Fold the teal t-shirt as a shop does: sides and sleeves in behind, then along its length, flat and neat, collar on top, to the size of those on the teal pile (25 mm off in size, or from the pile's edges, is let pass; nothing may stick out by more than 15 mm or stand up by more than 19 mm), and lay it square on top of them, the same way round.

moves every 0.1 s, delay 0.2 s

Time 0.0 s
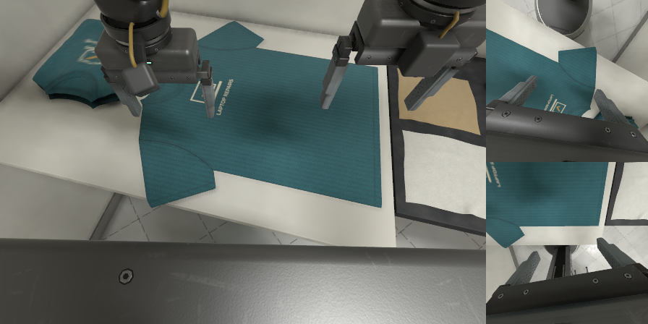C562 R542564309500600500600500498110e605490302 L470576315500600500400500502110e410487310

hold
B505500495
B518500482
B534499465
R502502505 B547498451
B553497445
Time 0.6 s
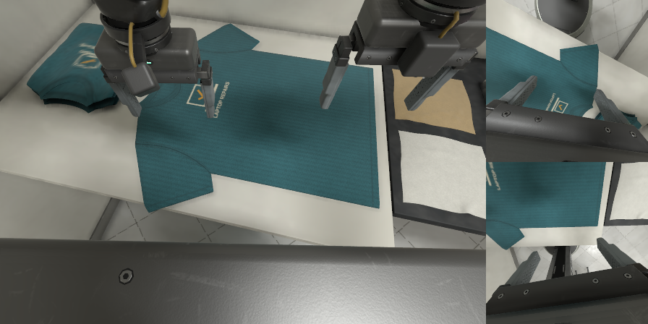C561 R542564310500600501600500498110e604490304 L471576316501600501400501502110e410487309

L503501503 B553497446
B544498456
B528499472
B512500488
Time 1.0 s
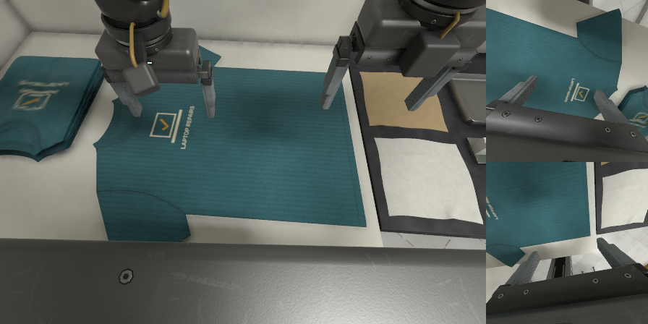C562 R542565309500600500600500498110e603490300 L471577315500600499400500502110e409487305

L496498494
hold
hold
hold
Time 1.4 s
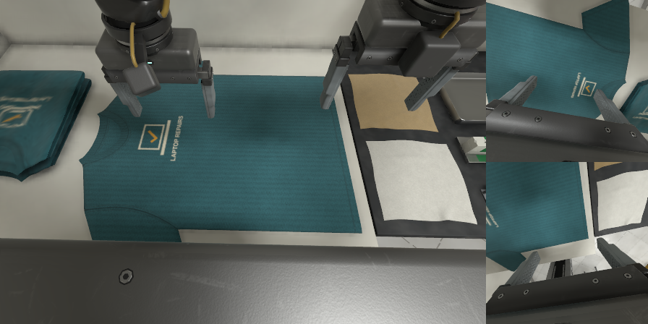C562 R542564309500600500600500498110e605490303 L470576315500600500400500502110e411487311

hold
R500500500
hold
hold
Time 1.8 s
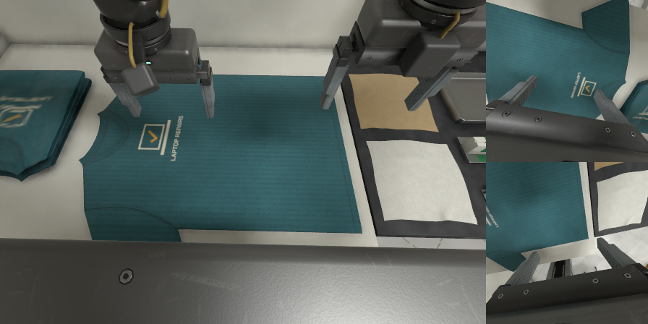C562 R542564309500600500600500498110e604490302 L470577315500600500400500502110e410487310

hold
L501500501
R500499500 L500499500
R500495499e500495500 L500495499e500495500
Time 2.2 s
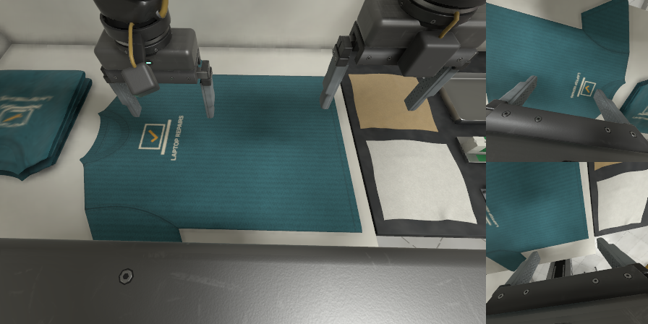C562 R542564309500600500600500498110e605490302 L470576315500600500400500502110e410487310

R500487499e500487500 L499487499e500487500
R500478500e500479500 L500478500e500479500
R500472500e500474498 L500472500e499475498
R500471500e500474497 L500471500e499474497
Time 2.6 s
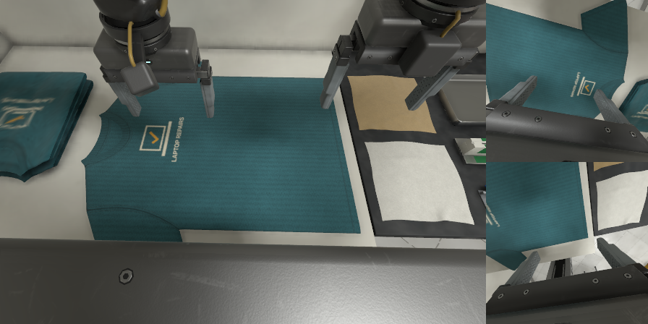C562 R542564309500600500600500498110e605491302 L470576315500600500400500502110e410488310

R500474500e500476499 L500475500e500476498
R500477500e500477500 L500477500e500477500
R500478500e500477501 L500478500e500478501
R500477500e500476500 L500477500e500477501
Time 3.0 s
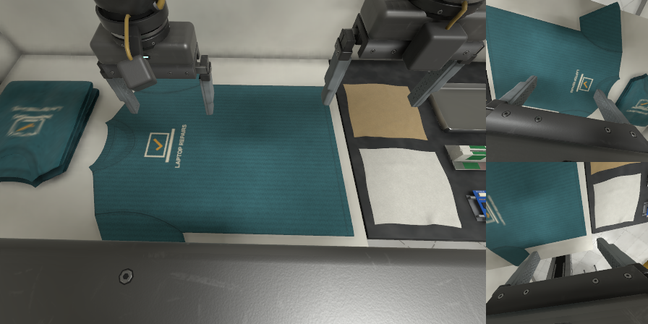C562 R542562309500600500600500498110e605490302 L470575315500600500400500502110e410487309

R500480500e500478502 L500480499e501478502
R500487500e500484503 L500487499e501483503
hold
hold
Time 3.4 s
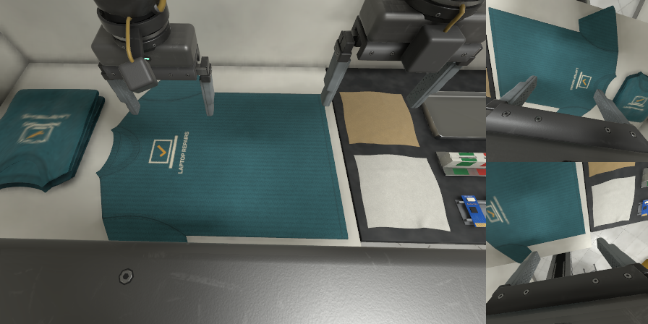C562 R542563309500600500600500498110e605491302 L470575315500600500400500502110e410487310

hold
hold
hold
R501501502500502500500 L496500503500498500500
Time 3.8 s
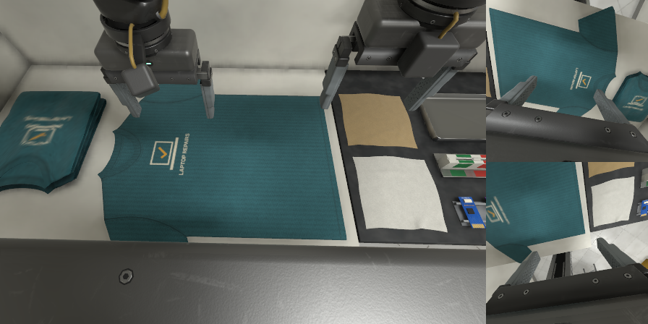C562 R542564309500600500600500498110e605490302 L470577315500600500400500502110e410487310

R503503507500505500495e501498498 L492502507500495500495
R505506514500508500500e502496495 L487504512500492500500
R506507519500511500491e501494494 L484506516500489500491
R507511522500514500500e500495495 L479508520500486500500
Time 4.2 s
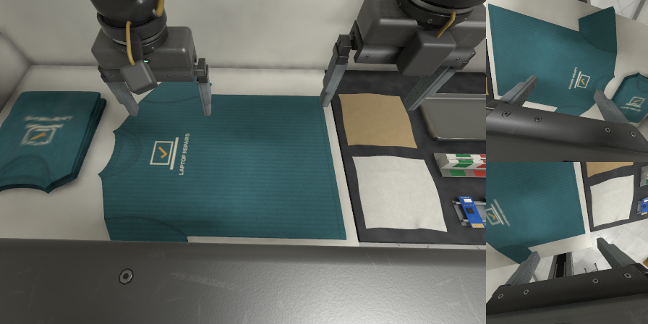C562 R543565311500600500600500494110e605491303 L468577317500600500400500498109e409488310

R508513525500517500496e499495496 L476511523500484500496
R509517527500517500500e498498500 L474513525500482500500
R509518528501517500495e497500502 L474515525500482500495
R510521527501518500500e497505507 L475516525501482500500
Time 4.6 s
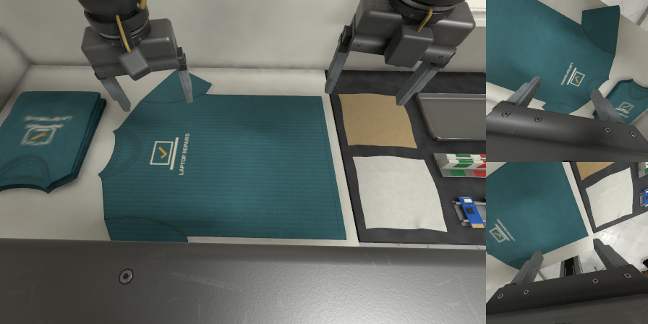C562 R546570320500600500597500475097e605489301 L460581325500600499402500479097e403491311

R510521527501518500496 L475518524501483501496
R509522526500517500500 L476519524501483501500
R509524526500517500496 L476520524500483500496
R509526526500518500500 L476521525500482500500
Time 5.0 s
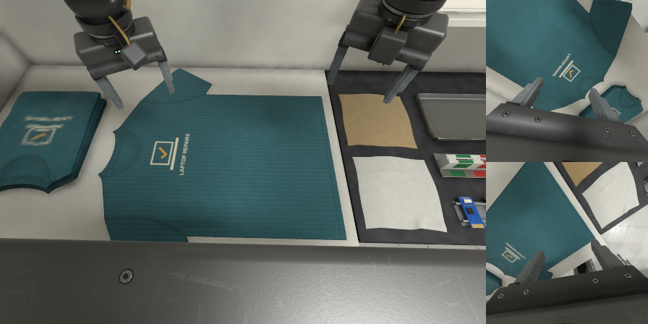C562 R549578330500600500588500453088e604490303 L451587334500600500410500457088e396498312

R508527526501518500495 L476522525500482500495
R508528526501518500500 L477524524501483500500
R508528525501517500496 L477524524501483500496
R508529524500517500500 L478524524501483501500
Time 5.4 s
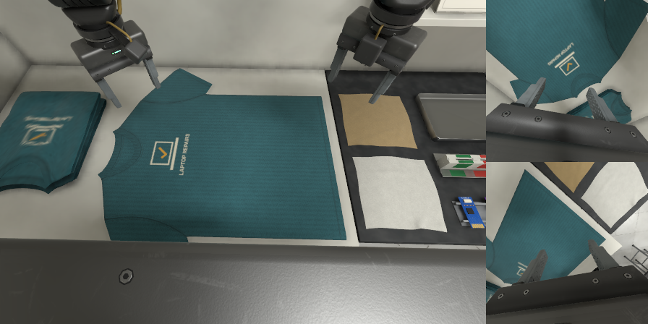C562 R553588340500600500575500434079e604498309 L441596344500600499423500437079e391505314

R508530524500517500496 L478525524500482501496
R508531525500518500500 L478526524500482500500
R507531525501517500496 L478527525501483500496
R507532524501516500500 L478527525501484500500
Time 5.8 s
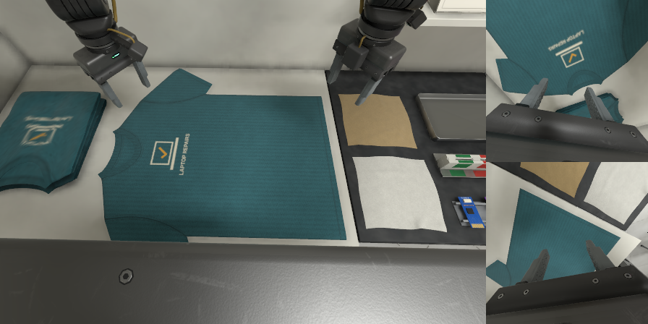C562 R556599350500600499557500418071e603507315 L433605353500600499440499420071e388513317

R507534524501516500495 L478529524501484500495
R507536524500515500500e491525513 L479531524500485500500
R507539524500515500496 L480534524501485500496
R507542523500515500500 L481537525501485500500
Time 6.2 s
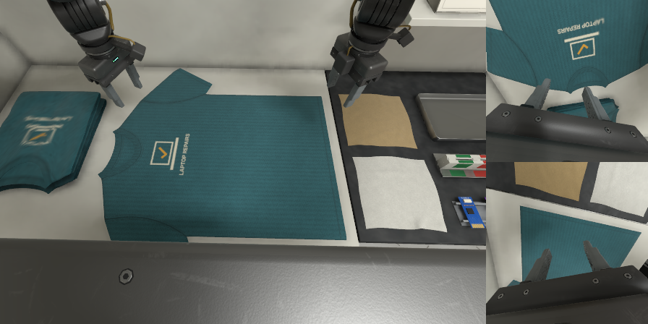C562 R559612359500600500538500407062e601517321 L424616362500600500458500409062e387521320

R506544523501515500496 L481539524501485500496
R506547523501515500500 L481542524500486501500
R506547522501514500500 L482542523500486500500
R506544520501513500500 L483539521501487500500
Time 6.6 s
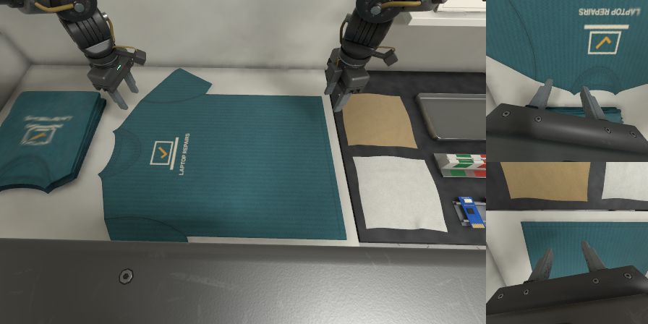C562 R561628368500600499519500402054e597528326 L417631372500600500477500403054e389532323

R504538517501511500496 L486534519501489500496
R503529512501508500500 L490526514501492500500
R502521508500506500500 L493519510501494500500
R502512504 L496509505
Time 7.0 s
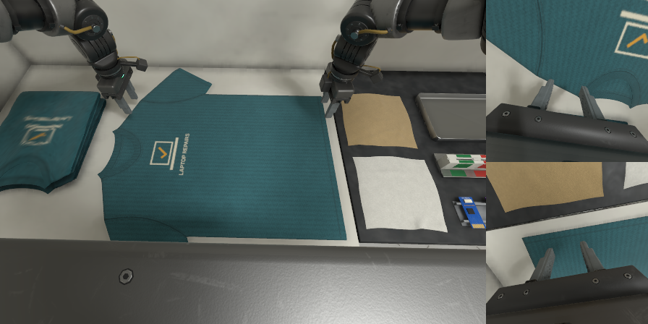C562 R563645376500600500502500400050e592542329 L410645379500600499494499400050e393544327

L499503502
L500500500500500500500
hold
hold
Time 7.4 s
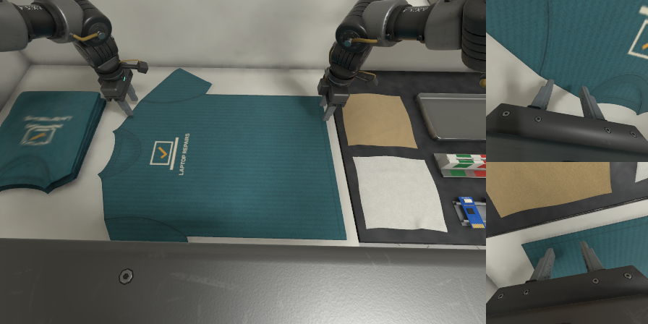C562 R564649377500600499498499400050e589548330 L409649382500600500498500400050e396549328

hold
R499501500 L500501499
R499502500 L500502499
R499505500 L500505498
R499506500 L500506498
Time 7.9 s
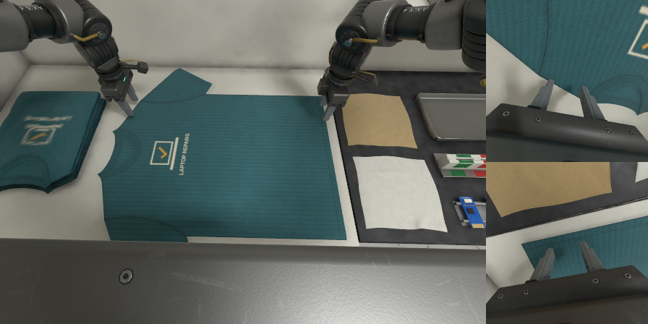C562 R563649377500600500498500400050e589548330 L409649381500600500498500400050e396549328

R498508499 L500508497
R498509499 L500509498
R499511499 L500510498
R500511499 L500510499
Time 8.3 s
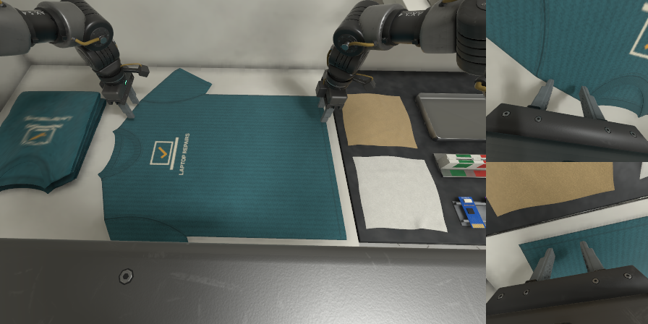C562 R563652377500600500498500400050e588549331 L409652381500600500498500400050e396550328

R500510500 L500510499
R500510500 L500510499
R499509500e499510499 L500509499
R500508500e500510499 L500508500
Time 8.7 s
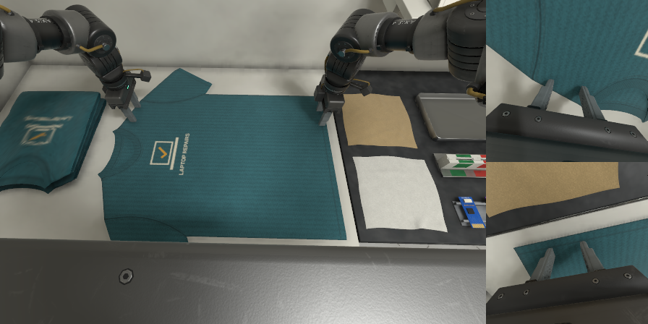C562 R562656377500600500498500400050e587552331 L409656380500600500498500400050e396553328

R500505500e501509499 L500506500
R500505499e499504500 L500504500
Re500502499 L500502500
hold
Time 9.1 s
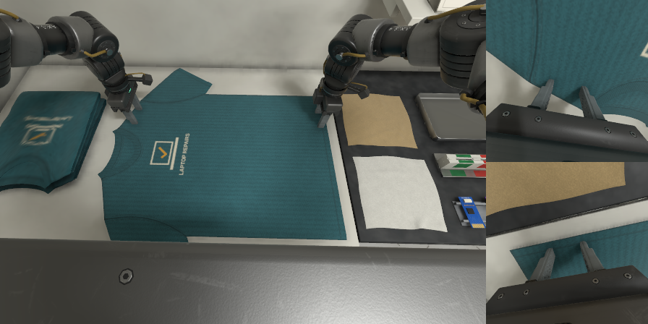C562 R562659377500600500498500400050e587556331 L409659380500600500498500400050e397556329

hold
hold
R501502500500500500492 L500502500500500500492
hold
hold
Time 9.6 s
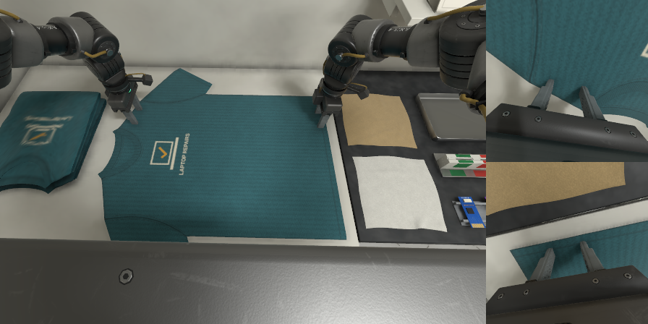C562 R562659377500600500498500400050e587556331 L409659380500600500498500400050e397556329

L500501500500500500503
R500503500500500499503
hold
hold
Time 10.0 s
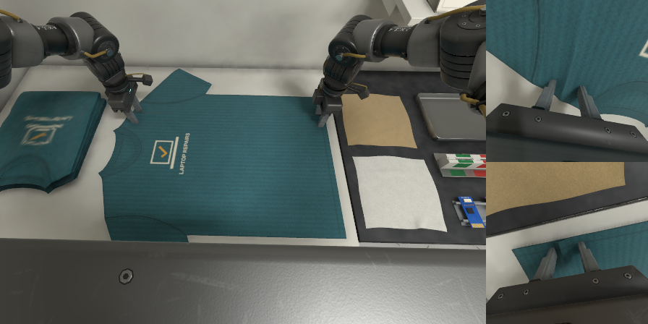C562 R562659377500600500498500400042e587556331 L409659380500600500498500400045e397556329

hold
R501503500500500500492 L500502500500500500492
hold
hold
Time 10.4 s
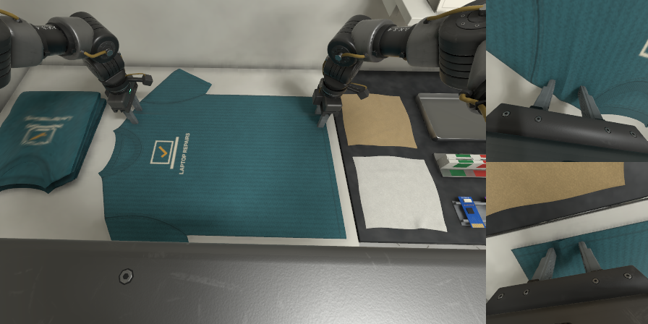C562 R562659377500600500498500400045e587556331 L409659380500600500498500400045e397556329

L500502501500500500503
R500503501500500500503
hold
hold
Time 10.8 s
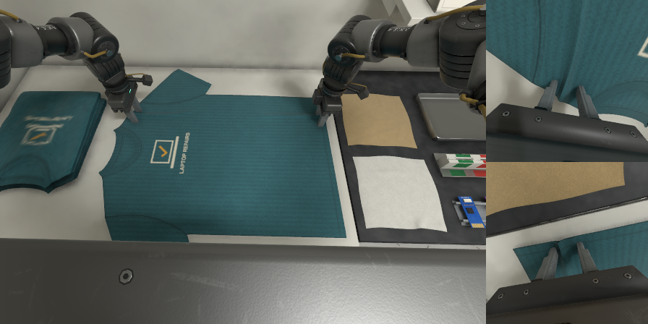C562 R562659377500600500498500400037e587556331 L409659380500600500498500400037e397556329

R501503500500500500492 L500501500500500501492
hold
hold
R501503500500500500503 L500502501500499500503
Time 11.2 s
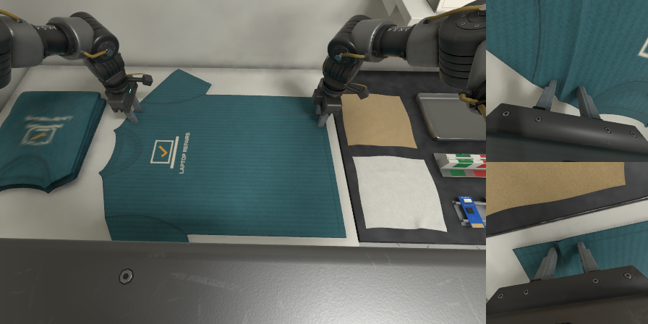C562 R562659378500600500498500400040e587556331 L409659380500600500498500400036e397556329

R501503500500500500497 L500502501500500500497
hold
R500503500500501500496
hold
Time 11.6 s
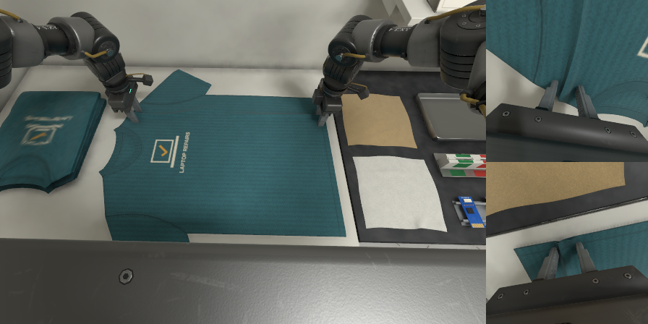C562 R562659377500600500498500400033e587556331 L409659380499600500498500400035e397556329

hold
hold
R501503500499499500494 L500502500500500500493
hold
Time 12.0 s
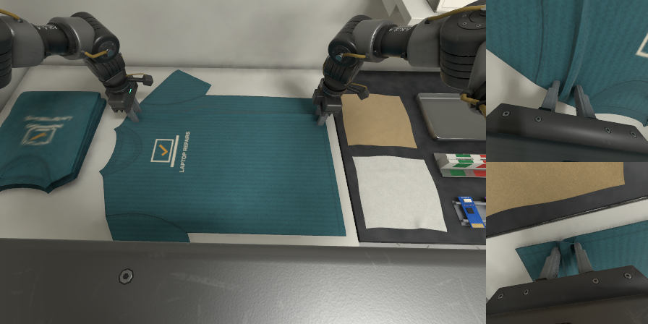C562 R562659377500600500497500400029e587556331 L409659380499600500498500400029e397556329

R501503500500500500500
hold
hold
hold
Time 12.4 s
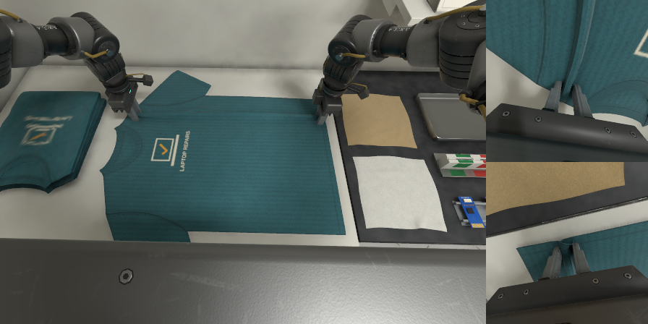C562 R562659377500600500498500400023e587556331 L409659380499600500498500400022e397556329

R500503500500500499496 L500502501500499500496
hold
hold
R501503501
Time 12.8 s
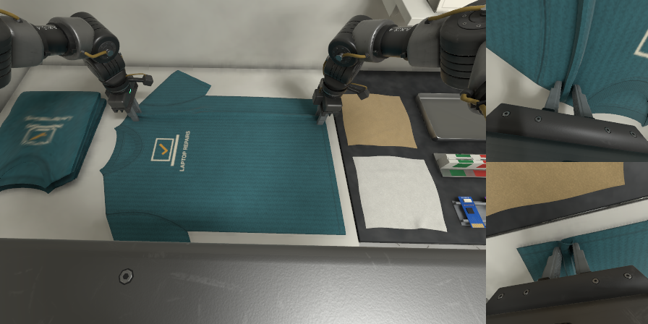C562 R562659377500600500498500400022e587556331 L409659380499600500498500400022e397556329

R501503501499500500494 L500502500499500500494
hold
hold
R500503500500500500500
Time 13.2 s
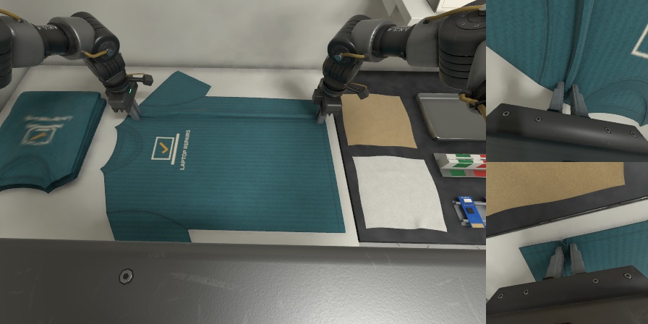C562 R562659378500600500498500400014e587556331 L409659380500600500498500400013e397556329

R500503500500500500496 L500502501500500500496
hold
R501503500500500500496 L500502500500500500497
hold
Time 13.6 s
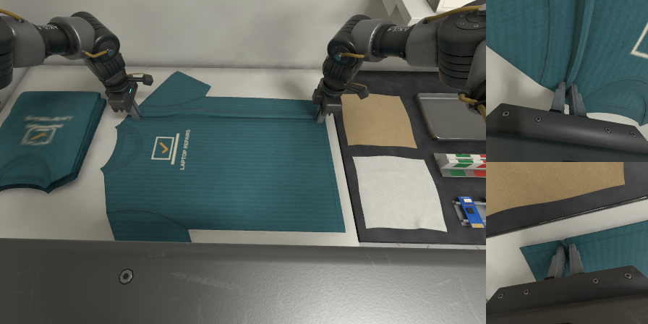C562 R562659378500600500498500400010e586556331 L409659380500600500498500400009e397556329

R501503499500500500503 L500502500500500500504
hold
R501503500500500500495 L500502500500500500495
hold
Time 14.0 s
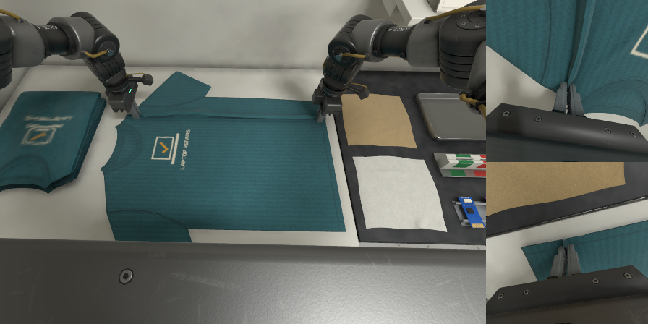C562 R562659377500600500498500400005e587556331 L409659380500600500498500400005e397556329

hold
hold
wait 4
R501498499 L500497501
R501493499 L500492501
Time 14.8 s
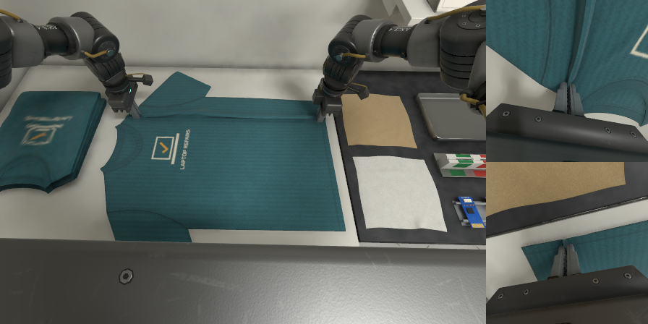C562 R562659378500600500498500400004e587556331 L409659380500600500498500400003e397556329

R501486500 L499485501
R500479500 L499479500
R500473500 L499473500
R500469500 L500469500
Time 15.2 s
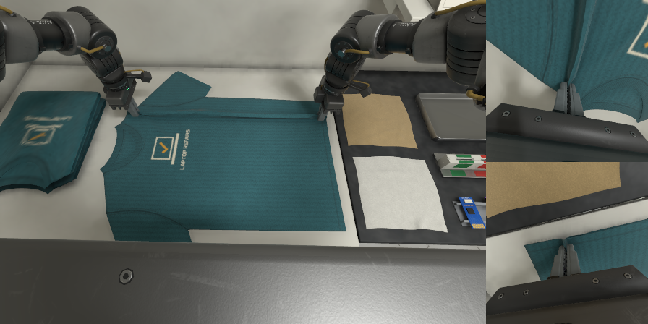C562 R563655377500600500498500400004e588554330 L409655380500600500498500400003e396554328

R501468501501500500500 L500467501501500500500
R501467501502500500500 L500467502503500500500
R501467502504500500500 L499467503504500500500e489474493
R500466502505500500500 L500467503505500500500
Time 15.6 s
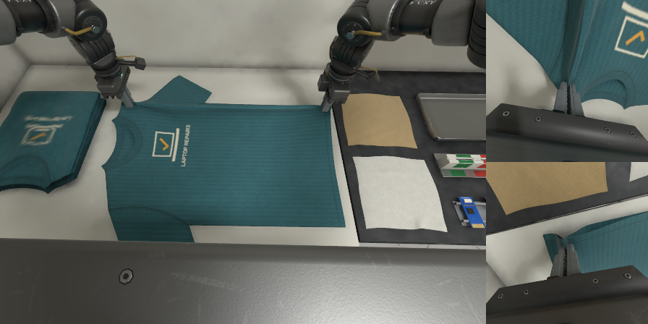C562 R563643377500600501498501400004e591546330 L409643381500600501498501400003e394546327

R500467503505500499500 L500467504505500500500
R500467505505500500500 L500467504506500500500
R500468506506500500500 L500467506506500500500
R501467507506500500500 L500467506506500500500
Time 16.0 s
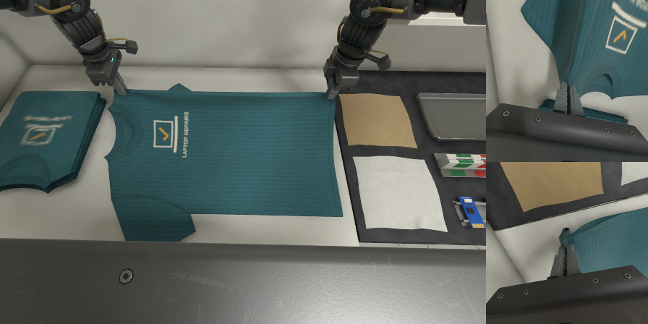C562 R562631379500600508498508400004e595537328 L409630382500600508498508400003e389536324

R500467506506500499500 L501467507505500500500
R501467507506500499500 L500468506505500500500
R500468508506500500500 L500468507506500500500
R500468508505500500500 L500468507506500500500
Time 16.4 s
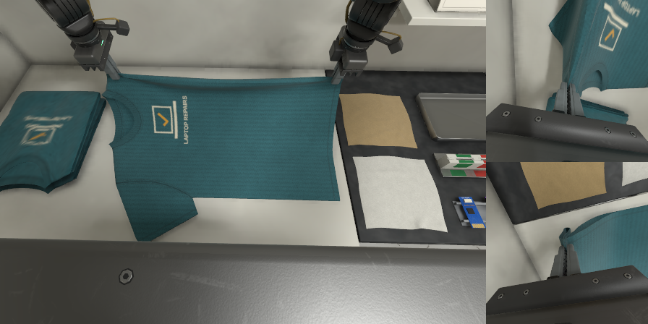C562 R563618381501599515498515401004e598529326 L409618385500599515498515401003e386529321

R500468508506500500500 L500468508506500500500
R501468508506500500500 L500468509506500500500
R501469509506500500500 L500468509507500500500
R500469510506500499500 L500468510507500500500
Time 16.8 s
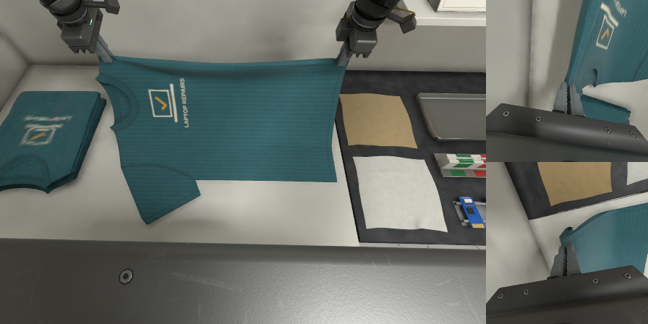C562 R563606384500597523498523403004e600522323 L409606387500597523498523403003e384522318

R500468511507500499500 L500468511506500500500
R500468511507500499500 L500469512506500500500
R501468512507500500500 L501469512506500500500
R501469512507500500500 L501469512507500500500
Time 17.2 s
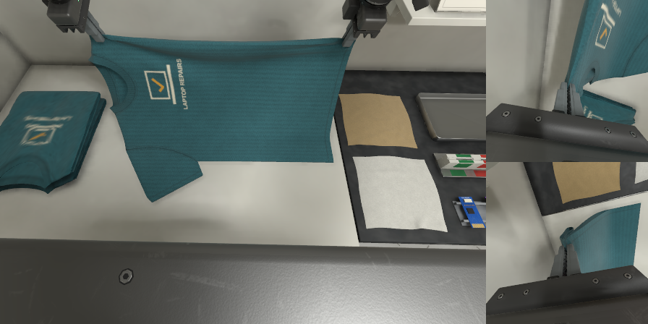C562 R563593388501595531498531405004e600516321 L409593391500595531498531405003e383517315

R501470512507500500500 L501469512507500500500
R500470513506500500500 L500469512507500500500
R500469513506500500500 L499469512507500500500
R500469513507500500500 L499469513507500500500
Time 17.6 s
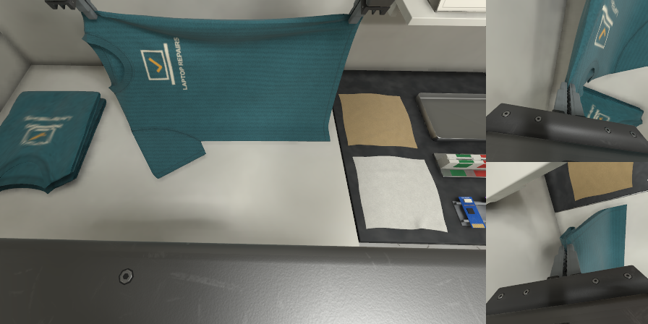C562 R563582393501592539498539408004e600511319 L409582396500592539498539408003e384512314

R501468513507500499500 L500469513506500500500
R501469513507500499500 L501468513507500500500
R501469513507500499500 L502469513507500500500
R501470513507500500500 L500470513507499500500
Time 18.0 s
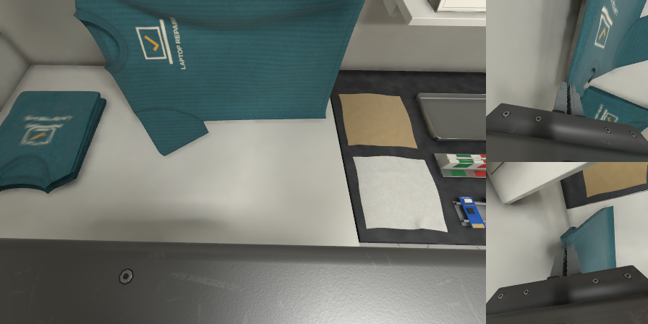C562 R563570398501589546498546411004e599506317 L409570401501589546498546411003e385508312

R500469514507500500500e494486495 L500469514507499500500
R500470514507500500500 L500469514507500500500
R500469514507500500500 L501469514507500500500
R501470514507500500500 L500470514507500500500
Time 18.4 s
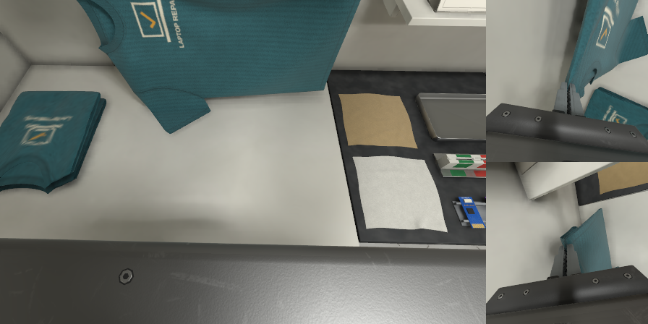C562 R563559403501584554498554416004e596502315 L409558406500584554499554416003e387504311

R501469514507500500500 L500470514507500500500
R501469514508500499500 L500470514507500500500
R500469513507500499500 L501469513507500500500
R500470512507500499500 L500468512507500500500
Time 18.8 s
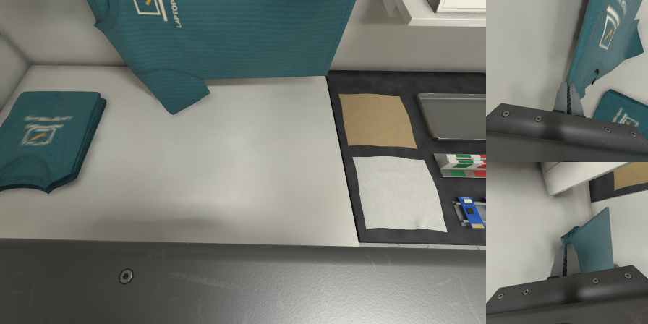C562 R563547409501579561498561421004e593498314 L409547412501579561498561421003e390501311

R501469512506500500500 L500468512506500500500
R501468511506500500500 L500469511506500500500
R501472510505500500500 L501472510505500500500
R501476508504500500500 L500476508504500500500
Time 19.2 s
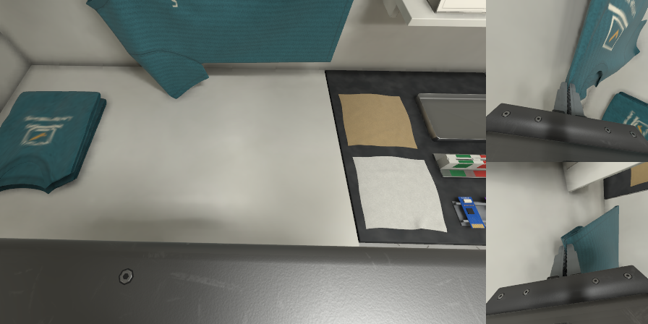C562 R563535414501574567499567426004e590494313 L409535417501574567498567426003e394497311

R500481506 L500481506503500500500
R500486504502501500500 L500486504
R500492502 L500492503
hold
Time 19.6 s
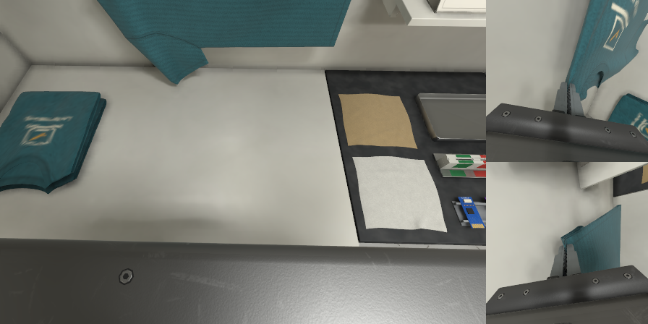C562 R564527417501571570499570429004e586492312 L409527420501571570498570429003e399495312

hold
hold
hold
hold
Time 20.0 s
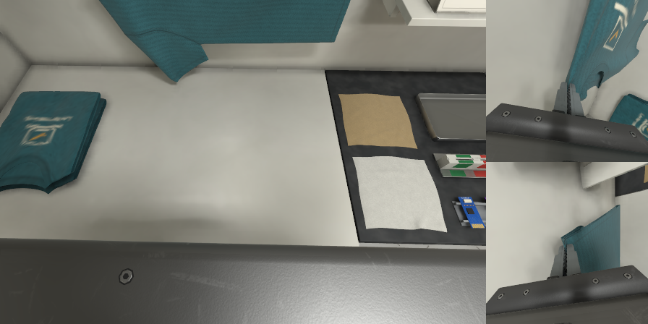C562 R564525417502571571498571429004e584491312 L409525420501571570498570429003e401494312

hold
hold
hold
hold
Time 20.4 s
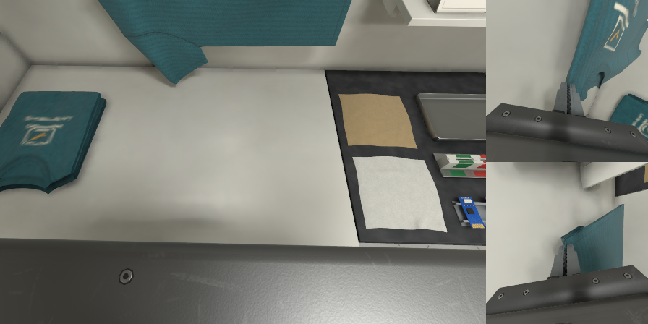C562 R564525417502571571498571429004e584491312 L409525420501571570498570429003e401494312

hold
hold
hold
hold
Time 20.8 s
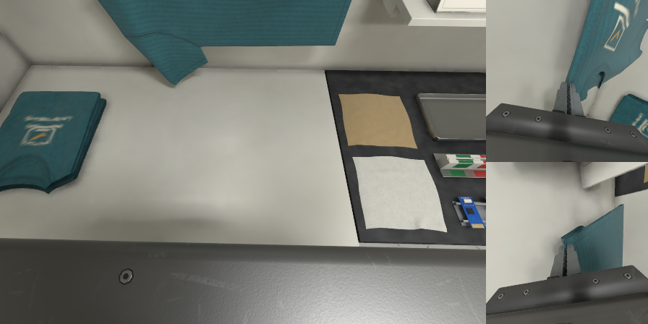C562 R564525417502571571498571429004e584491312 L409525420501571570498570429003e401494312

hold
hold
hold
hold
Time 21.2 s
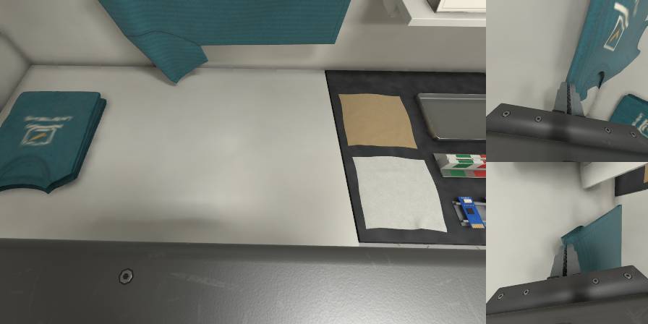C562 R564525417502571571498571429004e584491312 L409525420501571570498570429003e401494312

hold
hold
hold
hold
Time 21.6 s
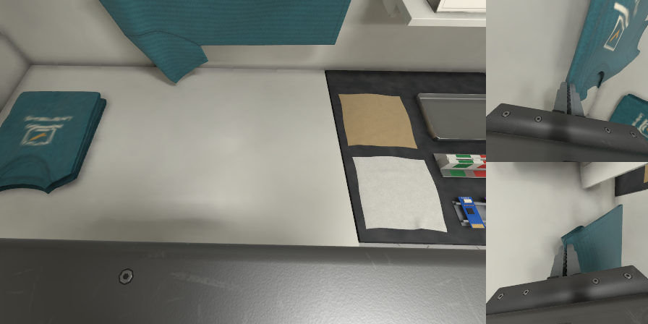C562 R564525417502571571498571429004e584491312 L409525420501571570498570429003e401494312

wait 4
R500500500 L500500499
R500503499 L500503498
R500506497499500500500 L499506497
R500510495 L499510495499500500500
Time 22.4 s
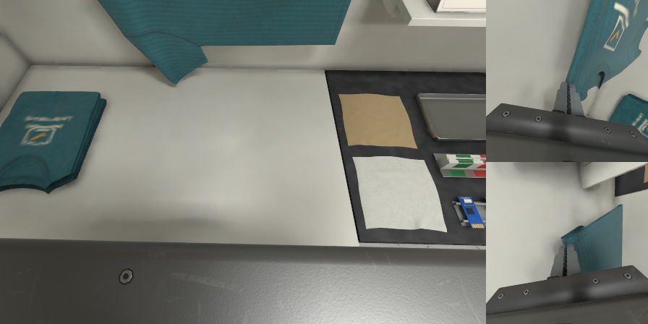C562 R564525417502571571498571429004e584491312 L409526420501571570498570429003e401494312

R500513493498499500500 L499513493
R500517490498499500500 L500516490498500500500
R501518487498500500500 L500518488497500500500
R500518485498500500500 L500518485
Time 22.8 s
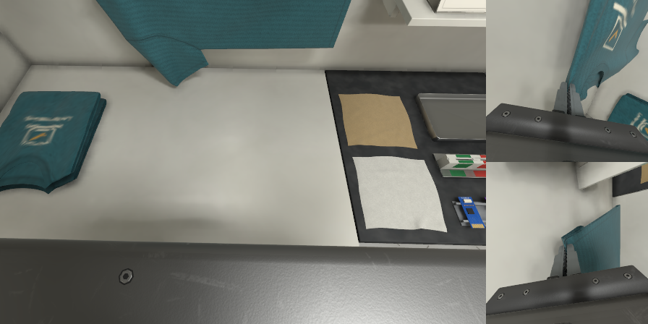C562 R563529416501572570498570428004e587492312 L409529419501572570498570428003e397495311

R500516483497500500500 L500516483498500500500e484501491
R499515481497500500500 L499515480498500500500
R499514479498500500500 L499514479497500500500
R500514479498500500500 L499515479497500500500
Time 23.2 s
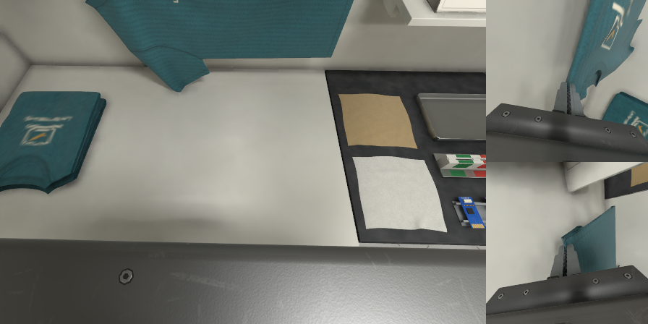C562 R563536410501574567499567426004e593494311 L409536414501574568498568426003e391497309

R500515480497500500500 L499515480497500500500
R500515481497500500500 L500515481497500500500
R500516481496500500500 L499516481497500500500
R500516481496500500500 L499516481497500500500
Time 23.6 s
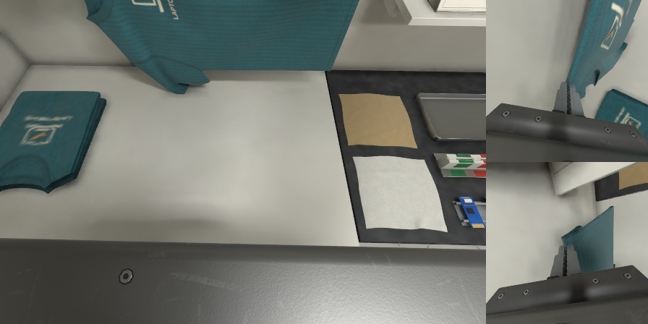C562 R563541403501576565499565424004e598494309 L409542406501576565498565424003e385498305

R500516481496500500500 L499516481497500500500
R500516481497500500500 L500515481496500500500
R500516481497500500500 L500516481496500500500
R500516482497500500500 L500516482496500500500
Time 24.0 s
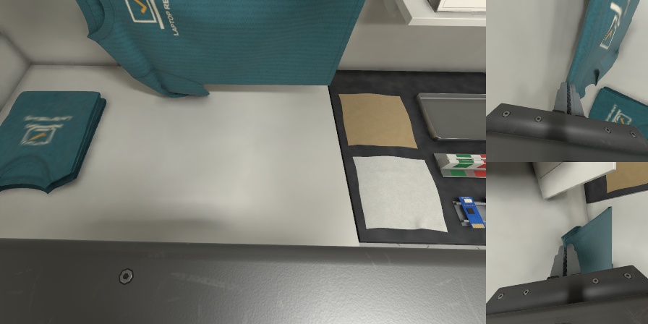C562 R563548396501579561499561421004e603495308 L409548399501579562498562421003e380499302

R499516482496500500500 L499516482497500500500
R499517481496500500500 L499516482497500500500
R500517481496500500500 L498517482497500500500
R500517481497500500500e507502497 L499517482496500500500
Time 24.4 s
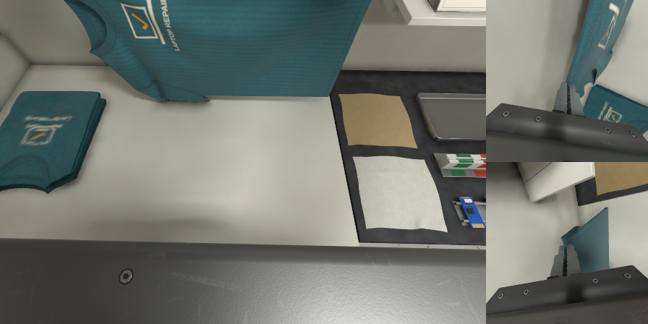C562 R563554389501581558499558419004e606497307 L409554392501582558498558419003e376501300

R500517482497500500500e506501497 L500517481
R500517482497500500500 L500517481497500500500
R500516482496500501500 L500516481497500500500
R500516481496500500500e504500497 L499516482496500500500
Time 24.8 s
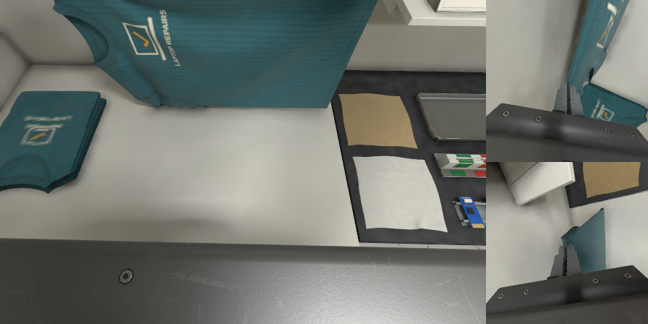C562 R563561381501584555499555416004e609498306 L409561385501584555498555416003e372504298

R500515481497500500500e502495495 L500515482496500500500
R500515481497500500500e502495495 L499515481
R499514481 L499514480498500500500
R499514480497500500500 L499514480498500500500
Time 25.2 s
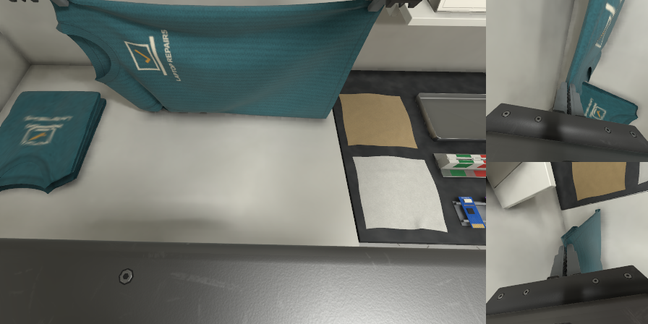C562 R563567374501586551499551414003e611498305 L408567378501586551498551414003e369506296

R500514480 L500514480497500500500
R500514480497500500500 L500514480497500500500
R500514480497500500500 L500514480497500500500e494502493
R500513479 L499513479
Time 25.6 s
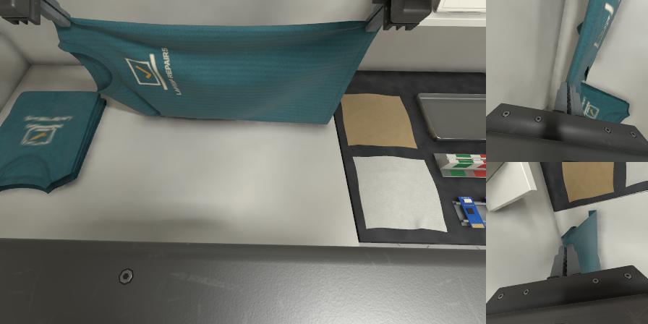C562 R562573367501587549498549413003e613499304 L408573370501587549498549413003e365508294

R500513479498500500500 L499513479498500500500
R500513478497500500500 L499513478497500500500
R499512479 L500512479
R499511481497500500500 L500511482497500500500
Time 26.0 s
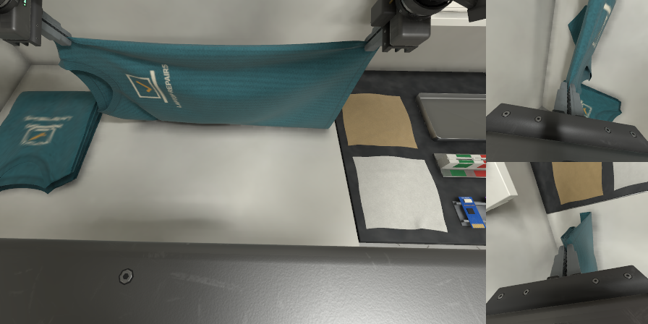C562 R562578359501589546498546411003e615500303 L408578362501589546498546411003e362510291

R499510484 L499510484
R500507487 L499507487498500500500
R500505490499500500500 L500505490
L500502495
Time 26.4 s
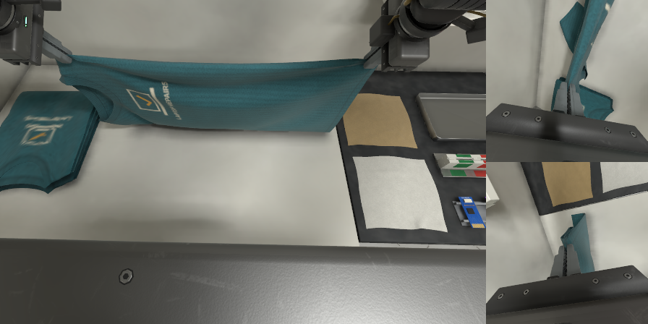C562 R562582352501590543498543410003e616501303 L408582355501590544498544410003e360512289

hold
hold
hold
hold
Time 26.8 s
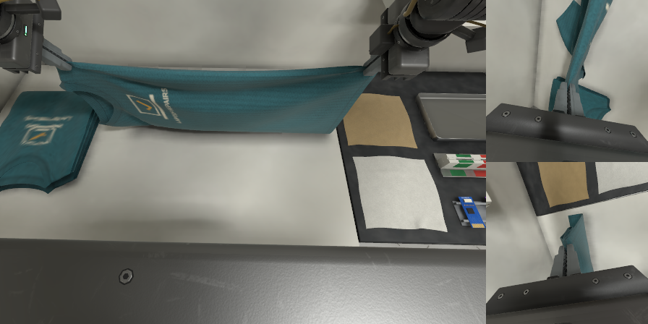C562 R562584350501590543498543410003e616501303 L408584353501590543498543410003e359513288

R500500499499500500500
L500500499499500500500
hold
hold
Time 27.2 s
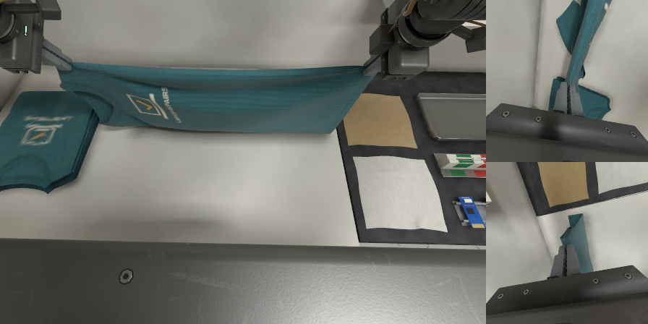C562 R562584350501590543498543410003e616501303 L408584353501590543498543410003e359513288

R501500500 L500499500
hold
hold
hold
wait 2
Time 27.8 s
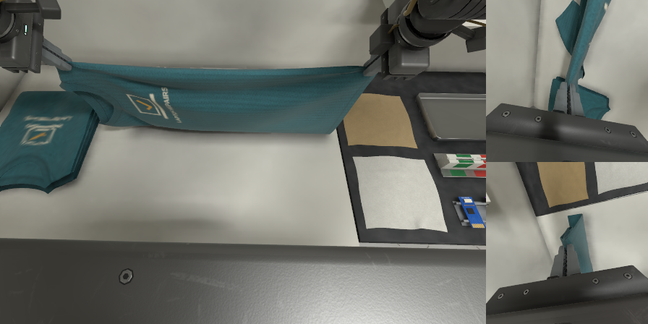C562 R562584350501591542498542409003e616501303 L408584353501591542498542409003e359513288

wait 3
L500500500
R500500501e498497499 L500500501 B499500500
R500500503 L500500503 B497500500
R500499505 L500500505 B495500500
R500499506 L500499506 B493500500
R501499507 L500499507 B492500501
R500500509 L500499508 B491500501
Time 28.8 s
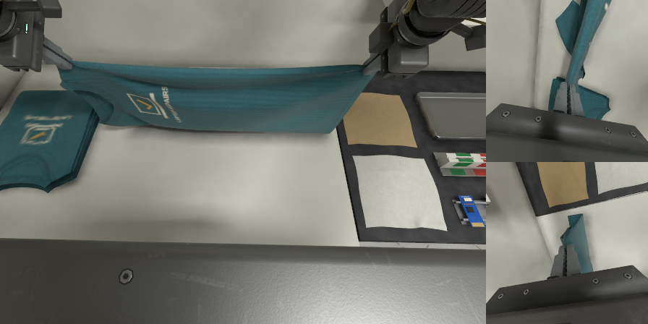C562 R562584351501591542498542409003e616501303 L408584354501591542498542409003e360513288

R500500511 L500499510 B490500501
R500500512 L501499513 B489500500
R501499513 L501500514 B487500500
R501499513 L501500514e507496508 B486500500
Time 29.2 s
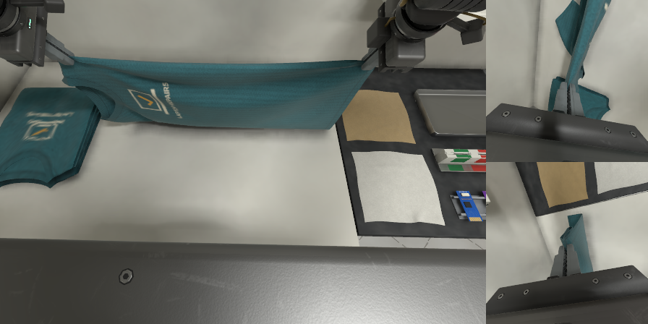C562 R562584354501591542498542409003e615502304 L408584357501591542498542409003e361513290

R501500514 L500499514 B485500501
R500499516 L500498515 B485500501
R500500518 L499500516 B484500501
R501499518 L500500518 B484500500
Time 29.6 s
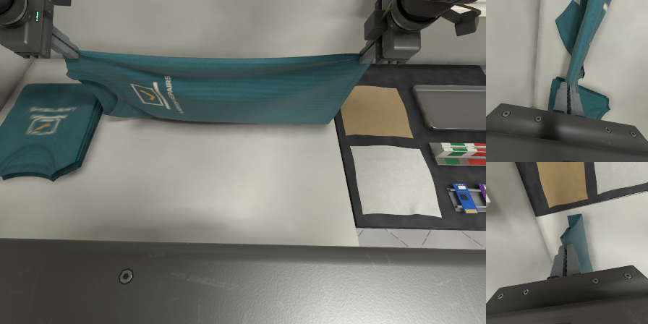C562 R562584360501591542498542409003e614503306 L408584363501591542498542409003e363512294

R501500518 L501500519 B483500500
R501500518 L501499519 B482500500
R501500518 L501499518 B482500500
R501499517 L500499517 B483500500
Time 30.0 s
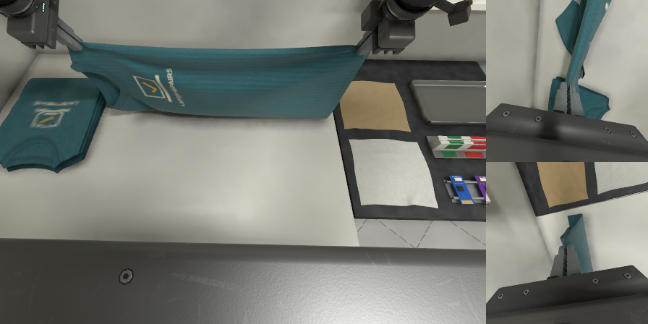C562 R562584367501591542498542409003e612504308 L408584370501591542498542409003e366512297

R500499518 L500499518 B483500500
R500500518 L500500518 B483500500
R500500518 L501500518 B483500500
R501499517 L501500517 B484500500
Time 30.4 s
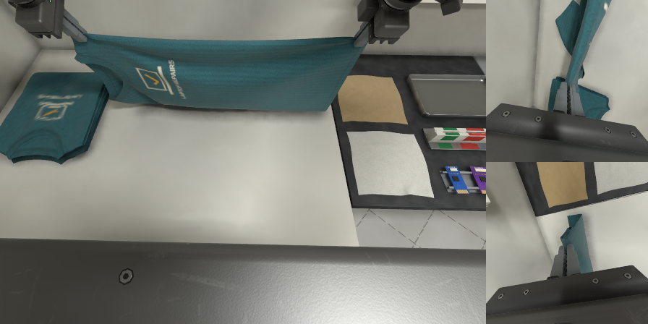C562 R563584374501591542498542409003e610506311 L408584377501591542498542409003e369512301

R501499516 L501499516 B485500500
R501500515e492499504 L500500515 B486500500
R500500514 L500500514 B486500500
R500499513 L500500513 B488500500
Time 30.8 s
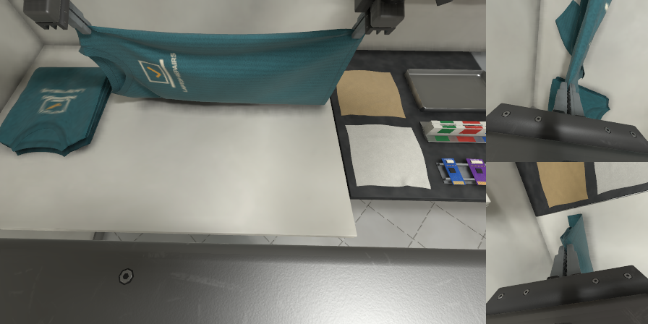C562 R563584381501591542498542409003e607507313 L409584384501591542498542409003e373513305

R500499512 L500499512 B489500500
R501500510 L500499511 B490500500
R501501509 L500500509 B491500499
R502500507 L501500507 B493500499
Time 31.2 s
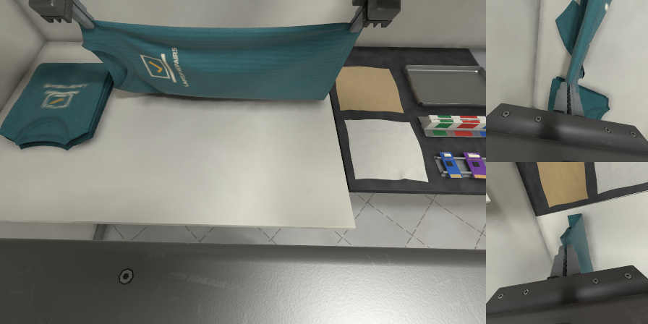C562 R563584386501591542498542409003e604507315 L409584389501591542498542409003e376513308

R501499505 L501499506 B494500499
R500499505 L500499504 B496500500
L499500502 B497500500
L499500501
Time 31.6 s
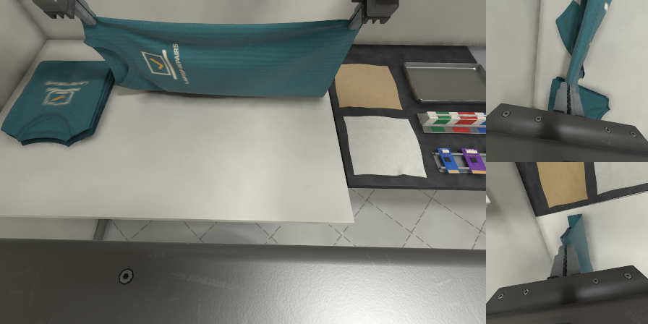C562 R563584389501591542498542409003e603508316 L409584392501591542498542409003e378513310

hold
hold
hold
hold
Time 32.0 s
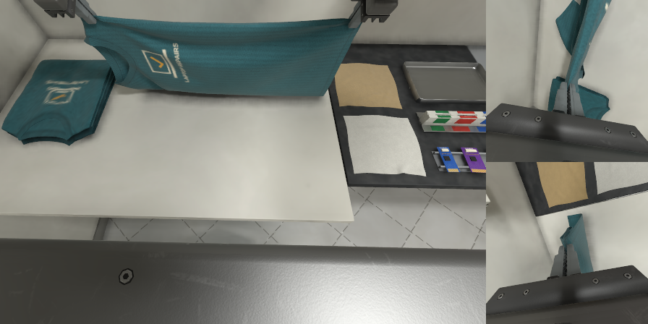C562 R563584389501591542498542409003e602508316 L409584393501591542498542409003e379513310

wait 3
R500502497 L500502497
R500504494 L500504494
R500506489 L500506489
R500507486 L500507486
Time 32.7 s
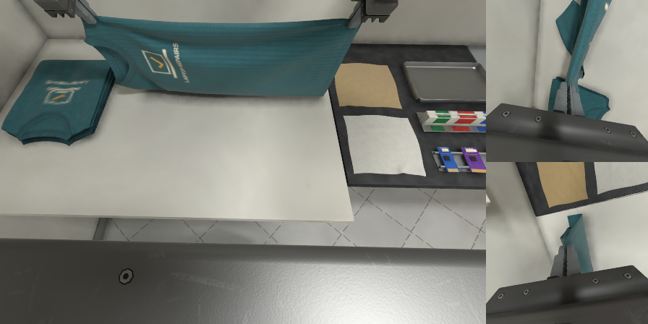C562 R563584389501591542498542409003e602508316 L409584393501591542498542409003e378513310

R500510482 L499510482
R500512480 L499512480
R499514478 L499514479
R499514479 L500514479
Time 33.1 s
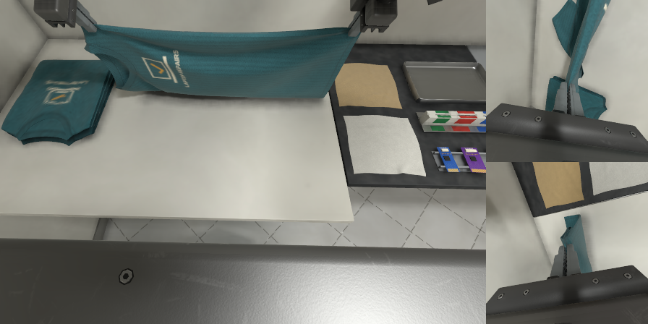C562 R563587385501591542498542409003e605509315 L409587388501591542498542409003e375515308

R500514479 L500514479
R500514479 L499514479
R500514479 L499514479
R500514479 L499514479
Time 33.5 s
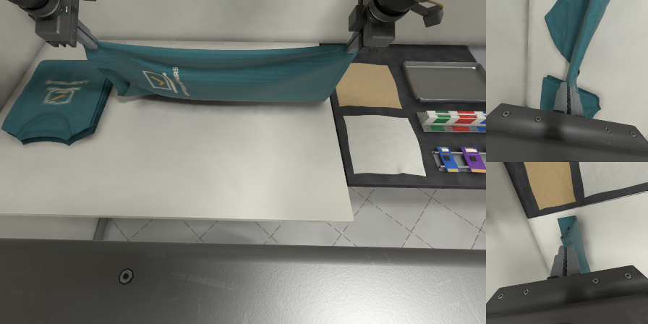C562 R562593377501591542498542409003e609511314 L409593380501591543498543410003e370517304

R500514479 L500514479
R500515479 L499515479
R499515479 L499515479
R499515479 L499515479
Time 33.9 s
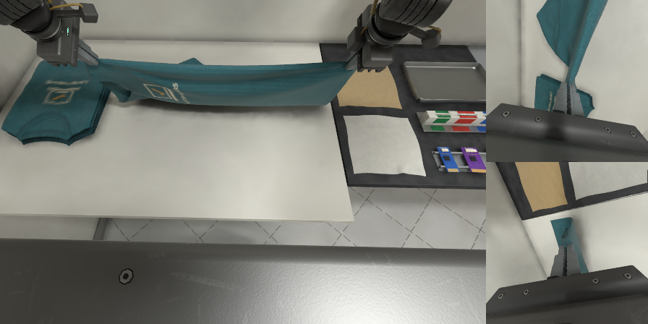C562 R562598369501591542498542409003e612513313 L408598372501591542498542409003e366520301

R499515480e502503500 L500515480e493505494
R500515480 L500515480e494504494
R500515481 L500515481
R500516481 L500516481
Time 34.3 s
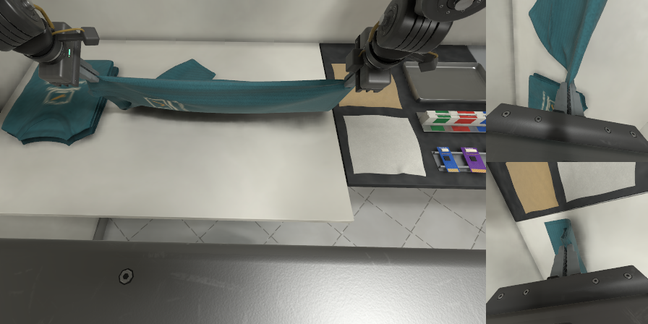C562 R562604361501591542498542409003e613515313 L408604364501591542498542409003e362523298

R500517481 L499517481
R500517481 L499517481
R500517482 L499517482
R500517482 L500517482
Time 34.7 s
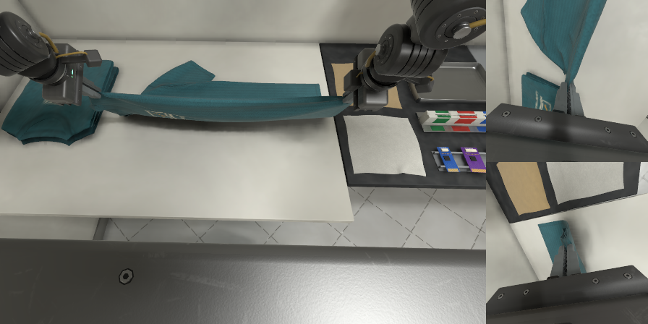C562 R562610354501591542498542409003e614518314 L408610357501591542498542409003e359526296

R500518482 L500517482
R499518482 L500518482
R499519483 L499519483
R499519483 L499519484e493519495
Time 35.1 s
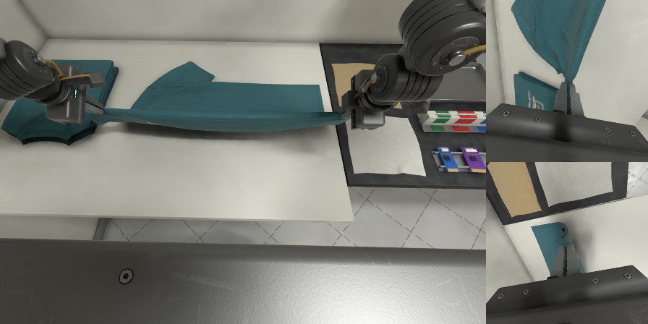C562 R562617347501591542498542409003e613522316 L408617350501591542498542409003e357530294

R500519483 L499519483
R500519484 L499519484
R500519484 L500519484
R500520484501500500500e491515508 L500519485501500500500
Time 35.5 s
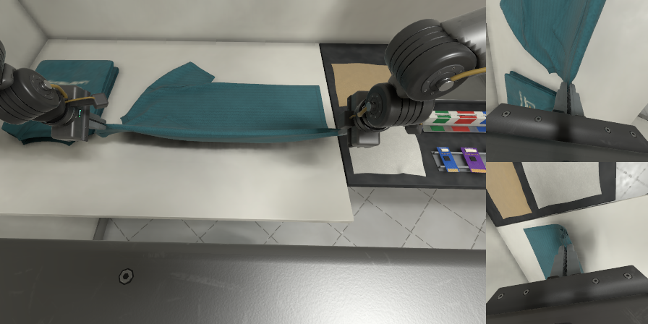C562 R562624340501591542498542409003e612528318 L407625344501591542498542409003e355537293

R500520485 L500520485
R500520485501500500500 L499520485501500500500
R500520486501500500500 L499520485501500500500
R500521486 L500520485502500500500
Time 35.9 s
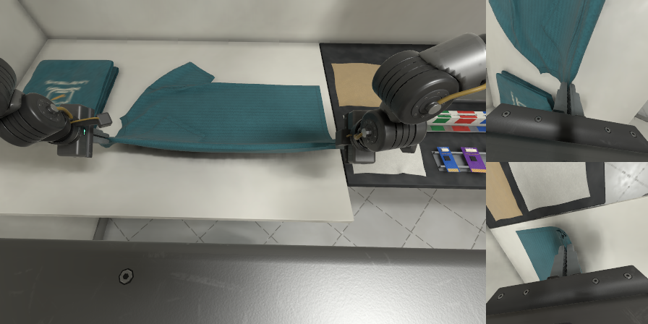C562 R561632334501590543498543410003e609533321 L407632338501590543498543410003e353542291

R500521486501500500500 L500521486
R500520486501500500500 L500521486
R500521486502500500500 L500521487501500499500
R499521486502500500500 L500521487502500499500
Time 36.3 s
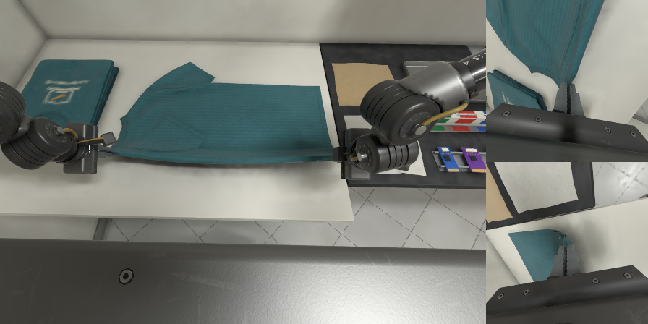C562 R561639329501590544498544410003e606542324 L407640332501589545498545411003e351548289

R500521486502500499500 L500521487503500500500
R500521487502500499500 L500521487503500500500
R500520489502500500500 L499519488
R500517491502500500500 L499516490502500499500
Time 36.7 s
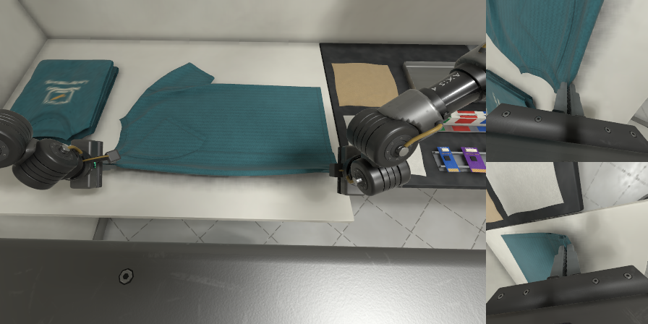C562 R561648324501588547498547412003e600551327 L407648327501588547498547412003e350555285

R500513493502500500500 L500512492
R500508495 L500508495
R500505497 L500505498501500500500
L500502499
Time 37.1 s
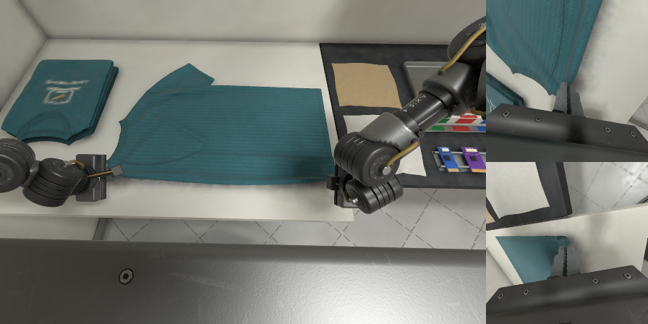C562 R561654320501587549499549413003e593560329 L407654323501587549499549413003e348561279

hold
hold
hold
hold
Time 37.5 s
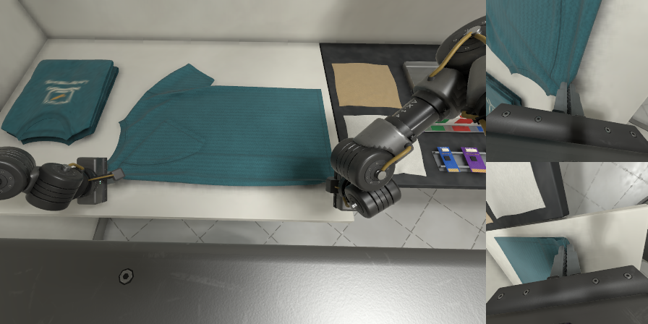C562 R561656320501587550499550413003e591561329 L407656323501586550499550414003e348562278

R500499500500500500510 L500500500500501500510
R500499500500500500512 L500499500500501500512
R500499499
R500499499500500500510 L500498499500500500507
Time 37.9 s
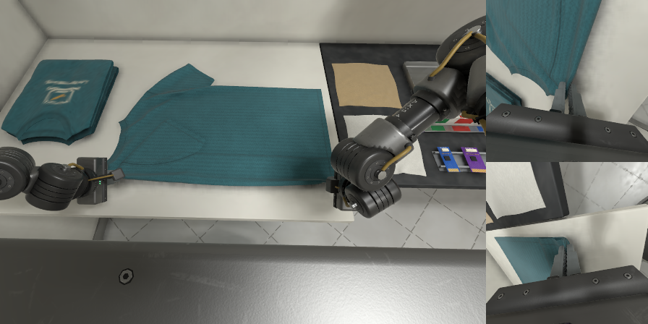C562 R561655320501587550499550413005e591561329 L407656323501586550498550414014e347562278

R500498500
R500498500500500500507 L500498500500499500508
hold
R500499500
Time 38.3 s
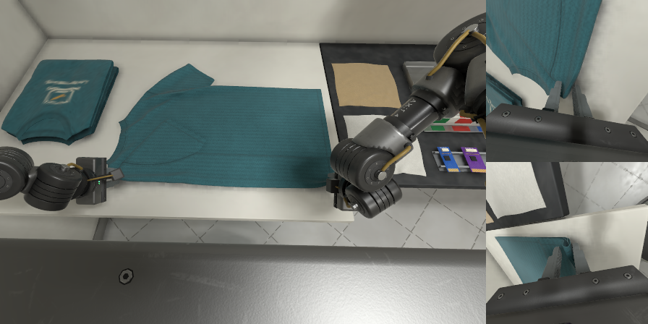C562 R561655319501587550499550413029e590561329 L407655323501586550498550414029e347562277

hold
hold
hold
R500500497498500500500 L501499497497501500500
R500499494495500500500 L501498494495501500500
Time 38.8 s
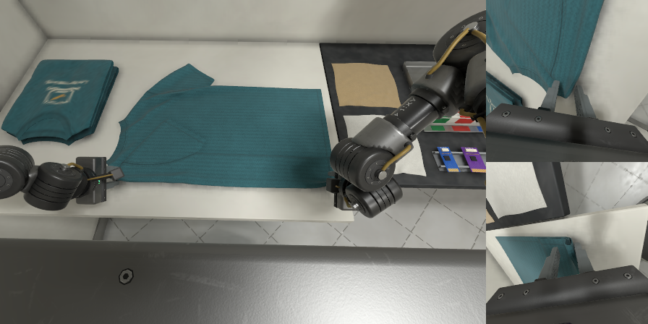C562 R561654320501587550499550413030e590560330 L407655323501586550499550414030e347562278

R501496492492500500500e525489492 L501495492492500500500
R501494491489500500500 L500494491489500500500
R500490491486500501500 L500490492486500501500
R499487492484500501503e536481486 L499487493484500501503
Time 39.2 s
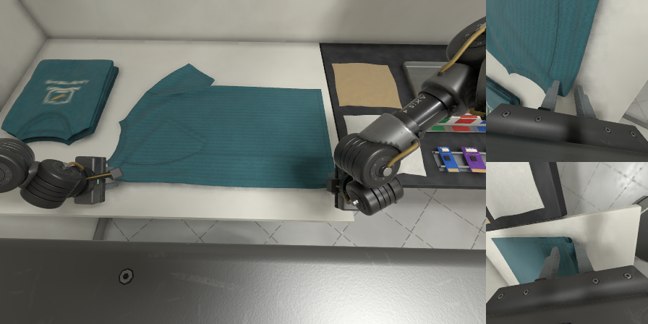C562 R561654318501589545499545411030e595559328 L407654321502589545498545411030e348560280

R499482496484500501500e530477487 L499483496483500501500
R500479499484500501506 L500480499483499501506
R502474505485500500500 L501474505485499501500
R503468511486500500504 L502468511486500501503
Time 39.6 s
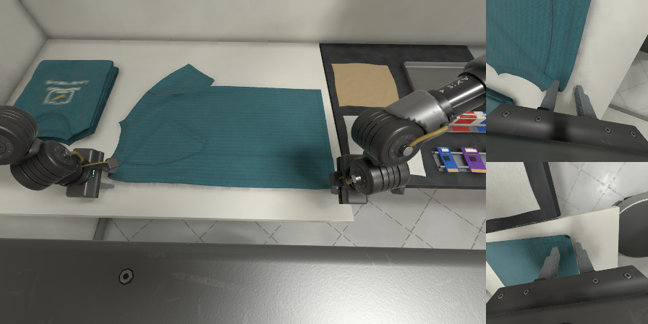C562 R561650315501596527498527404033e606551324 L407650318502596528498528404033e352553289

R503465517487500500500 L504465517487500501500
R503465520488500501500 L506465521488500501500
R503470522491500501500 L507469523491500501500
R504474523 L506473524494500500500
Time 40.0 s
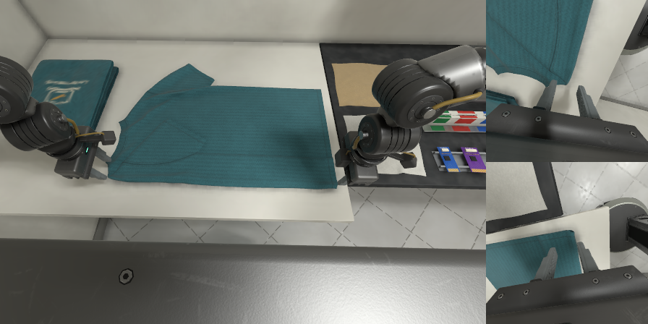C562 R562638319501600509498509400040e614538319 L408638322501600509498509400039e357543296

R503477524498500500500e499480496 L506477525497500500500
R502479525 L506479526
R502480528 L507480528
R502481530 L507481530
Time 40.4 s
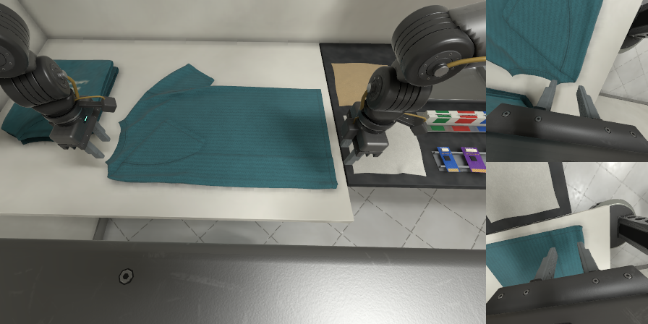C562 R563627327500600500498500400040e616529316 L410628331500600500498500400039e362535302

R503483532 L508482532
R502484534 L508484534e522482516
R502486537 L508486536e525479517
R502488537 L508488537e526483517
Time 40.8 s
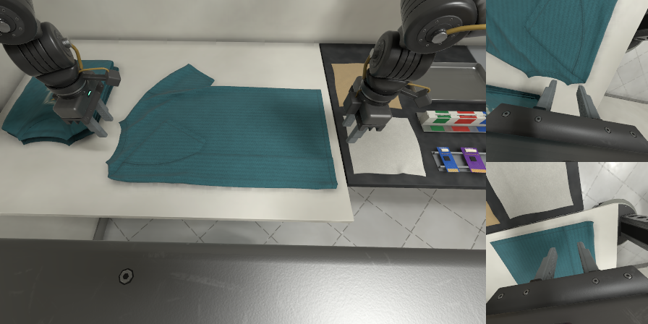C562 R564620339500600500498500400040e614524316 L413620342500600500498500400039e368531307

R502490536 L508490535
R501493531 L506493530
R500496524 L505495524
R500498517 L503497518
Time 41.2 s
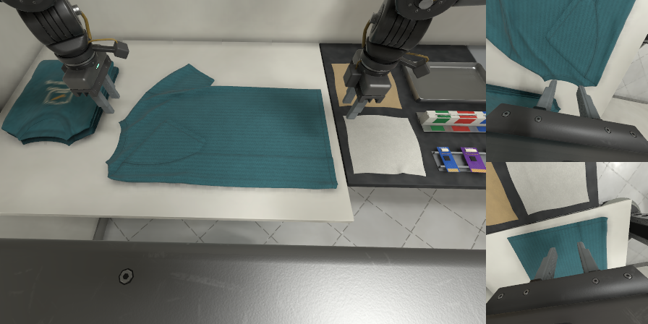C562 R565615353500600500498500400040e609522318 L416615356500600500498500400039e377524314

R500499510 L502499509
R501499504 L501500503
hold
hold
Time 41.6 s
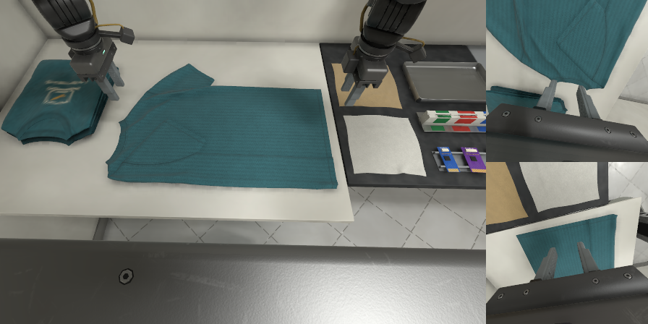C562 R565614360500600500498500400040e606522320 L418614364500600500498500400039e383524318

hold
hold
hold
B507500500
B520500500
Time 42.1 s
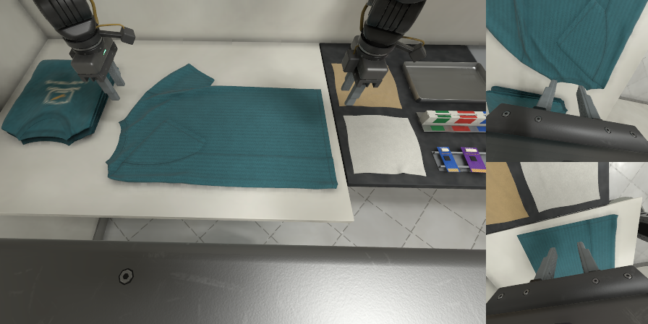C562 R565614360500600500498500400040e606522320 L418614364500600500498500400039e383524318

B534500500
B546500500
B554500500
B560500500
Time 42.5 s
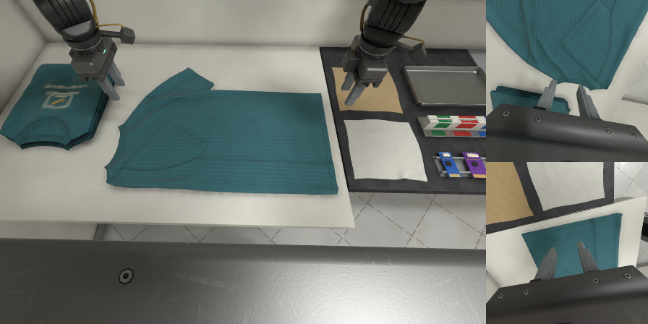C561 R565613361500600501498501400040e606522322 L418613365500600501498501400039e383524320

B560500500
B558500500
B551500500
B540500500
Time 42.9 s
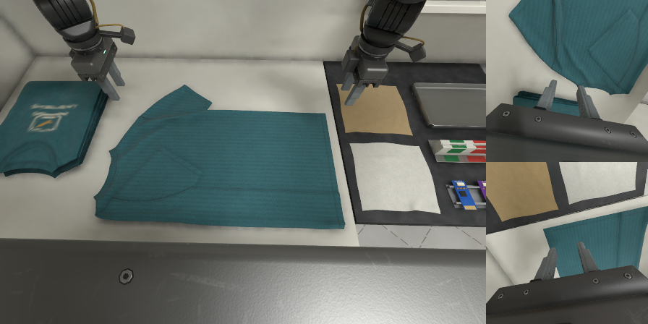C562 R565614360500600500498500400040e606522320 L418614364500600500498500400039e383524317

B527500500
hold
hold
hold
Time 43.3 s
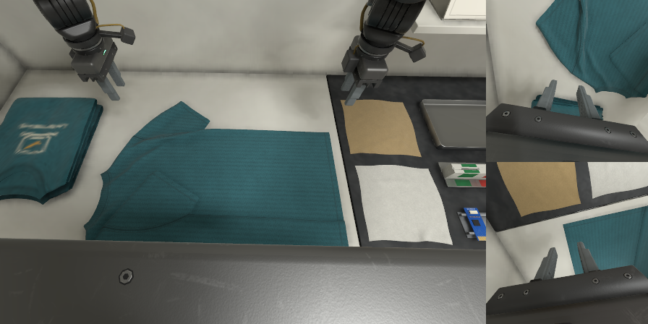C562 R565614360500600500498500400040e606521318 L418615363500600499498499400039e383524316

hold
hold
hold
R500503501 L503503504
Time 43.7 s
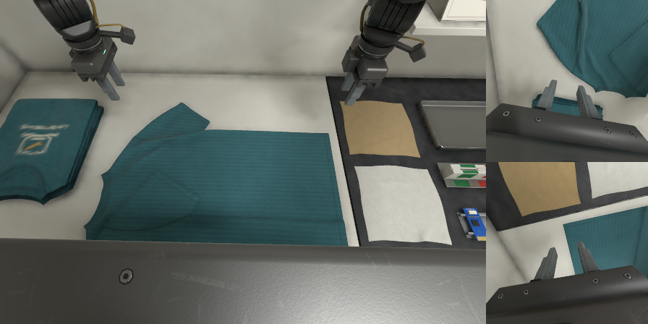C562 R565613361500600500498500400040e606522321 L418614364500600500498500400039e383524319

R500504498 L507504505
R499507497 L512507509
R499512498 L515511514
R499517499 L518516519
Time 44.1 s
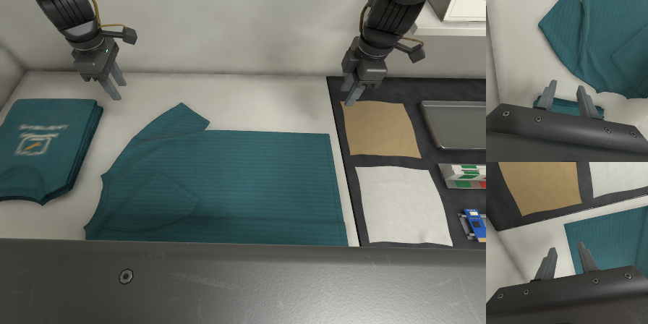C562 R565615360500600500498500400040e606522320 L419615365500600500498500400039e384525319

R499519499 L520519520
R498521498 L521521520
R498522497 L520521518
R498522497 L519522518
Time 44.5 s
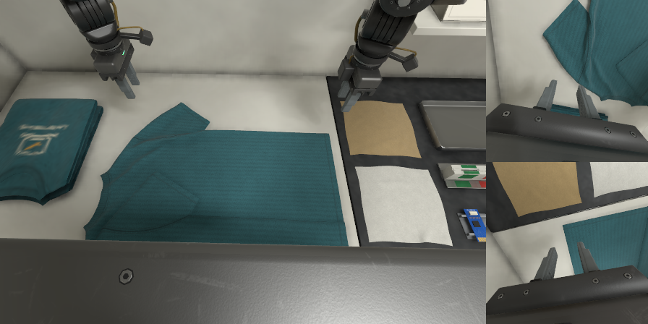C562 R564620360500600500498500400040e605526321 L425620371500600500498500400039e392528324

R499523497 L519523517
R498524498 L518525516
R499526497 L518525516
R498526497 L516525514
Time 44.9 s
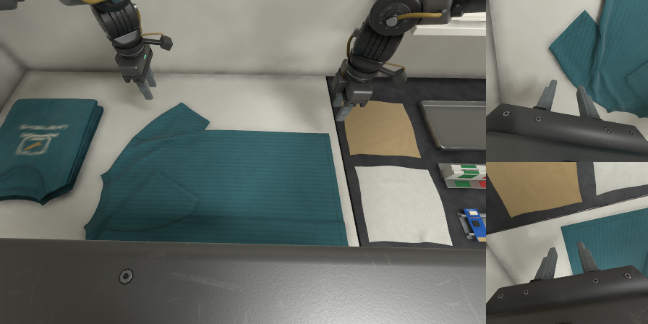C562 R564629359500600500498500400040e605531323 L433629378500600499498499400039e403535330

R498527497 L516527513
R498528497 L514529512
R499529497 L513529512
R499527498 L512527510
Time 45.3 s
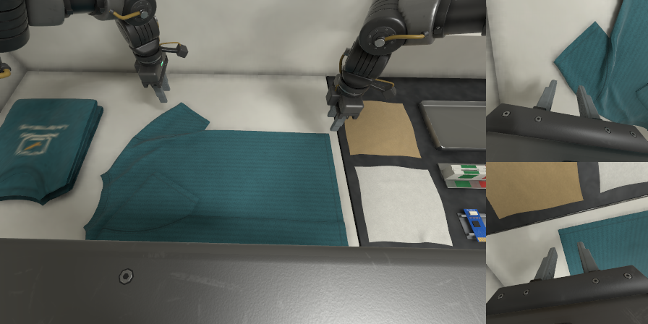C562 R563639358500600500498500400040e604538325 L439639384500600499498499400039e413543334

R499524498 L510524507
R499519498 L507519505
R499513498 L504513503
R500507499 L502507502
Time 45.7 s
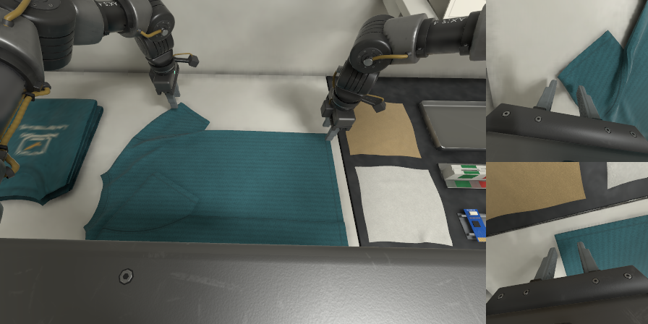C562 R563650357500600500498500400040e603546325 L444650388500600499498499400039e423552336

hold
hold
hold
R500500499 L500500499
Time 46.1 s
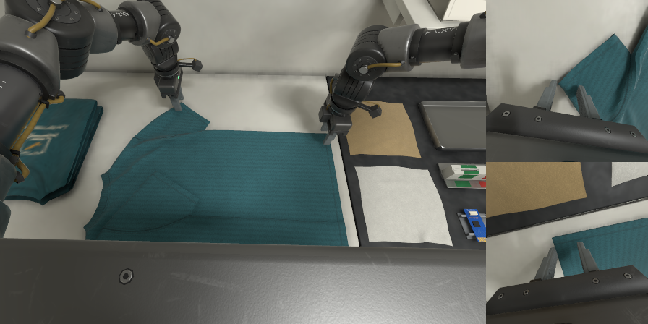C562 R563653357500600500498500400040e602548326 L445653389500600500498500400039e426556336

R499501499 L499501497
R499503498 L499502495
R499504498 L498503495
R500505497499501500500 L498504495500500501500
R500505498 L499506495
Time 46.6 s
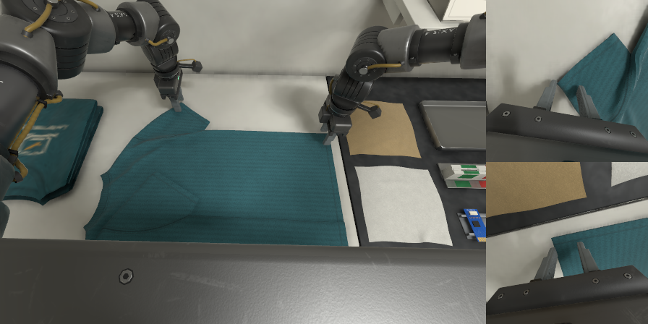C562 R562654356500600500498500400040e602549326 L445654388500600500498500400039e425556336

R500507499 L500507496
R500507500 L500507498
R500507500 L499507500
R500505500 L500507500
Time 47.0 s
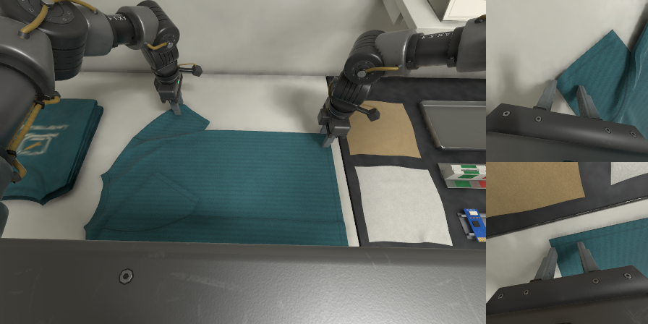C562 R562656356500600499497499400040e602550326 L444656386499600500498500400039e424556335

R500505499 L500506500
R500504499 L500504499
hold
hold
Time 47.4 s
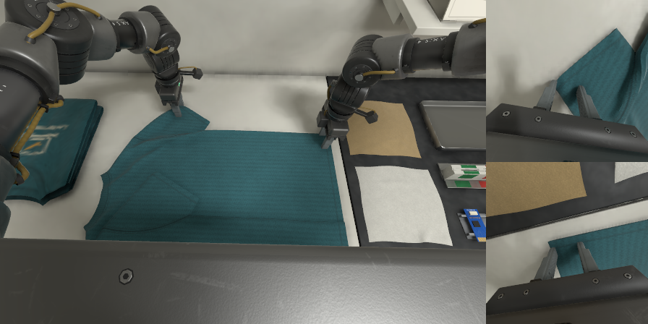C562 R562658356500600499497499400040e601552326 L444658386499600500498500400039e425558335

hold
R501502499500500500494 L500502499500500500494
R501502499500500500490 L500502498500500500490
R500502498
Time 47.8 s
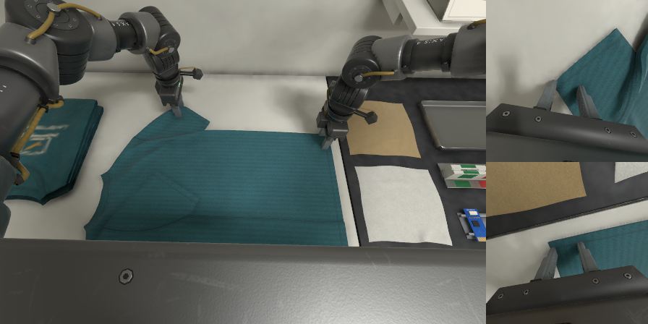C562 R562659356500600499497499400040e601552326 L444658386499600500498500400039e424558336

R500502497500500500490 L500502497499500500496
R500502497500500500495 L500502496
R500502497500500500490 L500502496499500500495
R500502497 L499503496
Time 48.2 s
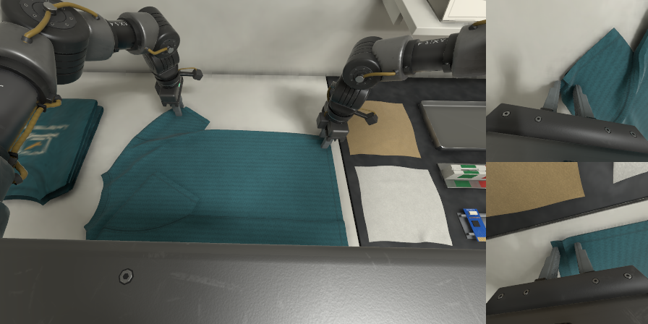C562 R562659355500600500497500400025e602552326 L444658386499600501498501400025e423558336

R500502496500500500497 L499503497499500500496
R500502496e499498501 L499502496
R500502497499500500495 L500502496500500500495
R500502497 L500502496
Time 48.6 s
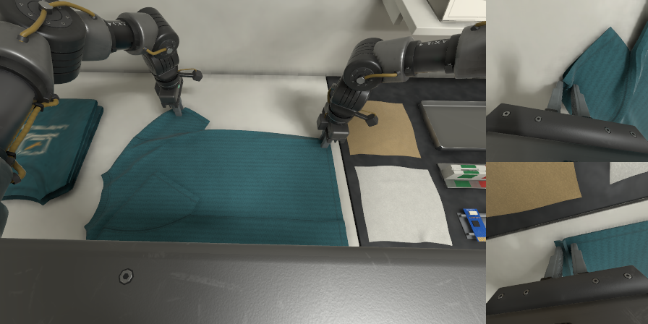C562 R562659354500600500497500400017e602552326 L444658385499600500498500400017e422558335

R500502496500500500497 L500503497500500500497
L500502496499500500500
R501502496500500500497 L500502496499500500497
R501502497 L499502496
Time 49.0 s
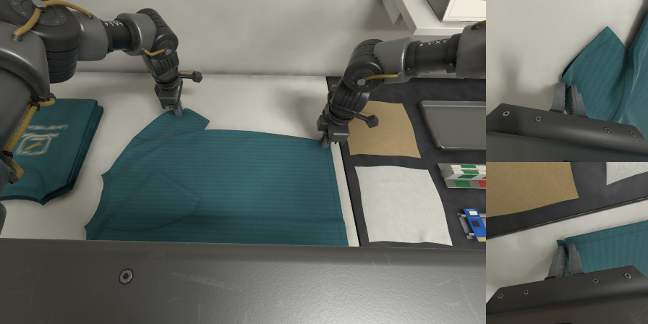C562 R562659353500600500497500400009e602551326 L444659384499600501498501400008e421557335

R500502497 L499503497
R500502497 L499503497
hold
R501502498500500499490
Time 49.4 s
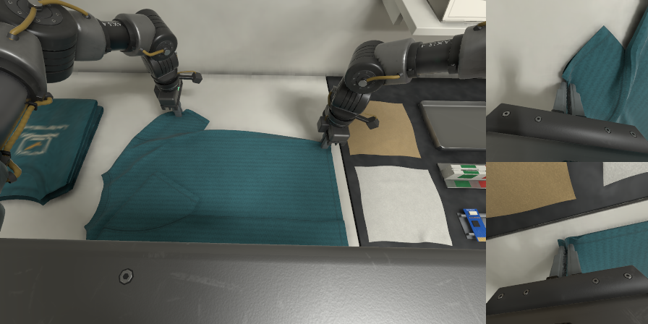C562 R562659352500600500497500400005e603551326 L444658382499600501498501400004e420557335

hold
hold
hold
R500501499 L499499498
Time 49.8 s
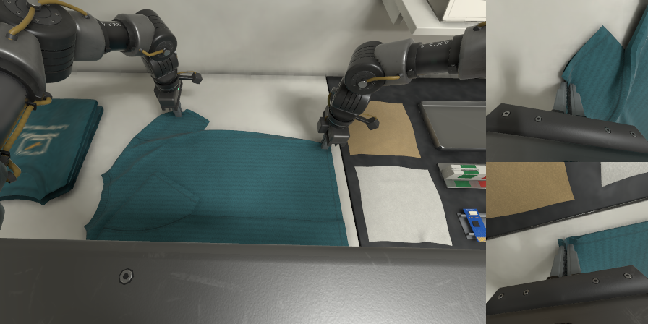C562 R562659351500600500497500400004e603551326 L444658382499600501498501400004e419557335

R500499499 L499495498
R500497500 L499490499
R500494500 L499485499
R500492499 L499480498
R500491498 L499478497
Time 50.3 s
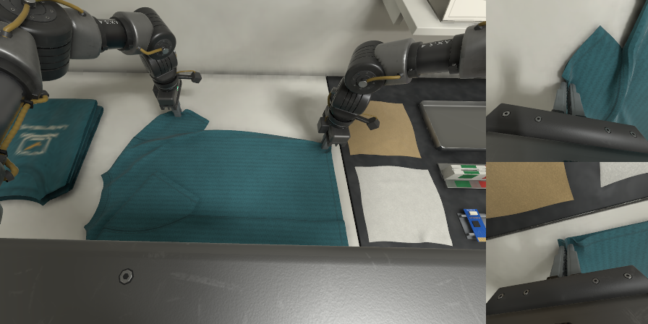C562 R562658351501600500497500400004e603551325 L444657381499600500498500400004e418555335

R500491498 L499476496
R500491498 L498477494
R501491498 L498478492
R500491497 L497478490
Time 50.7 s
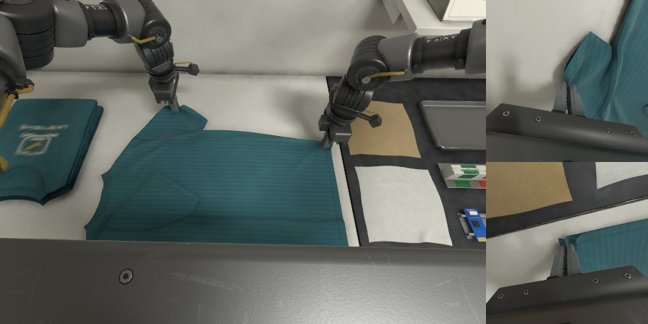C562 R562655350500600500497500400004e604549325 L443649380499600500498500400004e415549334

R500492496 L498478489
R500493495 L498479487
R500493495 L498480486
R500493495 L499481486
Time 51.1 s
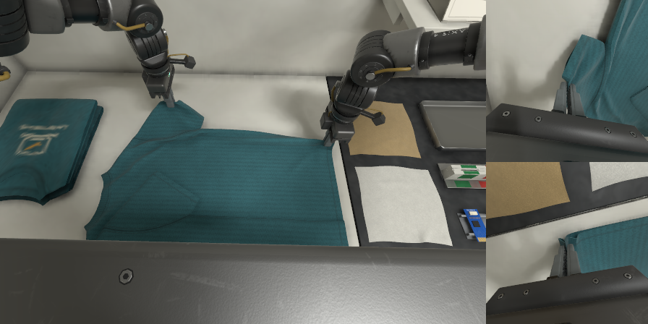C562 R562652349500600500497500400004e605546325 L443640377499600500498500400004e410543333

R500493495 L498482485
R500493494 L498483483
R500494493 L498483481
R500494493 L498484480
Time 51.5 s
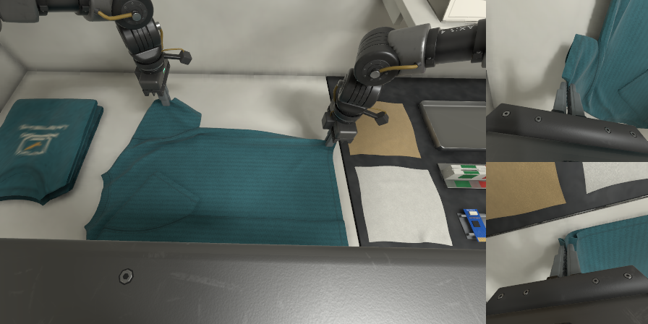C562 R562649347501600500497500400004e606544324 L442633372499600500498500400004e404537331

R500495493 L498486481
R500495493 L498488480
R500496493 L498488480
R500496493 L498488478
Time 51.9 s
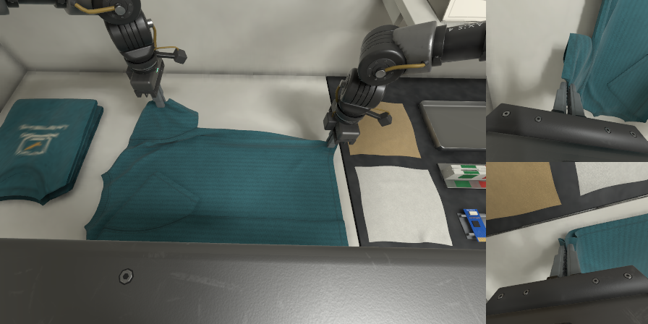C562 R562647345500600500497500400004e608543323 L441627364499600500498500400004e399533328

R500496492 L498490478
R500496491 L498491477
R500496492 L498492477
R500497492 L498493477
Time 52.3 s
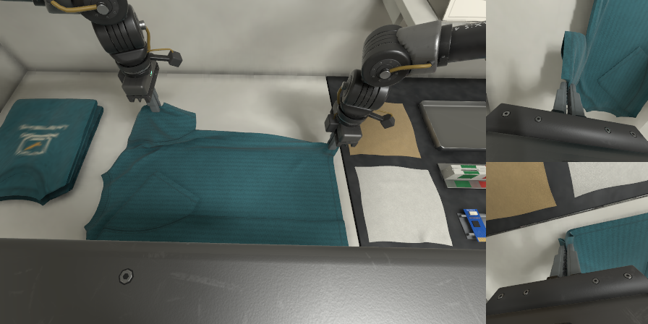C562 R562645342501600500497500400004e609542322 L441622356499600500498500400004e394530326

R500498492 L498495477
R500499491 L498496477e492494494
R500499493 L498497479
R500499493 L498498482
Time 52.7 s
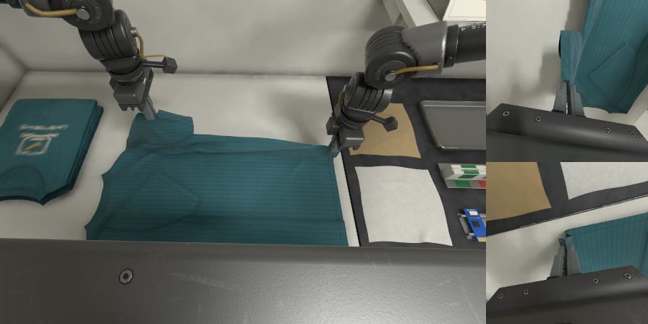C562 R562644339501600500497500400004e610541322 L440620348499600500498500400004e389528323

R500499495 L499499486
R500499496 L499499490
L500499494
hold
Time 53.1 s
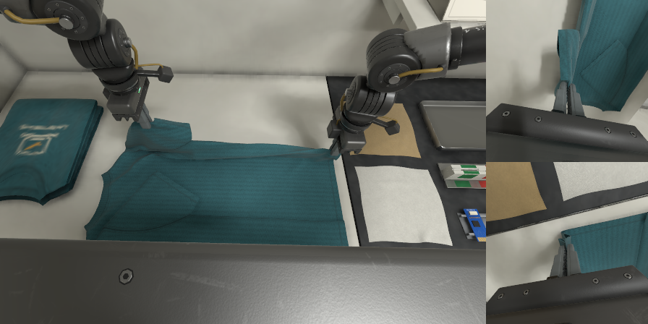C562 R562643336500600500497500400004e611541321 L439619341499600500498500400004e387527321

L500500499
hold
hold
hold
hold
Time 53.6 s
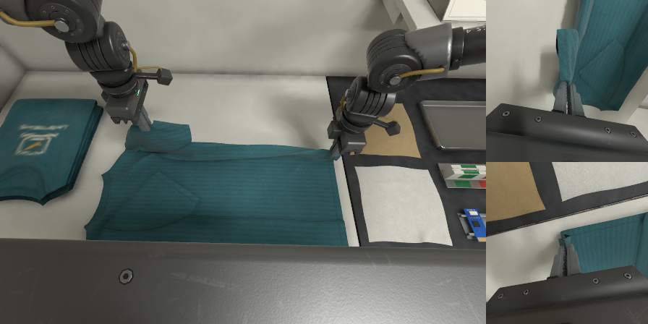C562 R562643336501600500497500400004e611541321 L439619339499600500498500400004e386527321

R500500500
R500500501
R500500502 L500500502 B498500500
R500500504 L500500504 B496500500
R500500505 L500499505 B494500500
R500499507 L500499507 B493500500
R500500509 L500499509 B491500500
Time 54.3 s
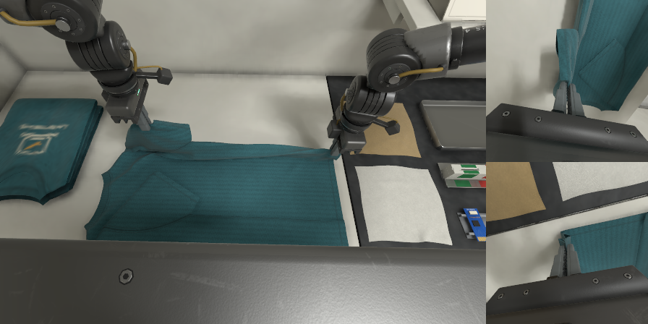C562 R562644337501600500497500400004e611541321 L439619340499600500498500400004e386527321

R500500511 L501500511 B490500500
R501500513 L501500513 B488500500
R501499514 L500500514 B487500500
R501499515 L500500515 B485500500
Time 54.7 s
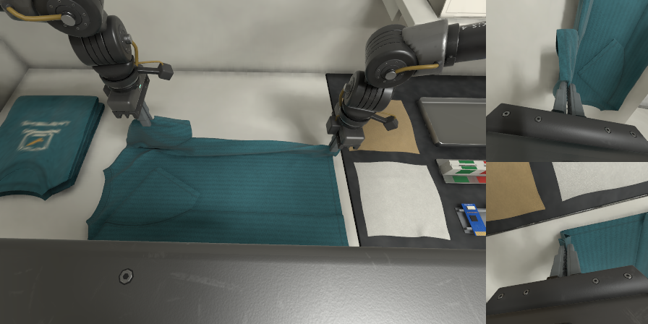C562 R562644340501600500497500400004e610541322 L439619343499600500498500400004e387527321

R500499515 L500499515 B485500500
R500500517 L501500517 B484500500
R500500518e492498504 L500500518 B483500500
R500500519e492498504 L501500518 B483500500
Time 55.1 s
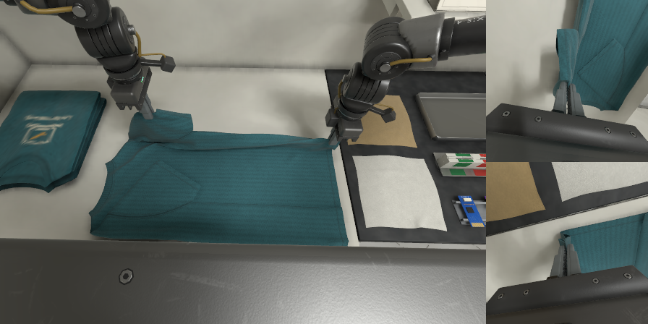C562 R562643346501600500497500400004e608541323 L439619349499600500498500400004e390527323

R501499519500500500500e492498504 L500499518 B483500500
R501500518e492500504 L501499518 B483500500
R501500517 L500500518 B483500500
R501501517 L501500517 B484500500
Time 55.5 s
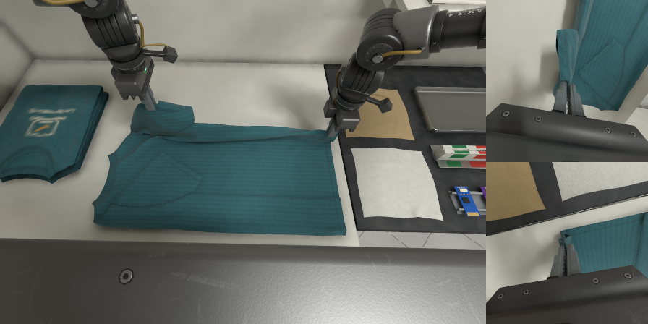C562 R562643353500600500497500400004e605541324 L440618356499600500498500400004e393527324

R500500517 L500500517 B485500500
R500500515 L500499515 B486500500
R500500514 L500500514 B487500500
R501500513 L500500513 B488500500
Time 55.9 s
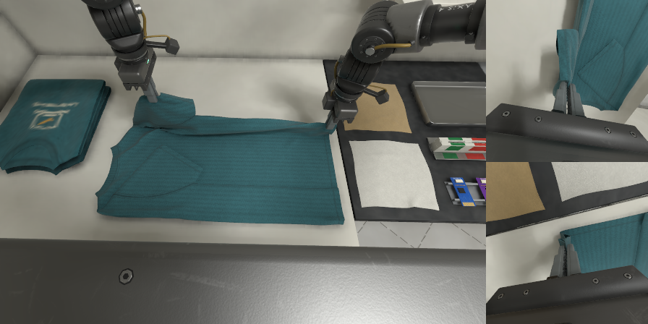C562 R563643360500600499497499400004e601541326 L440619363500600500498500400004e396528326

R500499511 L501500511 B490500500
R500500510 L501500509 B491500500
R500500508 L500500507 B493500500
R501500506 L500500506 B495500500
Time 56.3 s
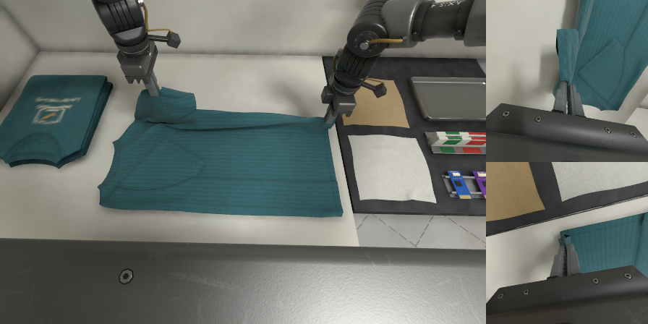C562 R563643365500600499497499400004e598542327 L440619368499600500498500400004e399528328

B497500500
R500500502 L500500502
hold
hold
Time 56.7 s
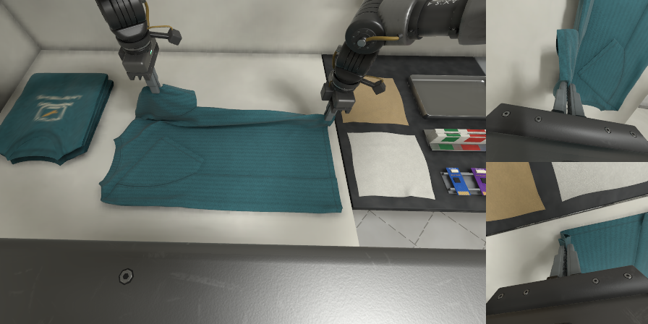C562 R563643367500600499497499400004e597542328 L440619370499600500498500400004e401528328

hold
hold
hold
hold
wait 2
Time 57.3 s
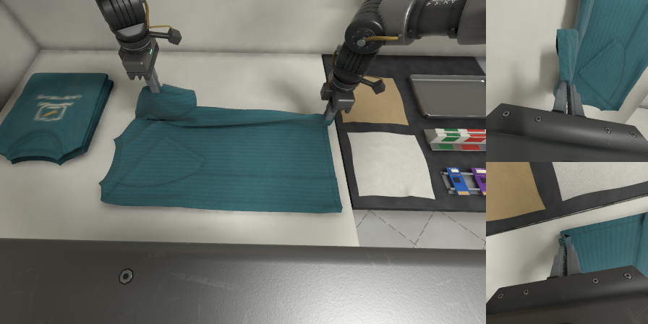C562 R563643367500600499497499400004e597542328 L440619370499600500498500400004e401528328

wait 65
R500500499 L500500497
R500500498501500500500 L500500493501500500500
R500500496503500500500 L500500489503500500500
R500499494504500500500 L499500485504500500500
R500499493504500500500 L499501481504500500500
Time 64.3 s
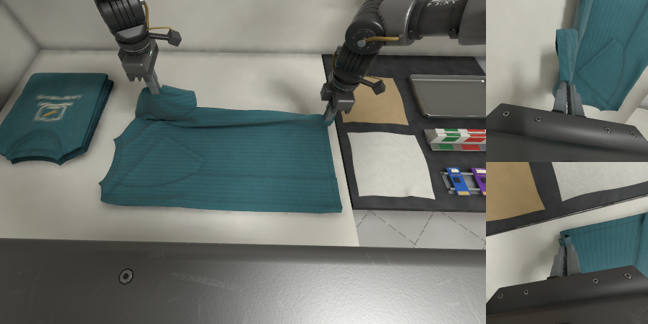C562 R563644367500600500497500400004e597542327 L440619369499600501498501400004e400528328

R500500493504500500500 L499502479504500500500
R500501492505500500500 L500503478504500500500
R500502492505500500500 L499504479504500500500
R500501492505500500500 L499505478505500500500
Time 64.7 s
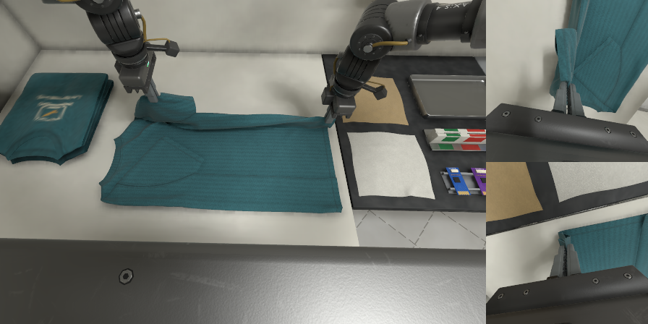C562 R563643364501600506497506400004e601541326 L440619362499600507498507400004e394528325

R499501492505500500500 L499505478505500499500
R499501492505500500500 L500506478505500499500
R500502493505500500500 L500508479504500500500
R500503493505500500500 L500510480504500500500
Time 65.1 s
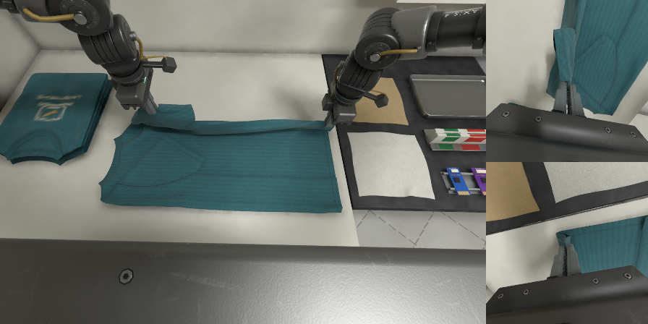C562 R563644361501599512497512401004e604541325 L439621353500599513498513401004e388529323

R501504493505500500500 L499511480505500500500
R500504493505500500500 L499511481505500500500
R500504493505500500500 L499511481505500500500
R499504493506500500500 L500513482505500500500
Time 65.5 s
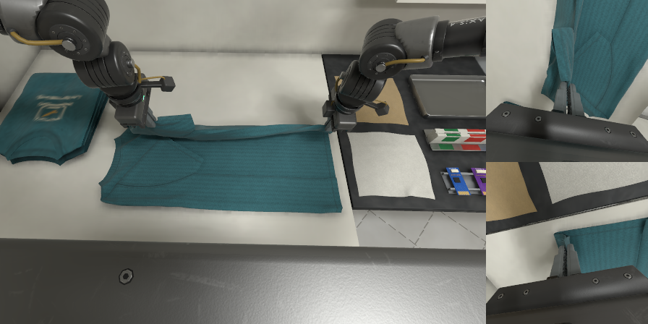C562 R563645359501598519498519402004e607542323 L439625346500598520498520402004e385532321

R500504494506500500500 L500514482505500500500
R500505494505500500500 L500515483505500500500e502510503
R500505494505500500500 L500516483505500500500e504511504
R500506494505500500500 L500517485505500500500e506513505
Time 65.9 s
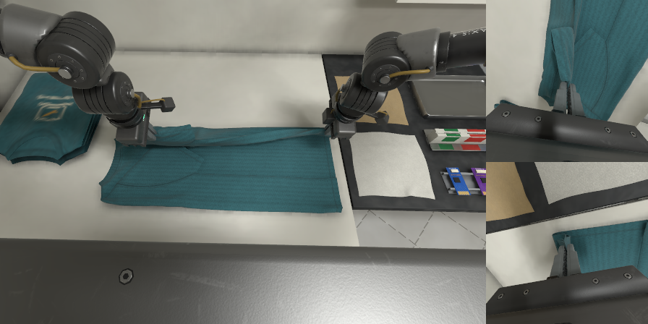C562 R562647356501597526498526403004e609544322 L439630339500597526498526403004e385536322

R500505495506500500500 L500518486505500500500
R500506496506500499500 L499518487506500500500
R500506496506500499500 L499519488506500500500
R500507496506500500500 L500519490506501500500
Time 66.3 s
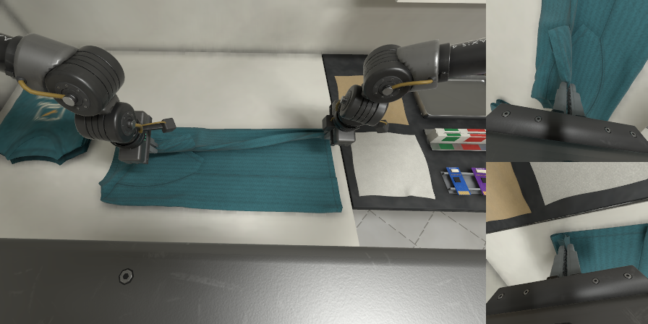C562 R562649354501595532497532405004e611546321 L439636333500595533498533405004e387541324

R500507497506500500500 L500520491505501500500
R500507498506500500500 L500521492505500500500
R500507498505500500500e503514496 L500521493505500500500
R500506498505500500500e506514496 L500519495505500500500
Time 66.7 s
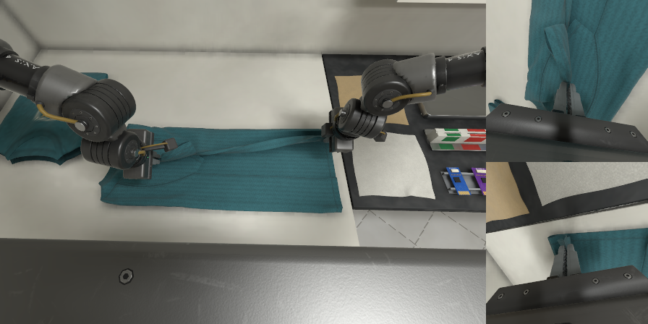C562 R562651353501592539498539408004e612549321 L439644329500592539498539408004e390549325

R500505499504500500500e506515495 L499516496505500500500
R500504499504500500500 L500512498504500500500
R500503499 L500509499503500500500
R500502500502500500500 L500505500
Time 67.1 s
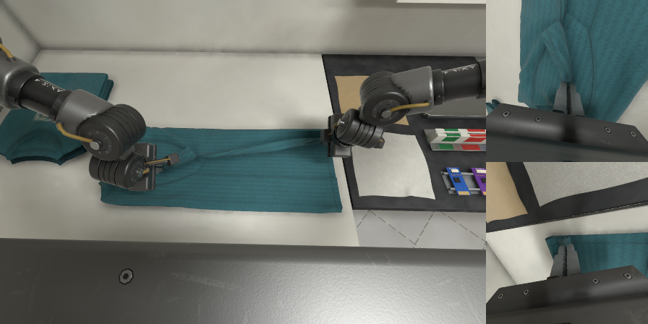C562 R562654352501590545498545410004e613554320 L439651327500589545498545411004e393558326

R500501500
hold
L500500500
hold
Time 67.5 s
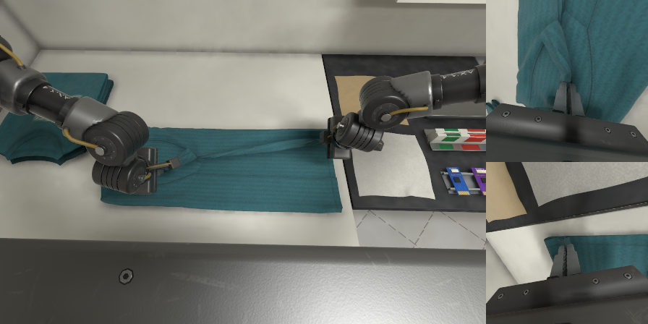C562 R562654352501589546498546411004e614556319 L439653327500588547498547412004e393561326

hold
R500499500 L499498501
R500498500 L500495501
R500497500 L500491503
R500496501 L501488504
R500496501 L500486506
R500496501 L501486507
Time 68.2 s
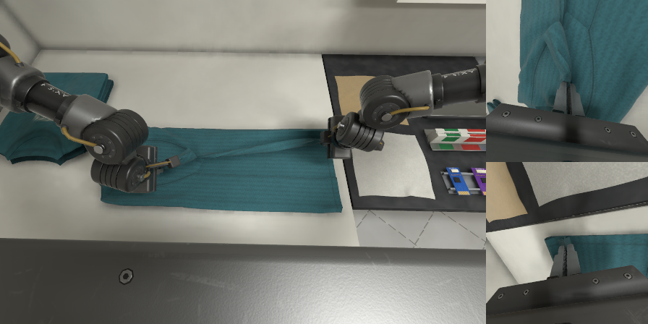C562 R562654352501589546498546411004e614556319 L439651328500588547498547412004e394560327

R500496502 L501487509
L502489510
R501498503 L502492511
R500499503 L501495512
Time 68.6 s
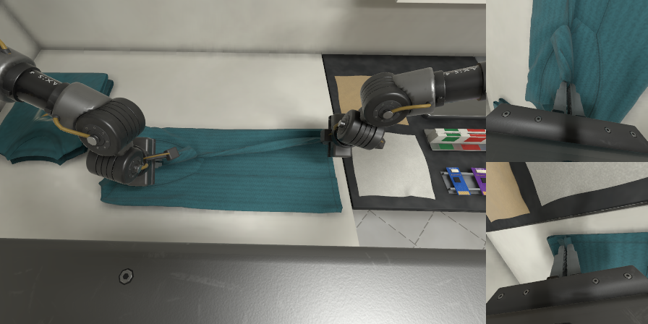C562 R562652353501589546498546411004e614555319 L439646330500588547498547412004e393555327

R500498504 L502497514
R500499504 L502498515e494497496
R500500504 L502500511e497498498
R500501502501500500500 L501501507501500499500e496499498
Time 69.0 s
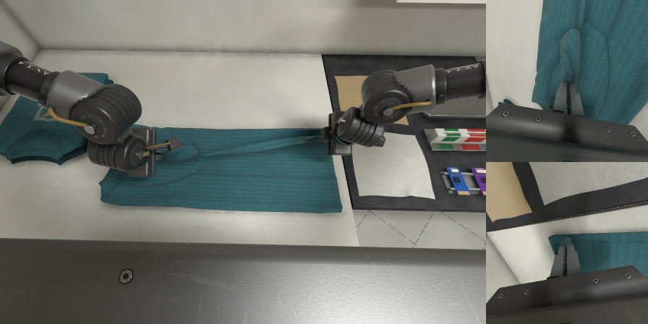C562 R562652354501589546498546411004e614554319 L440644335500588547498547412004e391552326

R500501500 L501505501e497503499
R500502499502500500500 L500507499502500500500e500509500
R500503499 L500511496e501514500
R500505498502500500500 L500514494502500500500e502516500
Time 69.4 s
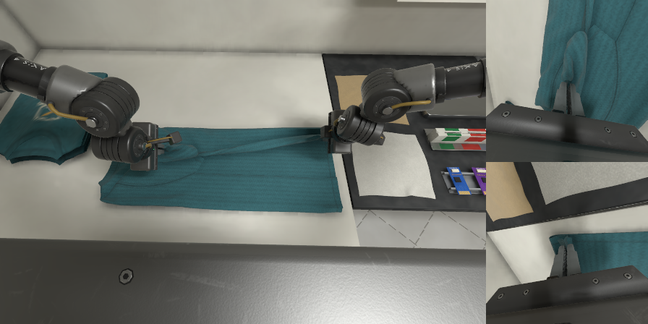C562 R562652355501588547498547412004e614554319 L440644338501588547498547412004e389552325

R500504499 L500515493
R500504498 L500515492
R500504498501500500500 L500512492501500500500
R500503498 L500509493
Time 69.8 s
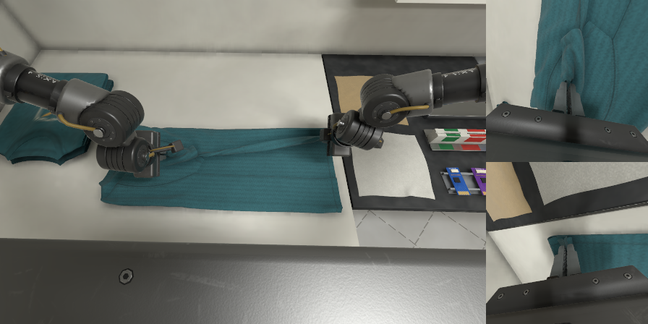C562 R562654354501587549498549413004e614556319 L440649337501587549498549413004e390557325

hold
L500502498
hold
hold
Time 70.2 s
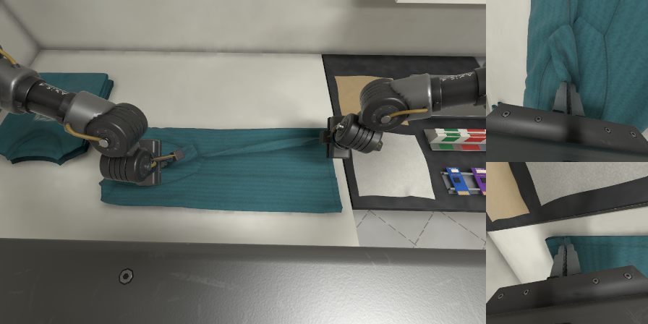C562 R562655354501587549498549413004e614557319 L440653334501587550498550413004e391562325

R500500500 L499500500
hold
hold
hold
hold
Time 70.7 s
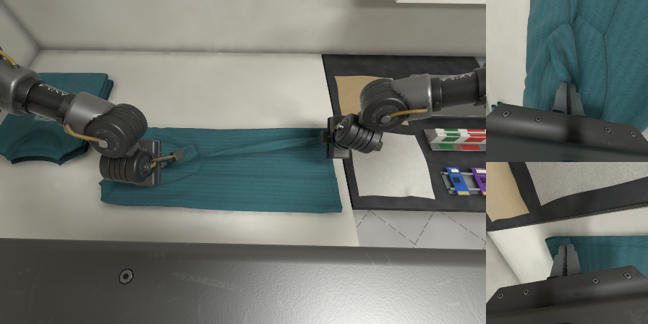C562 R562655354501587549498549413004e614557319 L440653334500587550498550413004e390562325

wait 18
R500499500 L500497501499500500500
R500498501499500500500 L500493503
R500496502498500500500 L500488506498500500500
R500495502498500500500 L501485508497500500500
R500494503497500500500 L501481511496500500500
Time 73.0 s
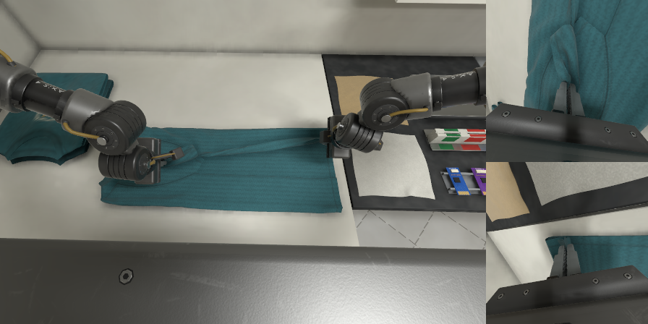C562 R562654354501587548498549413004e614557319 L440652335500587549498549413004e390561325

R500493504496500500500 L500479513495500500500
R500493505496500500500 L500479514495500500500
R500494504496500500500 L500479514495500500500
R500494504496500500500 L501480515495500500500
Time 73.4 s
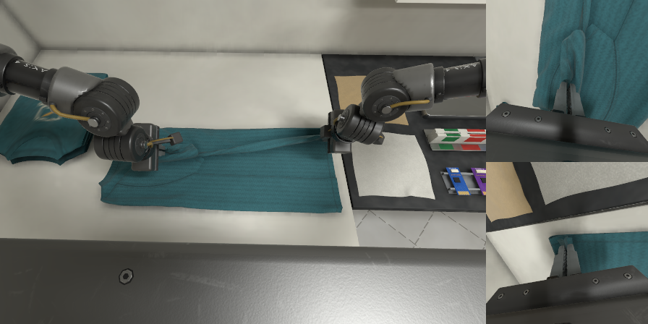C562 R562652355501590544498544410004e614555319 L440645339501590544498544410004e388553325

R500494505496500500500 L501481516494500500500
R501494505496500500500 L501483517494500500500
R500495506496500500500 L500484517495500500500
R500495506496500500500 L500484518495500500500
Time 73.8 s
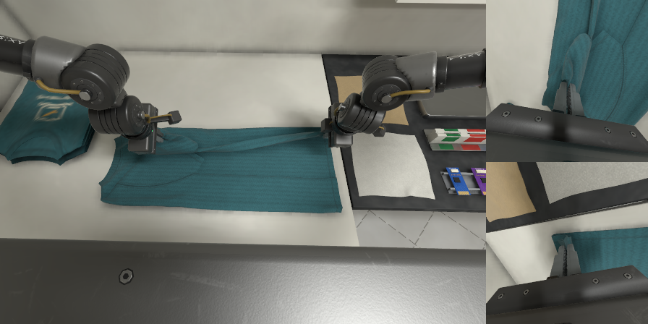C562 R562650357501592540498540408004e613552320 L441637345501593537498537407004e386545324

R500495506496500500500 L500485518494500501500e502484500
R501495506496500500500 L501484520494500501500e504483501
R500496507496500500500 L501485521494500500500e507486502
R500496507496500500500 L501485522494500500500
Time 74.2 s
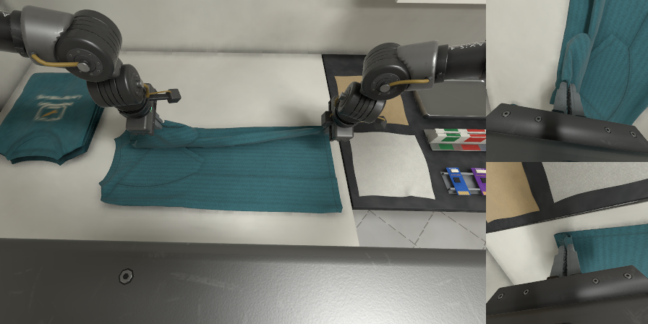C562 R563648359501594534498534406004e612549321 L441631352500595530498530405004e386540323

R500496507496500500500 L500486522494500500500
R500496508497500500500 L500488523495500500500
R500497508497500500500 L500490523495500500500
R500497508496500500500 L501492524494500500500
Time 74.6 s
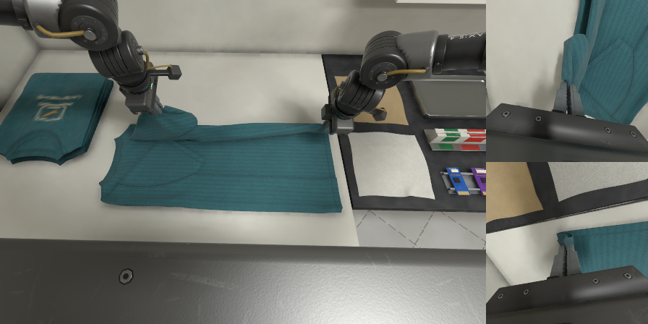C562 R563647362501596529498529404004e610548322 L441626360500597523498523403004e388535324

R501498508496500500500 L501493524494500501500
R501499508496500500500 L501496525494500501500
R500500509496500500500 L501499526495500501500
R500500510496500500500 L501502529495500500500
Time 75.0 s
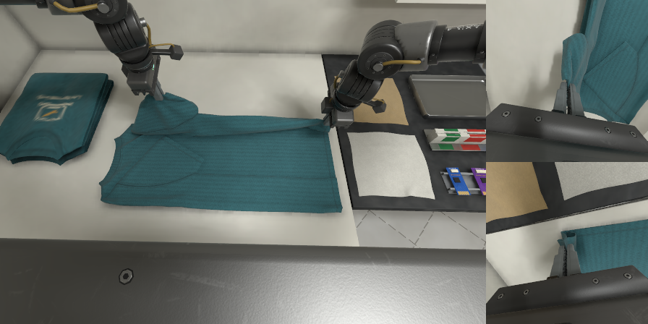C562 R563646365501597525498525403004e608547323 L441623369500599515498515401004e394533326

R500501510497500500500 L501503530496500500500
R500501509497500500500 L500504528496500500500
R500502507497500500500 L500505523496500500500
R500501504 L500506514
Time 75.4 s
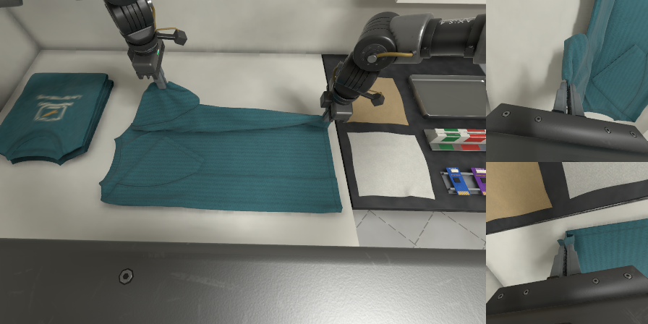C562 R563646369501598520497520402004e606547324 L441623381500600508498508400004e403534330

R501502501 L500506504
R500501497501500500500 L500507491502500500500
R500501494502500500500 L499508482504500500500
R499501491503500500500 L499510475505500500500
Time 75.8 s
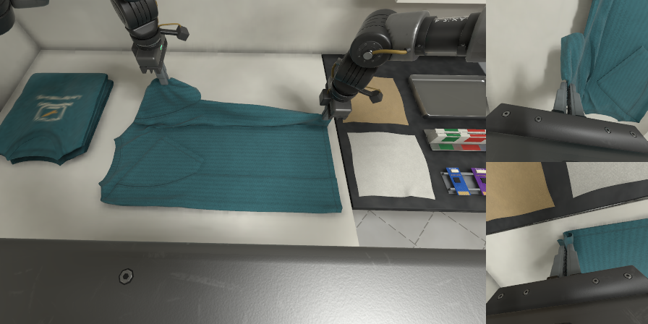C562 R563647370501598518498518402004e603547325 L441626385500600505498505400004e410536332

R499501490503500500500 L499510472505500500500
R500502490503500500500 L500510472505500500500
R500502491503500500500 L500509473505500500500
R500503491503500500500 L499509474505500500500
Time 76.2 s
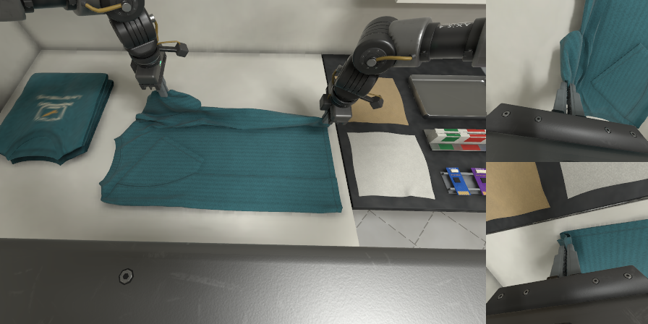C562 R563647367501598522498522402004e606548324 L441630376500599512498512401004e401538330

R500502491503500500500 L499509475505500499500
R500502492503500500500 L499508476505500499500
R500502492504500500500 L500508476505500499500
R500503492504500500500 L500508477505500500500e490501495
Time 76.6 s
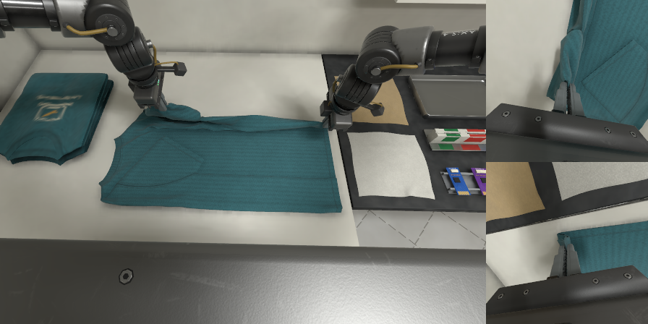C562 R563648364501597526497526403004e608549323 L441633366500598519498519402004e393540327

R500504491503500500500 L500509476505500500500e492503496
R500504492503500500500 L499509477505500500500
R500503492503500500500 L499509477505500500500
R500503493504500500500 L499510478506500500500
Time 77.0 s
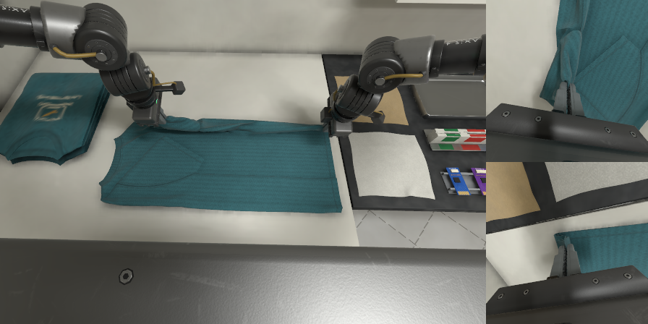C562 R563649361501595530497530405004e610550322 L441636357500597526498526403004e389541325

R500503493505500500500 L499511478506500500500
R500504493505500500500 L500512478507500500500
R500504493505500500500e502502499 L500513479507500500500
R500504493505500500500e502502499 L500515479506500500500
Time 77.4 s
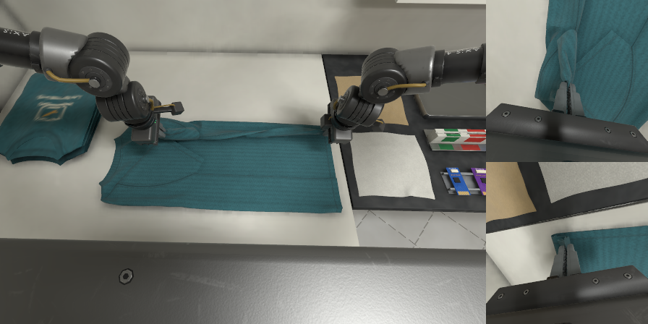C562 R563651358501593536498536407004e612551321 L441640348500594533498533406004e387545324

R500504494505500500500e501504498 L499515480506500500500
R500505494505500500500e503508497 L499516481507500500500
R500506494505500500500 L500517481507500500500
R500505494505500500500 L500516484506500500500
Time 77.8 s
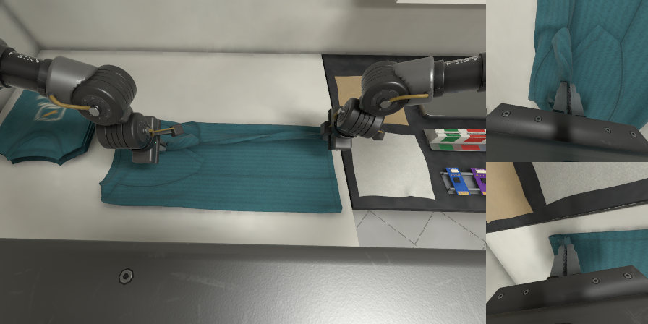C562 R563652356501591542497542409004e613553320 L440646340500591541498541409004e387551324

R500505496505500500500 L500514487505500500500
R500504497504500500500 L499511491504500500500
R500503498503500499500 L500508493
L500504496501500500500
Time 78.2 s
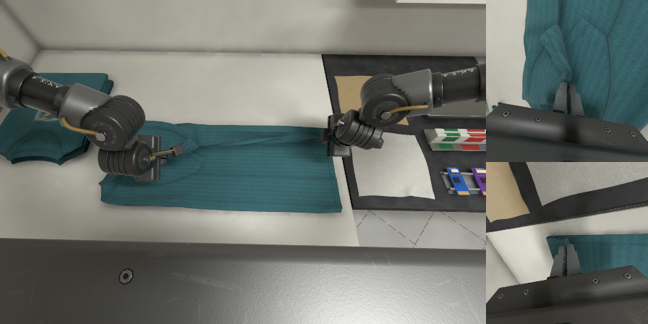C562 R562654354501588547497547412004e614556319 L440652335500588548498548412004e390559325

R500501500501500500500
R500500500
hold
hold
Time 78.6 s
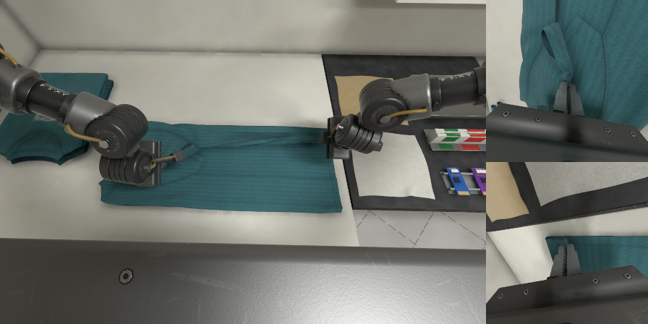C562 R563655354502587549498549413004e614557319 L440653333501587550498550413004e391562325

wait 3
L500500500
hold
hold
L500500499
R500500499 L500501498
L501501496
R500500498 L501501496
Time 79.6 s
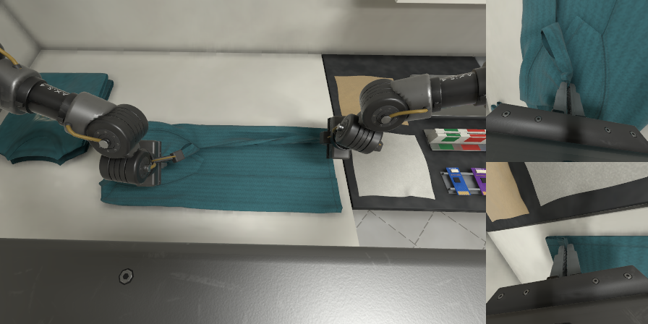C562 R563655354501587549498549413004e614557319 L440653333500587550498550413004e391562325

R500500498 L502500495
R500500498 L502500495
L502500496
R500500499 L501500497
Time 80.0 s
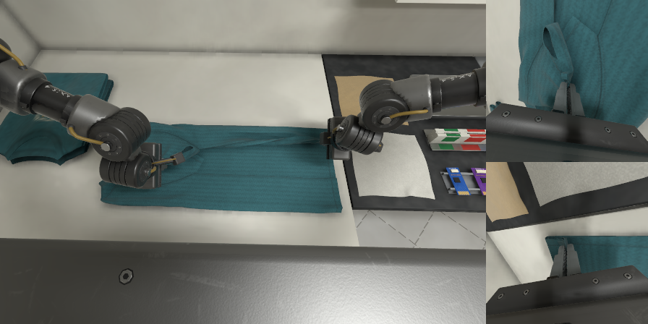C562 R562655353501587549498549413004e614557319 L441654332500587550498550413004e393562326

L500501498
R500500499
L500500499
hold
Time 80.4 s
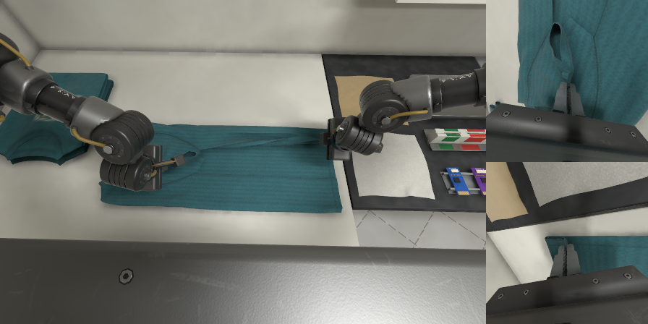C562 R562655353501587549498549413004e614557319 L441654331500587550498550413004e395562327

hold
hold
hold
hold
hold
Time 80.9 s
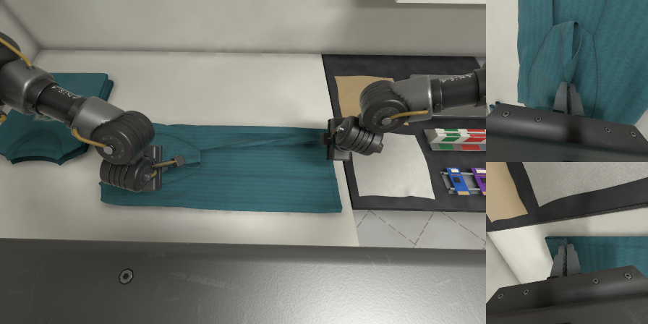C562 R563655352501587549498549413004e614557319 L441654330500587550498550413004e396562327

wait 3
R500499500500500500510 L500500500500500500504
L500499500500500500510
R500498500
R500498499501500500507 L500498500501500500507
hold
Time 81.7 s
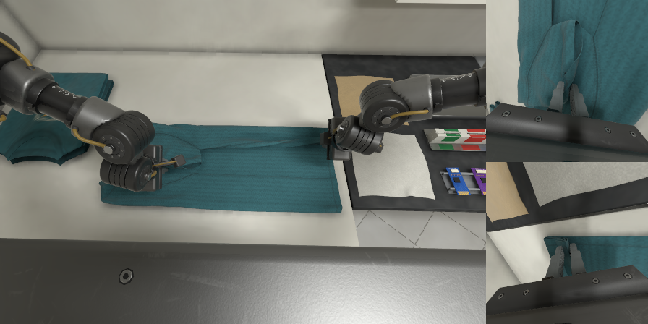C562 R563655353501587549498549413014e614557319 L441654330500587550498550413014e396562327

R500499500500500500507 L500499500500500500507
R500499500 L499499500
R500498500500500500507 L499498500500500500507
hold
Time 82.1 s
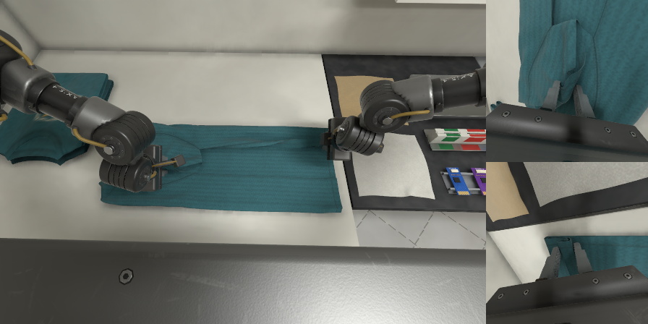C562 R562654353501587550497550413028e614557319 L441653330500587550498550413027e396562328

R500499500
R500499500 L501499500
hold
hold
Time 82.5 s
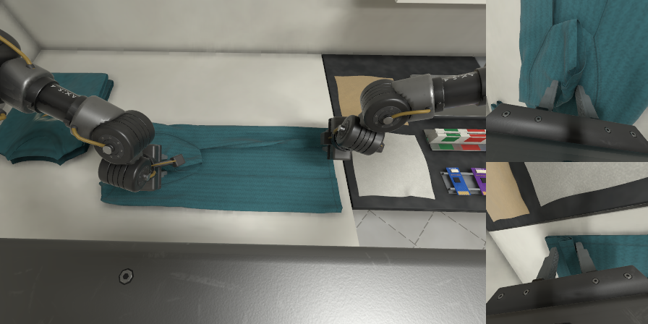C562 R562654352501587550497550413035e615557319 L441653330500587550498550413034e396562328

hold
R500500496499500500500 L499500496498500500500
R500500492497500500500 L499499492495500500500
R500499486495500500500 L500498488492500500500
R499497483494500500500 L500497486490500500500
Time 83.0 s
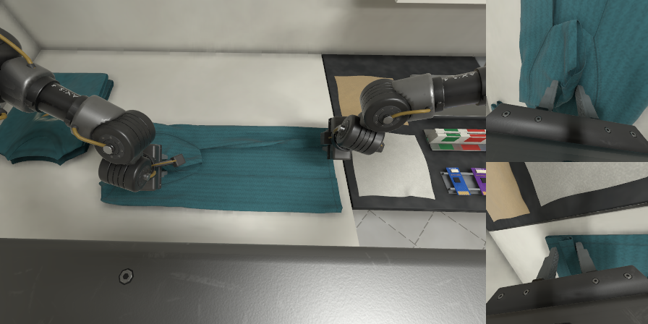C562 R562654352501587549498549413035e615557319 L441653330500587549498549413034e396561328

R499495481492500500500 L500495484488500500500e494485499
R500493481490500500503 L500492483486499500503
R500491485489502500500 L500489485485498500500
R500488490489504501500 L501486487485497500500
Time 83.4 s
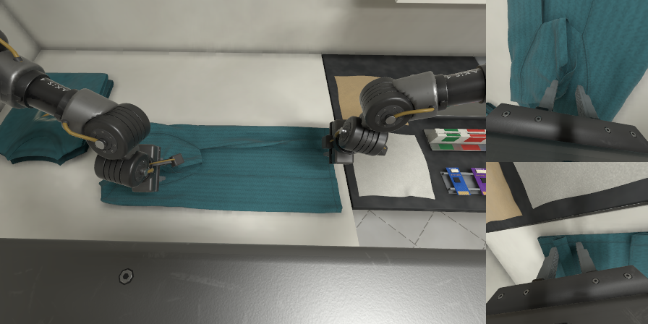C562 R562653346501591542498542409035e614555319 L441652325500592538498538408034e394558327

R500481494489506502500 L502482491487494499500
R501475496488508503500 L504477493489492499500
R502469497488510503500 L506474495490490499500
R503468499488510502500 L508472496490490499500
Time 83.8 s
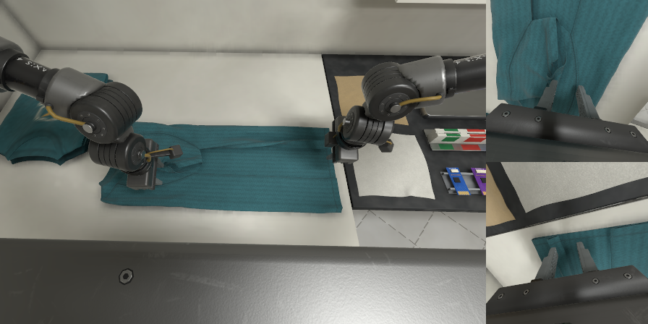C562 R562648341501596529493529405038e614549320 L441646320500598520502520402037e392550327

R503469501490511502503e501473497 L509473498492488499503
R503473503492512502500e500475497 L510475500494488499500
R503475507494513501500e499480498 L511477502496487499500
R505475511494513501500 L512477503497487499500
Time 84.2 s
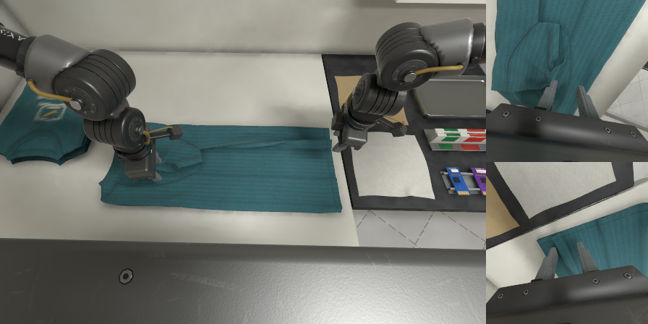C562 R563636341501599514480514403038e614539319 L444636319499600508516508402037e392539326

R505476515494513501500 L513477505497487500500
R506478518495513501500 L514477507497487500500
R505480519496512501500 L513480508497488500500
R505484518496510500500 L512483507498490500500
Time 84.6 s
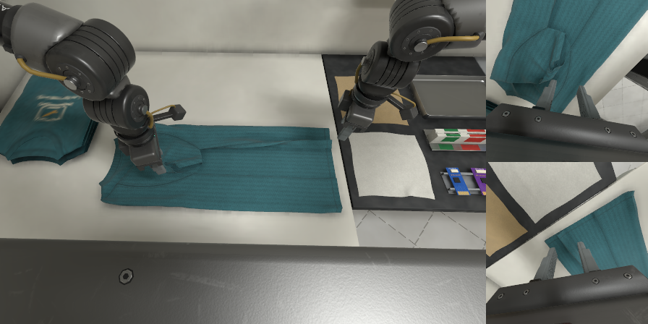C562 R565627345501600506463506407041e614532318 L449627320499600503533503406040e396531327

R504488515497508500500 L509487506499492500500
R502491511498505500500 L507491505499495499500e505490499
R502495506499503500500 L504495503
L502498501500499500500
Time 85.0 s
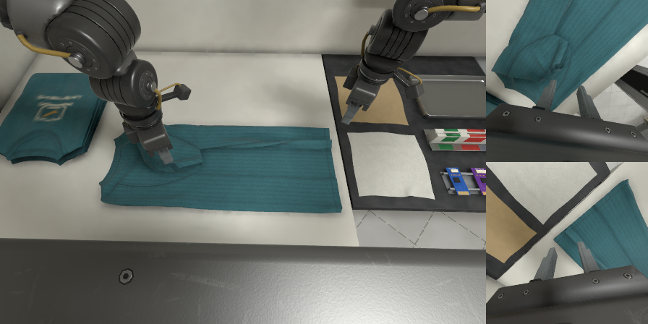C562 R567620351500600500450500413041e612528318 L453620322499600500546501411040e399525327

hold
hold
hold
R498502501500502500500 L497502503500498500500
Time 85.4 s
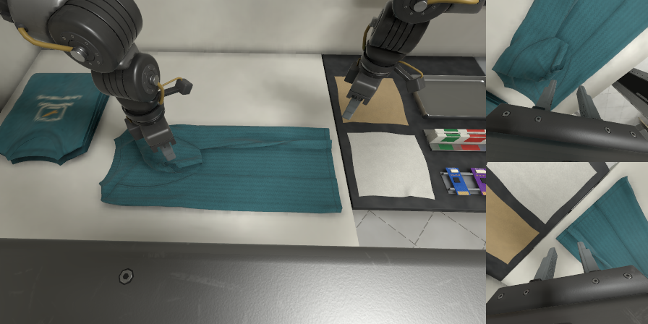C562 R567619353500600499448500415041e612528319 L454619323499600500548500412040e400524327

R497504503500505500503 L495504506500495500497
R495507504500508500500 L493507510500492500500
R493509506500510500506 L492509514500490500500
R491512507500513500500 L490512517500487500500
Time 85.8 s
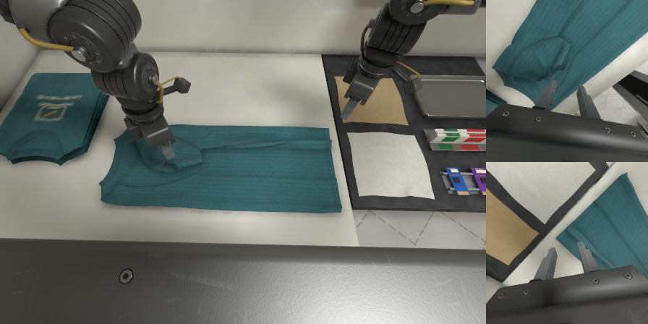C562 R567620354500600499444500417041e611529319 L453620325499600500552500414040e399524327

R490514508500515500503 L488514518500485500496
R490515507500516500500 L488515518500483500500
R490515507500517500503 L489515518500483500497
R490516506500517500500 L490516516500483500500
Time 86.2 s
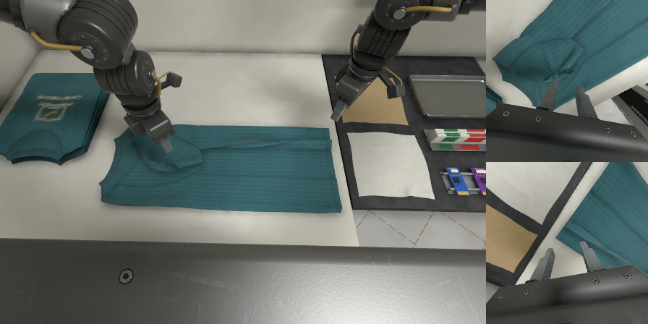C562 R563625356500600499430499428050e608532322 L449625331499600499566500425033e396528326

R490517506501517500503 L491517515501484500500
R490517506501516500500 L493517512501484500500
R490518505500516500504 L494517511501483500496
R490517505500516500500 L495518509500483500500
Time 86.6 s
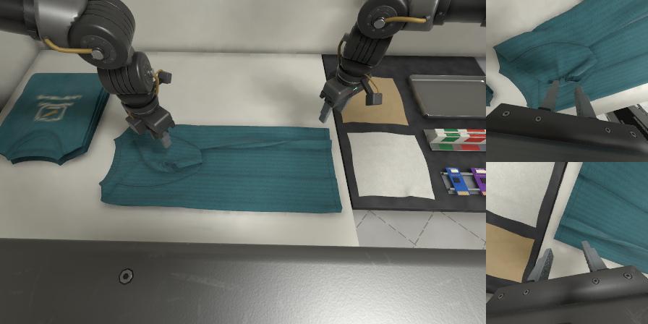C562 R559631359500600499416500446056e604538324 L445631337499600499581500441030e393534326

R489518504500517500503 L495518508500483500500
R489518504501517500500 L497518505500484500500
R488519503500516500503 L498518504501484500500
R488519503500516500500 L499519503501484500500e500514501
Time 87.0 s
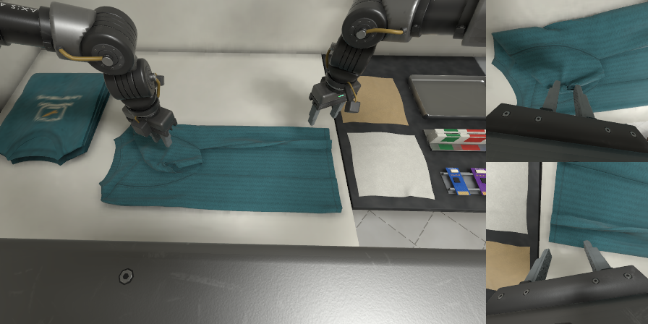C562 R555638361500600499406500466063e600544327 L443638341500600499592500461026e392540326

R487520503500517500503e486514505 L499520502500483500497e501513502
R488521502500517500500 L499521502500484500500e502514502
R491520502501516500500 L499520501500484500500
R495520498501512500500 L499520499500488500500
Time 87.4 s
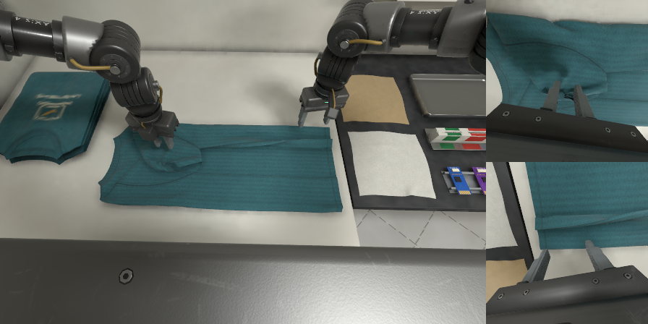C562 R550645362500600499401500488069e595550329 L443645342500600499598500483023e393545327

R498517497501508500500 L500517497500492500500
R499514494 L499513495
R500510493 L499510492
R500506488 L498506488
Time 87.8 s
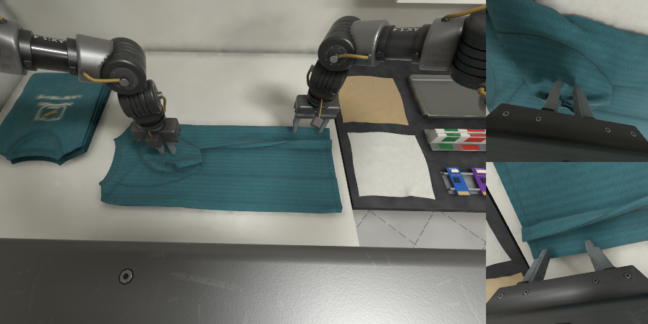C562 R549653361500600500400500503069e592555329 L443653341500600499600500497023e393551327

R500503484 L498503484
R499502481 L497501481
R499502480 L497501481
R500501481 L496501481
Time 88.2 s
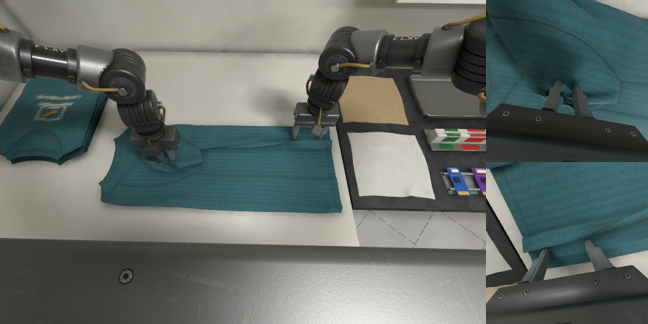C562 R549655357500600500400500503069e594558328 L442655336500600499600500497023e392553326

R500501482 L496501481
R499501483 L496500481
R499501482 L495500481
R500501483 L494500481
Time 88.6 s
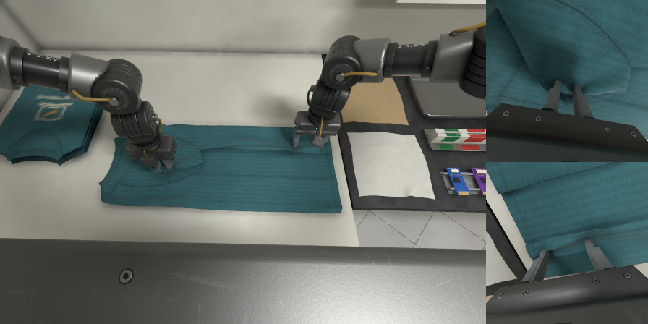C562 R548656350500600500400500503069e597558327 L441655329500600499600500497023e389554325

R500501483 L494501481e491501496
R500501484 L494501480e493499497
R500501485 L494501481
R500500485 L494500482
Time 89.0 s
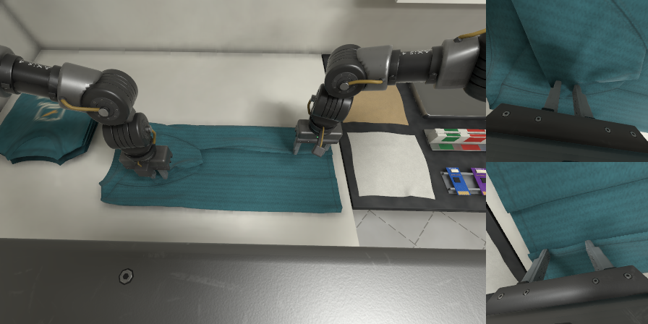C562 R548656343500600500400500503069e599559326 L438656322500600499600500497023e386555323

R500500486 L495500483
R499498486 L497499484
R499496486499500500497 L498496485500500500503
R500491487 L499491487
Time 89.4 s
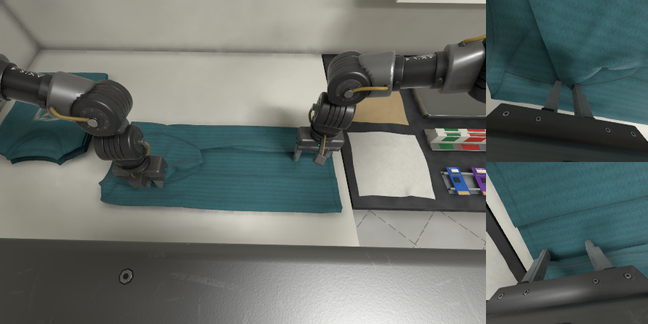C562 R548656337500600500400500503069e601560326 L436656315500600499600500497023e384555322

R500485489500500500493 L500487488
R500483493 L500485493
R500483497500500500495 L501485496
R501484500e500486501 L502485499
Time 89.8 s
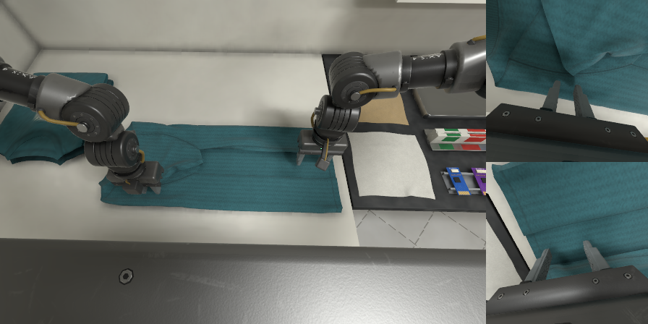C562 R548652333500600500400500503062e602558325 L436652310500600499600500498026e384554322

R502484502499500500496e500484501 L503485500500500500504
R502485504e500480501 L504486501
R503485505500500500496e500477501 L506485501
R504484508e501479500 L508485502
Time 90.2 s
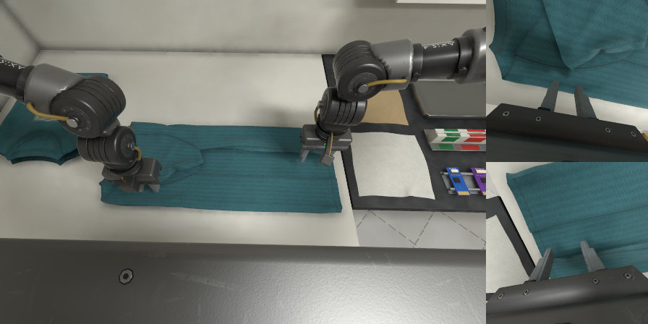C562 R548646333500600499400500503053e603553325 L437646310500600500600500498030e384550322

R504485509500500500496e503484499 L508485503500500500503
R505484512 L509484504
R505484515500500500495 L510483505
R505484518 L511483506
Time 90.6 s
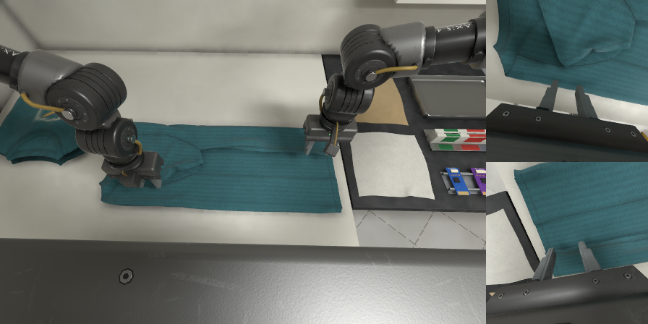C562 R550640336499600500400499503045e604546325 L440641311500600500600500498033e387545324

R505485520 L511484507
R504490513 L508490505
hold
R500499501 L500499500
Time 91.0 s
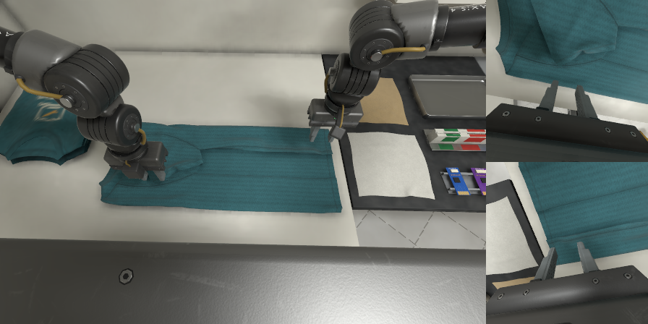C562 R552634343499600500400499503040e604541325 L444634313500600500600500498033e390539325

hold
hold
hold
hold
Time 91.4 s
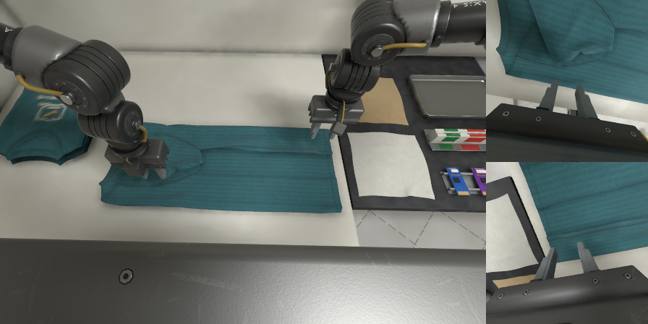C562 R552634343500600500400500503040e604541325 L444634313500600500600500498033e391538326

R499500500 B500500499
R498500501 L501500500 B500500497
R497500501500499500500 L502500501 B500500494
R497500501 L504500502500501500500 B500500491
R496500501500499500500 L505500502 B500500489
R495500503500499500500 L505500502500502500500 B500500487
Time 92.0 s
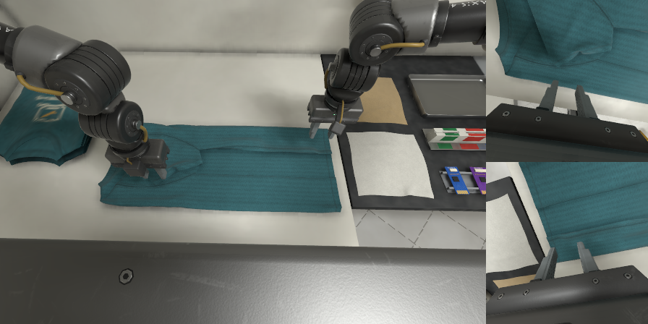C562 R551634344500600500400500502040e604541325 L444634313500600500600500498033e392538326

R492500504500498500500 L504500502 B500500484
R489500505500497500500 L503500502 B500500482
R487500505500497500500 L503500502500501500500 B500500481
R485500505500496500500 L503500502 B500500480
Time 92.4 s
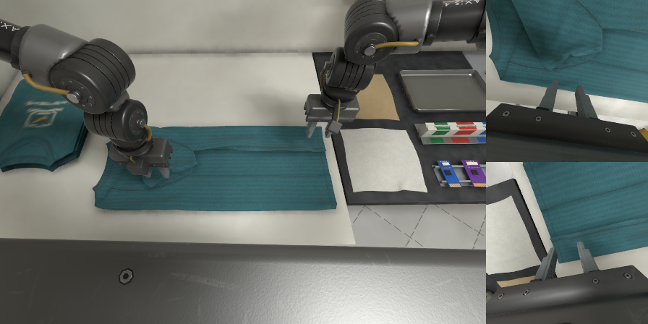C562 R549634345500600500400500501040e601541326 L446634314500600499600500496033e393538327

R483500506500496500500 L503500502500501500500 B500500479
R482500506500496500500 L502500501 B500500478
R481500507500496500500 L502499501 B500500476
R480500506500495500500 L502499501500501500500 B500500475
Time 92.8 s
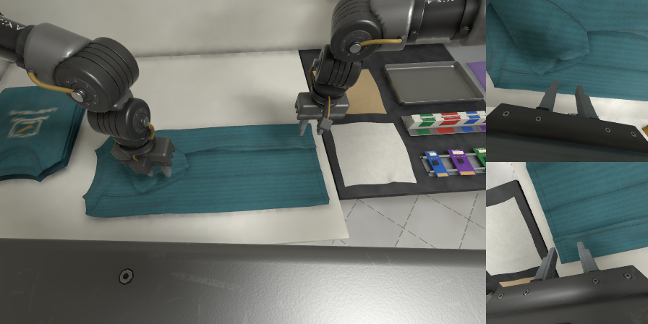C562 R544634347500600499400500496040e596541328 L447634315500600499600500495033e394538327

R479500506500495500500 B500500475
R478500506500495500500 L501500500 B500500476
R477500506500495500500 B500500476
R477500506500495501500 B500500476
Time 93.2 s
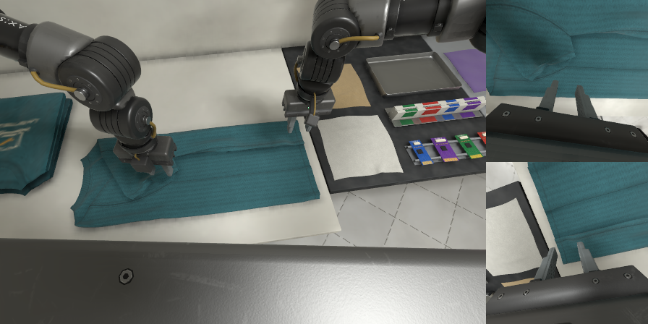C562 R536634349500600499401500489040e588541331 L448634316500600499600500494033e395538327

R477500505500495501500 B500500476
R478500505500495500500e478497504 L500500499 B500500478
R478499504501495500500e477497503 L499500499 B500500479
R478499504501495500500e476496502 L498500499500499500500 B500500480
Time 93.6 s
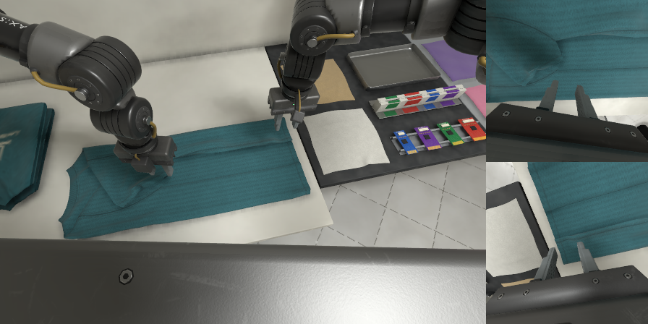C562 R527634352499600499401499483040e580542332 L448634316500600499600500493033e395538327

R479500503500496500500e481501502 B500500481
R480499504500496500500e481500502 L498499499 B500500483
R482499502500496500500 L498500498500499500500 B500500485
R483501501500496500500 L497501498 B500500488
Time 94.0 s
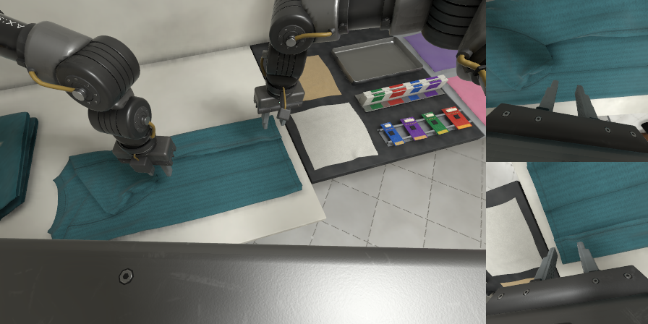C562 R519634353500600499403500476040e571540333 L447633315500600499600500494033e395538327

R485501501500497500500 L496500498 B500500490
R487500502500497500500 L496499498500499500500 B500500492
R489499501 L496499498 B500500494
R492499501500498500500 L497500498500498500500
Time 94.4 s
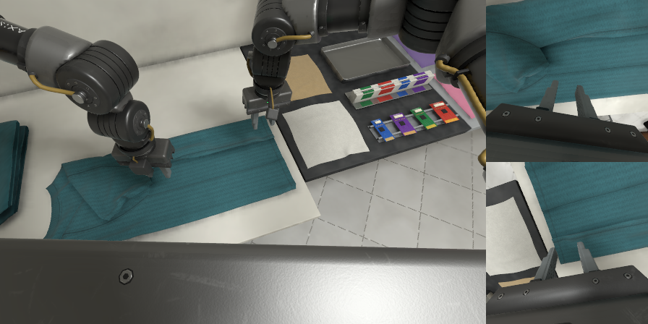C562 R512635354500600499404500472040e564542334 L446635315500600499600500495033e393539327

R493499501 L496500497
R494500500 L496500497
R495500500500499500500 L496500498500499500500
R498500500
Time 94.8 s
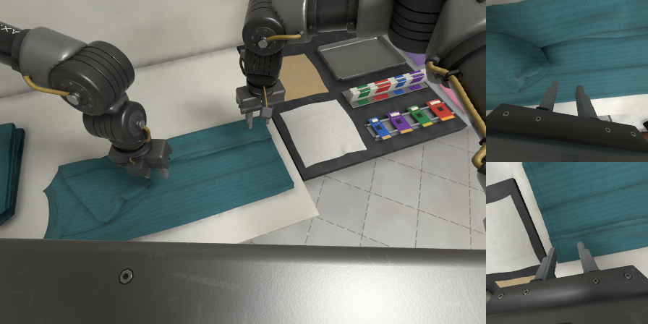C562 R508635354500600499405500469040e560542334 L445635314500600499600500497033e392539326

hold
hold
R501500501 L506500499500499500500
R501501503 L512500498500498500503
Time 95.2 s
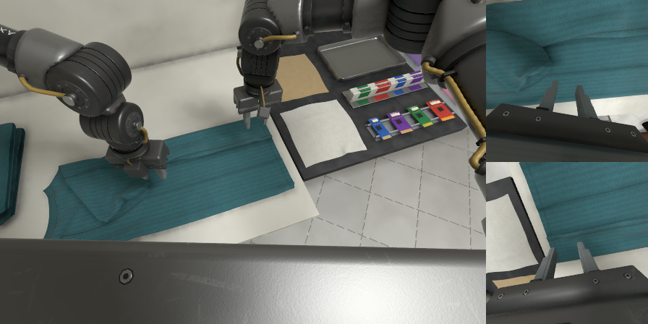C562 R507635354500600499405500468040e559542334 L444635313500600499600500498033e391539326

R502502506 L521500497500497500500
R503503507 L528500497500496500500
R504504509 L536501496500494500500
R505505510 L540502496500494500500
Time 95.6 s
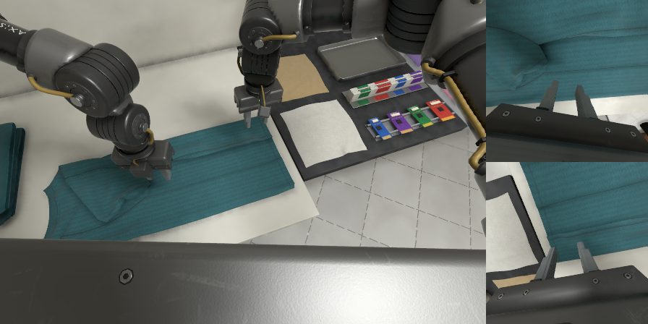C562 R508635356500600499405500468040e559542334 L448635313500600499600500500036e396539328

R504506510 L542503497500493500500
R504506510 L543503498500493500500
R503507509501499500500 L542503499500493500500e546501508
R503507509 L541504499500494499500e543501505
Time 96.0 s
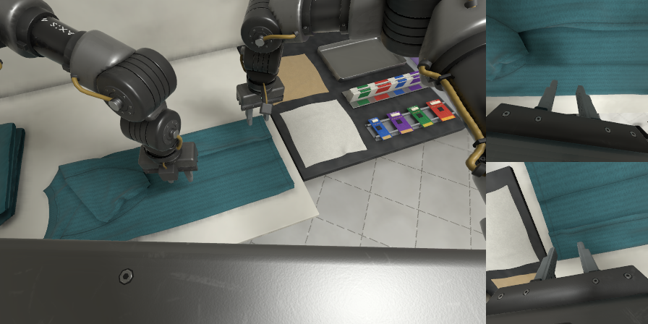C562 R509637359500600499405499468040e559544334 L462636312500600499600500508036e412541334

R503507508 L540504501501493499500
R503507507 L540505502501493500503
R502507507 L539506504500493500500
R502508506 L538506505500493500500
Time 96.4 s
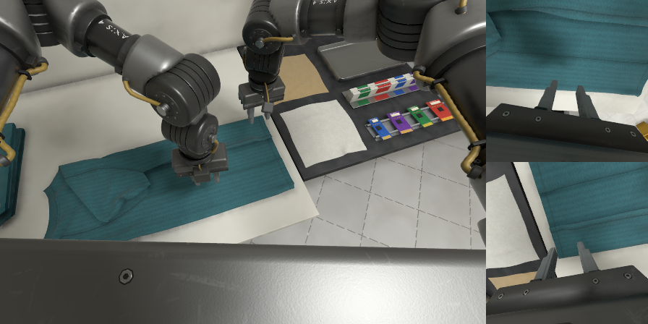C562 R510640363500600499405500468040e558546334 L478637311500600499598500517036e429542336

R502508506 L537506507500493499500
R501508505 L538506508501494499500
R501508505 L537507509501495499500
R501509504 L537508510500496500500
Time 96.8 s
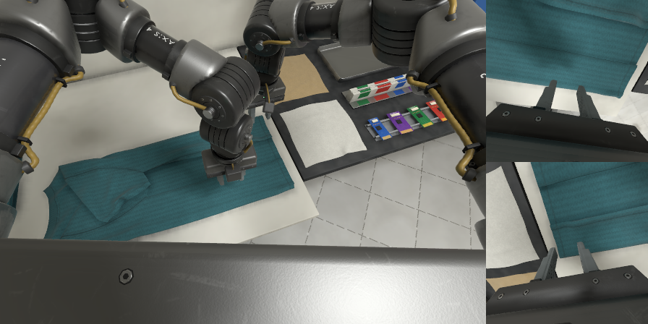C562 R511643365500600499405500468040e557548334 L493640313500600499596501527039e443544336

R501509503 L536510512
R500510503 L536513512
R500510503 L535515513
R500511502 L534517513
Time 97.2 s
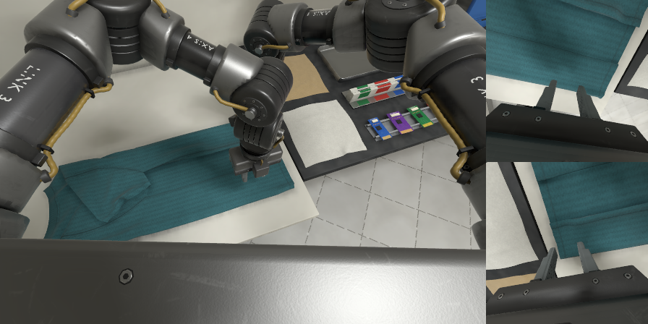C562 R512646367500600499405500468040e555550333 L507643317500600499595501532039e455548334

R500510502 L531516512
R501509501 L526515510
R500506501 L519511508
R500505500 L514508505
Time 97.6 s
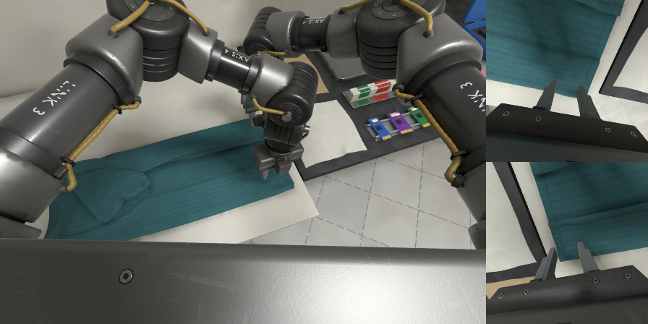C562 R512651368500600499405500468040e554553333 L520649322500600499595501532039e467553330

L508504503
hold
hold
hold
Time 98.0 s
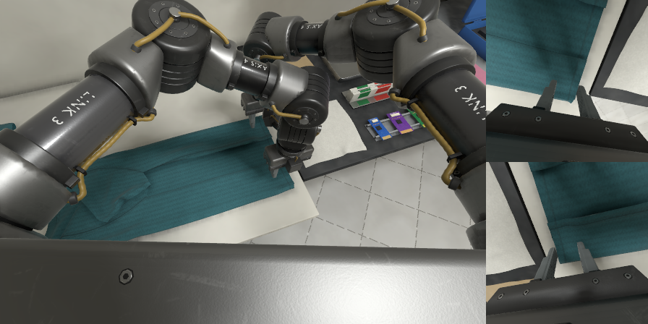C562 R512653368500600499405500468040e553555333 L527652325500600499595500532039e472556328

R499501500 L499501500
R499502500 L499502501
R499504499 L499504501
R499505499 L499506501e501499499
R499507499 L498507500e501503500
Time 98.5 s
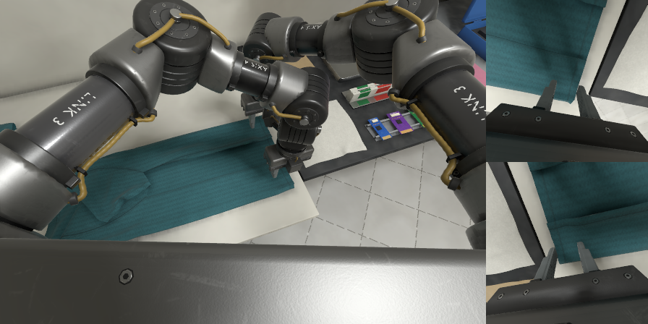C562 R511653368500600500405500468040e553555333 L526653325500600500595500532039e472556328

R498508500 L499508500e501504499
R499510500 L499509500
R499508500 L500508501
R500509499 L499509500
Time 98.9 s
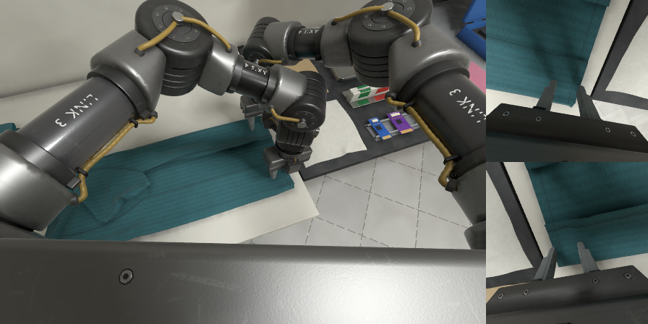C562 R511655368500600499405500468040e552557333 L526655325500600499595500532039e472557328

R500506500 L500507499
R500505500 L500505500
R500504500 L500503500e500507500
L500503500
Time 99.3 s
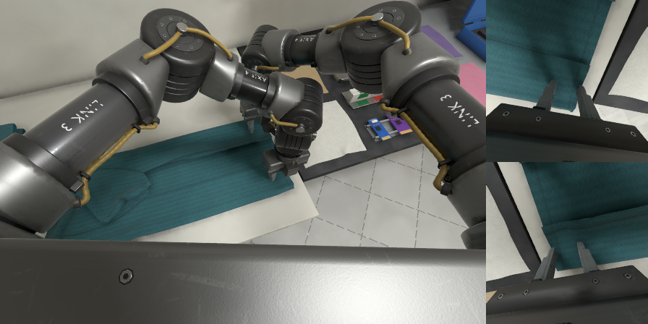C562 R511659368500600500405500468040e551560332 L526659325500600499595500532039e473560327

R500503500
L500502500500500500500
hold
hold
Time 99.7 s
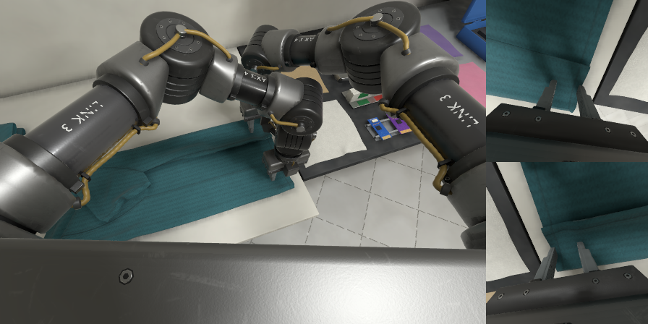C562 R511659368500600500405500468040e551560333 L526659325500600500595500532039e473561328

R500503500500500500493 L499502500500500500494
R499503499500500500490 L498502500500500500490
R498503499 L498502499500500500490
R497503499 L497502499500500500495
R497503499500500500495 L497503499
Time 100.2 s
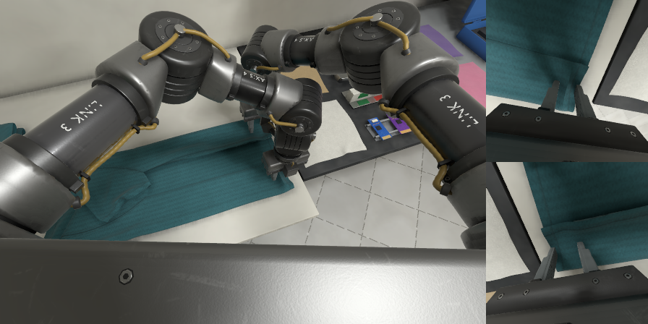C562 R511659368500600500405500468033e551560333 L526659325501600500595499532030e472561328

R496503498500500500490 L496503499499500501490
R496503498 L496502499
R496503498499500501496 L496502499500500501497
L496503499500500500500
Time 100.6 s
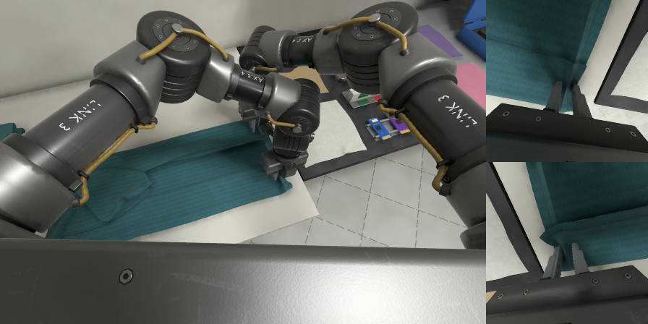C562 R510659368501600501405501468021e550560333 L525659325500600500595500532020e471561328

R497503498499500500495 L496503500500500500494
R496503498500500500500 L496502500
R496503498500500500497 L496502499500500501496
R496503499 L496503499
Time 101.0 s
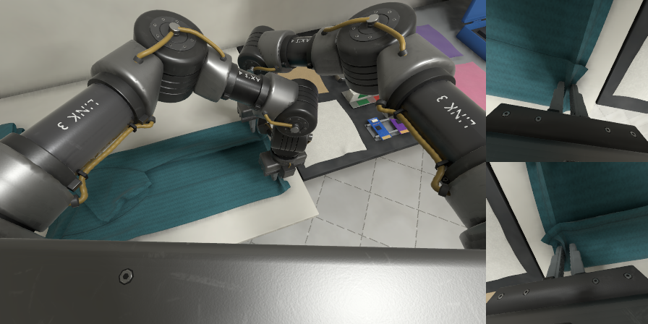C562 R509659368500600500405500468012e549560332 L524659325501600500595499532012e470561329

R497503499499500500497 L496503499500500500497
R497503498 L496502500
R496503498 L495502500
hold
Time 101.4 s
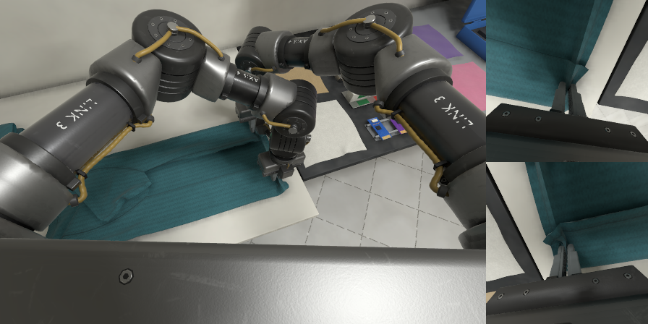C562 R508659367500600500405500468005e548560332 L523659324501600501595499532008e469561329

R497503499 L497503499
hold
hold
hold
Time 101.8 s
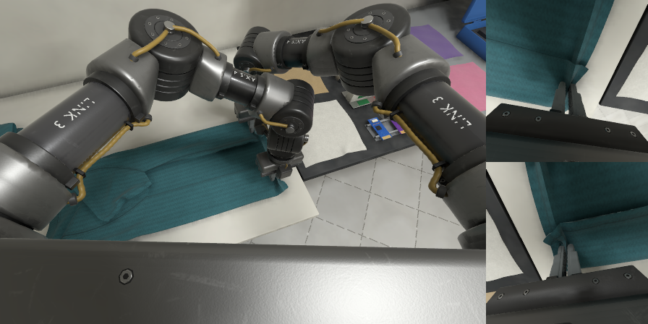C562 R507659367500600500405500468005e547560332 L522659324501600501595499532008e468561329

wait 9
R501499500500500501508
R504496501500500501519
R506495502500500502500
R507496502499500503527
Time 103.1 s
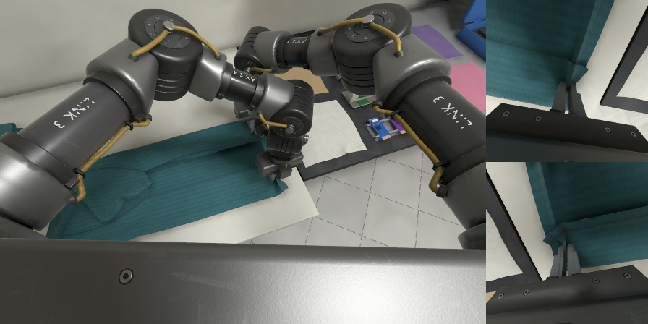C562 R507659367500600500405500468005e548560332 L522659324501600500595499532007e468561329

R507498502499500503500
R507500503498500503511
R506501503499500503500
R506502503499500503500
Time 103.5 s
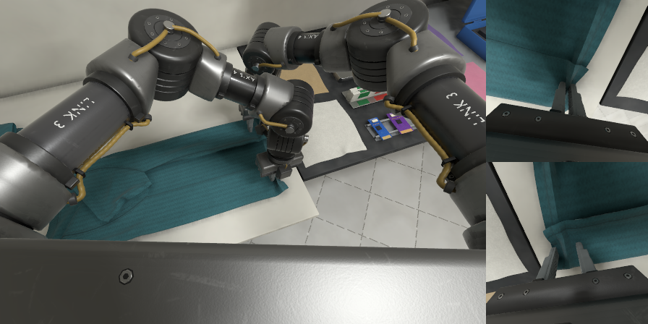C562 R510657367497600499405497468042e553559333 L522659324501600500595499532007e468561329

R504504501
R502505501
R500506500
R500506500
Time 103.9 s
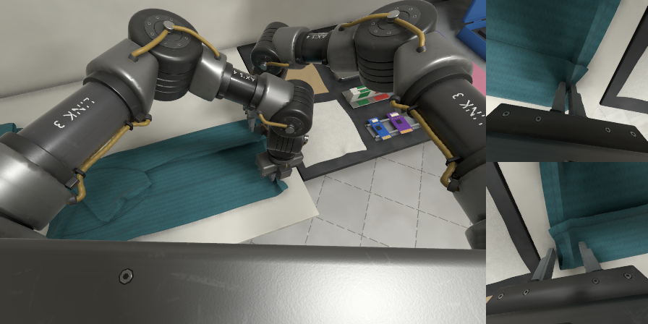C562 R512658368493600498406493468046e556560333 L522659324501600500595499532007e468561329

hold
hold
hold
hold
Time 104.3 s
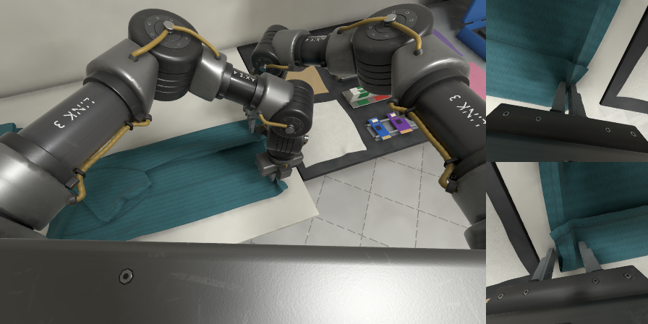C562 R512660368493600498406493468046e556561333 L522659324501600500595499532007e468561329

hold
R499502500500500500493
R498502499499500501490
R497502499
R498503499499500501492
R497503499
R498503499500500502496
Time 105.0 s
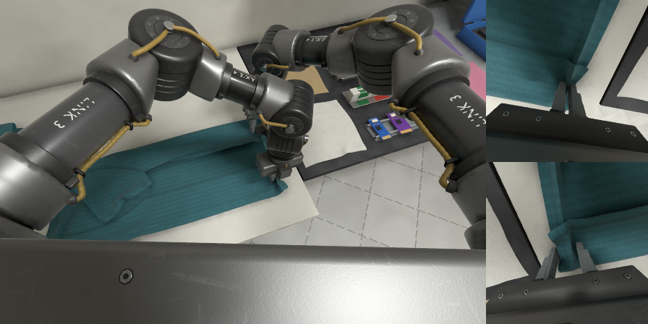C562 R511660368492600497406492468036e556561333 L522659324501600500595499532007e468561329

R497503499499500502500
R497503499499500503494
R496502499
R497503499499500502495
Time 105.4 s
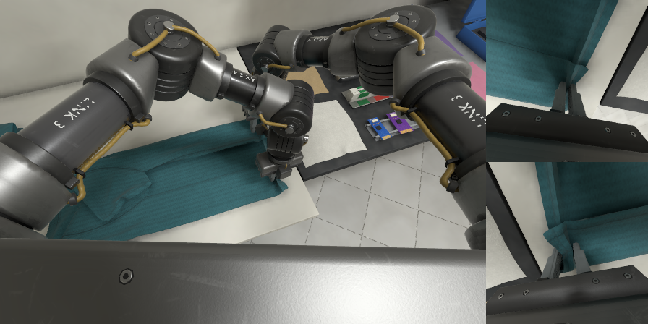C562 R510660368490599497406489468024e557561333 L522659324501600500595499532007e468561329

R497502499
R497502499499500501496
R497502499
R497502499500500500496
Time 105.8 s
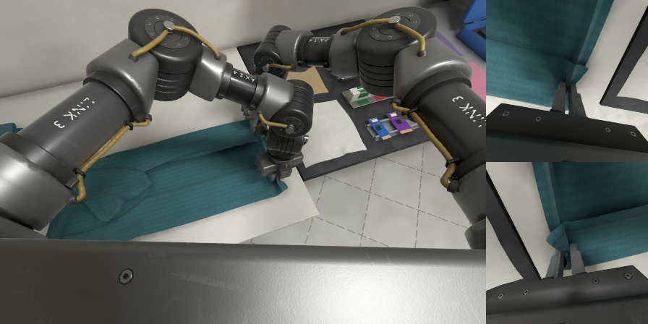C562 R509659367487599496406486468014e557562333 L522659324501600500595499532007e468561329

R497502499
R497502499
hold
hold
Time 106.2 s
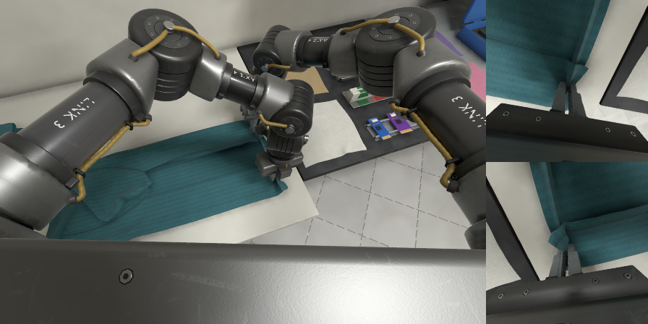C562 R508659367487599495406486468007e557562333 L522659324501600500595499532007e468561329

R499502500
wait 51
R499499500501500498500 L499499500
R499495500501500497500 L498495500
R497489500502500495500 L498489500
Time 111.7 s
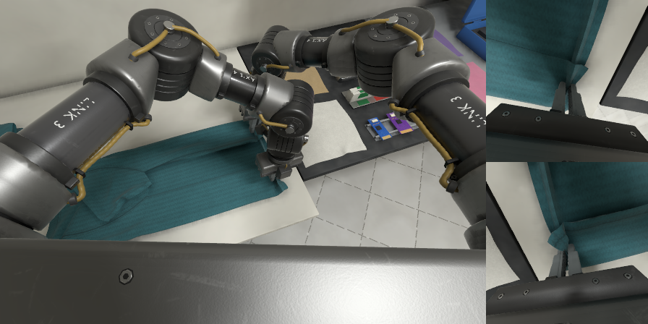C562 R507659367487599495406486468007e557562333 L522659324501600500595499532007e468561329

R496483499502500494500 L497483499
R494477498503500492500 L496478498
R494474498503500492500 L493476497
R492474497502500494500 L492474497
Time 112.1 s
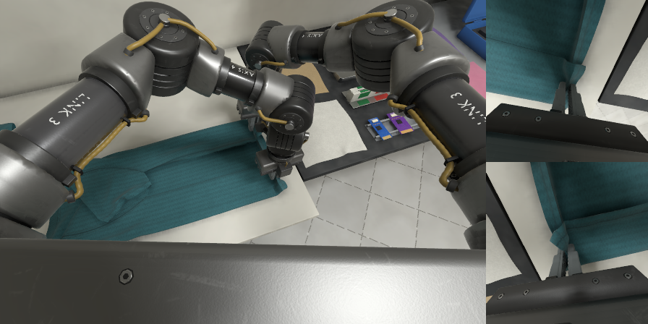C562 R506656366492600497406492468006e554558332 L521655323501600500595499532007e467558329

R492475497 L491475497
R490475496 L491475497
R490474496e497490500 L490475496e492474503
R489475496e493482500 L488475495e492468501
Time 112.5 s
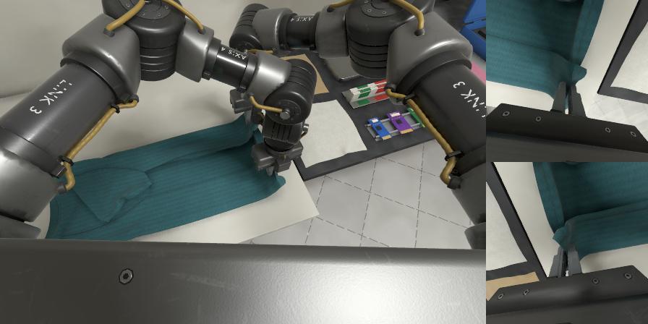C562 R504646365500600500405500468006e549551333 L518646323501600501595499532007e464552332

R488476496 L486475496e491469501
R486476495 L486476495
R485477495 L486476495
R485478495 L486478495
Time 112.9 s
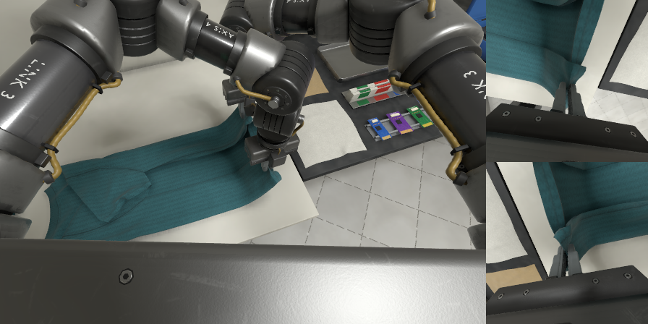C562 R499636364500600500405500468006e547545332 L514636321500600501595500532006e460541332

R486478495e487483495 L486479495e489478499
R485478495e485479494 L485479495e489471497
R483479494 L483479494e489472496
R482480493 L482479494
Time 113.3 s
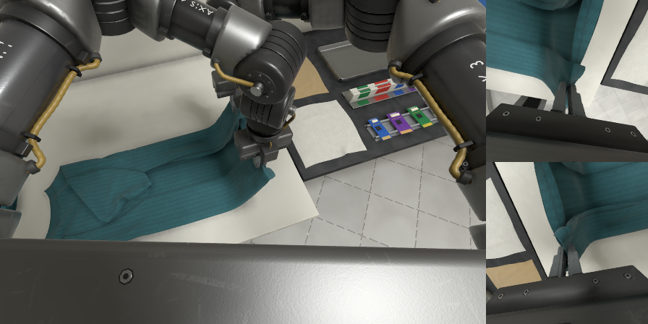C562 R494628362500600500405500468006e543539331 L508628319501600501595499532006e454534333

R481480494 L481480494
R481481494 L481481494
R481482494e481485491 L481482494
R482484494e482483490 L482484493
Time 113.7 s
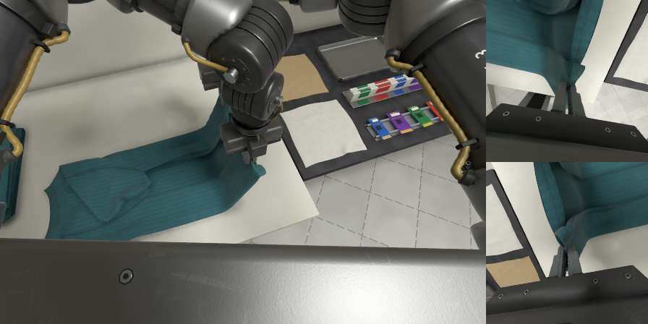C562 R487619360500600500405500468006e537532329 L502619317501600500595499532006e448524332

R484486495 L484486494
R488490496 L488490496
R492493497 L491493498
R496496498 L496497499
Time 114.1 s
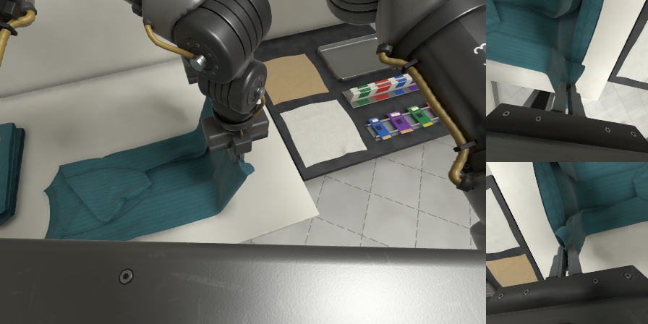C562 R480613358500600500405500468006e531526325 L495613315501600500595499532006e442519332

L499499499
hold
R500500500
hold
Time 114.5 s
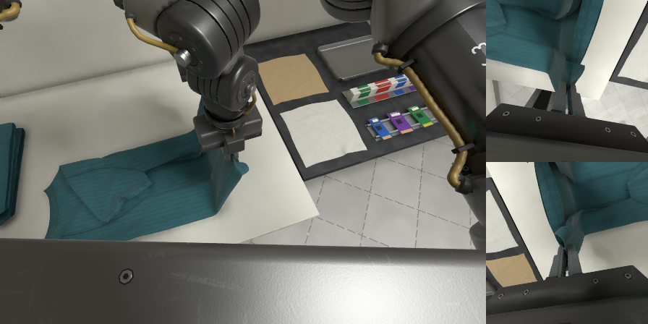C562 R478611357500600500405500468006e529525324 L492611314501600500595499532006e439517331

L500500500500500500490
hold
hold
hold
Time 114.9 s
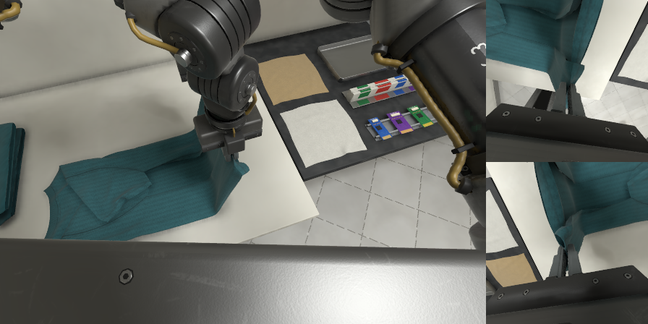C562 R478611357500600500405500468006e528525324 L492611314500600500595500532005e439517331

R501500500
R502500500 L501500500 B500500501
R502500501 L501500500500501500500 B500500503
R502500500 L502500500 B500500506
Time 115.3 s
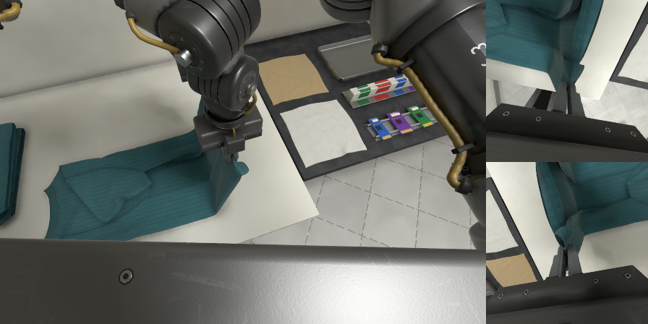C562 R478611357500600500405500468006e528526324 L493611314500600500595500532005e439517331

R503500500 L502500500 B500500508
R504499500500501500500 L502500500 B500500510
R506499501 L504500500500501500500 B500500511
R508500501500502500500 L506500500500502500500 B500500513
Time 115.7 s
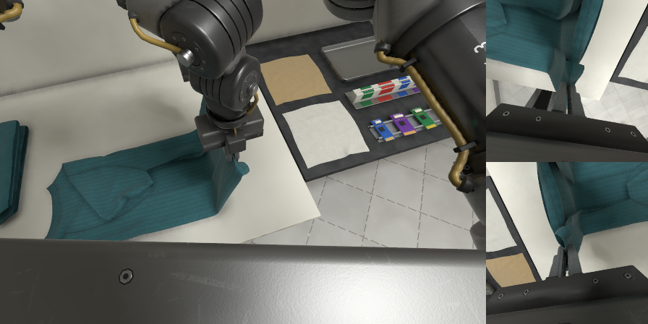C562 R479611357500600500405500468006e530525324 L493611314500600500595500532005e440517331

R511500501500502500500 L508499500500503500500 B500500514
R513500501500503500500 L509499500500503500500 B500500516
R514500501500503499500 L509500500500503500500 B500500517
R515500501500503499500 L510500500500503500500 B500500519
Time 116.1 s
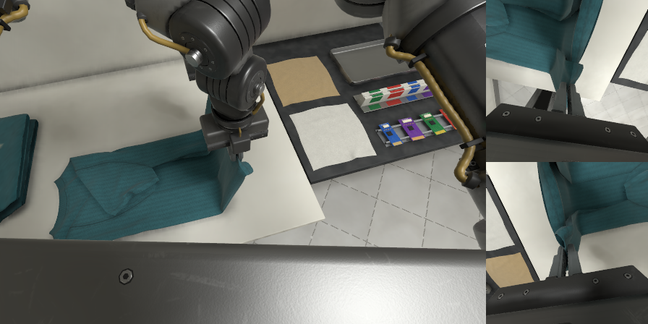C562 R482611357499600500404500470006e533525325 L495611314500600500596500529005e442517331

R516500501500503500500 L511500500500503500500 B500500520
R518499501500504500500 L512500500500503500500 B500500522
R520500501500504500500 L513500499500504500500 B500500523
R521500501500504500500 L514500499500505500500 B500500523
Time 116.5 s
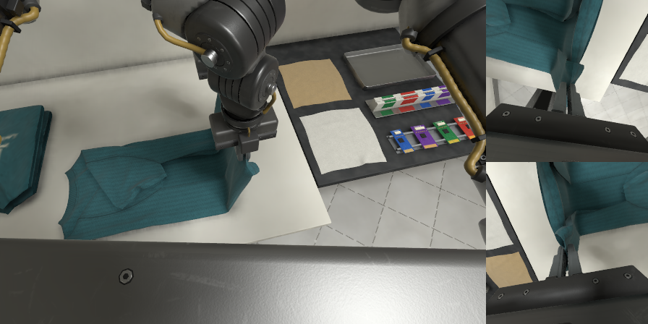C562 R488611358500600500403500475006e539525327 L499611314500600500597500525004e446518331

R522500501500505500500 L515499499500505500500 B500500524
R523499500500505500500 L515500499500505500500 B500500524
R523500500499505500500 L516500498500505500500 B500500525
R524500499499505500500 L516500498500505500500 B500500525
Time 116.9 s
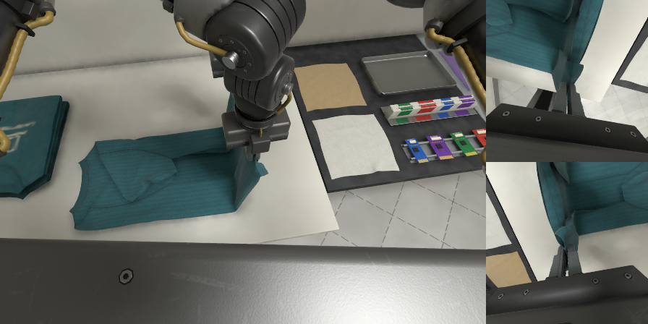C562 R496611359500600500402500481006e548524329 L505611314500600500598500519004e451518330

R524500499500505500500 L517500498500505500500 B500500525
R525499499500505500500 L517499498500505500500 B500500526
R525500498500505499500 L517499497500505500500 B500500525
R525500498500505499500 L516500497500505500500e516497494 B500500525
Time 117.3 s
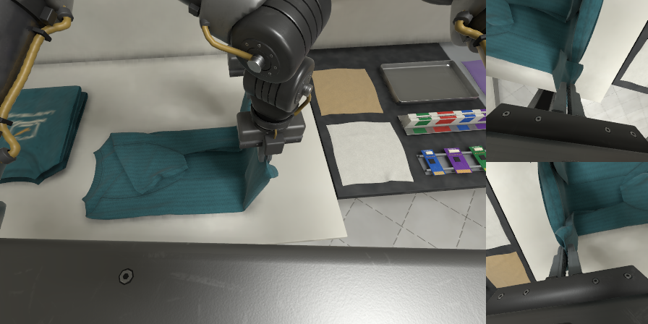C562 R505611358500600500401500487006e557524330 L511611313500600500599500512004e457518329

R525500497500505500500 L517500497500505499500 B500500525
R525499497500505500500 L516500496500505499500 B500500524
R525500496500506500500 L516500496500505500500 B500500523
R524500496500505500500 L516500495500506500500 B500500522
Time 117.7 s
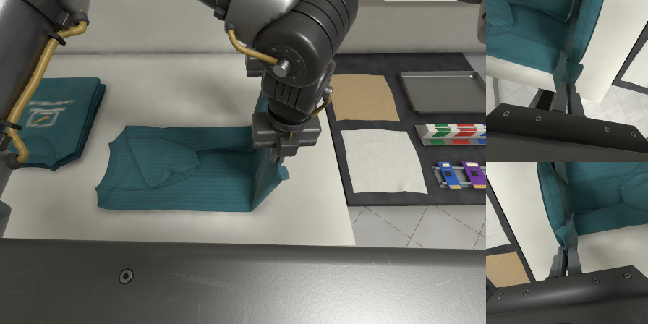C562 R515611358500600500400500494006e567524330 L518611312500600500600500505004e463517327

R523500496500505500500 L515500496501505500500 B500500521
R522499496500504500500 L515500496501505500500 B500500520
R521499495500505500500 L513500496500504500500 B500500519
R519500495500504500500 L513499495500504500500 B500500518
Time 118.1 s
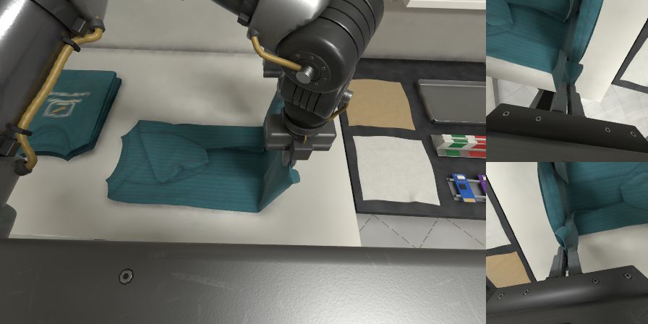C562 R524611356500600500400500501006e576524330 L523611311500600500600500498004e468518325

R518500495499504499500e516497496 L512499496500504500500 B500500516
R517500496499504499500e515496496 L511500496500504500500 B500500514
R516499496500504500500 L510500496500504500500 B500500513
R515500496500503500500 L509500496500503500500 B500500511
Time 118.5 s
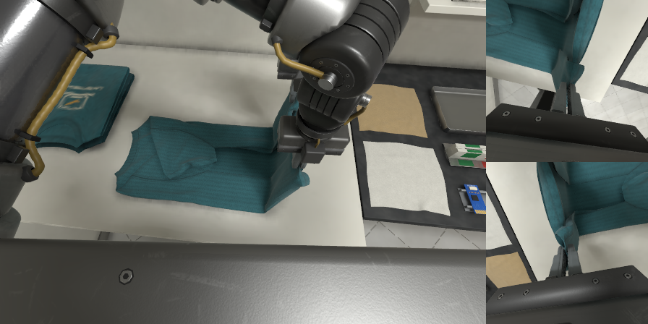C562 R532611354500600500400500507006e583524328 L528611309500600500600500493004e473518323

R513500496500502500500 L509500496500503500500 B500500509
R512500496500502500500 L508500497 B500500507
R509500497500502500500 L506500497500502500500 B500500505
R507500498500502500500 L505499498500502500500 B500500504
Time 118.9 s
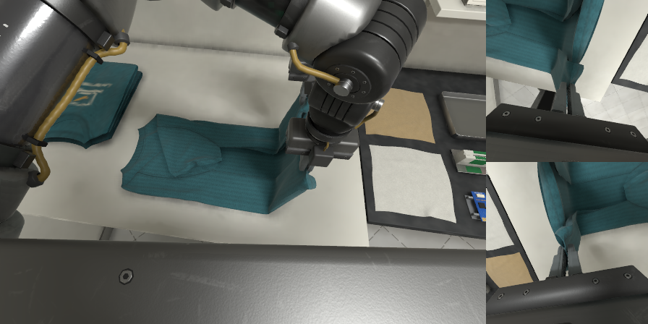C562 R537611353500600500401500511006e589524327 L532611308500600500599500489004e477518321

R505499498 L504499498
R504499498500501500500 L503500499500501500500
R504499498 L502500499500501500500
R503500499 L502500499
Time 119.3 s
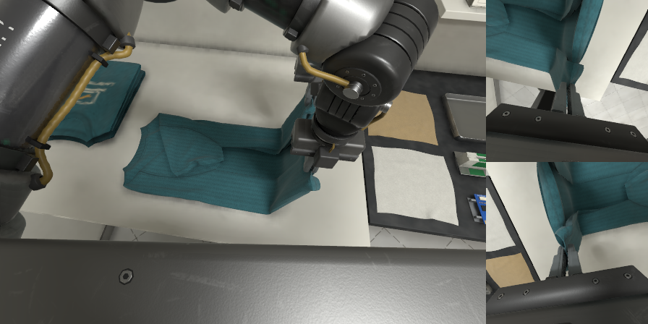C562 R540611352500600500401500513006e592524326 L534611307500600500599500487004e478518320

hold
R501500500
hold
hold
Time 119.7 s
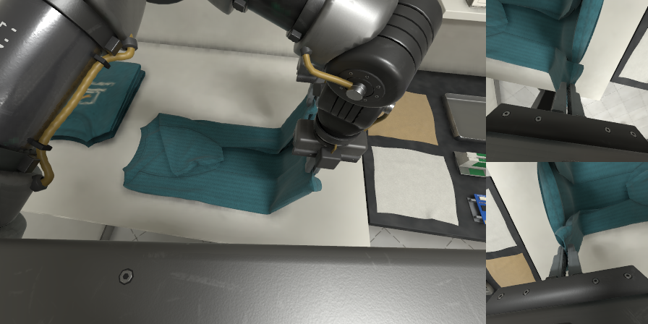C562 R541611352499600500401499514006e593524326 L535611307500600500599500486004e479518319

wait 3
R496497500 L496497500
R491494501e491490500 L492494501
R485490502e484483500 L486490503
R481487503e478477499 L481488503
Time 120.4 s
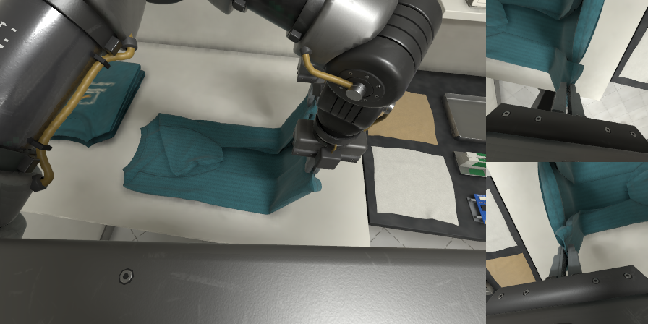C562 R541611352499600500401500514006e593524326 L534611307500600500599500486004e479518320

R476485504e474477499 L475485504
R473485505e472482500 L472484504
R471485505 L470484505
R470486505 L470487505
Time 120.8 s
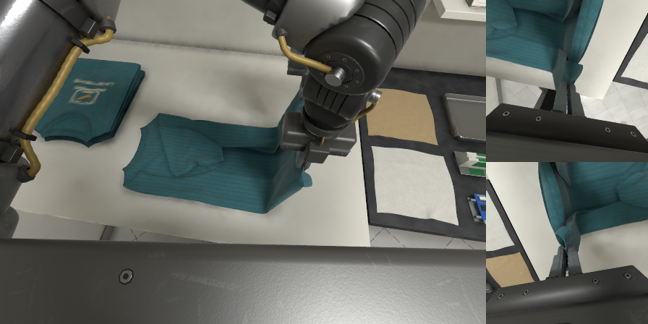C562 R534607353500600500401500514006e585516326 L528607308500600500599500486004e472515322

R470489505 L469490505
R469492505 L469492505
R469495505 L469494505
R469497505 L469496505
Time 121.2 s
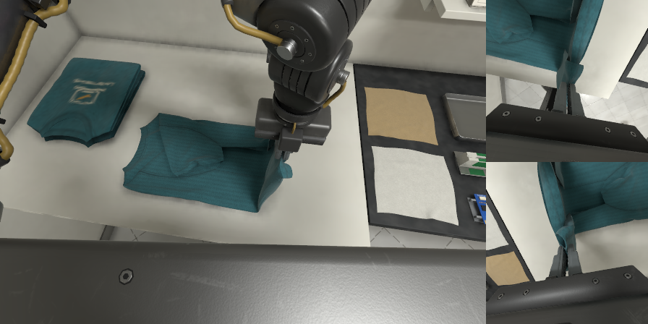C562 R523602355500600500401500514006e575513326 L516602310500600500599500486004e461510324

R469499505 L469499505
R468500505 L469500506
R469501505 L469501506
R468501506 L468501505
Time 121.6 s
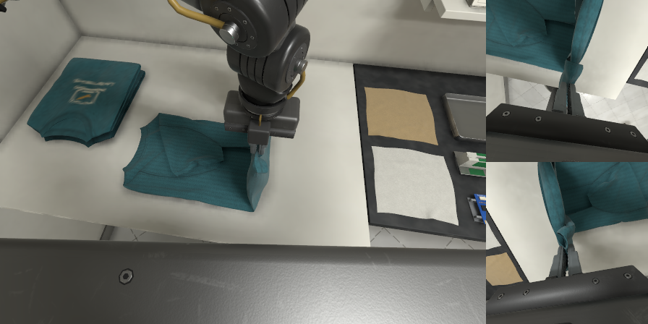C562 R511600357500600500401500514006e563513327 L504600312500600500599500486004e449509327

R468502506 L468503505e469499502
R468503505 L468504505e470500501
R471505505 L471505505e472502501
R476505504 L475505504e476503500
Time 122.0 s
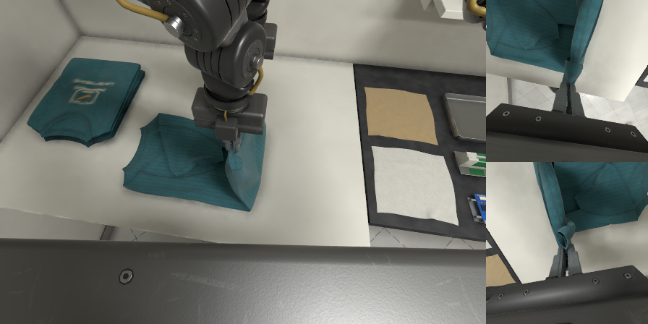C562 R499601359500600499401500514006e549515327 L492601314500600500599500486004e437509328

R481505503 L481504503
R487503502 L487503502
R493502501 L493501501
hold
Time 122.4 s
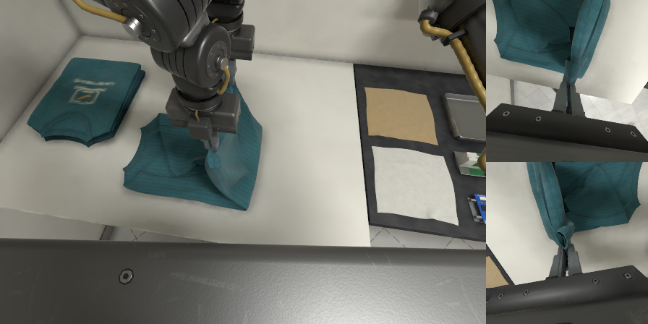C562 R489603361500600500401500514006e539518325 L482603316500600500599500486004e427510328

L500500500
hold
hold
hold
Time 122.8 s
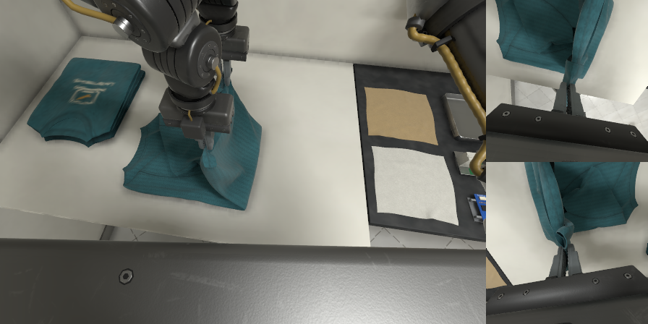C562 R487603361500600500401500514006e536519325 L480603316500600500599500486004e425510328

hold
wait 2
R501499500 L501500500 B500500501
R502500499 L501500499 B501500503
R502500499 L502500499 B501500505
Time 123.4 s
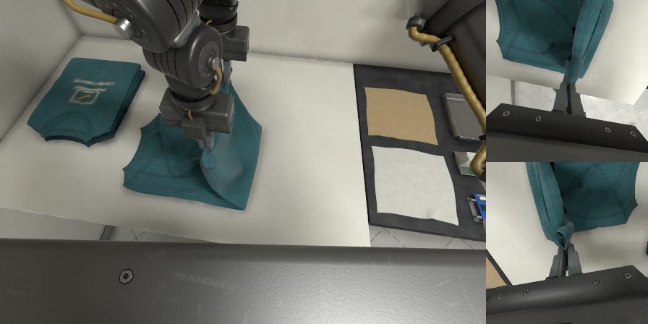C562 R487603361500600500401500514006e536519325 L480603316500600500599500486004e425510328

R502500498500501500500 L502500498500501500500 B502500506
R503500498 L503500498 B502500508
R506500497500501500500 L503499497500501500500 B503500509
R508500497500501500500 L505499498500501500500 B503500511
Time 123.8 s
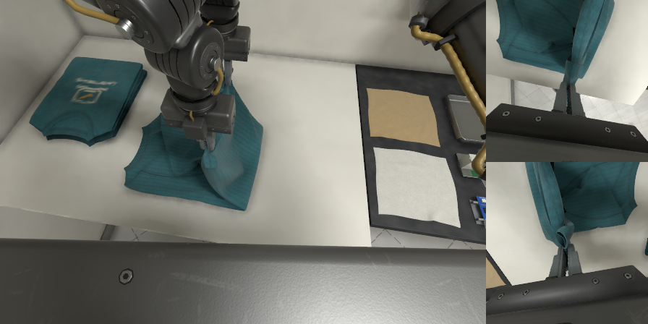C562 R488603361499600500401499514006e537519325 L481603316500600500599500486004e426510328

R509499497500502500500 L506499497500502500500 B503500512
R510500497500502500500 L507500497500503500500 B503500514
R512500496500503500500 L508500496500503500500 B504500515
R513500495500503500500 L509500496500503500500 B505500517
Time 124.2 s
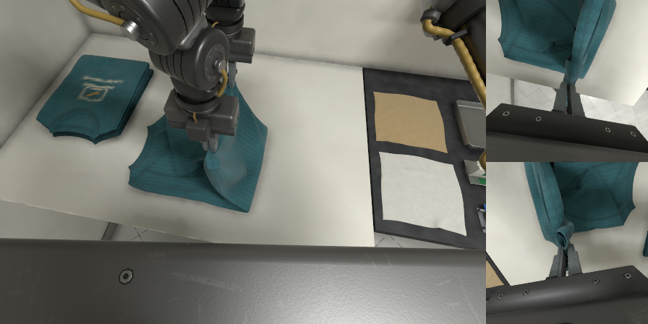C562 R490603360499600500401499516006e541518326 L483603315500600500599500484004e428510328

R515500495500503500500 L510500497500503500500 B505500518
R516500495499503499500 L511500497500503500500 B505500519
R518500494499504499500 L512500496500503500500 B505500519
R519499493500504500500e521495501 L512500494500504500500 B506500521
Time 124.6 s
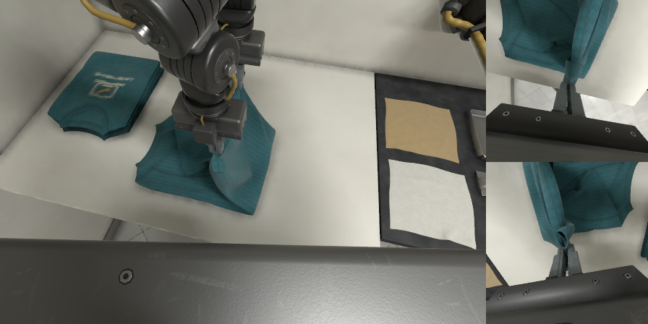C562 R495603358499600500402499520006e547518327 L486603314500600500598500480004e432510329

R520499492500504500500 L513500494500504500500 B506500522
R520499493500504500500 L514499494500504500500 B506500523
R521500492500504500500 L514499494500504500500 B506500523
R522500491500505500500 L515500493500505499500 B507500525
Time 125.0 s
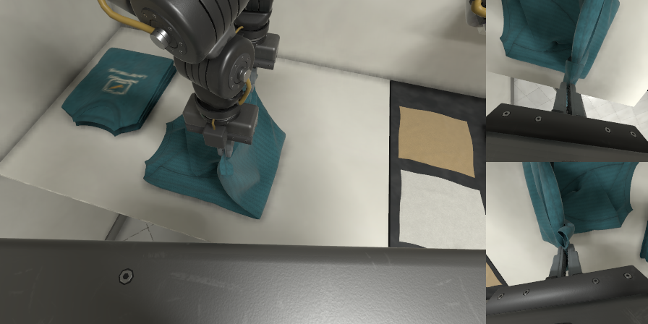C562 R502603356499600500403499525006e555516328 L491603312499600500597501475004e437510329

R523500491500505500500 L515500493500505499500 B507500525
R523500490499505500500 L516500493500505500500 B507500525
R524500490499505500500 L516500493500505500500 B507500525
R524500489500505500500 L516500492500505500500 B507500526
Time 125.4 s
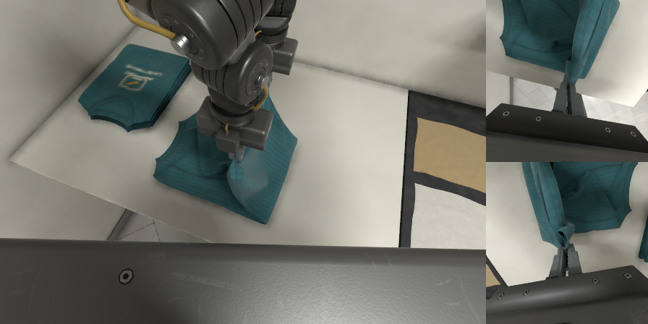C562 R510603353499600500405499531006e565516328 L496603309500600500595500469004e443510328

R524500488500505500500 L516500491500506500500 B507500526
R523500488500505499500 L515500491500506500500 B507500526
R524499487500506499500 L516499491500506500500 B507500526
R524499487500506500500 L516499491500505500500 B507500526
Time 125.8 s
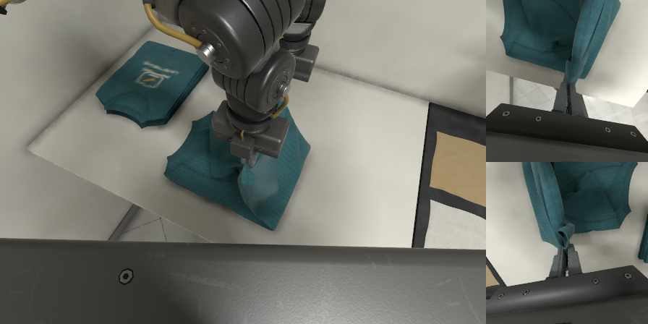C562 R520603348499600500407499537006e575516328 L502603306500600500593500462004e450510327

R523500487499505500500 L516500491500505500500 B507500525
R523500487499505500500e524496493 L516500490500505500500 B507500525
R523500486499505500500e523495492 L515500491500505499500 B506500524
R522500486500506500500e523498492 L514500490500505499500 B506500523
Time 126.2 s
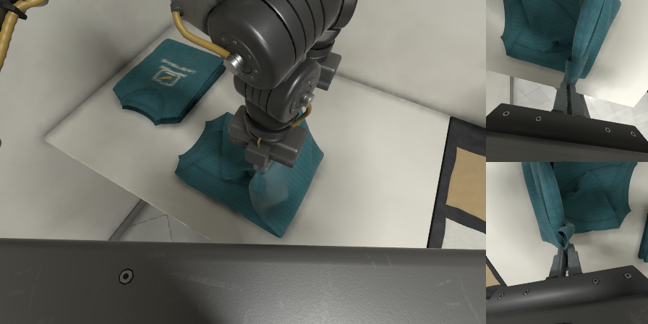C562 R529603344499600500410499544006e585516326 L508603303499600500590501456004e457510325

R521500486500505500500 L514500490500505500500 B506500523
R520499486500505499500 L514499490500505500500 B506500522
R520499487500505500500 L513499491500505500500 B506500521
R519500487500505500500 L512500491500505500500 B506500520
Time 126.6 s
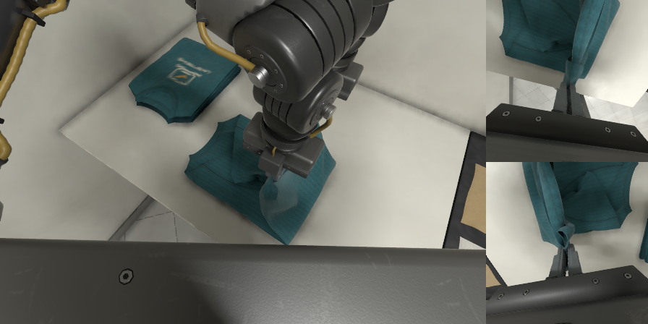C562 R537603338499600500414499551006e594515323 L514603299500600500586500449004e463510324

R518500487500504500500 L511500491500505500500 B505500519
R516500487499504499500 L511500491500504500500 B505500518
R515499488499504499500 L510500491500504500500 B505500516
R514500489500504500500 L510500492500504500500 B504500515
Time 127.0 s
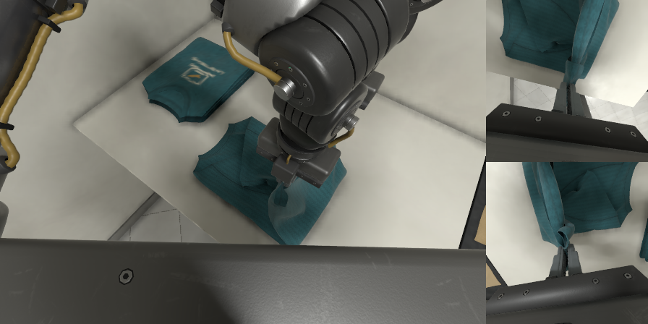C562 R545603333499600500417499556006e602515319 L519603296500600500583500444004e468510321

R514500489500503500500 L509500493499504500500 B504500514
R513500489500503500500 L508500493499503500500 B503500513
R511499491500503500500 L507500494500503500500e507496495 B503500511
R510500492500503500500 L507500495500503499500 B502500509
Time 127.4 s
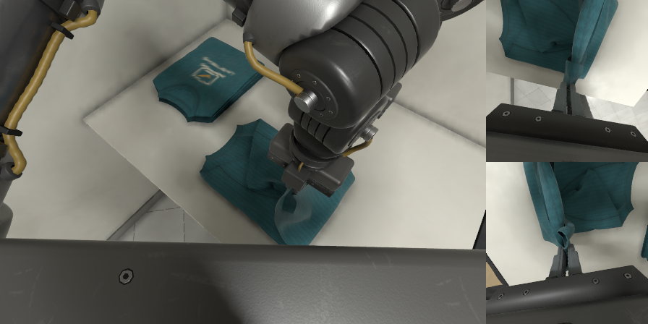C562 R551603329499600500420499560006e608516317 L523603293500600500580500439004e473510319

R508499493500503500500 L506499495 B502500507
R508500494 L505499495500502500500 B502500506
R506500495 L504499496 B502500505
R505500496500501500500 L503500498500502500500
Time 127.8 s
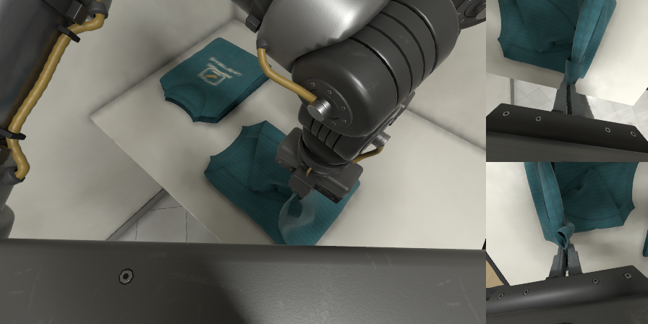C562 R555603326499600500423499564006e612516314 L526603291500600500577500436004e475510318

R504500497 L502500499
R503499497500501499500 L502500498500501500500
R503499498500501499500 L502500498
hold
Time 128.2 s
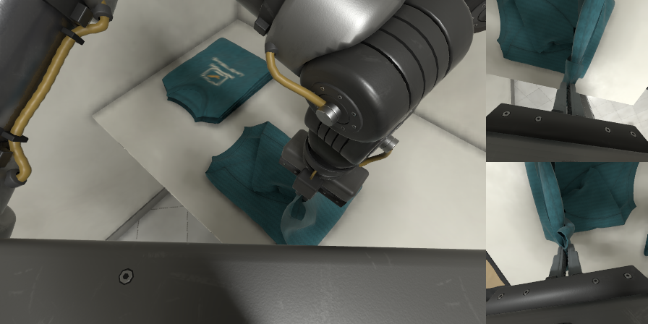C562 R557603324499600500424499565006e614516313 L527603290500600500576500435004e477509317

hold
hold
R499500500
hold
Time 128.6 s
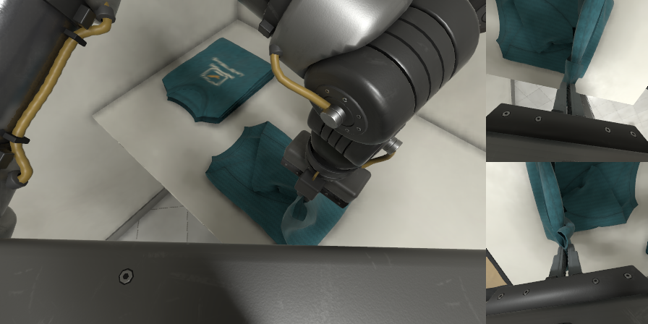C562 R557603324500600500424500565006e614516313 L527603290500600500576500435004e477510317

hold
hold
R497501502 L497501502
R494503505499500499500e490495505 L494503505499500499500
R490506508498500498500e483491508 L490506508498500498500
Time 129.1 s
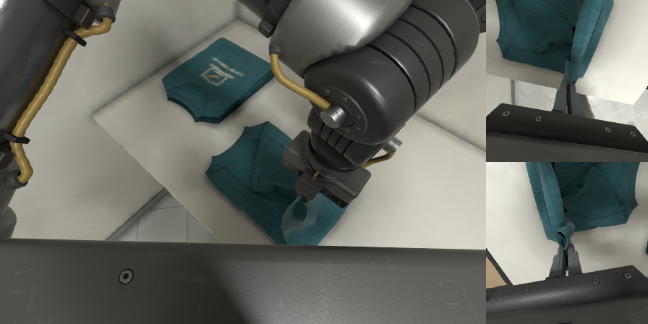C562 R557603324500600500424500565006e614516313 L527603290500600500576500435004e477510317

R487508511498500498500e478493510 L487508511498500498500
R484510514498500497500e473495513 L484510514498500497500
R483512516498500497500e469496515 L483512516498500497500
R483513516497500497500e467499515 L482513516497500497500
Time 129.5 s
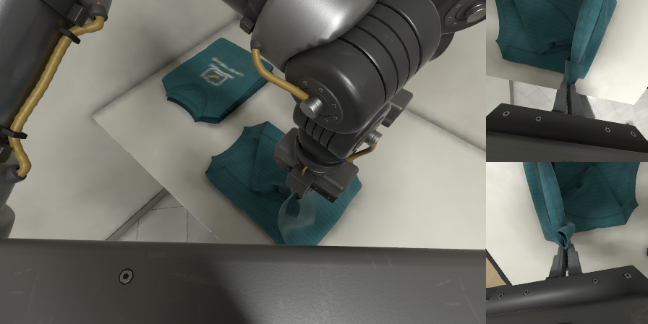C562 R554605327502600498424502565006e609514316 L524605292501600498576498435004e473511320

R482514516497500497500 L482514516497500497500
R482514516497500497500 L482514516497500497500
R482514516498500497500 L482515516497500497500
R483515515498500497500 L483515515497500497500
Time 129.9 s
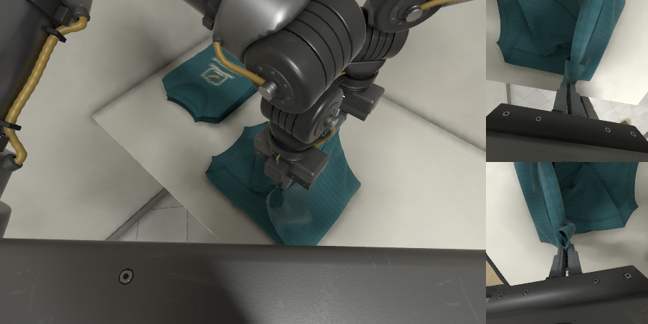C562 R548610333506600495425508565006e597514321 L518610298505600494575492435004e463516326

R484516514498500497500 L484516514497500496500
R484517514497500496500 L484516514498500496500
R485517514497500496500 L483517515497500497500
R484518514497500497500 L484518515497500497500
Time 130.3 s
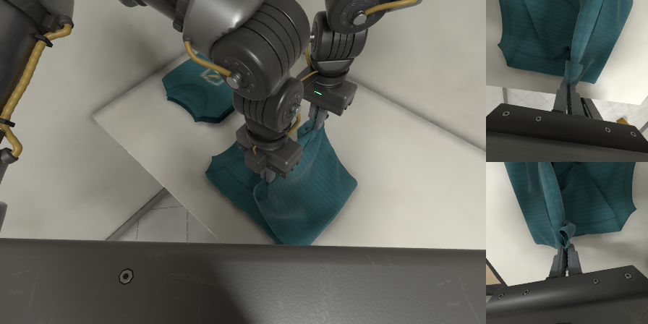C562 R541616338510599491425513565006e586518326 L511616304510599491575487435004e452522331

R485518514498500497500 L484519514497500497500
R485519514498500497500 L486519513498500497500
R486519513498500497500 L486519513498500497500
R486520513498500497500 L486520512497500497500
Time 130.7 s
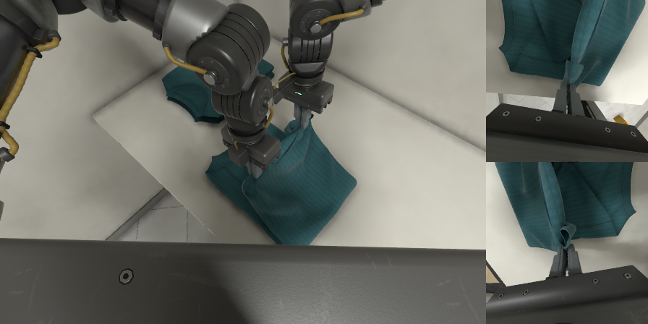C562 R535623344514598487426519564006e574524330 L505623310514598487574481436004e441530334

R486521512498500497500 L485520513497500497500
R486521512498500497500 L486521512497500496500
R487521512497500497500 L487521512498500496500e480516500
R488521511498499497500 L488522511498500497500
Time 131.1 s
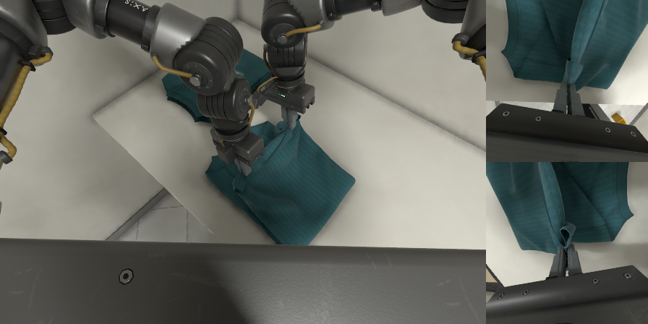C562 R529630349518597484427524564006e562531332 L500631315518597483573476437004e432538336

R488522511498499497500 L488522511498500498500
R489523510499500498500 L488522510498500498500
R489523510498500498500 L489522509498500497500
R490521508498500498500 L491520508498500497500
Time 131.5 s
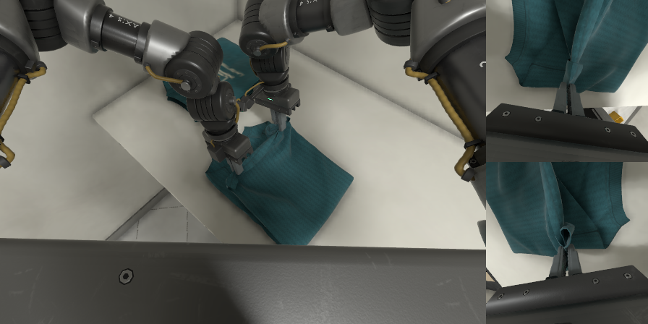C562 R525639353522596481428529562006e549540332 L495639319522596480572471437004e425544336

R492518507499500498500 L492518507
R494514505 L494514505499500499500
R496510504500500499490 L496510503
L498506502
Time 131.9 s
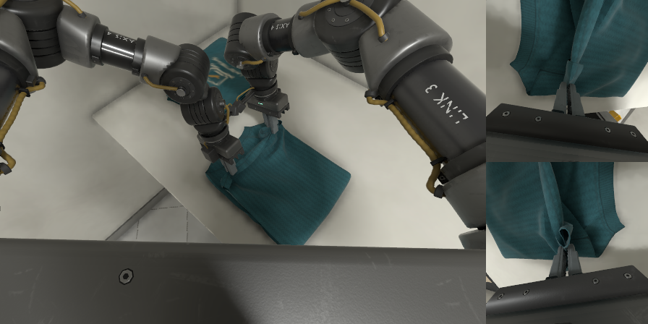C562 R521647357525594478429533562006e538549330 L491647323524594478571467438004e420551335

R499502501 L499502501
hold
hold
hold
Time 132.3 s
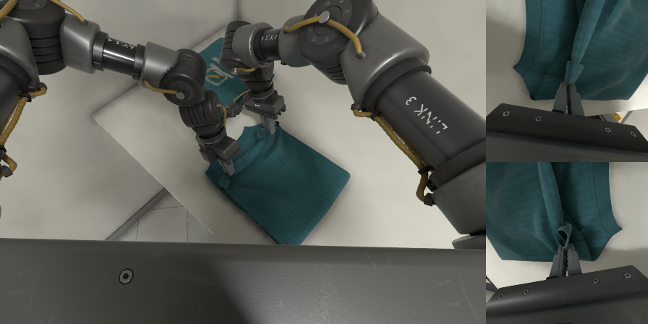C562 R520650358525594478429534562005e534553329 L490650324525594477571466438004e419553335

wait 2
R499505501501500502500 L498505502501500502500
R497509503503500504500 L496509504503500504500
R496512504505500505500 L495511504505500505500
R496510504506500506510 L496509504506500505510
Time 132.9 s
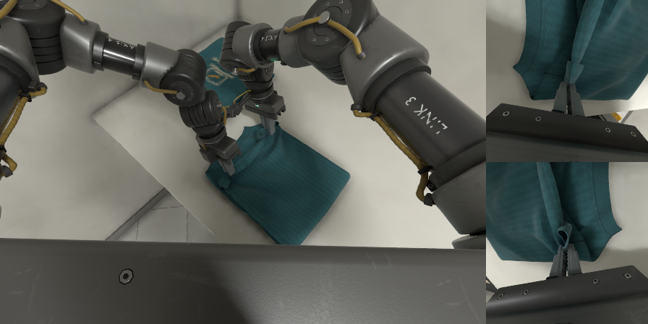C562 R519650358525594478429533562005e534553329 L490650324524594478571467438004e419553335

R496507503505500506509 L497507503505500505500
R496503503504500505517 L497505503504500505522
R496502503504500505500e516500504 L497503503505500505500
R496502504505500505524e518502504 L496502503505500506512
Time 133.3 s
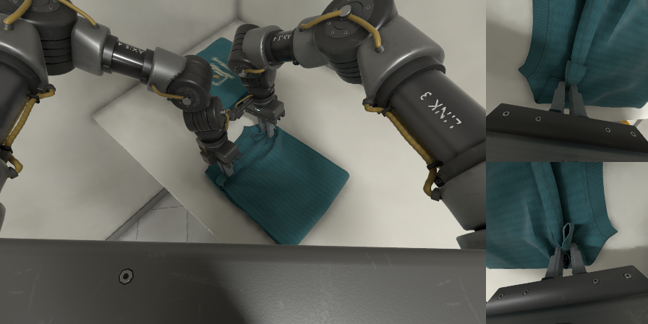C562 R518654359518597485427524564015e541554331 L488654325518597484573476436014e423554336

R496502504505500506500 L495502504505500506500
R494502505505500506517 L494502505505500506512
R493502509504500505500 L490502506504500504500
R491502511503500503508 L486502506503500503508
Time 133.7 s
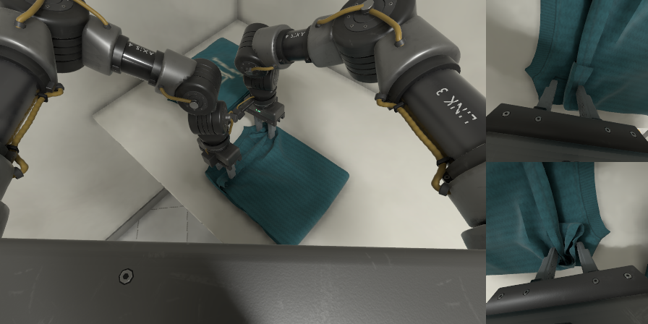C562 R516655361511599490425515565038e547554332 L486655327511599490575485435038e428553336

R490501514502500502500 L483502506502500502500
R489501514502500502504 L483501506502500502504
R491501514 L484501505
R493501512 L486501504
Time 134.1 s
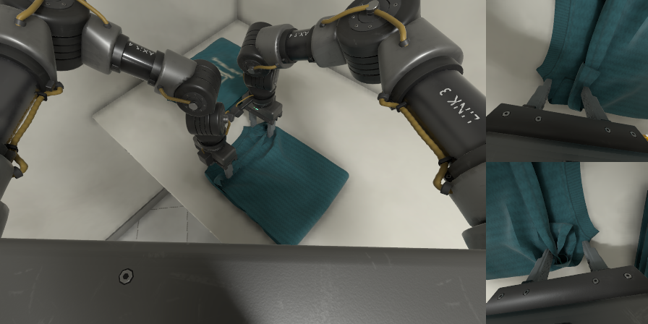C562 R513656365506600495425508565058e548555332 L482656329506600494575492435058e427552336

L490501502
R497500503 L495500501
hold
hold
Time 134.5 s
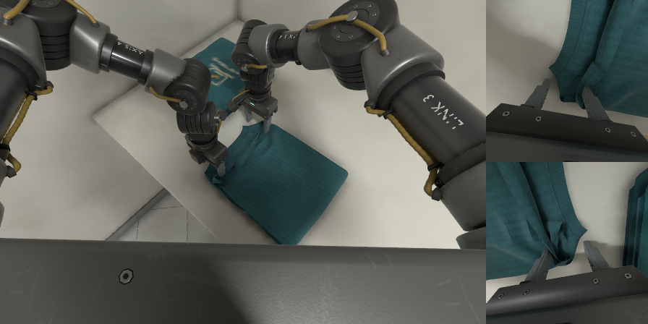C562 R510656369505600496425507565062e542557331 L476656331505600495575493435062e423551336

hold
hold
L500500500
L500499500
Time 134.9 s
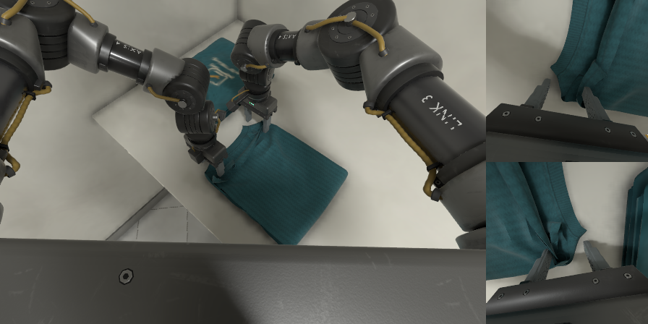C562 R510656369505600496425507565062e542557331 L476656331505600495575493435062e422551336

L501497500
L501494501501500501503
L501491501
L502490502501500502505
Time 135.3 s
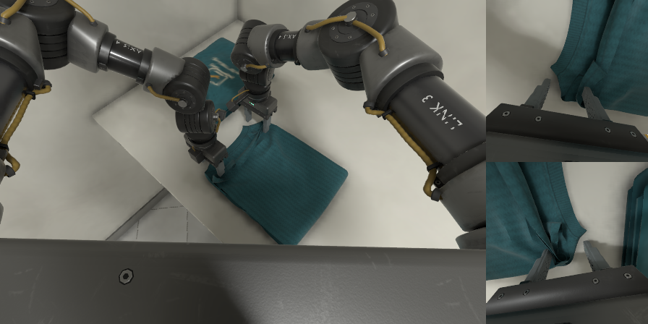C562 R510656369505600496425507565062e542557331 L476656331505600495575493435062e423551336

L502490502501500502500
L504492501
L505495500501500501500
L506497499501500501504e512495500
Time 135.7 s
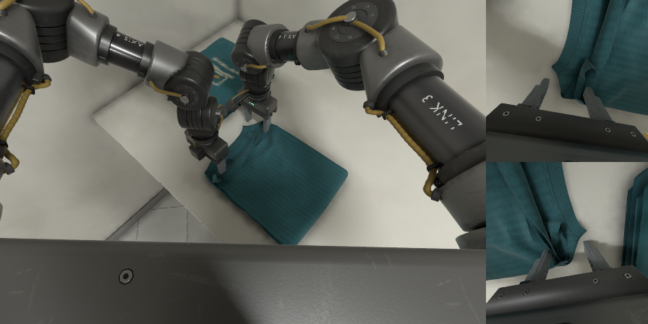C562 R510656369505600496425507565062e542557331 L477652332503600497576496435067e424548336

L509499497502500501500
L511499495
L513500492501500501500
L512500492501500502504
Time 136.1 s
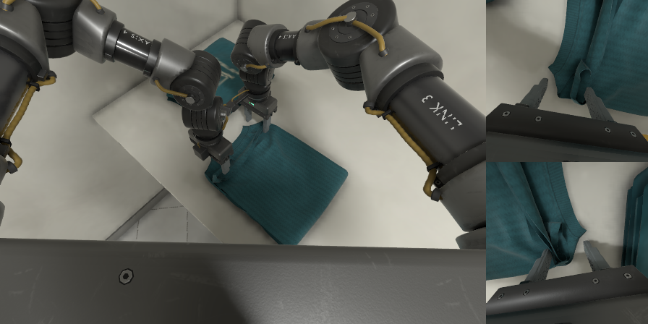C562 R510656369505600496425507565062e542557331 L480651331502600499576498435071e428546336

L511500492
L510501494
L508504494
L506508494500500500503
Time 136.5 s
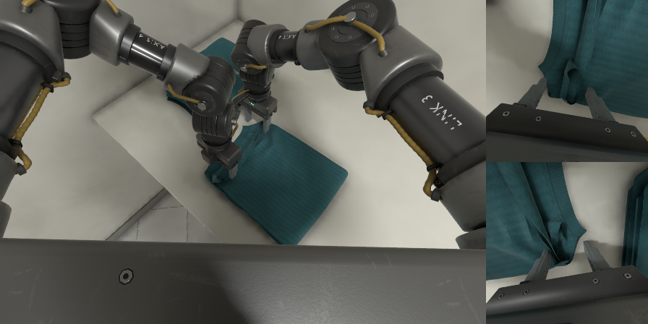C562 R510656369505600496425507565062e542557331 L484651328500600500576500435075e434547336

L505511495
R500500501 L503512497
L500512500
L496509503500500500496
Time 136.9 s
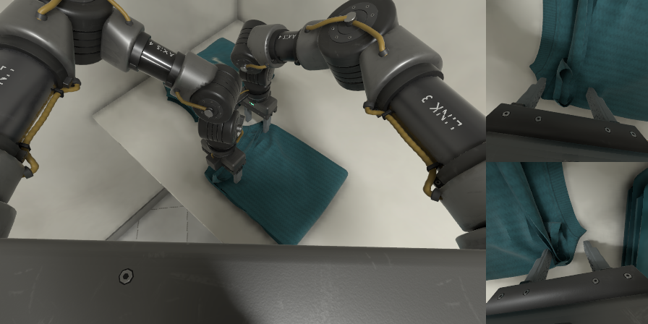C562 R510656369505600496425507565062e542557331 L487654326500600500576500435078e437549336

L494505505
L492502506500500500494
L490501507500500500494
L489500507500500500495
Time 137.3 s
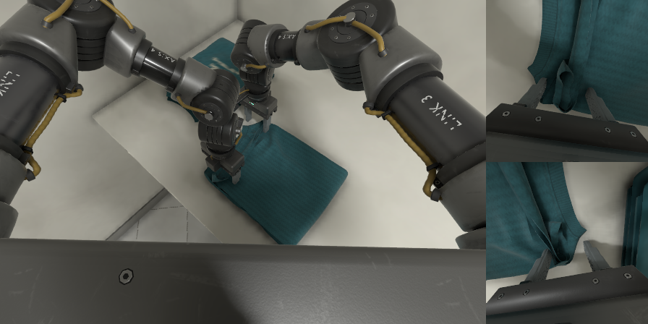C562 R510656370505600496425507565062e542557331 L485657327500600499576500435072e437552336

L489500507500500500490
L488500505500500499497
L489500504499500499506
L489500504499500499504
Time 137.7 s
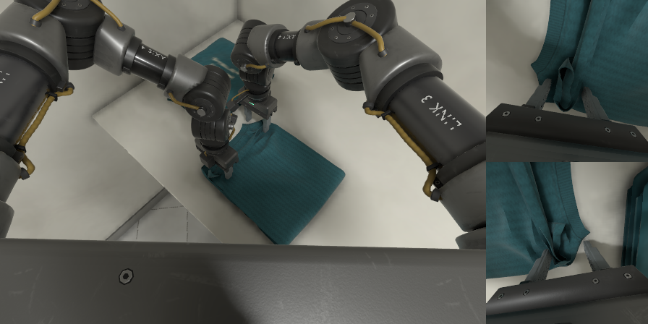C562 R510656370505600496425507565062e542557331 L481657330500600499576500434059e433552336

L491500504499500499496
L492501503499500499500
L494500502
L496500501
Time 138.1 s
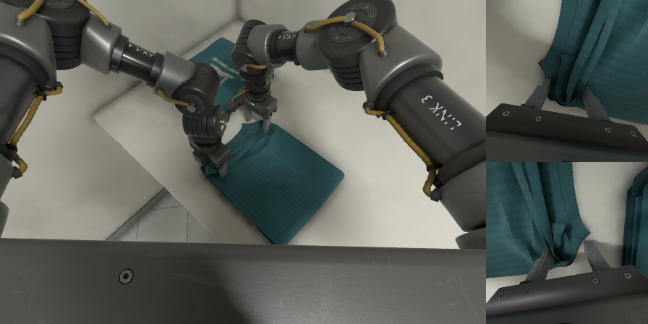C562 R510656370505600496425507565062e542557331 L477657331502600498576498435061e428551336

L498500500
hold
hold
hold
hold
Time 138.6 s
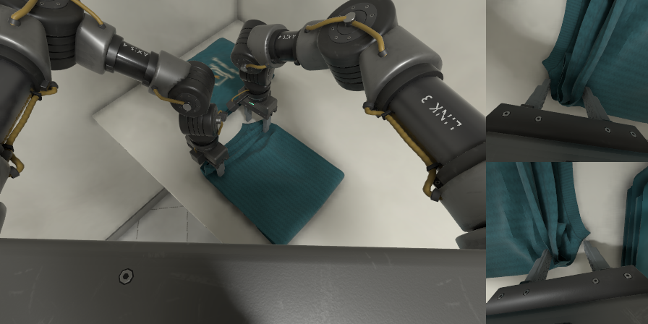C562 R510656370505600496425507565062e542557331 L476658331502600498576497435061e425551336

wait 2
L499500501499500499500
R500500500499500499503e495506498 L498500501499500498504
L496500502498500498500
R499501500498500498500 L496500503498500497506
R500502500498500497500 L496500504497500497500
R499502500498500497500 L496500503497500496500
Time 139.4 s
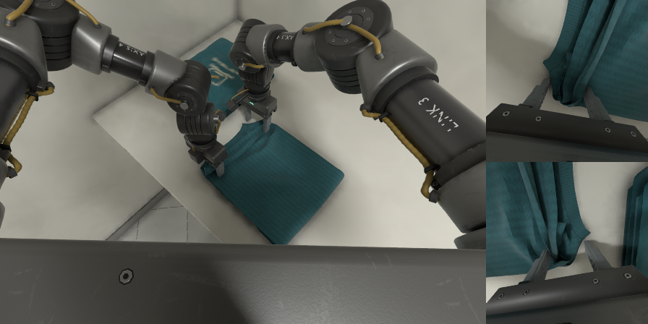C562 R510657370506600495425508565065e541559330 L475658332504600496575495435065e423552336

R499502500498500498500 L497501502497500497500
R500503500
R500505500 L500503500499500499500
R500505500 L500503500
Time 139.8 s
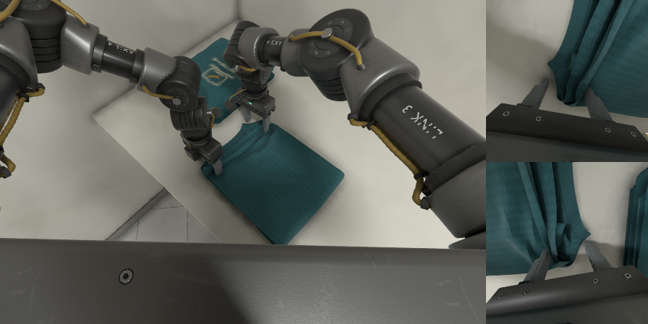C562 R510657370509599492425512565065e535561328 L474658333508599492575489435069e418552335

R500504500 L500504500
R500503500 L500503500
hold
hold
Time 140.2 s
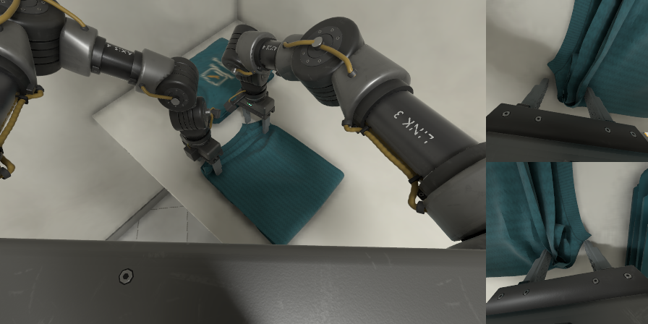C562 R510659370509599492425513565065e533563328 L473659333509599491575487435069e418553335

R501502499500500499493 L501502499500500500495
R501502499499500499490 L502502499499500500489
R502502498 L502502498499500499500
R502502498499500499490 L503502497499500499489
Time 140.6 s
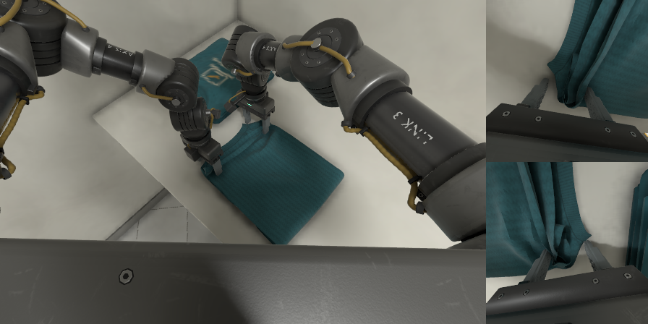C562 R510659370510599492425513565064e533563328 L474659333509599492575488435069e418554335

R503502498499500499500 L503502497499500498500
R503502498499500499497 L503501497498500499490
R503502498498500499500 L503501496498500498490
R503502498498500498494 L503501497498500499497
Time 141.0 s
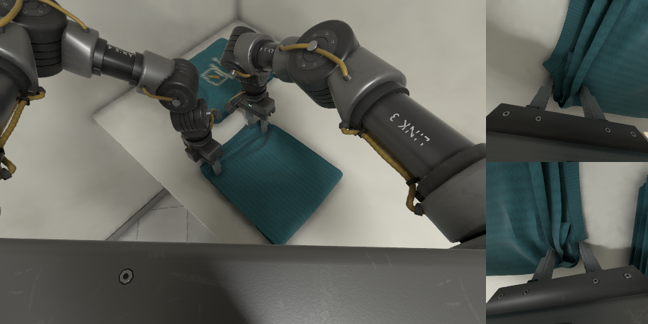C562 R511659369512599490425515565045e532563327 L474659333510599491575486435052e418554335

R503502497498500498500 L503502497498500498500
R503502497498500498494 L503502497498500498492
R504502497498500498500 L503501497498500497500
R503502497498500497494 L503501497498500498495
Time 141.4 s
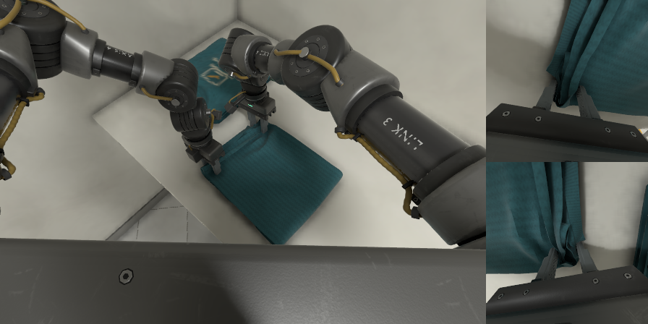C562 R512659368514598488426518564037e529565326 L476659332513599488575483436040e417555335

R503502497497500497500 L503501497497500497500e499500500
R503502497497500497494e488509492 L503502497497500497492
R503502497e493508495 L503502497497500497500
R503503497499500499494e498505498 L502503497498500498494
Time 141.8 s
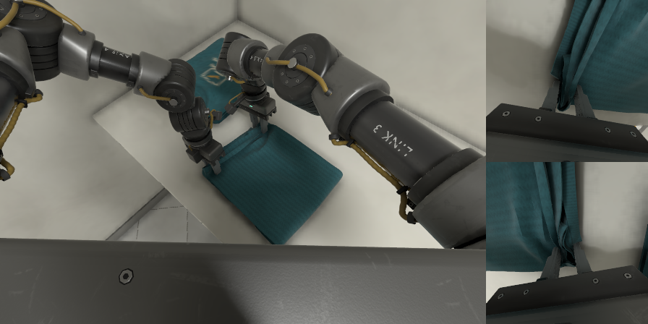C562 R513659367517597485426523564026e526567324 L477659330516598485574478436028e416555335

R503503498e502501501 L502502497
R503503498499500500494e504498503 L502502497500500500493
R503502498e506496504 L502502497
R503503498500500500494e507496505 L502502497500501501493
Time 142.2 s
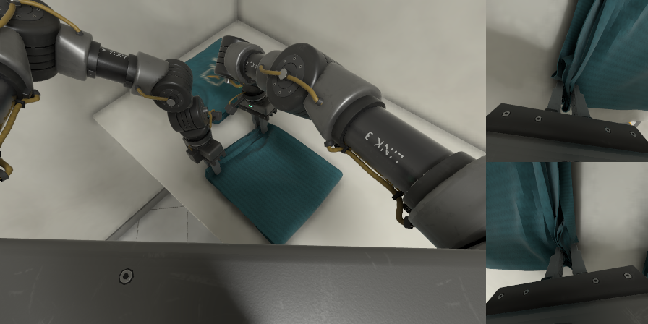C562 R514659366519597484427525563016e524568323 L478659330520597483573474437016e415556334

R502503498500500500495e507496504 L502502498499501501493
R502503498 L502502498499500501495
L501502498499500500495
L501502498500500500495
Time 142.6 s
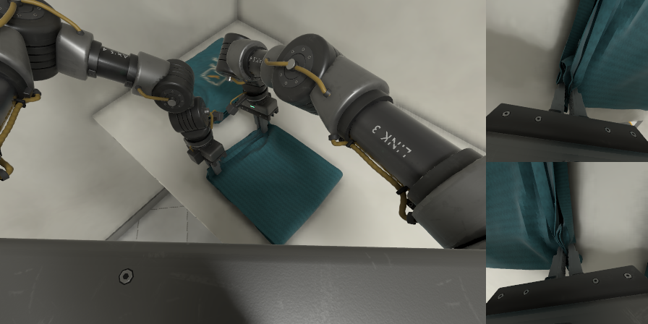C562 R515658366519597484427525564008e526566325 L479658329519597483573474436009e415555335

hold
hold
hold
hold
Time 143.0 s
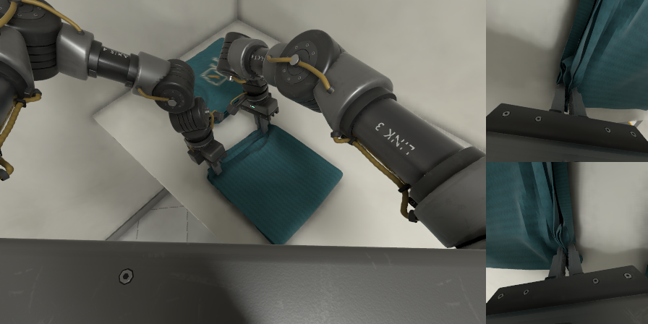C562 R515658366519597484427525563008e527565325 L479658329520597483573474437009e415555335

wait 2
R502500499 L500499499500500501500
R502496499500500501500 L501495499
R503490499501500502500 L502490498501500502500
R503485498502500502500 L502485497501500503500
R503479498502500503500 L503479496502500503500
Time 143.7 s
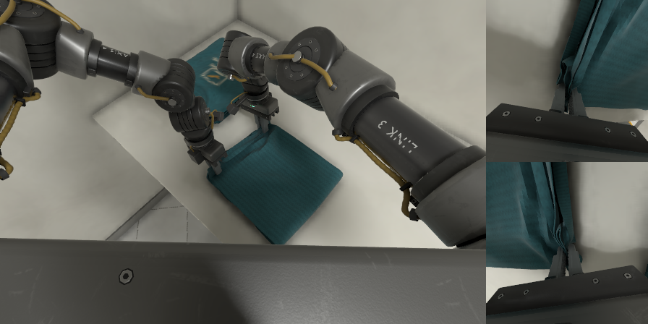C562 R515657365519597484427525563008e528564326 L479657328519597483573475436009e416554334

R503475497502500503500 L503475497503500503500
R504473497502500503500 L503474496503500503500
R504473496503500503500 L504474496502500503500
R505473496 L505474495501500503500
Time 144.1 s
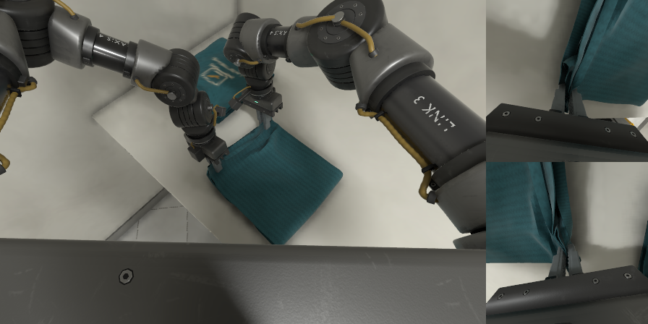C562 R516650364516598486426521564007e539554330 L480650327516598486574479436008e417548335

R506473496502500502500 L506474495501500503500
R506474495502500502500 L505474495502500502500
R506474495502500503500e523474501 L505474495502499502500
R505474495502500503500e520470499 L505474495502500503500
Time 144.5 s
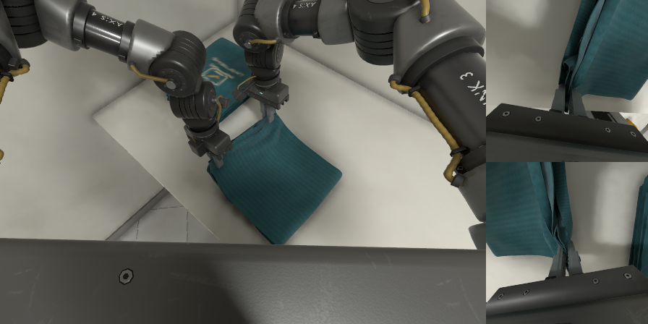C562 R518640363513599489425516565007e549545333 L482640325512599489574483435008e420540335

R505474495 L505473495502500503500
R505474495501500502500 L504474495502500503500
R505473496501500502500 L505474495e510474495
R505474496502500502500 L504474496501500502500e508475495
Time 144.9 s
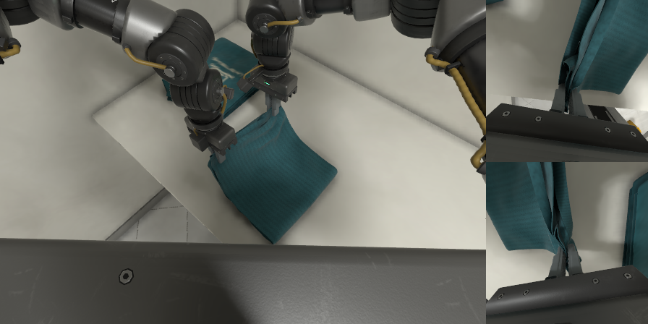C562 R520630361510599492425512565007e558535333 L484630324509599492575488435008e424532334

R505473496e513476495 L504473496501500502500e507475494
R504474495501500502500e510474494 L504473496
R504473496e509474493 L504474496501500501500
R504474496501500501500 L504474495501500501500
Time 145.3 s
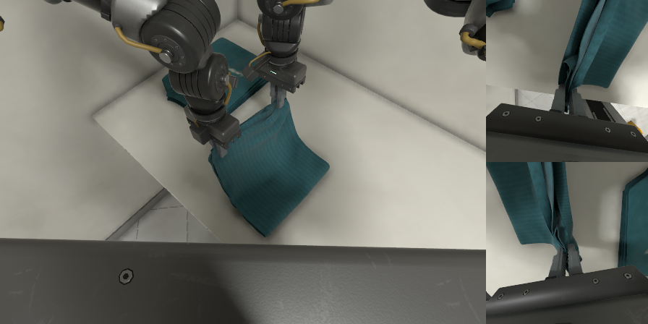C562 R522620359507600495425509565007e564527331 L486620322507600494575491435008e426522332

R504473497501500501500 L504473496502500502500
R504473497501500502500 L504473497
R504473497501500502500 L504474497501500502500
R503473497 L503474497501500502500
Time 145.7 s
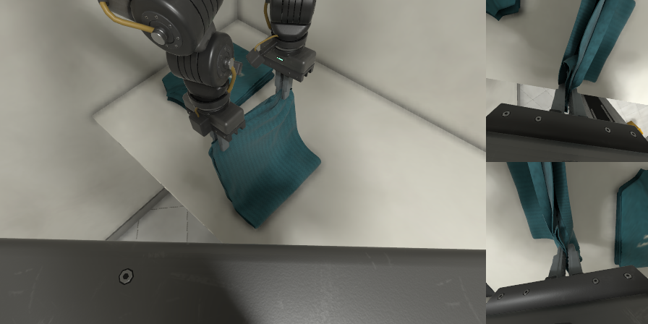C562 R523610358505600496425507565007e568518329 L487609321505600495575493435008e428514330

R502473498501500501500e504477490 L502473498
R500473499501500501500e501473488 L500473498501500501500
R500473499501500501500e501475488 L500473499501500501500
R500473499501500501500 L500473499
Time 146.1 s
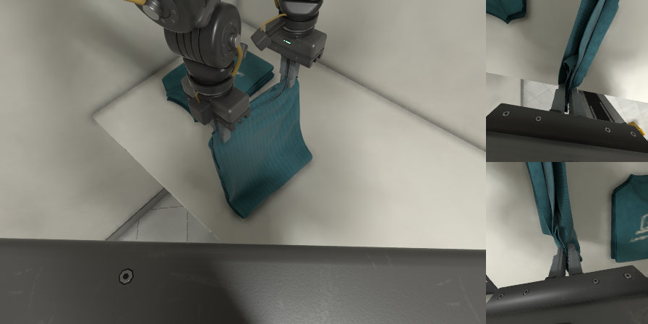C562 R524599357503600497425504565007e571511326 L488599320503600497575496434008e429506326

R501473500501500501500 L500473500501499501500
R501473500501500501500 L500473500501499502500
R500473500 L500473500
R500473500501500501500 L500473499
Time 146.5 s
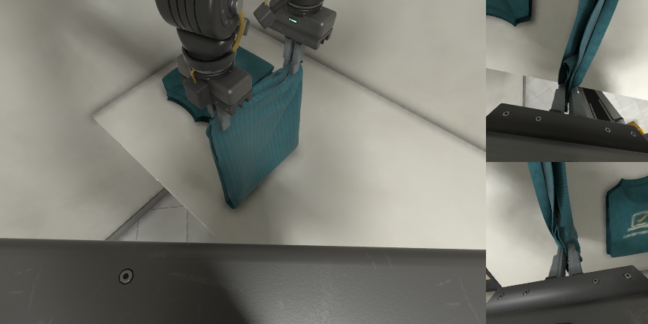C562 R524589357502600499425502566007e572502322 L489589320502600498575497434008e428498322

R500474500e498480488 L500474499500500501500
R500476500501500501500e496478486 L500476500
R500479500e496481487 L500480500501500501500
R500484500 L500484500
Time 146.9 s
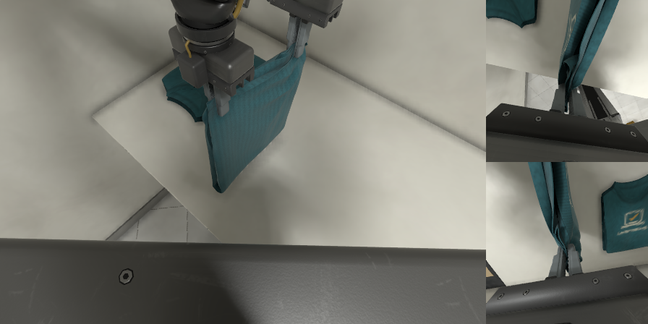C562 R524579357501600500425501566007e572496318 L489578320501600499576499435008e427492318

R500488500 L500488500
hold
R500497500 L499498500
L499500500500500501500
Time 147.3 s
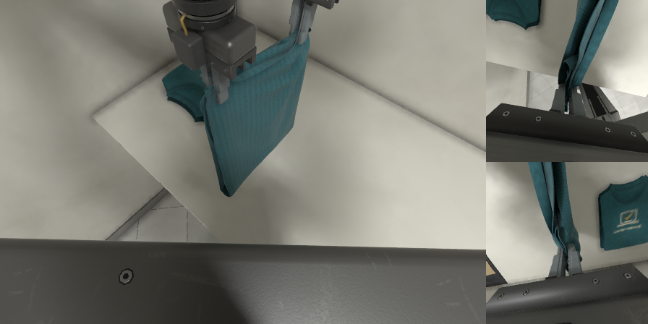C562 R524572357500600500425500566007e570491315 L489572320500600500576500435008e427488315

hold
R500500500 L500500499
hold
hold
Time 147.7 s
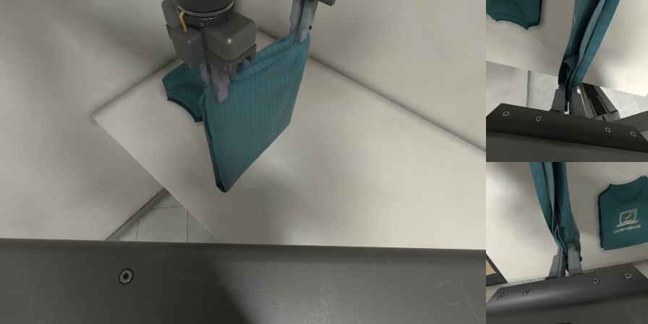C562 R524571357500600500425500566007e570490314 L488571320500600500576500435008e428487314

hold
hold
hold
hold
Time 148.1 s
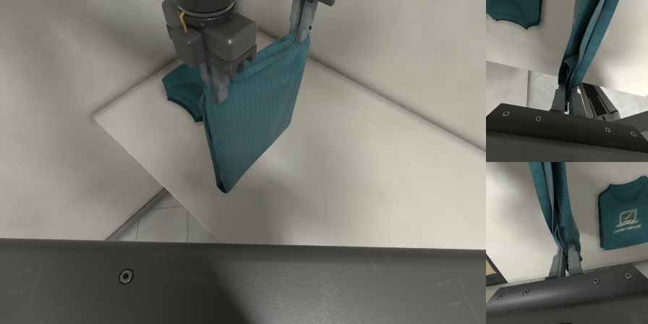C562 R524571357500600500425500566007e570490314 L488571320500600500576500435008e428487314

hold
B501500505
B502500516
B504500532
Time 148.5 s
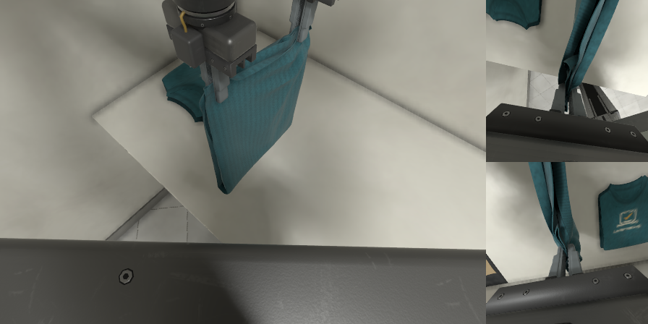C562 R524571357500600500425500566007e570490314 L488571320500600500576500435008e428487314

R497500500 B505500548
B507500561
R496500500500499500500 L496500500 B508501569
B509501572
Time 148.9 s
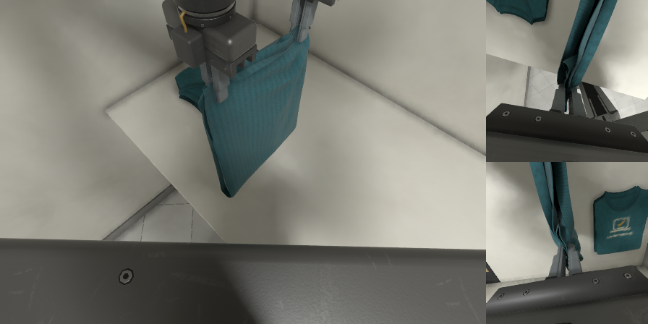C562 R524571357500600500425500566007e570490314 L488571320499600500576501434008e427487314

L499499499500499500500 B509501571
L501499499 B508501568
B507500558
B506500547
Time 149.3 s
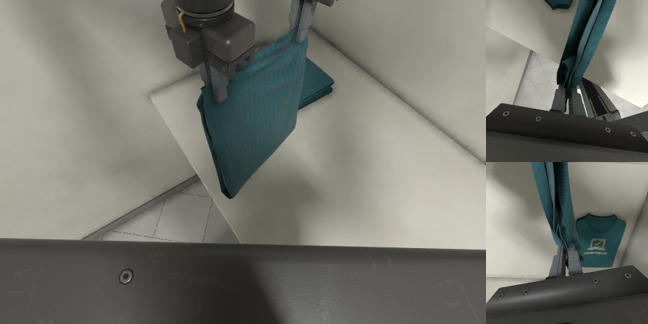C562 R524571357500600500424500565007e570490314 L488571320500600500576500434008e427487314

B504500532
R502499500 L502499499 B502500516
R504499499 L503499499 B503500497
R504499499 B508500479
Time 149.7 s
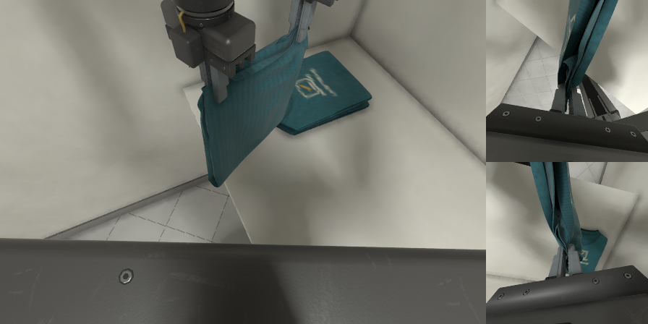C562 R524571357500600500424500565007e571490314 L488571320500600500576500435008e428487314

B515500462
R503501502500500500500 L503501502 B522499447
L502502504499500500500 B527499436
L502501503 B529498430
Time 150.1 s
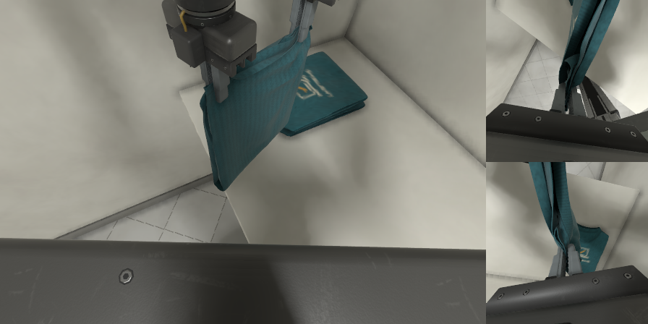C562 R525571357500600500424500565007e571490315 L489571320500600500576500435008e428487316

R502500500 B530498427
B529498430
B526498438
B522499449
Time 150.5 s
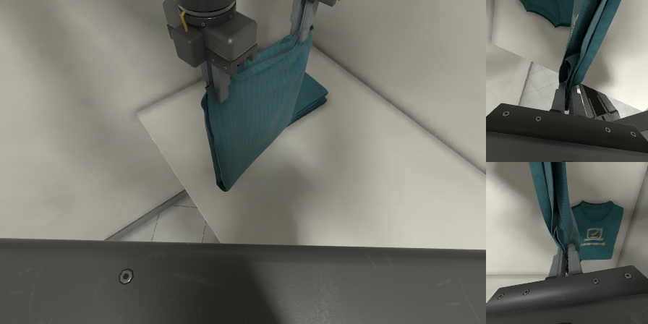C562 R525571357500600500424500565007e571490313 L489571320500600499576500435008e428487314

B516499464
R497499499 B508500481
L497499497
hold
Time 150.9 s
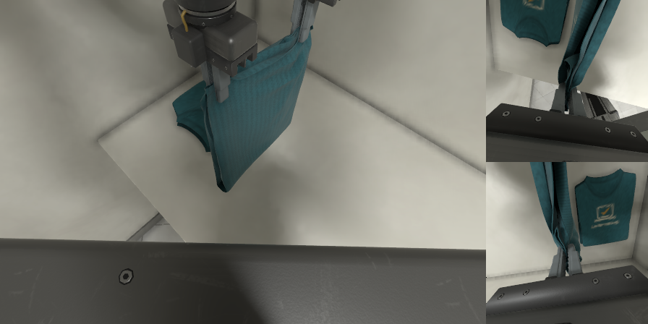C562 R525572357500600500424500565007e570490313 L489571320499600499576500435008e427487314

R498498497
hold
hold
hold
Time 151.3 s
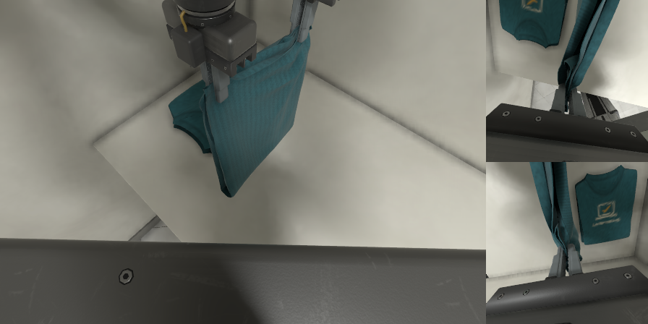C562 R525571357500600500424500565007e571490315 L489571320500600500576500435008e428488315

hold
hold
hold
hold
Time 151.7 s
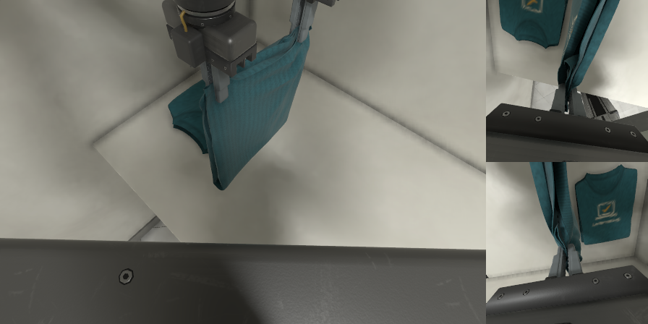C562 R524572357500600500424500565007e570490314 L488571320500600499576500435008e427487314

hold
hold
hold
hold
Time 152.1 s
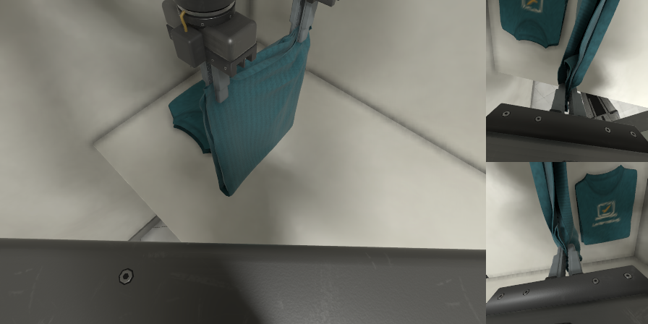C562 R524571357500600500424500565007e570490314 L489571320500600500576500435008e427487314

hold
hold
hold
hold
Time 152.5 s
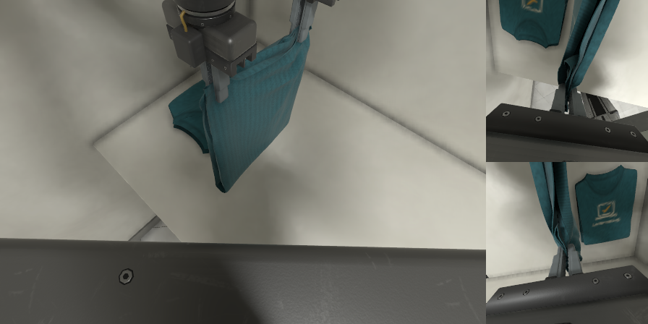C562 R524571357500600500424500565007e571490314 L489571320500600500576500435008e428488314

R501500500501501500500 L499499502500501500500
R501499501501503501500 L498499505501503501500
R502499503502505502500 L497499509502505502500
R504499504502506502500 L496499512503506502500
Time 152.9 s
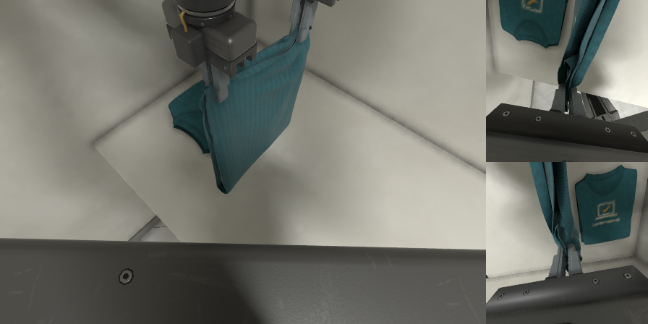C562 R525571357500600500424500565007e571490314 L488571320500600500576500435008e427487314

R505499505503507503500 L496499516503507503500e505492493
R505498506504508503500 L495499518503508503500e507487489
R504498507504509503500 L495498519504509503500
R505498506504509503500 L494498519504509503500
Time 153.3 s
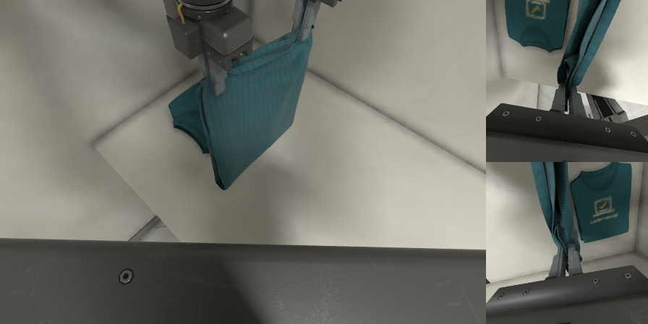C562 R526571358497600503429496571007e574491314 L487571324497600503571504430008e428486313

R504499506504509503500 L494499520504510504500
R504498507504509504500 L495499521504509504500
R504499508504509504500 L496498521504509503500
R504499507503509503500 L496498521504509503500
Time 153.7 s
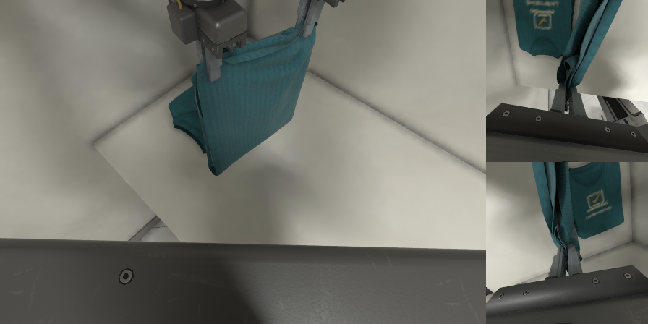C562 R527571361494599509438489578007e579492314 L485571332493599508562510422008e431483311

R504499507504509503500 L496498521504510503500
R503498507504509503500 L495499521504510504500
R503498508504509504500 L496499521504509503500
R503499508504509504500 L497499521504509503500
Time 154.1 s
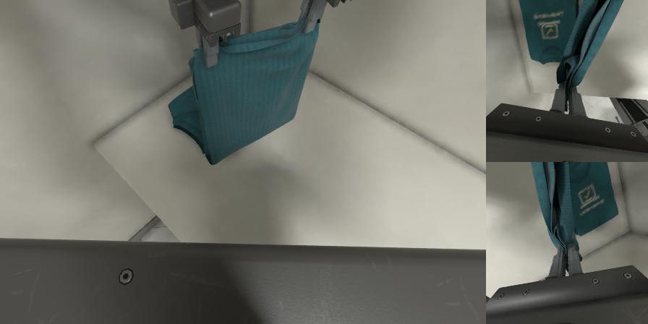C562 R529570364491599514448483584007e583493314 L483570340491599514551517416008e433483311

R503499508504509503500 L497499522505509503500
R503499507504509503500 L497499522504509504500
R502499507504509503500 L496499522504509504500
R502499507504509504500 L497499522504509504500e507499499
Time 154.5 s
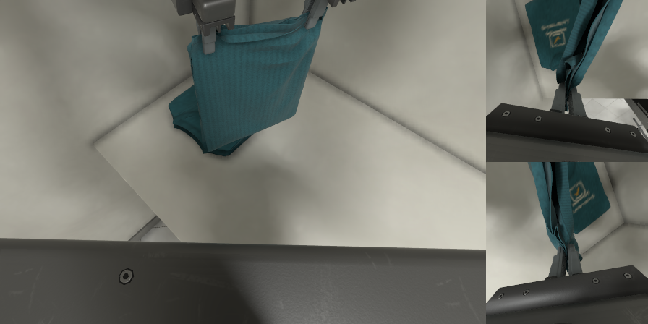C562 R530570367488597521460476588007e587495314 L482570349489597520540523411008e435483311

R503499508504509503500 L498500522505509503500e505499499
R503499508504509503500 L498499522505509502500e503501500
R503500508505509502500 L498500522505509502500e499505505
R502500508506509501500 L497500523506509501500e497506506
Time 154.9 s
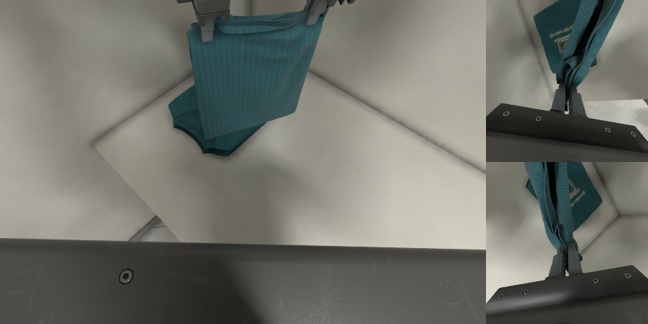C562 R531570370487595527472470591007e589496314 L481570358487595527528530409008e438483311

R501499509507508500500 L498500524507508501500e497505505
R500499509507508501500 L498499525507508501500
R500499509507508501500 L498499525507508501500
R501500509507508501500 L498499525507508501500
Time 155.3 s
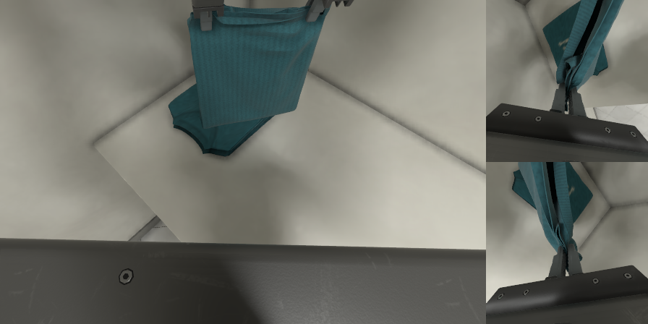C562 R532570373489593535483463591007e590497314 L480570367489593535517537409008e437485313

R501500510507508500500 L499500525507508501500
R500499510507508500500 L499499527507508501500
R499499510506508501500 L500500526507508501500
R499500510506508501500 L500499526507508501500
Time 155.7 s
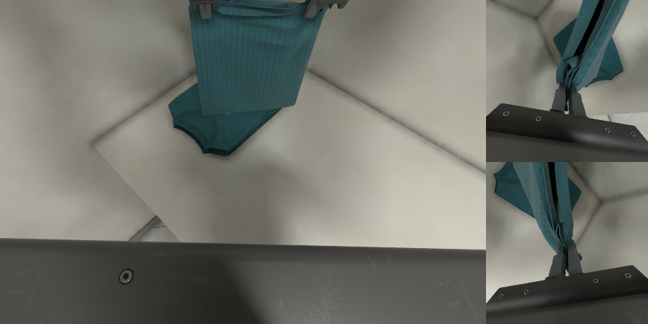C562 R532570377492589545493455589007e589497315 L480570376492589544508545411008e436487314

R499500511507508501500 L501500526507509501500
R499499511507508500500e489498502 L501499527507508501500
R499499510507508500500e488498502 L501500526507508500500
R499499510507508500500e488499502 L501499526507508500500
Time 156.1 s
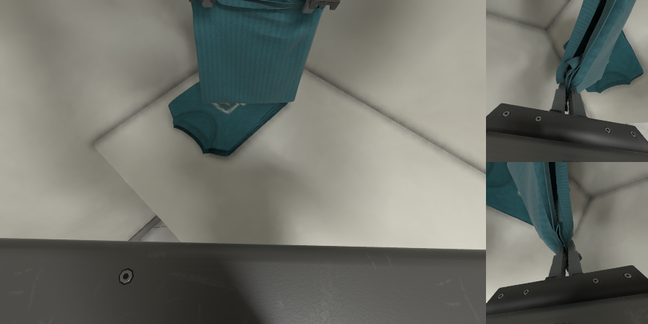C562 R531570381496585553502447585007e586498316 L480570387496585553498553415008e435490316

R499500509507508501500e489501503 L501499525507508501500
R499500510507508501500 L502499525507508501500
R499500510507508501500 L504500524507508501500
R499500509506508501500 L504500524507508501500e492516510
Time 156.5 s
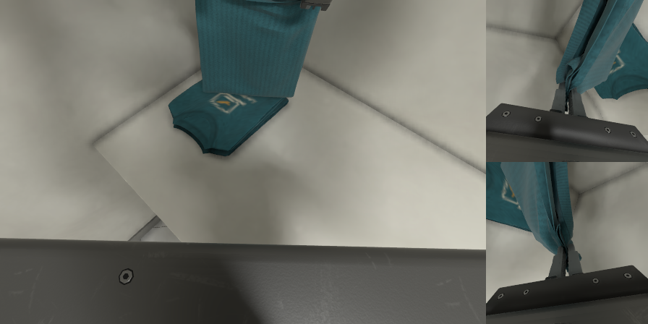C562 R531570385502580560511440579007e582497317 L480570397502580560489560420007e434493319

R499500509506508500500 L504499523507508500500e489519512
R499499508506508499500 L504500522506508500500e489518511
R499499509507508498500 L504500522507508499500e492513508
R499499508507509497500 L506499522507508498500e493513507
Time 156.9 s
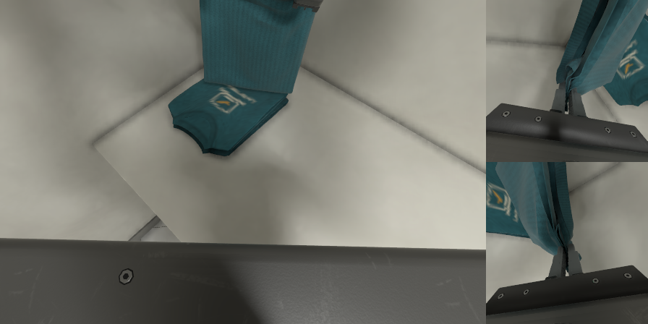C562 R531570389507575566520434573007e577498319 L482570406508575566480566427007e431498322

R500500508506509497500 L506500522507508497500e490516508
R500500508506508497500e474499501 L507500522506509497500e489520509
R499501507506508497500e474498499 L506501522506509497500e490520509
R499501507507508497500e472499499 L507501521506508497500
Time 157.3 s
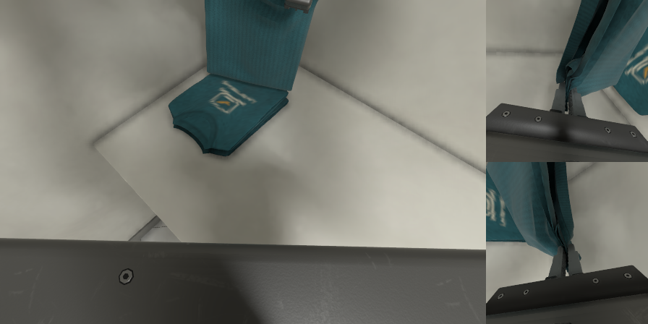C562 R530570393517569571526428564007e569499320 L484570415517569571475572436007e429504326

R499500507507508497500e473502500 L508500521507508497500
R500500507506508497500 L508500520507508497500
R500501507506508497500 L509501520507508497500
R500501507506508497500e473506500 L509500520507508497500
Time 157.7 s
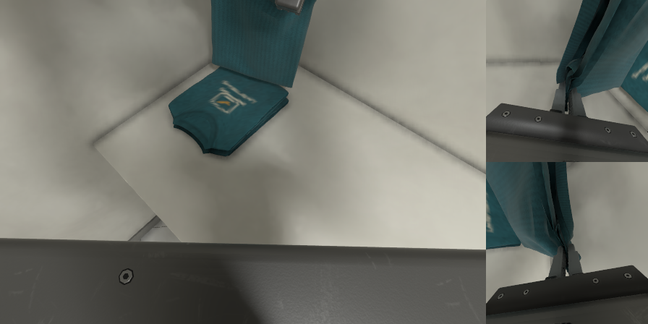C562 R530571396527562574529422555007e559499320 L487571423527563573471578444007e426511329

R499501506506507498500e473504498 L508501518506507498500
R499500505505506498500e475503497 L507500515505506498500
R499500503504505498500 L506500511504505498500
R500499502503504499500 L505499508503504499500
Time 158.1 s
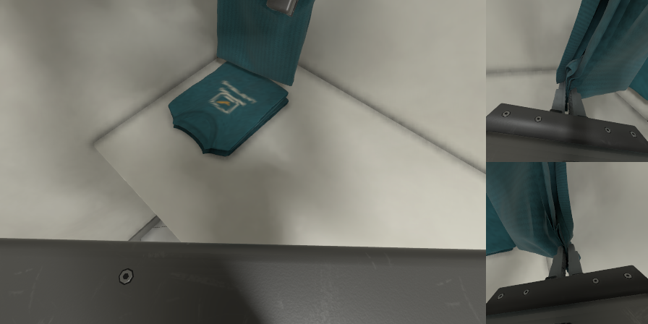C562 R530571398536556575531417546007e549501320 L490571431537556575469583454007e426517331

hold
hold
hold
hold
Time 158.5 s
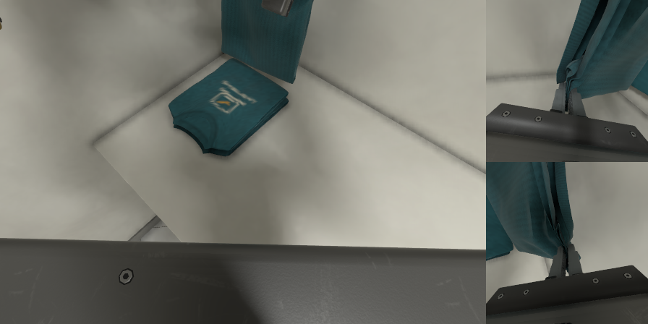C562 R530571400541552575532415541007e544503320 L492571435542552574468585458007e428521332

hold
hold
hold
hold
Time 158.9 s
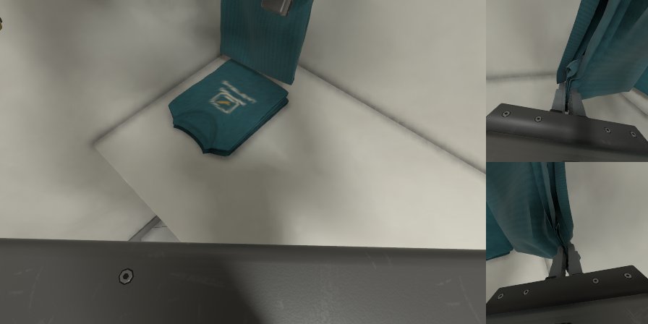C562 R530571400541552575532415541007e543503320 L492571435542552574468585458007e428521332

hold
hold
hold
hold
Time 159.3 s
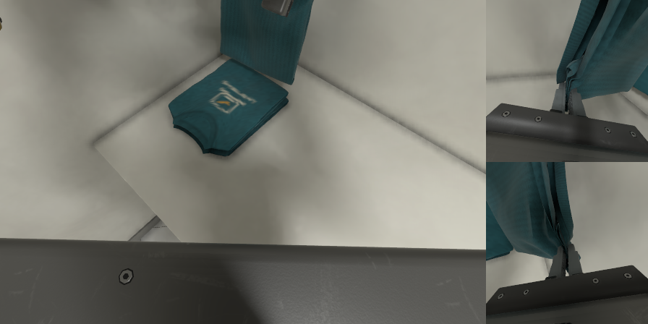C562 R530571400541552575532415541007e543503320 L492571435542552574468585458007e428521332

hold
hold
hold
hold
R501500500501501499500 L500500500501500499500
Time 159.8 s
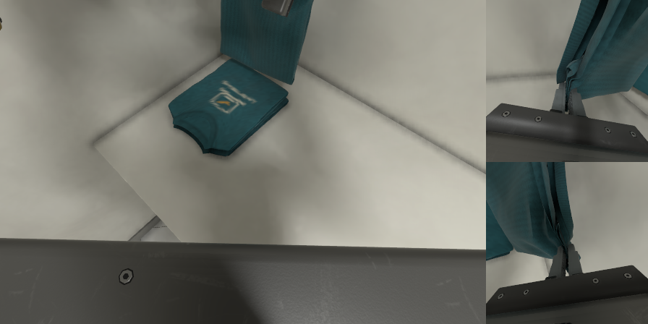C562 R530571400541552575532415541007e543503320 L492571435542552574468585458007e428521332

L501501501501501499500
R501501501501502498500 L501502502501502499500
R501502501501503498500 L501502502502503498500
R501503502501504497500 L501503502502503498500
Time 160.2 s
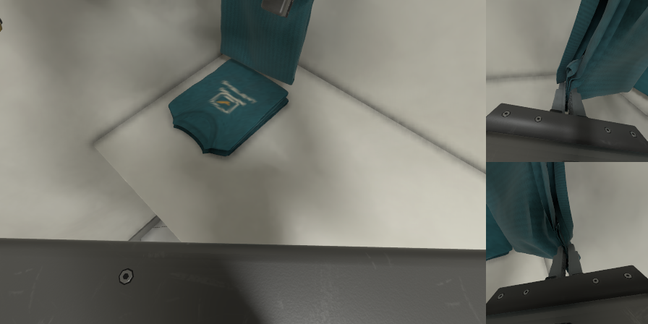C562 R530571400542551575532414541007e543504320 L492571435543551574468586459007e427521332

R501503502502504497500 L500503503502503497500
R501503502502504497500 L501502503502504497500
R502503502502504497500 L501502503502504497500
R502503502502504497500 L502503502502504497500
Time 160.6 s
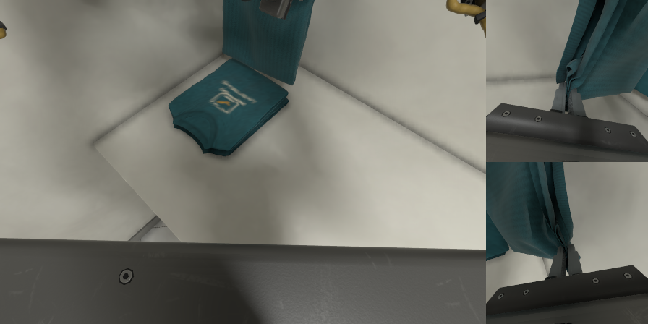C562 R530573401547549573531413538007e539506321 L492573436547549573469587462007e426524333

R501503502502504497500 L502503503502504497500
R501503503502504497500 L501503503502504497500
R502503503502504497500 L501503503502504497500
R502504503502504497500 L501504503502504497500
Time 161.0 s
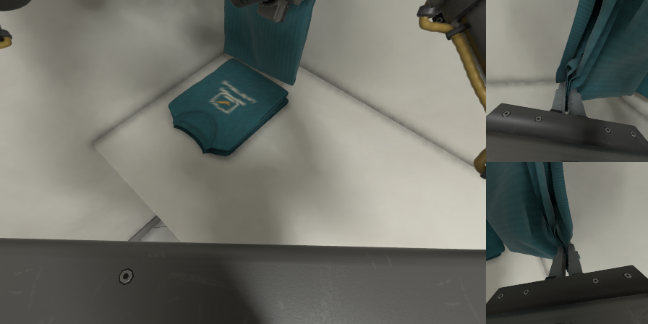C562 R531574402553545572529411534007e534511321 L493574437553545572471589465007e425528334

R502503502502504497500 L502502503503504497500
R502502502502504497500 L502503502502504497500
R501502501502503498500 L502502501502503498500
R501501501502503498500 L501501501501503498500
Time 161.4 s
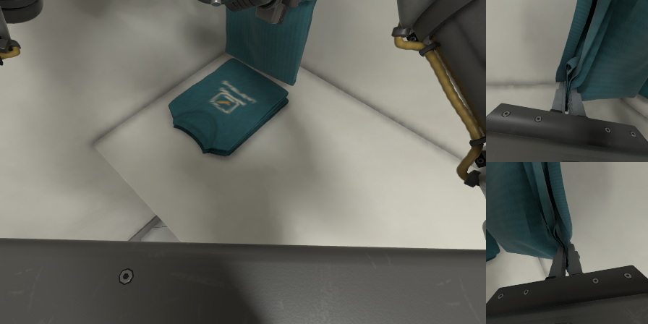C562 R532575403558541570528409531007e530515321 L493575438558541570472591469007e424532334

R501501501 L501501501501502499500
hold
hold
hold
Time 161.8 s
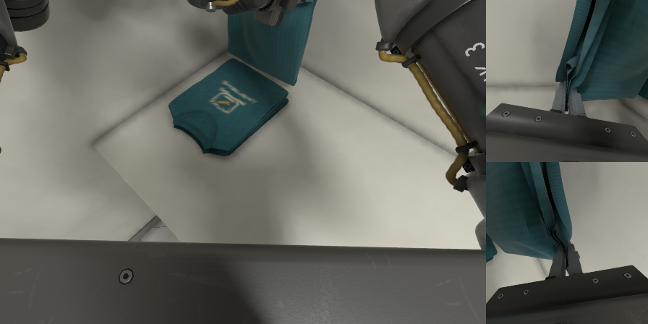C562 R532576404561539569527408529007e527519321 L494576439562539568473592471007e424535335

hold
R500499499
L500499500501500500500
R500499499
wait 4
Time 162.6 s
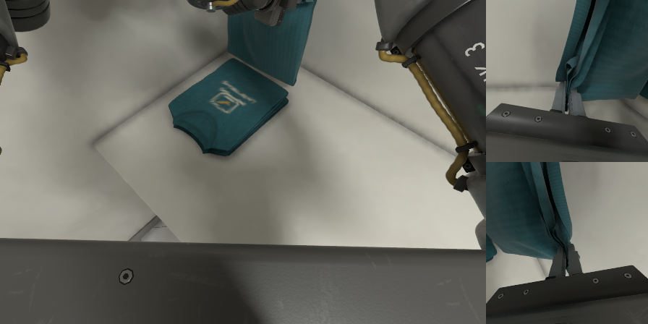C562 R532576404561539569527408529007e527519321 L494576439562539568473592472007e424535335

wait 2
R499499497
R497499495499501501500 L501500499
R495499493498500502500e498492496 L502500499500501500500
R494500491497500503500 L503500499499502501500
R493501490496500503500 L503501499499503501500
R493502489496501504500 L502502498499503501500
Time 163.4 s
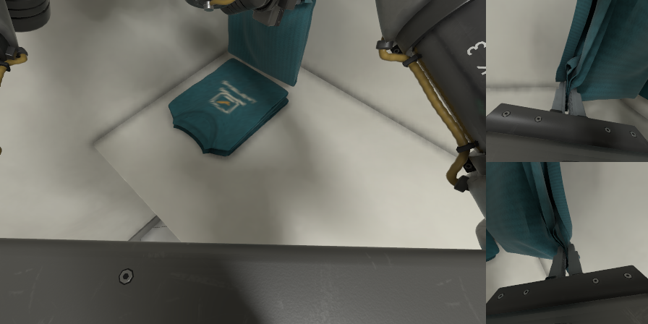C562 R531576402561541568528409530007e527518321 L494576439562539568473592471007e424535335

R494503491496500504500 L501504499499502501500
R495505493496500504500 L500505499499502502500
R496508495496500504500 L499508498498501503500
R498511496497500504500 L497510497498500503500
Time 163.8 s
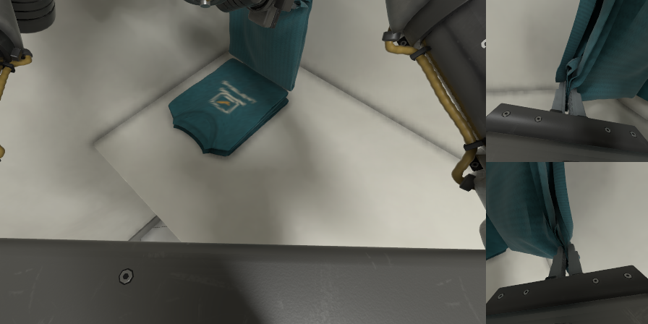C562 R528577399559547566532412535007e527515320 L495577438564541565471591471007e426536335

R498512496497499504500 L496511496498499503500
R497510496498499503500 L494510495498498504500
R496508495498499503500 L493508493497498504500
R495507495498499503500 L492506492498498504500
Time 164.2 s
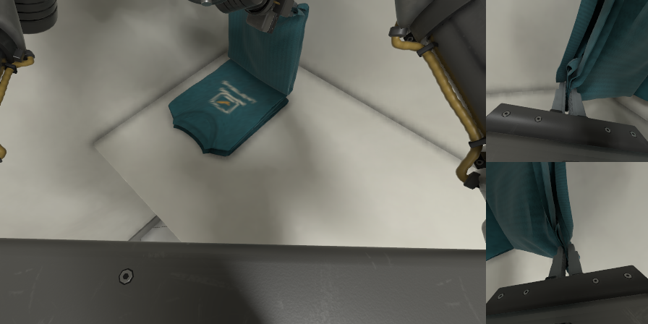C562 R527581397556553564536415539007e529515321 L494581437562545564467589468007e426536335

R495505494498499503500 L491505491498497504500
R494505494499499503500 L491505490498497504500
R494505493499499503500 L491505490498497504500
R494505493499499503500 L490505491498498504500
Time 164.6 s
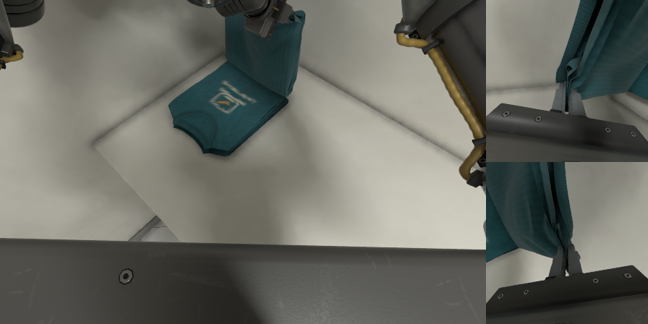C562 R525584395553557563539418542007e531515322 L491584435558551564464586465007e424533335

R495505493499498502500 L491505491498498504500
R495505494499499502500 L491505491498498503500
R495505494499499502500 L492505491498498503500
R494506494499499503500 L491506491498498503500
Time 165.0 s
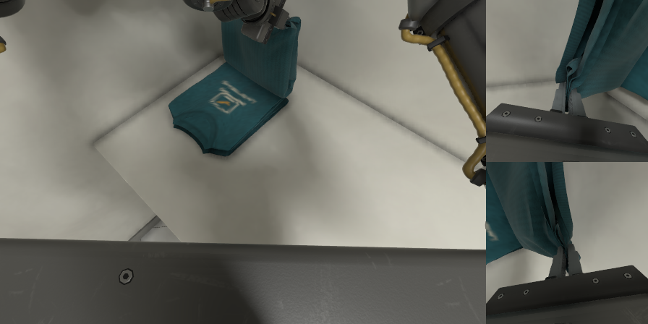C562 R523586393549560563541420544007e532514322 L488586431553555564461583461007e420529334

R494506493499499503500 L491505492498498503500
R495506493498499503500e501497499 L492505491498498503500
R495505493 L492505491499498503500
R494505493499499502500 L491506491499498503500
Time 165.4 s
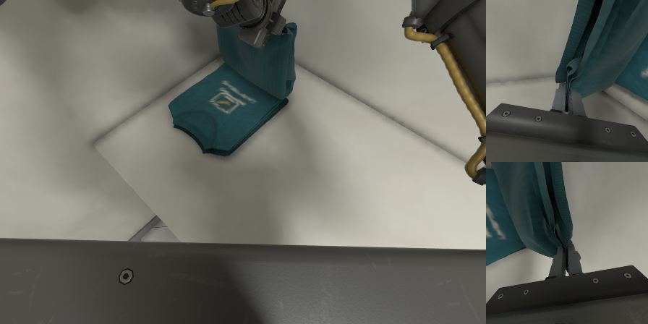C562 R521588391546562563543422545007e533514322 L484588428550558564459581458007e418527333

R493505493499499502500 L491506491498498503500
R493505493499499503500 L491506491498498503500
R494506493499499503500 L492505492498498504500
R494506493499499503500 L493505492
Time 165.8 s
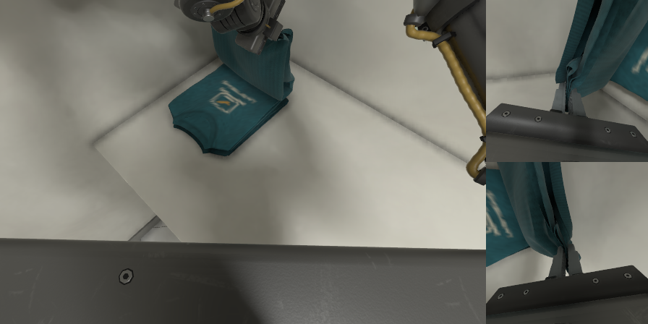C562 R518590388544564563544424547007e533514322 L481590425546561564458579455007e415525332

R495505493499499502500 L493504492499498503500
R495504494499499502500 L493505492499498503500
R496503495 L494503495
R497502497 L496502496
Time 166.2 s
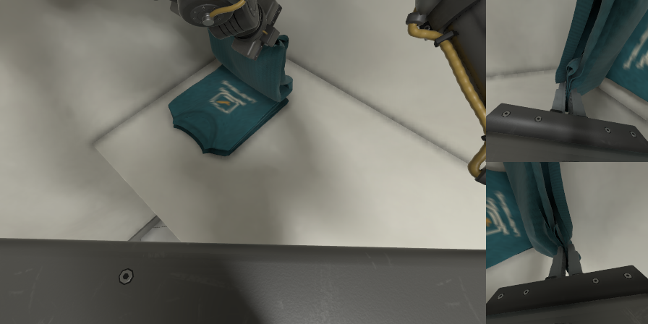C562 R516592386541566563546426549007e533514322 L478592421542564564456576453007e413523331

R499501498 L498501498499500501500
hold
hold
hold
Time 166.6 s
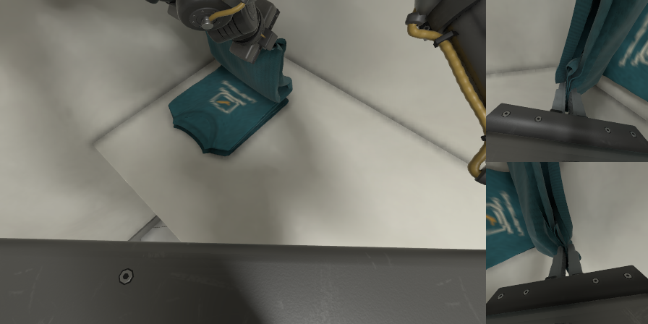C562 R515593384540567563546426550007e533514322 L477593420540565564455575451007e412522330

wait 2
R500500499
R498501498499500501500 L499501498
R496503496499499501500 L497502496499499501500
R494504493499499502500 L493504493499499502500
R493506491498499502500 L491506490498499503500
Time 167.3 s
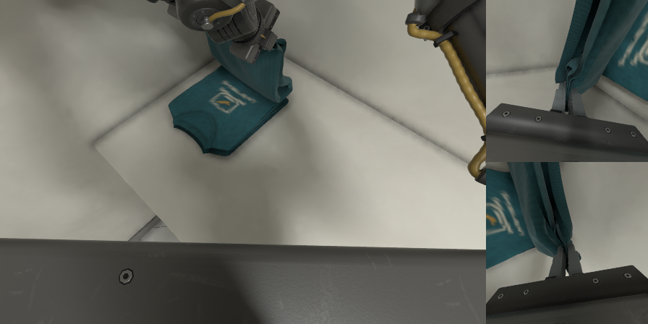C562 R515593384539567562546427550007e533514322 L477594420540566564455575451007e413522330

R491508489498499503500 L489509488498499504500
R489510487498499504500 L488510487497498504500
R488511486498498504500 L487511486497498504500e492500498
R489511487497498504500 L488511486497499504500e490502498
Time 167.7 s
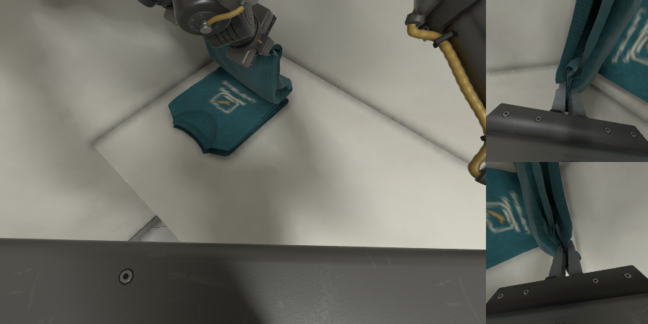C562 R512596381537570562548429552007e533514322 L474596416537568563453572449007e411521329

R489512488497498504500 L488512486497499505500e491504499
R489512488497499504500 L488513487497499505500e494502499
R489513487497499504500 L488514487497498504500
R490513487497499504500 L489513487497498504500
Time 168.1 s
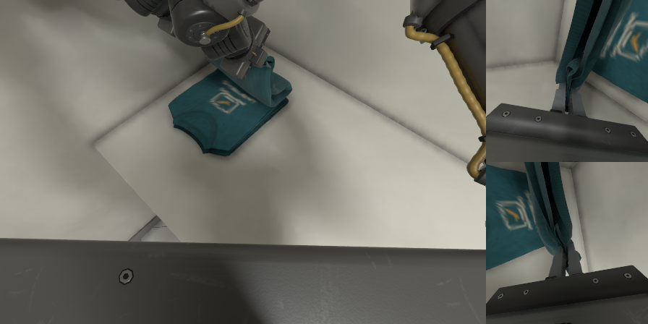C562 R508600376531573560550433555007e533516323 L469600411532572561451568446007e407522329

R490514488498498504500 L489513488497498504500
R490514489498498503500 L489513488497499505500
R490514488497499504500 L489515488497499505500e496505500
R490515488497499504500 L489515488497499505500e493509500
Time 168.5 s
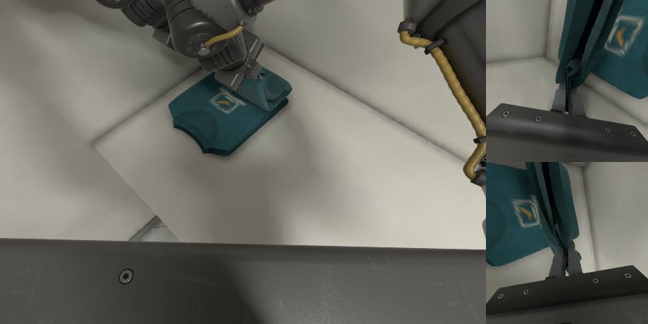C562 R503605372527577558552438558007e533518324 L465606406527576559449563442007e405522328

R490515489497499504500 L490516489497499504500
R490516489497499504500 L490515490497499504500
R491516489496499504500 L490516489496499504500
R492516490497499504500e499508502 L491516489496499504500
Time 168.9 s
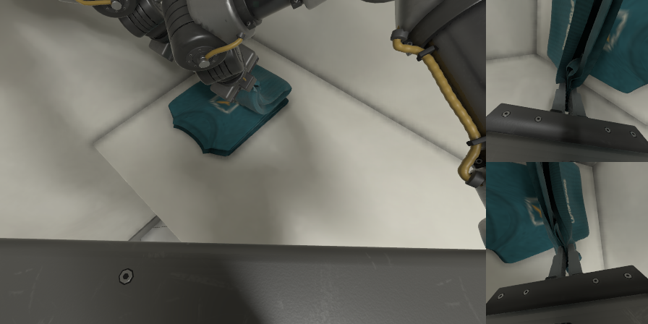C562 R499611368522580556554442561007e533521324 L461611402522580556446558439007e403525328

R492517490497499504500e499508502 L491517489497499504500
R492518490497499504500 L491518490497499504500
R492517490497500504500 L491518491497499504500
R492517491497500503500 L492518491497499504500
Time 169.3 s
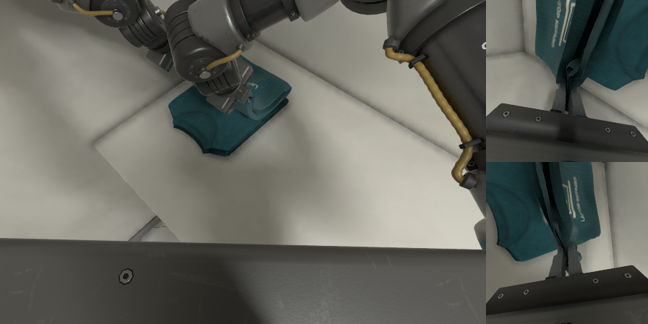C562 R496618364517583553556448564007e532525325 L457618398518583553444553436007e403527328

R492518491497500503500 L493518491497500504500
R493518491497500503500 L493518491497500503500
R493518490497500503500 L493518491497500503500
R493518491497500502500 L493519491497500503500e497513501
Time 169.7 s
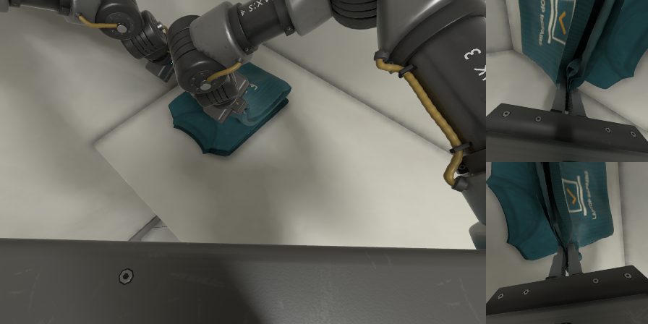C562 R493625360513586550558453566007e532530326 L454625394514586550443548434007e403529329

R494519492497500502500 L493519492497500503500e495518501
R494519493497500502500 L493519493
R494520493497500503500 L493520494498500502500
R495519494 L495519495498500502500
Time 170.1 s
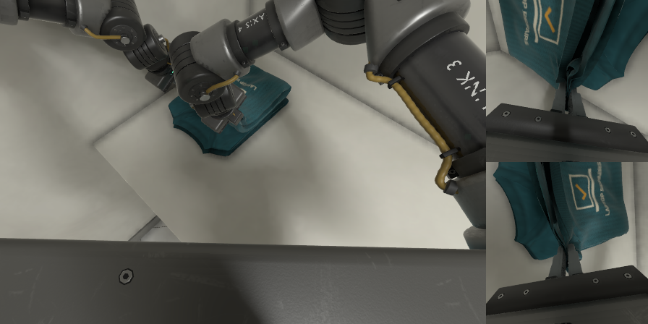C562 R490632357511588546559457568007e531535327 L451632391511588547441543432007e402534330

R497518495498500502500e503520503 L496517496497500502500
R497515496e504518502 L497515496498500502500
R498512497499500502500e505516503 L498512497498500502500
R499509498499500501500e502509501 L498509498
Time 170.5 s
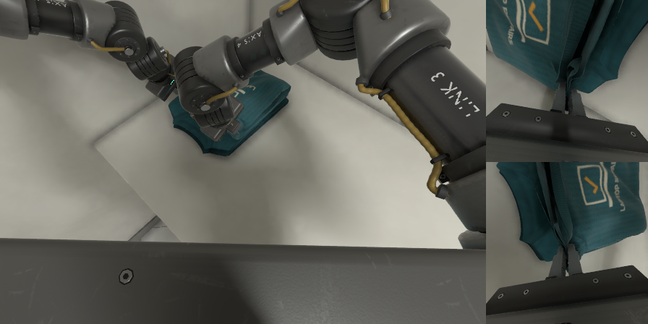C562 R488639355508590544560461569007e531542328 L449639389509589544440540431007e402539330

R500504499 L499504499
hold
hold
hold
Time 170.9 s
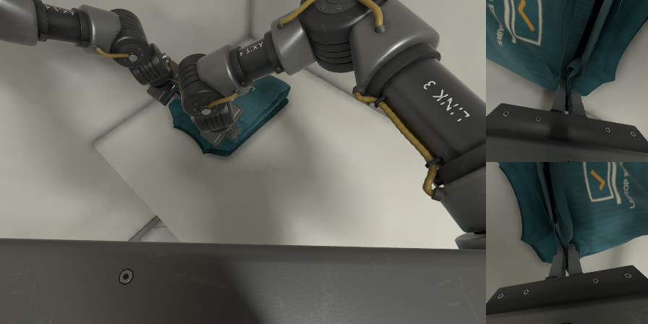C562 R488643354507590542561462570007e532546328 L448643388508590543439538430007e403541331

hold
hold
hold
R500500500
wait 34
R500504498501500499500 L499504498501500500500
R499507496503500498500 L498507496503500498500
R498510495503500497500 L497509495504500497500
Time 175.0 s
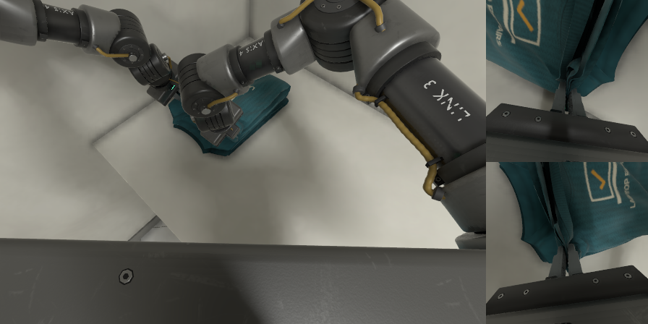C562 R488643354507590543561462570007e532546328 L448643388508590543439538430007e403541331

R497509496503500497500 L497508496503499497500
R498508497502500498500 L497508498502499498500
R500507498501499499508 L498508499500500500510
R502505501499500500500 L500506500499500501507
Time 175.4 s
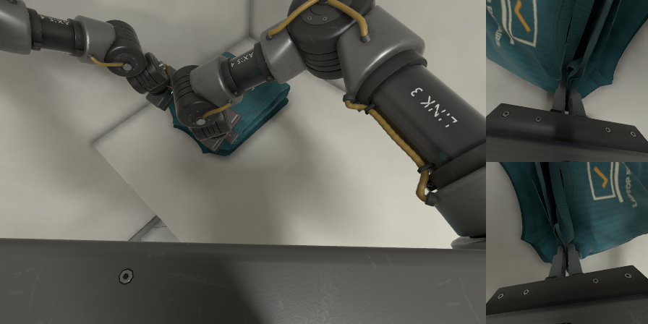C562 R487646353510588546560457568007e528548327 L448645387511588547441544432007e399544330

R503502503497500501521 L503502503497500502514
R504499504495501502500 L505497505496500503500
R504496504494501503515 L505495505494501504519
R504495503491501505500 L504496503491501505500
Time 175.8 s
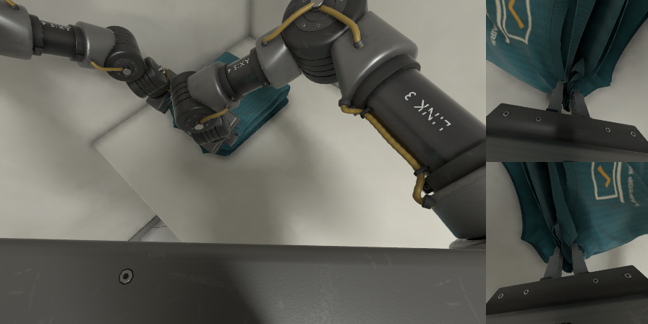C562 R487647353511588546559457568026e528549327 L448647386511588546441543432021e399545330

R503496503490500506512 L502496502489501506512
R502496502489500507500 L502496502488501507500
R501497501488501507512 L501497502488501507512
R501497501487501506500 L501497501488500506500
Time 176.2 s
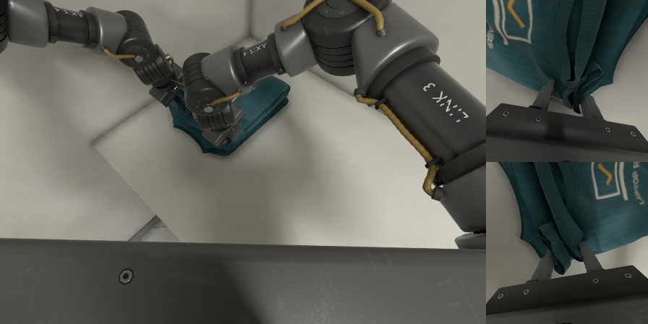C562 R488645354506593537562468572053e535548329 L449646388506593537438532428052e406543332

R501498501487501505511 L500498500488500505511
R500499500488500506500 L500499500488500505500
R500500500489500506505 L500500500488501506505
R501500500491500505500 L501500500490500505500
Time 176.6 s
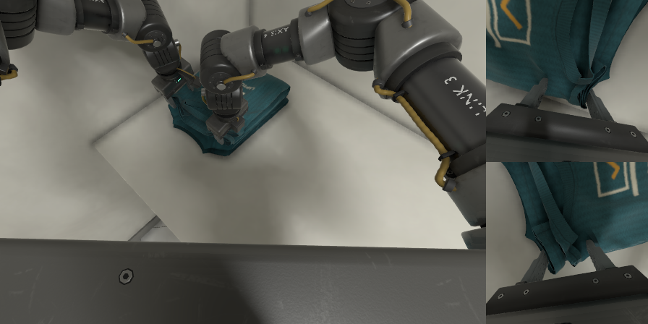C562 R489644354499598521565485575075e542548331 L449645388499598521436515425074e417541335

R500500500493500503500 L501499500493500503500
R500500500496500501500
hold
hold
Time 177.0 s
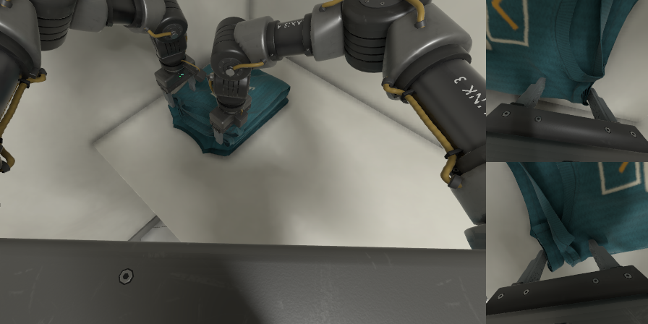C562 R489644354492599508565499576080e546549332 L449645388493599508435501424079e427543336

L500500500
hold
hold
hold
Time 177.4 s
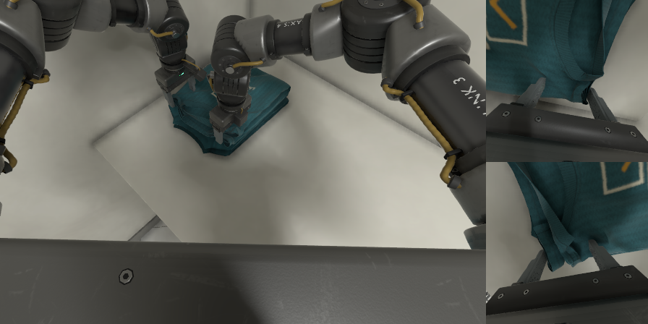C562 R489644354492599507565500576080e547549332 L449645388493599507435501424079e428543336

hold
hold
hold
R500502501 L501501500
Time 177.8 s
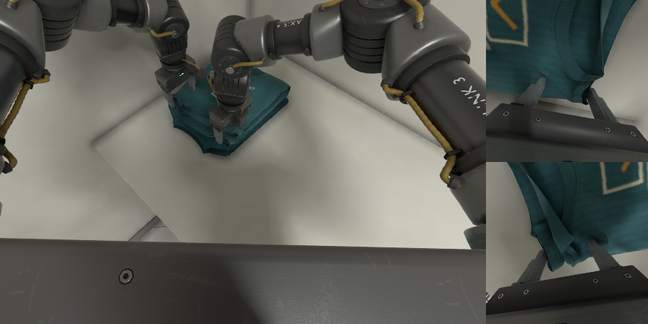C562 R489644354492599507565500576080e546549332 L449645388493599507435501424079e428543336

R500504501e497500500 L500502500
R499507502 L500503499
R498507502 L499504499
R497506501 L499504497
R496503499 L497502497
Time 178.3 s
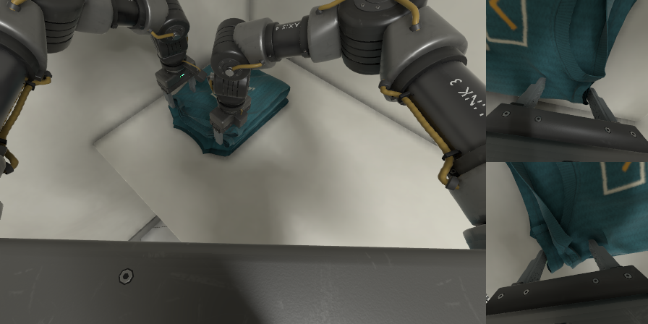C562 R488646355493599507565500576080e545550332 L449646388493599507435501424079e428544336

R494501496 L496501494
R491501492 L494500493
R488501489 L492500491
R487501488 L491500490
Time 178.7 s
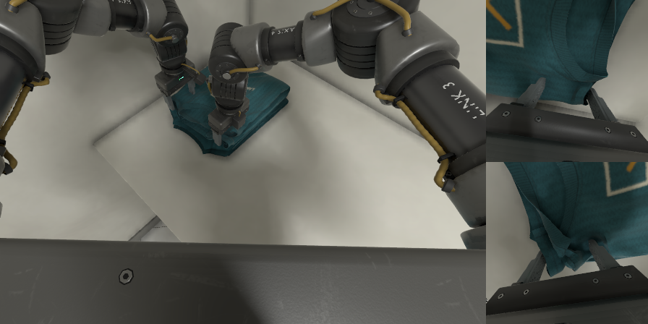C562 R487648355493599507565499576081e544551332 L448647387493599507435501424079e427545336

R488500489 L491501489
R489500489 L491501490
R489500490 L491501490
R490501491 L492501490
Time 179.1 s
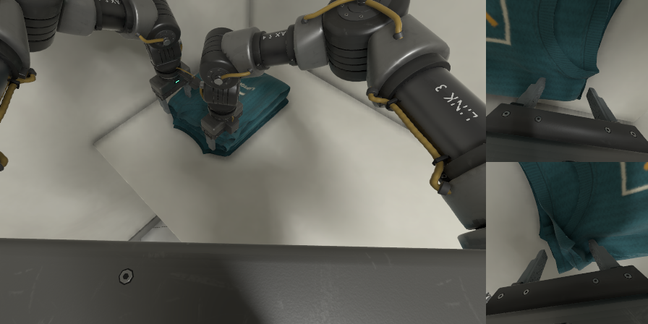C562 R483648351493599507565499576081e541552331 L445647383493599507435501424079e422543335

R490501492 L492502490
R490501491 L492502490
R490501491 L491501490
R490501491 L491501490
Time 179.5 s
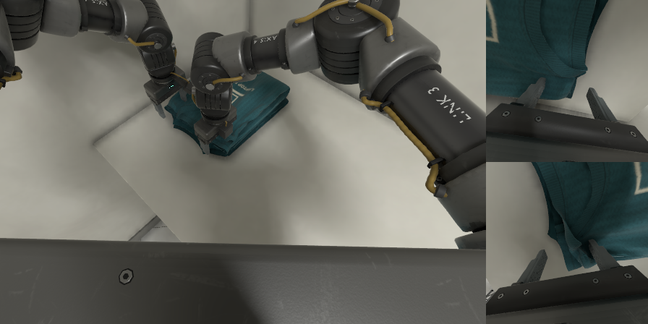C562 R479648347493599507565499576081e537553330 L442648380493599507435501424080e416542335

R491501491 L492502490
R491502490 L492502490
R491502490 L493502490
R490502489 L493502490
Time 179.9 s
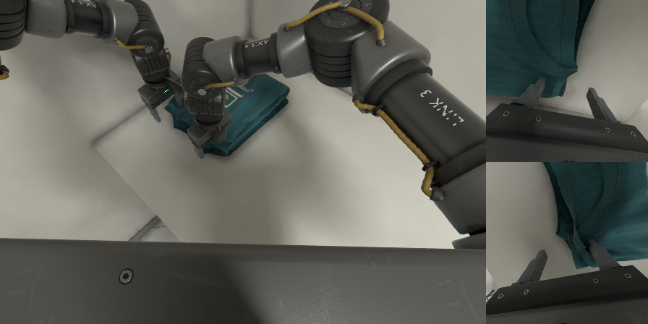C562 R475648344493599507565499576081e534553329 L439648376493599507435501424080e412541334

R490502489 L493502491
R490502490e491500497 L493501492
R491501491e494498497 L493500491
R492499491 L493499491
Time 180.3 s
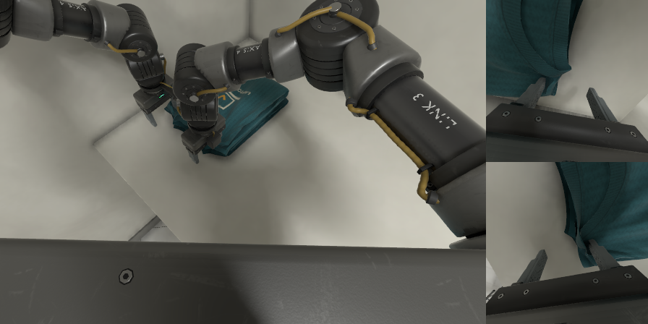C562 R472649340493599507565499576081e531554328 L436649372493599507435501424080e408541332

R493496491 L494496492
R494493491 L495493493
R496490493 L496490493
R498488494 L497489493
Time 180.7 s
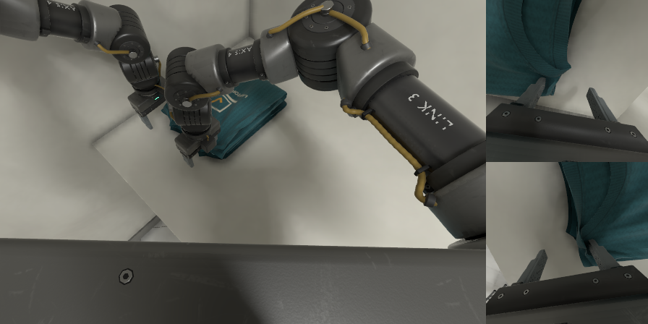C562 R469648337493599507565499576081e528553327 L434648369493599507435501424080e404539331

R501488496 L498489494
R502489497 L499489495
R503490498 L499490495
R504490497 L500490495
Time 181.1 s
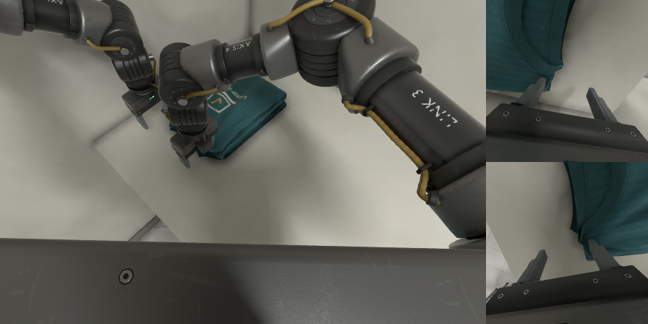C562 R468644334492599507565499576080e528550327 L432644367493599507435501424079e402536330

R504489497 L500490495
R505489496 L500489495
R505490496 L500490495
R506490495 L500489496
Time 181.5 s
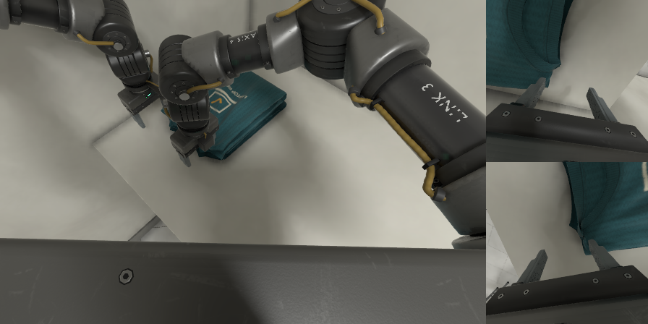C562 R469640333492599507565500576080e530548328 L432640365493599507435501424079e400533329

R506489495 L501489496
R507489495 L501489495
R508489495 L502489495
R509489495 L503489496
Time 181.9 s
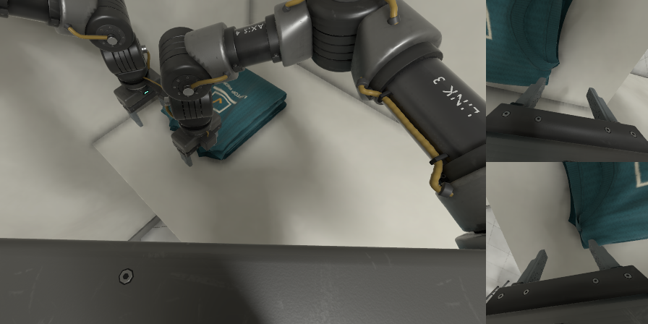C562 R471636332492599507565500576080e533545329 L432636363493599507435501424079e399530328

R508490495 L503489497
R507492496 L503491497
R505493497 L502493498
R504495497 L501495499
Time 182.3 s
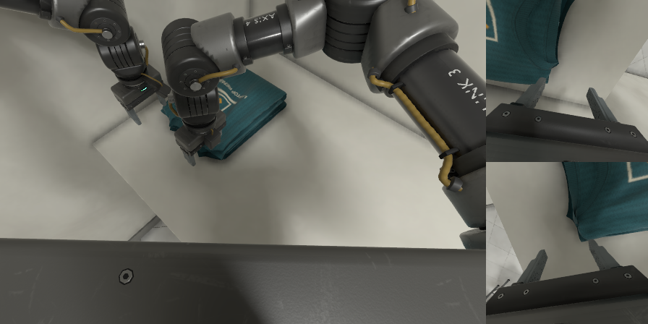C562 R474632330492599507565500576080e536542330 L433632362493599507435501424079e398527327

R502497498 L501497499
hold
hold
hold
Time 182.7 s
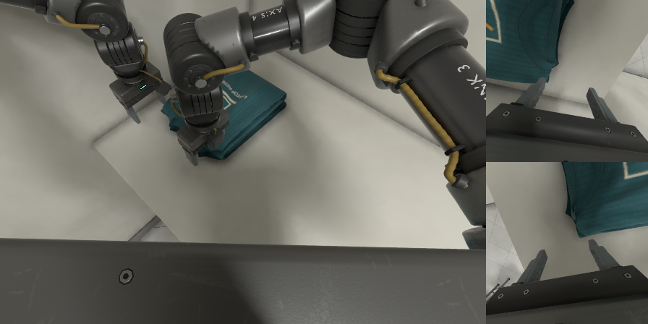C562 R476630329492599507565500576080e538541330 L434630361493599507435501424079e398525326

R504499500e504496501
R509497500499501500500e509493502
R517494501e514494503
R522492501e520493504
R527490502500501499500e524488504
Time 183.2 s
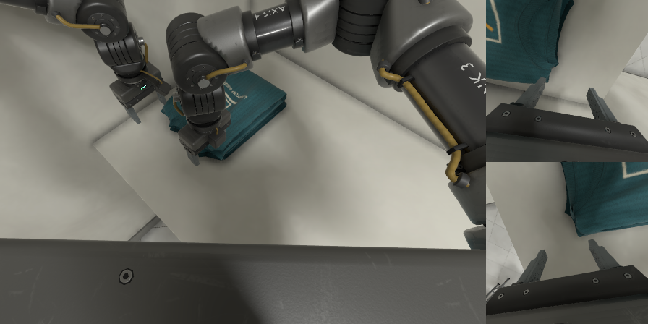C562 R477629329492599507565500576080e539540330 L434630361493599507435501424079e398526326

R531490502499501499500e525479502
R533490501499501499500e526479501
R534490500499502499500
R534491500
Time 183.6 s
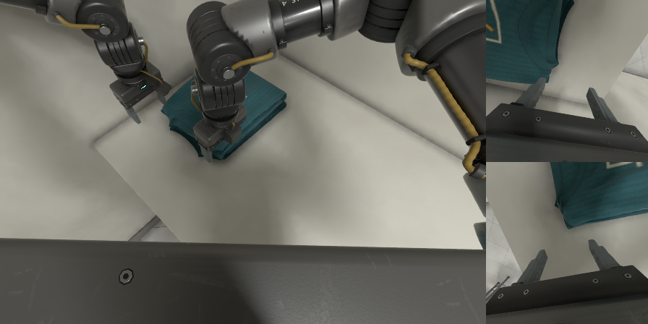C562 R487626329493600506566500575080e547535331 L434630361493599507435501424079e398525326

R534492500499501499500
R534493500500500500500
R534493499501500501500
R534493499502500502500
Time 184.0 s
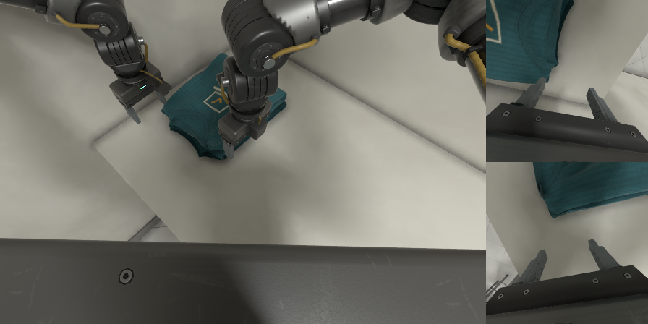C562 R500622330494600505568500573080e560530332 L434630361493599507435501424079e398525326

R535494498502500502500
R535495498502500502500
R535495497502500502500e538493492
R535495497
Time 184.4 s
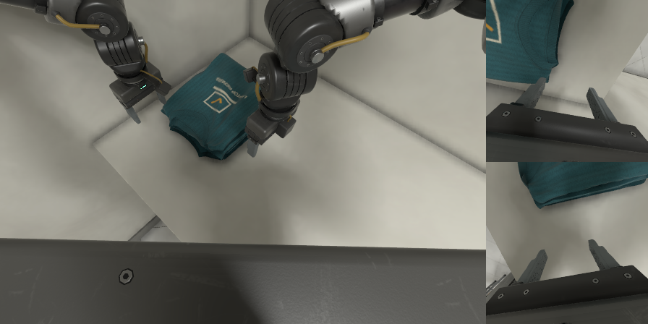C562 R513620329492599508568500573080e574529331 L434630361493599507435501424079e398525326

R534495497501500502500
R531497497501500502500
R527498497502500502500
R521499497
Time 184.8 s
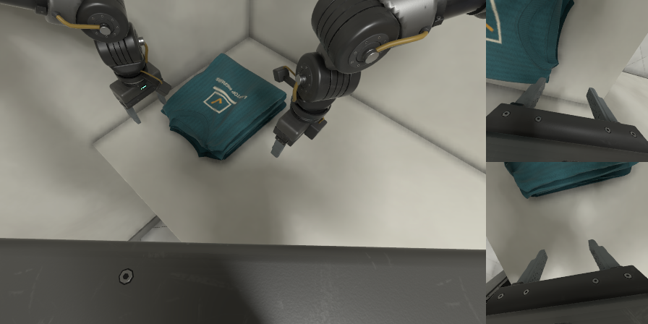C562 R526618328489599510568500573080e590527328 L434630361493599507435501424079e398526326

R515499498
R508499499
hold
hold
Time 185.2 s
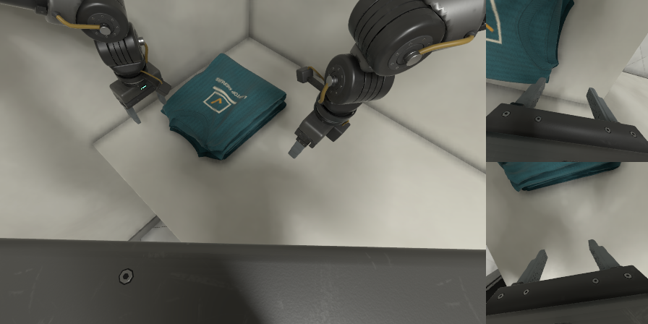C562 R535617327487599512568500573080e600528324 L434630361493599507435501424079e398526326

hold
R500498500 L500498500
R500494500e500493500 L500494500e502492500
R500486500e500486500 L500486500e502485500
R500479500e500479500 L500479499e502478500
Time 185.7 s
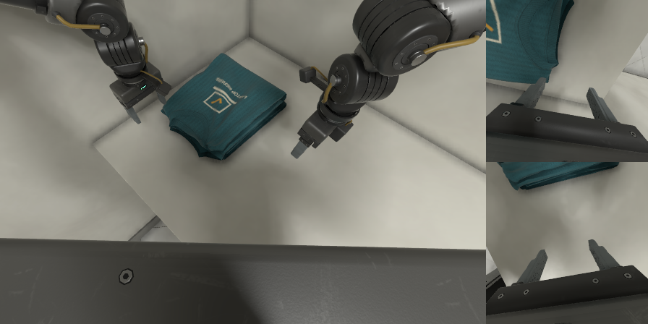C562 R536617327488599511568500573080e601527324 L434630361493599507435501424079e398525326

R500473500e501474499 L500473499e500475499
R500472500e501473499 L500472499e500475499
R500475500e500475499 L500474500e500476500
R500477499e500477500 L500477500e500477500
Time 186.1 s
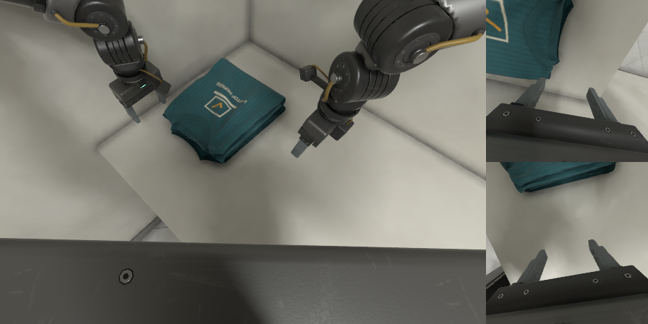C562 R536616328488599512568500573080e601526324 L434629361493599507435501424079e398524326

R500478500e500478500 L500478501e501478500
R500479500e500480500 L500479500e500480500
R500480500e500480500 L500480500e500480501
R500478499e500478500 L500478499e500478501
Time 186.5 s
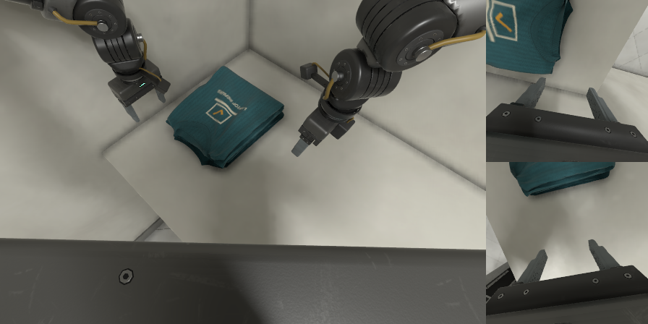C562 R536615327488599512568500573080e601526323 L434628361493599507435501424079e398524326

R500477499e500477500 L500477500e501477501
R500477500e500477500 L500476500e501477500
R500479500e500479500 L500479500e501479500
R500481500e500480500 L500480500e500481501
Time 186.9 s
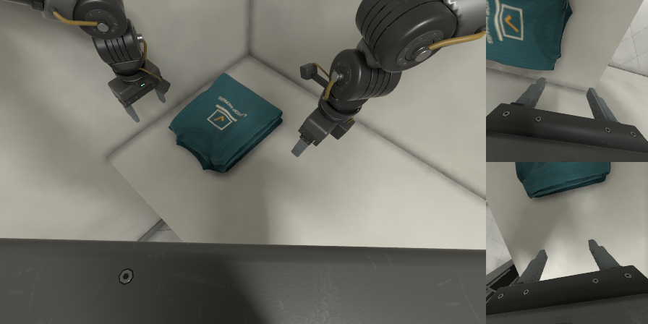C562 R536615327488599512568500573080e601526324 L434628361493599507435501424079e398524326

R500482500e500481501 L500482500e501481501
R500486500e500484502 L500486500e501484502
R500492500 L500493499
hold
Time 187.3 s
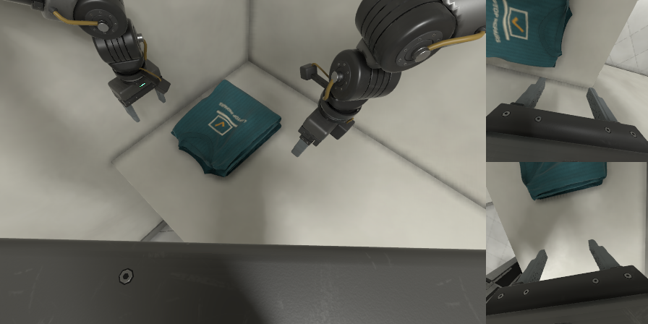C562 R536616328488599512568500573080e601526324 L434628361493599507435501424079e398524326

hold
hold
L500499500
hold
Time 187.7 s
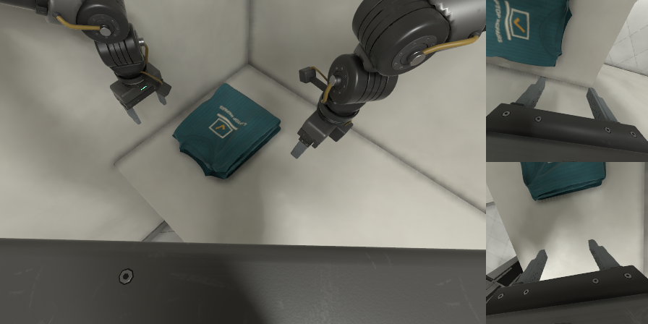C562 R536617328488599511568500573080e601527324 L434630361493599507435501424079e398525326

R500501499 L500500500
R500505500e500506500 L500505500e501506500
R500512500e500513500 L500513500e501513500
R500520500e501520500 L500520500e501521500
R500526500e500525500 L500525500e501525501
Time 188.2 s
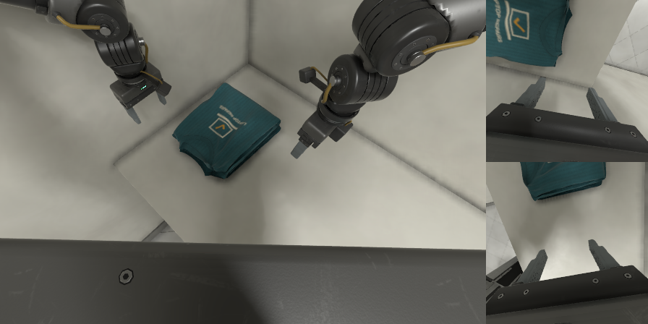C562 R536617328488599512568500573080e601527324 L434630361493599507435501424079e398524327

R500531500e500530501 L500530500e501529502
R500529500e500529501 L500529500e501528501
R500526500e500526500 L500526500e500526501
R500523500e500524500 L500524500e500524500
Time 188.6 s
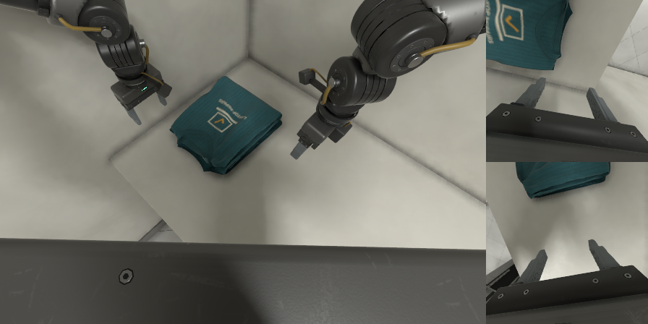C562 R536619327488599511568500573080e601527324 L434631361493599507435500424079e398525327

R500523499e500523500 L500523499e500524500
R500522499e500522500 L500522500e500523500
R500522500e500522500 L500521500e500522500
R500522500e500522500 L499522500e500522500
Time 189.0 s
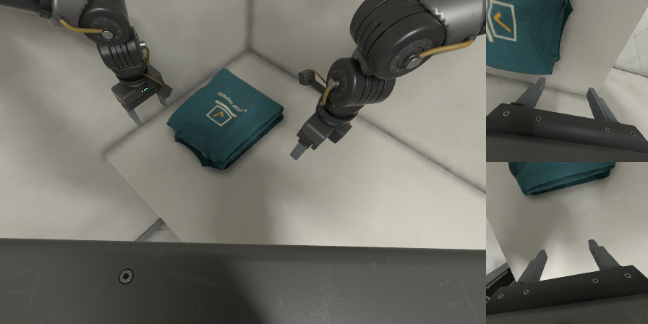C562 R536619327488599511568500573080e601528324 L434632361493599507435500424079e398525327

R500522500e500522500 L500522500e500522500
R500522500e500522500 L500522500e500523500
R500520500e501520499 L500520500e500521500
R500515500e501516498 L500515500e500517499
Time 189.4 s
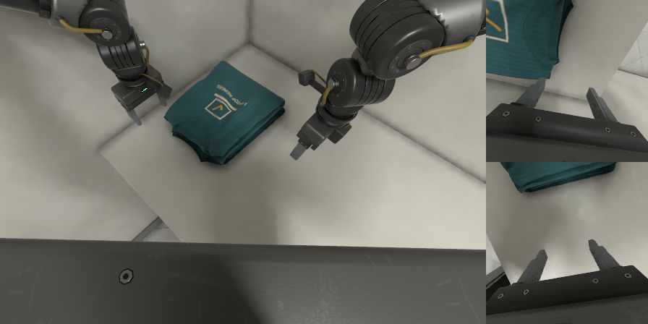C562 R536619327488599511568500573080e601528324 L434632361493599507435501424079e398525327

Le500510499
R500502499
hold
L500501499
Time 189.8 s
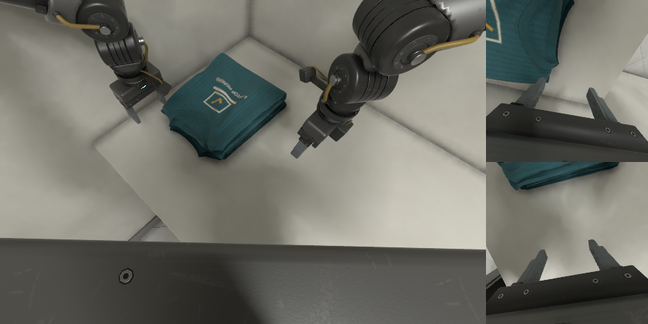C562 R536617327488599511568500573080e601527324 L434630361493599507435501424079e398525326

hold
hold
L505497506501494498497
L511494511502488495493
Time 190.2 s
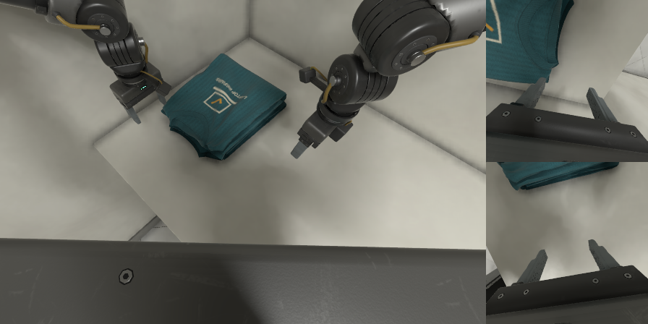C562 R536618327488599512568500573080e601527324 L434630361493599507435501424079e398525326

L514492516503484493500
L514493516503483492497
L514493517504483492500
L514494516504484492497
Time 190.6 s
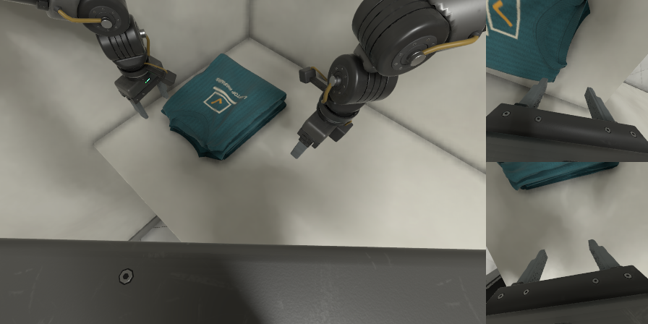C562 R536618327488599512568500573080e601527324 L437628365498600509447506415069e398526327

L515494517504484493500
L514495517503484493496
L514496517503484493500
L514496517503483492497
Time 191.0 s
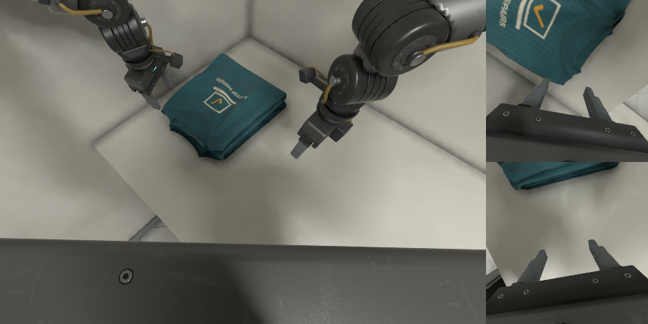C562 R536618327488599512568500573080e601527324 L443625372505599514468515406063e398527327

L514496518504483492500
L514497518504484492496
L514497518504484493500
L514497518503484493497
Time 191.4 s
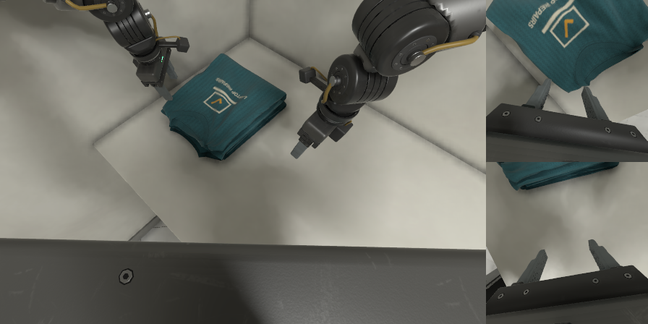C562 R536618327488599512568500573080e601527324 L448624379511597520492521403056e398530328

L515498518503483492500
L514499518503483492497
L514499518504484492500
L514499518504484493497
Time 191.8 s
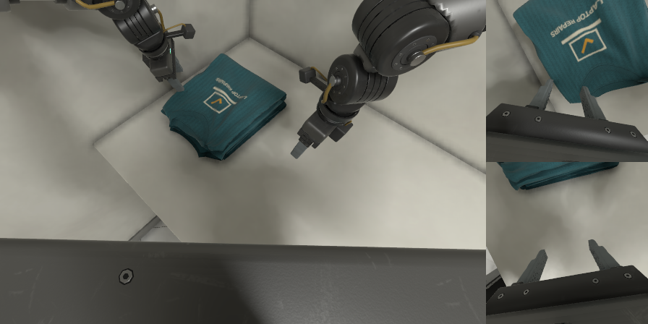C562 R536618327488599512568500573080e600527324 L454623386516595527516524404049e400533329

L514500518504484492500
L514500519504484491497
L514501519504485491500
L513501519504485491497
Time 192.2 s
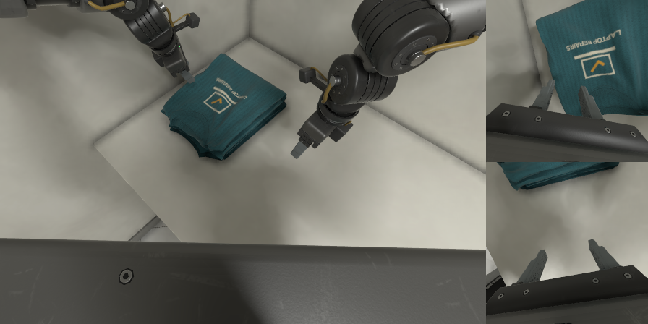C562 R536618327488599512568500573080e601527324 L459623393519592535539526411043e402537330

L513502519504485491500
L513502519503484491500
L514503520503484491500
L514503521504484491495
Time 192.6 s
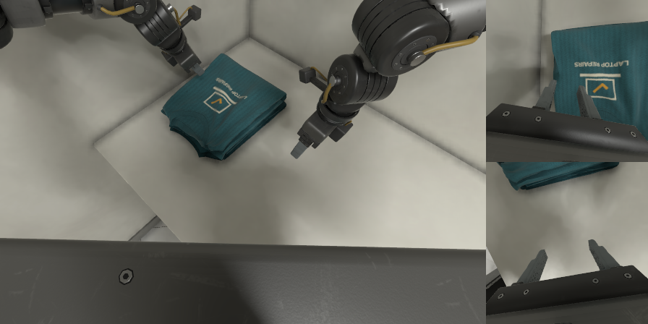C562 R536618327488599512568500573080e601527324 L464624400521587543559524423040e405542332

L514504520504485491500
L513504520504485491497
L512505521504484491500
L513506521504484491497
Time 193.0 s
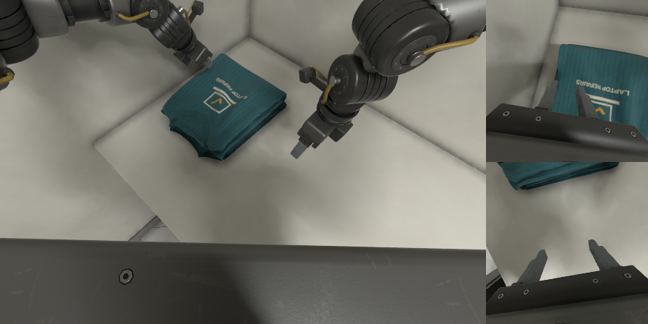C562 R536618327488599512568500573080e601527324 L469625408522583552576519438032e409547333

L513507522504484491500
L514507522504485491497
L513508522504486491500
L513511522504487491500
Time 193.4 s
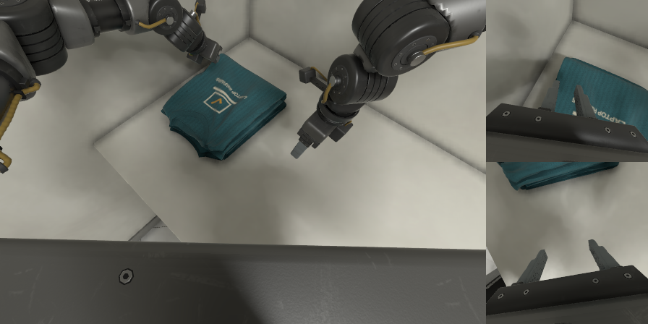C562 R536618327488599512568500573080e601527324 L474628416520578560589511456026e416553335

L513518523503489492500
L513526522502492493500
L509526515502496496500
L504523506501499498497
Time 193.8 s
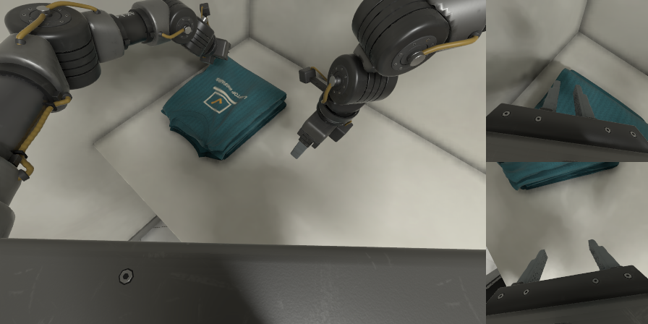C562 R536618327488599512568500573080e601527324 L479633425518573566596502472026e426561335

L500518501501500500497
L499515499501500500497
L500512499
L501510499500500500500
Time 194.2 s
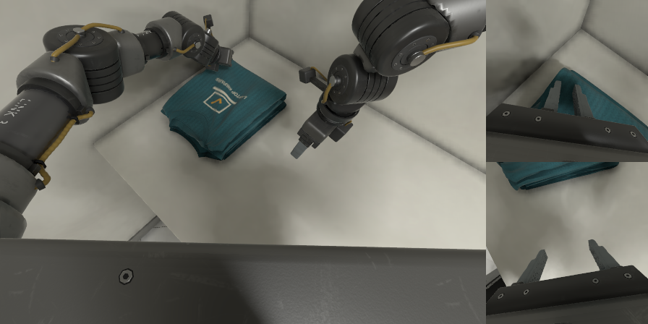C562 R536618327488599512568500573080e601527324 L481642428518572567597500474023e433569334

L501508500
L500506500
L499504500
hold
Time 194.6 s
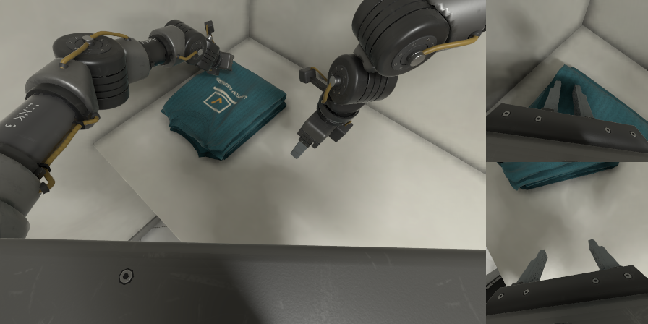C562 R536618327488599511568500573080e600527324 L481645428518572567597500474023e435571333

hold
L500500500
L500496500
L500491500
L500485500
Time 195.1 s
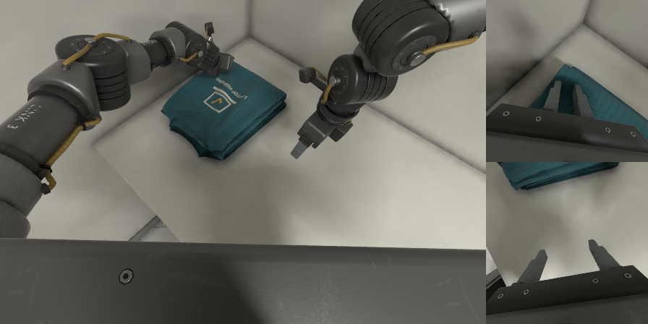C562 R536618327488599512568500573080e601527324 L481646428518572567597500474023e435572333

L500481500
L500477500
L500477499
L500483500
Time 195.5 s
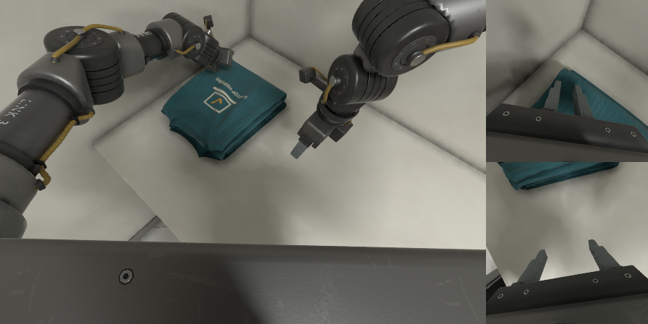C562 R536618327488599511568500573080e601527324 L481640428518572567597500474023e433569334

hold
hold
hold
L503499497499501500503
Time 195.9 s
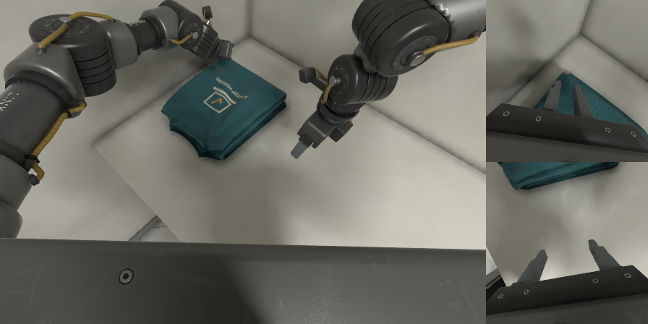C562 R536618327488599512568500573080e601527324 L481635428518572567597500474023e431565335

L506497493499502500505
L511495488498504501500
L514495484497505501503
L519495481496507501500e501488502
L521495478496508502504
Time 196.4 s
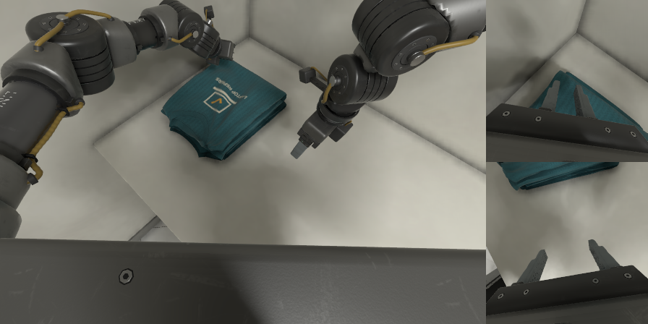C562 R536618327488599511568500573080e601527324 L483634426519573566596500472028e430564335

L523494477496508502500
L524496475495508502500
L525497476495508501500
L526499476496508502503
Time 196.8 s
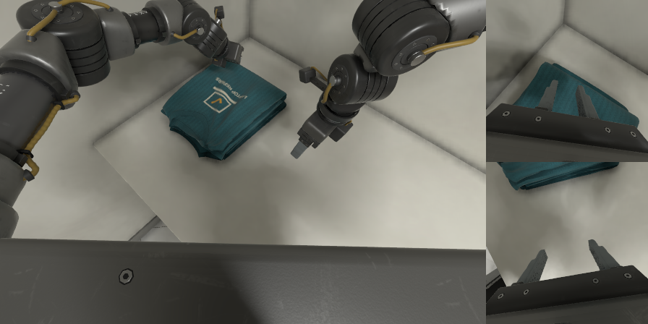C562 R536617327488599511568500573080e601527324 L491632418524577560593501462035e431559336

L526501476496507502500
L526501475497507502500
L526501476497507502500
L526500476497508502504
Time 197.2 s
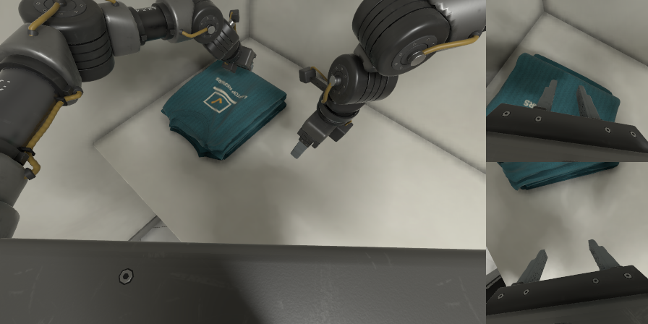C562 R536617327488599511568500573080e601527324 L501631409528580553588500453038e434557336

L524501477496508502500
L523501478496507502500
L520503482497505501500
L516505485498504501500
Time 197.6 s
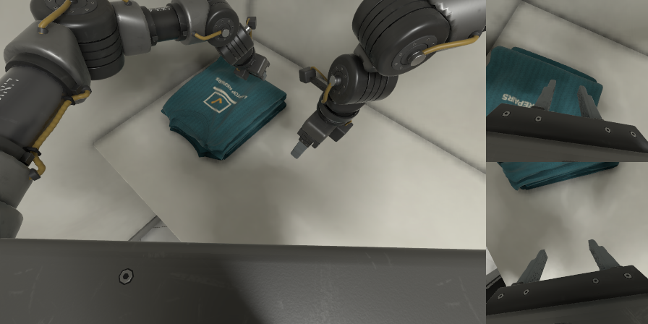C562 R536617327488599512568500573080e601527324 L510632399531583546583500444042e438556336

L511508490
L507509493
L503507496
hold
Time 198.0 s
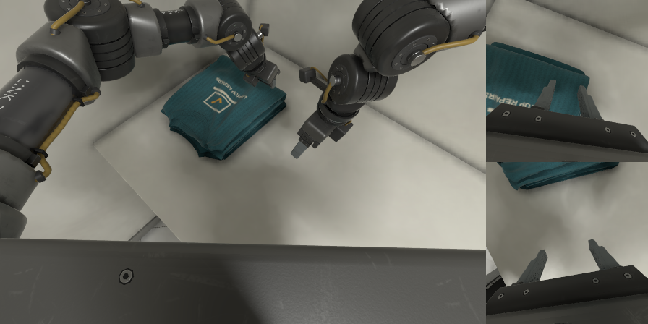C562 R536617327488599512568500573080e600527324 L517634393532585542580500440042e443557336

hold
L500500500
hold
L500504500
L500512500
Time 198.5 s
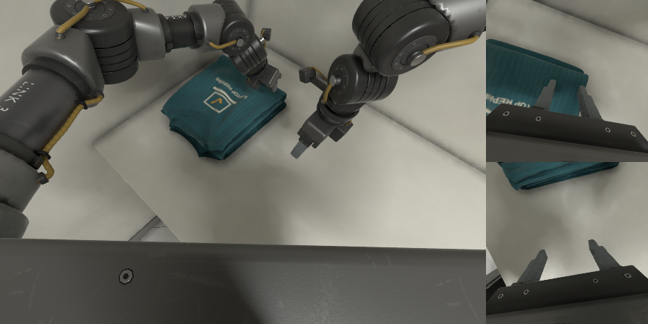C562 R536617327488599512568500573080e601527324 L518635392532585542580500440042e443558335

L500518500
L500519500
L500517500
L500514500
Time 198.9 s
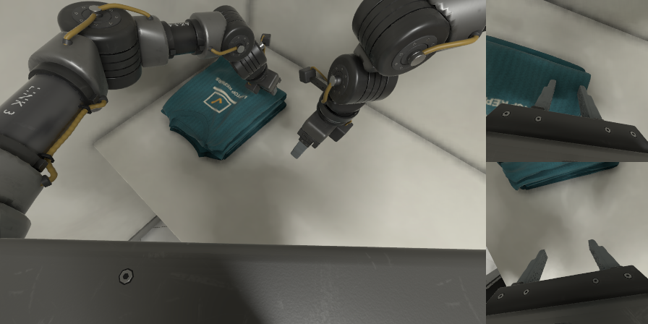C562 R536617327488599512568500573080e601527324 L518640392532585542580500440042e444561335

L500511500
L500508500
L499506499
hold
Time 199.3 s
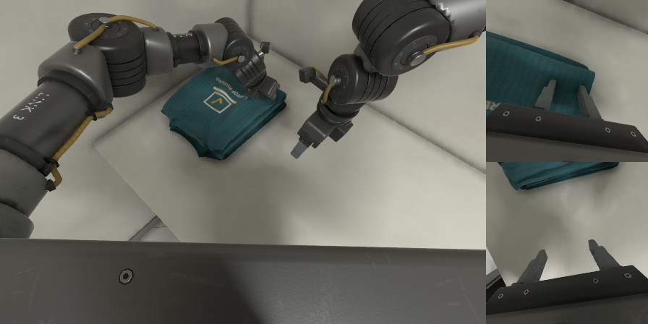C562 R536617327488599512568500573080e601527324 L518645393532585542580500440042e445564334

hold
hold
L500498500
L500493500
L500487501
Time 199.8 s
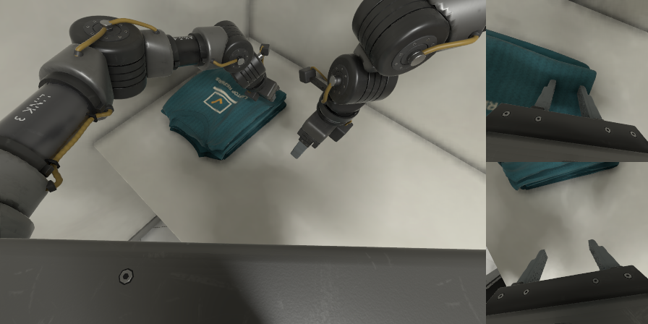C562 R536617327488599512568500573080e601527324 L518646392532585542580500440042e445565334

L500481501
L499479498
L495479494499500501500
L489483488497501502500
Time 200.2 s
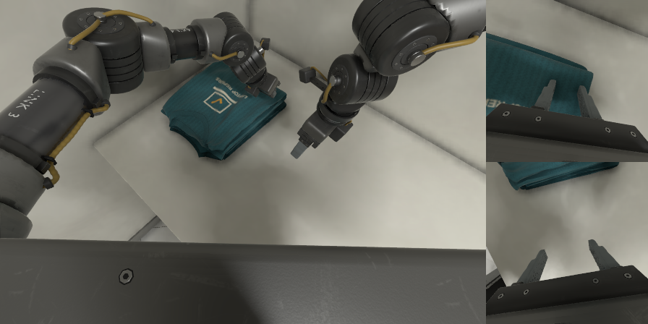C562 R536617327488599511568500573080e601527324 L518641392532585542580500440042e444563335

L483488481496502503500
L479494476494502504500
L477500473494502505500
L479506476494502505500
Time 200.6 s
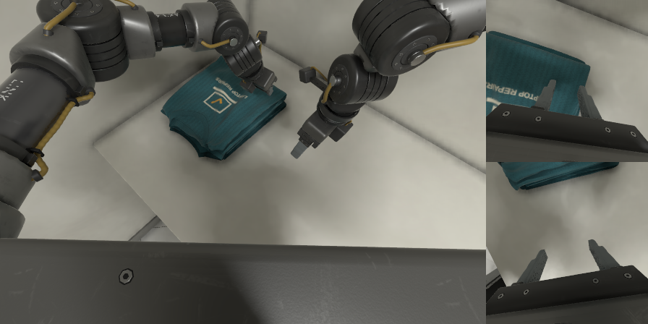C562 R536617327488599511568500573080e600527324 L513635387530587539579500439042e439557336

L483512481
L490517489497501502500
L494519495
L498518499
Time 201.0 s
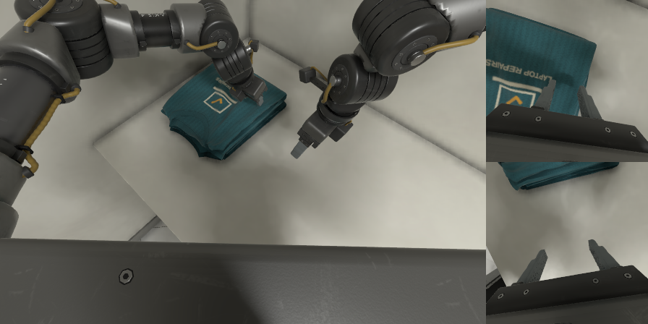C562 R536617327488599512568500573080e601527324 L506638379526591532578500437042e433556336

L500516499
L501513500
L500510500
L500507499
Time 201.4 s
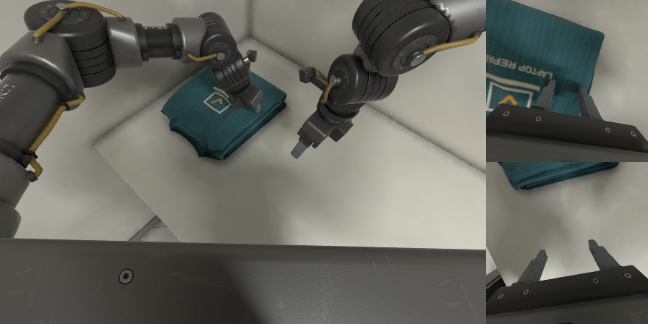C562 R536617327488599511568500573080e601527324 L505644378526591531577500437042e433560336

hold
hold
L500501500
L500498500
L500494500
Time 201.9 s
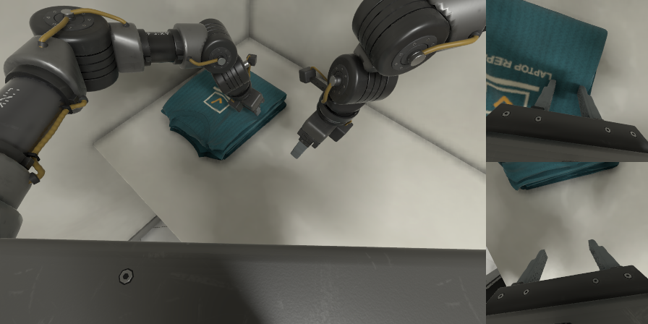C562 R536617327488599512568500573080e601527324 L505646378526591531577500437042e433562335

L500487500
L500481500
L498478498500500500496
L495478495499500501500
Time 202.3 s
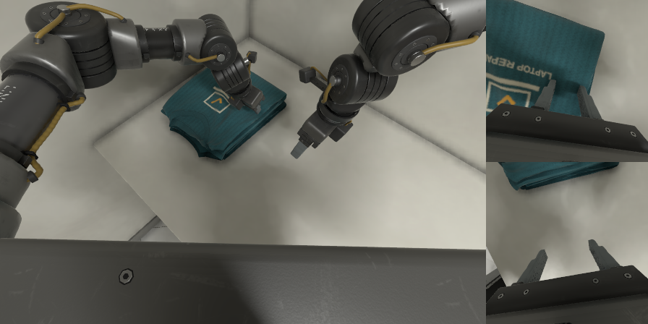C562 R536618327488599511568500573080e601527324 L505643378526591531577500437042e433561335

L488482489498500502493
L481485482498501502500
L474490477497502502492
L470494473497503503500e472490498
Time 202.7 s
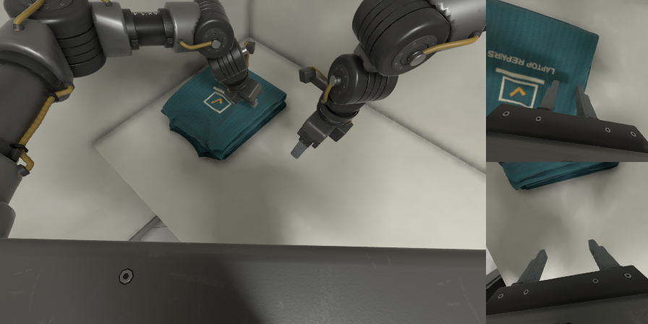C562 R536617327488599511568500573080e600527324 L502636375525592530577500437032e430555336

L468498471496503503492e471490497
L468500471496502503500e472493496
L468502471495502504493
L469504472495503504500
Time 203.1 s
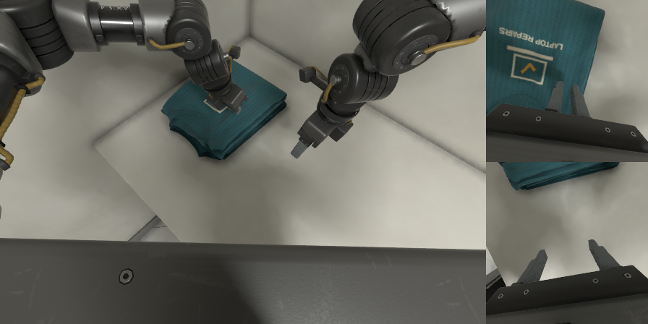C562 R536617327488599511568500573080e601527324 L491633365523594526575500434016e420551335

L472507475496502503492
L477508479497501503500
L484507484
L490506489
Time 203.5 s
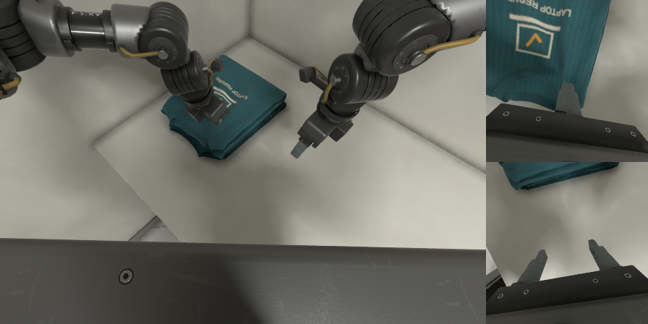C562 R536617327488599511568500573080e601527324 L480635355519596520573500432000e410551333

L494505494499500500500
L497503497
hold
hold
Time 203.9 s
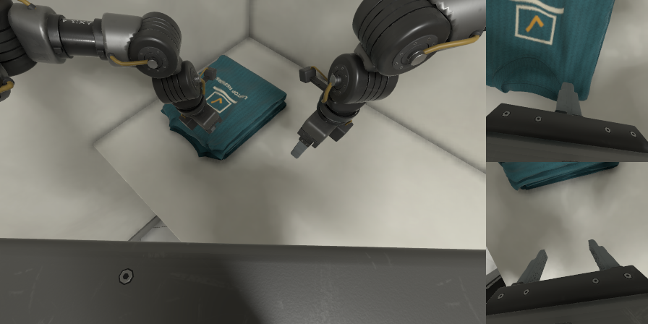C562 R536617327488599511568500573080e601527324 L476637351518596519573500432000e406552332

hold
L500505499
L499510497
L497513496
L495512495
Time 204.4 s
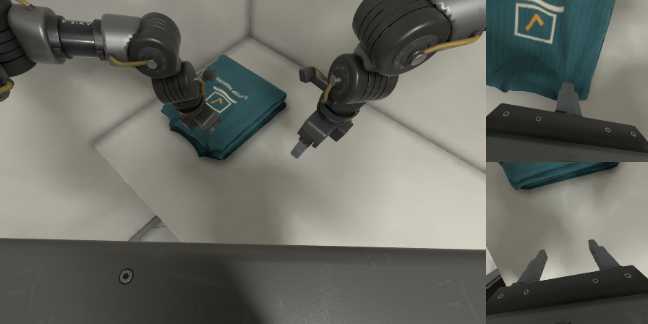C562 R536617327488599512568500573080e601527324 L476638351518597519573500432000e406553332

L494509494
L494507492
L494504493
L493503493
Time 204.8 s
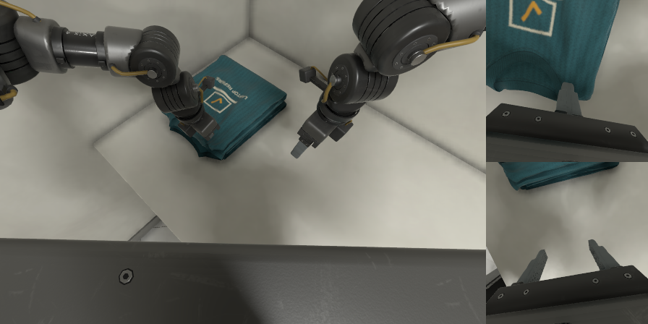C562 R536617327488599511568500573080e601527324 L474642349518597519573499432000e404556331

L492503492
L493504492
L493505492
L493505494
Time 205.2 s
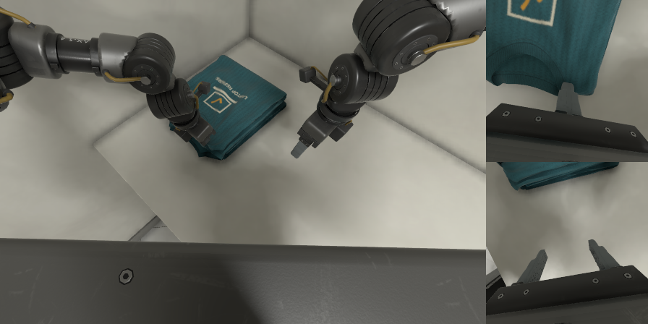C562 R536617327488599511568500573080e601527324 L472644346518597519573500432000e401557330

L493505494
L493506494
L493507495
L494507496
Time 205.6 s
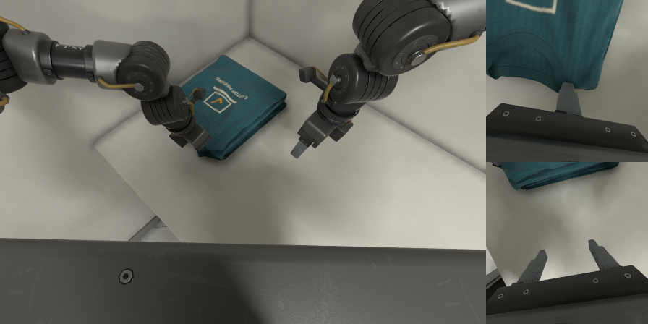C562 R536617327488599511568500573080e601527324 L469646343518597519573500432000e399559329

L496506497
L498505498
L499503499
L499500499
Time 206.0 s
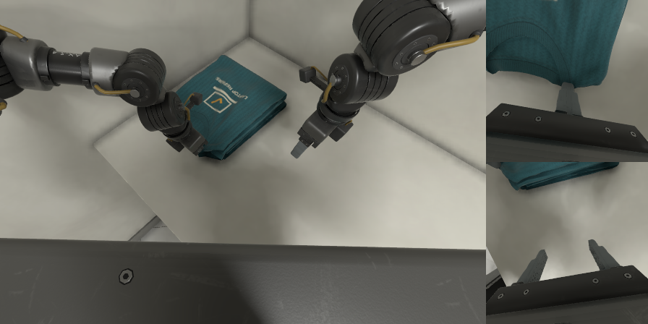C562 R536617327488599512568500573080e601527324 L467648342518597519573499432000e397561328

L499494498
L498488498
L496481497
L494475497
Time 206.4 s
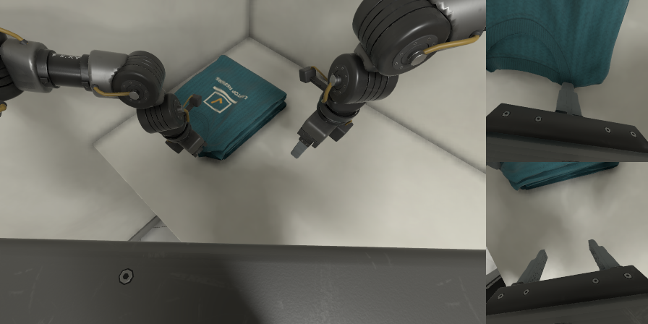C562 R536617327488599511568500573080e601527324 L466648341518597519573499432000e396561327

L489470500499500501500
L484469504498500502500
L477470508498500502500e483472493
L473473512498500502500e478474489
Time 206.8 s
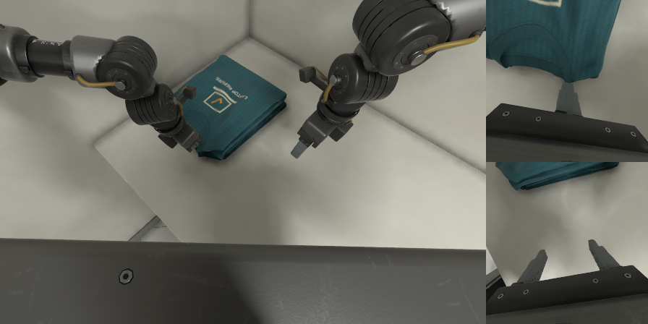C562 R536617327488599511568500573080e601527324 L464640340518597519573500432000e394554327

L469478516498500502500
L468483520498500502500
L470489520
L475492519
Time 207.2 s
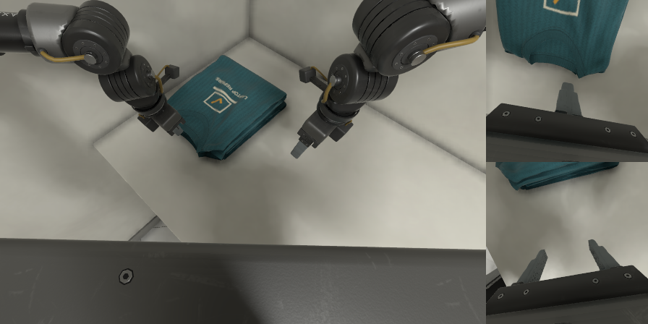C562 R536617327488599512568500573080e601527324 L454629345516597516573500432000e386545324

L481495515
L487497511
L494499506
hold
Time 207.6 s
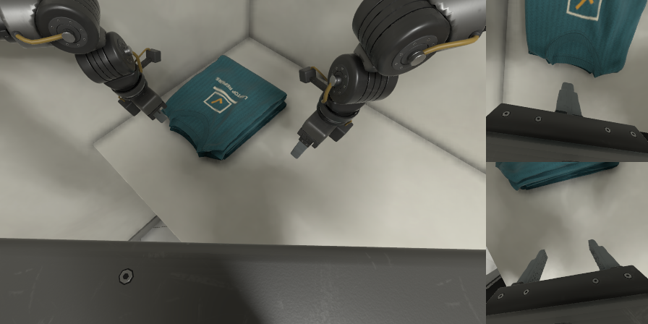C562 R536617327488599511568500573080e601527324 L444626352515598515573499432000e380543319

hold
hold
hold
L500498499500500500510
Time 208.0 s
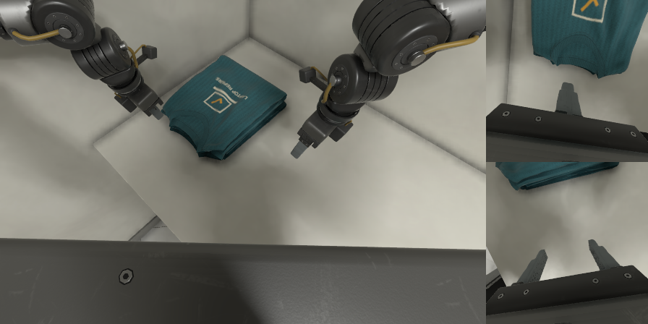C562 R536617327488599511568500573080e601527324 L442625353514598515573500432000e379543319

L499496498500500500527
L499493497
L499492495500500500540
L499490494500500500538
L498489493500500500540
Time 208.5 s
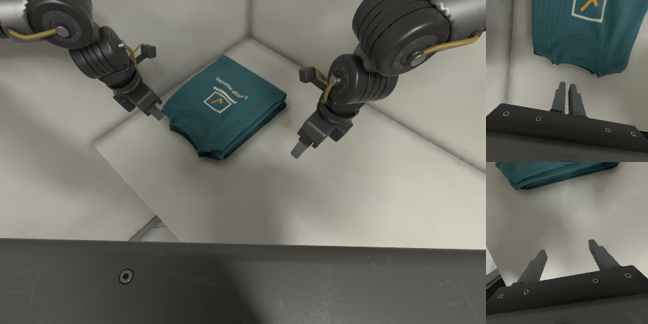C562 R536617327488599511568500573080e601527324 L442624353514598515573500432015e379542318

L498489494500500500527
L499490495500500500522
L499493496e499491498
L499495497e499489498
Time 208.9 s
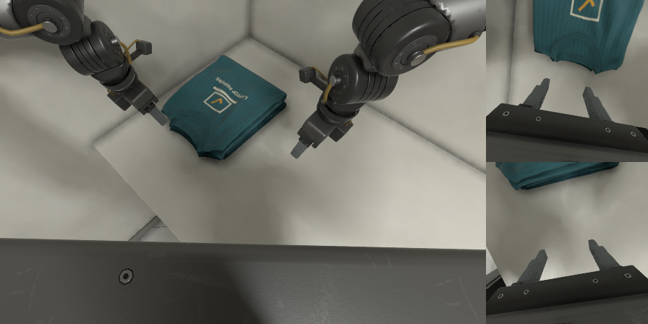C562 R536617327488599511568500573080e601527324 L442620350514598515573500432070e377540317

hold
hold
L500499500
hold
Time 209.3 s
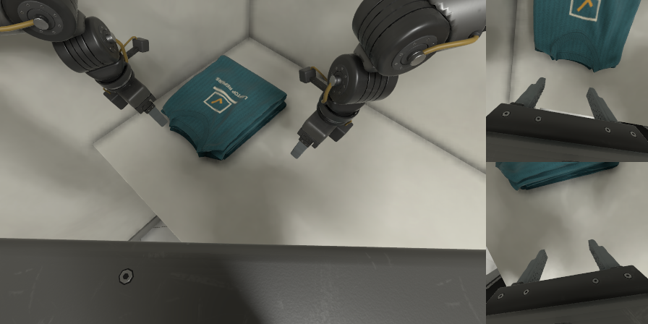C562 R536617327488599512568500573080e601527324 L441618349514598515573500432080e377536316

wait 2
R500499500
R500496500e501496500 L500496500e501496500
R500489500e501490500 L500490500e501489500
R500481500e501482500 L500481500e501481500
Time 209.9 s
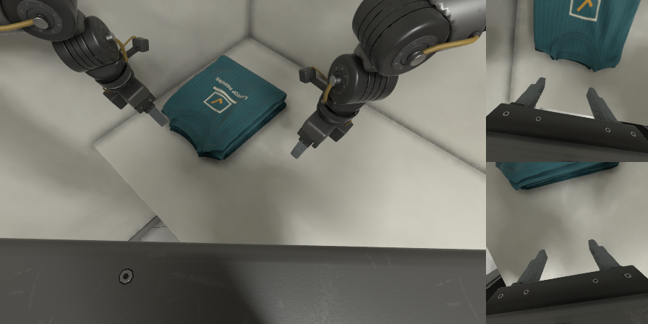C562 R536617327488599511568500573080e601527324 L441618349514598515573500432080e377536316

R500474500e501475499 L500474499e500476500
R500471500e501472498 L500470499e500473500
R500474499e501475499 L500474499e500476500
R500477499e500477500 L500478500e501478500
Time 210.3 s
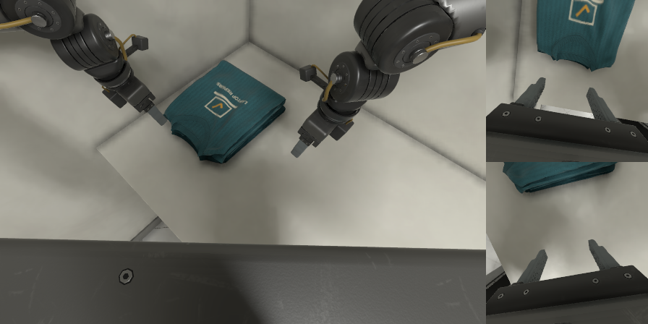C562 R536616328488599512568500573080e601528324 L441617349514598515573500432080e377537316

R500479500e500479500 L500479500e501479501
R500479500e500478500 L500479500e501478500
R500479500e500479500 L500478500e500479500
R500479499e500479500 L500479499e500480501
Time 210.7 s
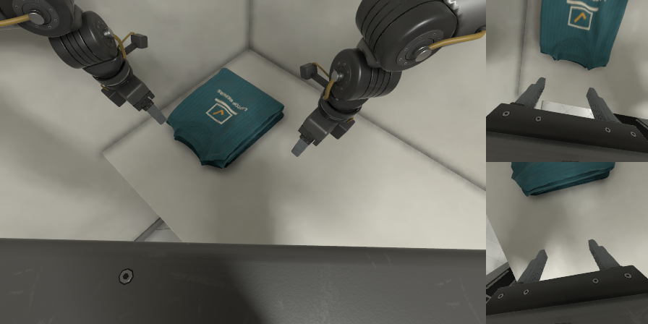C562 R536615328488599512568500573080e601527323 L441616349514598515573500432080e377536316

R500479500e500479500 L500478500e500479501
R500479500e500478500 L500479500e501478501
R500480500e500480501 L500481500e501479501
R500485500e500484502 L500486500e501483501
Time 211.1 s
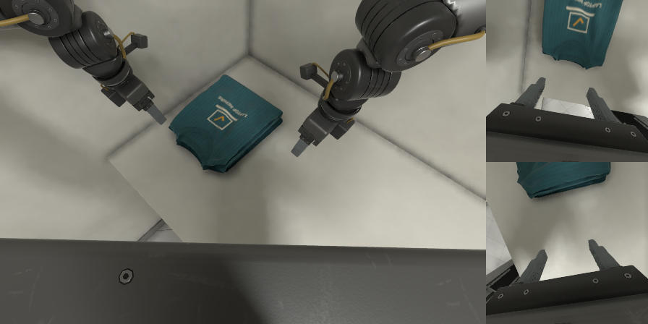C562 R536616328488599512568500573080e601527324 L441616349514598515573500432080e377536316

hold
hold
hold
hold
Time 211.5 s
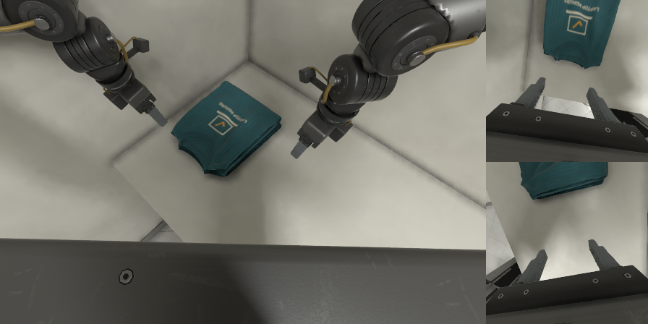C562 R536618328488599511568500573080e601528324 L441618349514598515573500432080e377536317

hold
hold
L500499499
hold
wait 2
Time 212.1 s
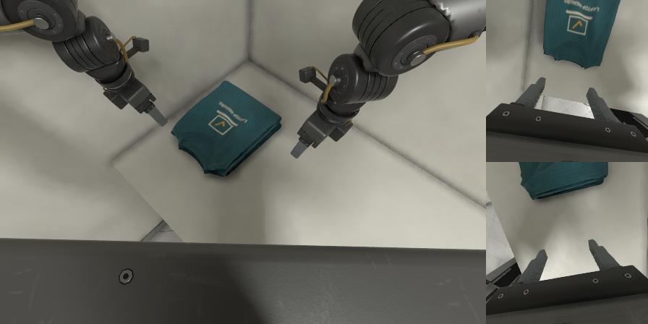C562 R536617328488599512568500573080e601527324 L441618349514598515573500432080e377536317

hold
hold
hold
hold
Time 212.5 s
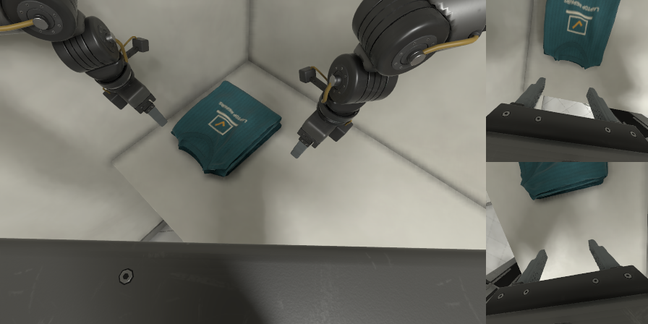C562 R536617328488599511568500573080e601527324 L441618349514598515573500432080e377536316

hold
hold
hold
hold
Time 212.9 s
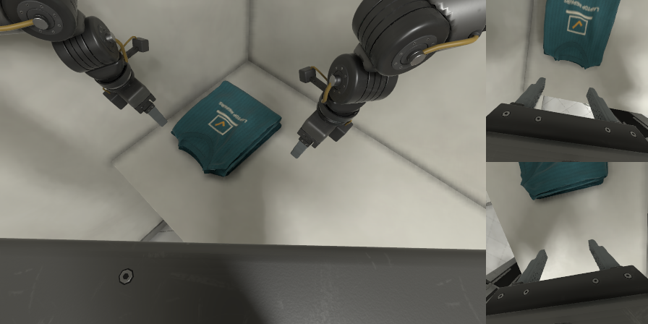C562 R536617328488599512568500573080e601527324 L441618349514598515573500432080e377536316

done
